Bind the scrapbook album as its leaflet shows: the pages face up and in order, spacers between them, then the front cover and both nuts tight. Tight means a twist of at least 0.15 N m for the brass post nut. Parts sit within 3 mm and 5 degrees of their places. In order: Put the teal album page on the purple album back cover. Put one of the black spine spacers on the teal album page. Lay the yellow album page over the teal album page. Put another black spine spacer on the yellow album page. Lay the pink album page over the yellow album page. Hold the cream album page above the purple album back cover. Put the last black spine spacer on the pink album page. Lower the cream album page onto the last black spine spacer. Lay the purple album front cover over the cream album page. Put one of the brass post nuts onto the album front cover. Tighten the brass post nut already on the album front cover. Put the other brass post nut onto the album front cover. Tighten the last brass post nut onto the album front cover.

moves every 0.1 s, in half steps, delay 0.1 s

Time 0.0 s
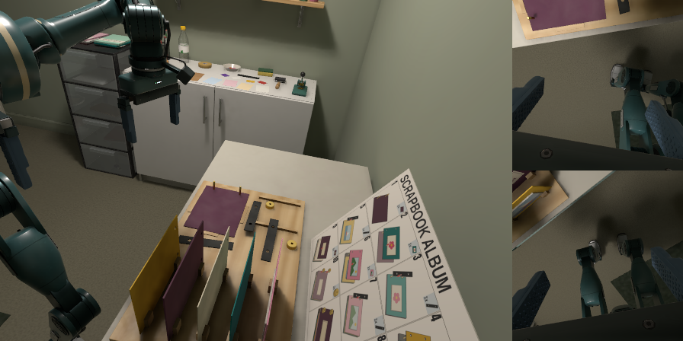C534 R428566314500600500446500416110e374527265 L454585402499600500447499415110e423531471

hold
B500501500
B499505498
B498510497
B496514495
B495519494
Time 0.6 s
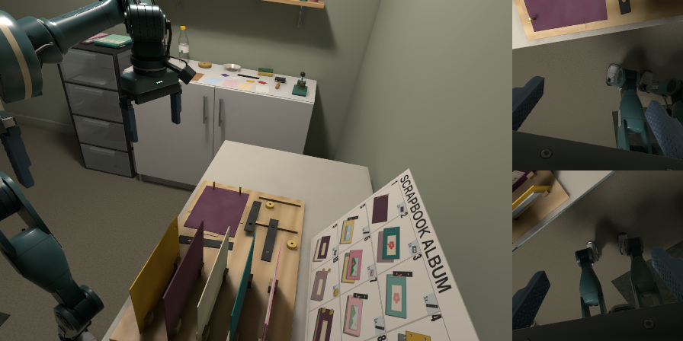C534 R429566316500600500446500416110e374527268 L455585404499600500446499416110e425531474

B494523493
B494526492
B493530490
B493532489
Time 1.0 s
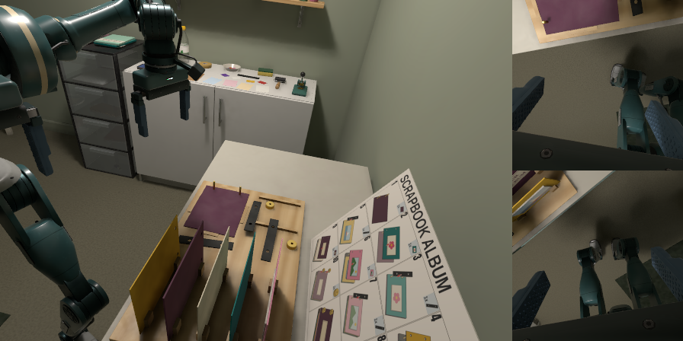C534 R430566323500600500444500417110e375527276 L458585410499600500445499417110e429531480

B492535489
B491536489
B491537488
B491537488
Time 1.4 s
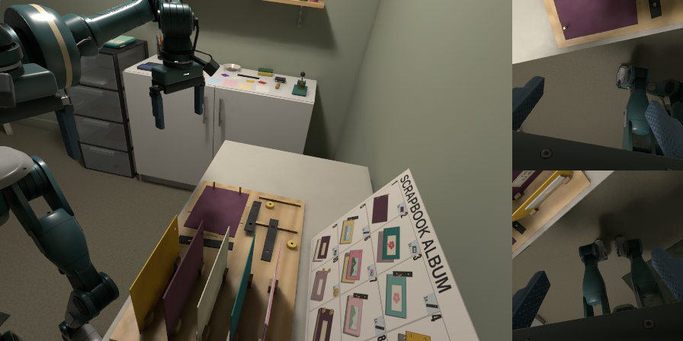C534 R434566335500600500441500419110e377527289 L465585421499600500442499419110e438531491

B492537488
B492535489
B492534489
B492532490
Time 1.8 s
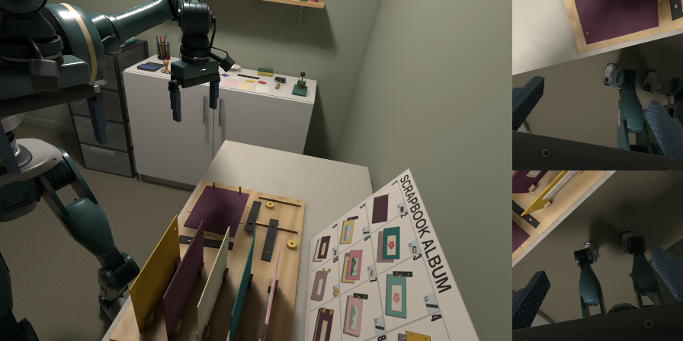C534 R439566348500600500438500422110e380527306 L473585433499600500439499421110e450531506

B493529490
B494526491
B495522493
B496518495
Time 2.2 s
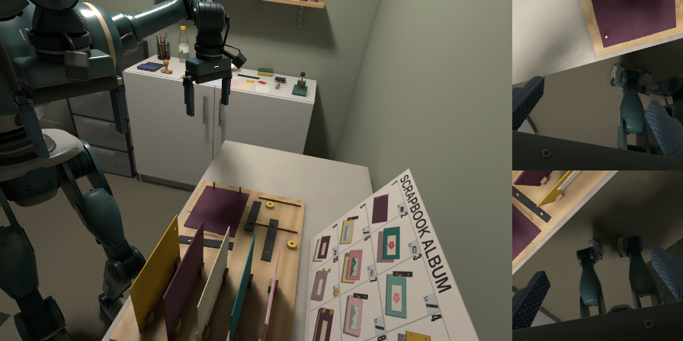C534 R442566357500600500436500423110e383527317 L479585441499600500436499423110e458531514

B497514496
B498509497
B499504498
hold
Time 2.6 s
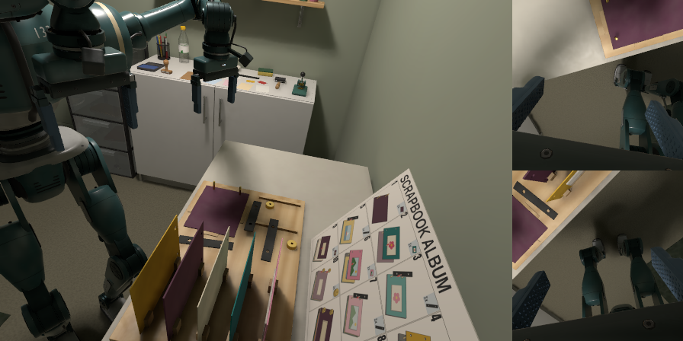C534 R444566361499600500435500424110e384527320 L482585445499600500436499424110e461531517

hold
hold
hold
R500502500 L500502500
R500512500e500512500 L500512500e500512500
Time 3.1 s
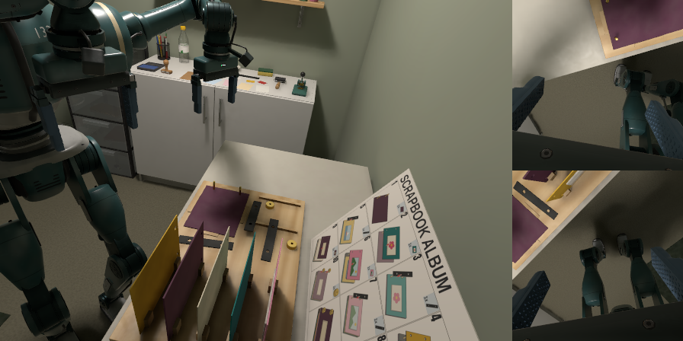C534 R444566361500600500435500424110e384527320 L482585445499600500435499424110e461531517

R500528500e500530500 L500528500e500530500
R500544500e500542500 L500544500e500544500
R500550500e501546498 L500550500e500548500
R500550500e501546498 L500550500e502546501
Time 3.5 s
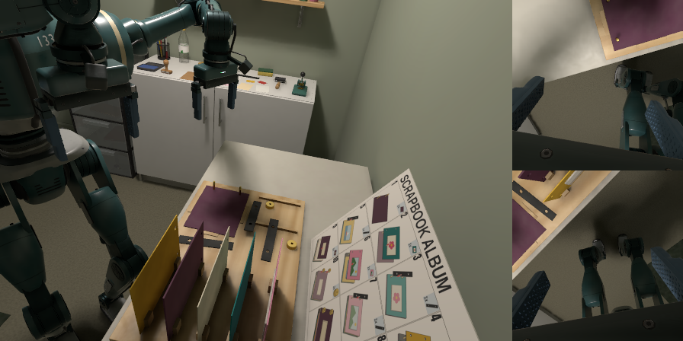C534 R444572361499600500435500424110e384533320 L482591445499600500435499424110e461537517

R500544500e500542500 L500544500e500540500
R500536500e499538502 L500536500e498538499
R500524500e501532503 L500524500e498532499
hold
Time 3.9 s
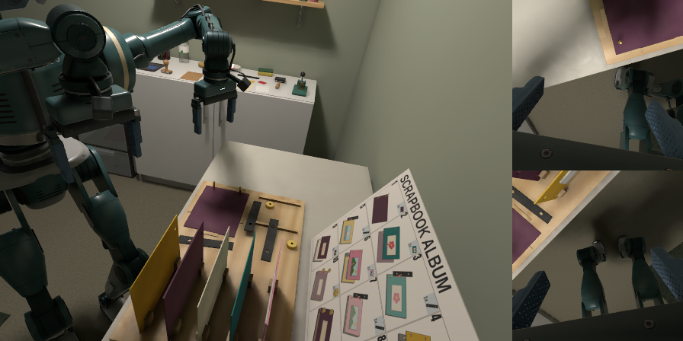C534 R444582361499600500435500424110e384542320 L482601445499600500435499424110e461546517

hold
hold
hold
hold
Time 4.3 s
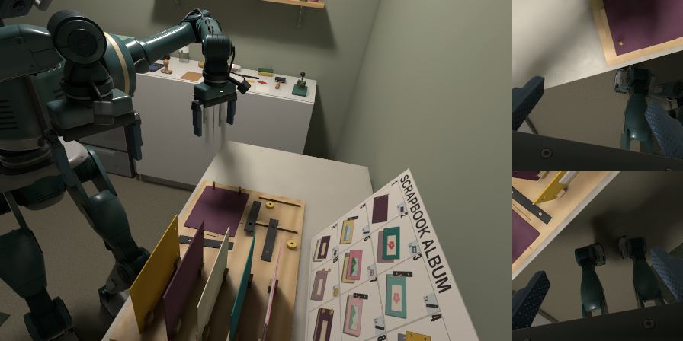C534 R444583361500600500435500424110e384544320 L482601445499600500435499424110e461548517

hold
hold
L502502501499496502500
L505502503496494502500
L507502504494492501500
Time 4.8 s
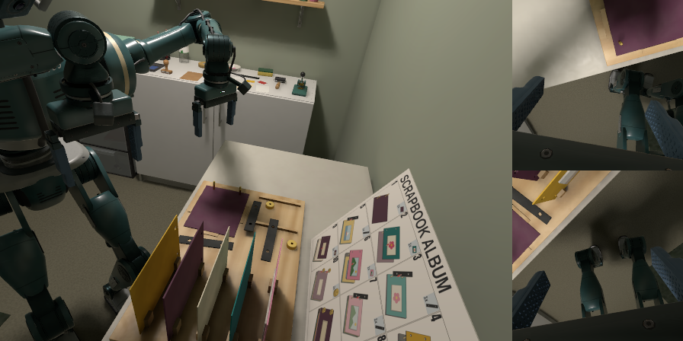C534 R444583361500600500435500424110e384544320 L482602445498600499437498422110e461548517

L507502504493488503500e496518509
L508504503494486506500e497518508
L509506501494486506500
L507508500491486506500
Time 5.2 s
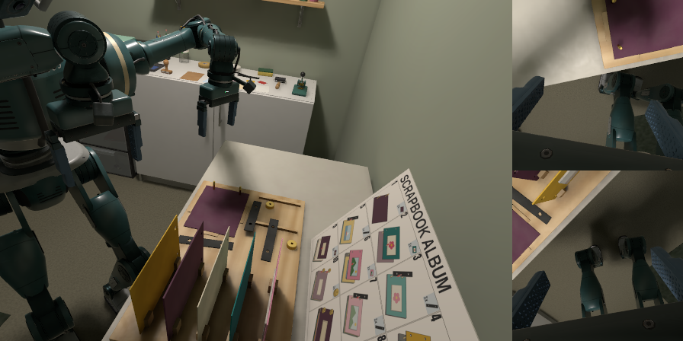C534 R444583361500600500435500424110e384544320 L484603445496600494444493417110e461553519

L508508496490484508500e504544508
L508510491490484508500e510548499
L509512487492486509500e514550497
L506510480491488511500e517548492
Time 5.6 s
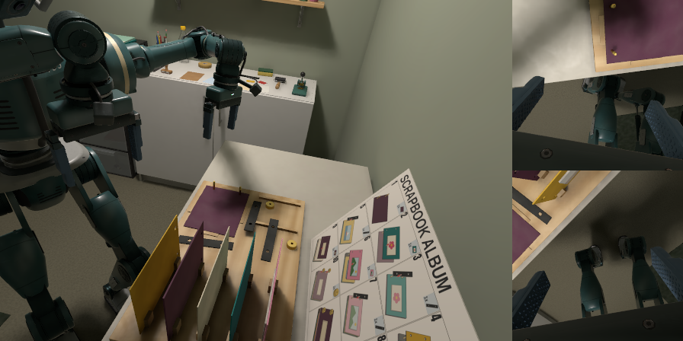C534 R444583361500600500435500424110e384544320 L486605444491599486455484412110e461562520

L504510472491488511500e519548486
Re502500501 L503510466493490510500e524544478
L504506462495494511500e531538468
L502502453496496509500e534534460
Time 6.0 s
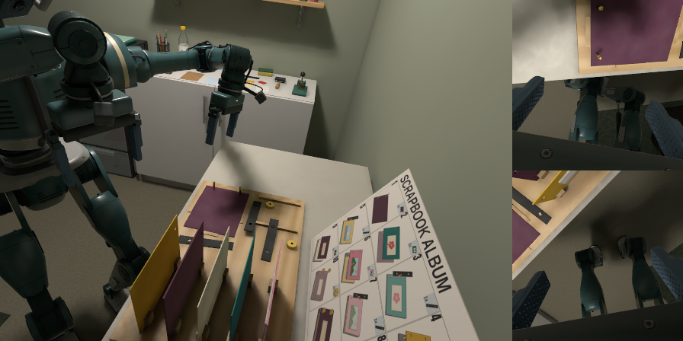C534 R444583361500600500435500424110e384544320 L487606438485597479464475410110e466572517

L500500450498496506500e534526456
L499496451499498504500e534514453
L498492448502500504500e534506453
L498488448504502501500e534496448
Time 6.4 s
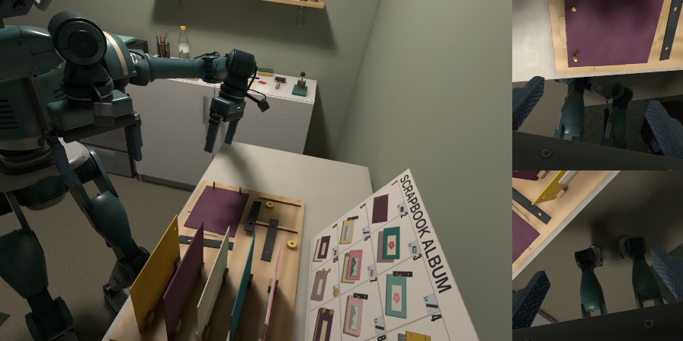C534 R444583361499600500435500424110e384544320 L487606427480596478467473410110e473578507

L499484451507502497500e533490443
L498482453509502494500e531484443
L498480456510502492500e526474450
L500476461510500492500e522468452
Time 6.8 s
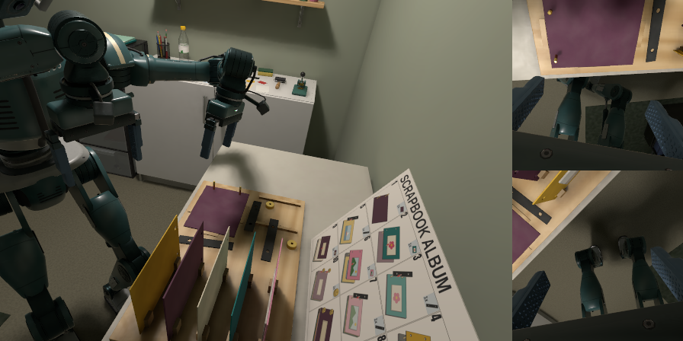C534 R444583361500600500435500424110e384544320 L486603416482597485465479409110e480576495

L501476467509500489500e518468455
Re500498500 L503476471511500488500e513466458
L502476475511498488500e510462463
L503478481509498489500e506466473
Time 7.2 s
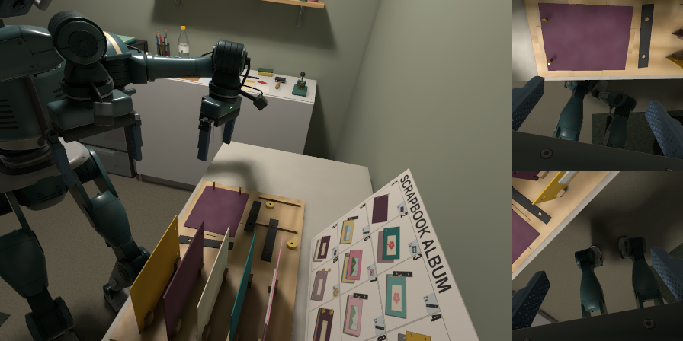C534 R444583361499600500435500424110e384544320 L487597409490599493464489407110e485569485

L504480483507498490500e504470476
L503482488507498490500e503474478
L503484492506498492500e501478484
L502488494504498493500e501484488
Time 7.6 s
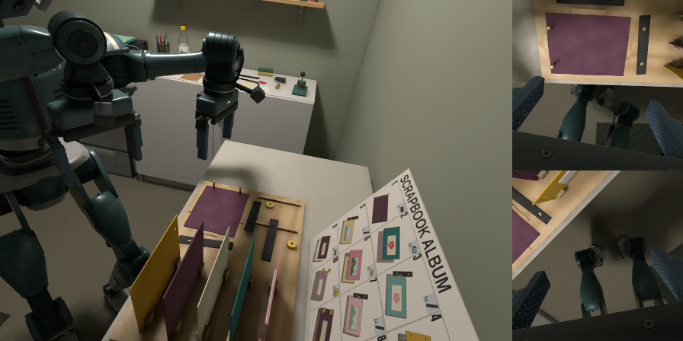C534 R444583361500600500435500424110e384544320 L487593406498600499465498406110e486561478

L502494497e500490493
L501498498501500498500e499494497
hold
hold
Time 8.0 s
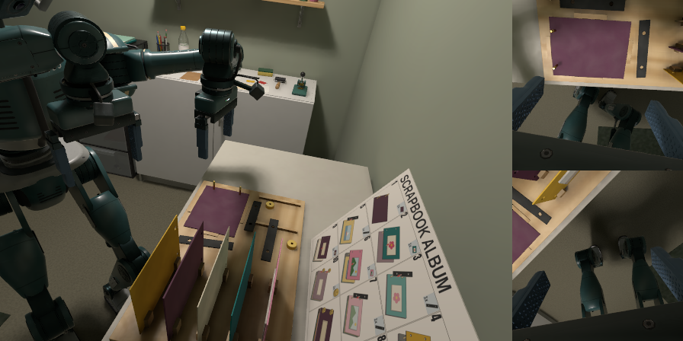C534 R444583361500600500435500424110e384544320 L488592405500600500465500406110e486559477

R500500500501502498460 L501500498498502499460
R501508506513506492460 L508504488495510497460
R501516510526514483460 L516508477490520493460
R501524513538520475460 L522512467484528492460
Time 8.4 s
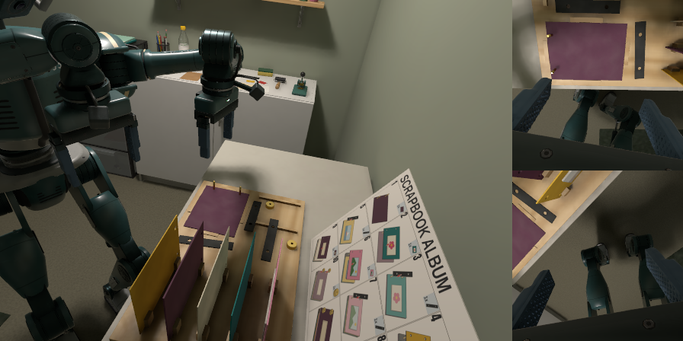C534 R444585362504600507432508427094e382545319 L489593404502600497460498408091e486559477

R503528514547524469460 L527514463481534489460
R503528517551526467460 L531516458479536488460
R503526517553526468460 L532516456477538487460
R503524514553528468461 L532516456478540486464
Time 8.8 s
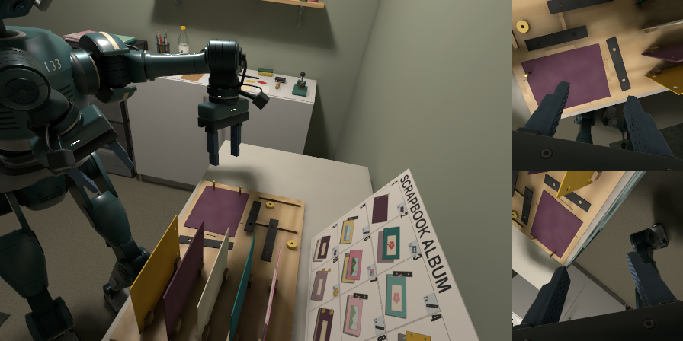C534 R445591366534585540427551454054e366563304 L496596394507597479435488425050e486563477

R503524514551528467500e417576469 L532516456478542486500e501510503
R506524513551526467500 L530516455477542487500e501516503
R507524514551526467500 L530516455477540487500
R514528519551528467500 L530516455477540487500
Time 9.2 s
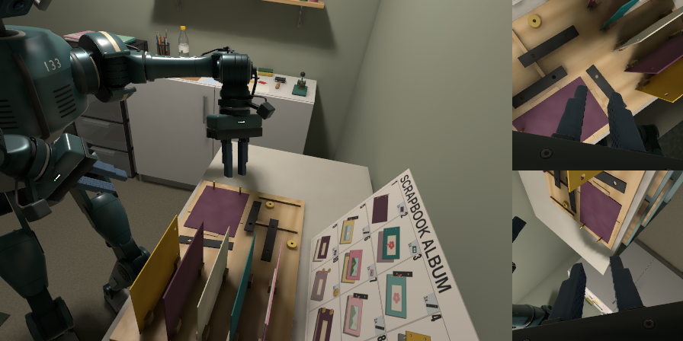C534 R446597369562554557438578494024e349580300 L502600384507592460414486451023e486567478

R518532524551528467500 L527514456477540487500
R522534529546524471500 L523512462479534488500
R523534530539520473500 L519512467482530491500
R523532530534518475500 L517510471485528490500
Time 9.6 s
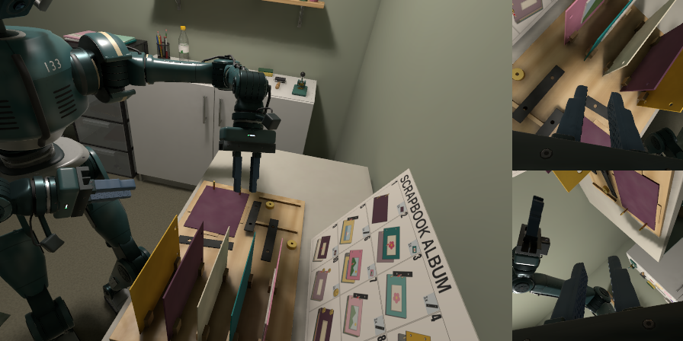C534 R450604374580522556457586528024e343595302 L507602376503585447404487475023e486571477

R527536528533518476500 L517510471485528490500
R530542530534520477500 L517510471484528492500
R534546532537520477500 L519510472484528492500
R536552536541522475500 L517510471484528492500
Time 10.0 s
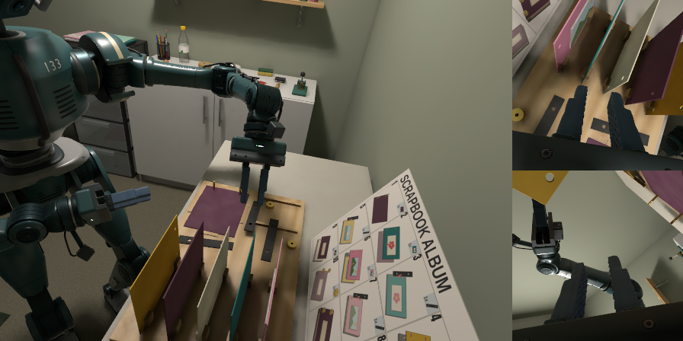C534 R456612380588493546477581555024e341624320 L511605370496578437400492497023e487575474

R537556539542524473500 L517510471485528490500
R529546532534522477500e516550602 L513508477487522491500
R520530521523514484500e518524560 L508504484492514494500
R509514508512506493500e510510528 L504502493497506498500
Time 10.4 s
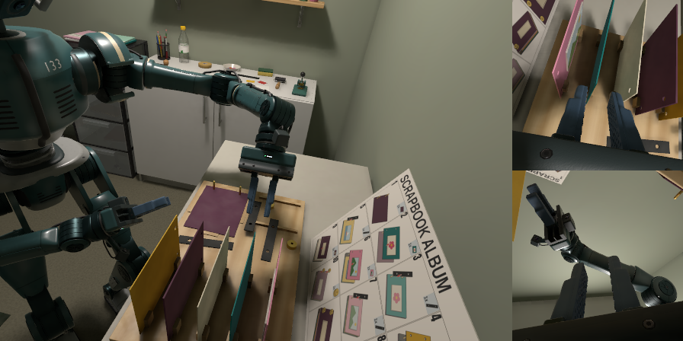C534 R464623388590465526503563578024e344643348 L515607364488571431401500517023e487580468

R502506504503502499500e502504508 L501500498498502499500
hold
R500500500
hold
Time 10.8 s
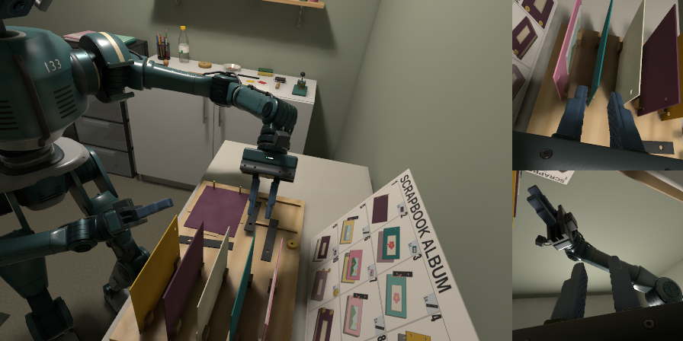C534 R464624388590464524504562578024e344643350 L515607364487571430402500518023e487580467

hold
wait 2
L497512486
L495524472e501504477
L493534464e501506469
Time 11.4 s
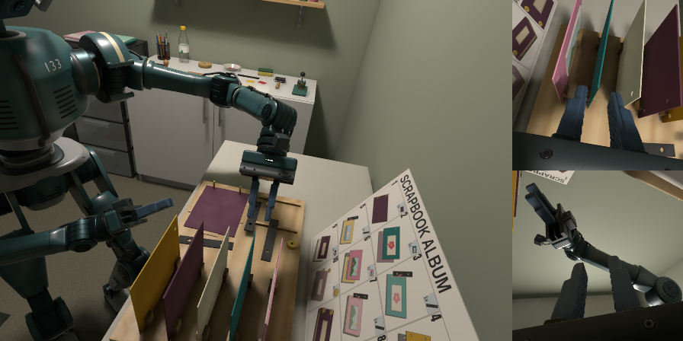C534 R464624388590464524504562578024e344643349 L514608362487571430402500518023e487580467

L493532467
L495530472
L496524478
L499514487500500500500
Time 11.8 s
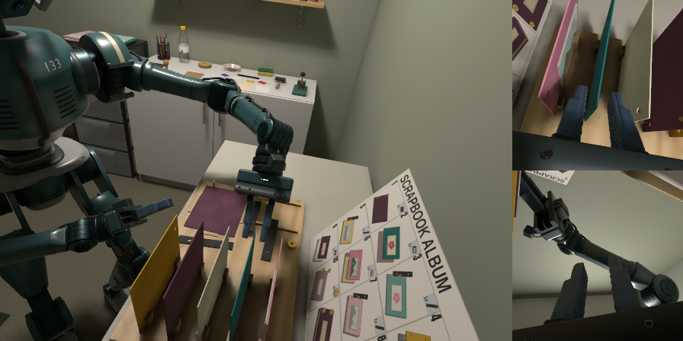C534 R464624388590464524504562578024e344643349 L513616355487571430402500518023e487583460

hold
hold
hold
L500500500500500500476
hold
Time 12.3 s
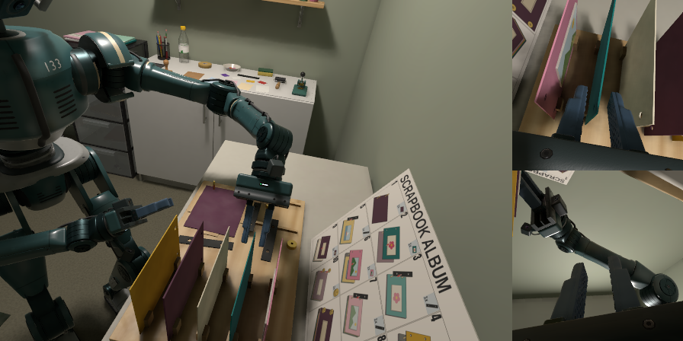C534 R464624388590464524504562578024e344643349 L513616354487571430402500518023e487583459

hold
hold
hold
hold
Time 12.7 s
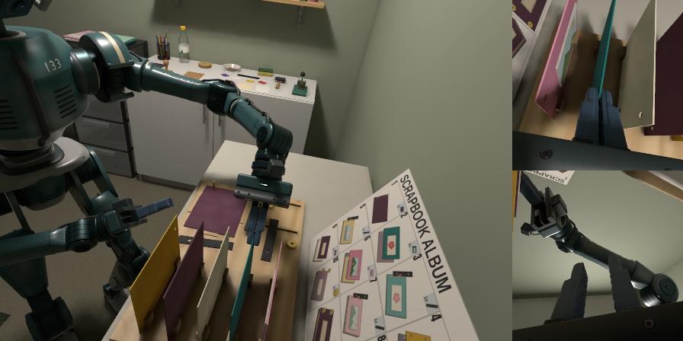C534 R464624388590464524504562578024e344643349 L513616354487571430402500518001e487583459

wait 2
L503476514
L507454533
L510448560
L514454584
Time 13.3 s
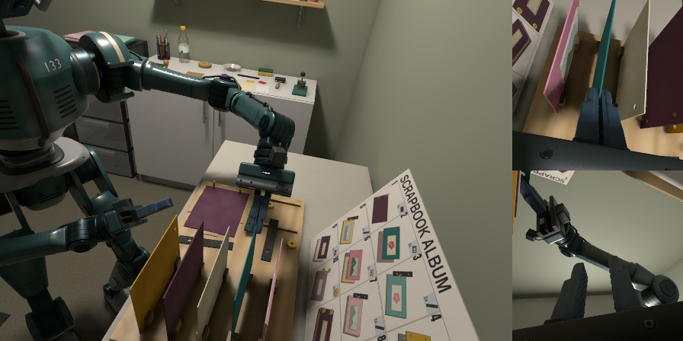C534 R464624388590464524504562578024e344643349 L514609361487571430402500518001e487581465

L518464603e493480587
L520472614
L521476620
L518480618502498504500
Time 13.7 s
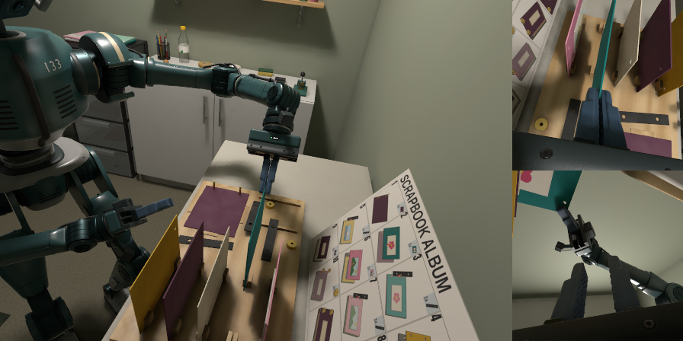C534 R464624388590464524504562578024e344643349 L518602385488571430402500518001e484577484

L509478609507488514500
L496476596513478528500
L483476565518470538500
L473480537520464545500
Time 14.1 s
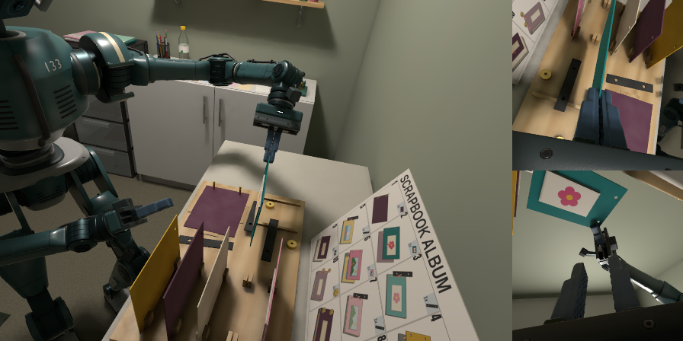C534 R464624388590464524503562578024e344643349 L519597404486573434401486505001e480575496

L467484521523462549500
L466484518523460549500
L466482518521460548500
L467482521522462546500e498486506
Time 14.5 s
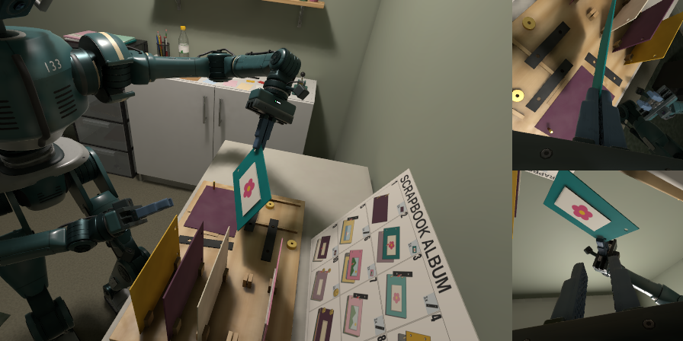C534 R464624388590464524504562578024e344643349 L512593409477577441416454473001e479573498

L467482521522462546500e497488508
L466482518521462548500e497492508
L466482518521460548500e496496509
R503498499 L467480517522462546500e494496508
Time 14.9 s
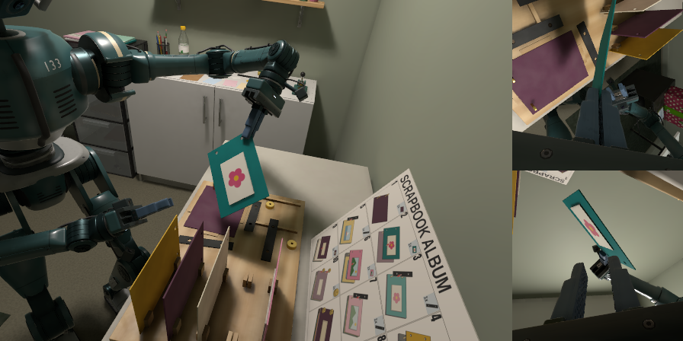C534 R464624388590464524504562578024e344643349 L504589414466576445448436443001e479571499

R521490504 L467480517520464545500e494496508
R538482511e519500508 L470482516518466541500e493494514
R544482513e543504519 L477488513514472533500
R538486511 L484490506509482523500
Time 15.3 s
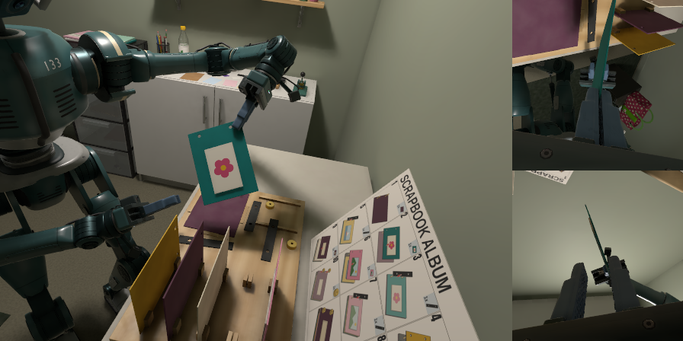C534 R469621390590464524503562578024e348642351 L498585417456572446487436424001e477569502

R523492506 L493494503507492512500
L499498502502498504500
R500500500 L500500500
hold
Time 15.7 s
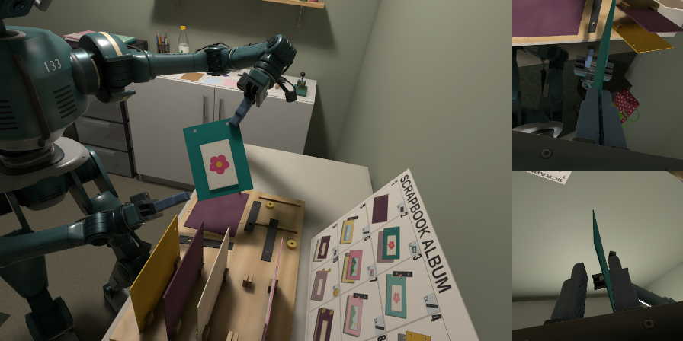C534 R474620391590464524504562578024e354643353 L496584418454571446497438421001e477570503

R503498502
R520492506
R539486510
R543484512
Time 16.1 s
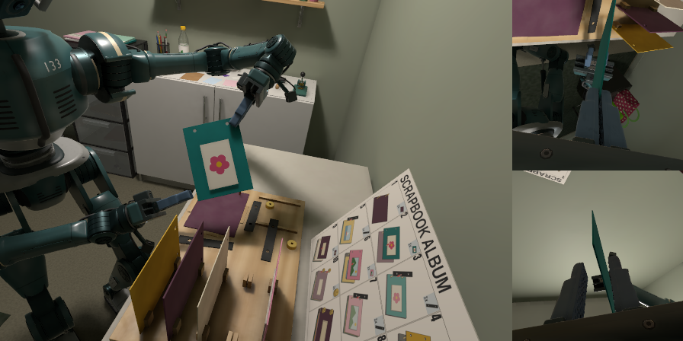C534 R478618392590464524504562578024e358642354 L496584418454571446496438422001e477570503

R537486510
R520492506
hold
R500500500
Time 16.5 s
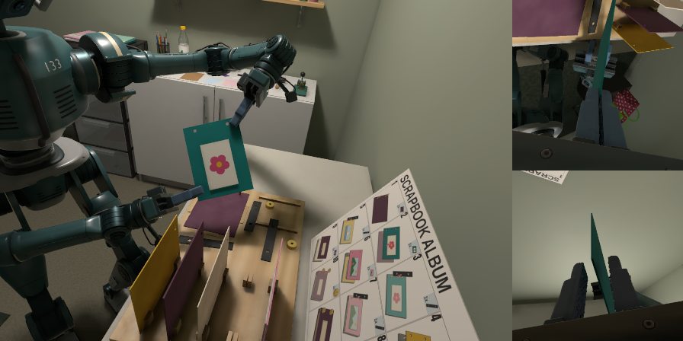C534 R483616393590464524504562578024e363641356 L496584418454571446496438422001e477570503

hold
R500500500500500500476
hold
hold
hold
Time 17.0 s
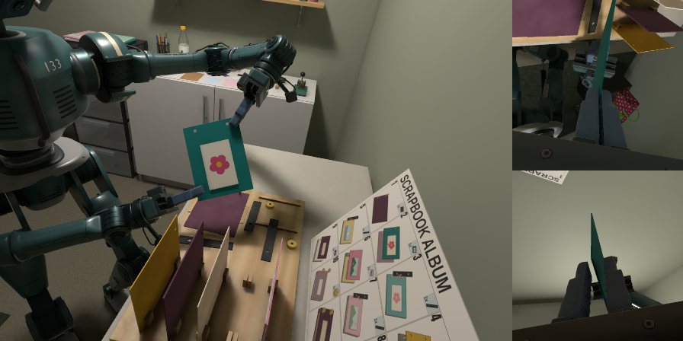C534 R483616393590464524504562578011e363641356 L496584418454571446496438422001e477570503

hold
hold
hold
hold
L500500500500500500515
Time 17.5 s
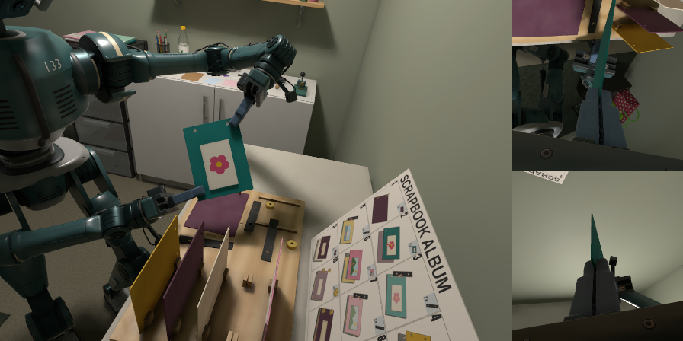C534 R483616393590464524504562578001e363641356 L496584418454571446496438422001e477570503

hold
hold
hold
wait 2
L506490509500500500540
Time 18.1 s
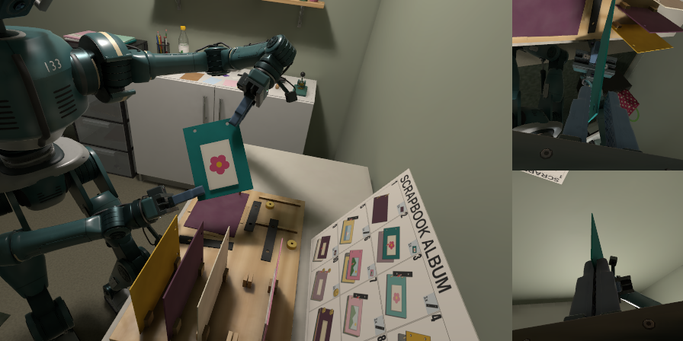C534 R483616393590464524504562578001e363641356 L496584418454571446496438422016e477570503

L510482514500500500540
Re505494489 L508486510500500500540
Re509488475 L503496502500500500540
Re513484466 L500500500500500500533
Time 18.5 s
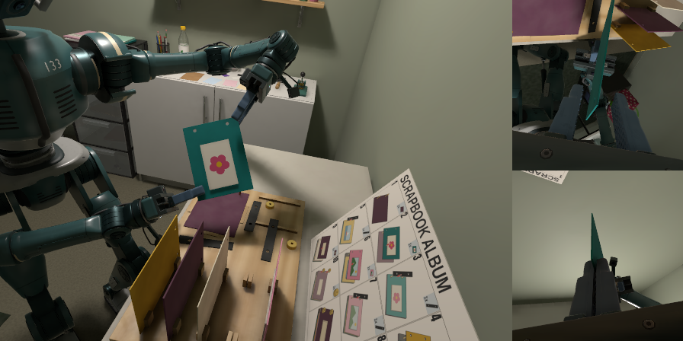C534 R483616393590464524504562578001e364639353 L498582420454571446497438422041e477569502

Re516480462
R500500500e519476460
Re522472460
R500502500e526466457
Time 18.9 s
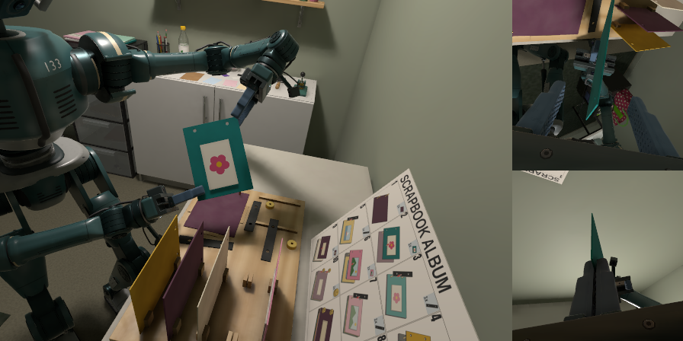C534 R483616393590464524504562578001e366636347 L497582420454571446497438422069e477569502

Re529460457
Re533456457
Re537450460
R501500503e538446465
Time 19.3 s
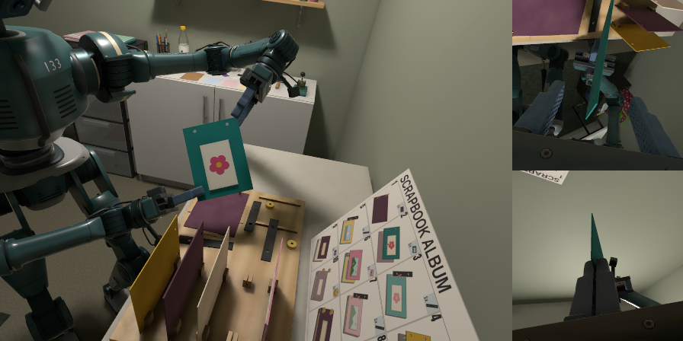C534 R483616393590464524504562578001e372628338 L497582420454571446497438422069e477569503

Re542442470
R500500500497500501500e537444474 L502498504
R497498498485504504500e516464480 L511484517502500497500
R492496497471512507500 L513480528507500493500
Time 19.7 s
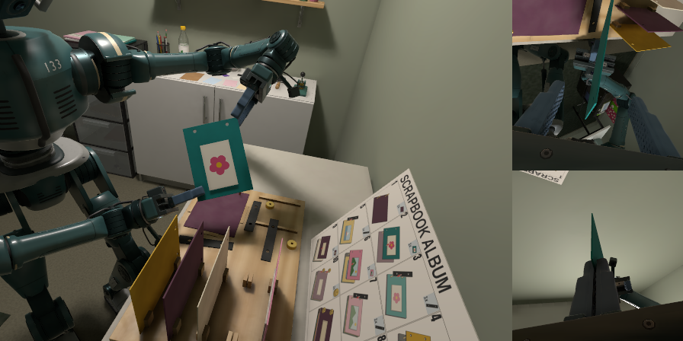C534 R483616393590465524504564577001e381614330 L498581421454571447496438421069e477569503

R489496495460520509500e493484478 L498506525517498485500
R487494494449524512500e499472476 L482536517527498477500
R484492494443524513500e508462477 L473550511531500475500
R484492492441524513500e522444478 L470552509531500475500
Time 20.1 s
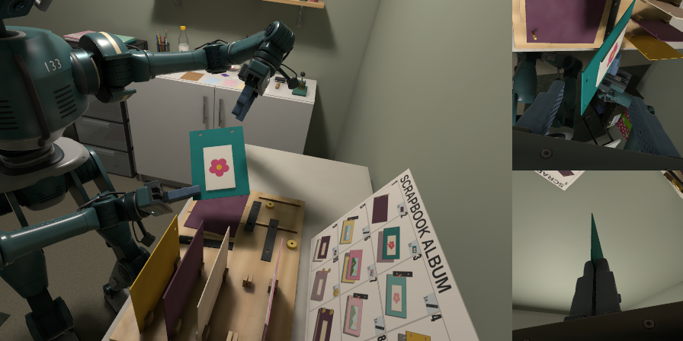C534 R480615392596480520507586551001e381609325 L497584425465583458490452413069e475568505

R484494492441526513500e531438487 L470552509531498475500
R484494492441526513500e543426497 L470552509532498473500
R484498492442526514500e555408511 L470550509531498475500
R484510492448524513500e560404526 L473546508528498476500
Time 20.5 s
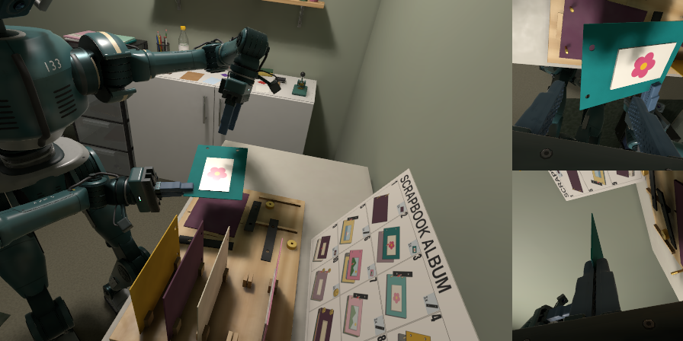C534 R477614391600494508504599513001e387597323 L491595427480595476484473405069e475568505

R489550495468516508500e542464535 L477538509523500480500
R497584498492508502500e516528530 L481532507520500485500
R500580500506504499500e503550524 L485524504515500488500
R501552503 L489516502511500491500
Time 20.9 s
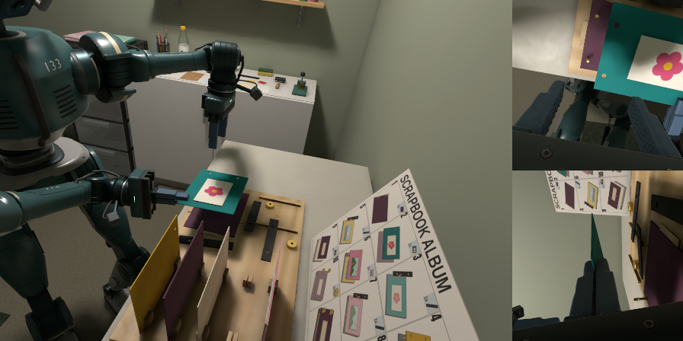C534 R475626389600501496498599489001e395592330 L485604429497600496482496402069e477569503

R499526504503500499500
R499508502
L500500500
hold
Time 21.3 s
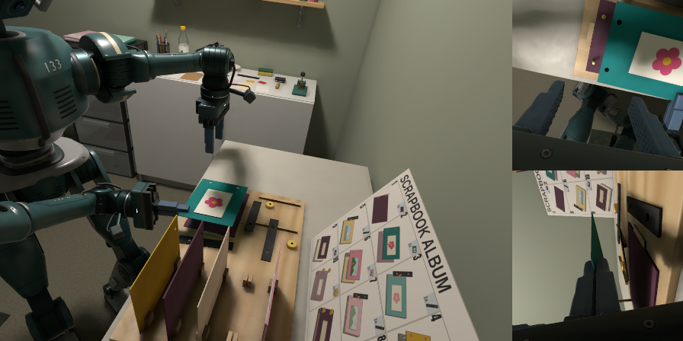C534 R475631390600501496499600491001e395594331 L484606429500600500482500402069e477569502

R501500503 L504504498500504500472
R504504515 L515514488500522500500
R509508526 L530526477498542499500
R508508527 L546540463497564498500e513506473
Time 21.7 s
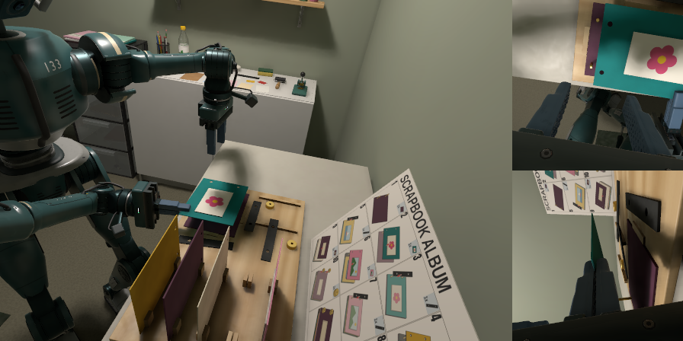C534 R475631392600501496498600491001e396595332 L486608428500600499471499404052e478569501

R506508521 L557548454496578495500e518508466
R504508512 L557550454496580495500e517510463
R502506504 L552546458497574498500
R499504502 L547540462497568498500
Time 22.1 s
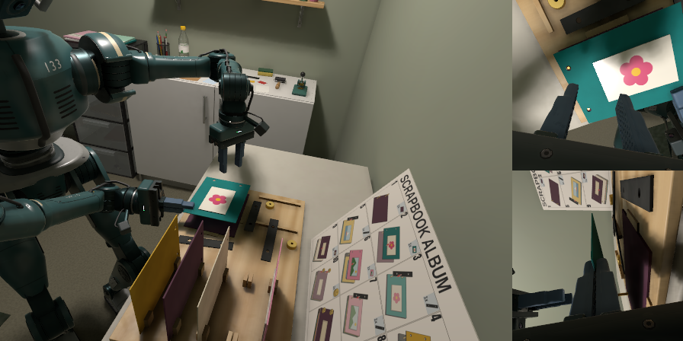C534 R477633396600501496498600491001e398597337 L498618418501600496424498435041e481571494

R500506500 L542536466495562497500
R500506500 L542536466496562495500
R500508500 L542536466498560496500
R500508500 L538534468497558498500
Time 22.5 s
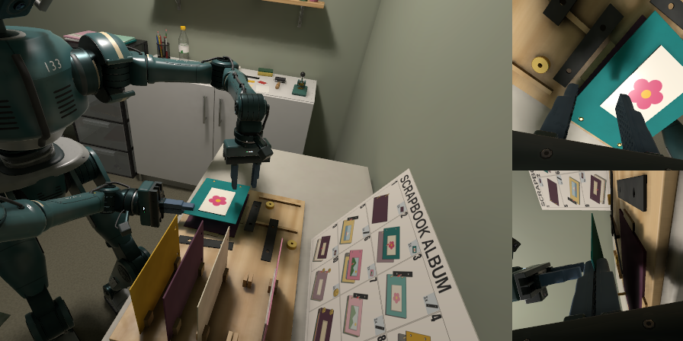C534 R477635396600501496498600491001e397598337 L508627410500600493402499482041e484575485

R500506500 L535530473497552498500
R500504500 L526524479497538498500
L517516485498526499500
L510506492499512497500
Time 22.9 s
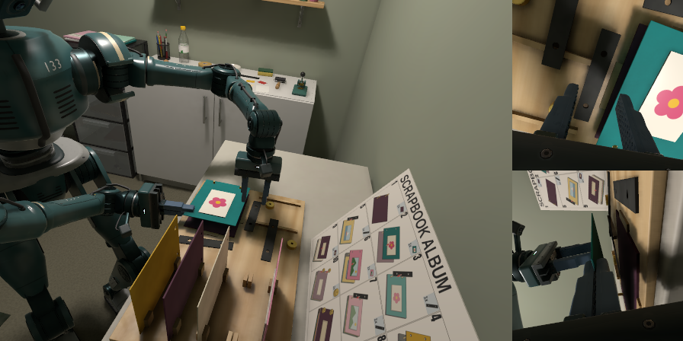C534 R477636395600501496498600491001e397599337 L514632405498600491401499511041e486577480

hold
hold
R500508500 L497520501500504500500
R499518502497500501500 L497540501500506500500
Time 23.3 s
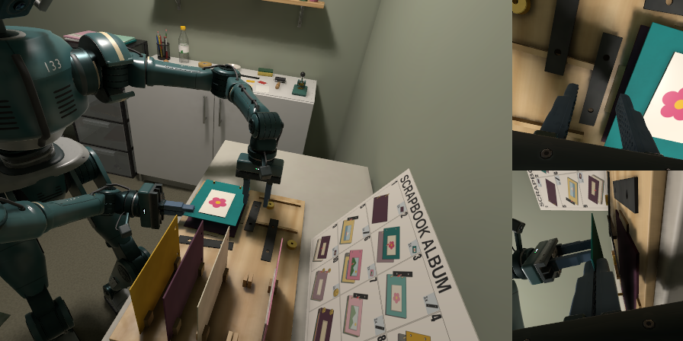C534 R477636396600501496498600491001e397599337 L515633404499600491401500514041e486578478

R499520502 L499546502500504500500e499506502
R500516500497500501500 L500540500e499504502
L500528500e499510497
L500520500
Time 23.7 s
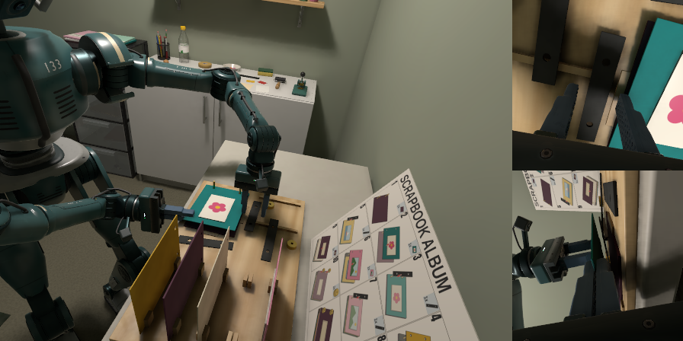C534 R476640396600502495497599489001e397601339 L514642405499600491401500517042e486580478

R502498501
hold
L499512502
hold
R502496501496500495513 L499510502501500498460
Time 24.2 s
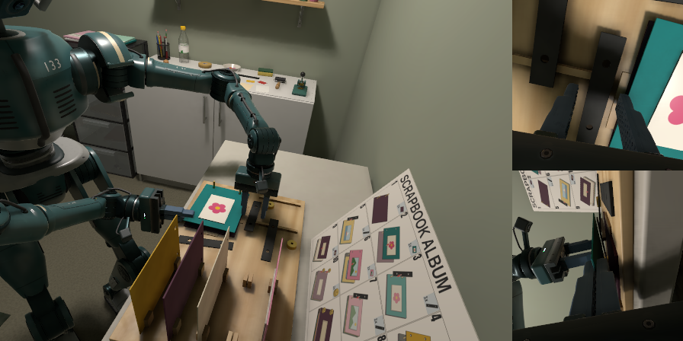C534 R476640396600503495496599491001e397601339 L514643404498600490401500517041e486581478

R502494501 L499506502501500498460
L500500500501500498462
R498498499
R498500499500500500500 L501496498
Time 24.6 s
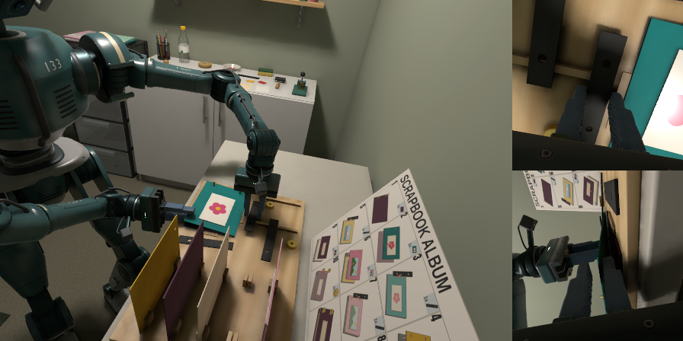C534 R477639396600501495498599489014e397601339 L514643405499600492401500517023e486581478

hold
hold
R500500500 L500498500
hold
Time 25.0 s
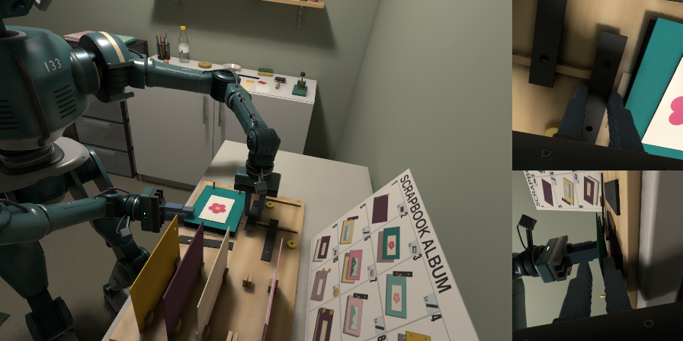C534 R476639396600501495498599489014e397600339 L514643405499600491401500517022e486581478

hold
hold
R493500481 L500470500
R486500464 L498442503500496500500
R482500454 L488438511500478500500
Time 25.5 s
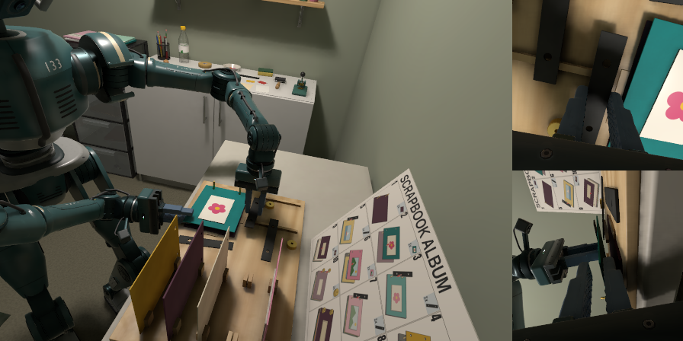C534 R475639392600501495498599489014e396600336 L514637405499600491401500516022e486579479

R485500458 L478450519501456503500
R490500472 L469474525502442504500
R489498483 L465496527503434502500
R467488495 L466508530505432503500e491494532
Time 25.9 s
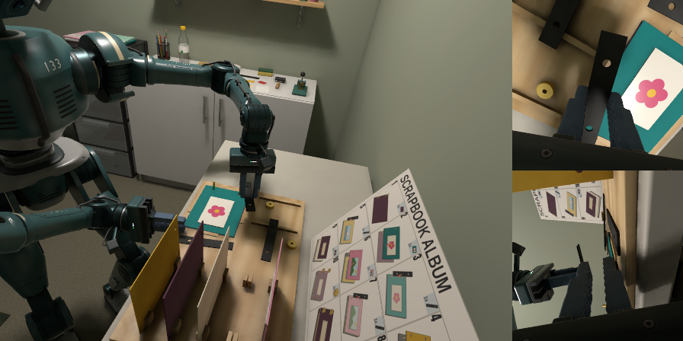C534 R472639386600501495498599489014e393598331 L509630409501600492402499482022e485576483

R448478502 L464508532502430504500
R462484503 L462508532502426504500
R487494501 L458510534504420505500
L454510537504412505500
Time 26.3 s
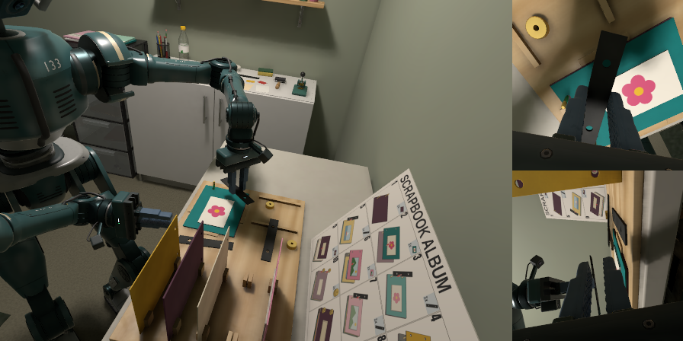C534 R465636386600502495498599489014e390597327 L500632417501600496431498428022e482576492

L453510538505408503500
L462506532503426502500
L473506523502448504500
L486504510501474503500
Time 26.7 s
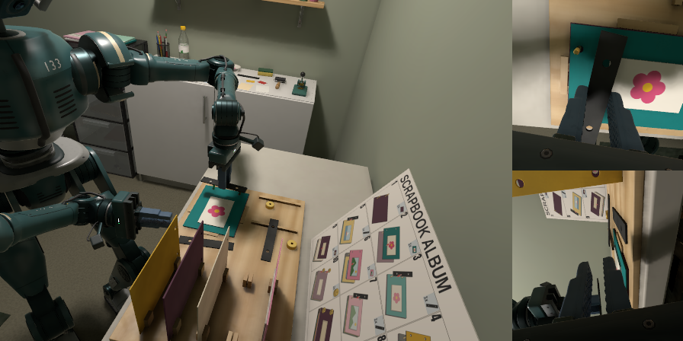C534 R465636386600501495498599489014e390597327 L492633423501600500475500403022e479576497

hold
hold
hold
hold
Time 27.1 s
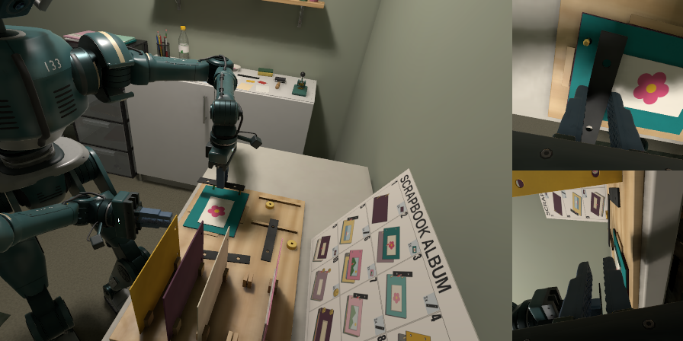C534 R465636386600501495498599489014e391597327 L491634424500600500482500402022e479576498

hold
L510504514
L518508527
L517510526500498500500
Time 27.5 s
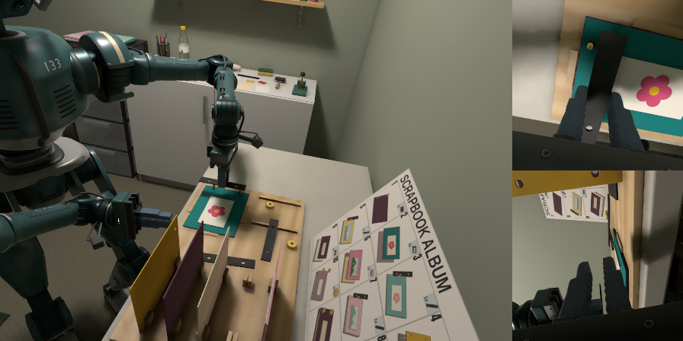C534 R465636386600501495498599489014e390597327 L492634426500600500482500402022e478576499

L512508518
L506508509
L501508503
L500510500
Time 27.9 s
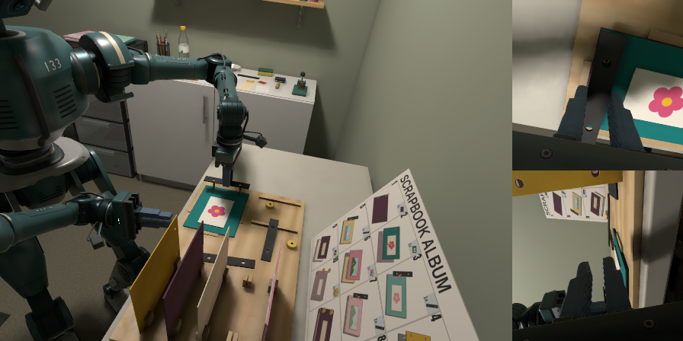C534 R465636386600501495498599489014e391597327 L494636429500600500483500401022e477576502

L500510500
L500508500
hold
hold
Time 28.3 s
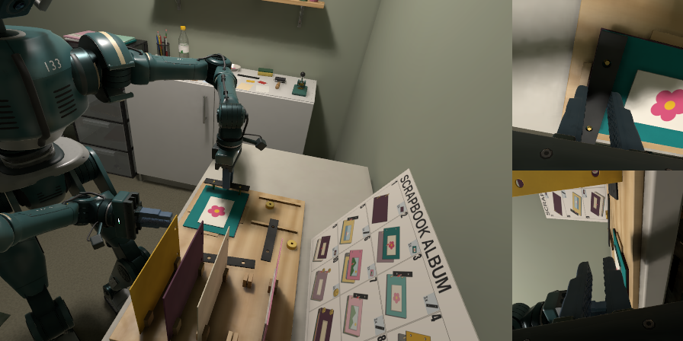C534 R465636386600501495498599489014e391597327 L494638429500600500483500401022e477577502

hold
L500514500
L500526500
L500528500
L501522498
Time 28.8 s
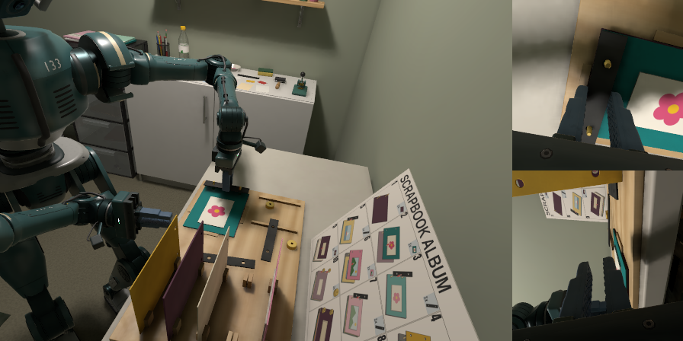C534 R465636386600501495498599489014e391597327 L494641429500600500483500401022e477577502

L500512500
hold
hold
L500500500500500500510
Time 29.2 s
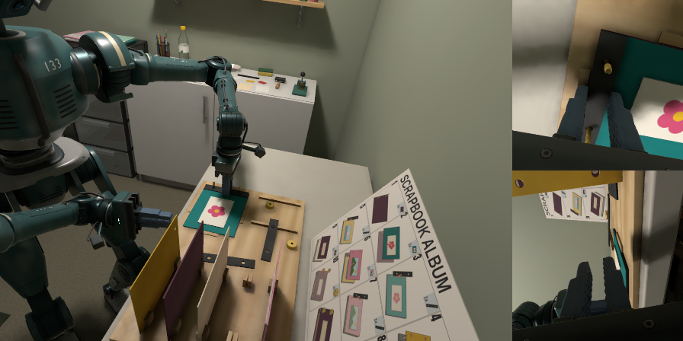C534 R465636386600501495498599489014e391597327 L494644429500600500483500402022e477578502

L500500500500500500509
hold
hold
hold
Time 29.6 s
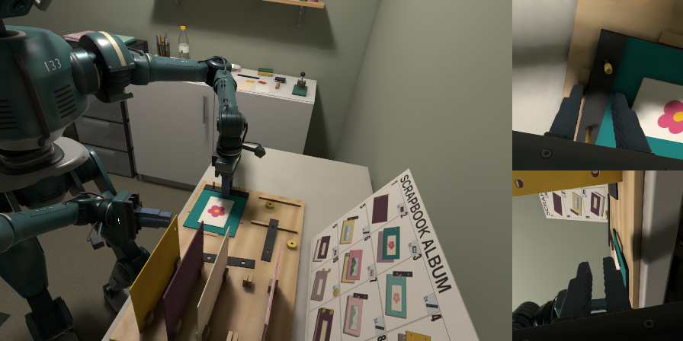C534 R465636386600501495498599489014e391597327 L494644429500600500483500401031e477578502

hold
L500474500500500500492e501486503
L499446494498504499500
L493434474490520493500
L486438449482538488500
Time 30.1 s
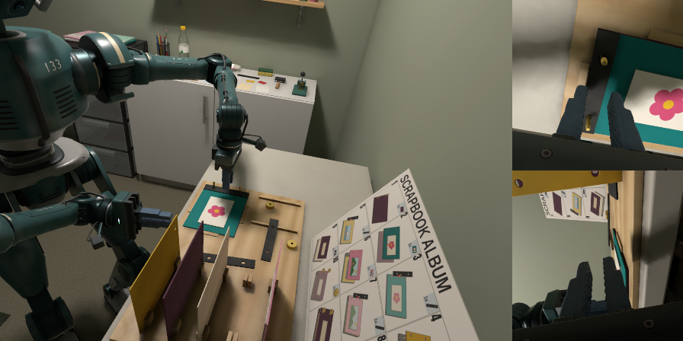C534 R465636386600501495498599489014e391597327 L494636428501600498480498402023e477576502

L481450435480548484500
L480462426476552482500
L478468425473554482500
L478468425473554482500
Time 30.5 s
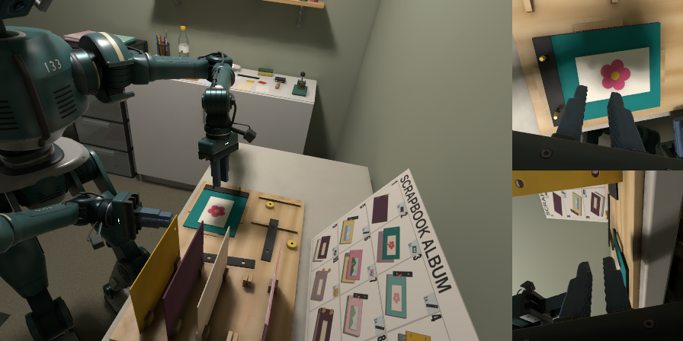C534 R465636386600501495498599489014e391597327 L490626413509597479445487417023e478575500

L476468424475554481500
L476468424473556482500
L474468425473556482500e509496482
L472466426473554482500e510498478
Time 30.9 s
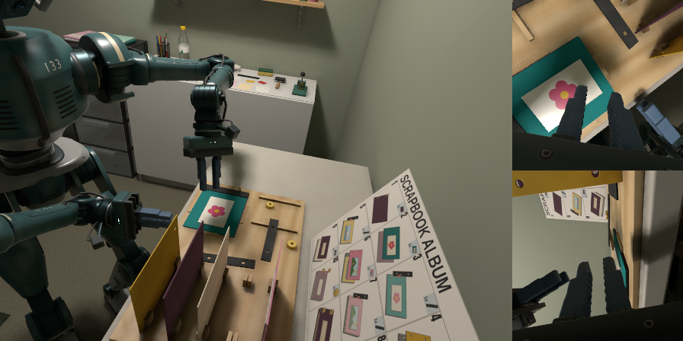C534 R465636386600501495498599489014e391597327 L484619397508589456415484451023e480575496

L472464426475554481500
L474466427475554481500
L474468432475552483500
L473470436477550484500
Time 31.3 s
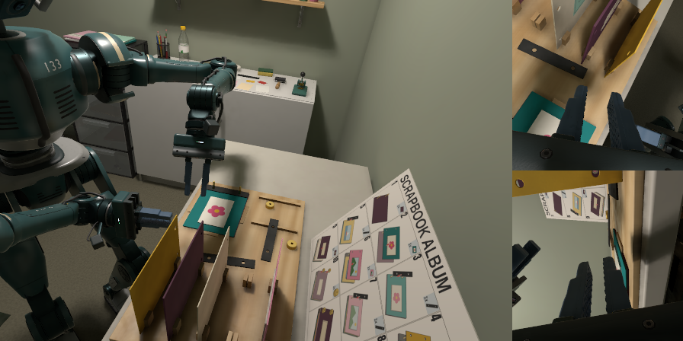C534 R465636386600501495498599489014e391597327 L478610379496577436400492497023e483576489

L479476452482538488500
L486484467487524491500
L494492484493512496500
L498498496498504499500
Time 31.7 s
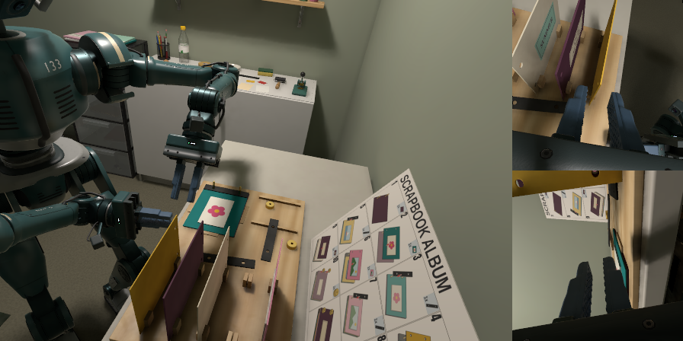C534 R465636386600501495498599489014e391597327 L474607371488571430402500517023e484578484

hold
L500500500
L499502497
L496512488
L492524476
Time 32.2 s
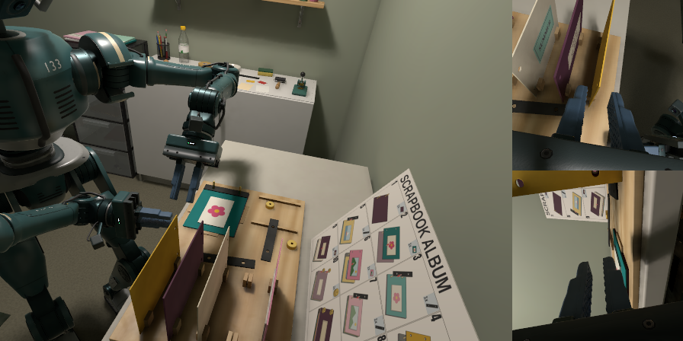C534 R465636386600501495498599489014e391597327 L474607371487571430402500518023e485578483

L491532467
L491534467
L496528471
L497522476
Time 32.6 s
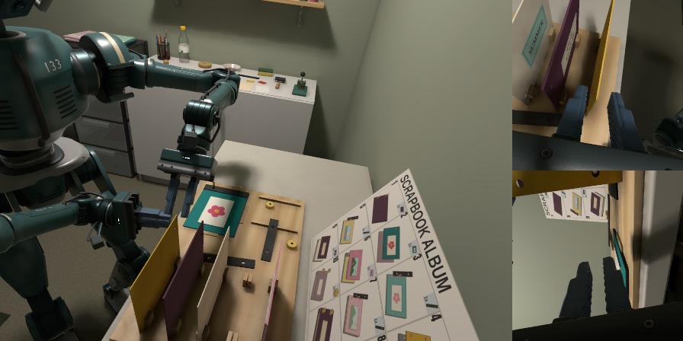C534 R465636386600501495498599489014e391597327 L472613365487571430402500518023e486581477

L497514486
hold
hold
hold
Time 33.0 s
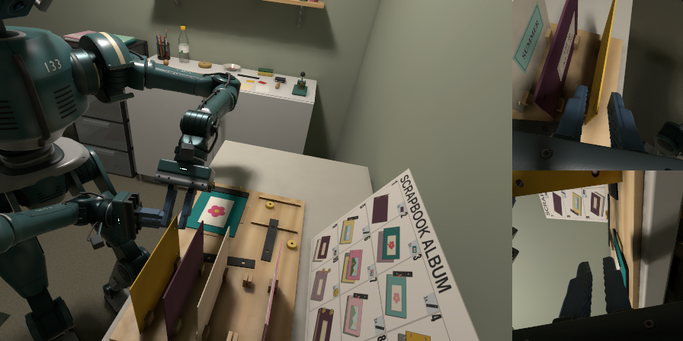C534 R465636386600501495498599489014e391597327 L472616362487571430402500518023e486583474

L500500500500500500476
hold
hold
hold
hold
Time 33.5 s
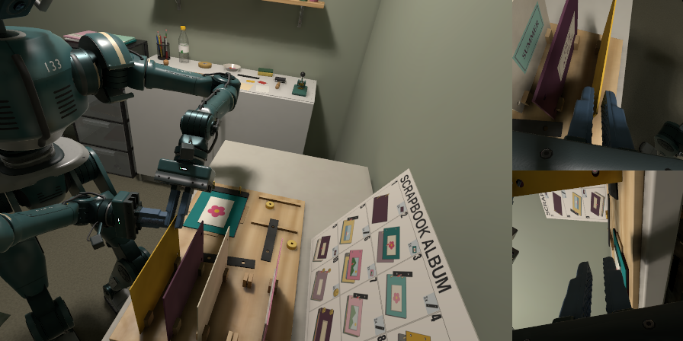C534 R465636386600501495498599489014e391597327 L472616362487571430402500518005e486583474

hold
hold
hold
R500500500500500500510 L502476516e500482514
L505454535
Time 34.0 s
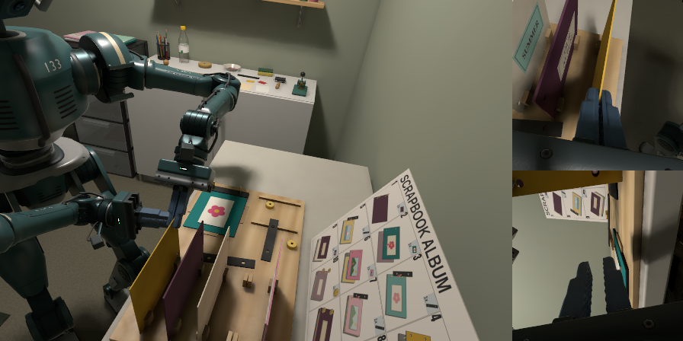C534 R465636386600501495498599489018e391597327 L472614363487571431402500518001e486581475

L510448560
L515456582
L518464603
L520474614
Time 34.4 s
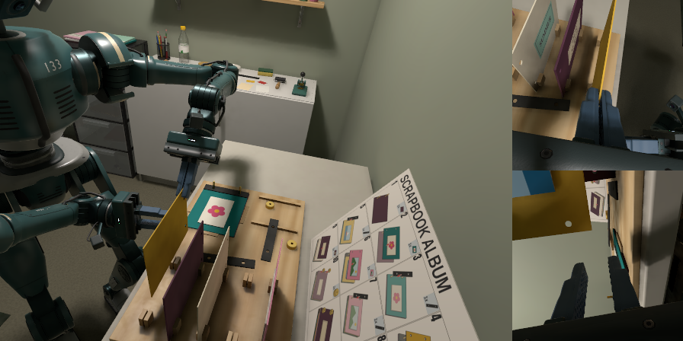C534 R465636386600501495498599489024e391597327 L474605377488571430402500518001e484577486

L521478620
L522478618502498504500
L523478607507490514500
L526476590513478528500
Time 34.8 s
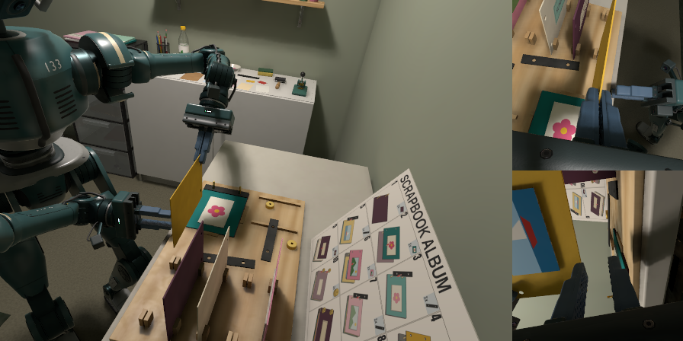C534 R465636386600501495498599489024e391597327 L479600402488571431401498515001e471572510

L526478558518470538500
R500496500 L524482528520464545500
R500472500 L523484513523460549500
R502446501504498501500 L522482510521460548500
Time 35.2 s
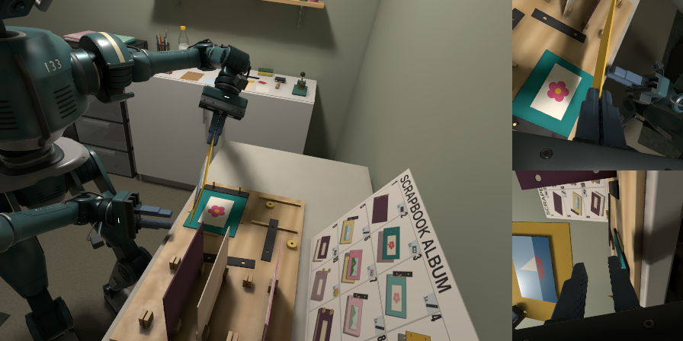C534 R465635386600501495498599489024e391597327 L485595413481576437406468490001e467570516

R509444504523488494500 L521482509522462546500
R516456508544480488500 L519482508522462546500
R518472512555474486500e480508484 L519482508522462546500e517494478
R519484515560472485500e481520489 L519482511522460546500
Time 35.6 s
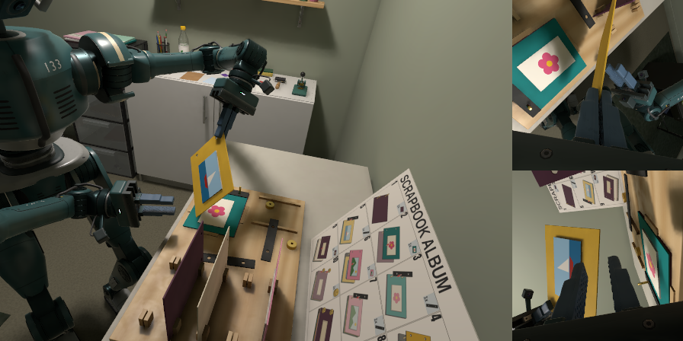C534 R467624387600496505504599512024e388593323 L489591415471577444430443457001e471571510

R518488512560472485500e481530497 L519480511522460546500
R519490511560470485500e484534502 L519482508521462548500
R518490509559472484500e492532509 L517480507519464544500
R516490508557474487500 L517482507518466541500
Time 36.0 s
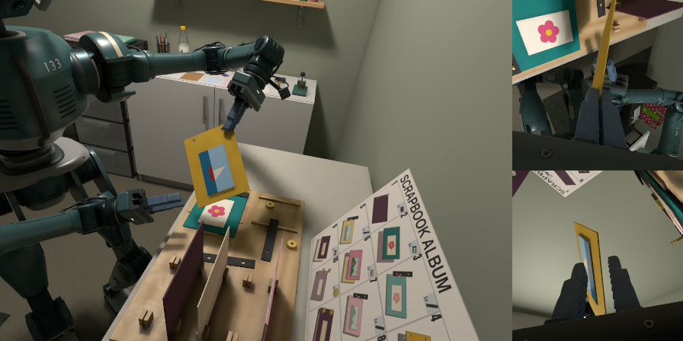C534 R472622390595478520507583556024e385598322 L493587417460574446469434432001e475570506

R512490508546478490500 L514486504515472532500
R508494506529486493500 L509492504510482521500
R503496502515492496500 L503494502505492511500
L502498501
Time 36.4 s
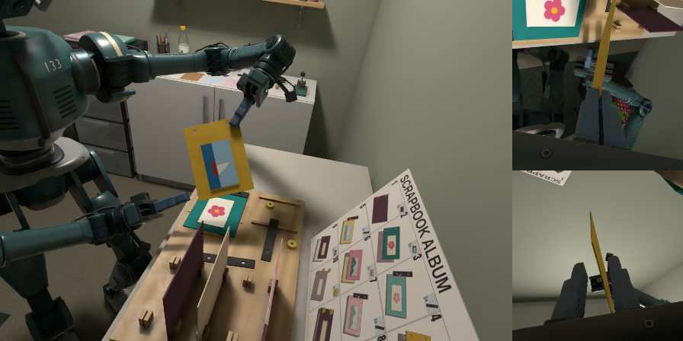C534 R474620391590465525503563578024e385604325 L496584418454571446496438422001e476570503

hold
hold
R519492503 L500500500
R540482508
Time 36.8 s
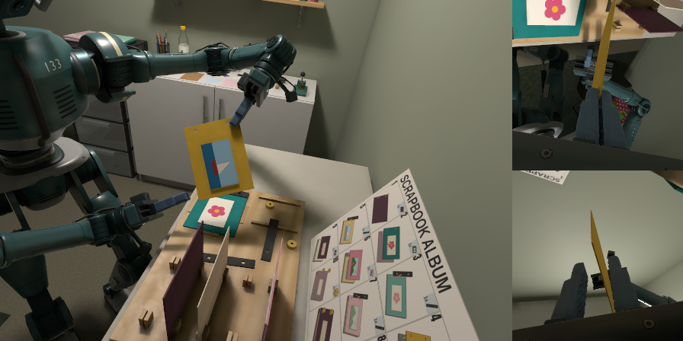C534 R474620391590464525503562578024e385604325 L496584418454571446496438422001e477570503

R545480511
R537484510
R520490506
hold
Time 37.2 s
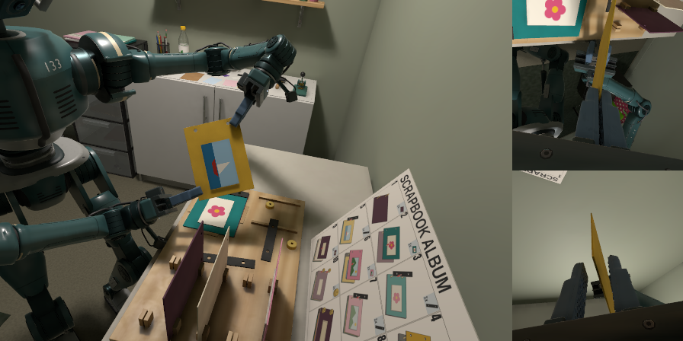C534 R483616393590464525503562578024e390602329 L496584418454571446496438422001e477570503

hold
R500500500
R500500500500500500476
hold
hold
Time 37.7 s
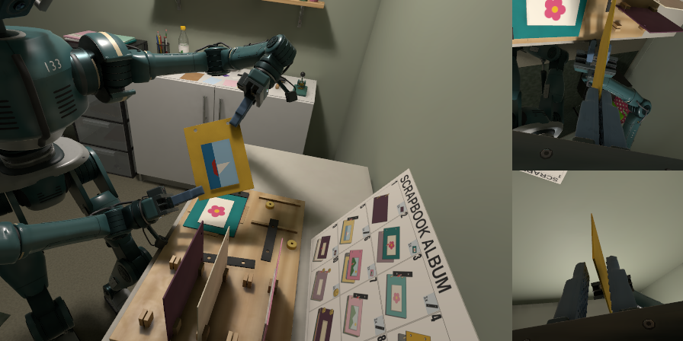C534 R483616393590464525503562578016e390602329 L496584418454571446496438422001e477570503

hold
hold
hold
hold
hold
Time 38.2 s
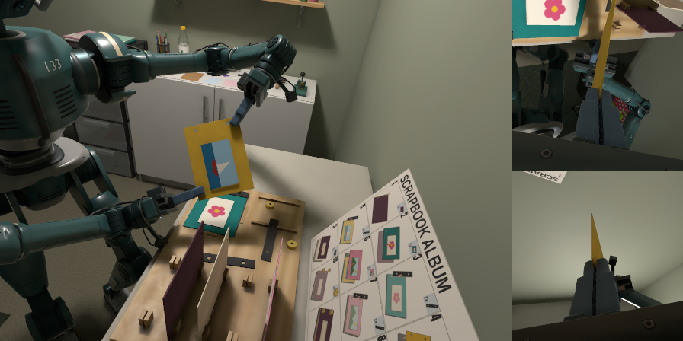C534 R483616393590464525504562578001e390602329 L496584418454571446497438422001e477570503

L500500500500500500515
hold
hold
hold
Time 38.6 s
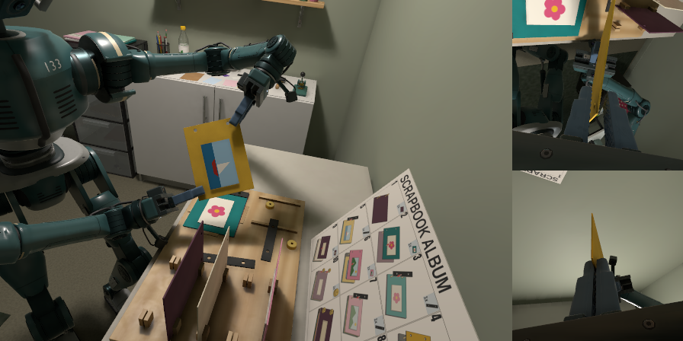C534 R483616393590464525503562578001e390602329 L496584418454571446497438422016e477570503

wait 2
L507490507500500500540
R500500500497502501500 L513480516500500500540
R498498499488506504500 L517472526502500497540
R494496498474512507500e500478486 L516476530507500493540
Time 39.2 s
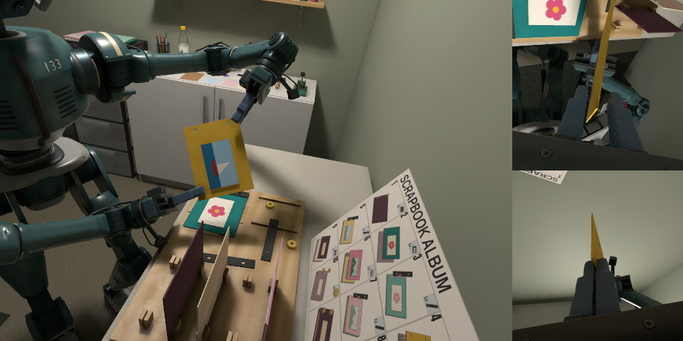C534 R483616393590464525503563578001e390602329 L498582420454571446497438422027e477569503

R489496495458518508500 L499502526519498486534
R487496494449522512500 L482534517526498479500
R486494493443524513500e509452487 L472550510531500475500
R486492493442526512500e518444495 L470552509531500475500
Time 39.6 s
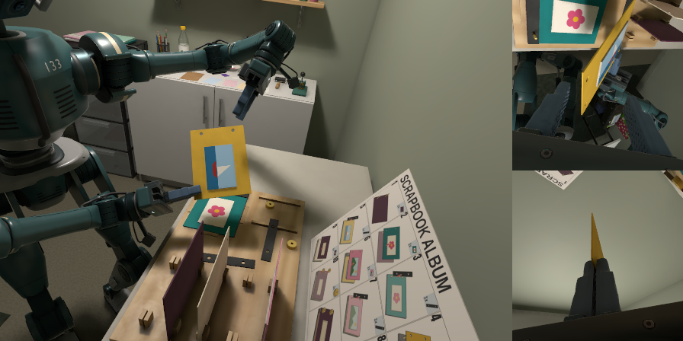C534 R481615392595478521507582556001e389596325 L498583425462581455491449415063e476568504

R487492491442526512500e522442503 L472552510531498475500
R485492490442526514500 L472550510531498475500
R483496489441526513500 L470550509529498474500
R484508492446524512500 L472548510528498476500
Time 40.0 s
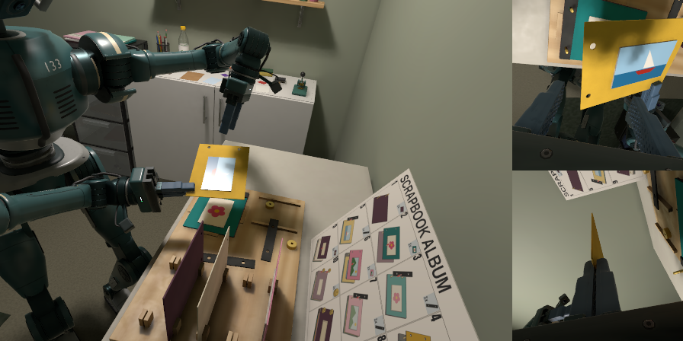C534 R478613390599494509504599515001e393583325 L491594427480595476484473405070e475568505

R491546496468518508500 L477540509525500481500
R496582499491510503500 L479532506521500483500
R497582501503504499500 L485524504516500487500
R499558502506500499500 L488518504511500491500
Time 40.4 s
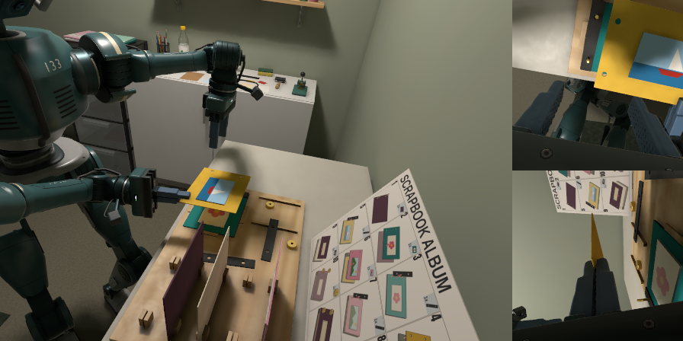C534 R475625389600502496498599489001e397588331 L485604429497600496482495402070e477569503

R501530503 L493510503
L497502501503500499500
L500500500
hold
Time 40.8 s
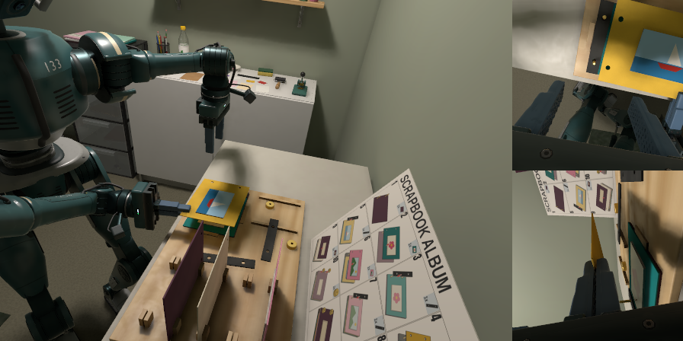C534 R475630389600501496498600491001e397590332 L484606430500600500482500402070e477569502

R499500502 L505502496500502500472
R501504513 L517510482500518500500
R502508526 L532522463502536501500
R503510528 L552534444503556502500e531506443
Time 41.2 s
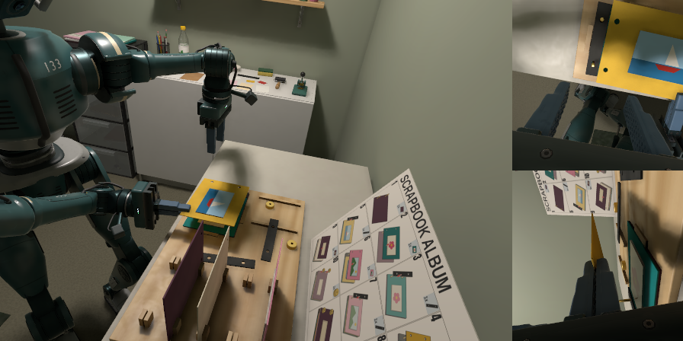C534 R475631391600502496498600491001e398591333 L486607428500600500476500403054e478569500

R502510523 L567544429503572502500e533506426
R501508513 L573546424503580502500
R501506506 L574546422504582501500
R502506501 L573546424503578499500
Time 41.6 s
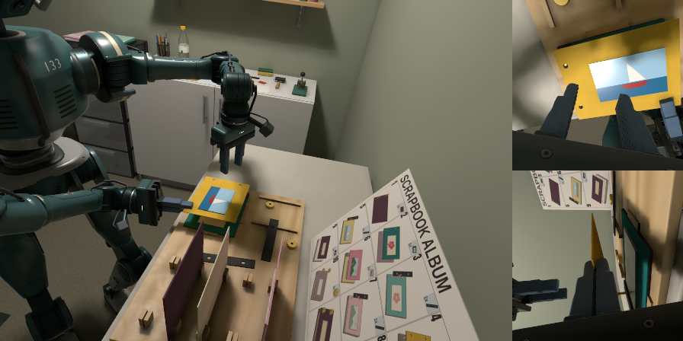C534 R476633395600502496498600491001e399593337 L499615414498600503433501426042e485571485

R500506500 L568544427502574501500
R500506500 L563540434502570501500
R500506500 L561538437502566501500
R500508500501500498500 L557536440503562499500
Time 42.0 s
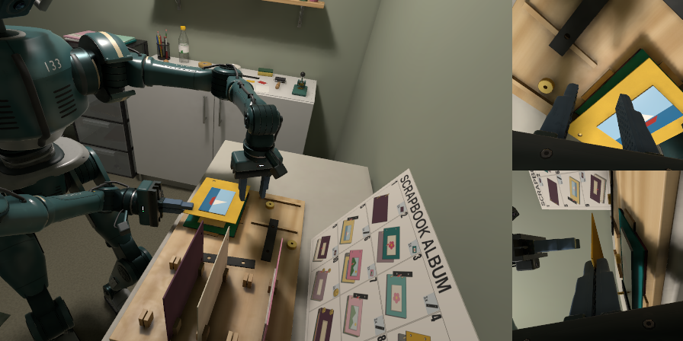C534 R476634396600502496498600491001e399594338 L515626396499600506402500479042e488575461

R500508500 L552532444503556499500
L541524457500544500500
L529516471500530500500
L513508487501514498500
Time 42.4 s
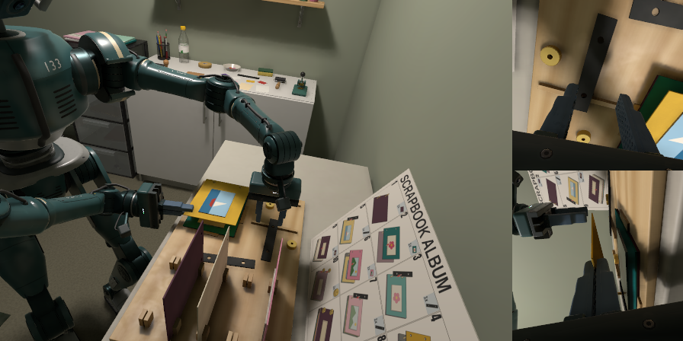C534 R476635395600501496499600492001e399595338 L524632386500600507401499514042e486577447

L503502495499504497500
hold
L502500501
R498502499 L501504498
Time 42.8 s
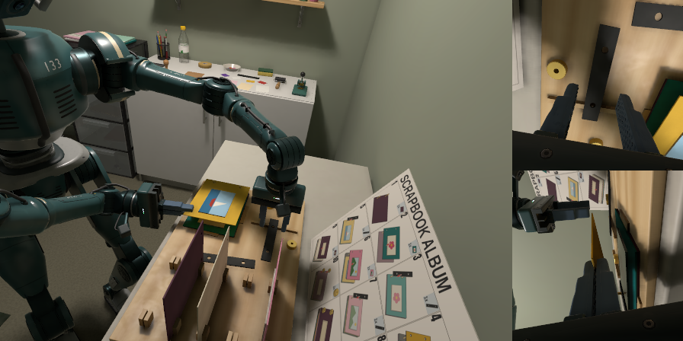C534 R476635396600501496499600492001e399595338 L526633385502600507402500521042e485577445

R500508500497500501500 L500520500500498500500
R500512500 L497536501500494500500e499510502
R500514500497500501500 L499544502
R499512502497500501500 L500540500
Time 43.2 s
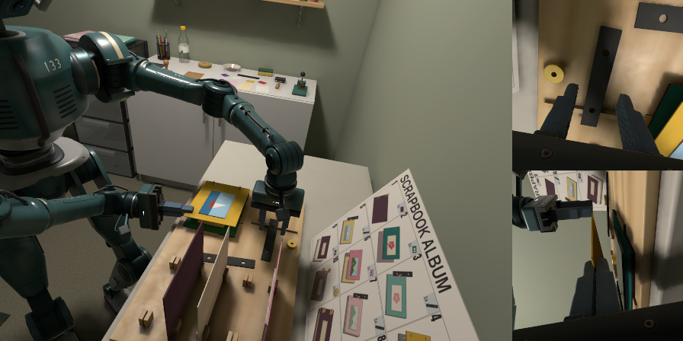C534 R476637395600501496498600490001e399596339 L526639385502600507402500518042e485579444

L498532499
L500520500
hold
hold
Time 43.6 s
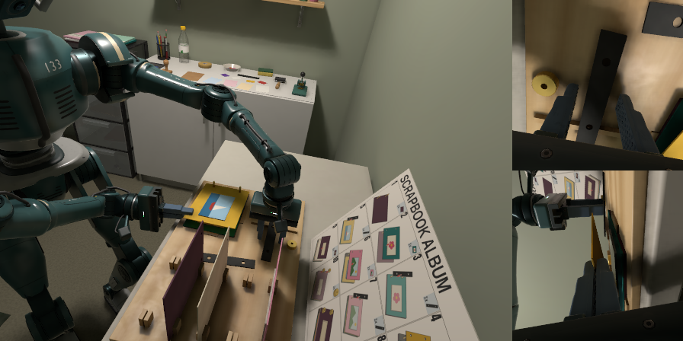C534 R476638396600502496498599489001e399597339 L526644385501600507402500518042e485581444

hold
L500500500
R500500500500500500513 L500500500500500500460
R500498500 L500500500500500500460
R500496500 L500500500500500500463
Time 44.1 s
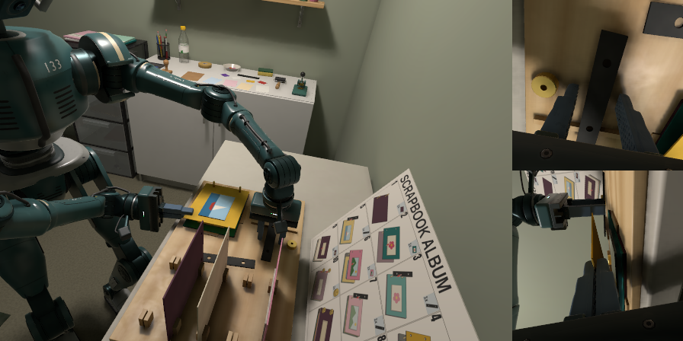C534 R476638396600502496498599489008e399597339 L526645385501600507402500518032e485581444

hold
hold
hold
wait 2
R493500481 L500472500
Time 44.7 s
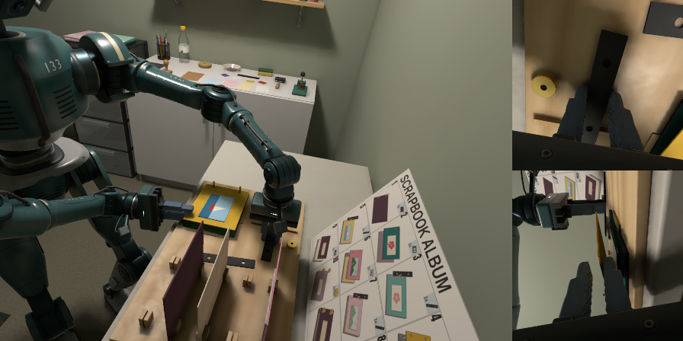C534 R476638396600502496498599489013e399597339 L526645385501600507402500518022e485581444

R486500464 L498444503500496500500
R484500456 L483436518500478500500
R486500459 L467448535498460499500
R490500472 L457472550497444498500e513486578
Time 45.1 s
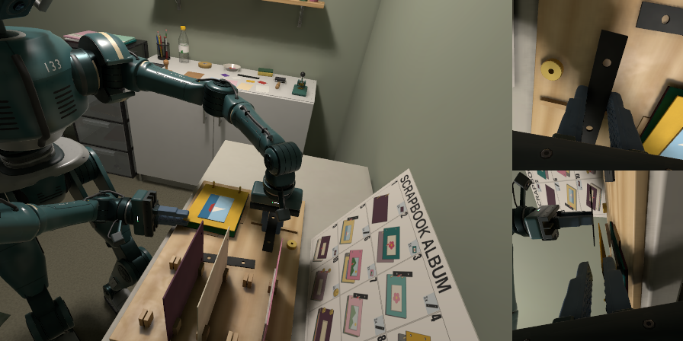C534 R473638388600502496498599489013e396594332 L523634387501600507400501507022e487577452

R488498485 L451496556498436499500
R467488495 L448506556497434501500
R448478502e493488486 L446508560496432499500
R462482503 L436510570496420499500
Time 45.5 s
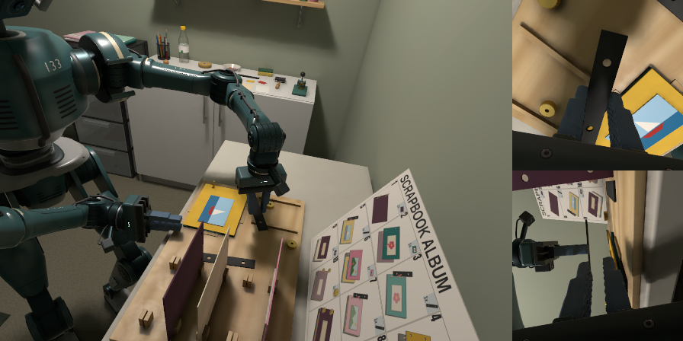C534 R469637385600502496498599489013e394593329 L514632398500600505406502467022e487577465

L429512580496408499500
L426512585496402499500
L429510578496408499500
L443508560496428499500
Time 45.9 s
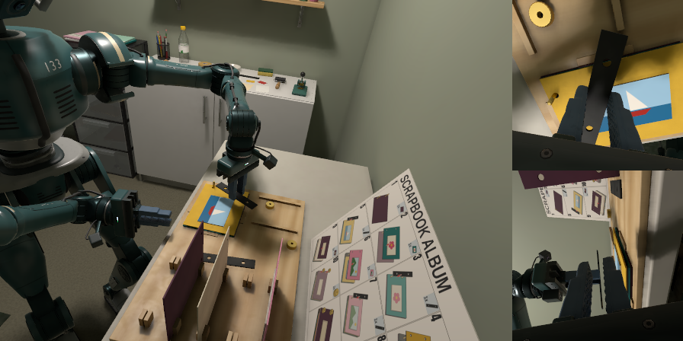C534 R464635386600502496498599489013e394592328 L498634417500600501453501412022e482578492

L462506542498452499500
L480504523500474500500
hold
hold
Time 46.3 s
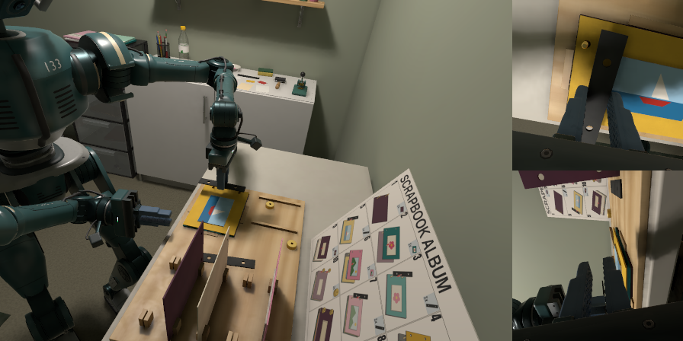C534 R464635386600501496498599489013e394592328 L491635424501600500482500402022e479577498

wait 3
R499500502
hold
hold
R502500501
hold
R500500500 L502502501
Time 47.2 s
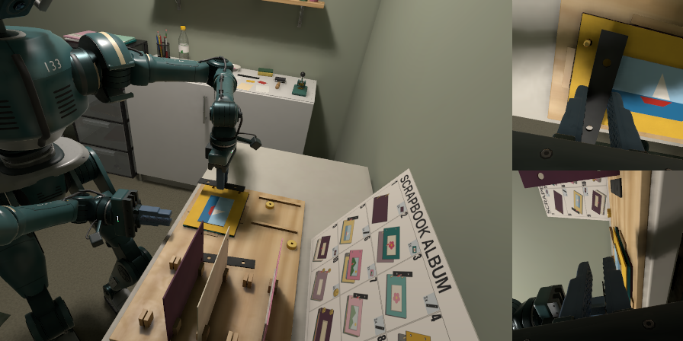C534 R464635386600501496498599489013e394592328 L491635424500600500482500402022e479577498

L510502514
L517504526
L515506524
L511508517
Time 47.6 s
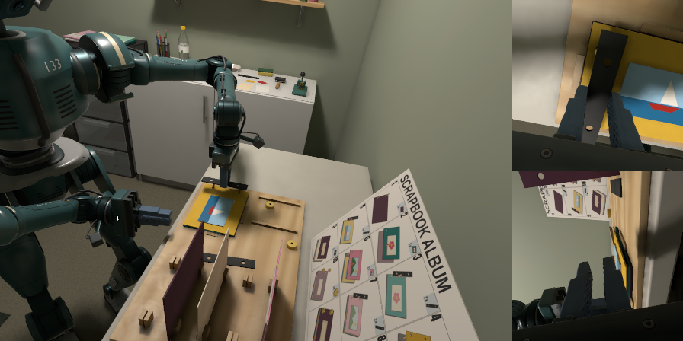C534 R464635386600501496498599489013e394592328 L493636428500600500482500402022e478577501

L507508507
L503508502
L500508500
L500510500
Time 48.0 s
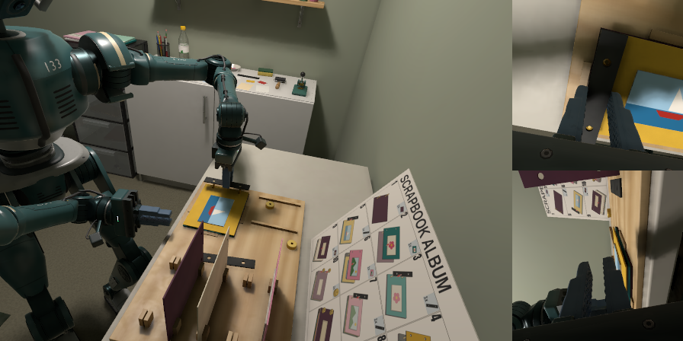C534 R464635386600502496498599489013e394592328 L494637429500600500482500402022e477577502

hold
hold
hold
L500512500
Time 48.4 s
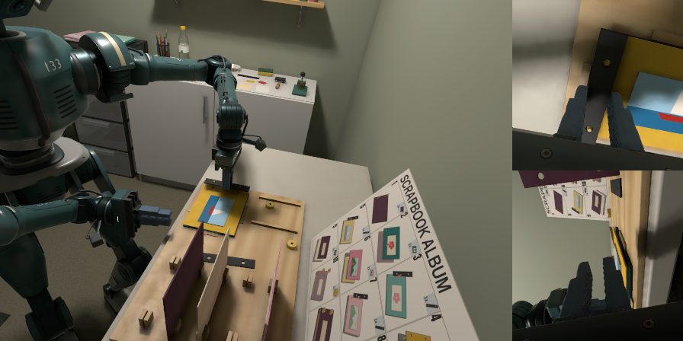C534 R464635386600501496498599489013e394592328 L494638429500600500482500402022e477577502

L500524500
L500524500
L500516500
L500508500
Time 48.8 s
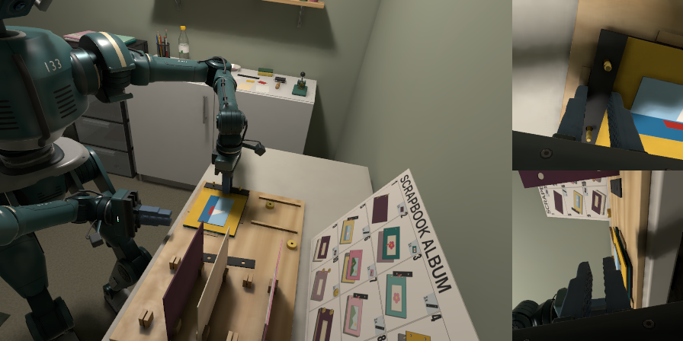C534 R464635386600501496498599489013e394592328 L494643429500600500482500402022e477579502

hold
hold
L500502500500498500510
L500500500500498500509
hold
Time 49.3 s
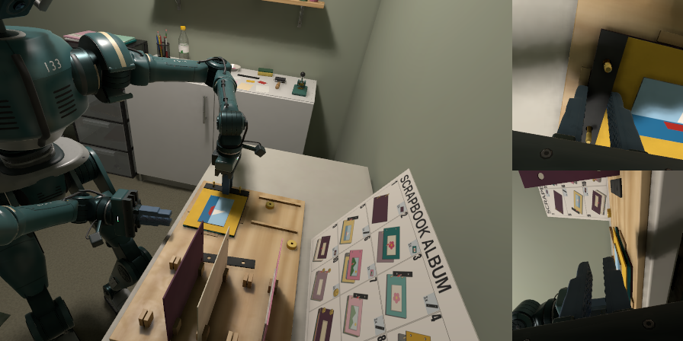C534 R464635386600501496498599489013e394592328 L494643429499600500483500402024e477579501

hold
hold
hold
L500474500500500500492e501486503
L503446495498504499500
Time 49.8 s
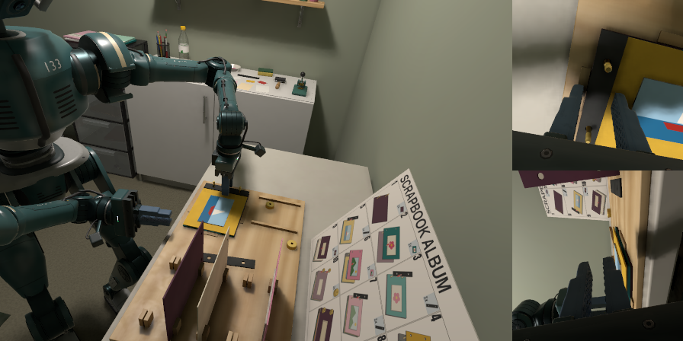C534 R464635386600501496498599489013e394592328 L494643429500600500483500401031e477579502

L517434471491520492500
L532438442484536487500
L542452422478548486500
L547464416475554483500
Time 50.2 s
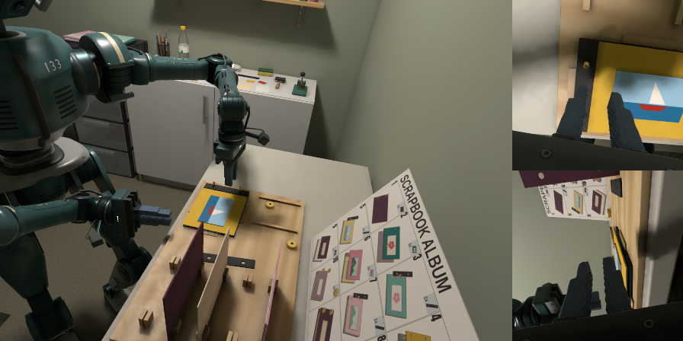C534 R464635386600501496498599489013e394592328 L499629421505599491465494407023e479576498

L548468414475554481500
L547468411473554479500
L546468410472556481500
L543468411473556482500e515500460
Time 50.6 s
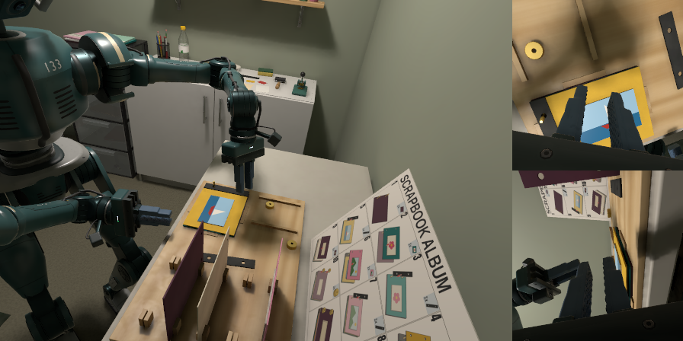C534 R464635386600501496498599489013e394592328 L509622401510594468429485432023e483577490

L542468412473556482500
L543466414473554482500
L542468412473554482500
L541468414472554481500
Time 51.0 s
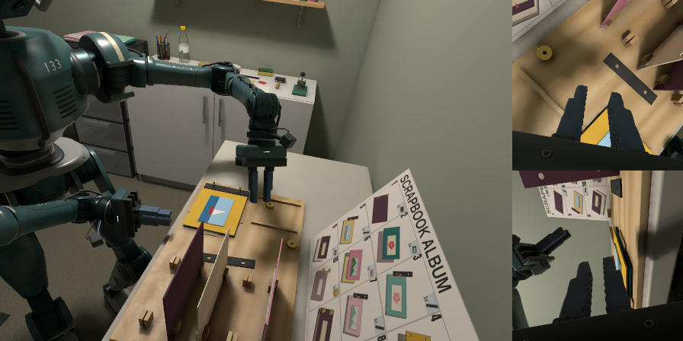C534 R464635386600501496498599489013e394592328 L517615385505586449408485465023e485578481

L537468419475554481500
L533470426476550482500
L526478440480538487500
L518486462487524491500
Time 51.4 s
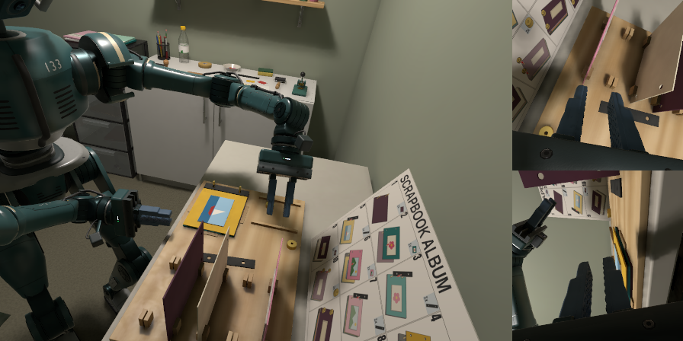C534 R464635386600502496498599489013e394592328 L526608367492575434400495506023e487580464

L509492482493512496500
hold
hold
hold
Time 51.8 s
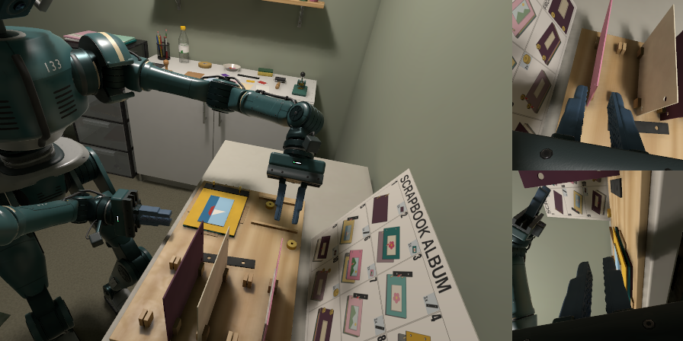C534 R464635386600502496498599489013e394592328 L528606361487570430402500518023e487580456

L497514486
L496526473
L495532465
L495532468
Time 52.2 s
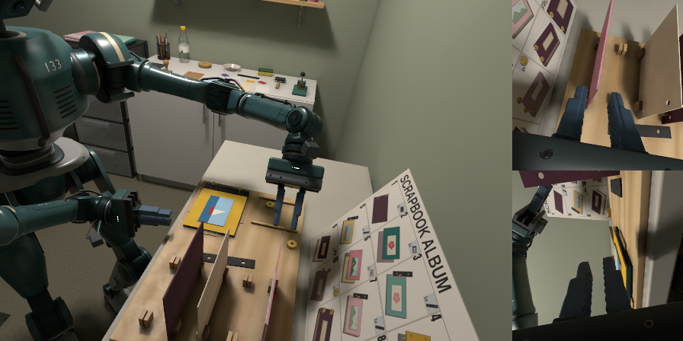C534 R464635386600501496498599489013e394592328 L528609359487571430402500518023e487581453

L494530469
L497524476
L499514487
hold
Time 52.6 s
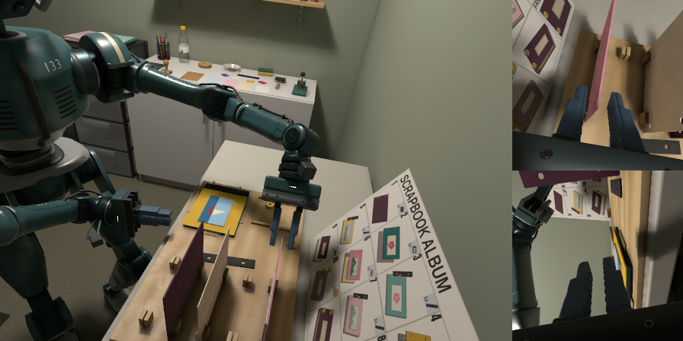C534 R464635386600501496498599489013e394592328 L526616352487571430402500518023e485583447

hold
L500500500500500500476
L500500500
hold
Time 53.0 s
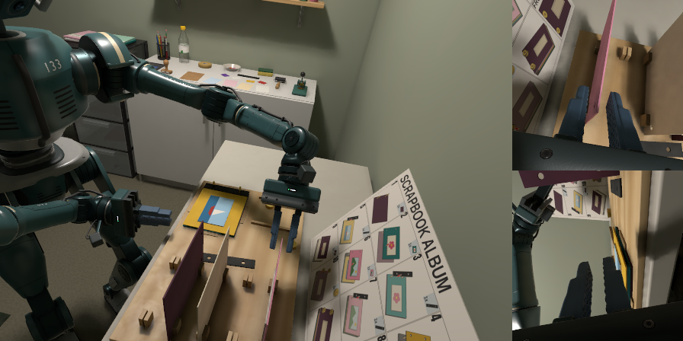C534 R464635386600501496498599489013e394592328 L526616352487571430402500518016e485584447

hold
hold
hold
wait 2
R500500500500500500510 L502478516e505486518
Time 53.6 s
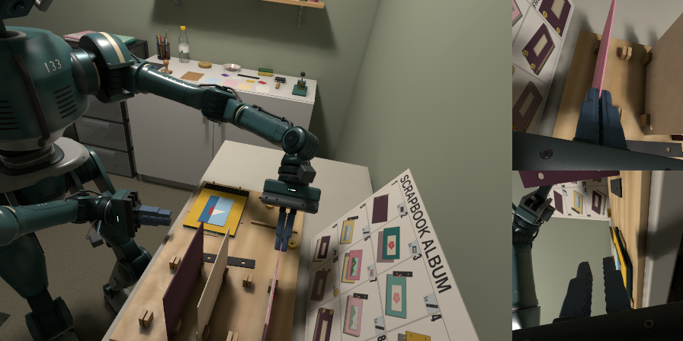C534 R464635386600501496498599489013e394592328 L526616352487571430402500518001e485584447

L505456535e510474536
L509446562e511476555
L514452584e508488570
L519464602e503496582
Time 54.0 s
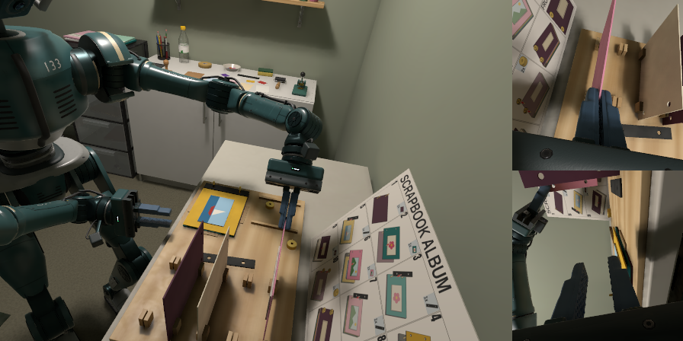C534 R464635386600501496498599489023e394592328 L529606364488571430402500518001e487579459

L521474613e498496585
L520478617e493492587
L516478619501498503500
L503476610507490514500
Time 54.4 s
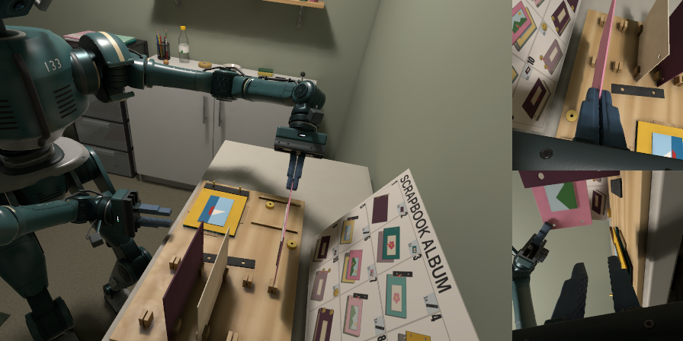C534 R464635386600501496498599489023e394592328 L533601386488571430401500517001e487578473

L486476596513478528500
L467478567518468538500
R500496500 L454480539520464545500
R500470500 L448482523523462549500
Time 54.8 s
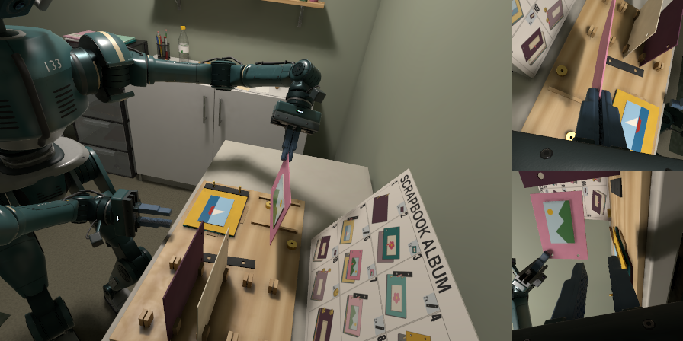C534 R464635386600501496498599489023e394592328 L528596404484574435403477498001e484576487

R503444499506498499500 L449482522523462549500
R509444504523490494500 L449482522522462546500
R516458508544480488500 L449482522522462546500
R519474511557474487500 L447482522521462548500
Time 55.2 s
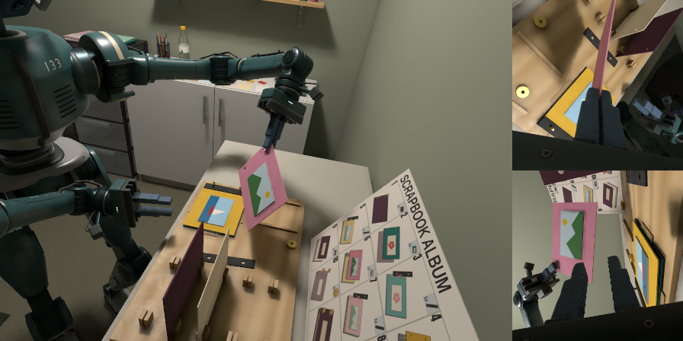C534 R466624387600498501502600502023e393587325 L517592409475578442422448465001e482573492

R519488511560472485500 L449482522521462548500e490490522
R521492512560472485500 L449482522521460548500e489488524
R519492511560472485500 L449480522521460548500e488488525
R518490509559472484500 L451480520520464545500e489492524
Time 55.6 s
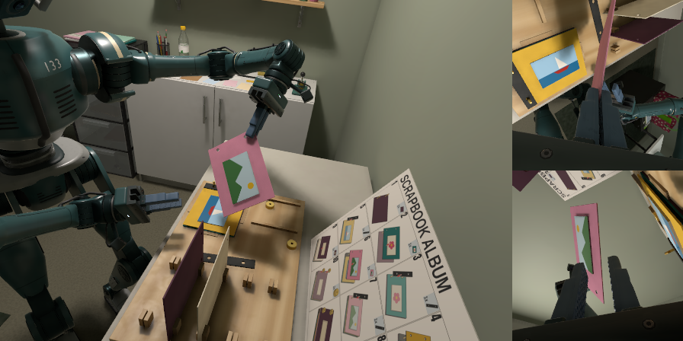C534 R471621389596480519507586551023e387595322 L505588415462575446463434434001e479571498

R516492508555474486500 L454482518520466542500
R513494506543478490500e504520515 L464486514515474534500
R508494503531486494500 L476490510509482523500
R503496502517492497500 L488494504504490512500
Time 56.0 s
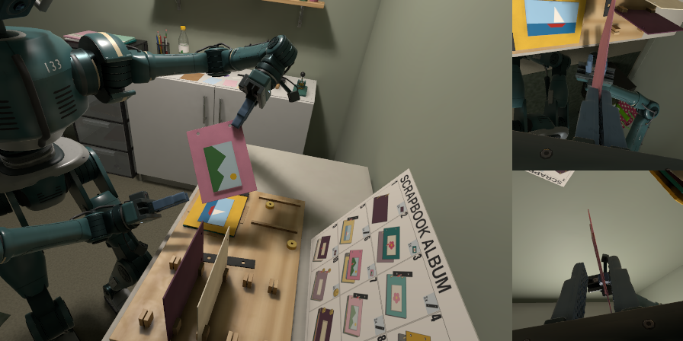C534 R474620391591465524504564577023e387600325 L497584418455571446494437422001e477570503

R502500501 L497498501
hold
hold
R521492504
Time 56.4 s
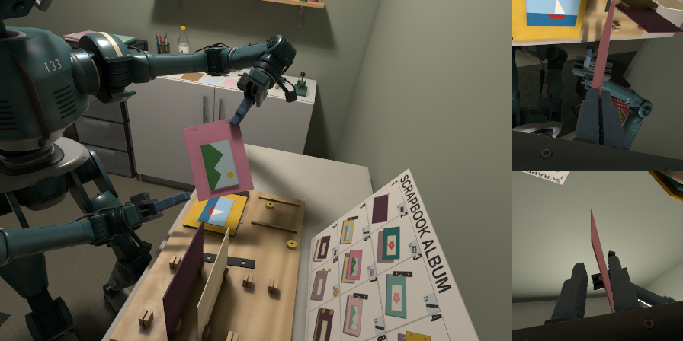C534 R474620391590464525503562578023e387600325 L496584418454570446497438422001e477570503

R540484508
R544482510
R537484510
R521490504
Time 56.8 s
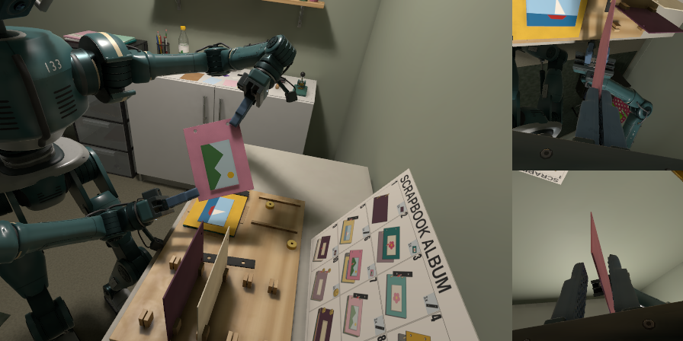C534 R483616393590464525503562578023e391599329 L496584418454570446497438422001e477570503

hold
hold
hold
R500500500500500500476
hold
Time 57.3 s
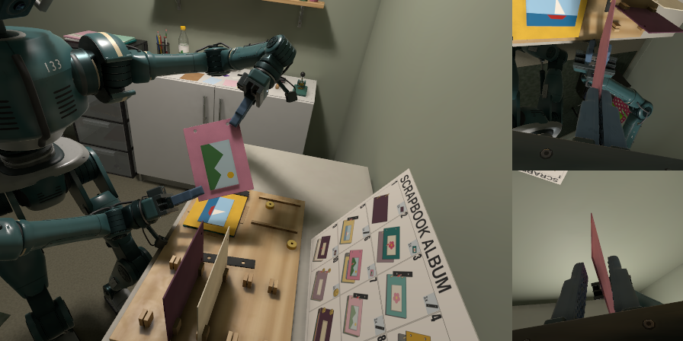C534 R483616393590464525503562578022e392599329 L496584418454570446497438422001e477570503

hold
hold
hold
hold
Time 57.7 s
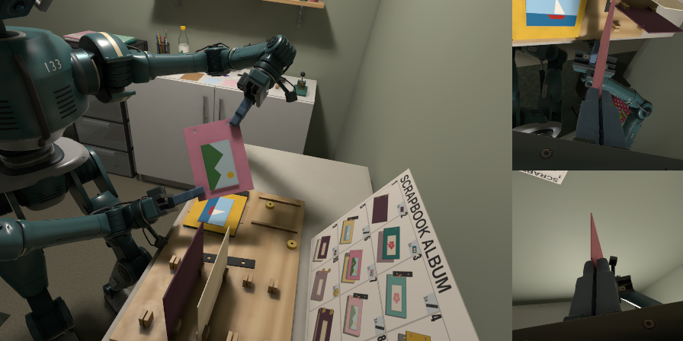C534 R483616393590464525503562578001e392599329 L496584418454570446497438422001e477570503

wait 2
L500500500501502498515
hold
L500500500500500500500
hold
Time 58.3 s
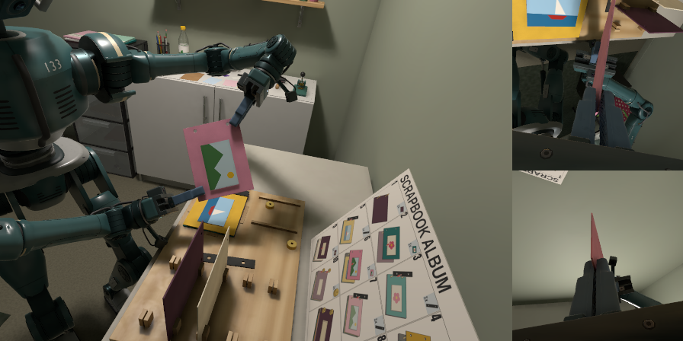C534 R483616393590464525503562578001e392599329 L496584418454571446496438422011e477570503

R500500500
hold
hold
L506490509500500500540
R500500500497502501500 L512480518500500500540
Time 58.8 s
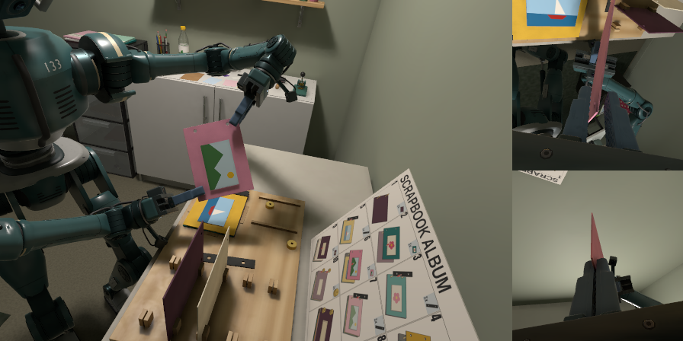C534 R483616393590464525503562578001e392599329 L497583419454570446497438422019e477570503

R497498501486506503500 L517474526504500498540
R494496498475512505500 L516476530509500494540
R489496495460518509500e501466484 L501502524517500485532
R487494494449522512500e505450482 L482532517524500478500
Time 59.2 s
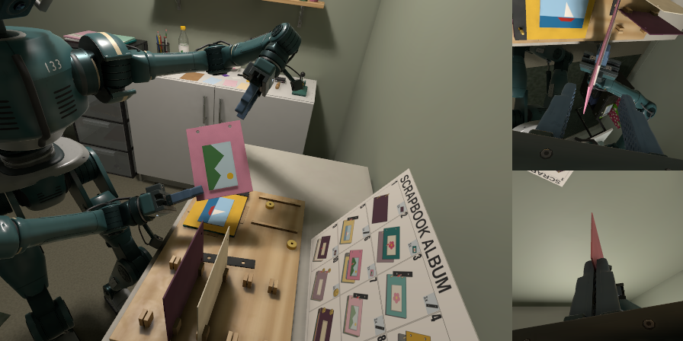C534 R482615392593471523506573569001e391597328 L500579424457575449495442419051e477569502

R486492493443524513500e509446487 L473550511531498475500
R484492492442526512500e512446493 L470554509531498475500
R484492492442526512500e518444505 L470552509531498475500
R484492492441526513500 L469550510531498475500
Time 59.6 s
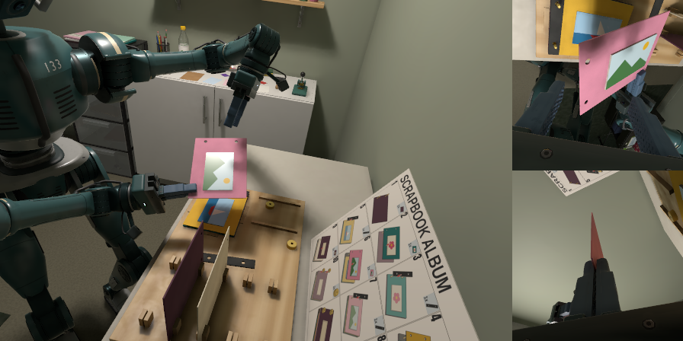C534 R479613391599490513506596526001e394583326 L493591427475592470486466407069e475568505

R484496492441526513500 L472550510531500475500
R484508492446524512500 L473548508528500476500
R489546495468518508500 L476540508524498478500
R496582499491510503500 L480532508521498483500
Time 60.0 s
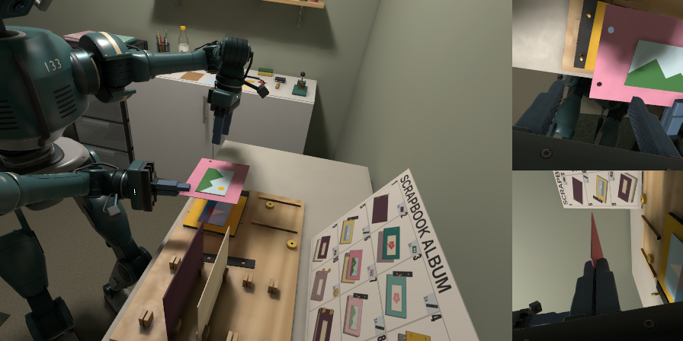C534 R475617389600501497498599489001e399577331 L487602429493599491482489402069e476569504

R499582502503504499500 L485524504516500487500
R499556502506500499500 L489518502511500491500
R499528502
L499502502503500499500
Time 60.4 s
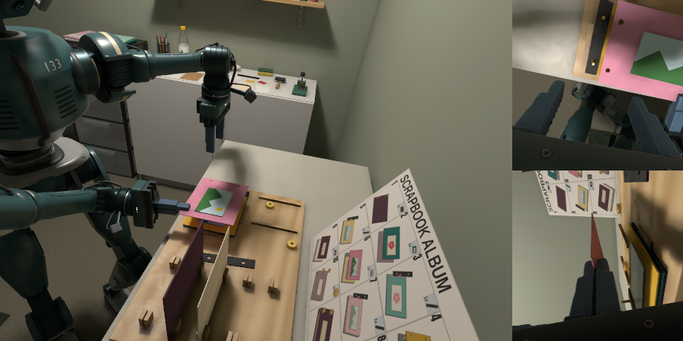C534 R475630389600501496498600491001e399586334 L484605429500600499482499402069e477569502

L500500500
hold
hold
hold
R504504515 L508502477493516496460
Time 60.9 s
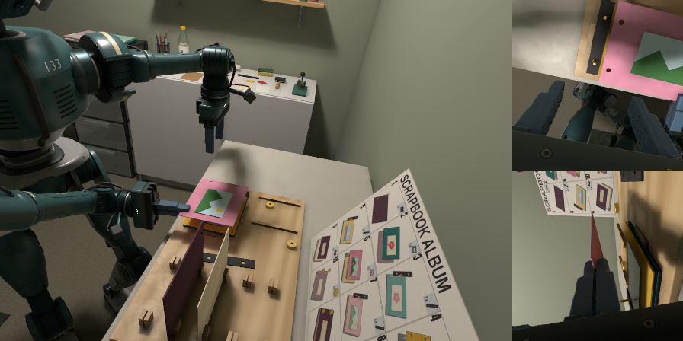C534 R475630389600501496498600491001e399587334 L484606430500600500482500402069e477569502

R507510529 L515502452485532490460
R505512532503500499500 L522504435478544486460
R503510524 L524502425475550483500
R501508513 L526502419475554481500
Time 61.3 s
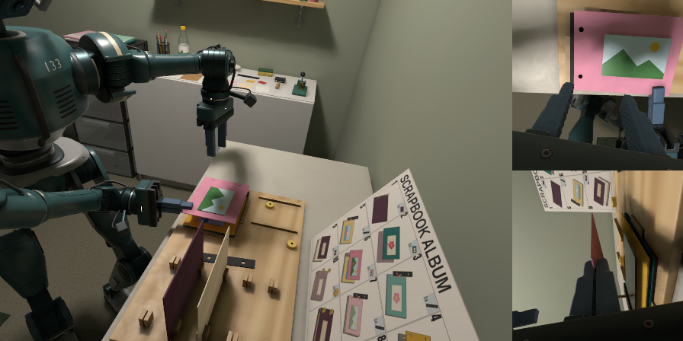C534 R476632394600501496498600492001e401589338 L487606421506599489462492408046e479570499

R501508506 L528502415473556479500
R500506500 L525502416472558481500
R500506500 L523500415472558481500
R500506500 L522500416472556481500e509512475
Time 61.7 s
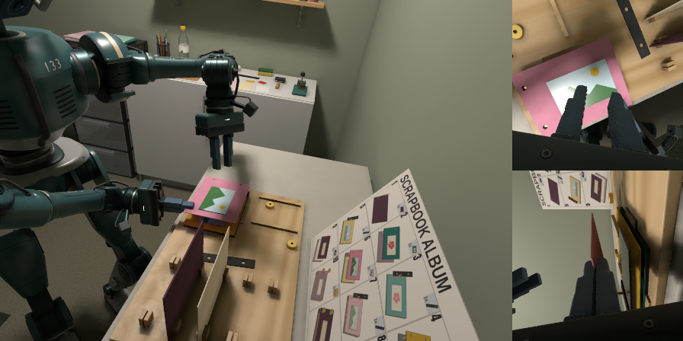C534 R476633396600501496498600492001e401591339 L492607402510594466426484434024e481572494

R500508500 L522500416475556481500e511512473
R500508500 L521500418473556479500e512512465
R500508500 L520502417472556481500
L519500421473554482500
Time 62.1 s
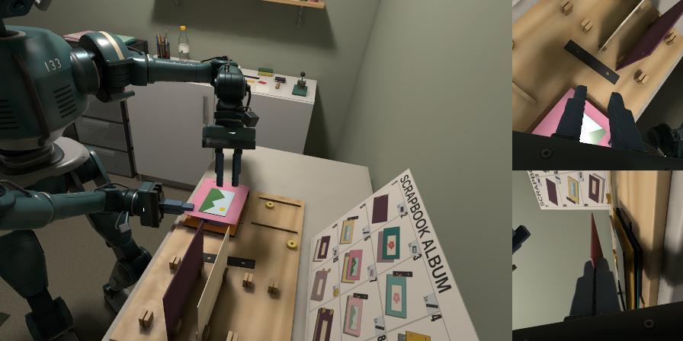C534 R476635396600501496498600492001e401592340 L497607384503583445404487474024e484575487

L516498429475550483500
L512500443480540487500
L508500462487526491500
L505498482493514496500
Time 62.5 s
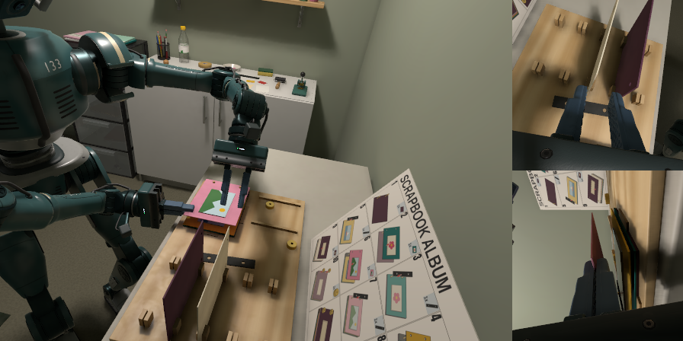C534 R476636396600501496498600492001e401592340 L501607368489572431401498514024e486581475

L501500496
hold
hold
R500504500497500501500 L497512486
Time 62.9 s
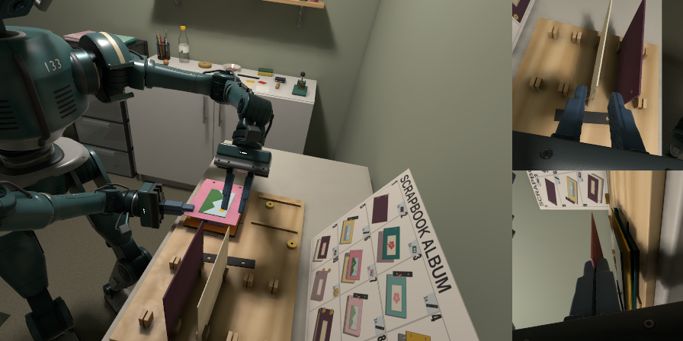C534 R476636396600501496498600492001e401592340 L501607366487571431402500518024e486581475

R500508500 L496524473
R500508500497500501500 L493532467
R499506502 L493532467
R499504502498500499500 L496530471
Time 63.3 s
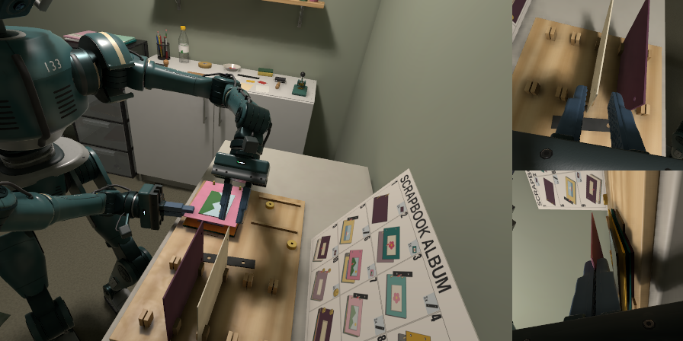C534 R476637396600502496498599490001e401593340 L500611362487571431402499518024e486583471

L497524476
L499512487
hold
L500500500
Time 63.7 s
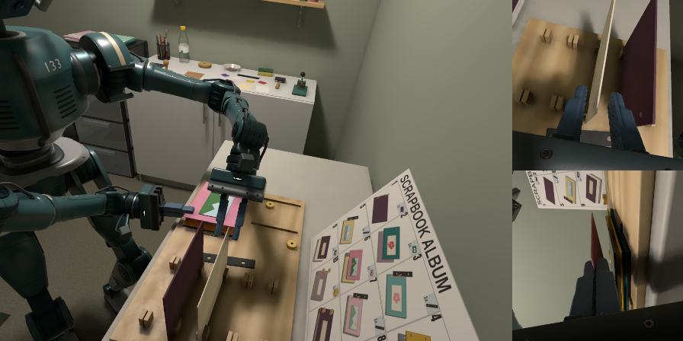C534 R476637396600501496498599489001e401593341 L499616357487571431402499518024e486585466

hold
R500498500500500500513 L500500500498500499475
hold
R501496498 L500500500500500500500
L500500500
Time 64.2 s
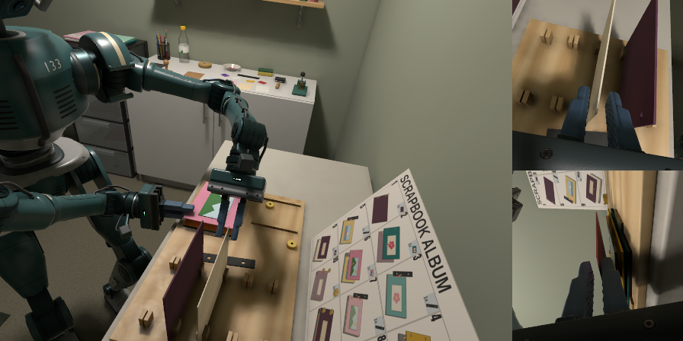C534 R476637396600501496498599489013e401593340 L499616357487570430402500518010e486585467

hold
hold
hold
hold
R492500483500500500508 L502478516
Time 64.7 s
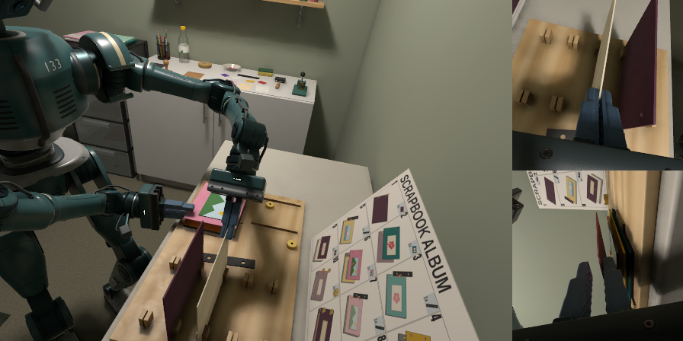C534 R476637396600501496498599489013e401593340 L499616357487571430402500518001e486585467

R486500464 L507456533
R482500454 L510446560
R483502457 L515452582e493474572
R488500471 L518464603e484476588
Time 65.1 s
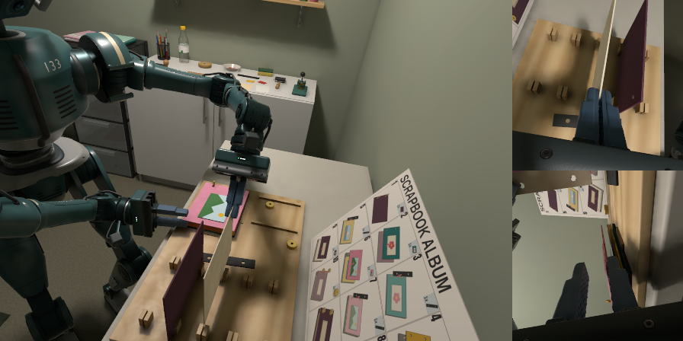C534 R473637388600501496498599489021e399591335 L501607366487571430402500518001e486583473

R489498483 L520474614e475482594
R469488496 L519480619
R448478502e494486487 L519480619502498504500
R462482503 L513476610507488514500
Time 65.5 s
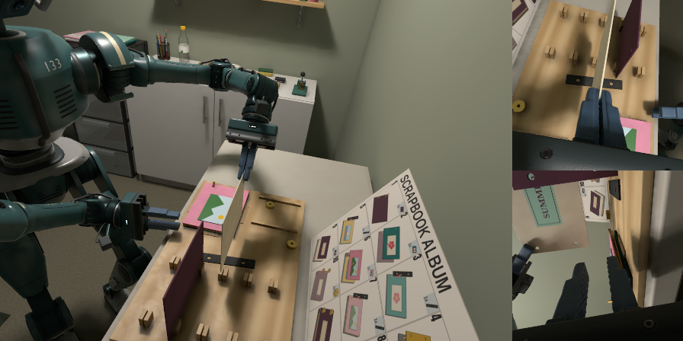C534 R466634386600501496498599489021e396588330 L506601394487571431401499517001e479577498

L507474594513478528500
R500500500500502500500 L497478563518470538500
R500496500 L489482534520464545500
R500470500 L486484517521462548500
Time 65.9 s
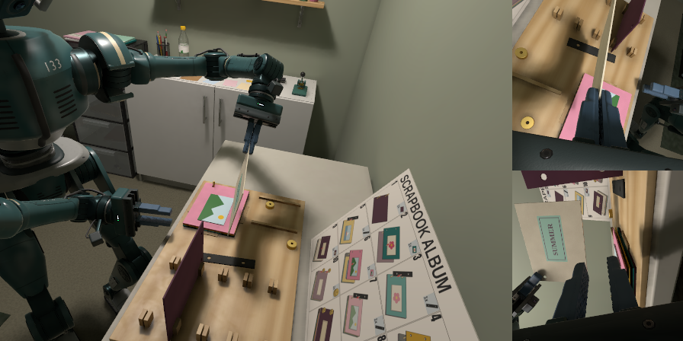C534 R465634386600502495498599489021e396588330 L506596408484575435403477498001e475574505

R502446501506498499500 L484482516523460549500
R508446506523488494500 L484482516523460549500
R516458508544478488500 L483482515522462546500
R521476509557474487500 L483482515522462546500
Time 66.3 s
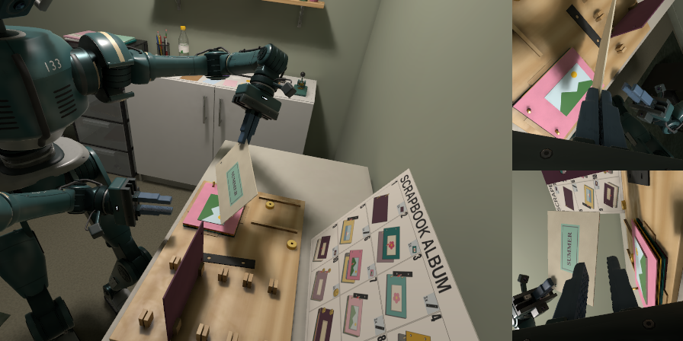C534 R466624387600499501501600501021e395583327 L503592412474577442422448465001e476573503

R521488512560472485500 L484482516521460548500
R519492511560472485500 L483482515521460548500
R518494509560472485500e487540501 L484480513522462546500e500488500
R518494509559472484500e494536508 L484480513520464545500
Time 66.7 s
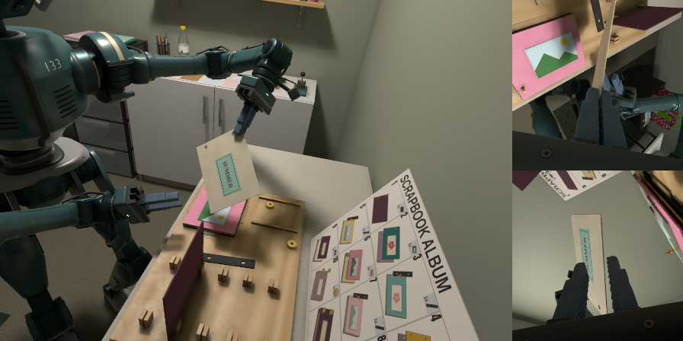C534 R470621389597483517507589546021e390589323 L499588415463576446458435437001e477572502

R517494511555472486500 L487482513518466541500
R513494506543480490500 L491488511514474533500
R508496503531486494500 L493490507510482524500
R504496501517492497500 L495496504507490512500
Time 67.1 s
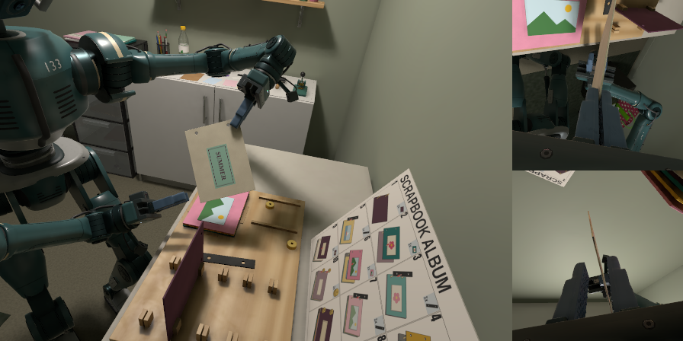C534 R474619390591465525504564577021e389597325 L496584418454571446495437422001e477570502

hold
R500500500 L500500500
hold
R502500501
R520494506
R538488511
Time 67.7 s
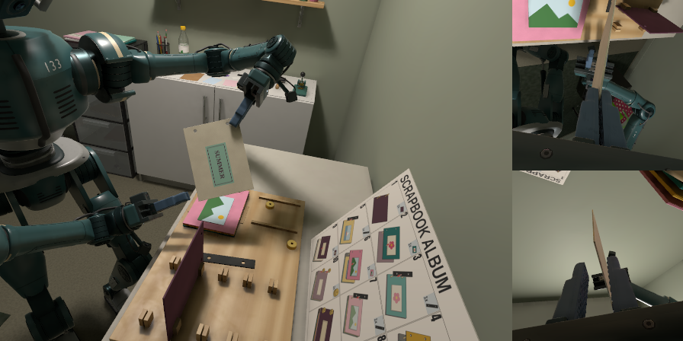C534 R475619391590464525503562578021e390598327 L496584418454571446497438421001e477570503

R544484513
R537486510
R521492504
hold
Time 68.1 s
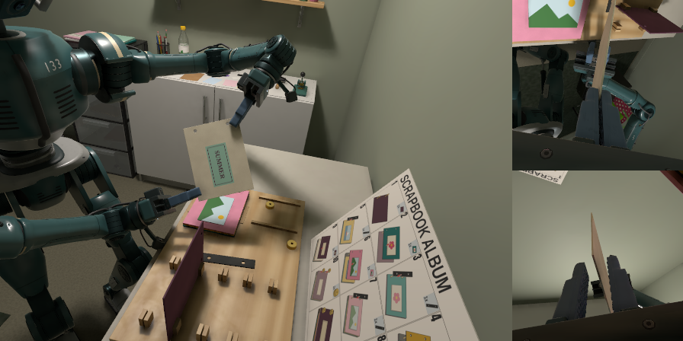C534 R483616393590464525503562578021e393597330 L496584418454571446497438421001e477570503

hold
hold
R500500500500500500478
hold
hold
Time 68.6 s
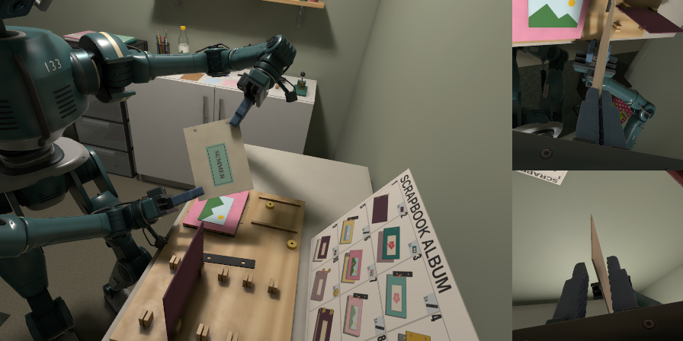C534 R483616393590464525503562578013e393597330 L496584418454571446497438421001e477570503

hold
hold
hold
hold
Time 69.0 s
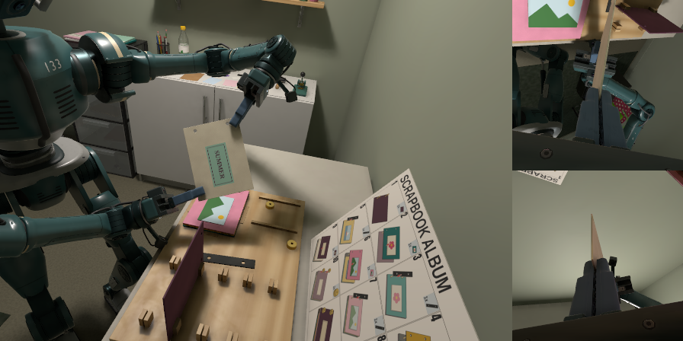C534 R483616393590464524503562578001e393597330 L496584418454571446497438421001e477570503

hold
L500500500500500500515
hold
hold
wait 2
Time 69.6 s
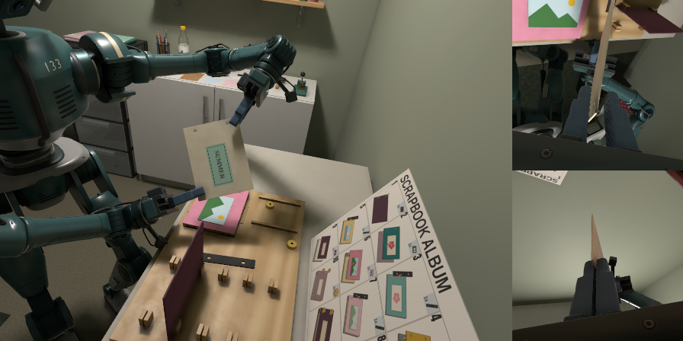C534 R483616393590464525503562578001e393597330 L496584418454571446497438421016e477570503

hold
L506492506500500500540
R500500500497502501500 L511482512500500500540
R496498499486506503500 L515474520500500500540
R492496497471512507500e502470487 L518472524502500497540
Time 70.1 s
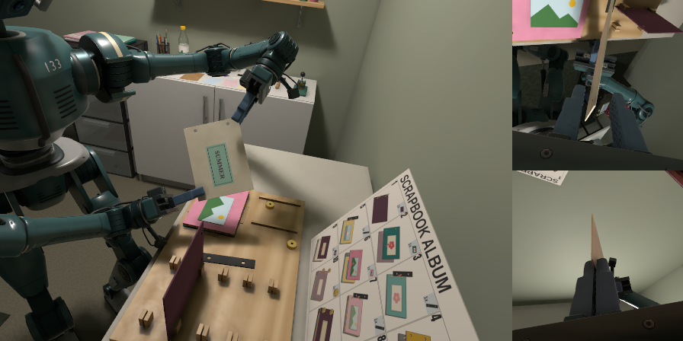C534 R483616393591465524504564577001e393597330 L498582420454571446497438421032e477570502

R489494495454520510500e504454483 L515490517511500491533
R486492493442526512500e506448484 L509512508521500483500
R484492492438528514500e508442488 L501530498526500479500
R484492492438528514500e514440500 L496538495527498477500
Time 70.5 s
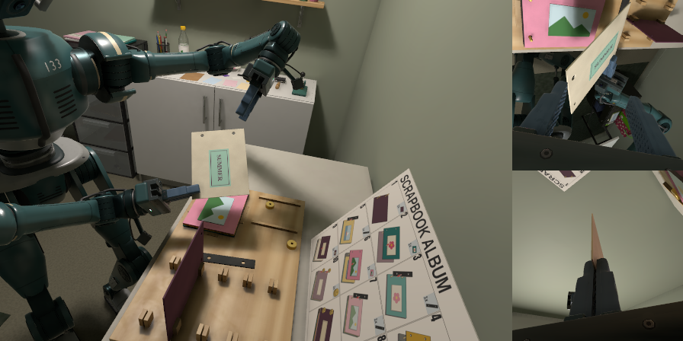C534 R480615392596481519507587548001e394588327 L501581423461580454492447415068e478568501

R484490492435528514500e519438511 L494540494528498476500
R479494488438526514500e523436520 L496540492527498477500
R462502484443524513500e517454518 L494540491527498477500
R444516479452522511500e509474511 L496538492527498477500
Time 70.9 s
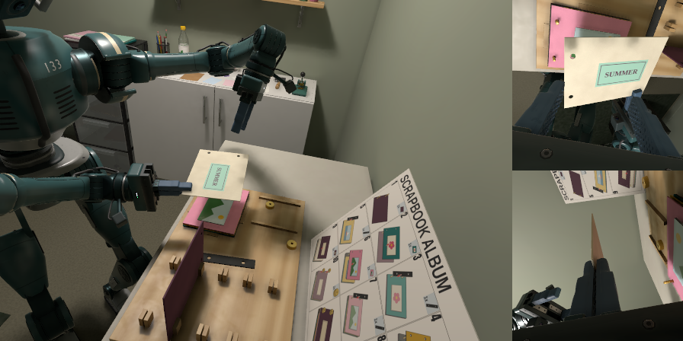C534 R474613389600499502501600497001e398572329 L499592421479594475485471405069e480568497

R419538474474514507500 L494536494526500479500
R400556474497506501500 L494534494523500480500
R394564472508502498500 L494528494521500483500
R399560475509500497500 L496522495516498487500
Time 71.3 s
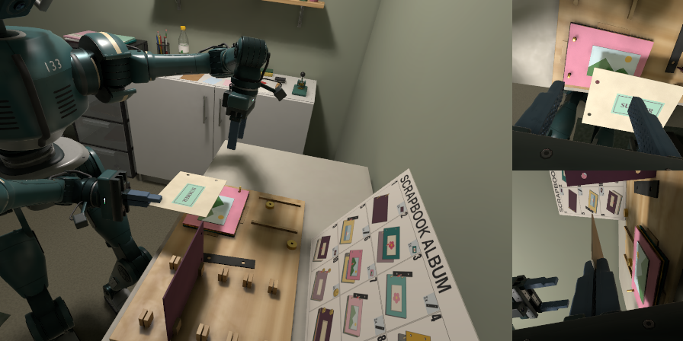C534 R457622384600503496497599487001e397575328 L498598420492599490482489402069e481568494

R420548480507500497500e467556473 L498518496512498489500
R447532486507500497500e463554476 L499514497511500491500
R471518493e475534483
Re492512494 L498502499
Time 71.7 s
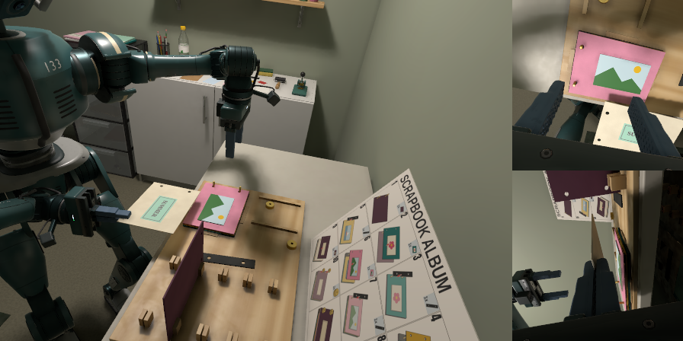C534 R441631381600501496498600491001e390587322 L497602419500600500482500402069e483568490

hold
hold
L498514477501498503472
L498528453501496506500
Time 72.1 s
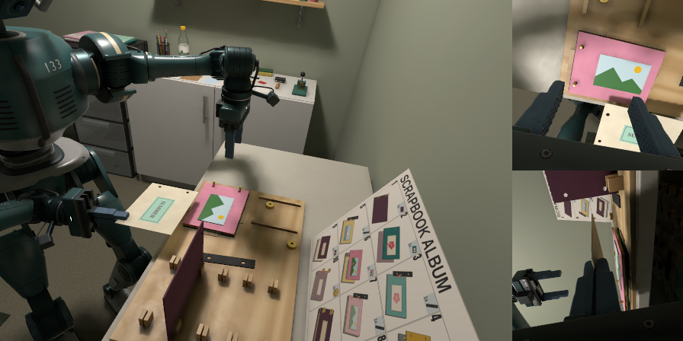C534 R441632381600501496498600491001e389588321 L497602419500600500482500402069e483568490

L496544427501496506500
L491554412500496507500
L491560402501496510500
L491562398501494510500e511516404
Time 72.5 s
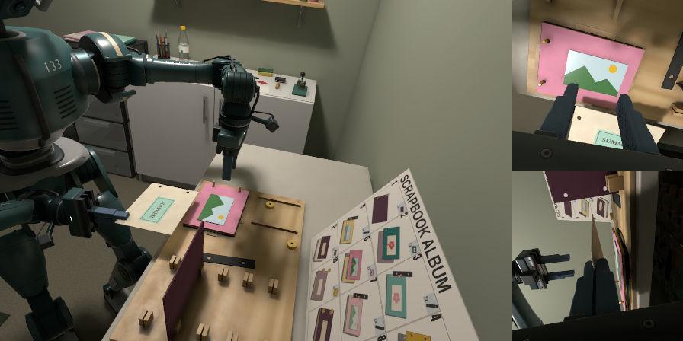C534 R441632380600501496499600492001e389588321 L496612402494600501486500401041e486571477

L490562400502494508500
L492558401500494507500
L492558403499494509500
L492554411500494507500
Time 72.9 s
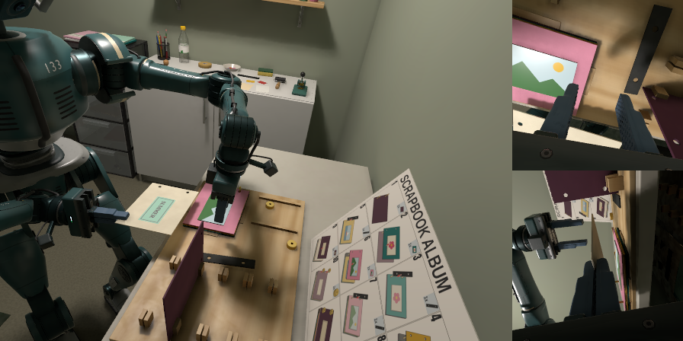C534 R441632380600501496498600492001e389588321 L494627378486599502491500400041e487577451

L493542431499496504500
L497526455499498504500
L498512477
hold
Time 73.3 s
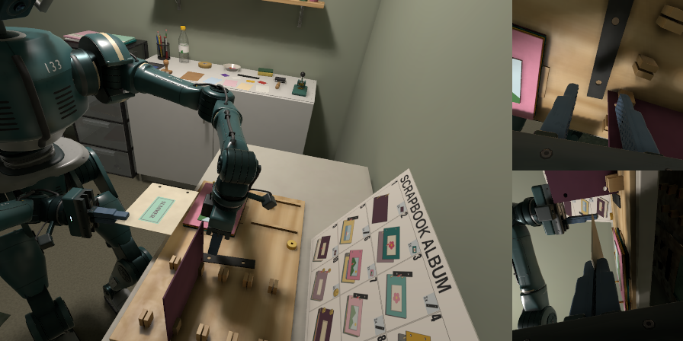C534 R441632380600501496498600492001e389588321 L493634367482598502493501400041e484580440

hold
hold
L502520501
L501540503
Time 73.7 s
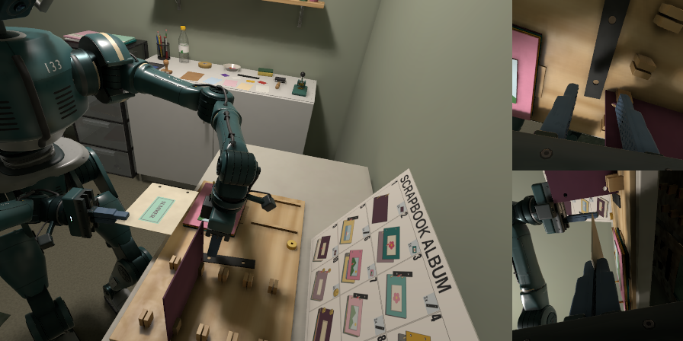C534 R441632380600501496499600492001e389588321 L492634367483598501493500400041e483580439

L499548502
L500542500
L500532500
L500520500
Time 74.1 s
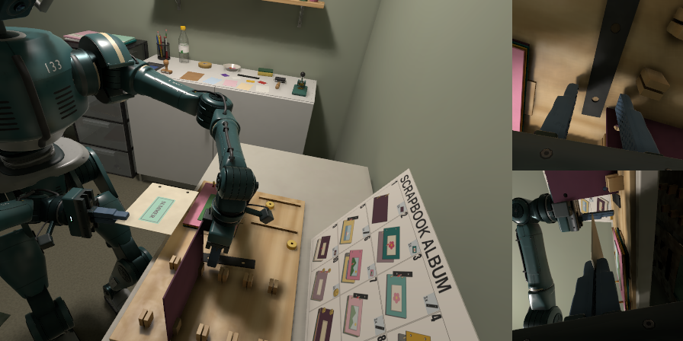C534 R441632380600501496499600492001e389588321 L492644367482598502493500400041e483586439

L500510500
hold
hold
L500502500500498500460
L500502500500498500460
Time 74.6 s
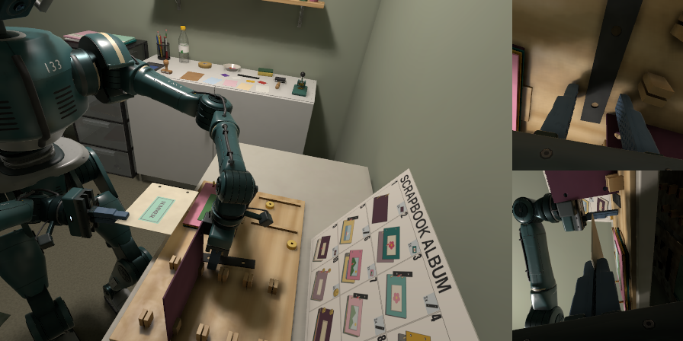C534 R441632381600501496499600492001e389588321 L492645367483598501493500400041e482586439

L500502500500500500460
hold
hold
hold
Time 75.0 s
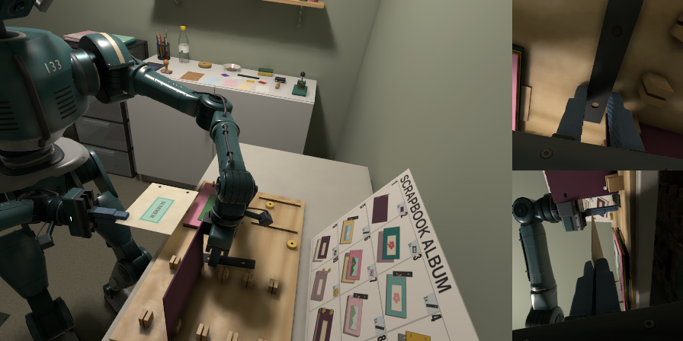C534 R441632380600501496499600492001e389588321 L492645367482598501493500400022e482586439

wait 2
L502472501e503480502
L500444507
L498436539500502500500
L498450578500504500500
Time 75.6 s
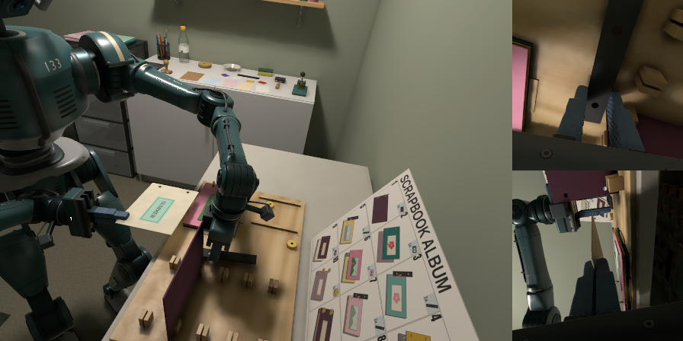C534 R441632380600501496499600492001e389588322 L492638369483598501493500400022e484582443

L498472607500506500500
L494494624502506501500
L494506631502506501500
L495508629501508503500e489492625
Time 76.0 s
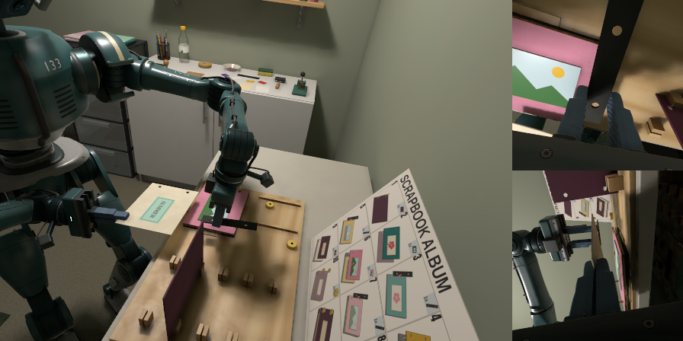C534 R441632380600501496499600492001e389588322 L492633389484599502489500401022e487581462

L495506626501508503500e480488616
L493506618502506501500e472486611
L495506593502504501500
L497504563502504501500
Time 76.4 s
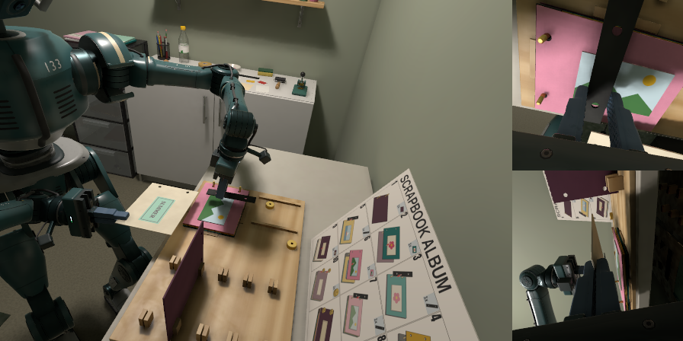C534 R441632381600501496499600492001e389588321 L491634416483599502484499401022e483579488

L499502531
L501500510
hold
hold
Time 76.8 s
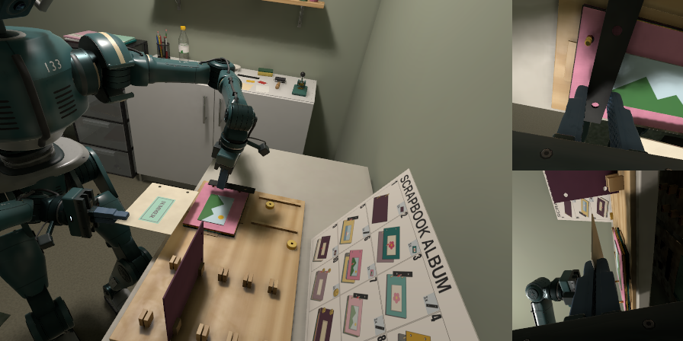C534 R441632380600501496499600492001e389588321 L491635425483598503483500402022e480578495

L489504517
L481506533
L482506531
L489508519
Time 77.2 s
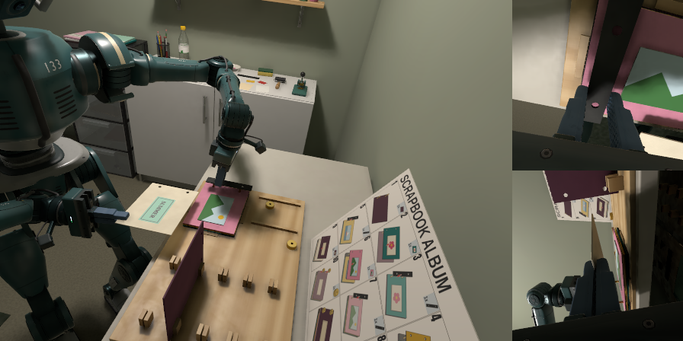C534 R441632381600501496499600492001e389588321 L488635429483598503483500402022e478577499

L496508509
L498508503
L500510500500502500500
L500510500
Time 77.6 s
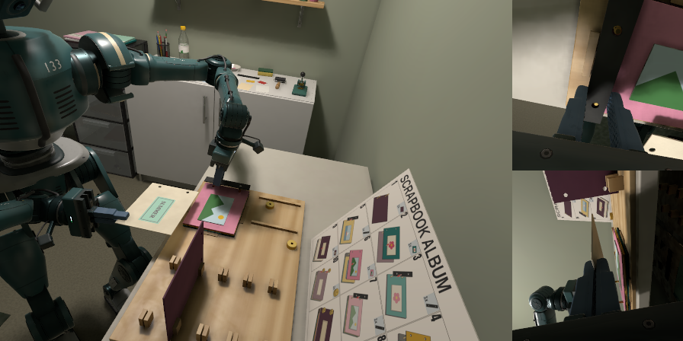C534 R441632380600501496499600492001e389588321 L487637431483598503482500402022e477577501

L500506500
hold
hold
L500510500
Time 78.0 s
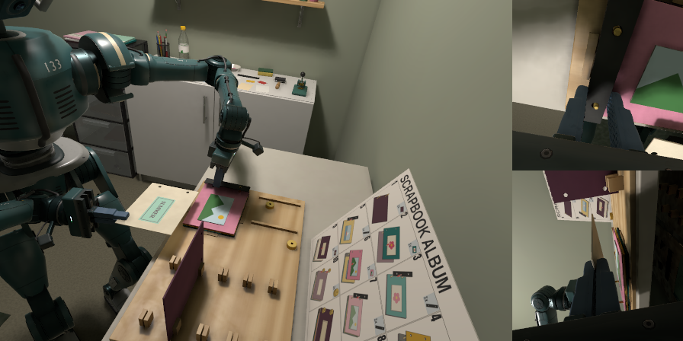C534 R441632380600501496499600492001e389588321 L487638431483598503482500402022e477577501

L500518500
L500518500
L500512500
hold
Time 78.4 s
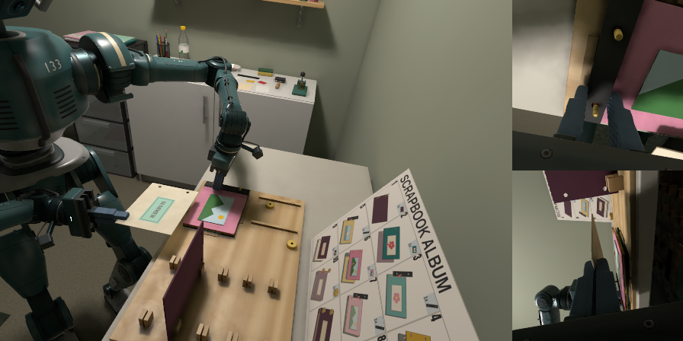C534 R441632380600501496499600492001e389588321 L487641431483598503482500402022e477578501

hold
L500502500500500500510
L500502500500500500509
hold
hold
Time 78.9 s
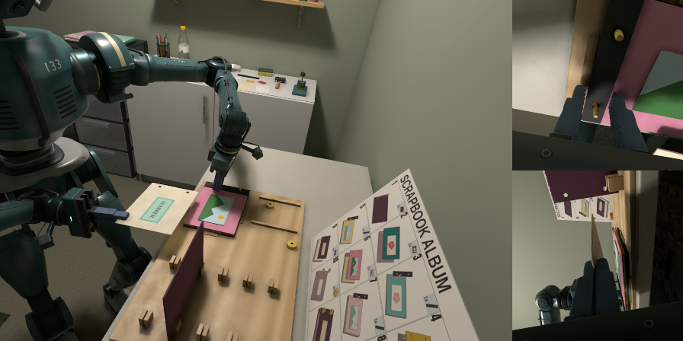C534 R441632381600501496499600492001e389588321 L487641431483598503482500402031e477578501

hold
hold
L500474500500500500538
R504500501 L498444499
R524498507 L497414498499500494500
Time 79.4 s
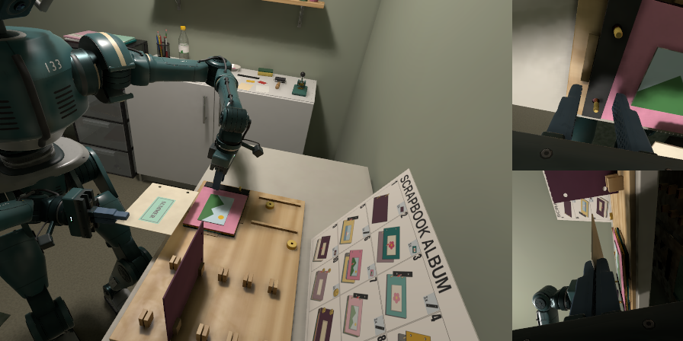C534 R441632380600501496498600492001e389588321 L487638431483598503482500402038e477578501

R550496515 L495396497499500490500
R578496523 L491390496498500484500
R598496527 L489398495496498481500
R604494528 L491420496497498483500
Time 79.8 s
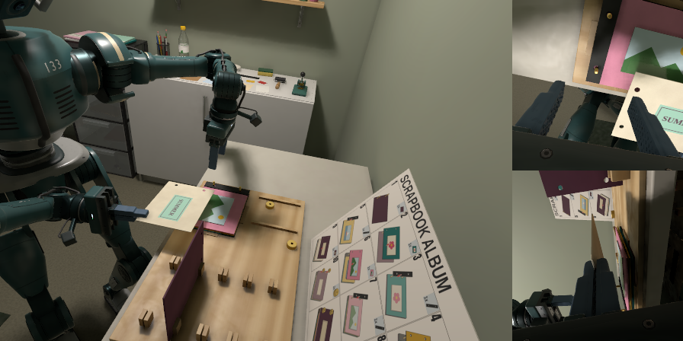C534 R457631385600501496499600492001e394587327 L485613430494600501482500402069e477572502

R598494527 L492446497499500487500e503482499
R576496520 L494474498
R550498515
R524500507 L500502500500500500500
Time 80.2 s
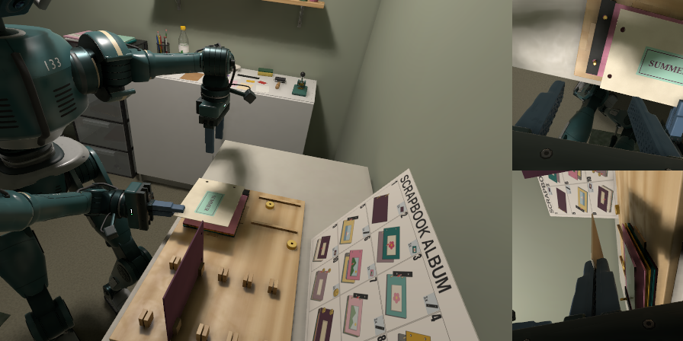C534 R473630389600501496499600492001e398586333 L484606430500600500482500402069e477570502

hold
R500500500 L500500500
hold
R501502503 L501500496498502499460
R502504516 L503500478492516494460
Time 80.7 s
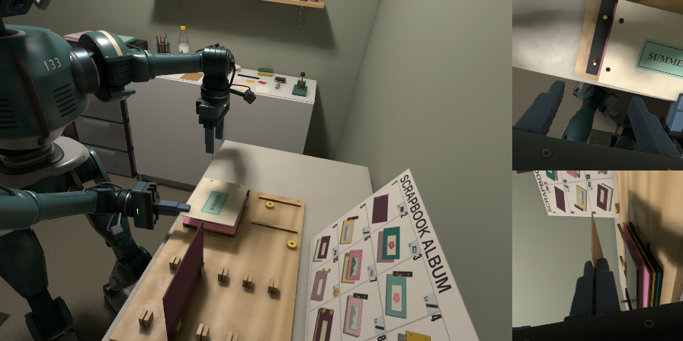C534 R475630389600501496499600492001e399586334 L484606430500600500482500402069e477570502

R504508527 L506502456485530490460
R504512527 L508502438480544487468
R503512521 L510502427477552484500
R503508514 L508502419475556481500
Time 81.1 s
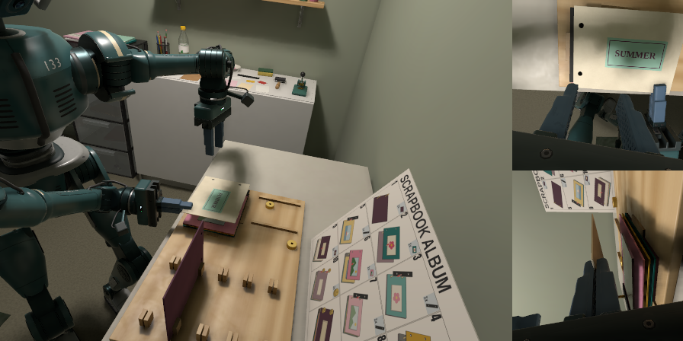C534 R476632394600501496499600492001e401589338 L485606421506599490462492408038e479570499

R501506506 L508502419473556479500
R500506500 L507502418472556481500
R500506500 L506500420472556481500e507504486
R500506500 L505500421472556481500e506508480
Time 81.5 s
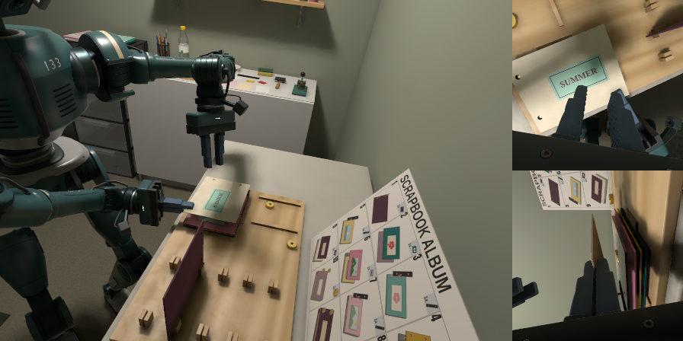C534 R476633395600501496498600492001e401590339 L487607403510594466426484434024e481573495

R500506500 L505500421472556481500e507518478
R500508500 L503502420472556481500e509518472
R500508500 L502502422473556482500e510520471
R500504500 L501498423473554482500e510522463
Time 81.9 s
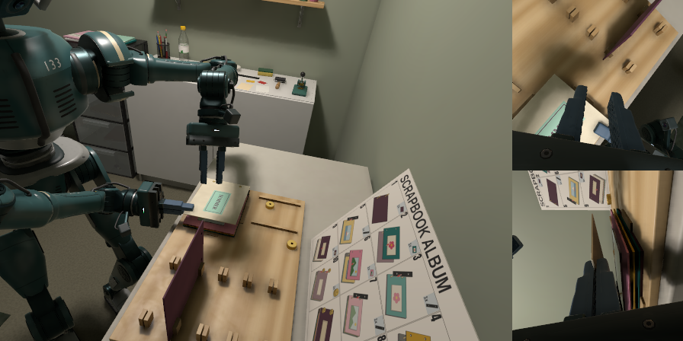C534 R476635396600501496498600492001e401592340 L487607386503583445404487474024e483576490

L502498429475550483500e510518463
L501500445481540485500e508516467
L499500466488526489500
L498500484493514496500
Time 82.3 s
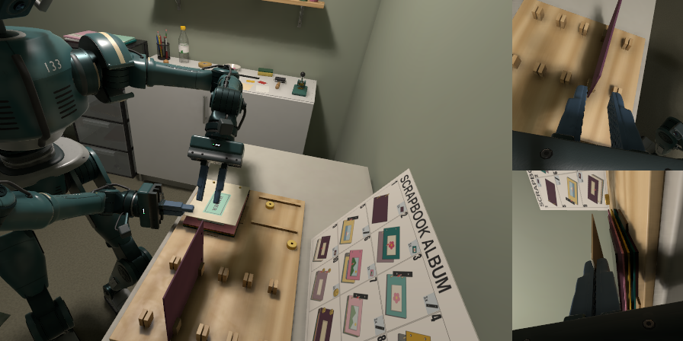C534 R476636396600501496498600492001e401592340 L488607371490573432401497512024e485580482

hold
hold
L500500500
L499502497
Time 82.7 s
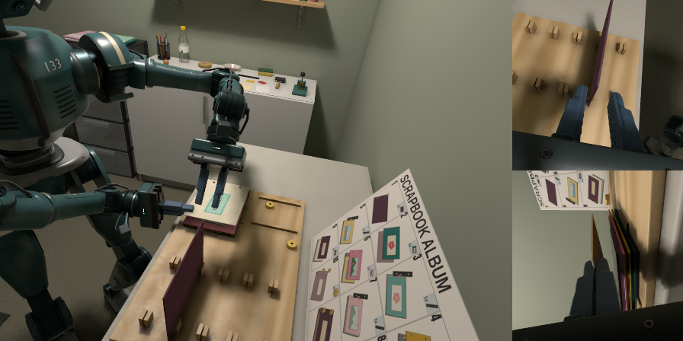C534 R476636396600501496498600492001e401592340 L487607369487571431402500518024e485581480

R500500500497500501500 L497512486
R500502500 L495522475
R500502500497500501500 L493530467
R500502500497500501500 L493534467
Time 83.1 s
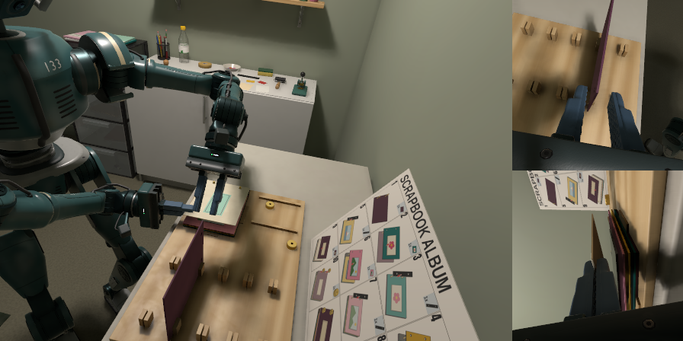C534 R476636395600502496498600490001e401592340 L487610365487571431402500518024e485582478

L496530471
L497522476
L497512486
hold
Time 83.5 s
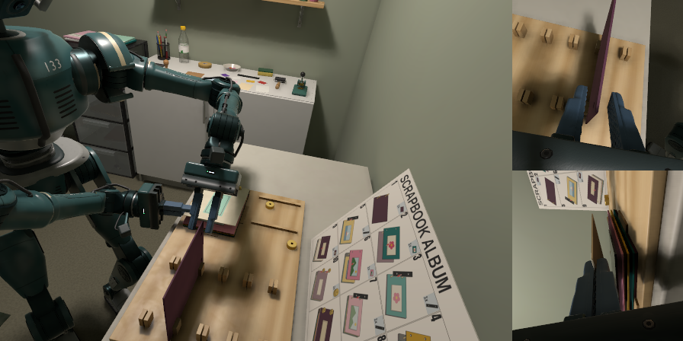C534 R476636395600502496498599489001e402592340 L486616359487571431402500518024e486585472

hold
R500498500500500500513 L499500502500500500476
R500496500
hold
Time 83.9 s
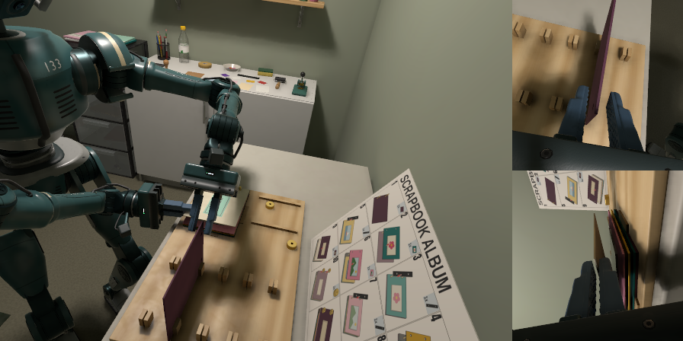C534 R476636396600502496498599489013e402591340 L485616359487571431402500518012e486585471

hold
hold
hold
hold
R493500481500500500508 L504478515
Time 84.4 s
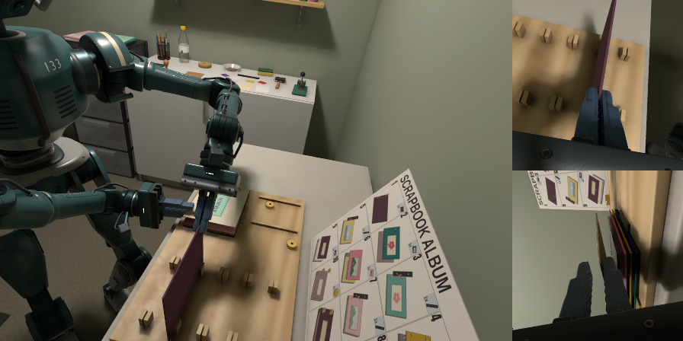C534 R476635396600502496498599489013e402591340 L485616359487571431402500518002e486585471

R487500465 L507456533
R485498458 L510448560
R485500461 L515454582
R488502471 L519462602
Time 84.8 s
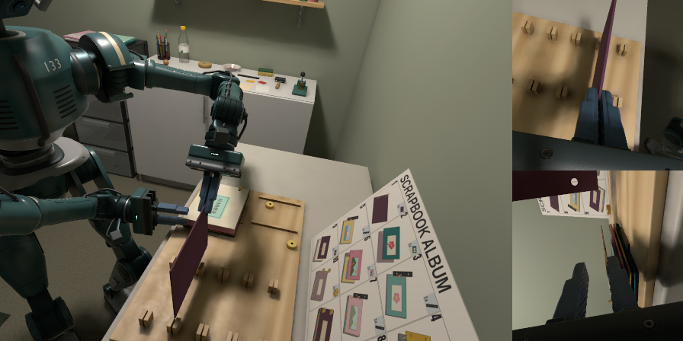C534 R474635388600502496498599489021e399590335 L487607369487571431402500518002e485582478

R489498483 L518472613
R469486496e496484488 L519478619
R447478503 L519480619501498503500
R459484504 L518476610507490514500
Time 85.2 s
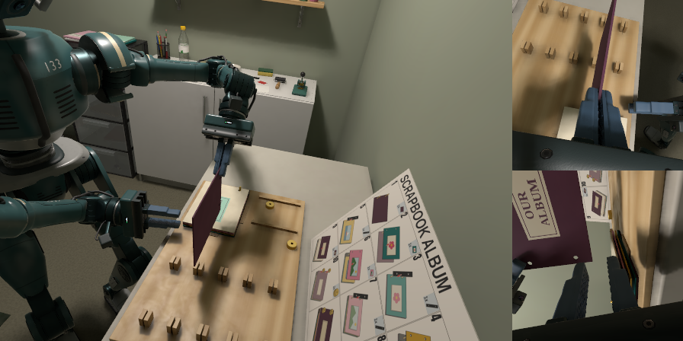C534 R468634386600502496498599489021e397587331 L492601393488571430402500517002e478578499

L516474595513478528500
L512478561518468538500
R502494501 L506482531520464545500
R500470500 L503484514521462548500
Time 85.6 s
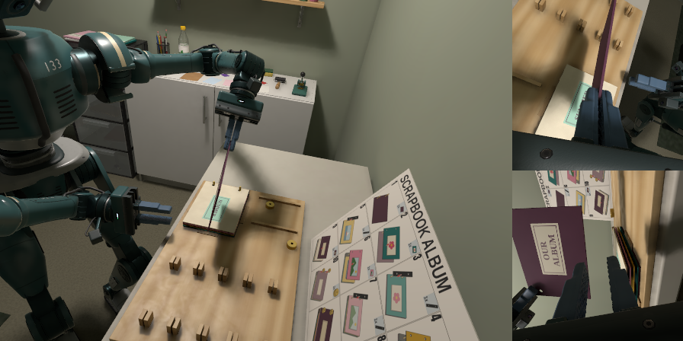C534 R465632386600502496498599489021e396586330 L495596410484575436403477498002e471573511

R503446499504498498500 L503482514521460548500
R508448506523490494500 L503482514521460548500e514494483
R515462510546480490500 L501480513521460548500e513492484
R519480511557474487500 L501482513521462548500e511496483
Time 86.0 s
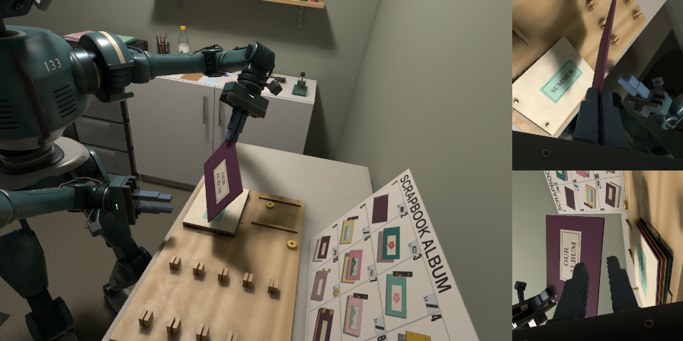C534 R466622387600497503502600507021e394582325 L495592414473577443426445461002e474572507

R521492512560472485500 L501482513521462548500e510498485
R520496513560472485500 L502480511522462546500
R518496509560470485500 L502480511522462546500
R516496508559472484500 L502482511520462545500
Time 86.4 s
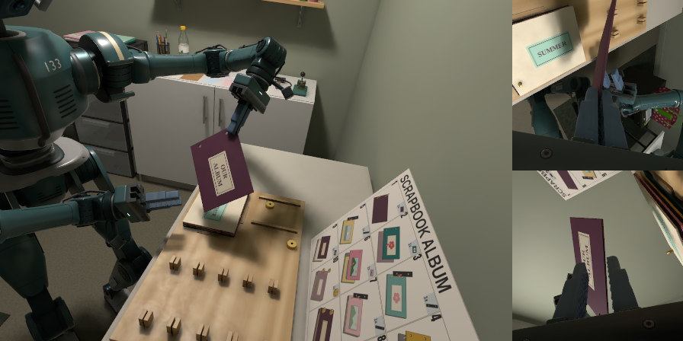C534 R471620389596481519507586551021e389591323 L496587416462575446464434434002e476572503

R516496508555474486500e499538516 L501484510518466541500
R512498508546478490500 L500486507515472532500
R507498504531486494500 L501490506510482521500
R503498502515494496500 L501494503505492511500
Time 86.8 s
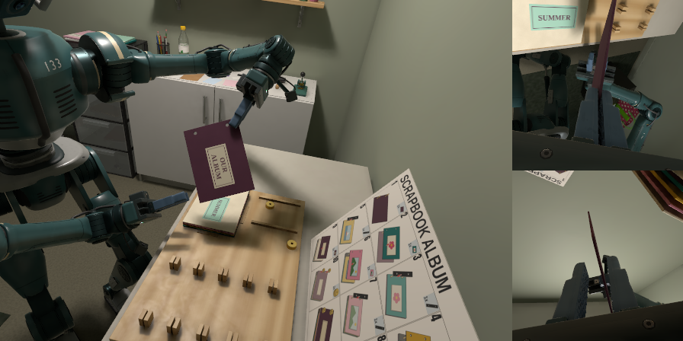C534 R474620391591466524504565576021e389596325 L496585418455571446493437423002e477571503

hold
hold
L500500500499500502500
hold
hold
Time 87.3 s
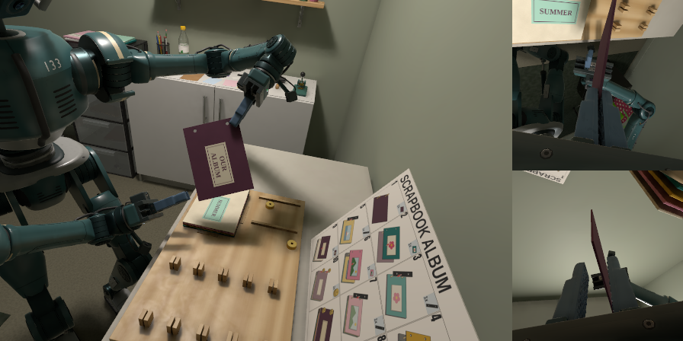C534 R474620391590464524504562578021e389598326 L496584418454570446497438422002e477571502

R521492504
R540484508
R545482511
R537484510
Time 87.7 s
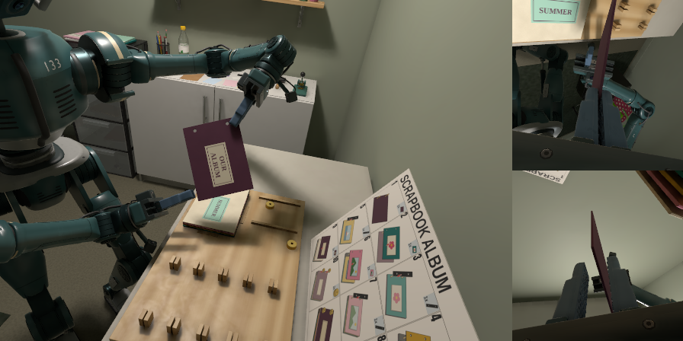C534 R478618392590464524504562578021e391597328 L496584418454570446497438422002e477571502

R521490504
R506498502
hold
hold
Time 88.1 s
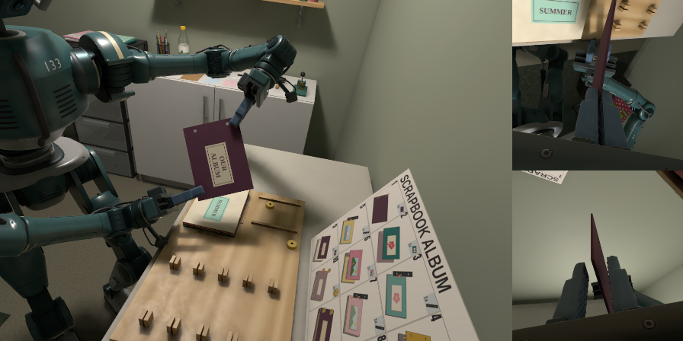C534 R483616393590464524504562578021e393597330 L496584418454570446497438422002e477571502

R500500500502500501478
hold
R500500500500500500500
hold
hold
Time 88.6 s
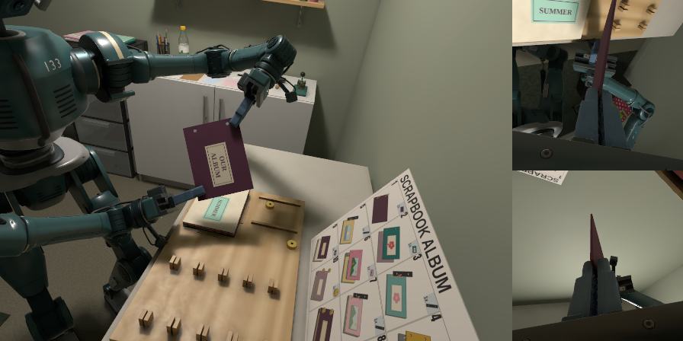C534 R484616393590464524504562578002e393597330 L496584418454570446497438422002e477571502

hold
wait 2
L500500500501500498513
hold
hold
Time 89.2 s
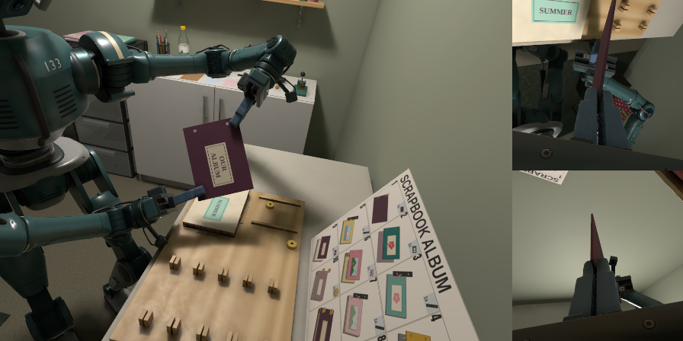C534 R484616393590464524504562578001e393597330 L496584418454571446497438422008e477571502

hold
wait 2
L506490506500500500540
R498500499497500501500 L513480516500500500540
R496498499486506503500 L518472527501500498540
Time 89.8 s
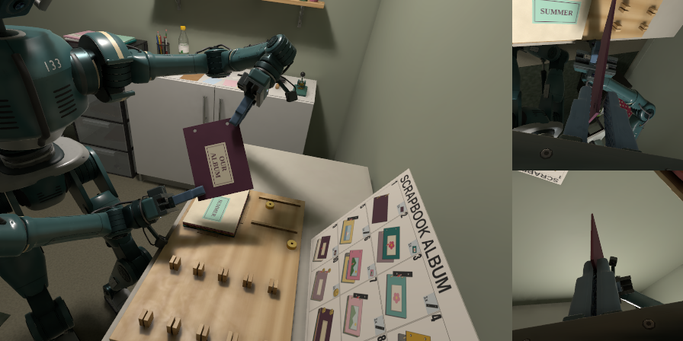C534 R484616393590464524504562578001e393597330 L497584419454571446496438421018e477571502

R494496498474512507500e502474487 L516476530506500494540
R491496496460518509500 L501504524517498485534
R487494494449522512500 L482534517526498479500
R484492492443524513500e510444492 L471548512531498475500
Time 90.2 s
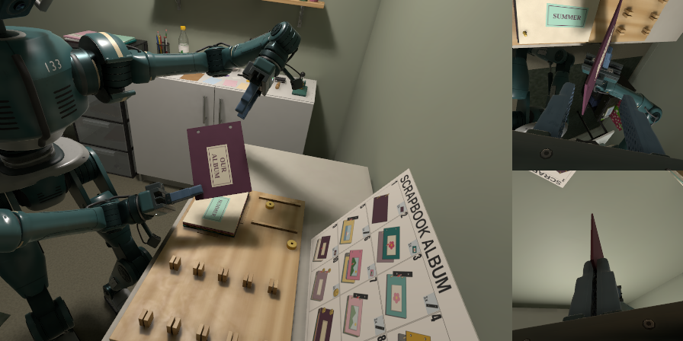C534 R482615393594473523506576565001e393592328 L499580424459576450494443418054e477570502

R484492492442524512500 L469552510532498473500
R486494493442526512500 L470552509531500475500
R485494490441526513500 L472552510531500475500
R483496489441526513500 L472550510531498475500
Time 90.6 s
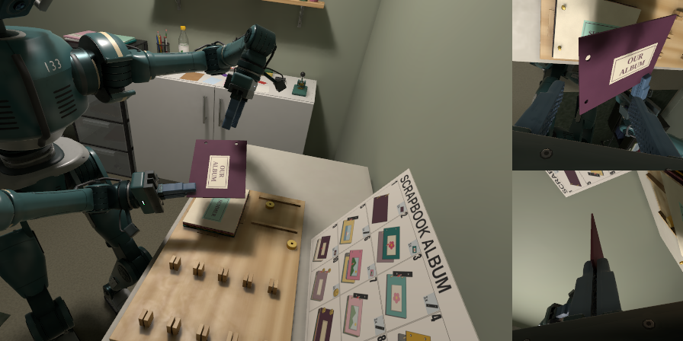C534 R479614391599490513506596526001e396580327 L493591427475592470485466407070e475570505

R483506489446524512500 L472548510528498476500
R489546495468518508500e522506532 L476540508525500481500
R496582499492510502500 L479532506521500483500e506498487
R499580502504504498500 L486524503516498487500e507494490
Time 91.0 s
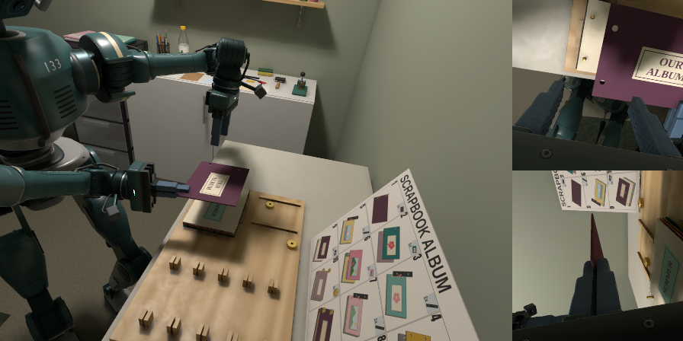C534 R475620389600502497498599489001e401577334 L486603429494600493482492402070e476570503

R498556503506500499500 L489516502511498491500
R499528502 L493510503505500496500
hold
hold
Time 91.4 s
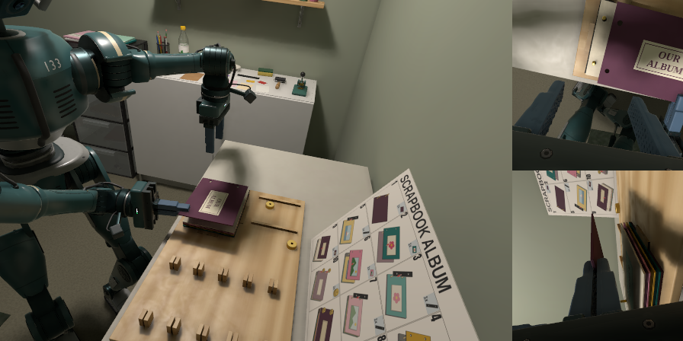C534 R475630389600501496499600491001e401583336 L484606429500600500483500402070e477570502

R500500500
R501500503 L503502499500504500472
R504504515 L523516494502520501500
R508506527 L548532486502542501500
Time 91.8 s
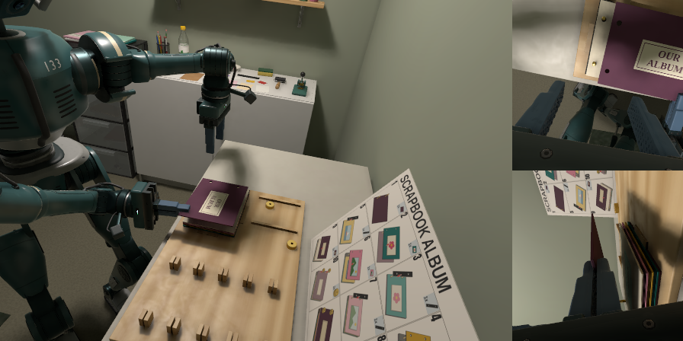C534 R475631391600501496498600491001e402584337 L486607429500600500476500403060e477570501

R507510529 L573548481500564500500
R506510523501502498500 L590560476500580500500
R503508514 L600564473501588498500
R501506506500500500500 L600566473501588498500
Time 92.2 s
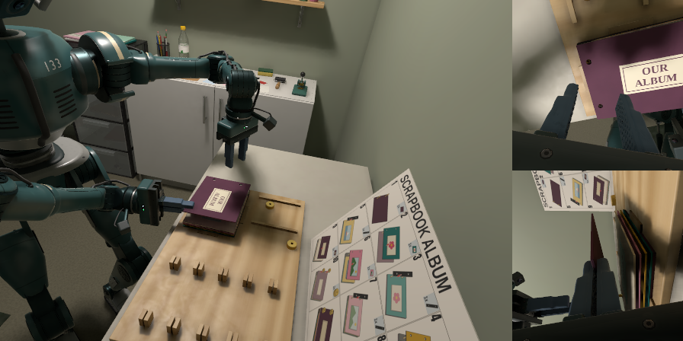C534 R477633395600501495499600492001e403587341 L504619424499600500428500431042e481575494

R499506502 L597564474500586500500
R500506500 L592560475498582499500e517512449
R500506500 L573548481499564497500
R500506500 L549528487499544497500
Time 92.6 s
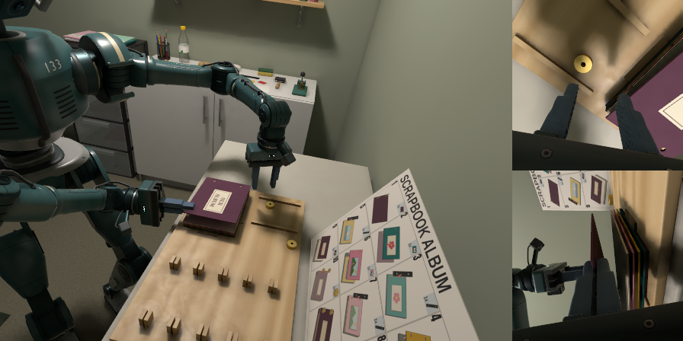C534 R477634396600501495499600492001e403588341 L523632419499600500402499482042e485578483

R500506500 L524514492499522497500
R500508500e494512498
R500504500e493512496
L500498500500500500500
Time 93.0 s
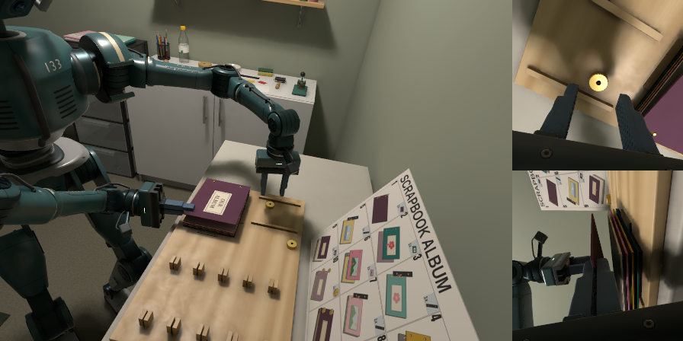C534 R477635396600501495499600491001e402590341 L526634418500600500400500491042e485578481

hold
hold
hold
hold
L499516497
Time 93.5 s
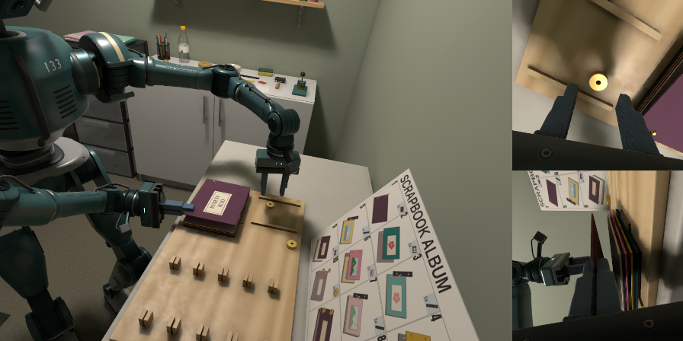C534 R477635396600501495498600491001e402590341 L527634418500600500400500492042e485578481

R500500500497500501500 L499534497
L498542499
R500500500497500501500 L498540499
L498532499
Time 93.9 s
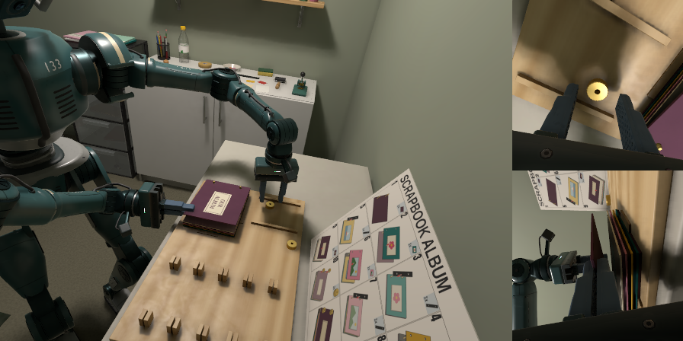C534 R477635396600501495498599490001e403590341 L526641418500600500400500492042e485580480

L500522500
L500510500
hold
L500500500
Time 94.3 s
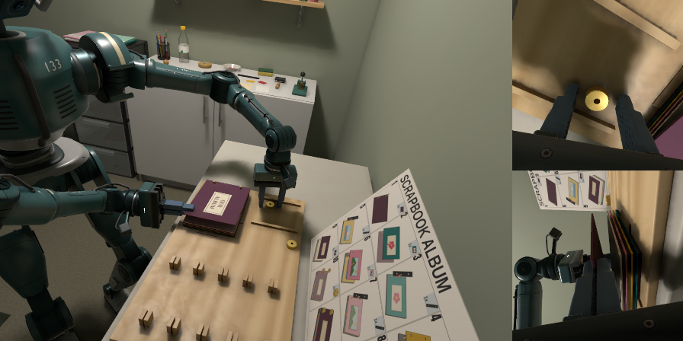C534 R477635396600502495498599489001e403590341 L526645418500600500400500492042e485582480

hold
R502500501500500500512 L500500500500500500460
R500498500 L500500500500500500460
R500496500 L500500500500500500461
hold
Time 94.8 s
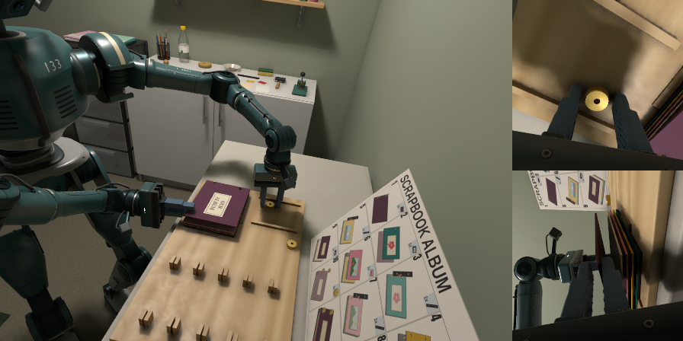C534 R477635396600502495498599489014e403590341 L526645418500600500400500492029e485582480

hold
hold
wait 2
R492500483 L500470500
R486500464 L497440501500494500500
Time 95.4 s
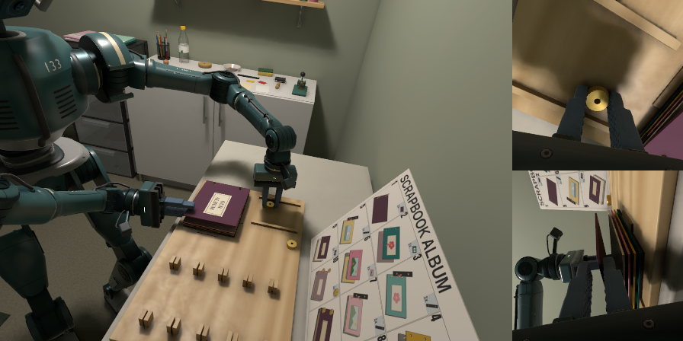C534 R476635394600502495498599489014e402589340 L526643418500600500400500492023e485582480

R482500454 L480434508500466500500
R485500458 L462450518500434500500
R490500472 L451474523498412499500
R489498483 L444494525497400501500
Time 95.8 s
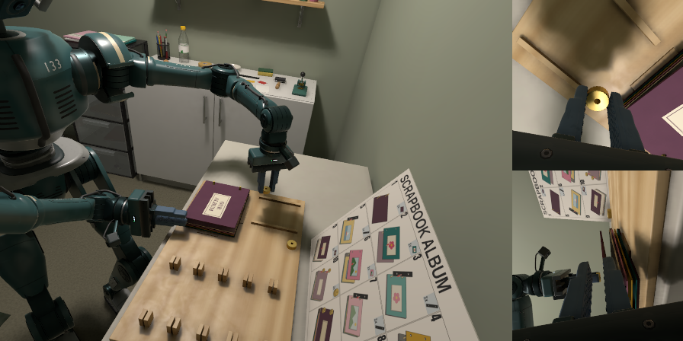C534 R473635386600502495498599489013e399587333 L519632421501600500413501450023e483579487

R467488495 L442506526499394502500e483492547
R447478503 L442508526499394502500
R462482503 L442506526499394502500
L443506524499394502500
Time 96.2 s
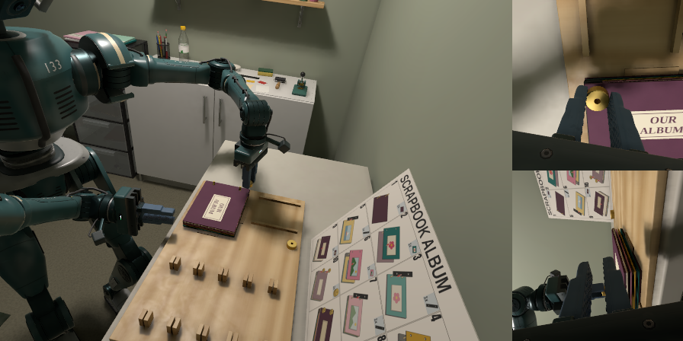C534 R465632386600502495498599489013e397585330 L506633427500600500475500403023e479578497

L443506524499394502500
L443506524500396500500
R499500502 L444506525500398500500
L448506523499404502500
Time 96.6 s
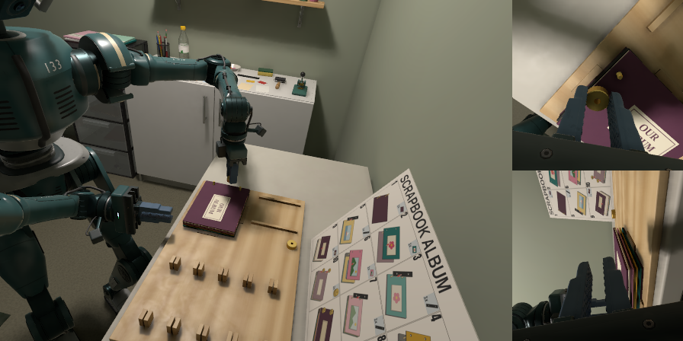C534 R465631386600502495498599489013e397585330 L495634431501600500542500409023e476577503

L459504518499424502500
L472502513500448500500
L487500506500472500500
hold
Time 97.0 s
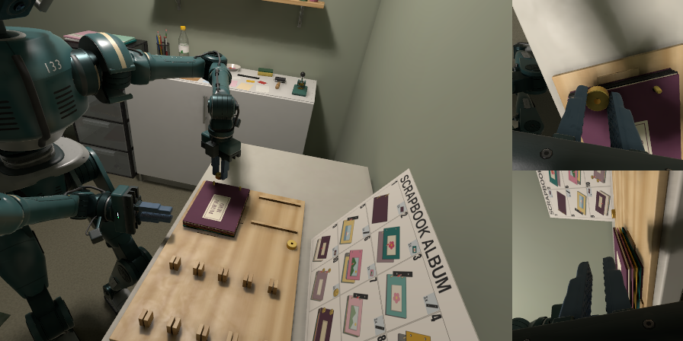C534 R465632386600502495498599489013e397585330 L487635435500600500581500441023e473576508

hold
L500500500
L498500499
L492504490
L486506481
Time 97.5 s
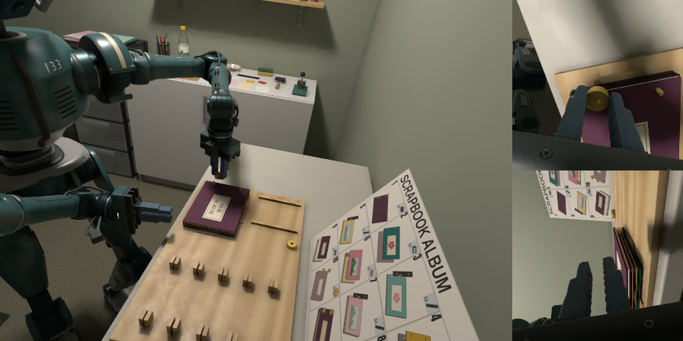C534 R465632386600502495498599489013e397585330 L487635435500600500582500442023e473576508

L485506483
L489504491
L496504495
L499506497
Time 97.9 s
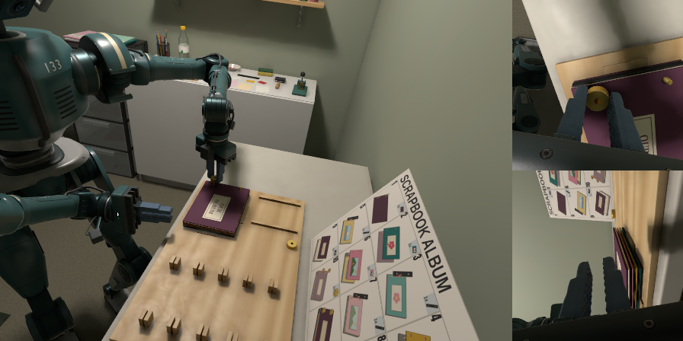C534 R465632386600502495498599489013e397585330 L484636432500600500582500442023e474578506

L500508500e501494498
L500508500
L502506501
hold
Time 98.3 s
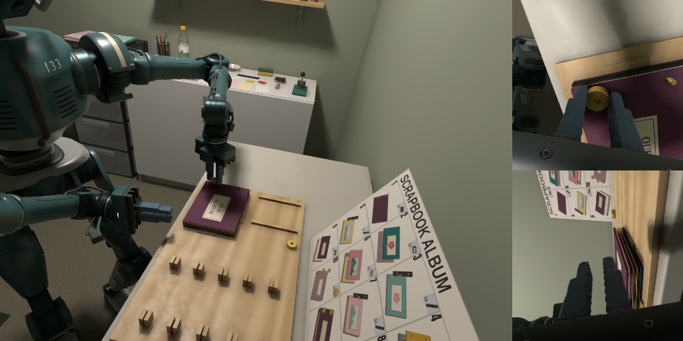C534 R465631386600502495498599489013e397585330 L484637431500600500582500442023e474577506

hold
hold
L500500500501544498500
L499502497501590498500
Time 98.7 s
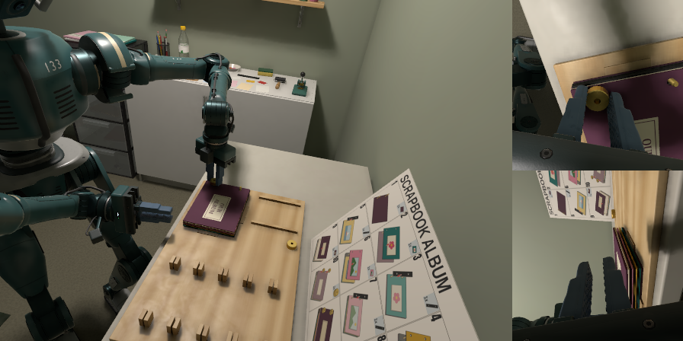C534 R465632386600502495498599489013e397585330 L484638432499600500582501442023e474577506

L499504497500608500500
L498504499500610500500
L498504499502610501500
L498504499502608501500
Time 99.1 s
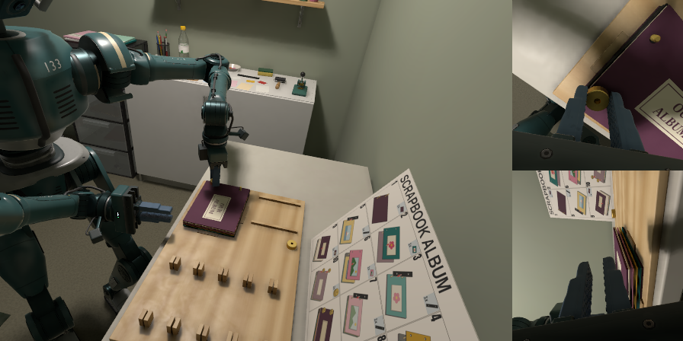C534 R465631386600502495498599489013e397585330 L484638431501600500520500402023e474577506

L498504499502608501500
L498504499502610501500
L500504500503610499500e502496497
L499504502503610499500
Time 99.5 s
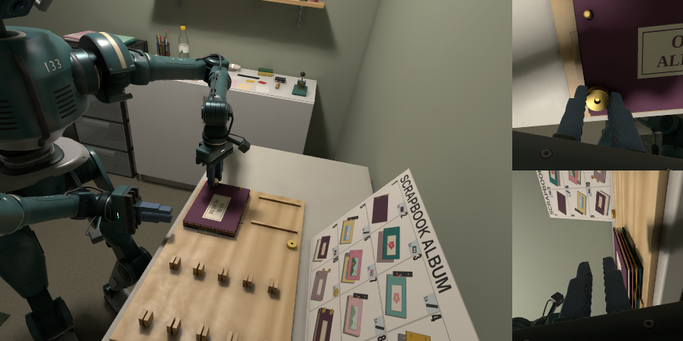C534 R465632386600502495498599489013e397585330 L484638431500600499442500418023e474578506

L499504502503608499500
L499504502503608499500
L499504502503610499500
L499504502503610499500
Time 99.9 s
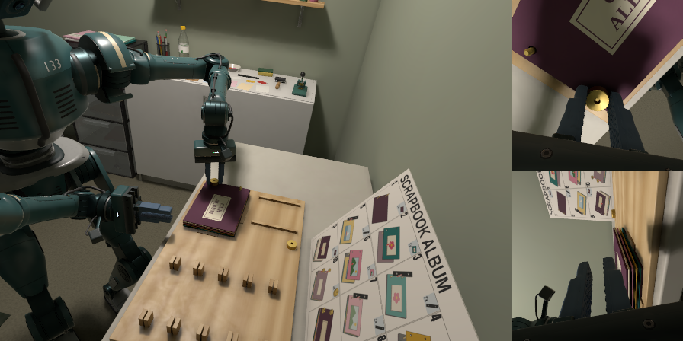C534 R465632386600502495498599489013e397585330 L484638431500600499401500487023e474577506

L502504501503608499500
L502504501503608499500e502494501
L502504501501608498500
L502504501501610498500
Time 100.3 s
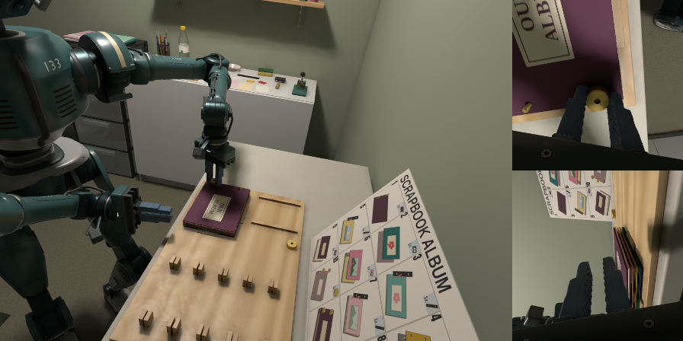C534 R465631386600501495498599489013e397585330 L484638431500600500430500572023e475576506

L502504501503608499500
L502504501503608499500
L502504501503610499500
L502504501500610500500
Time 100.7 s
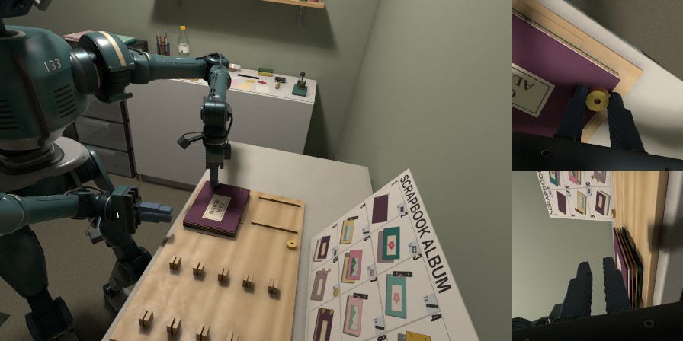C534 R465631386600502495498599489013e397585330 L484638431500600500506500600023e475577506

L503504499500608500500
L503504499503610499500
L503504499503610499500e503494499
L501504498501602498500
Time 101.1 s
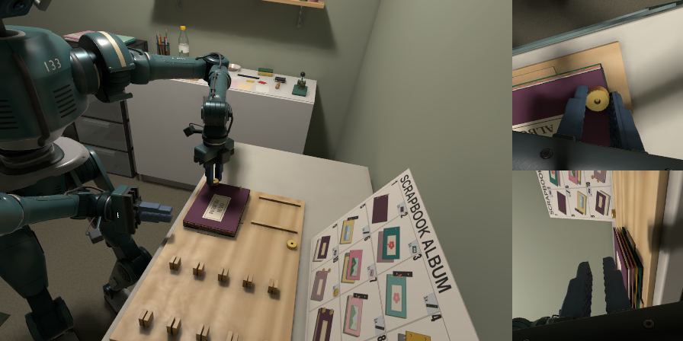C534 R465631386600502495498599489013e397585330 L484638432500600500570500571023e474577506

L501504498500562500500
L501504498500522500500
hold
hold
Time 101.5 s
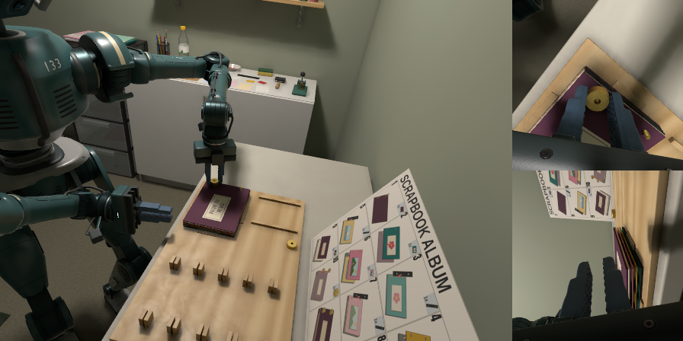C534 R465631386600502495498599489013e397585330 L484638432500600500595500530023e475576506

L500500500500500500500
hold
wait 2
L501502498500450500510
L499504497500400500508
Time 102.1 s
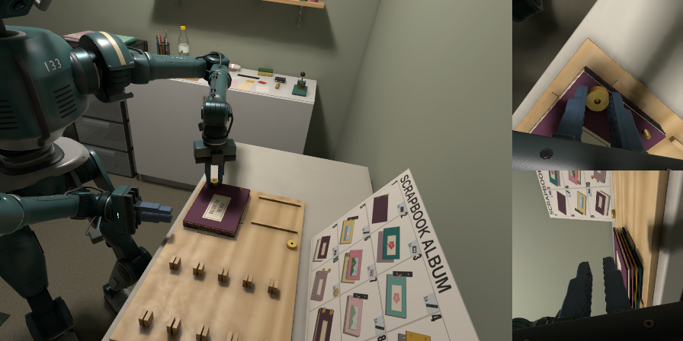C534 R465631386600502495498599489013e397585330 L484638432500600500594500533023e475576506

L501504498498382499500
L500502500498382499500
L500500500498382499500
L499500502500384500500
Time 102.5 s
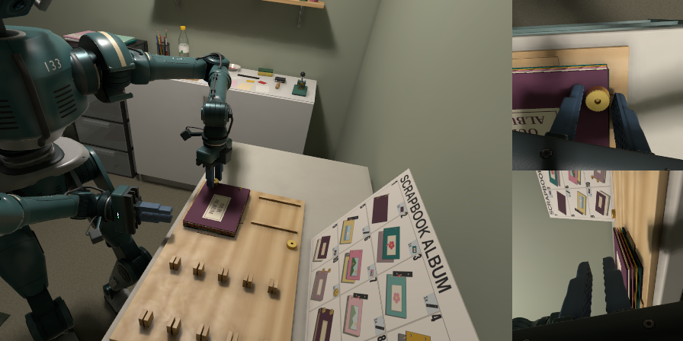C534 R465631386600502495498599489013e397585330 L484639431500600500523500597031e475577505

L499500502499382502500
L500498500497382501500e500494500
L500500500498382499500
L500498500500384500500
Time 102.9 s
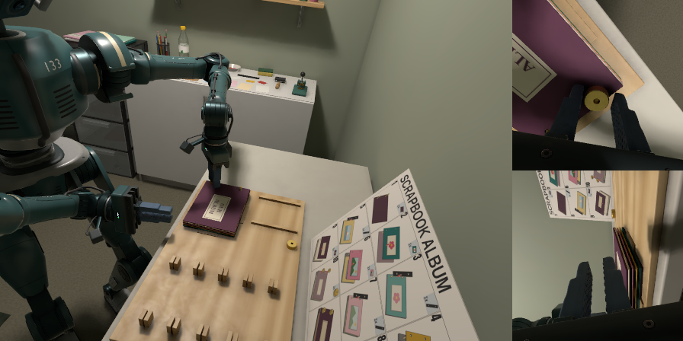C534 R465632386600502495498599489013e397585330 L484639431500600500448500586031e474577506

L500500500500382500500
L500500500498382499500
L498500499498384499500
L500500500499384502500
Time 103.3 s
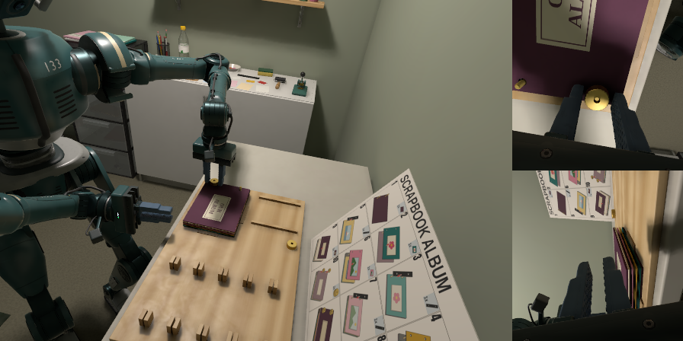C534 R465631386600502495498599489013e397585330 L484638431501600500400501503031e474577506

L500500500499382502500
L500500500498382499500e500498500
L500500500498380499500
L500500500498382499500
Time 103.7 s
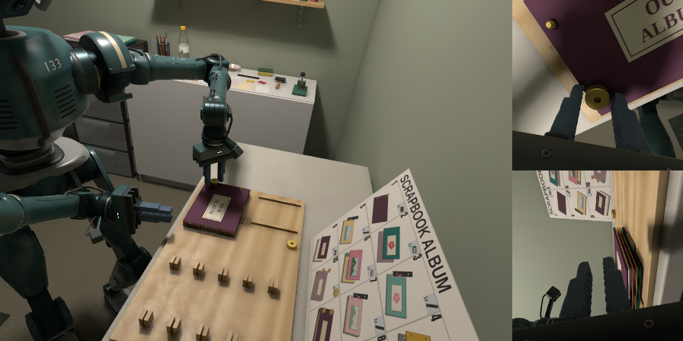C534 R465631386600502495498599489013e397585330 L484638431500600500426500432031e474577506

L500500500499382502500
L500500500499382502500
L500500500498380499500e501496498
L500500500498382499500
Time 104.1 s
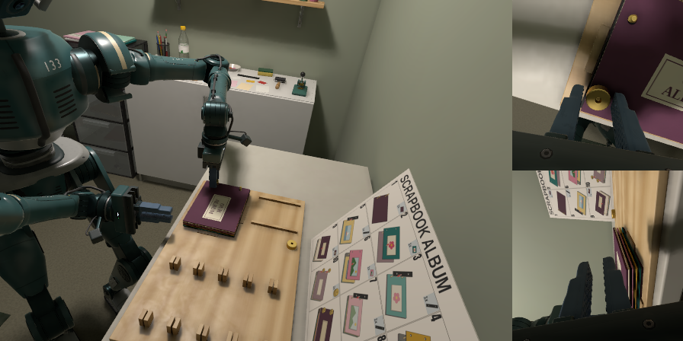C534 R465632386600502495498599489013e397585330 L484639431500600500518500402031e475577505

L500500500498382499500
L500500500500384500500
L500500500497382501500
L500500500497390501500
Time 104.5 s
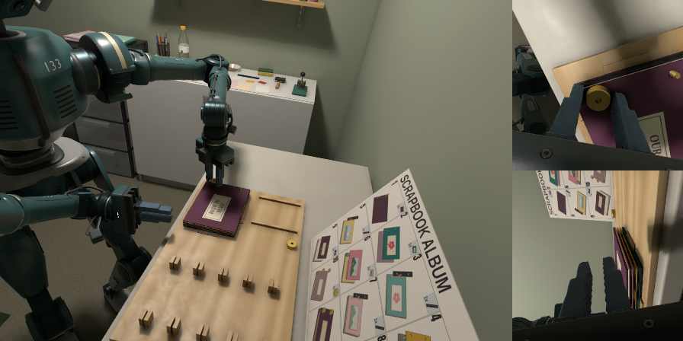C534 R465632386600502495498599489013e397585330 L484638431500600500588500453031e474578506

L500500500500434500500
L500500500500478500500
L500500500500496500500
hold
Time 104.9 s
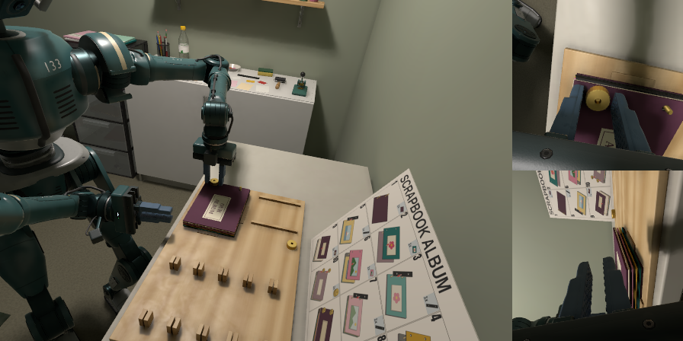C534 R465632386600502495498599489013e397585330 L484638431500600500598500481031e474578506

hold
L500500500500550500469
L500500500500600500500e501492498
L500500500503616499500
L500500500503616499500
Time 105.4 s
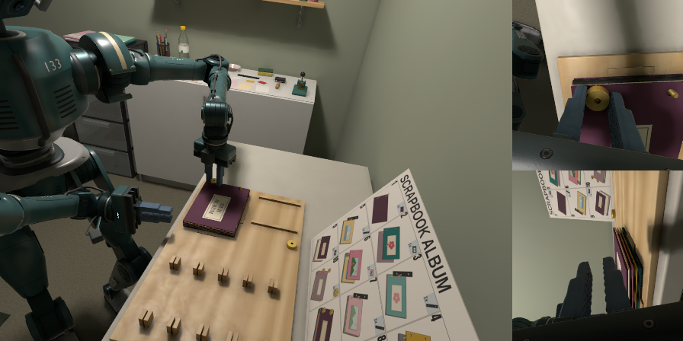C534 R465631386600502495498599489013e397585330 L484638431500600500578500438023e475577505

L500500500502618501500
L500500500502618501500
L500500500502618501500
L499500502502620501500
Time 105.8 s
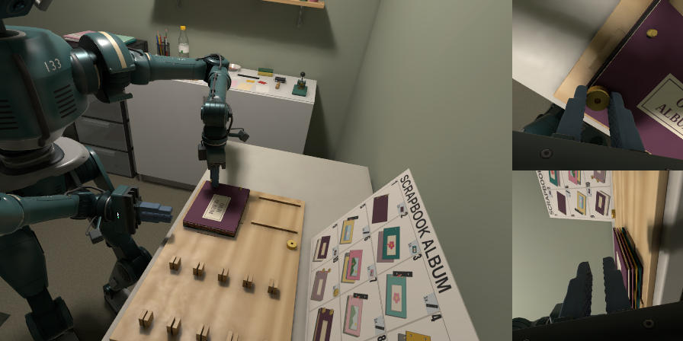C534 R465632386600502495498599489013e397585330 L484638431500600500513500401023e474577506

L499500502503618499500
L500500500503618499500
L500500500503618499500e503494495
L500500500503618499500
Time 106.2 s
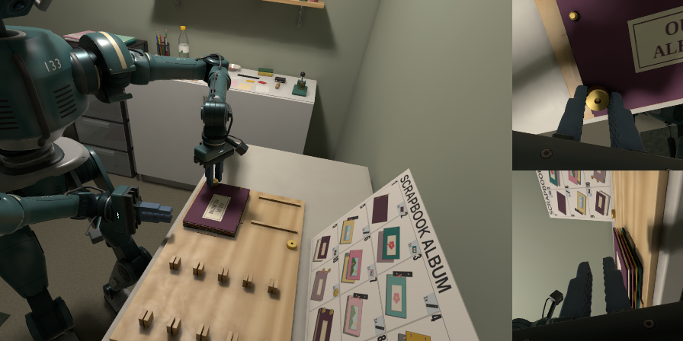C534 R465632386600502495498599489013e397585330 L484639431500600499423499437023e474577506

L500500500503618499500
L502500501503618499500
L502500501501618498500
L502500501501618498500
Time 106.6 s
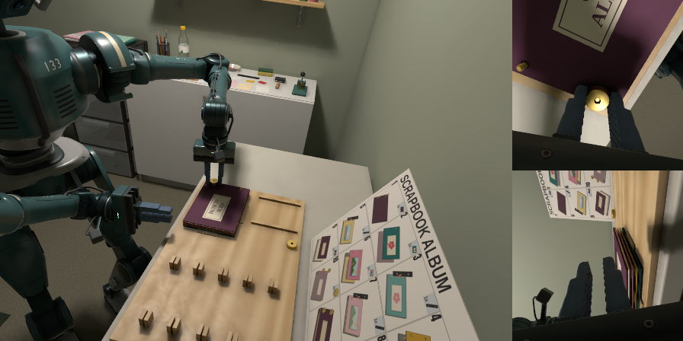C534 R465632386600502495498599489013e397585330 L484639431499600500402499520023e474577506

L500500500501618498500
L500500500501618498500
L500500500501620498500
L500500500500618500500e501492498
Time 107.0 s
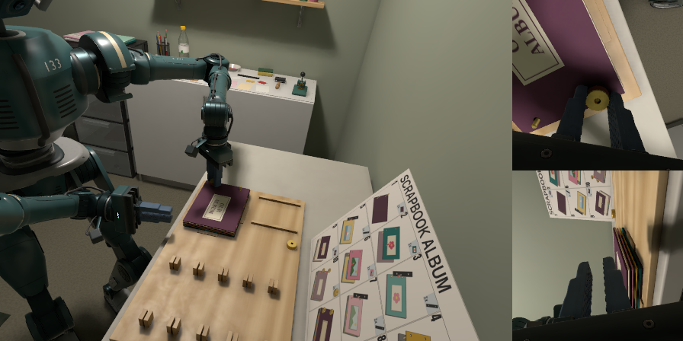C534 R465632386600502495498599489013e397585330 L484639431500600500444500583023e474577506

L500500500500618500500
L500500500502620501500
L500500500503618499500
L500500500501618498500
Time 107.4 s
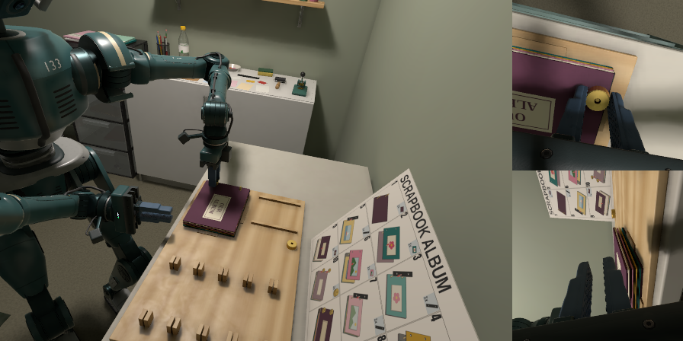C534 R465632386600502495498599489013e397585330 L484639431500600500530500595023e474576506

L500500500503618499500
L500500500503610499500
L500500500500570500500
L500500500500526500500
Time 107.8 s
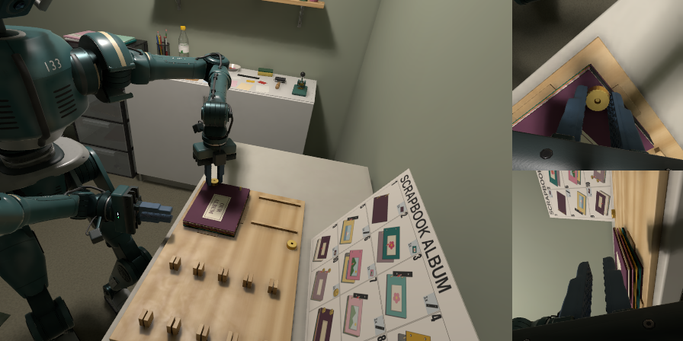C534 R465632386600502495498599489013e397585330 L484639432500600500594500533023e474577506

hold
hold
L500500500500450500510
L500500500500400500507
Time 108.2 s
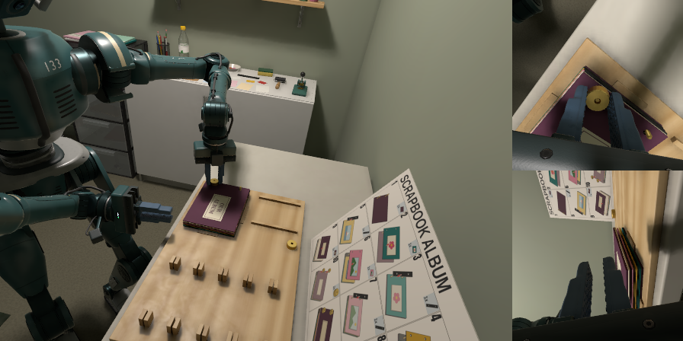C534 R465632386600502495498599489013e397585330 L484639432500600500596500528023e474577506

L500500500500384500500e502496497
L501500498498380499500
L501500498498380499500
L499500502500382500500
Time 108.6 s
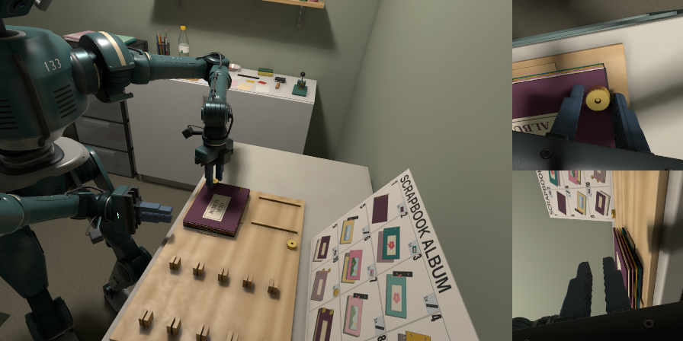C534 R465632386600502495498599489013e397585330 L484639431500600500545500589030e475576505

L500500500500382500500
L500500500498384499500
L500500500498384499500
L500500500498382499500e501496498
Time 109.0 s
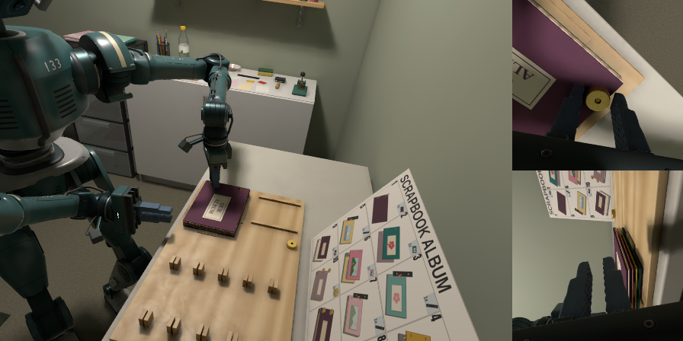C534 R465632386600502495498599489013e397585330 L484639431500600500459500591030e474577506

L500500500499382502500
L500500500497380501500
L499502502500382500500
L500500500500382500500
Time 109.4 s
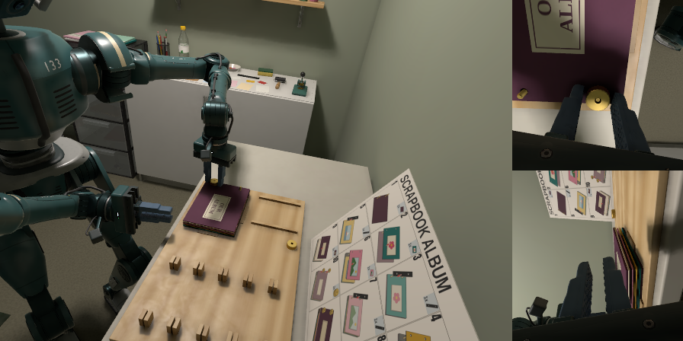C534 R465632386600502495498599489013e397585330 L484639431500600500403500526030e474577506

L501500498498380499500
L500500500498380499500
L498500499497382501500e500496500
L500500500497382501500
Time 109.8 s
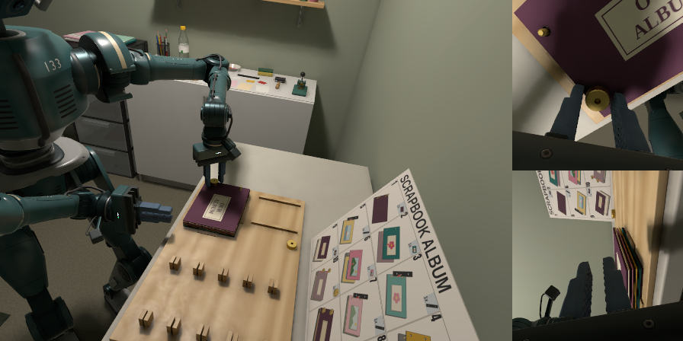C534 R465632386600502495498599489013e397585330 L484639431501600500420501440030e474578505

L500500500500382500500
L499500502500382500500
L500500500498382499500
L500500500497382501500
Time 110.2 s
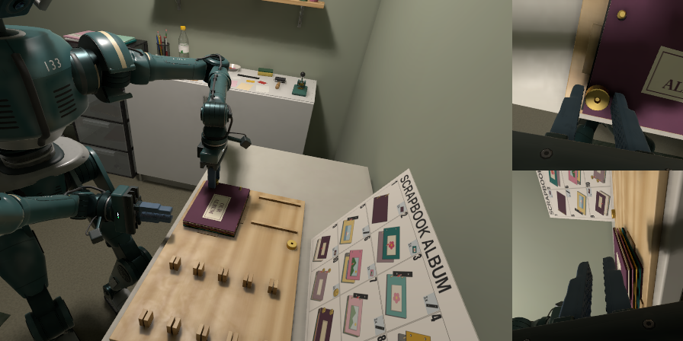C534 R465632386600502495498599489013e397585330 L484639431500600500506500400030e474578505

L500500500497380501500
L500500500498382499500e501496498
L500500500500382500500
L501498498500390500500
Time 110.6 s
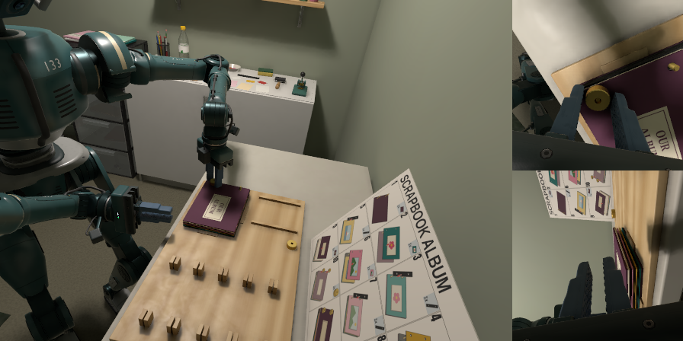C534 R465632386600502495498599489013e397585330 L484639431500600500582500443030e474578505

L500500500500432500500
L500500500498476499500
hold
L500500500500500500500
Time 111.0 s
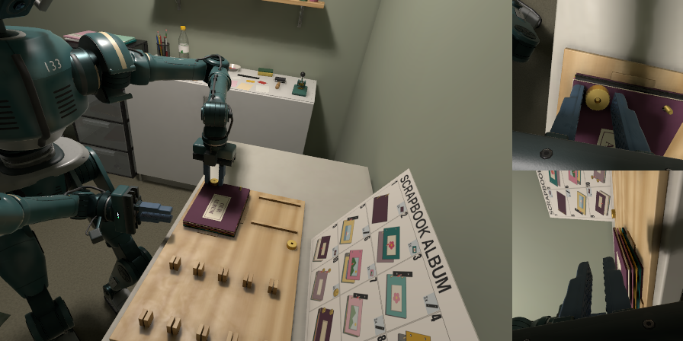C534 R465631386600502495498599489013e397585330 L484639431500600500598500481030e474578506

L500500500500508500469
L500500500500550500500
L500500500502594501500
L500500500502614501500
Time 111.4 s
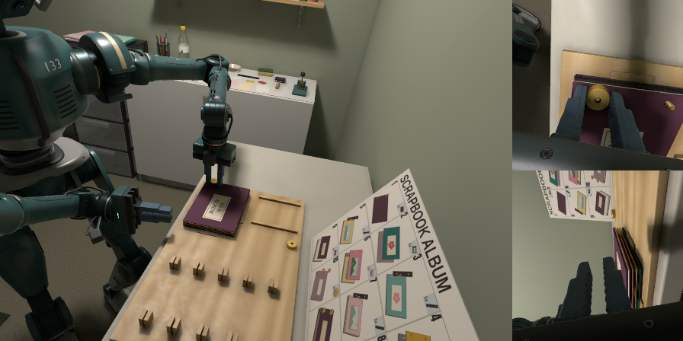C534 R465632386600502495498599489013e397585330 L484639431500600500594500466024e474578506

L500500500502618501500
L500500500502618501500e501494503
L500500500502618501500
L500500500502618501500
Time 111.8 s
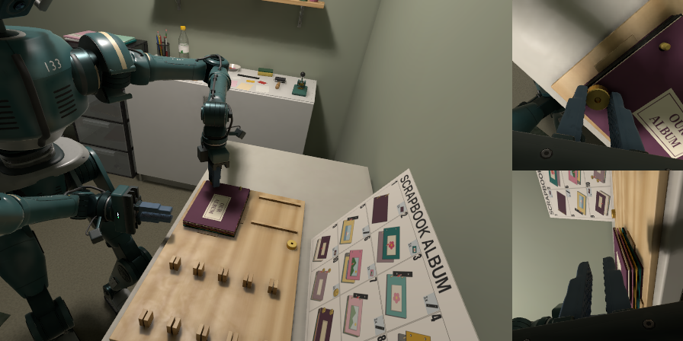C534 R465631386600502495498599489013e397585330 L484639431500600500534500406023e474578506

L500500500503618499500
L500500500503620499500
L500500500503618499500
L500500500503618499500
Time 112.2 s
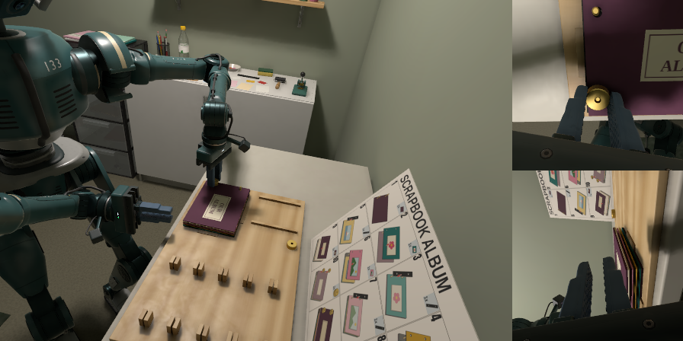C534 R465632386600502495498599489013e397585330 L484639431500600500448500414023e474577506

L500500500503618499500
L500500500503618499500e503494495
L501500498503618499500
L501500498501618498500
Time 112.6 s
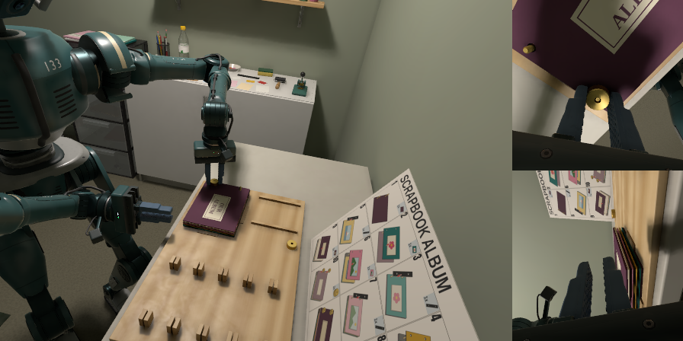C534 R465632386600502495498599489013e397585330 L484639432500600500401500486023e474577506

L500500500500620500500
L498500499500618500500
L498500499501618498500
L500500500501618498500
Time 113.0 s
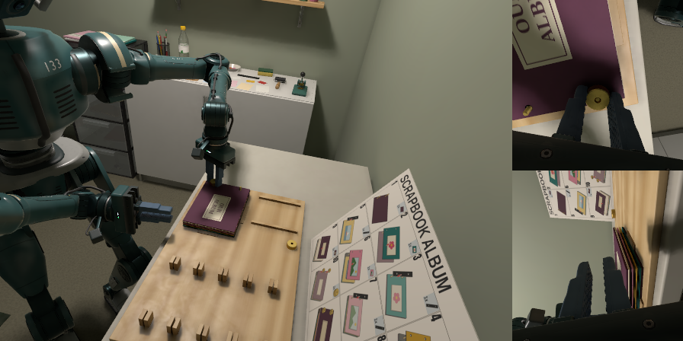C534 R465632386600502495498599489013e397585330 L484639431500600500427500569023e474577506

L500500500502618501500
L500500500502618501500e502494497
L499500502502618501500
L499500502502618501500
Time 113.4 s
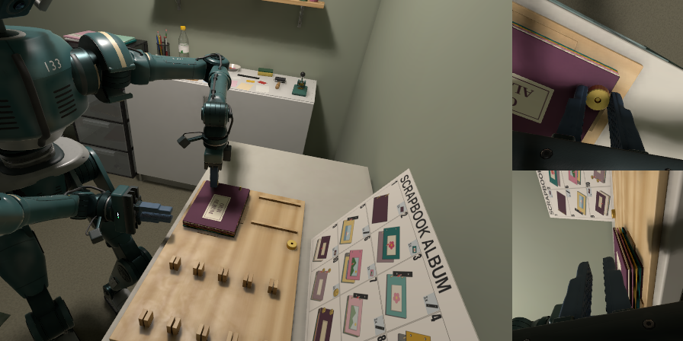C534 R465631386600502495498599489013e397585330 L484639431500600500518500598023e475576506

L499500502503618499500
L500500500501618498500
L500500500503610499500
L502500501503570499500
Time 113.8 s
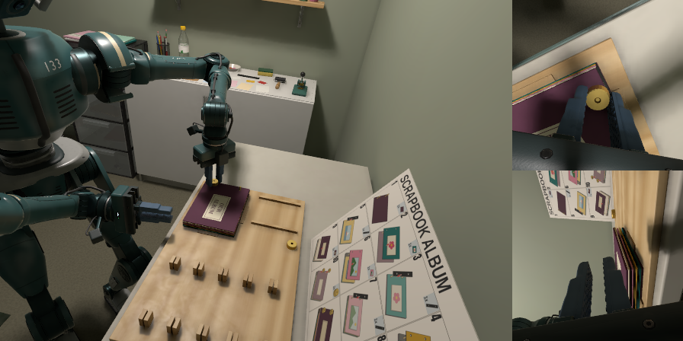C534 R465632386600502495498599489013e397585330 L484639431500600499582501557023e474577506

L502500501500524500500
hold
hold
L500500500500450500510
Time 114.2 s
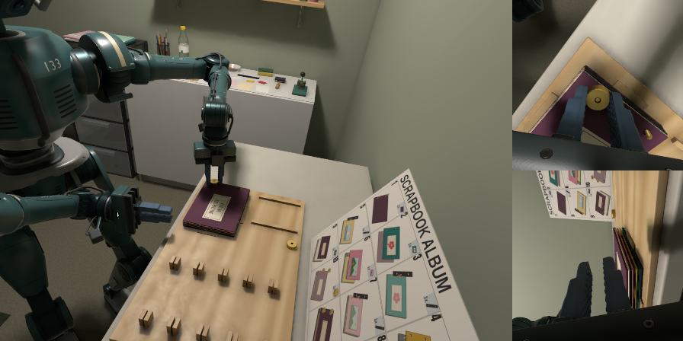C534 R465632386600502495498599489013e397585330 L484639431500600500596501529023e475577505

L500500500500400500508
L500500500498382499500e500496500
L500500500498382499500
L500500500500384500500
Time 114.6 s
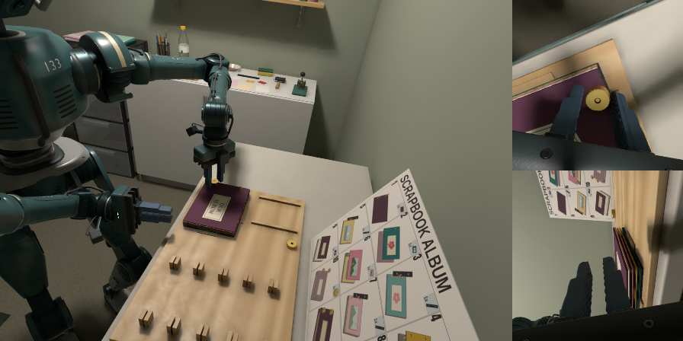C534 R465632386600502495498599489013e397585330 L484639431500600500563500578031e475577506

L500500500500382500500
L500500500498382499500
L500500500498382499500
L500500500499382502500
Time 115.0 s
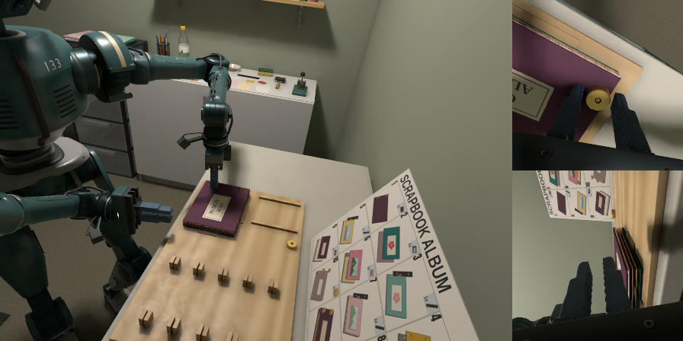C534 R465632386600502495498599489013e397585330 L484639431500600500480500598031e474577506

L500500500499382502500e502494497
L500500500498382499500
L500500500498382499500
L498500499500382500500
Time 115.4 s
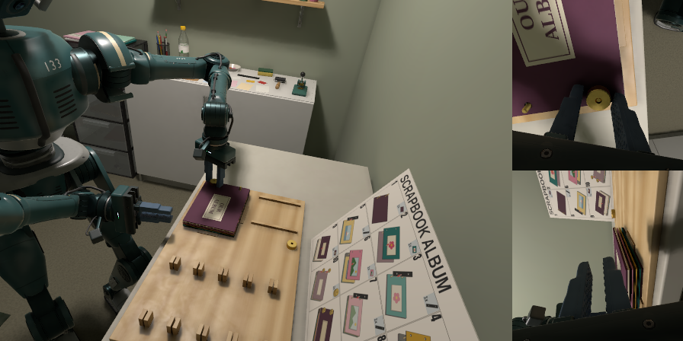C534 R465632386600502495498599489013e397585330 L484639431500600500411500546031e475576506

L500500500500382500500
L500500500498382499500
L500500500497382501500
L500500500497380501500
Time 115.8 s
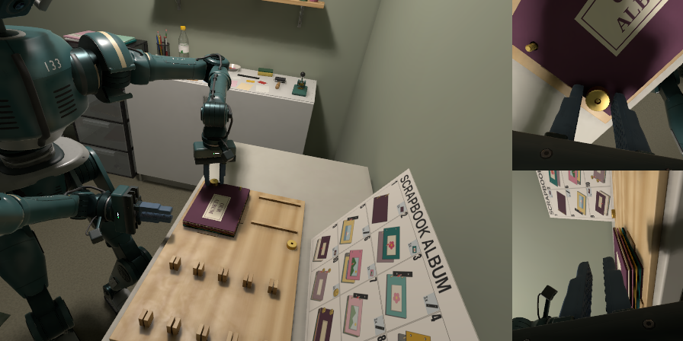C534 R465632386600502495498599489013e397585330 L484639431501600500408501460031e475577505

L500500500500382500500
L499500502500384500500e501498498
L500500500498382499500
L500500500498380499500
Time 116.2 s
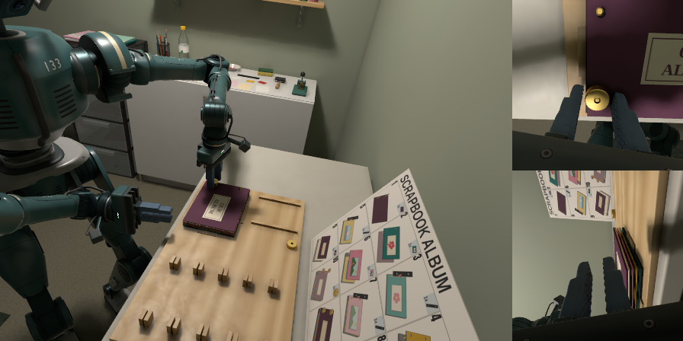C534 R465632386600502495498599489013e397585330 L484639431500600501484501401031e474578505

L500500500497382501500
L500500500497384501500
L500500500498380499500e501496498
L500500500500380500500
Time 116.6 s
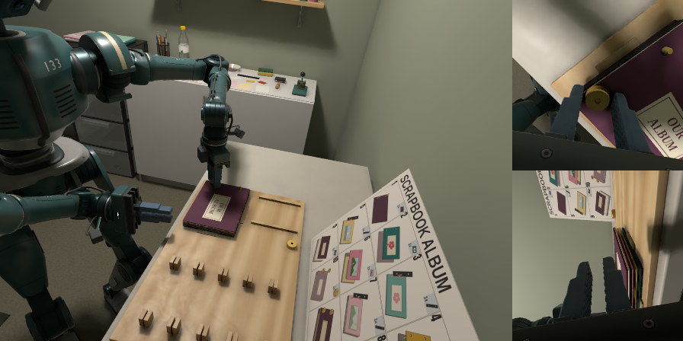C534 R465632386600502495498599489013e397585330 L484639431500600500558500419031e474578506

L500500500500390500500
L500500500500432500500
hold
hold
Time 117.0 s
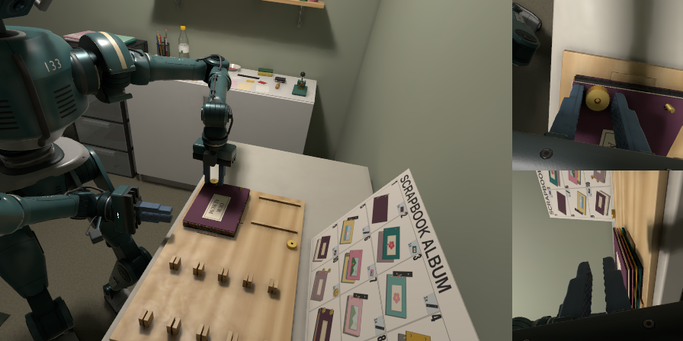C534 R465632386600502495498599489013e397585330 L484639431500600501598500481031e475578505

hold
L500502500500550500469
L500500500500598500500
L500500500500616500500
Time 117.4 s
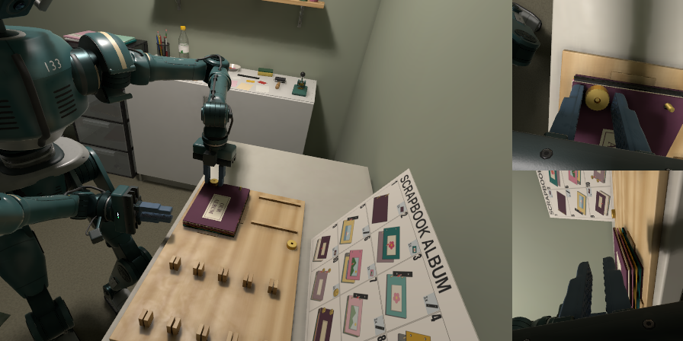C534 R465632386600502495498599489013e397585330 L484639431500600500590500457026e474578505

L500500500502618501500
L500500500502618501500
L500500500502618501500e502490501
L500500500502618501500
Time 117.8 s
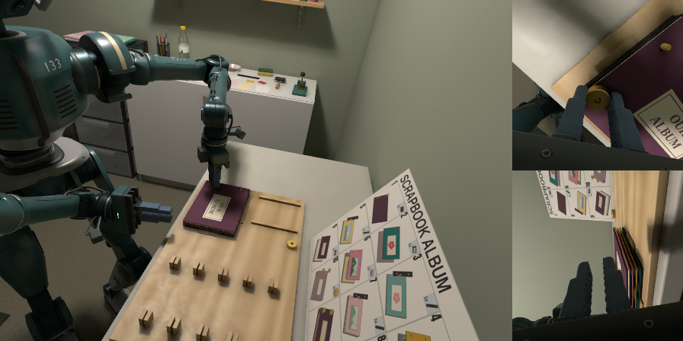C534 R465632386600502495498599489013e397585330 L484639431500600500534500406023e474578506

L500500500503618499500
L500500500503620499500
L500500500503618499500
L500500500503616499500
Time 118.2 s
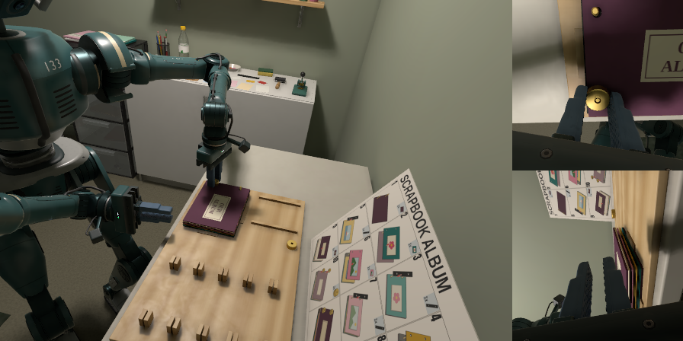C534 R465632386600502495498599489013e397585330 L484639431500600500448500415023e474577506

L500500500503618499500
L500500500503618499500
L500500500501618498500
L498500499501618498500
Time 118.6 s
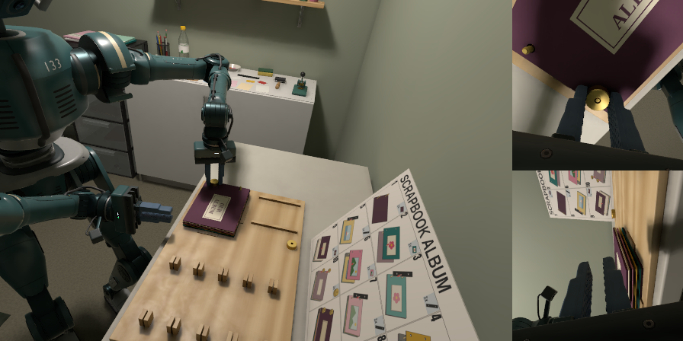C534 R465632386600502495498599489013e397585330 L484639431500600500401500487023e474577506

L498500499501618498500
L500500500502618501500e502492501
L500500500502618501500
L500500500502618501500
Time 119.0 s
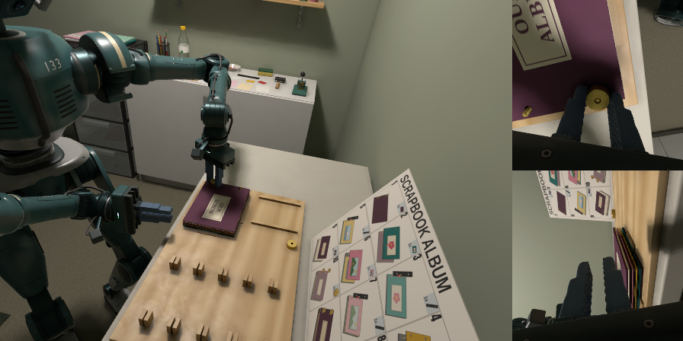C534 R465632386600502495498599489013e397585330 L484639431500600500427500569023e474577506

L500500500502620501500
L500500500503620499500
L500500500503618499500
L500500500503616499500
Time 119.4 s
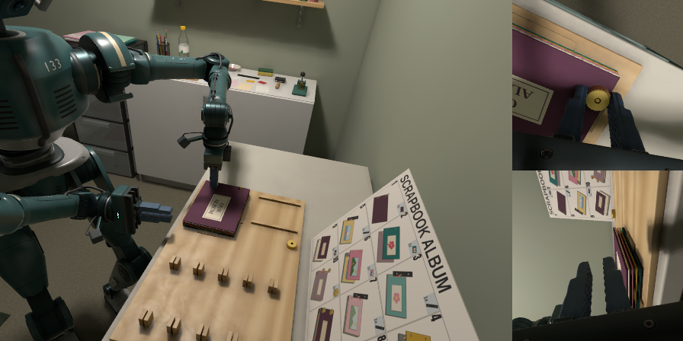C534 R465632386600502495498599489013e397585330 L484639431500600500519500598023e474577506

L500500500502616501500
L500500500503618499500
L500500500501612498500e501494498
L500500500500570500500
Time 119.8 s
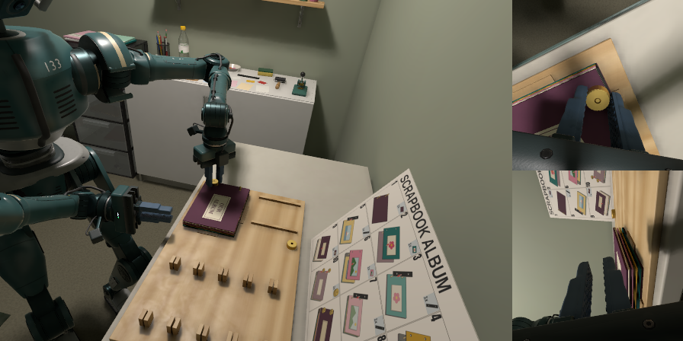C534 R465632386600502495498599489013e397585330 L484639431500600500588500548023e475576505

hold
hold
hold
L500500500500454500510
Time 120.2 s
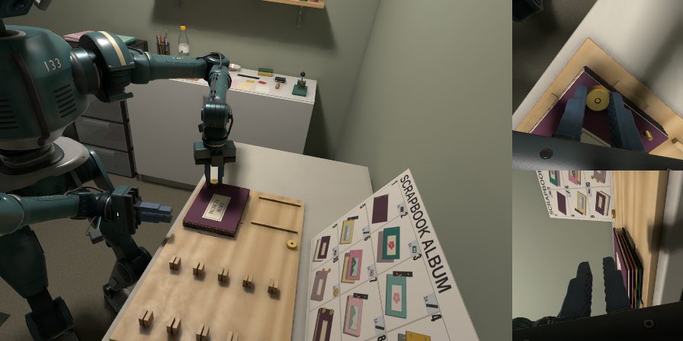C534 R465632386600502495498599489013e397585330 L484639431500600500596500529023e475576505

L500500500500406500507
L500500500498388499500
L500500500498388499500
L500500500500386500500
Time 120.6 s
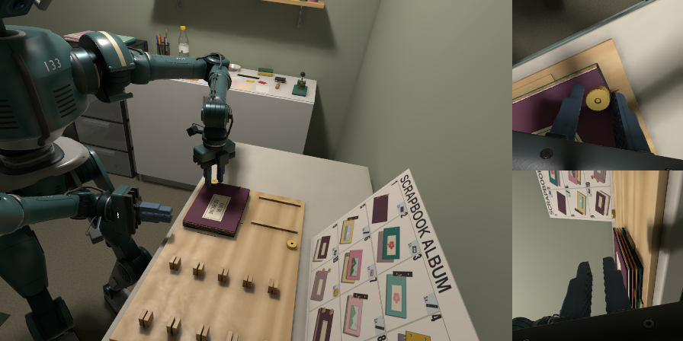C534 R465632386600502495498599489013e397585330 L484639431500600500566500575030e475577505

L500500500500388500500
L500500500498388499500
L499500502498386499500e500496500
L500500500500386500500
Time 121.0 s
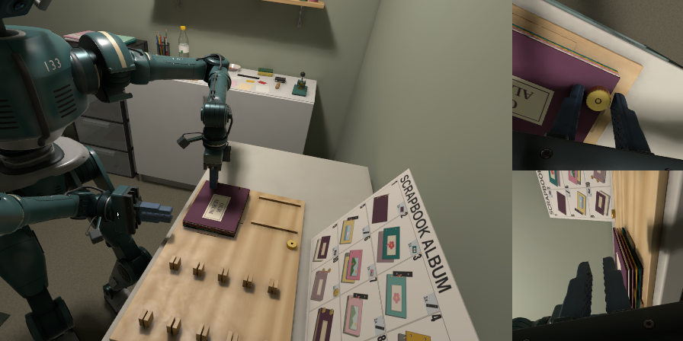C534 R465632386600502495498599489013e397585330 L484639431500600500476500597030e474577506

L501498498499388502500
L500500500497388501500
L501500503498388499500
L500500500500388500500
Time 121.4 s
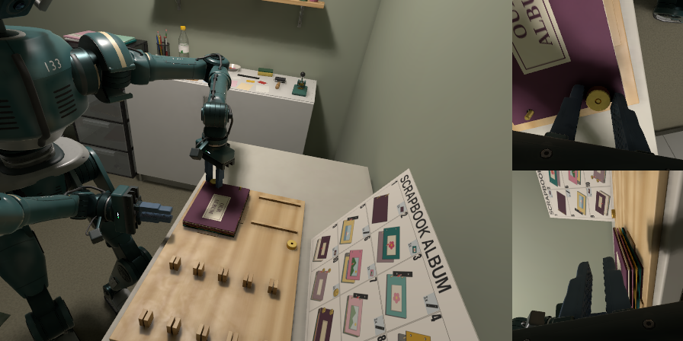C534 R465632386600502495498599489013e397585330 L484639431500600500411500546030e474577506

L500500500500388500500e502498497
L500500500498388499500
L500500500498388499500
L500500500497386501500
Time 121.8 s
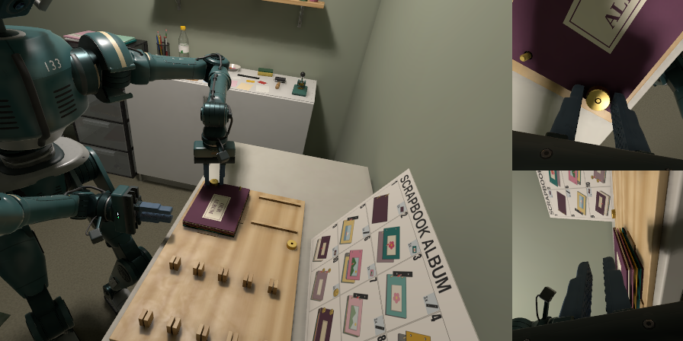C534 R465631386600502495498599489013e397585330 L484639431501600500403501474030e474577506

L500500500499388502500
L500500500500388500500
L500500500498386499500e501496498
L500500500498386499500
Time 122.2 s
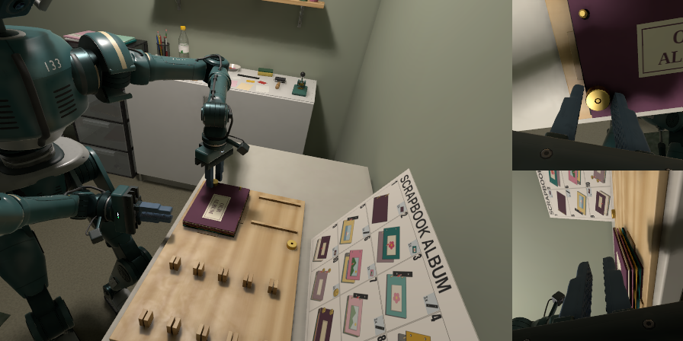C534 R465632386600502495498599489013e397585330 L484639431500600501466501406030e475577505

L500500500497388501500
L500500500497388501500
L500500500500386500500
L500500500500388500500
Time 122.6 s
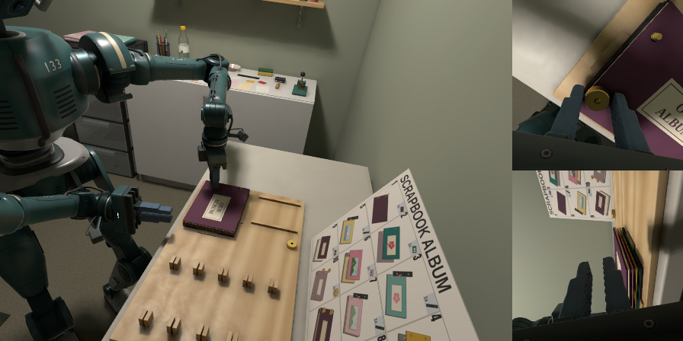C534 R465632386600502495498599489013e397585330 L484639432500600500549500413030e474578505

L500500500498396499500
L500500500498434499500
L500500500500476500500
hold
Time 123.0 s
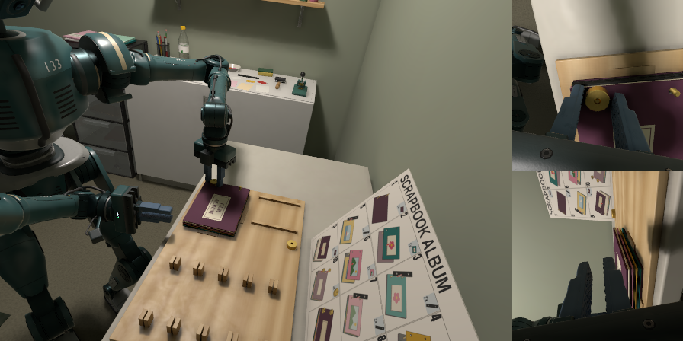C534 R465632386600502495498599489013e397585330 L484639431500600500589500455030e474578506

hold
L500500500500544500482
L500500500500586500500e500494500
L500500500500602500500
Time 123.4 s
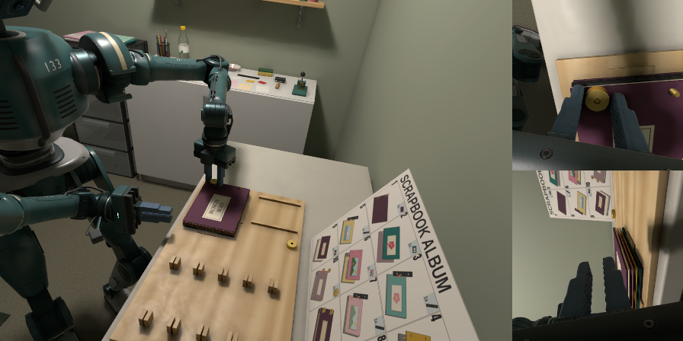C534 R465632386600502495498599489013e397585330 L484639431500600500578500438024e474578506

L500500500502602501500
L500500500502602501500
L500500500502602501500
L500500500500602500500
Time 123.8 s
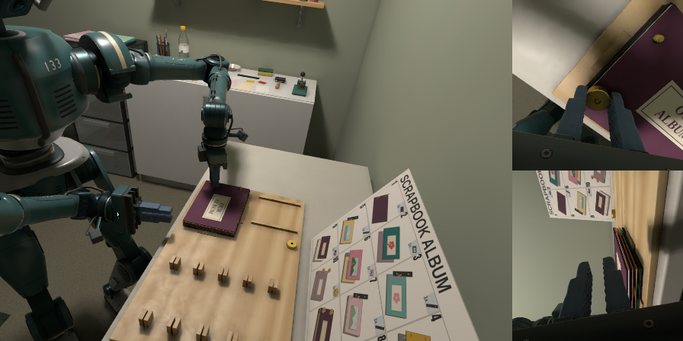C534 R465632386600502495498599489013e397585330 L484639431500600500522500403023e474578506

L500500500503602499500
L500500500503602499500e503496495
L500500500503602499500
L500500500503600499500
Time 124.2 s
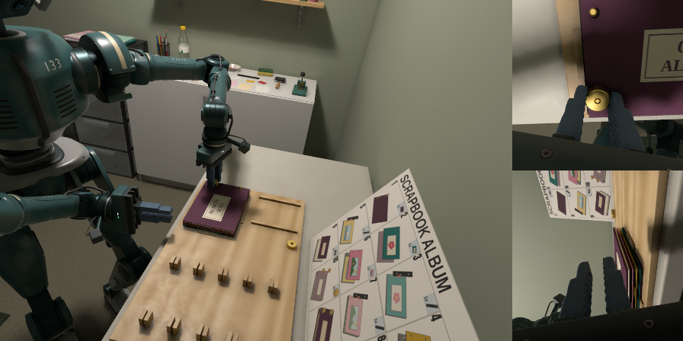C534 R465632386600502495498599489013e397585330 L484639431500600500440500420023e474577506

L500500500502602501500
L500500500501604498500
L500500500501598498500
L500500500500580500500
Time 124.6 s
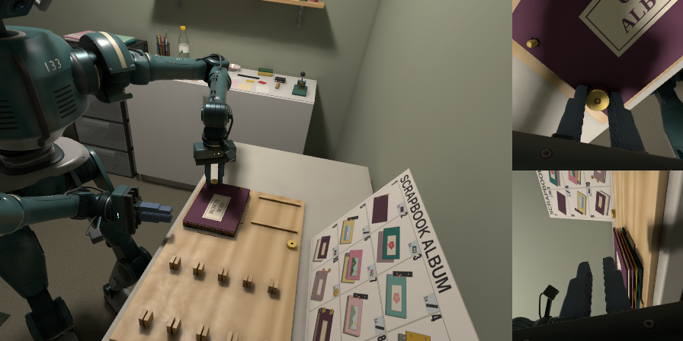C534 R465632386600502495498599489013e397585330 L484639431500600500401500484023e474577506

L500500500500560500500
L500500500501552498500
L500500500501548498500
L500500500501548498500e502492497
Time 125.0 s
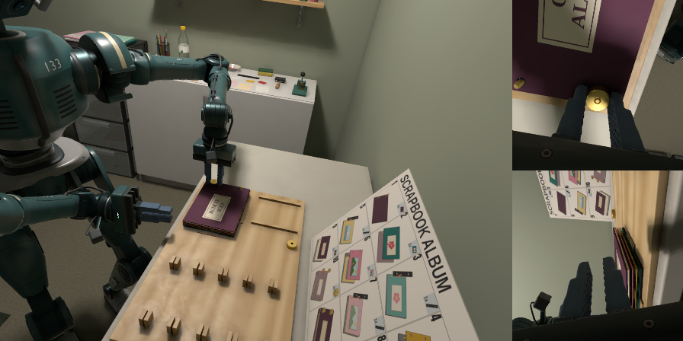C534 R465632386600502495498599489013e397585330 L484639431500600500405500530023e474578506

L500500500500550500500
L500500500500550500500
L500500500500548500500
L500500500500548500500
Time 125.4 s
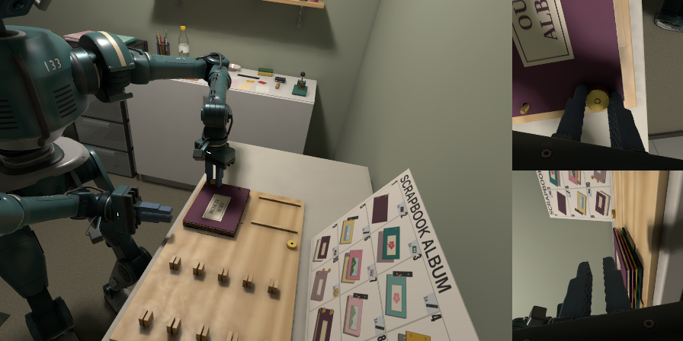C534 R465632386600502495498599489013e397585330 L484639431500600500419500559023e474577506

L500500500500550500500
L500500500500550500500
L500500500503546499500
L500500500503536499500
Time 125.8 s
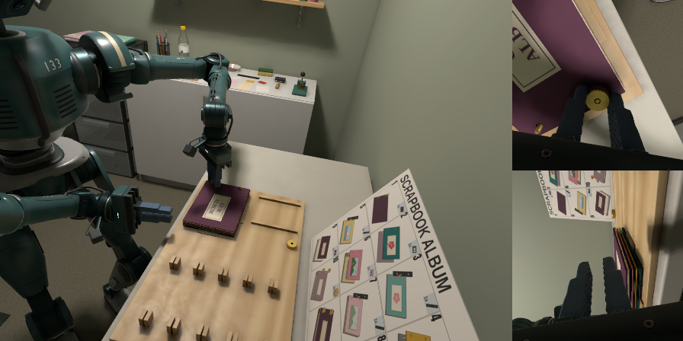C534 R465632386600502495498599489013e397585330 L484639431500600499446500584023e474577506

L500500500500524500500
L500500500500518500500
L500500500500518500500
L500500500500496500500
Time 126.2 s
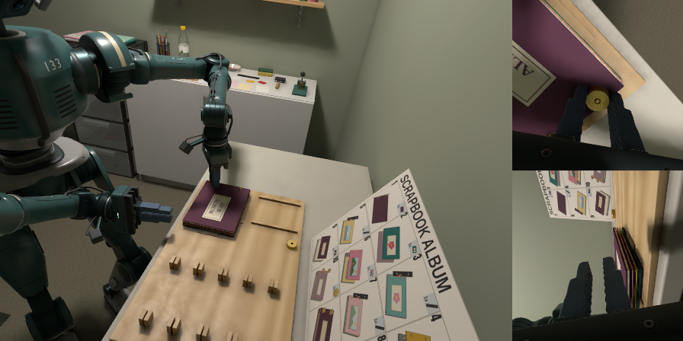C534 R465632386600502495498599489013e397585330 L484639431500600500466500594023e474577506

hold
hold
hold
hold
L500500500500526500500
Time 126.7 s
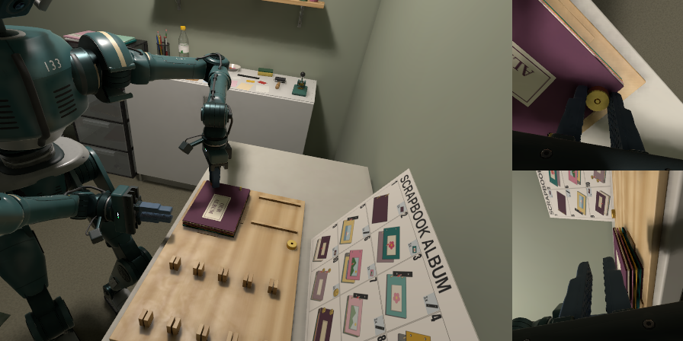C534 R465632386600502495498599489013e397585330 L484639431500600500463500593023e474577506

L499500502500550500500
L499500502500538500500
hold
hold
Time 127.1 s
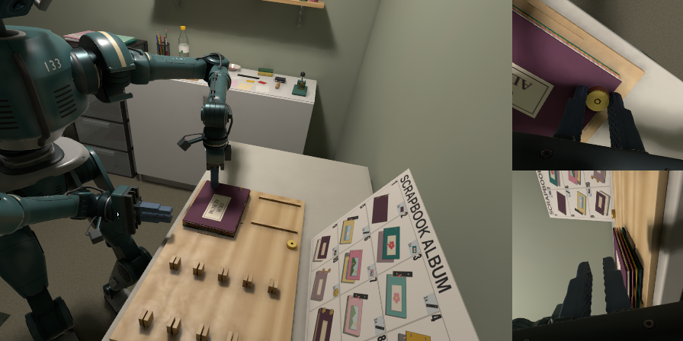C534 R465632386600502495498599489013e397585330 L484639431500600500484501599023e474577506

L500500500500504500512
hold
hold
hold
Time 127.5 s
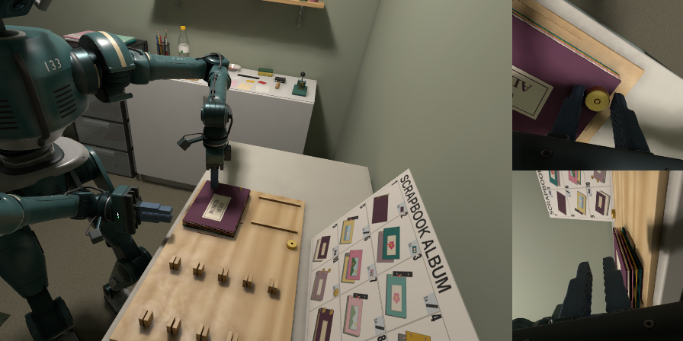C534 R465632386600502495498599489013e397585330 L484639431500600499486501599034e474577506

hold
hold
L499476502500492500506
L499454502500480500500
L500454500500452500500
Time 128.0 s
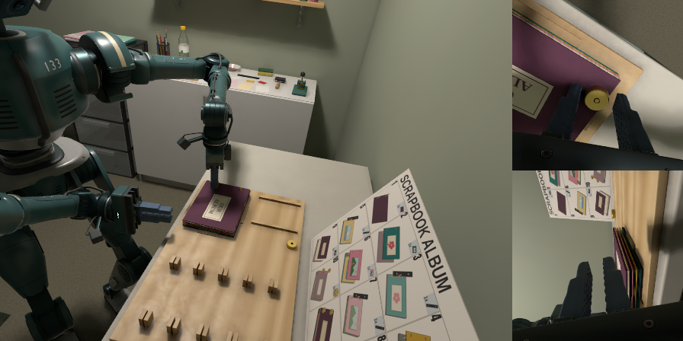C534 R465632386600502495498599489013e397585330 L484637432500600499484501599038e474576506

L500466500500424500500
L500472500500414500500
L500474500499418502500
L500480500500434500500
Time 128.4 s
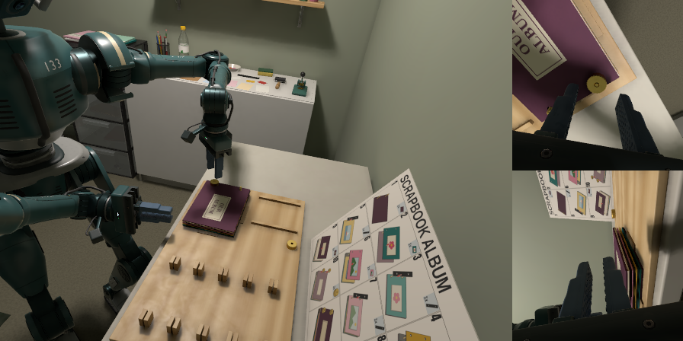C534 R465632386600502495498599489013e397585330 L484628432501600500434500575041e474575506

L500486500500454500500
L500494500500478500500
hold
hold
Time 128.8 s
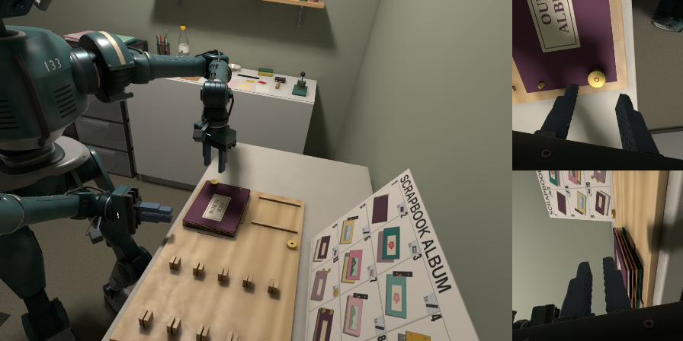C534 R465632386600502495498599489013e397585330 L484626432500600500415500553041e474575506

B500499499
B502495489
B505488472
B508481458
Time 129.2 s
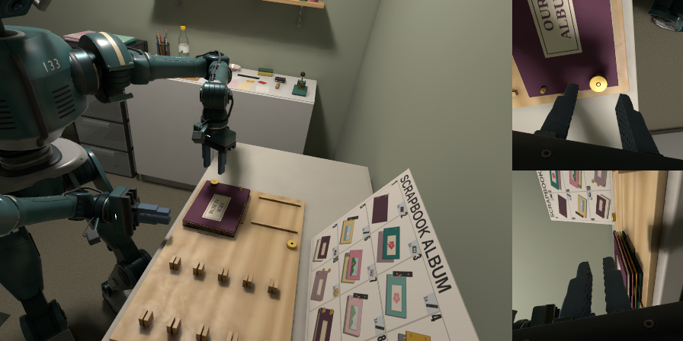C534 R464631383600502493498599489013e396585329 L484626428500600500417500555041e475575504

B509479455
B507484465
B503492483
hold
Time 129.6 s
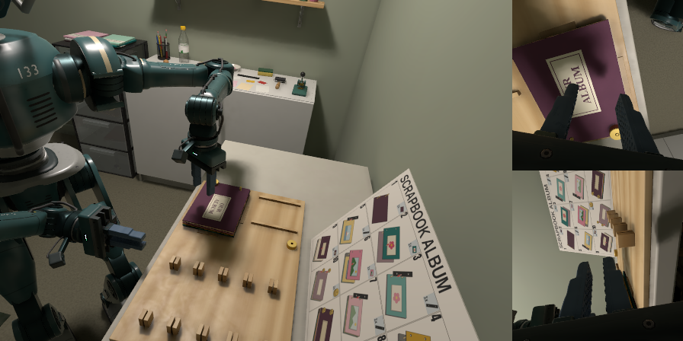C534 R455632362598502481496599490013e380585317 L480626405500600501424500565041e481575480

hold
hold
hold
hold
L526504491500478500500
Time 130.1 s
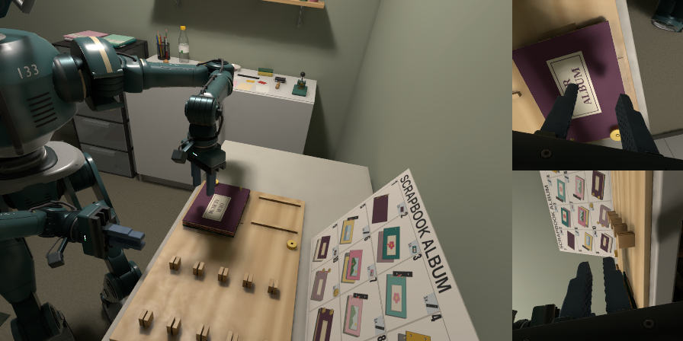C534 R455632363598502482496599490013e380585318 L480626406500600500424500565041e481575481

L555508479500452500500
L582510468500428500500
L599512460498410499500
L608514457498404499500
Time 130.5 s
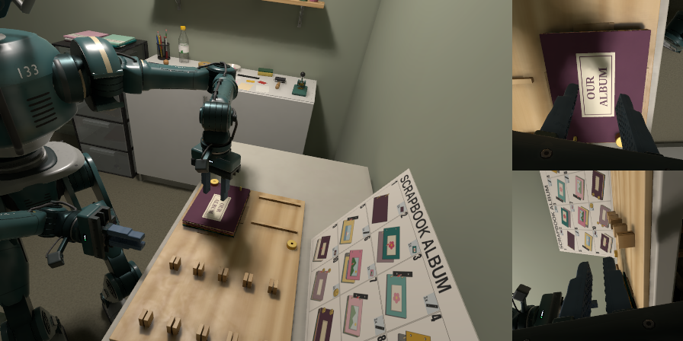C534 R455632363598502482496599490013e380585318 L491627402500600501407500537041e483576476

L614516456498400499500
L614514456498400499500e519508421
L609514455498400499500e515504416
L607512456498404499500
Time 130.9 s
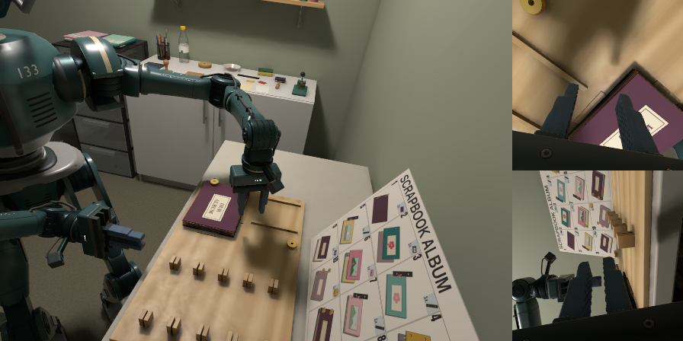C534 R455632363598502482496599490013e380585318 L515631392499600501407500464041e487580461

L599514460499412497500
L579510469499430497500
L556506477499452497500
L532502488499474497500
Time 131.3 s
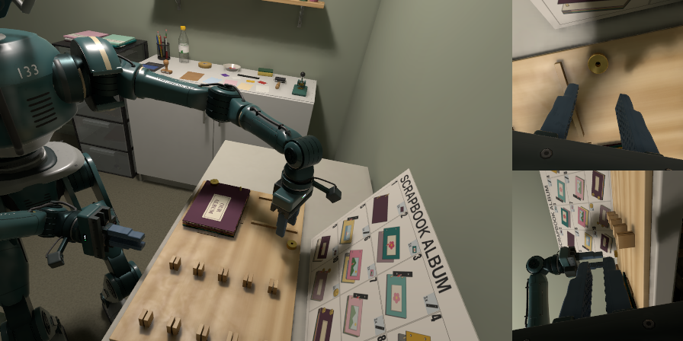C534 R455632363598502482496599490013e380585318 L537634383499600500451500413041e488580438

hold
hold
L500500500500500500500
hold
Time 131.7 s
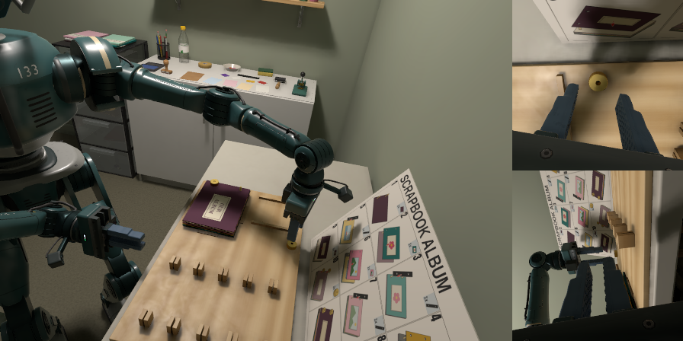C534 R455632363598502482496599490013e380585318 L540634382500600500457500410041e487580436

hold
L501516498
L499532497
L499542497
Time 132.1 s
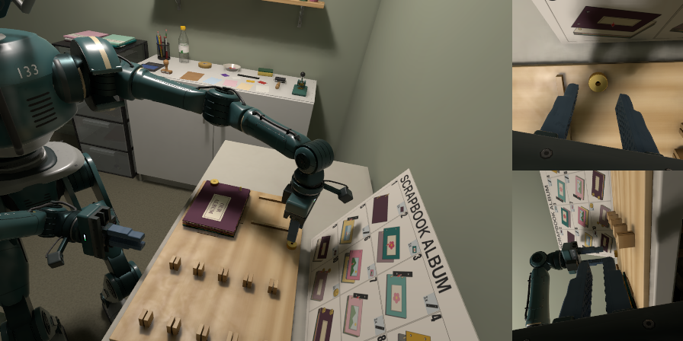C534 R455631363598502482497599490013e380585318 L540635382500600500457500410041e487581435

L500540500
L500532500
L500522500
L500510500
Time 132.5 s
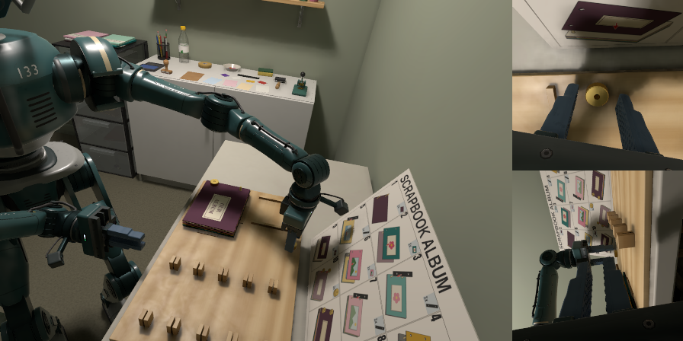C534 R455632363598502482496599490013e380585318 L539644382500600500457500410041e487584435

hold
L500500500
hold
L500500500500500500460
L500500500500500500460
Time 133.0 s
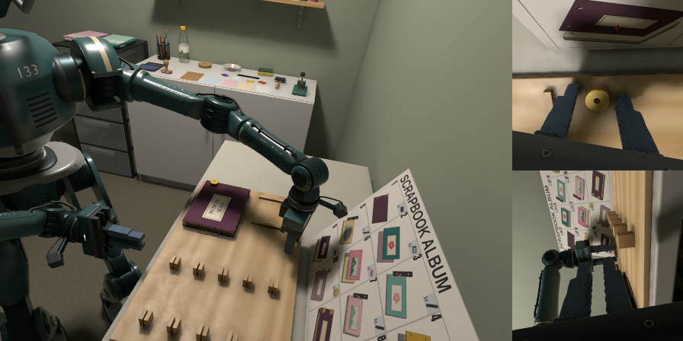C534 R455632363598502482496599490013e380585318 L540645382500600500457500410041e486585434

L500500500500500500460
hold
hold
hold
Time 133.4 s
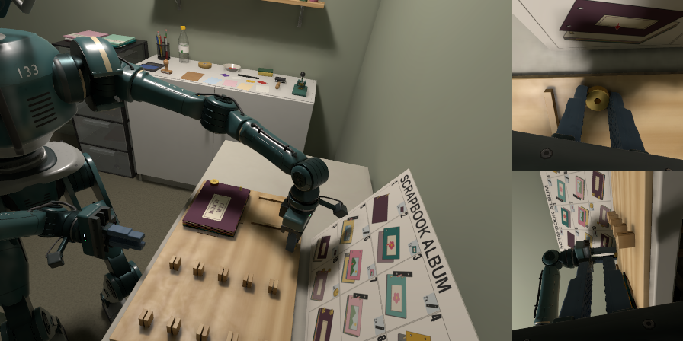C534 R455632363598502482496599490013e380585318 L540645382500600500457500410023e486585434

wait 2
L500472500
L497446505500494500500
L482436527498470499500e511476555
L463446555500444500500e507484594
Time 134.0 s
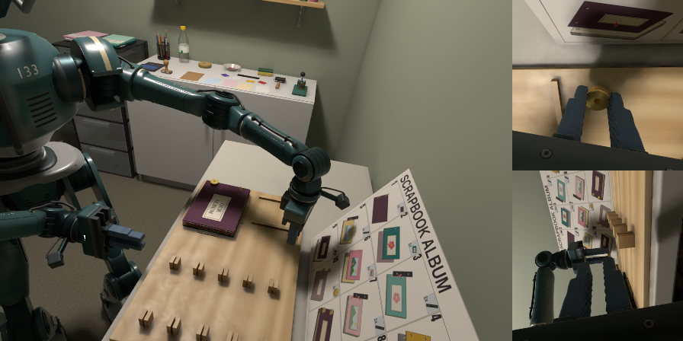C534 R455632363598502482496599490013e380585318 L539637383500600500462500408023e487583436

L449470576500420500500e499490617
L438496589499406502500
L434510595499400502500
L435508594499398502500
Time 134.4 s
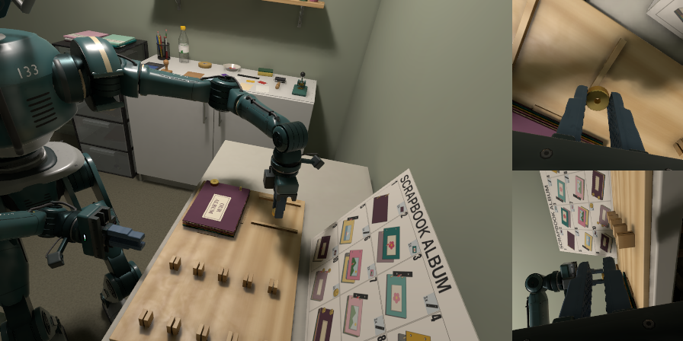C534 R455632363598502482496599490013e380585318 L527632400501600500521500402023e487580459

L435508594499398502500
L436508592499400502500
L436508592499402502500
L442506584501410503500
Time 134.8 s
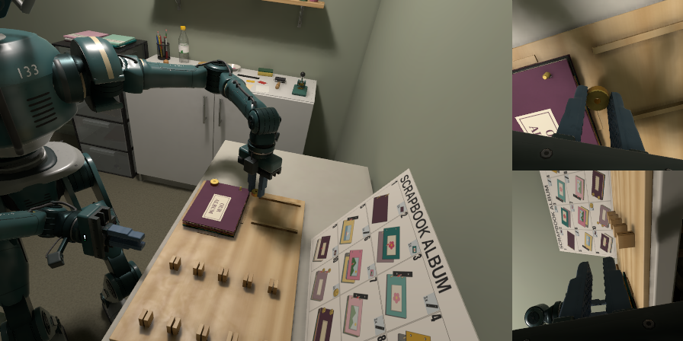C534 R455632363598502482497599490013e380585318 L512634422501600500587499451023e476574489

L454506565501430503500
L468504544499452502500
L484502523500474500500
hold
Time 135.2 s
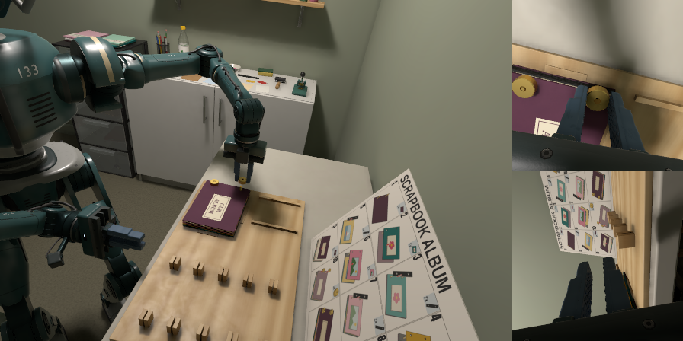C534 R455632363598502482497599490013e380585318 L505635432500600500599500487023e470569497

hold
hold
L500502486
L499504473
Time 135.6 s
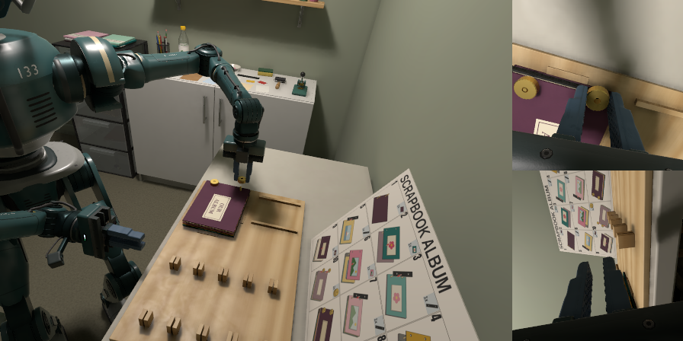C534 R455632363598502482496599490013e380585318 L504635432500600500599500489023e469568498

L499504476
L498502484
L499502494
L499504497
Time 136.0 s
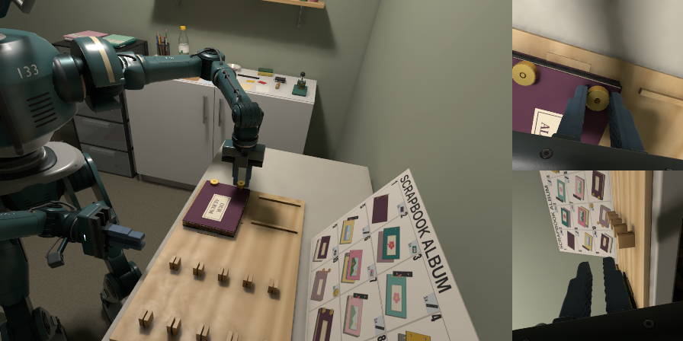C534 R455632363598502482496599490013e380585318 L504636428500600500599500488023e472571495

L500508500
L500510500
L500508500
hold
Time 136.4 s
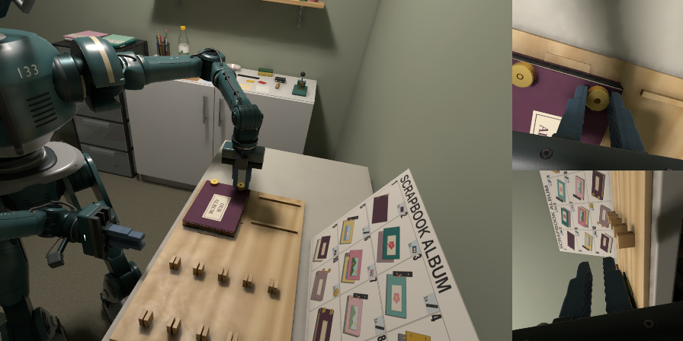C534 R455632363598502482496599490013e380585318 L504637428500600500599500488023e472571495

hold
hold
L500500500500546500500
L500502500500594500500
L500504500500612500500
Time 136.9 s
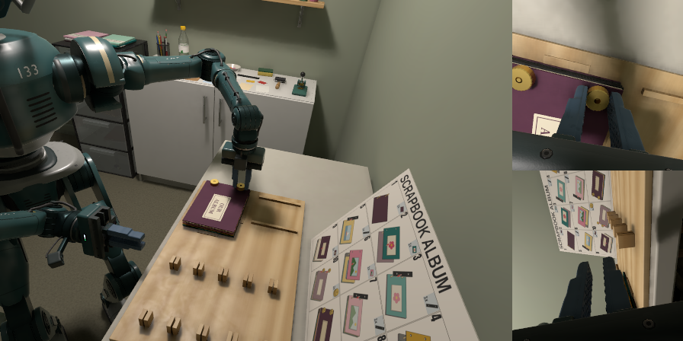C534 R455632363598502482496599490013e380585318 L504638428500600500597500475023e472571495

L501504498502612501500
L501502498502614501500
L500502500500614500500
L500502500500614500500
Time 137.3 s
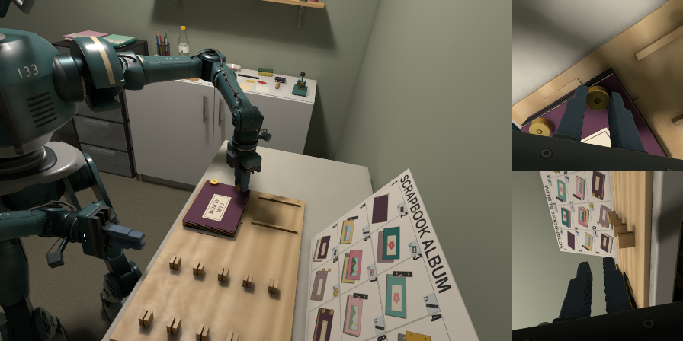C534 R455631363598502482497599490013e380585318 L504638428500600500535500406023e472571495

L500502500502612501500
L498502499502612501500
L500502500500614500500
L500502500501616498500
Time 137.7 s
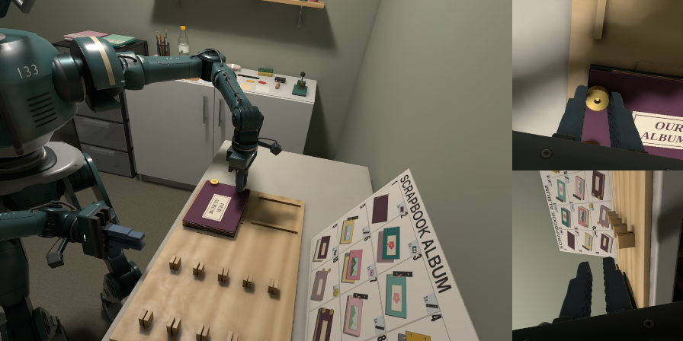C534 R455632363598502482496599490013e380585318 L504638427500600500463500407023e472571494

L500502500503612499500
L500502500502612501500
L499502502500612500500
L499502502501614498500
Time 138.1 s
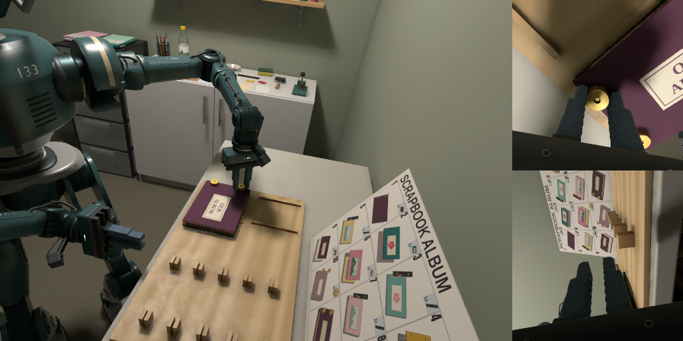C534 R455632363598502482496599490013e380585318 L504638427500600500405500468023e473571494

L500502500503614499500
L500502500503614499500
L500502500500614500500
L502502501500612500500
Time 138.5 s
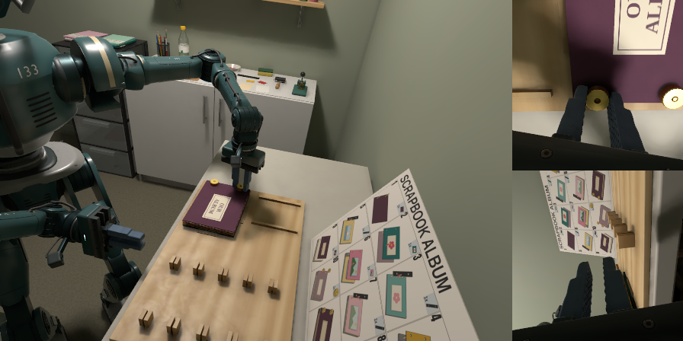C534 R455632363598502482497599490013e380585318 L504638427500600500420500560023e472571494

L502502501500612500500
L502502501500614500500
L502502501500614500500
L502502501503614499500
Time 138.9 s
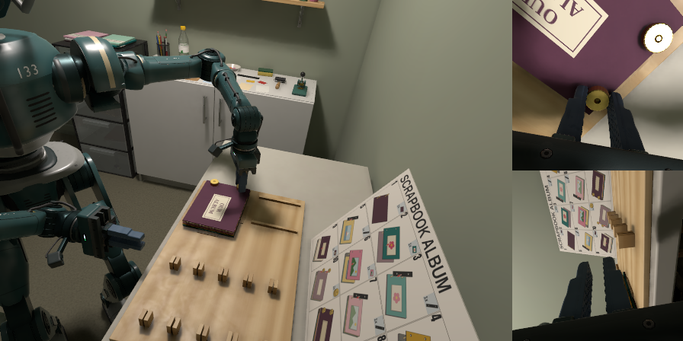C534 R455631363598502482497599490013e380585318 L504638427500600500481500598023e472571495

L502502501503612499500
L502502501500614500500
L502502501500606500500
L500502500500566500500
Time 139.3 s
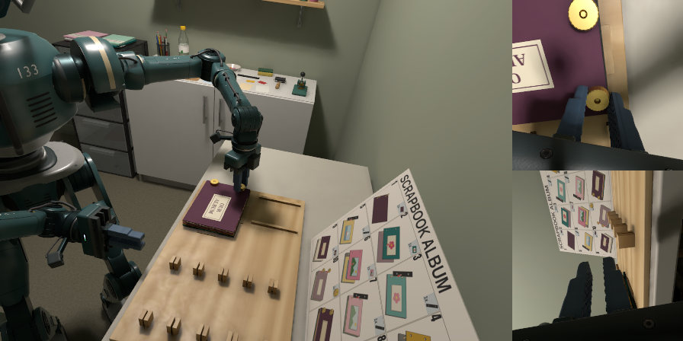C534 R455632363598502482497599490013e380585318 L504638428500600500562500578023e472571495

L501502498500524500500
hold
hold
L500502500500450500510
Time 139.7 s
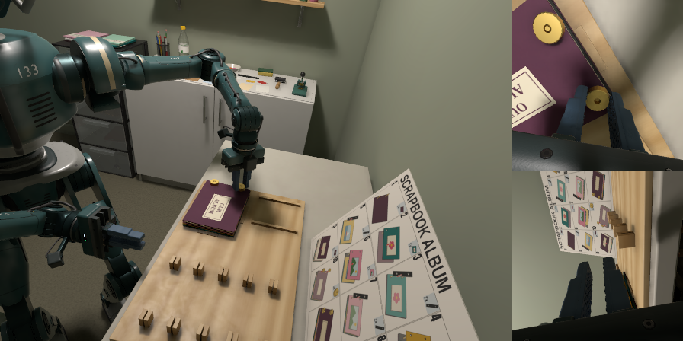C534 R455631363598502482497599490013e380585318 L504638428500600500582500557023e472571495

L500502500500400500508
L500502500500382500500
L501500498500382500500
L501498498498382499500
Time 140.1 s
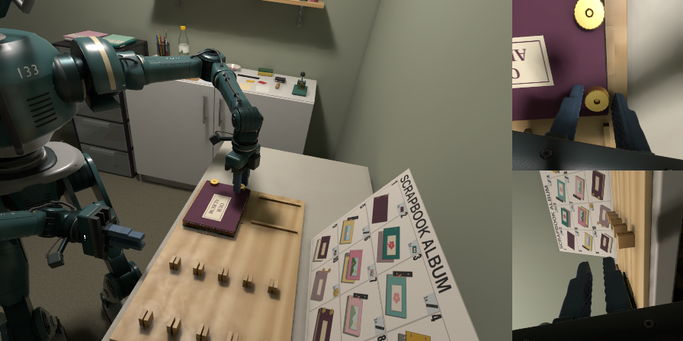C534 R455632363598502482496599490013e380585318 L504639428500600500537500593031e472571495

L500498500498382499500
L500498500500380500500
L500500500500382500500
L500500500500384500500
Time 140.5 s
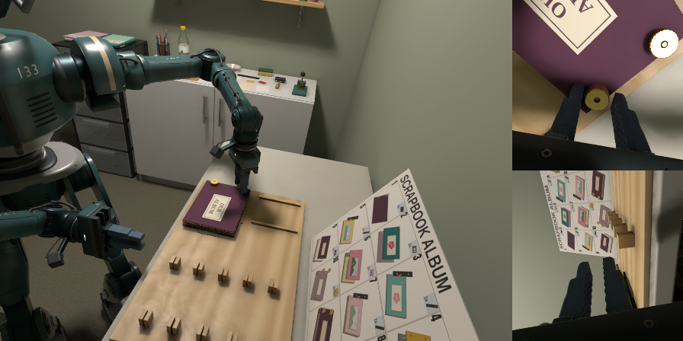C534 R455631363598502482496599490013e380585318 L504638427500600500441500581031e472571495

L500500500500384500500
L500500500500380500500
L500498500498382499500
L500498500498382499500
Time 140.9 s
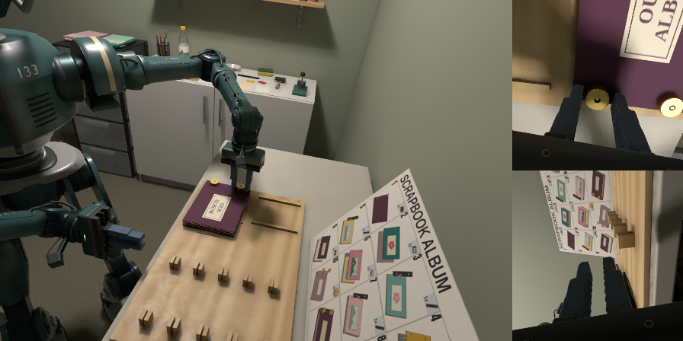C534 R455632363598502482496599490013e380585318 L504638428500600500401500517031e472571494

L500500500499382502500
L500502500499382502500
L500500500500382500500
L500498500500382500500
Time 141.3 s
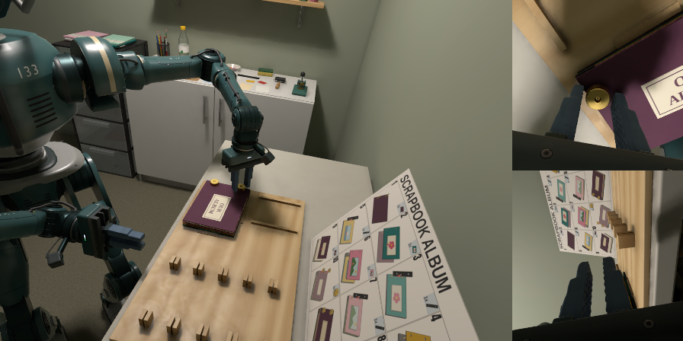C534 R455632363598502482496599490013e380585318 L504638428500600500425500434031e472571495

L498500499498382499500
L500502500498382499500
L500500500500382500500
L500500500500380500500
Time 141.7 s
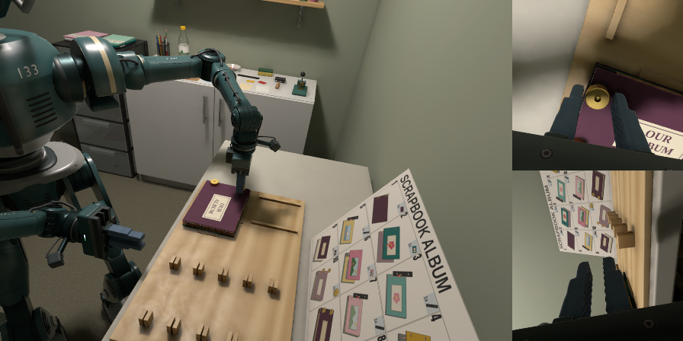C534 R455632363598502482496599490013e380585318 L504638428500600500515500401031e472571494

L500500500498382499500
L500500500498382499500
L500500500500382500500
L500500500499382502500
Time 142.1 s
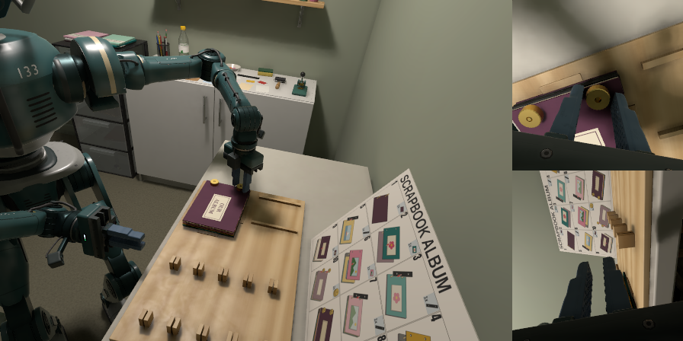C534 R455632363598502482496599490013e380585318 L504638428500600500580500440031e472571495

L500500500498390499500
L500500500498432499500
L500500500500476500500
hold
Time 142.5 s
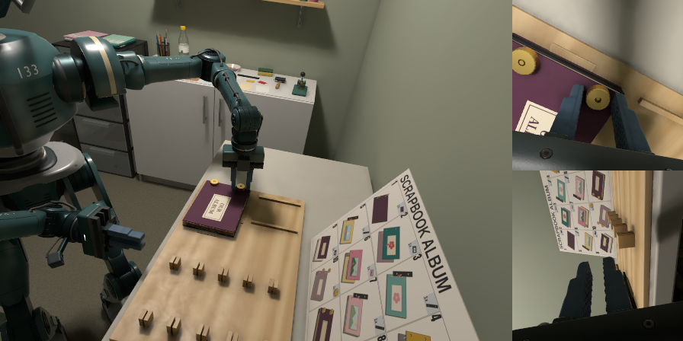C534 R455632363598502482496599490013e380585318 L504638427500600500599500512031e472571495

hold
L500500500500550500469
L500500500500600500500
L500500500500618500500
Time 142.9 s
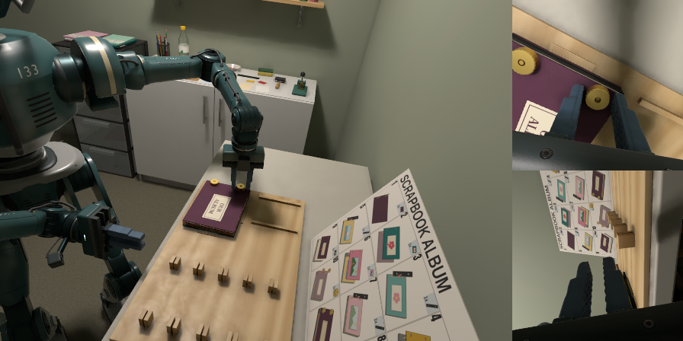C534 R455632363598502482496599490013e380585318 L504638428500600500599500487026e472571495

L500500500500618500500
L500500500502618501500
L500500500502618501500
L500500500500618500500
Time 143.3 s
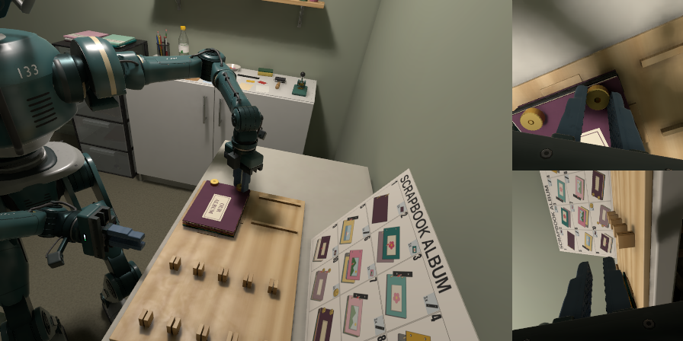C534 R455632363598502482496599490013e380585318 L504638428500600500561500421023e472571495

L500500500500618500500
L500500500503616499500
L500500500503618499500
L500500500502620501500
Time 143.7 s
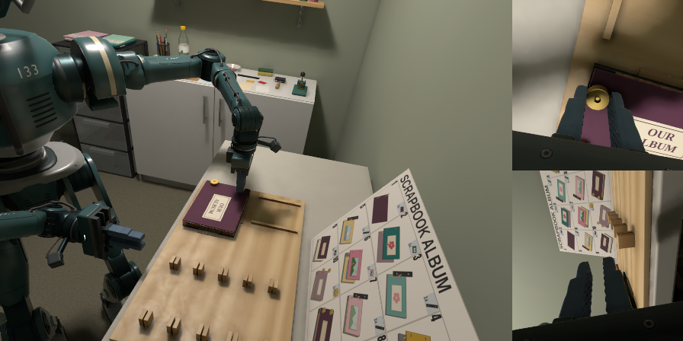C534 R455632363598502482496599490013e380585318 L504638427500600500466500406023e472571495

L500500500502618501500
L500500500501616498500
L499500502501618498500
L499500502501618498500
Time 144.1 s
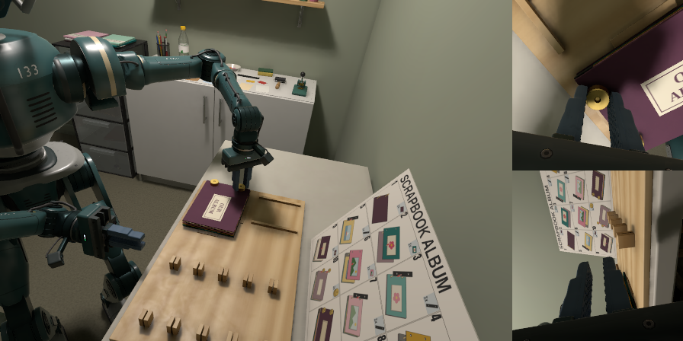C534 R455632363598502482496599490013e380585318 L504638427500600500410500457023e472571495

L500500500503618499500
L500500500503620499500
L500500500500618500500
L500500500500618500500
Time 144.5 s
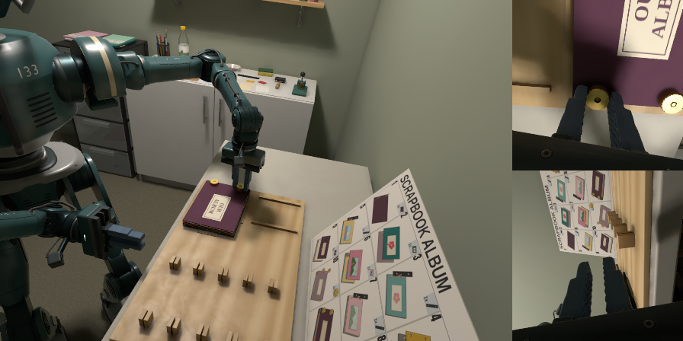C534 R455632363598502482496599490013e380585318 L504638428500600500410500543023e473571494

L500500500500618500500
L500500500500616500500
L500500500500618500500
L500500500500620500500
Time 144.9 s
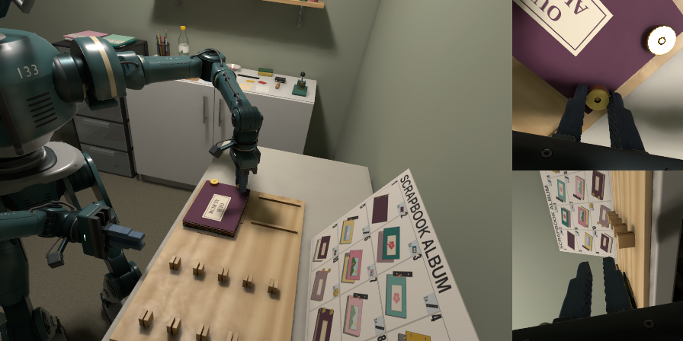C534 R455632363598502482496599490013e380585318 L504638428500600500476500597023e472571495

L500500500500618500500
L500500500503618499500
L500500500503610499500
L500500500500568500500
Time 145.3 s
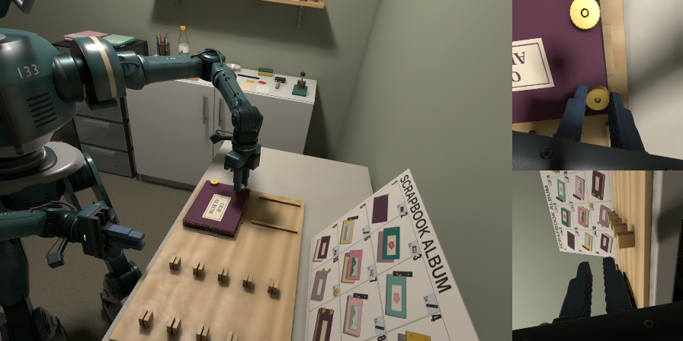C534 R455632363598502482496599490013e380585318 L504638428500600500561500579023e472571495

L500500500500524500500
hold
hold
L500500500500452500510
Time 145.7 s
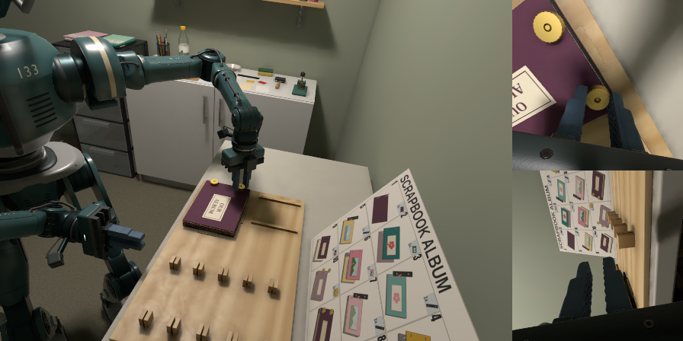C534 R455632363598502482496599490013e380585318 L504638428500600500582500557023e472571495

L500500500500402500507
L500500500500382500500
L500500500500380500500
L500500500500380500500
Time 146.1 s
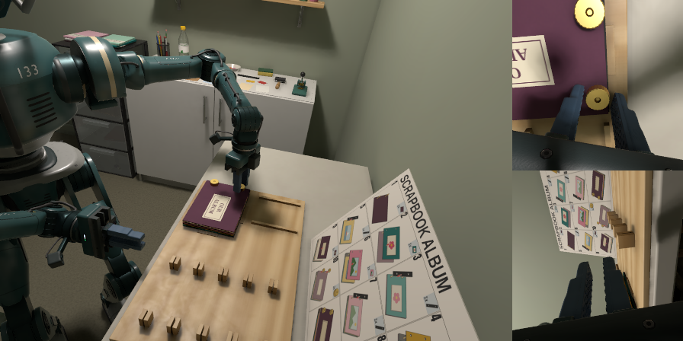C534 R455632363598502482496599490013e380585318 L504638428500600500538500593030e472571495

L500500500498382499500
L500500500498384499500
L500500500500382500500
L500500500500382500500
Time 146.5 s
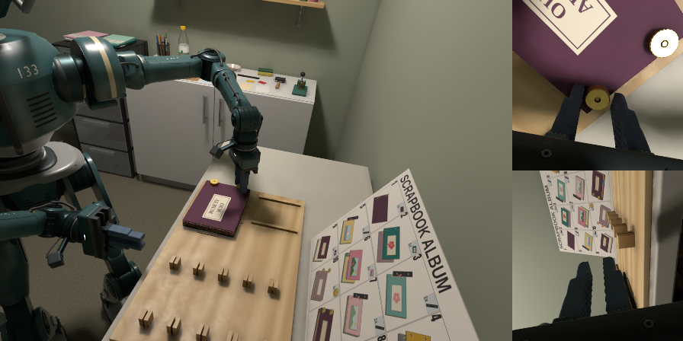C534 R455632363598502482496599490013e380585318 L504638428500600500452500588030e472571495

L500500500500382500500
L500500500500380500500
L500500500498380499500
L500500500498382499500
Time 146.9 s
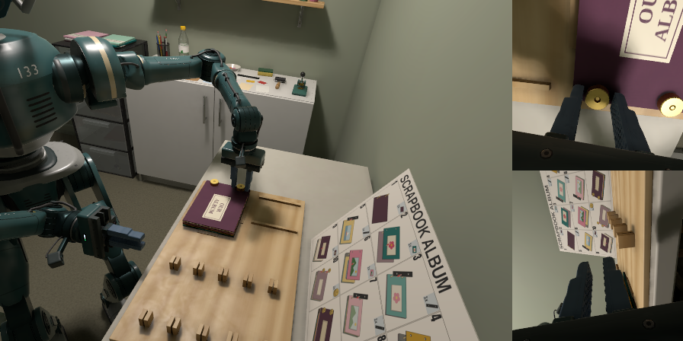C534 R455632363598502482496599490013e380585318 L504638428500600500401500517030e472571494

L500500500499384502500
L500500500499384502500
L500500500500382500500
L500500500500380500500
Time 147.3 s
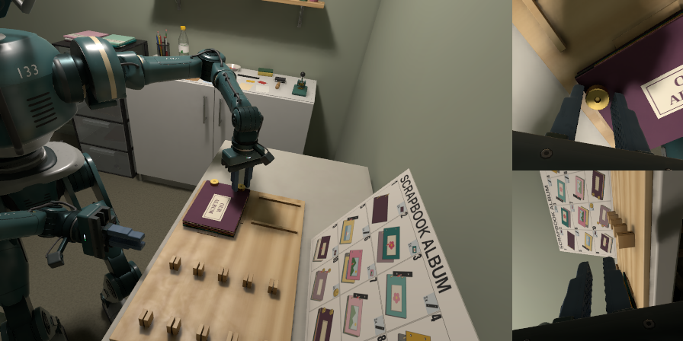C534 R455632363598502482496599490013e380585318 L504638428500600500424500435030e472571495

L500500500498382499500
L500500500498382499500
L500500500500382500500
L500500500500384500500
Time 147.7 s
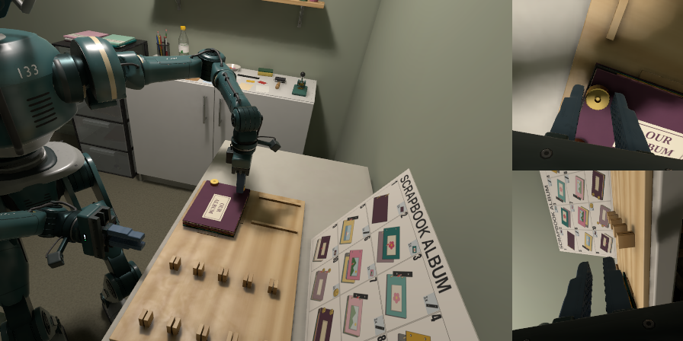C534 R455632363598502482496599490013e380585318 L504638428500600500516500401030e472571494

L500500500498384499500
L500500500498382499500
L500500500498382499500
L500500500500382500500
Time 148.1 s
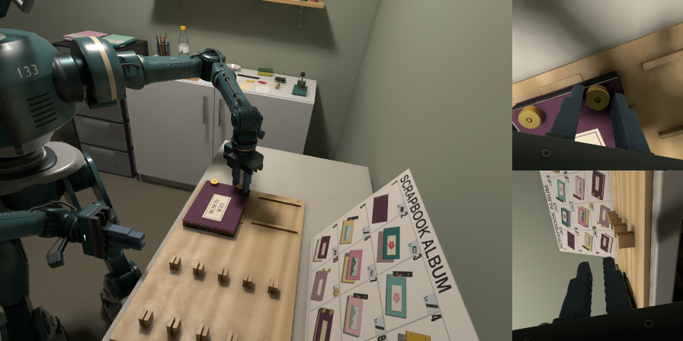C534 R455632363598502482496599490013e380585318 L504638428500600500586500449030e472571495

L500500500500390500500
L500500500500432500500
L500500500500474500500
hold
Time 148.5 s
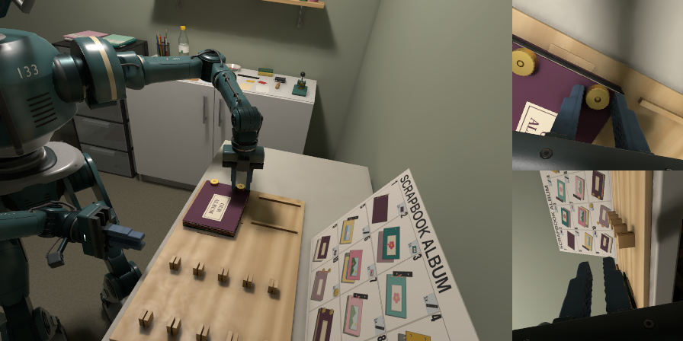C534 R455632363598502482496599490013e380585318 L504638428500600501600500509030e472572494

hold
L500500500500550500469
L500500500500600500500
L500500500500618500500
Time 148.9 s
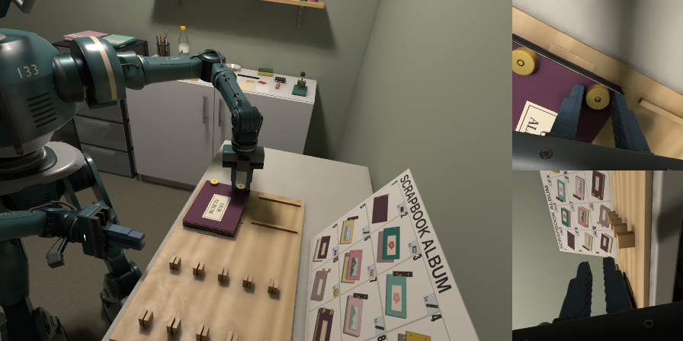C534 R455632363598502482496599490013e380585318 L504638427500600500600500497028e472572494

L500500500500618500500
L500500500500618500500
L500500500502618501500
L500500500502618501500
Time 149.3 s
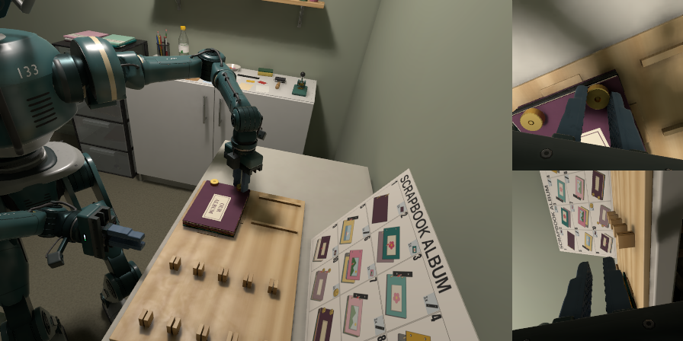C534 R455632363598502482496599490013e380585318 L504638427500600500552500414023e472571495

L500500500502620501500
L500500500500618500500
L500500500501616498500
L500500500501618498500
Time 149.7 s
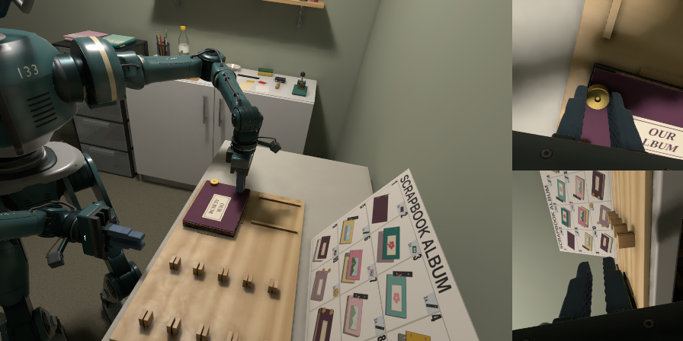C534 R455632363598502482496599490013e380585318 L504638428500600500477500403023e472571495

L500500500503618499500
L500500500503620499500
L500500500500618500500
L500500500500618500500
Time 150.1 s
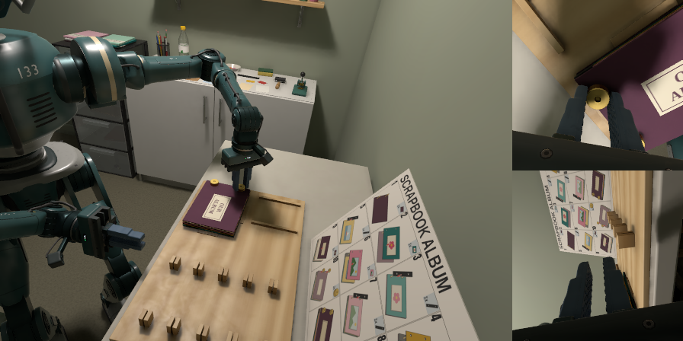C534 R455632363598502482496599490013e380585318 L504638428500600500405500468023e472571495

L500500500501618498500
L498500499501618498500
L498500499500618500500
L498500499500618500500
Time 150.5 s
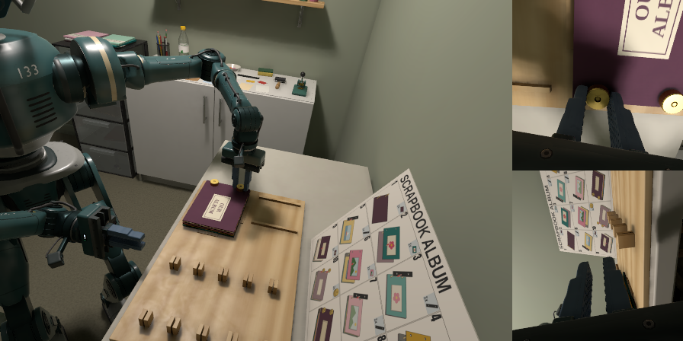C534 R455632363598502482496599490013e380585318 L504638428500600500415500553023e472571495

L498500499500618500500
L498500499502618501500
L498500499502620501500
L500500500500618500500
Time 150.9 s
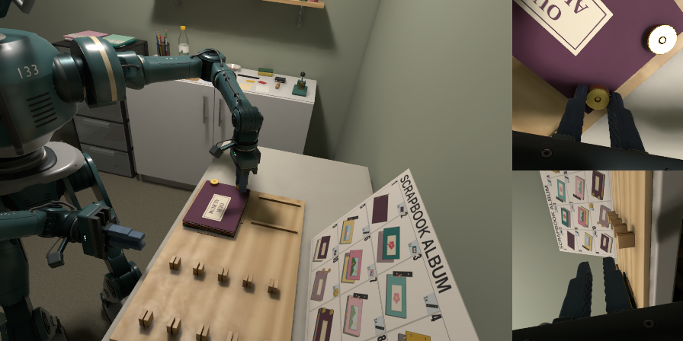C534 R455632363598502482496599490013e380585318 L504638428500600500477500597023e472571495

L500500500500618500500
L500500500501618498500
L500500500501610498500
L500500500502570501500
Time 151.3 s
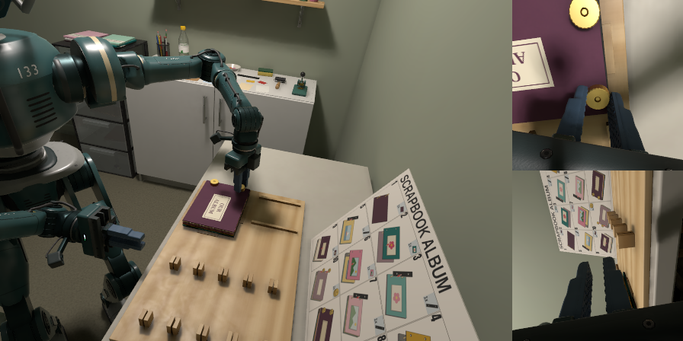C534 R455632363598502482496599490013e380585318 L504638427500600500561500579023e472571495

hold
L500500500500504500500
hold
hold
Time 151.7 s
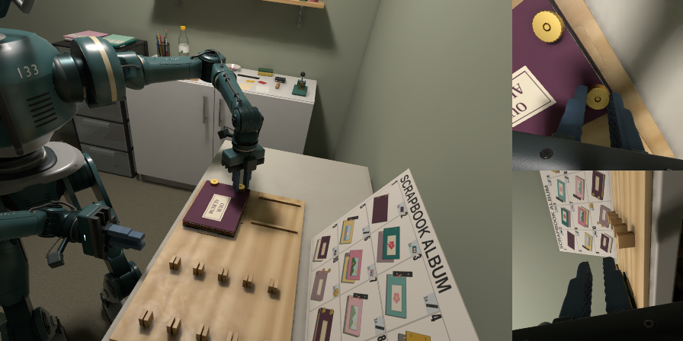C534 R455632363598502482496599490013e380585318 L504638427500600500583500556023e472572494

L499500502500450500510
L499500502500400500508
L500500500500384500500
L501500498498382499500
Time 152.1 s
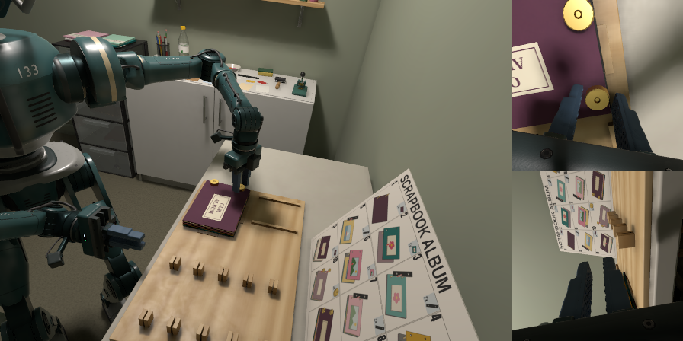C534 R455632363598502482496599490013e380585318 L504638428499600500548500588031e472571495

L500500500498380499500
L500500500500380500500
L500500500500382500500
L500500500500382500500
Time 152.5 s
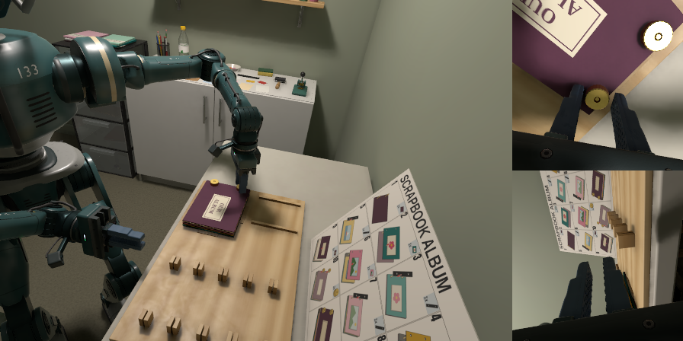C534 R455632363598502482496599490013e380585318 L504638428500600500461500592031e472571495

L500500500500382500500
L500500500500382500500
L500500500500382500500
L500500500498382499500
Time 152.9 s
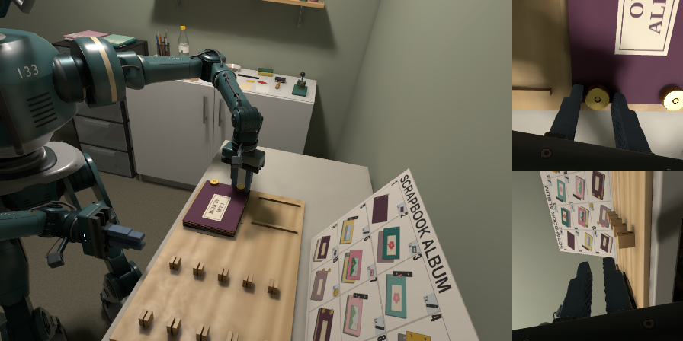C534 R455632363598502482496599490013e380585318 L504638428500600500404500529031e472571494

L500500500498380499500
L500500500500382500500
L500500500499382502500
L500500500497382501500
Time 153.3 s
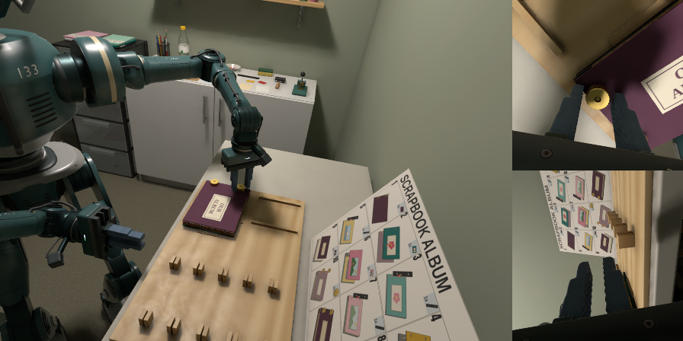C534 R455632363598502482496599490013e380585318 L504638427500600500418500443031e472571495

L500500500500382500500
L498500499500382500500
L501500498498382499500
L500500500498382499500
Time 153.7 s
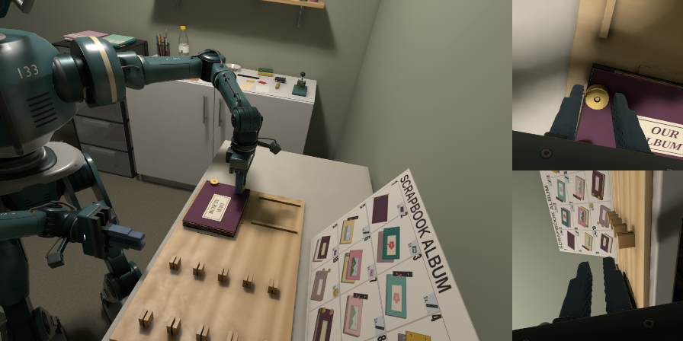C534 R455632363598502482496599490013e380585318 L504638427500600500504500400031e472571495

L500500500500382500500
L500500500500382500500
L500500500498382499500
L500500500498382499500
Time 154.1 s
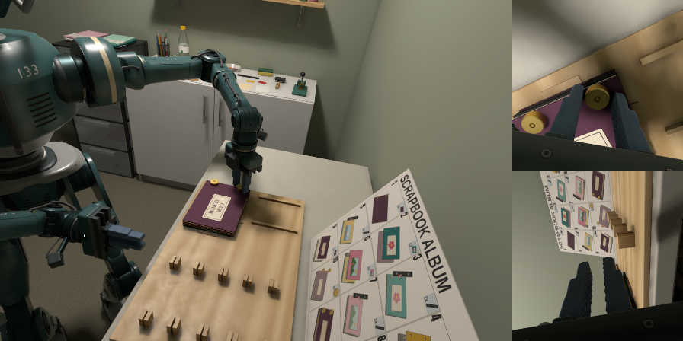C534 R455632363598502482496599490013e380585318 L504638427500600500574500432031e472572494

L500500500499382502500
L500500500499390502500
L500500500500432500500
hold
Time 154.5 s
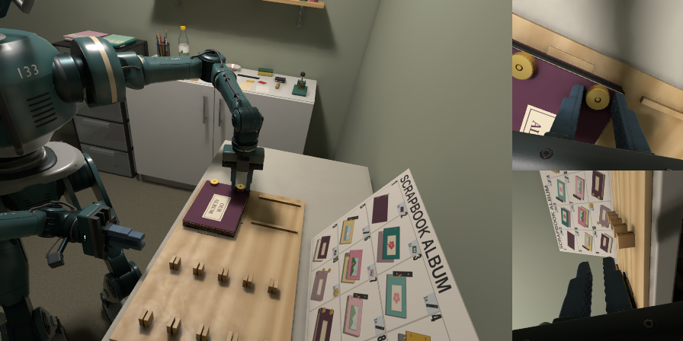C534 R455632363598502482496599490013e380585318 L504638427500600500600500508031e472572494

L500500500500496500500
hold
hold
L500500500500550500469
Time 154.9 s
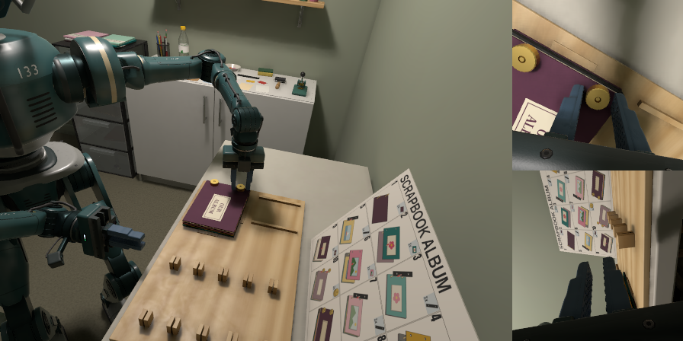C534 R455632363598502482496599490013e380585318 L504638427500600500599500512031e472572494

L500500500500600500500
L500500500500618500500
L500500500500618500500
L500500500500618500500
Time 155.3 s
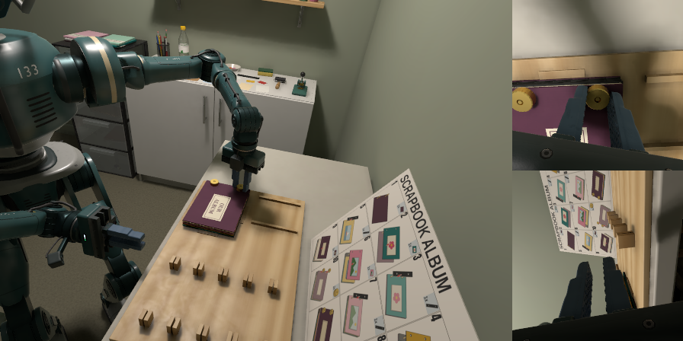C534 R455632363598502482496599490013e380585318 L504638427500600500584500446023e472572494

L500500500501618498500
L500500500501618498500
L500500500500618500500
L500500500502618501500
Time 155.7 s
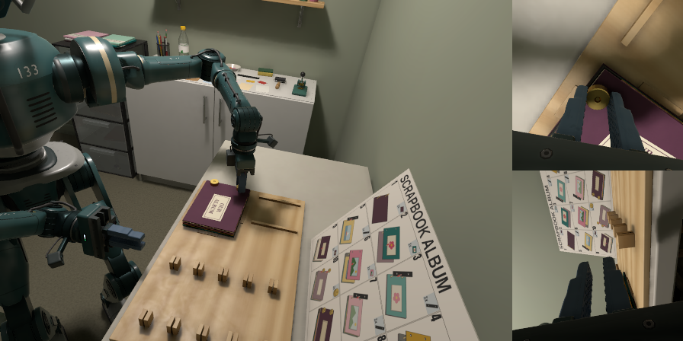C534 R455632363598502482496599490013e380585318 L504639427500600500499500400023e472571495

L500500500502618501500
L500500500502618501500
L500500500501618498500
L500500500501620498500
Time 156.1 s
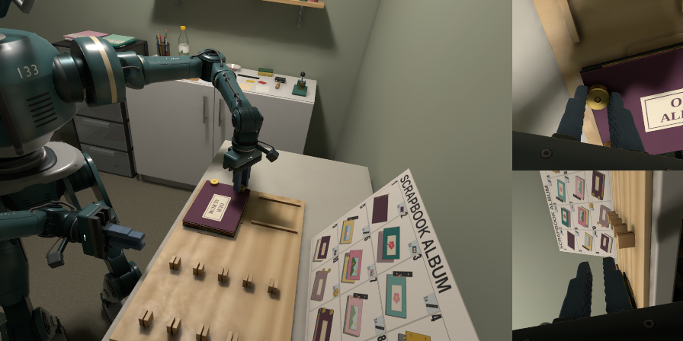C534 R455632363598502482496599490013e380585318 L504639428500600500430500429023e472571495

L500500500503620499500
L500500500503618499500
L500500500500618500500
L500500500500618500500
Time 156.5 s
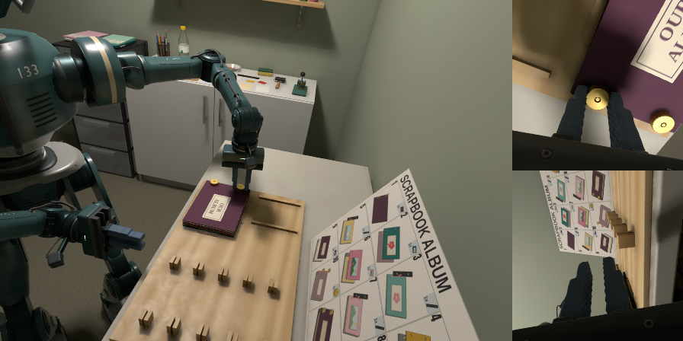C534 R455632363598502482496599490013e380585318 L504639428500600500401500511023e472572494

L500500500500618500500
L500500500500618500500
L500500500500616500500
L500500500501618498500
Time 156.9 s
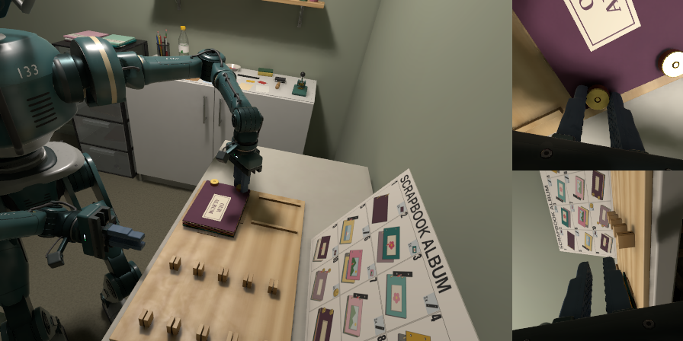C534 R455632363598502482496599490013e380585318 L504639427500600500446500584023e472571495

L500500500503618499500
L500500500502618501500
L500500500502620501500
L500500500500618500500
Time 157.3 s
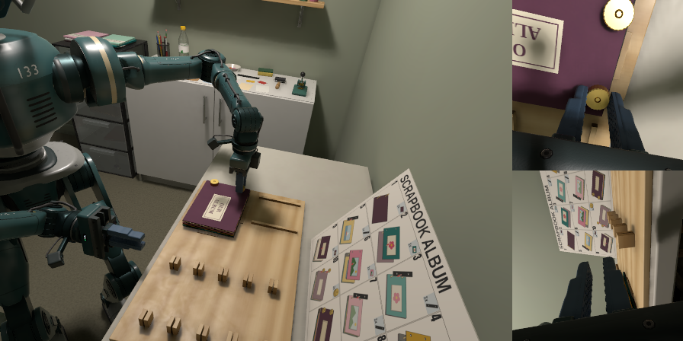C534 R455632363598502482496599490013e380585318 L504639427500600500542500591023e472572494

L500500500500610500500
L500500500500568500500
L500500500500526500500
hold
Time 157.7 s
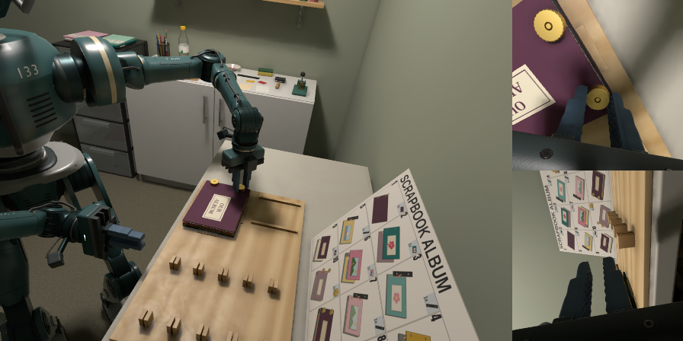C534 R455632363598502482496599490013e380585318 L504639427500600500582500557023e472572494

hold
L500500500500450500510
L500500500500400500508
L500500500500384500500
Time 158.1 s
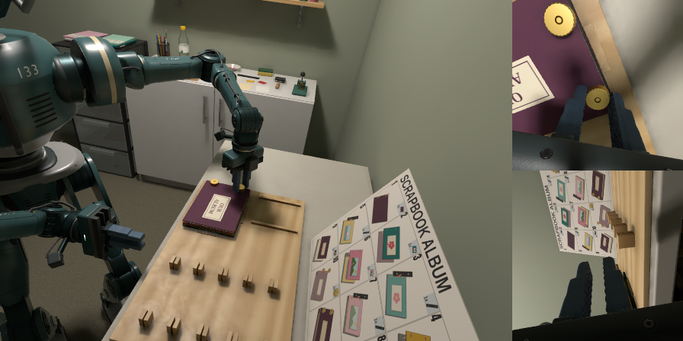C534 R455632363598502482496599490013e380585318 L504639427500600500557500582031e472572494

L500500500500382500500
L500500500500382500500
L499500502500382500500
L499500502500382500500
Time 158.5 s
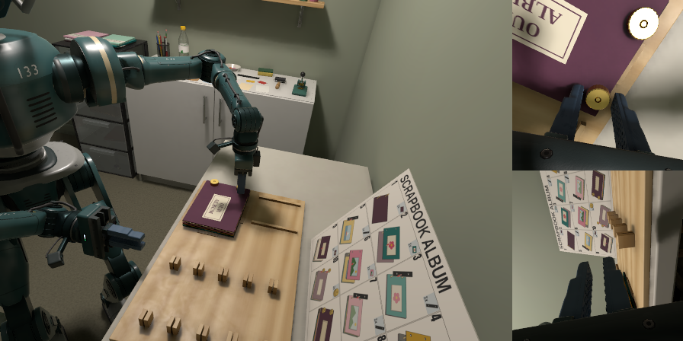C534 R455632363598502482496599490013e380585318 L504639427500600500483500599031e472572494

L500500500500382500500
L501500498498382499500
L500500500500382500500
L500500500500382500500
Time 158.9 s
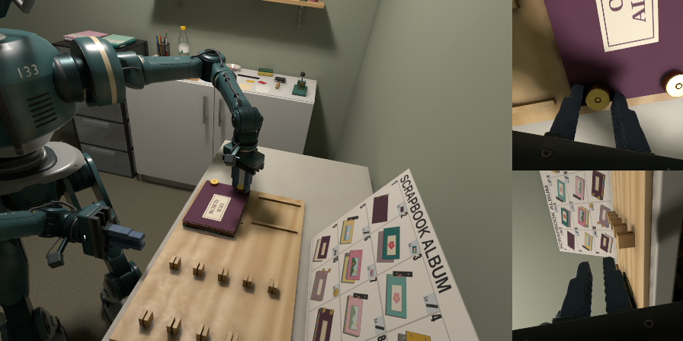C534 R455632363598502482496599490013e380585318 L504639427500600500412500548031e472571495

L500500500500382500500
L500500500500382500500
L500500500498382499500
L500500500498382499500
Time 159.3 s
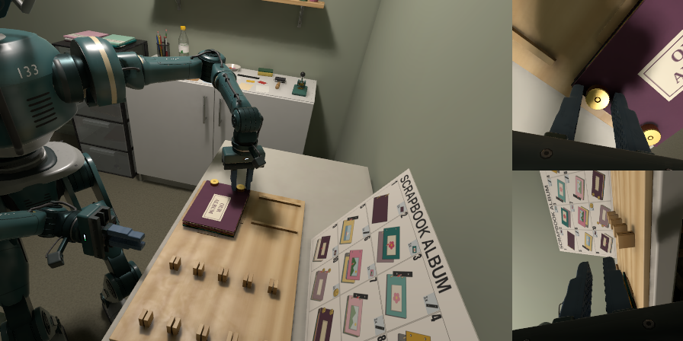C534 R455632363598502482496599490013e380585318 L504639427500600500407500462031e472572494

L500500500500382500500
L500500500499382502500
L500500500498382499500
L500500500498382499500
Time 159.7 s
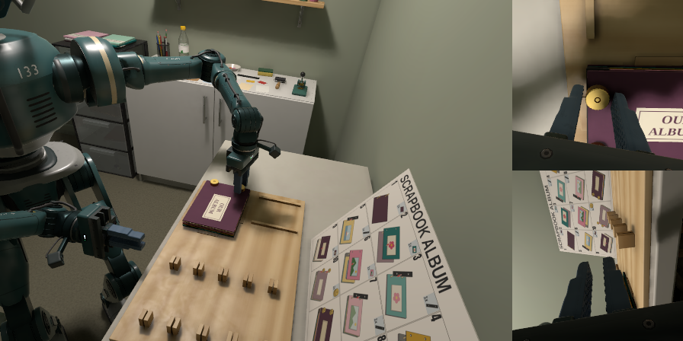C534 R455632363598502482496599490013e380585318 L504639428500600500471500404031e472572494

L500500500500382500500
L500500500500382500500
L500500500498382499500
L500500500498384499500
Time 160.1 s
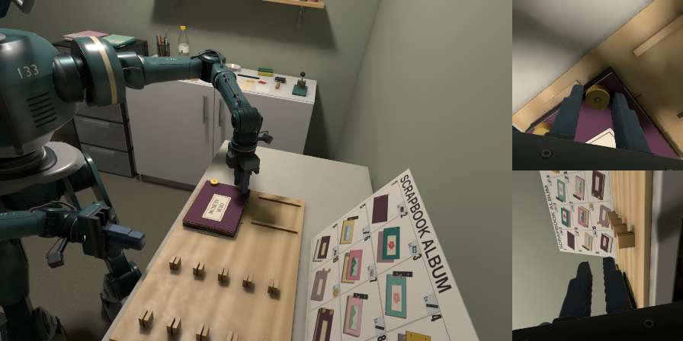C534 R455632363598502482496599490013e380585318 L504639427500600500556500417031e472572494

L500500500500390500500
L500500500500432500500
L500500500498476499500
hold
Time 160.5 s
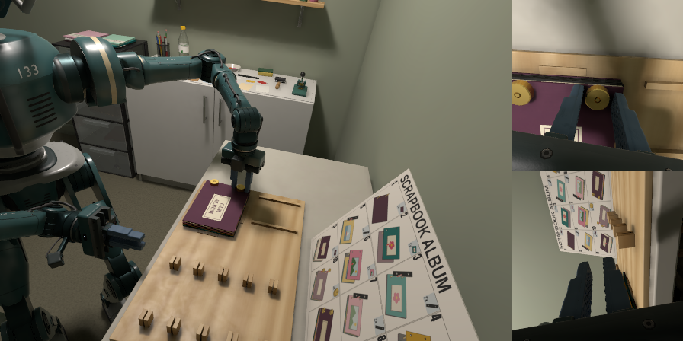C534 R455632363598502482496599490013e380585318 L504639428500600500594500467031e472572494

hold
L500500500502548501482
L500500500502594501500
L501500498500610500500
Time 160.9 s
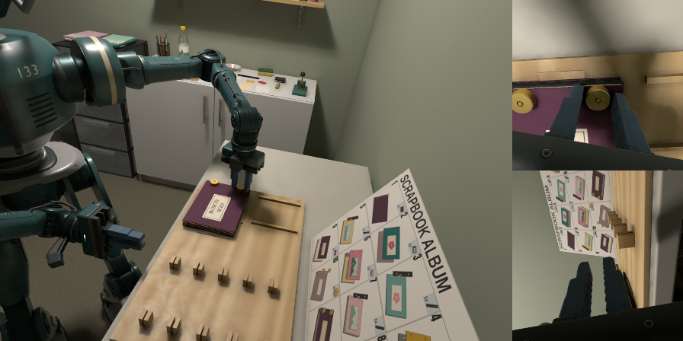C534 R455632363598502482496599490013e380585318 L504639428500600500584500446026e472571495

L500500500500608500500
L500500500500610500500
L500500500502610501500
L500500500502610501500
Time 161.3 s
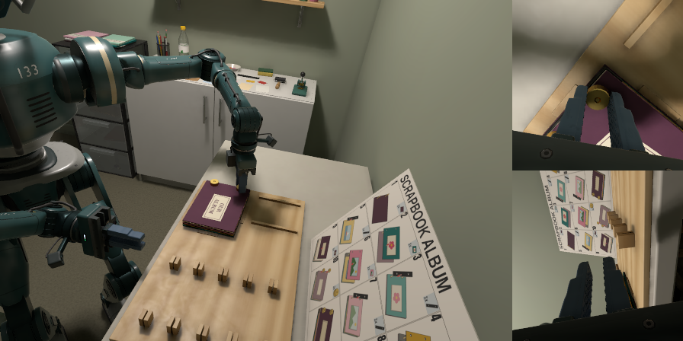C534 R455632363598502482496599490013e380585318 L504639427500600500517500401023e472571495

L500500500502610501500
L500500500501612498500
L500500500501610498500
L500500500503610499500
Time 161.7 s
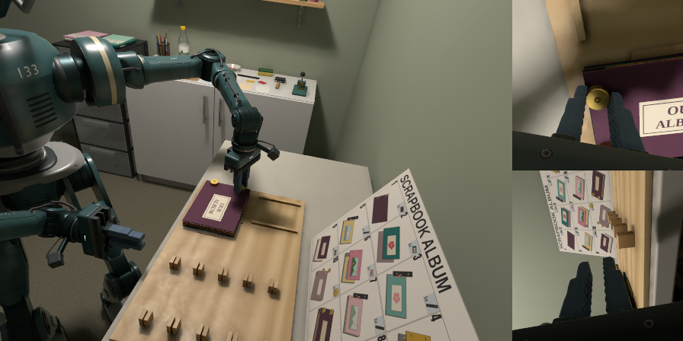C534 R455632363598502482496599490013e380585318 L504639427500600499431499428023e472571495

L500500500503606499500
L500500500500586500500
L500500500500562500500
L500500500501552498500
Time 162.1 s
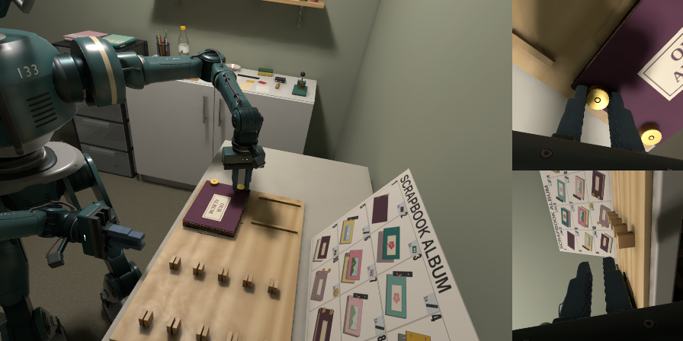C534 R455632363598502482496599490013e380585318 L504639427500600500401500484023e472571495

L500500500501550498500
L500500500500550500500
L500500500500548500500
L500500500500548500500
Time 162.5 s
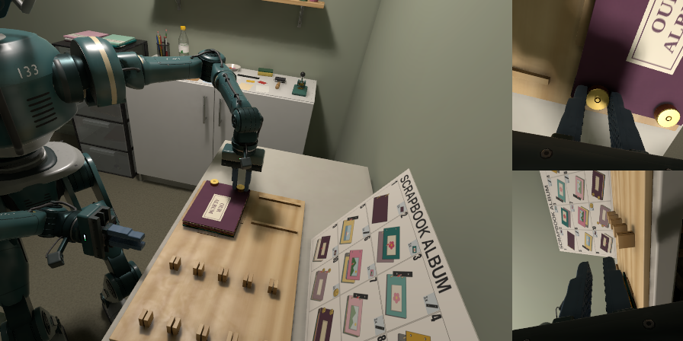C534 R455632363598502482496599490013e380585318 L504639427500600500402500522023e472572495

L500500500500550500500
L500500500500550500500
L500500500500548500500
L500500500500548500500
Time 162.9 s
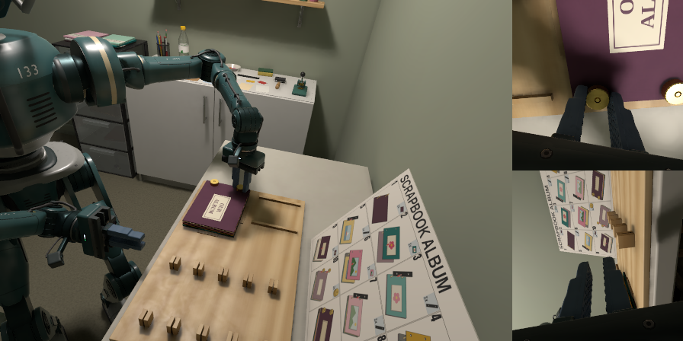C534 R455632363598502482496599490013e380585318 L504639427500600500417500556023e472572495

L500500500501550498500
L500500500501550498500
L500500500500550500500
L500500500500548500500
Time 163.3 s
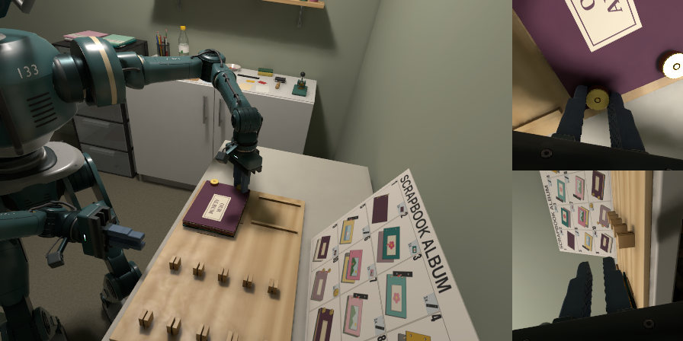C534 R455632363598502482496599490013e380585318 L504639427500600500440500580023e472572495

L500500500500548500500
L500500500500550500500
L500500500500550500500
L500500500502550501500
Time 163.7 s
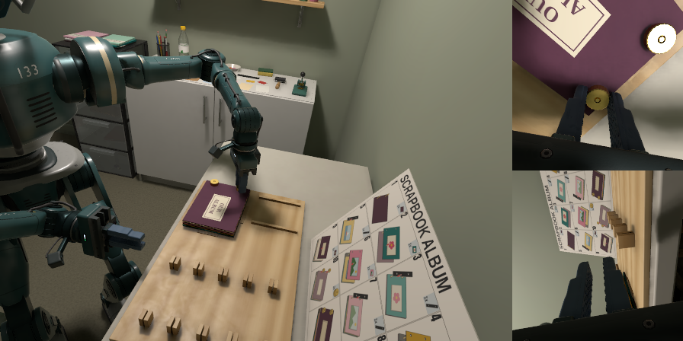C534 R455632363598502482496599490013e380585318 L504639427500600500473500596023e472571495

L500500500502548501500
L500500500500548500500
L500500500500550500500
L500500500501550498500
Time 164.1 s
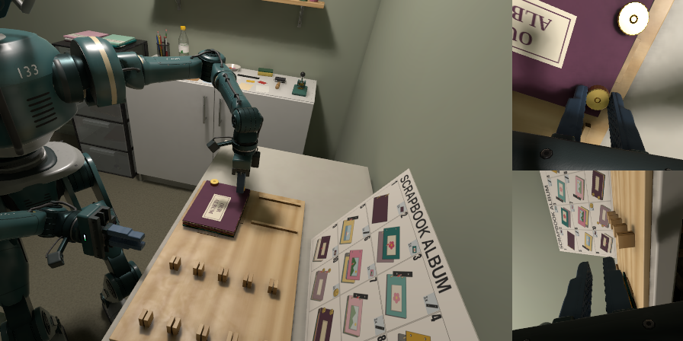C534 R455632363598502482496599490013e380585318 L504639427500600500510500600023e472572494

L500500500501548498500
L500500500500536500500
L500500500500484500500
hold
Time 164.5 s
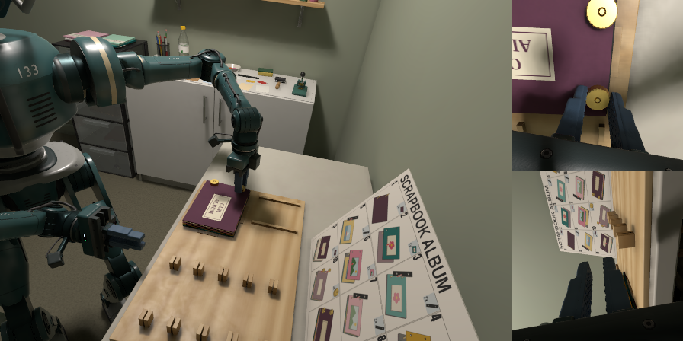C534 R455632363598502482496599490013e380585318 L504639427500600500536500593023e472571495

hold
hold
hold
L500500500500526500500
L500500500500548500500
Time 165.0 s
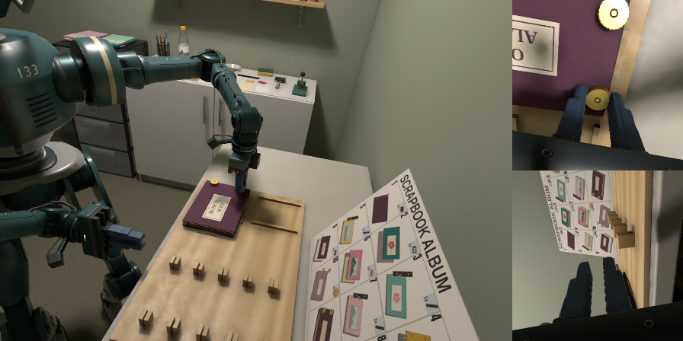C534 R455632363598502482496599490013e380585318 L504639427500600500528500596023e472571495

L499500502500538500500
hold
hold
hold
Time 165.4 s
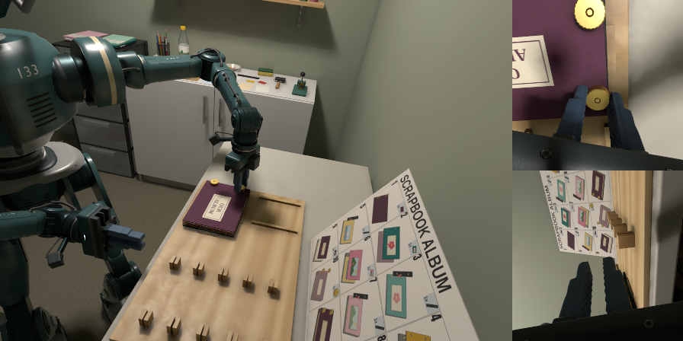C534 R455632363598502482496599490013e380585318 L504639427500600499548500588023e472571495

L500500500502516501500
L500500500502528501500
L502500501500522500500
hold
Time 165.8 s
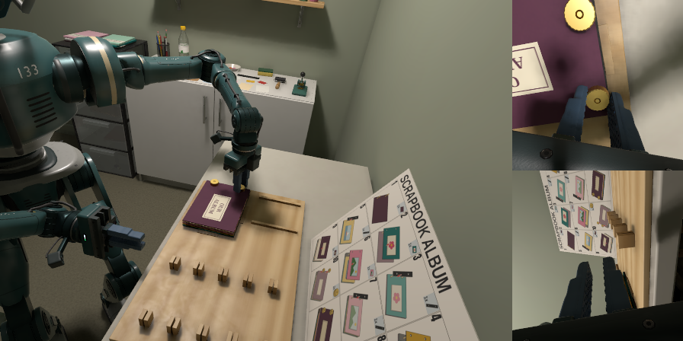C534 R455632363598502482496599490013e380585318 L504639428500600500558500582023e472572494

hold
L500500500500502500513
hold
hold
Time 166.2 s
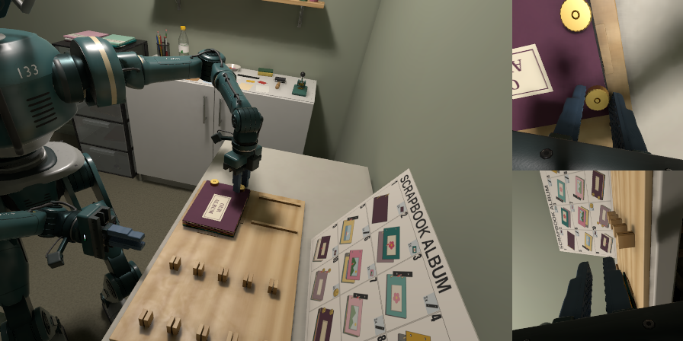C534 R455632363598502482496599490013e380585318 L504639428500600500560500580031e472571495

hold
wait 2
L500478500500500500534
L498452499500494500500
L497432491500474500500
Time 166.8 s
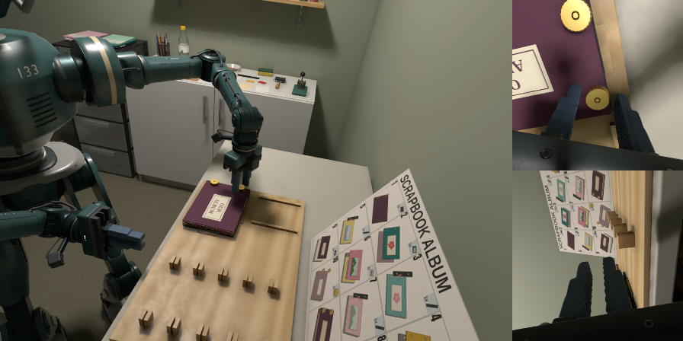C534 R455632363598502482496599490013e380585318 L504637428500600500560500580036e472571495

L496428481500450500500
L496432471500430500500
L495438468500418500500
L494446469500418500500
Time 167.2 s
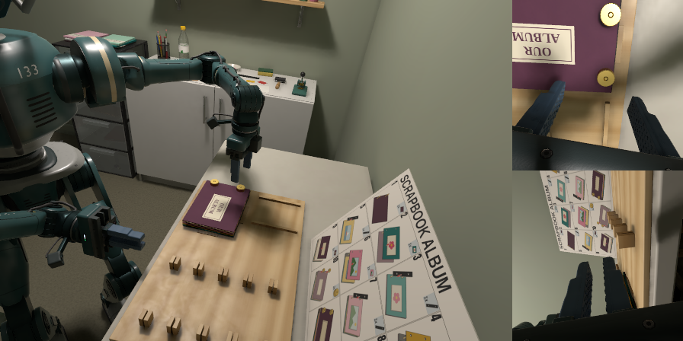C534 R455632363598502482496599490013e380585318 L503620423500600499522501598070e475578490

L495452472500426500500e521526461
L496464478500444500500e517502471
L498474484500462500500e513496477
L498488492500482500500e507500486
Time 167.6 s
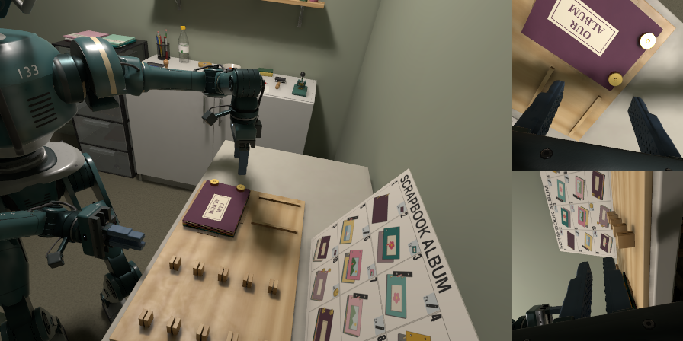C534 R455632363598502482496599490013e380585318 L502612418501600500477500597070e478581485

L499498497500494500500e501500498
hold
hold
hold
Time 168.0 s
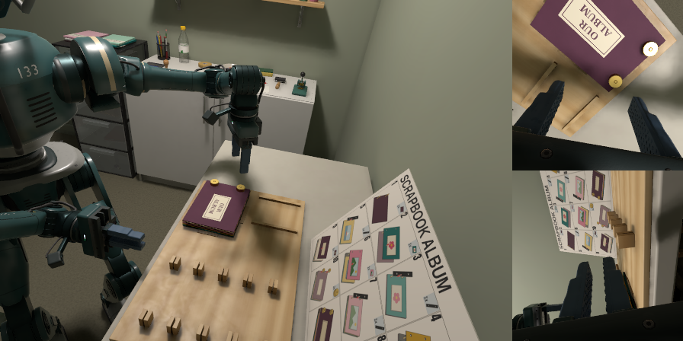C534 R455632363598502482496599490013e380585318 L502610416501600500468500595070e479581483

hold
hold
hold
hold
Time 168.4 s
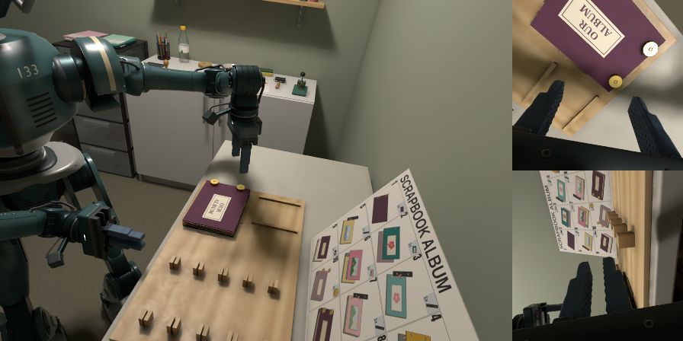C534 R455632363598502482496599490013e380585318 L502610416500600500468500595070e479581483

hold
hold
hold
hold
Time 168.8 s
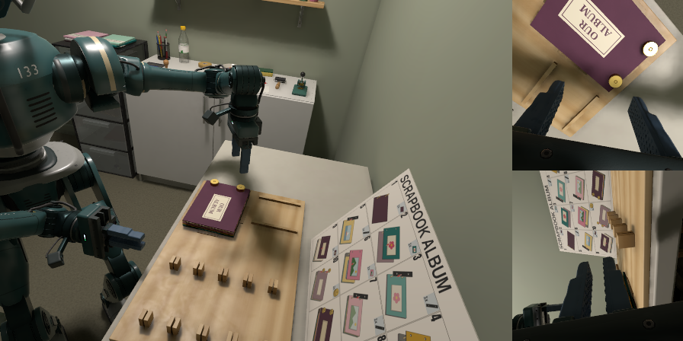C534 R455632363598502482496599490013e380585318 L502610417500600500468500595070e479581483

done
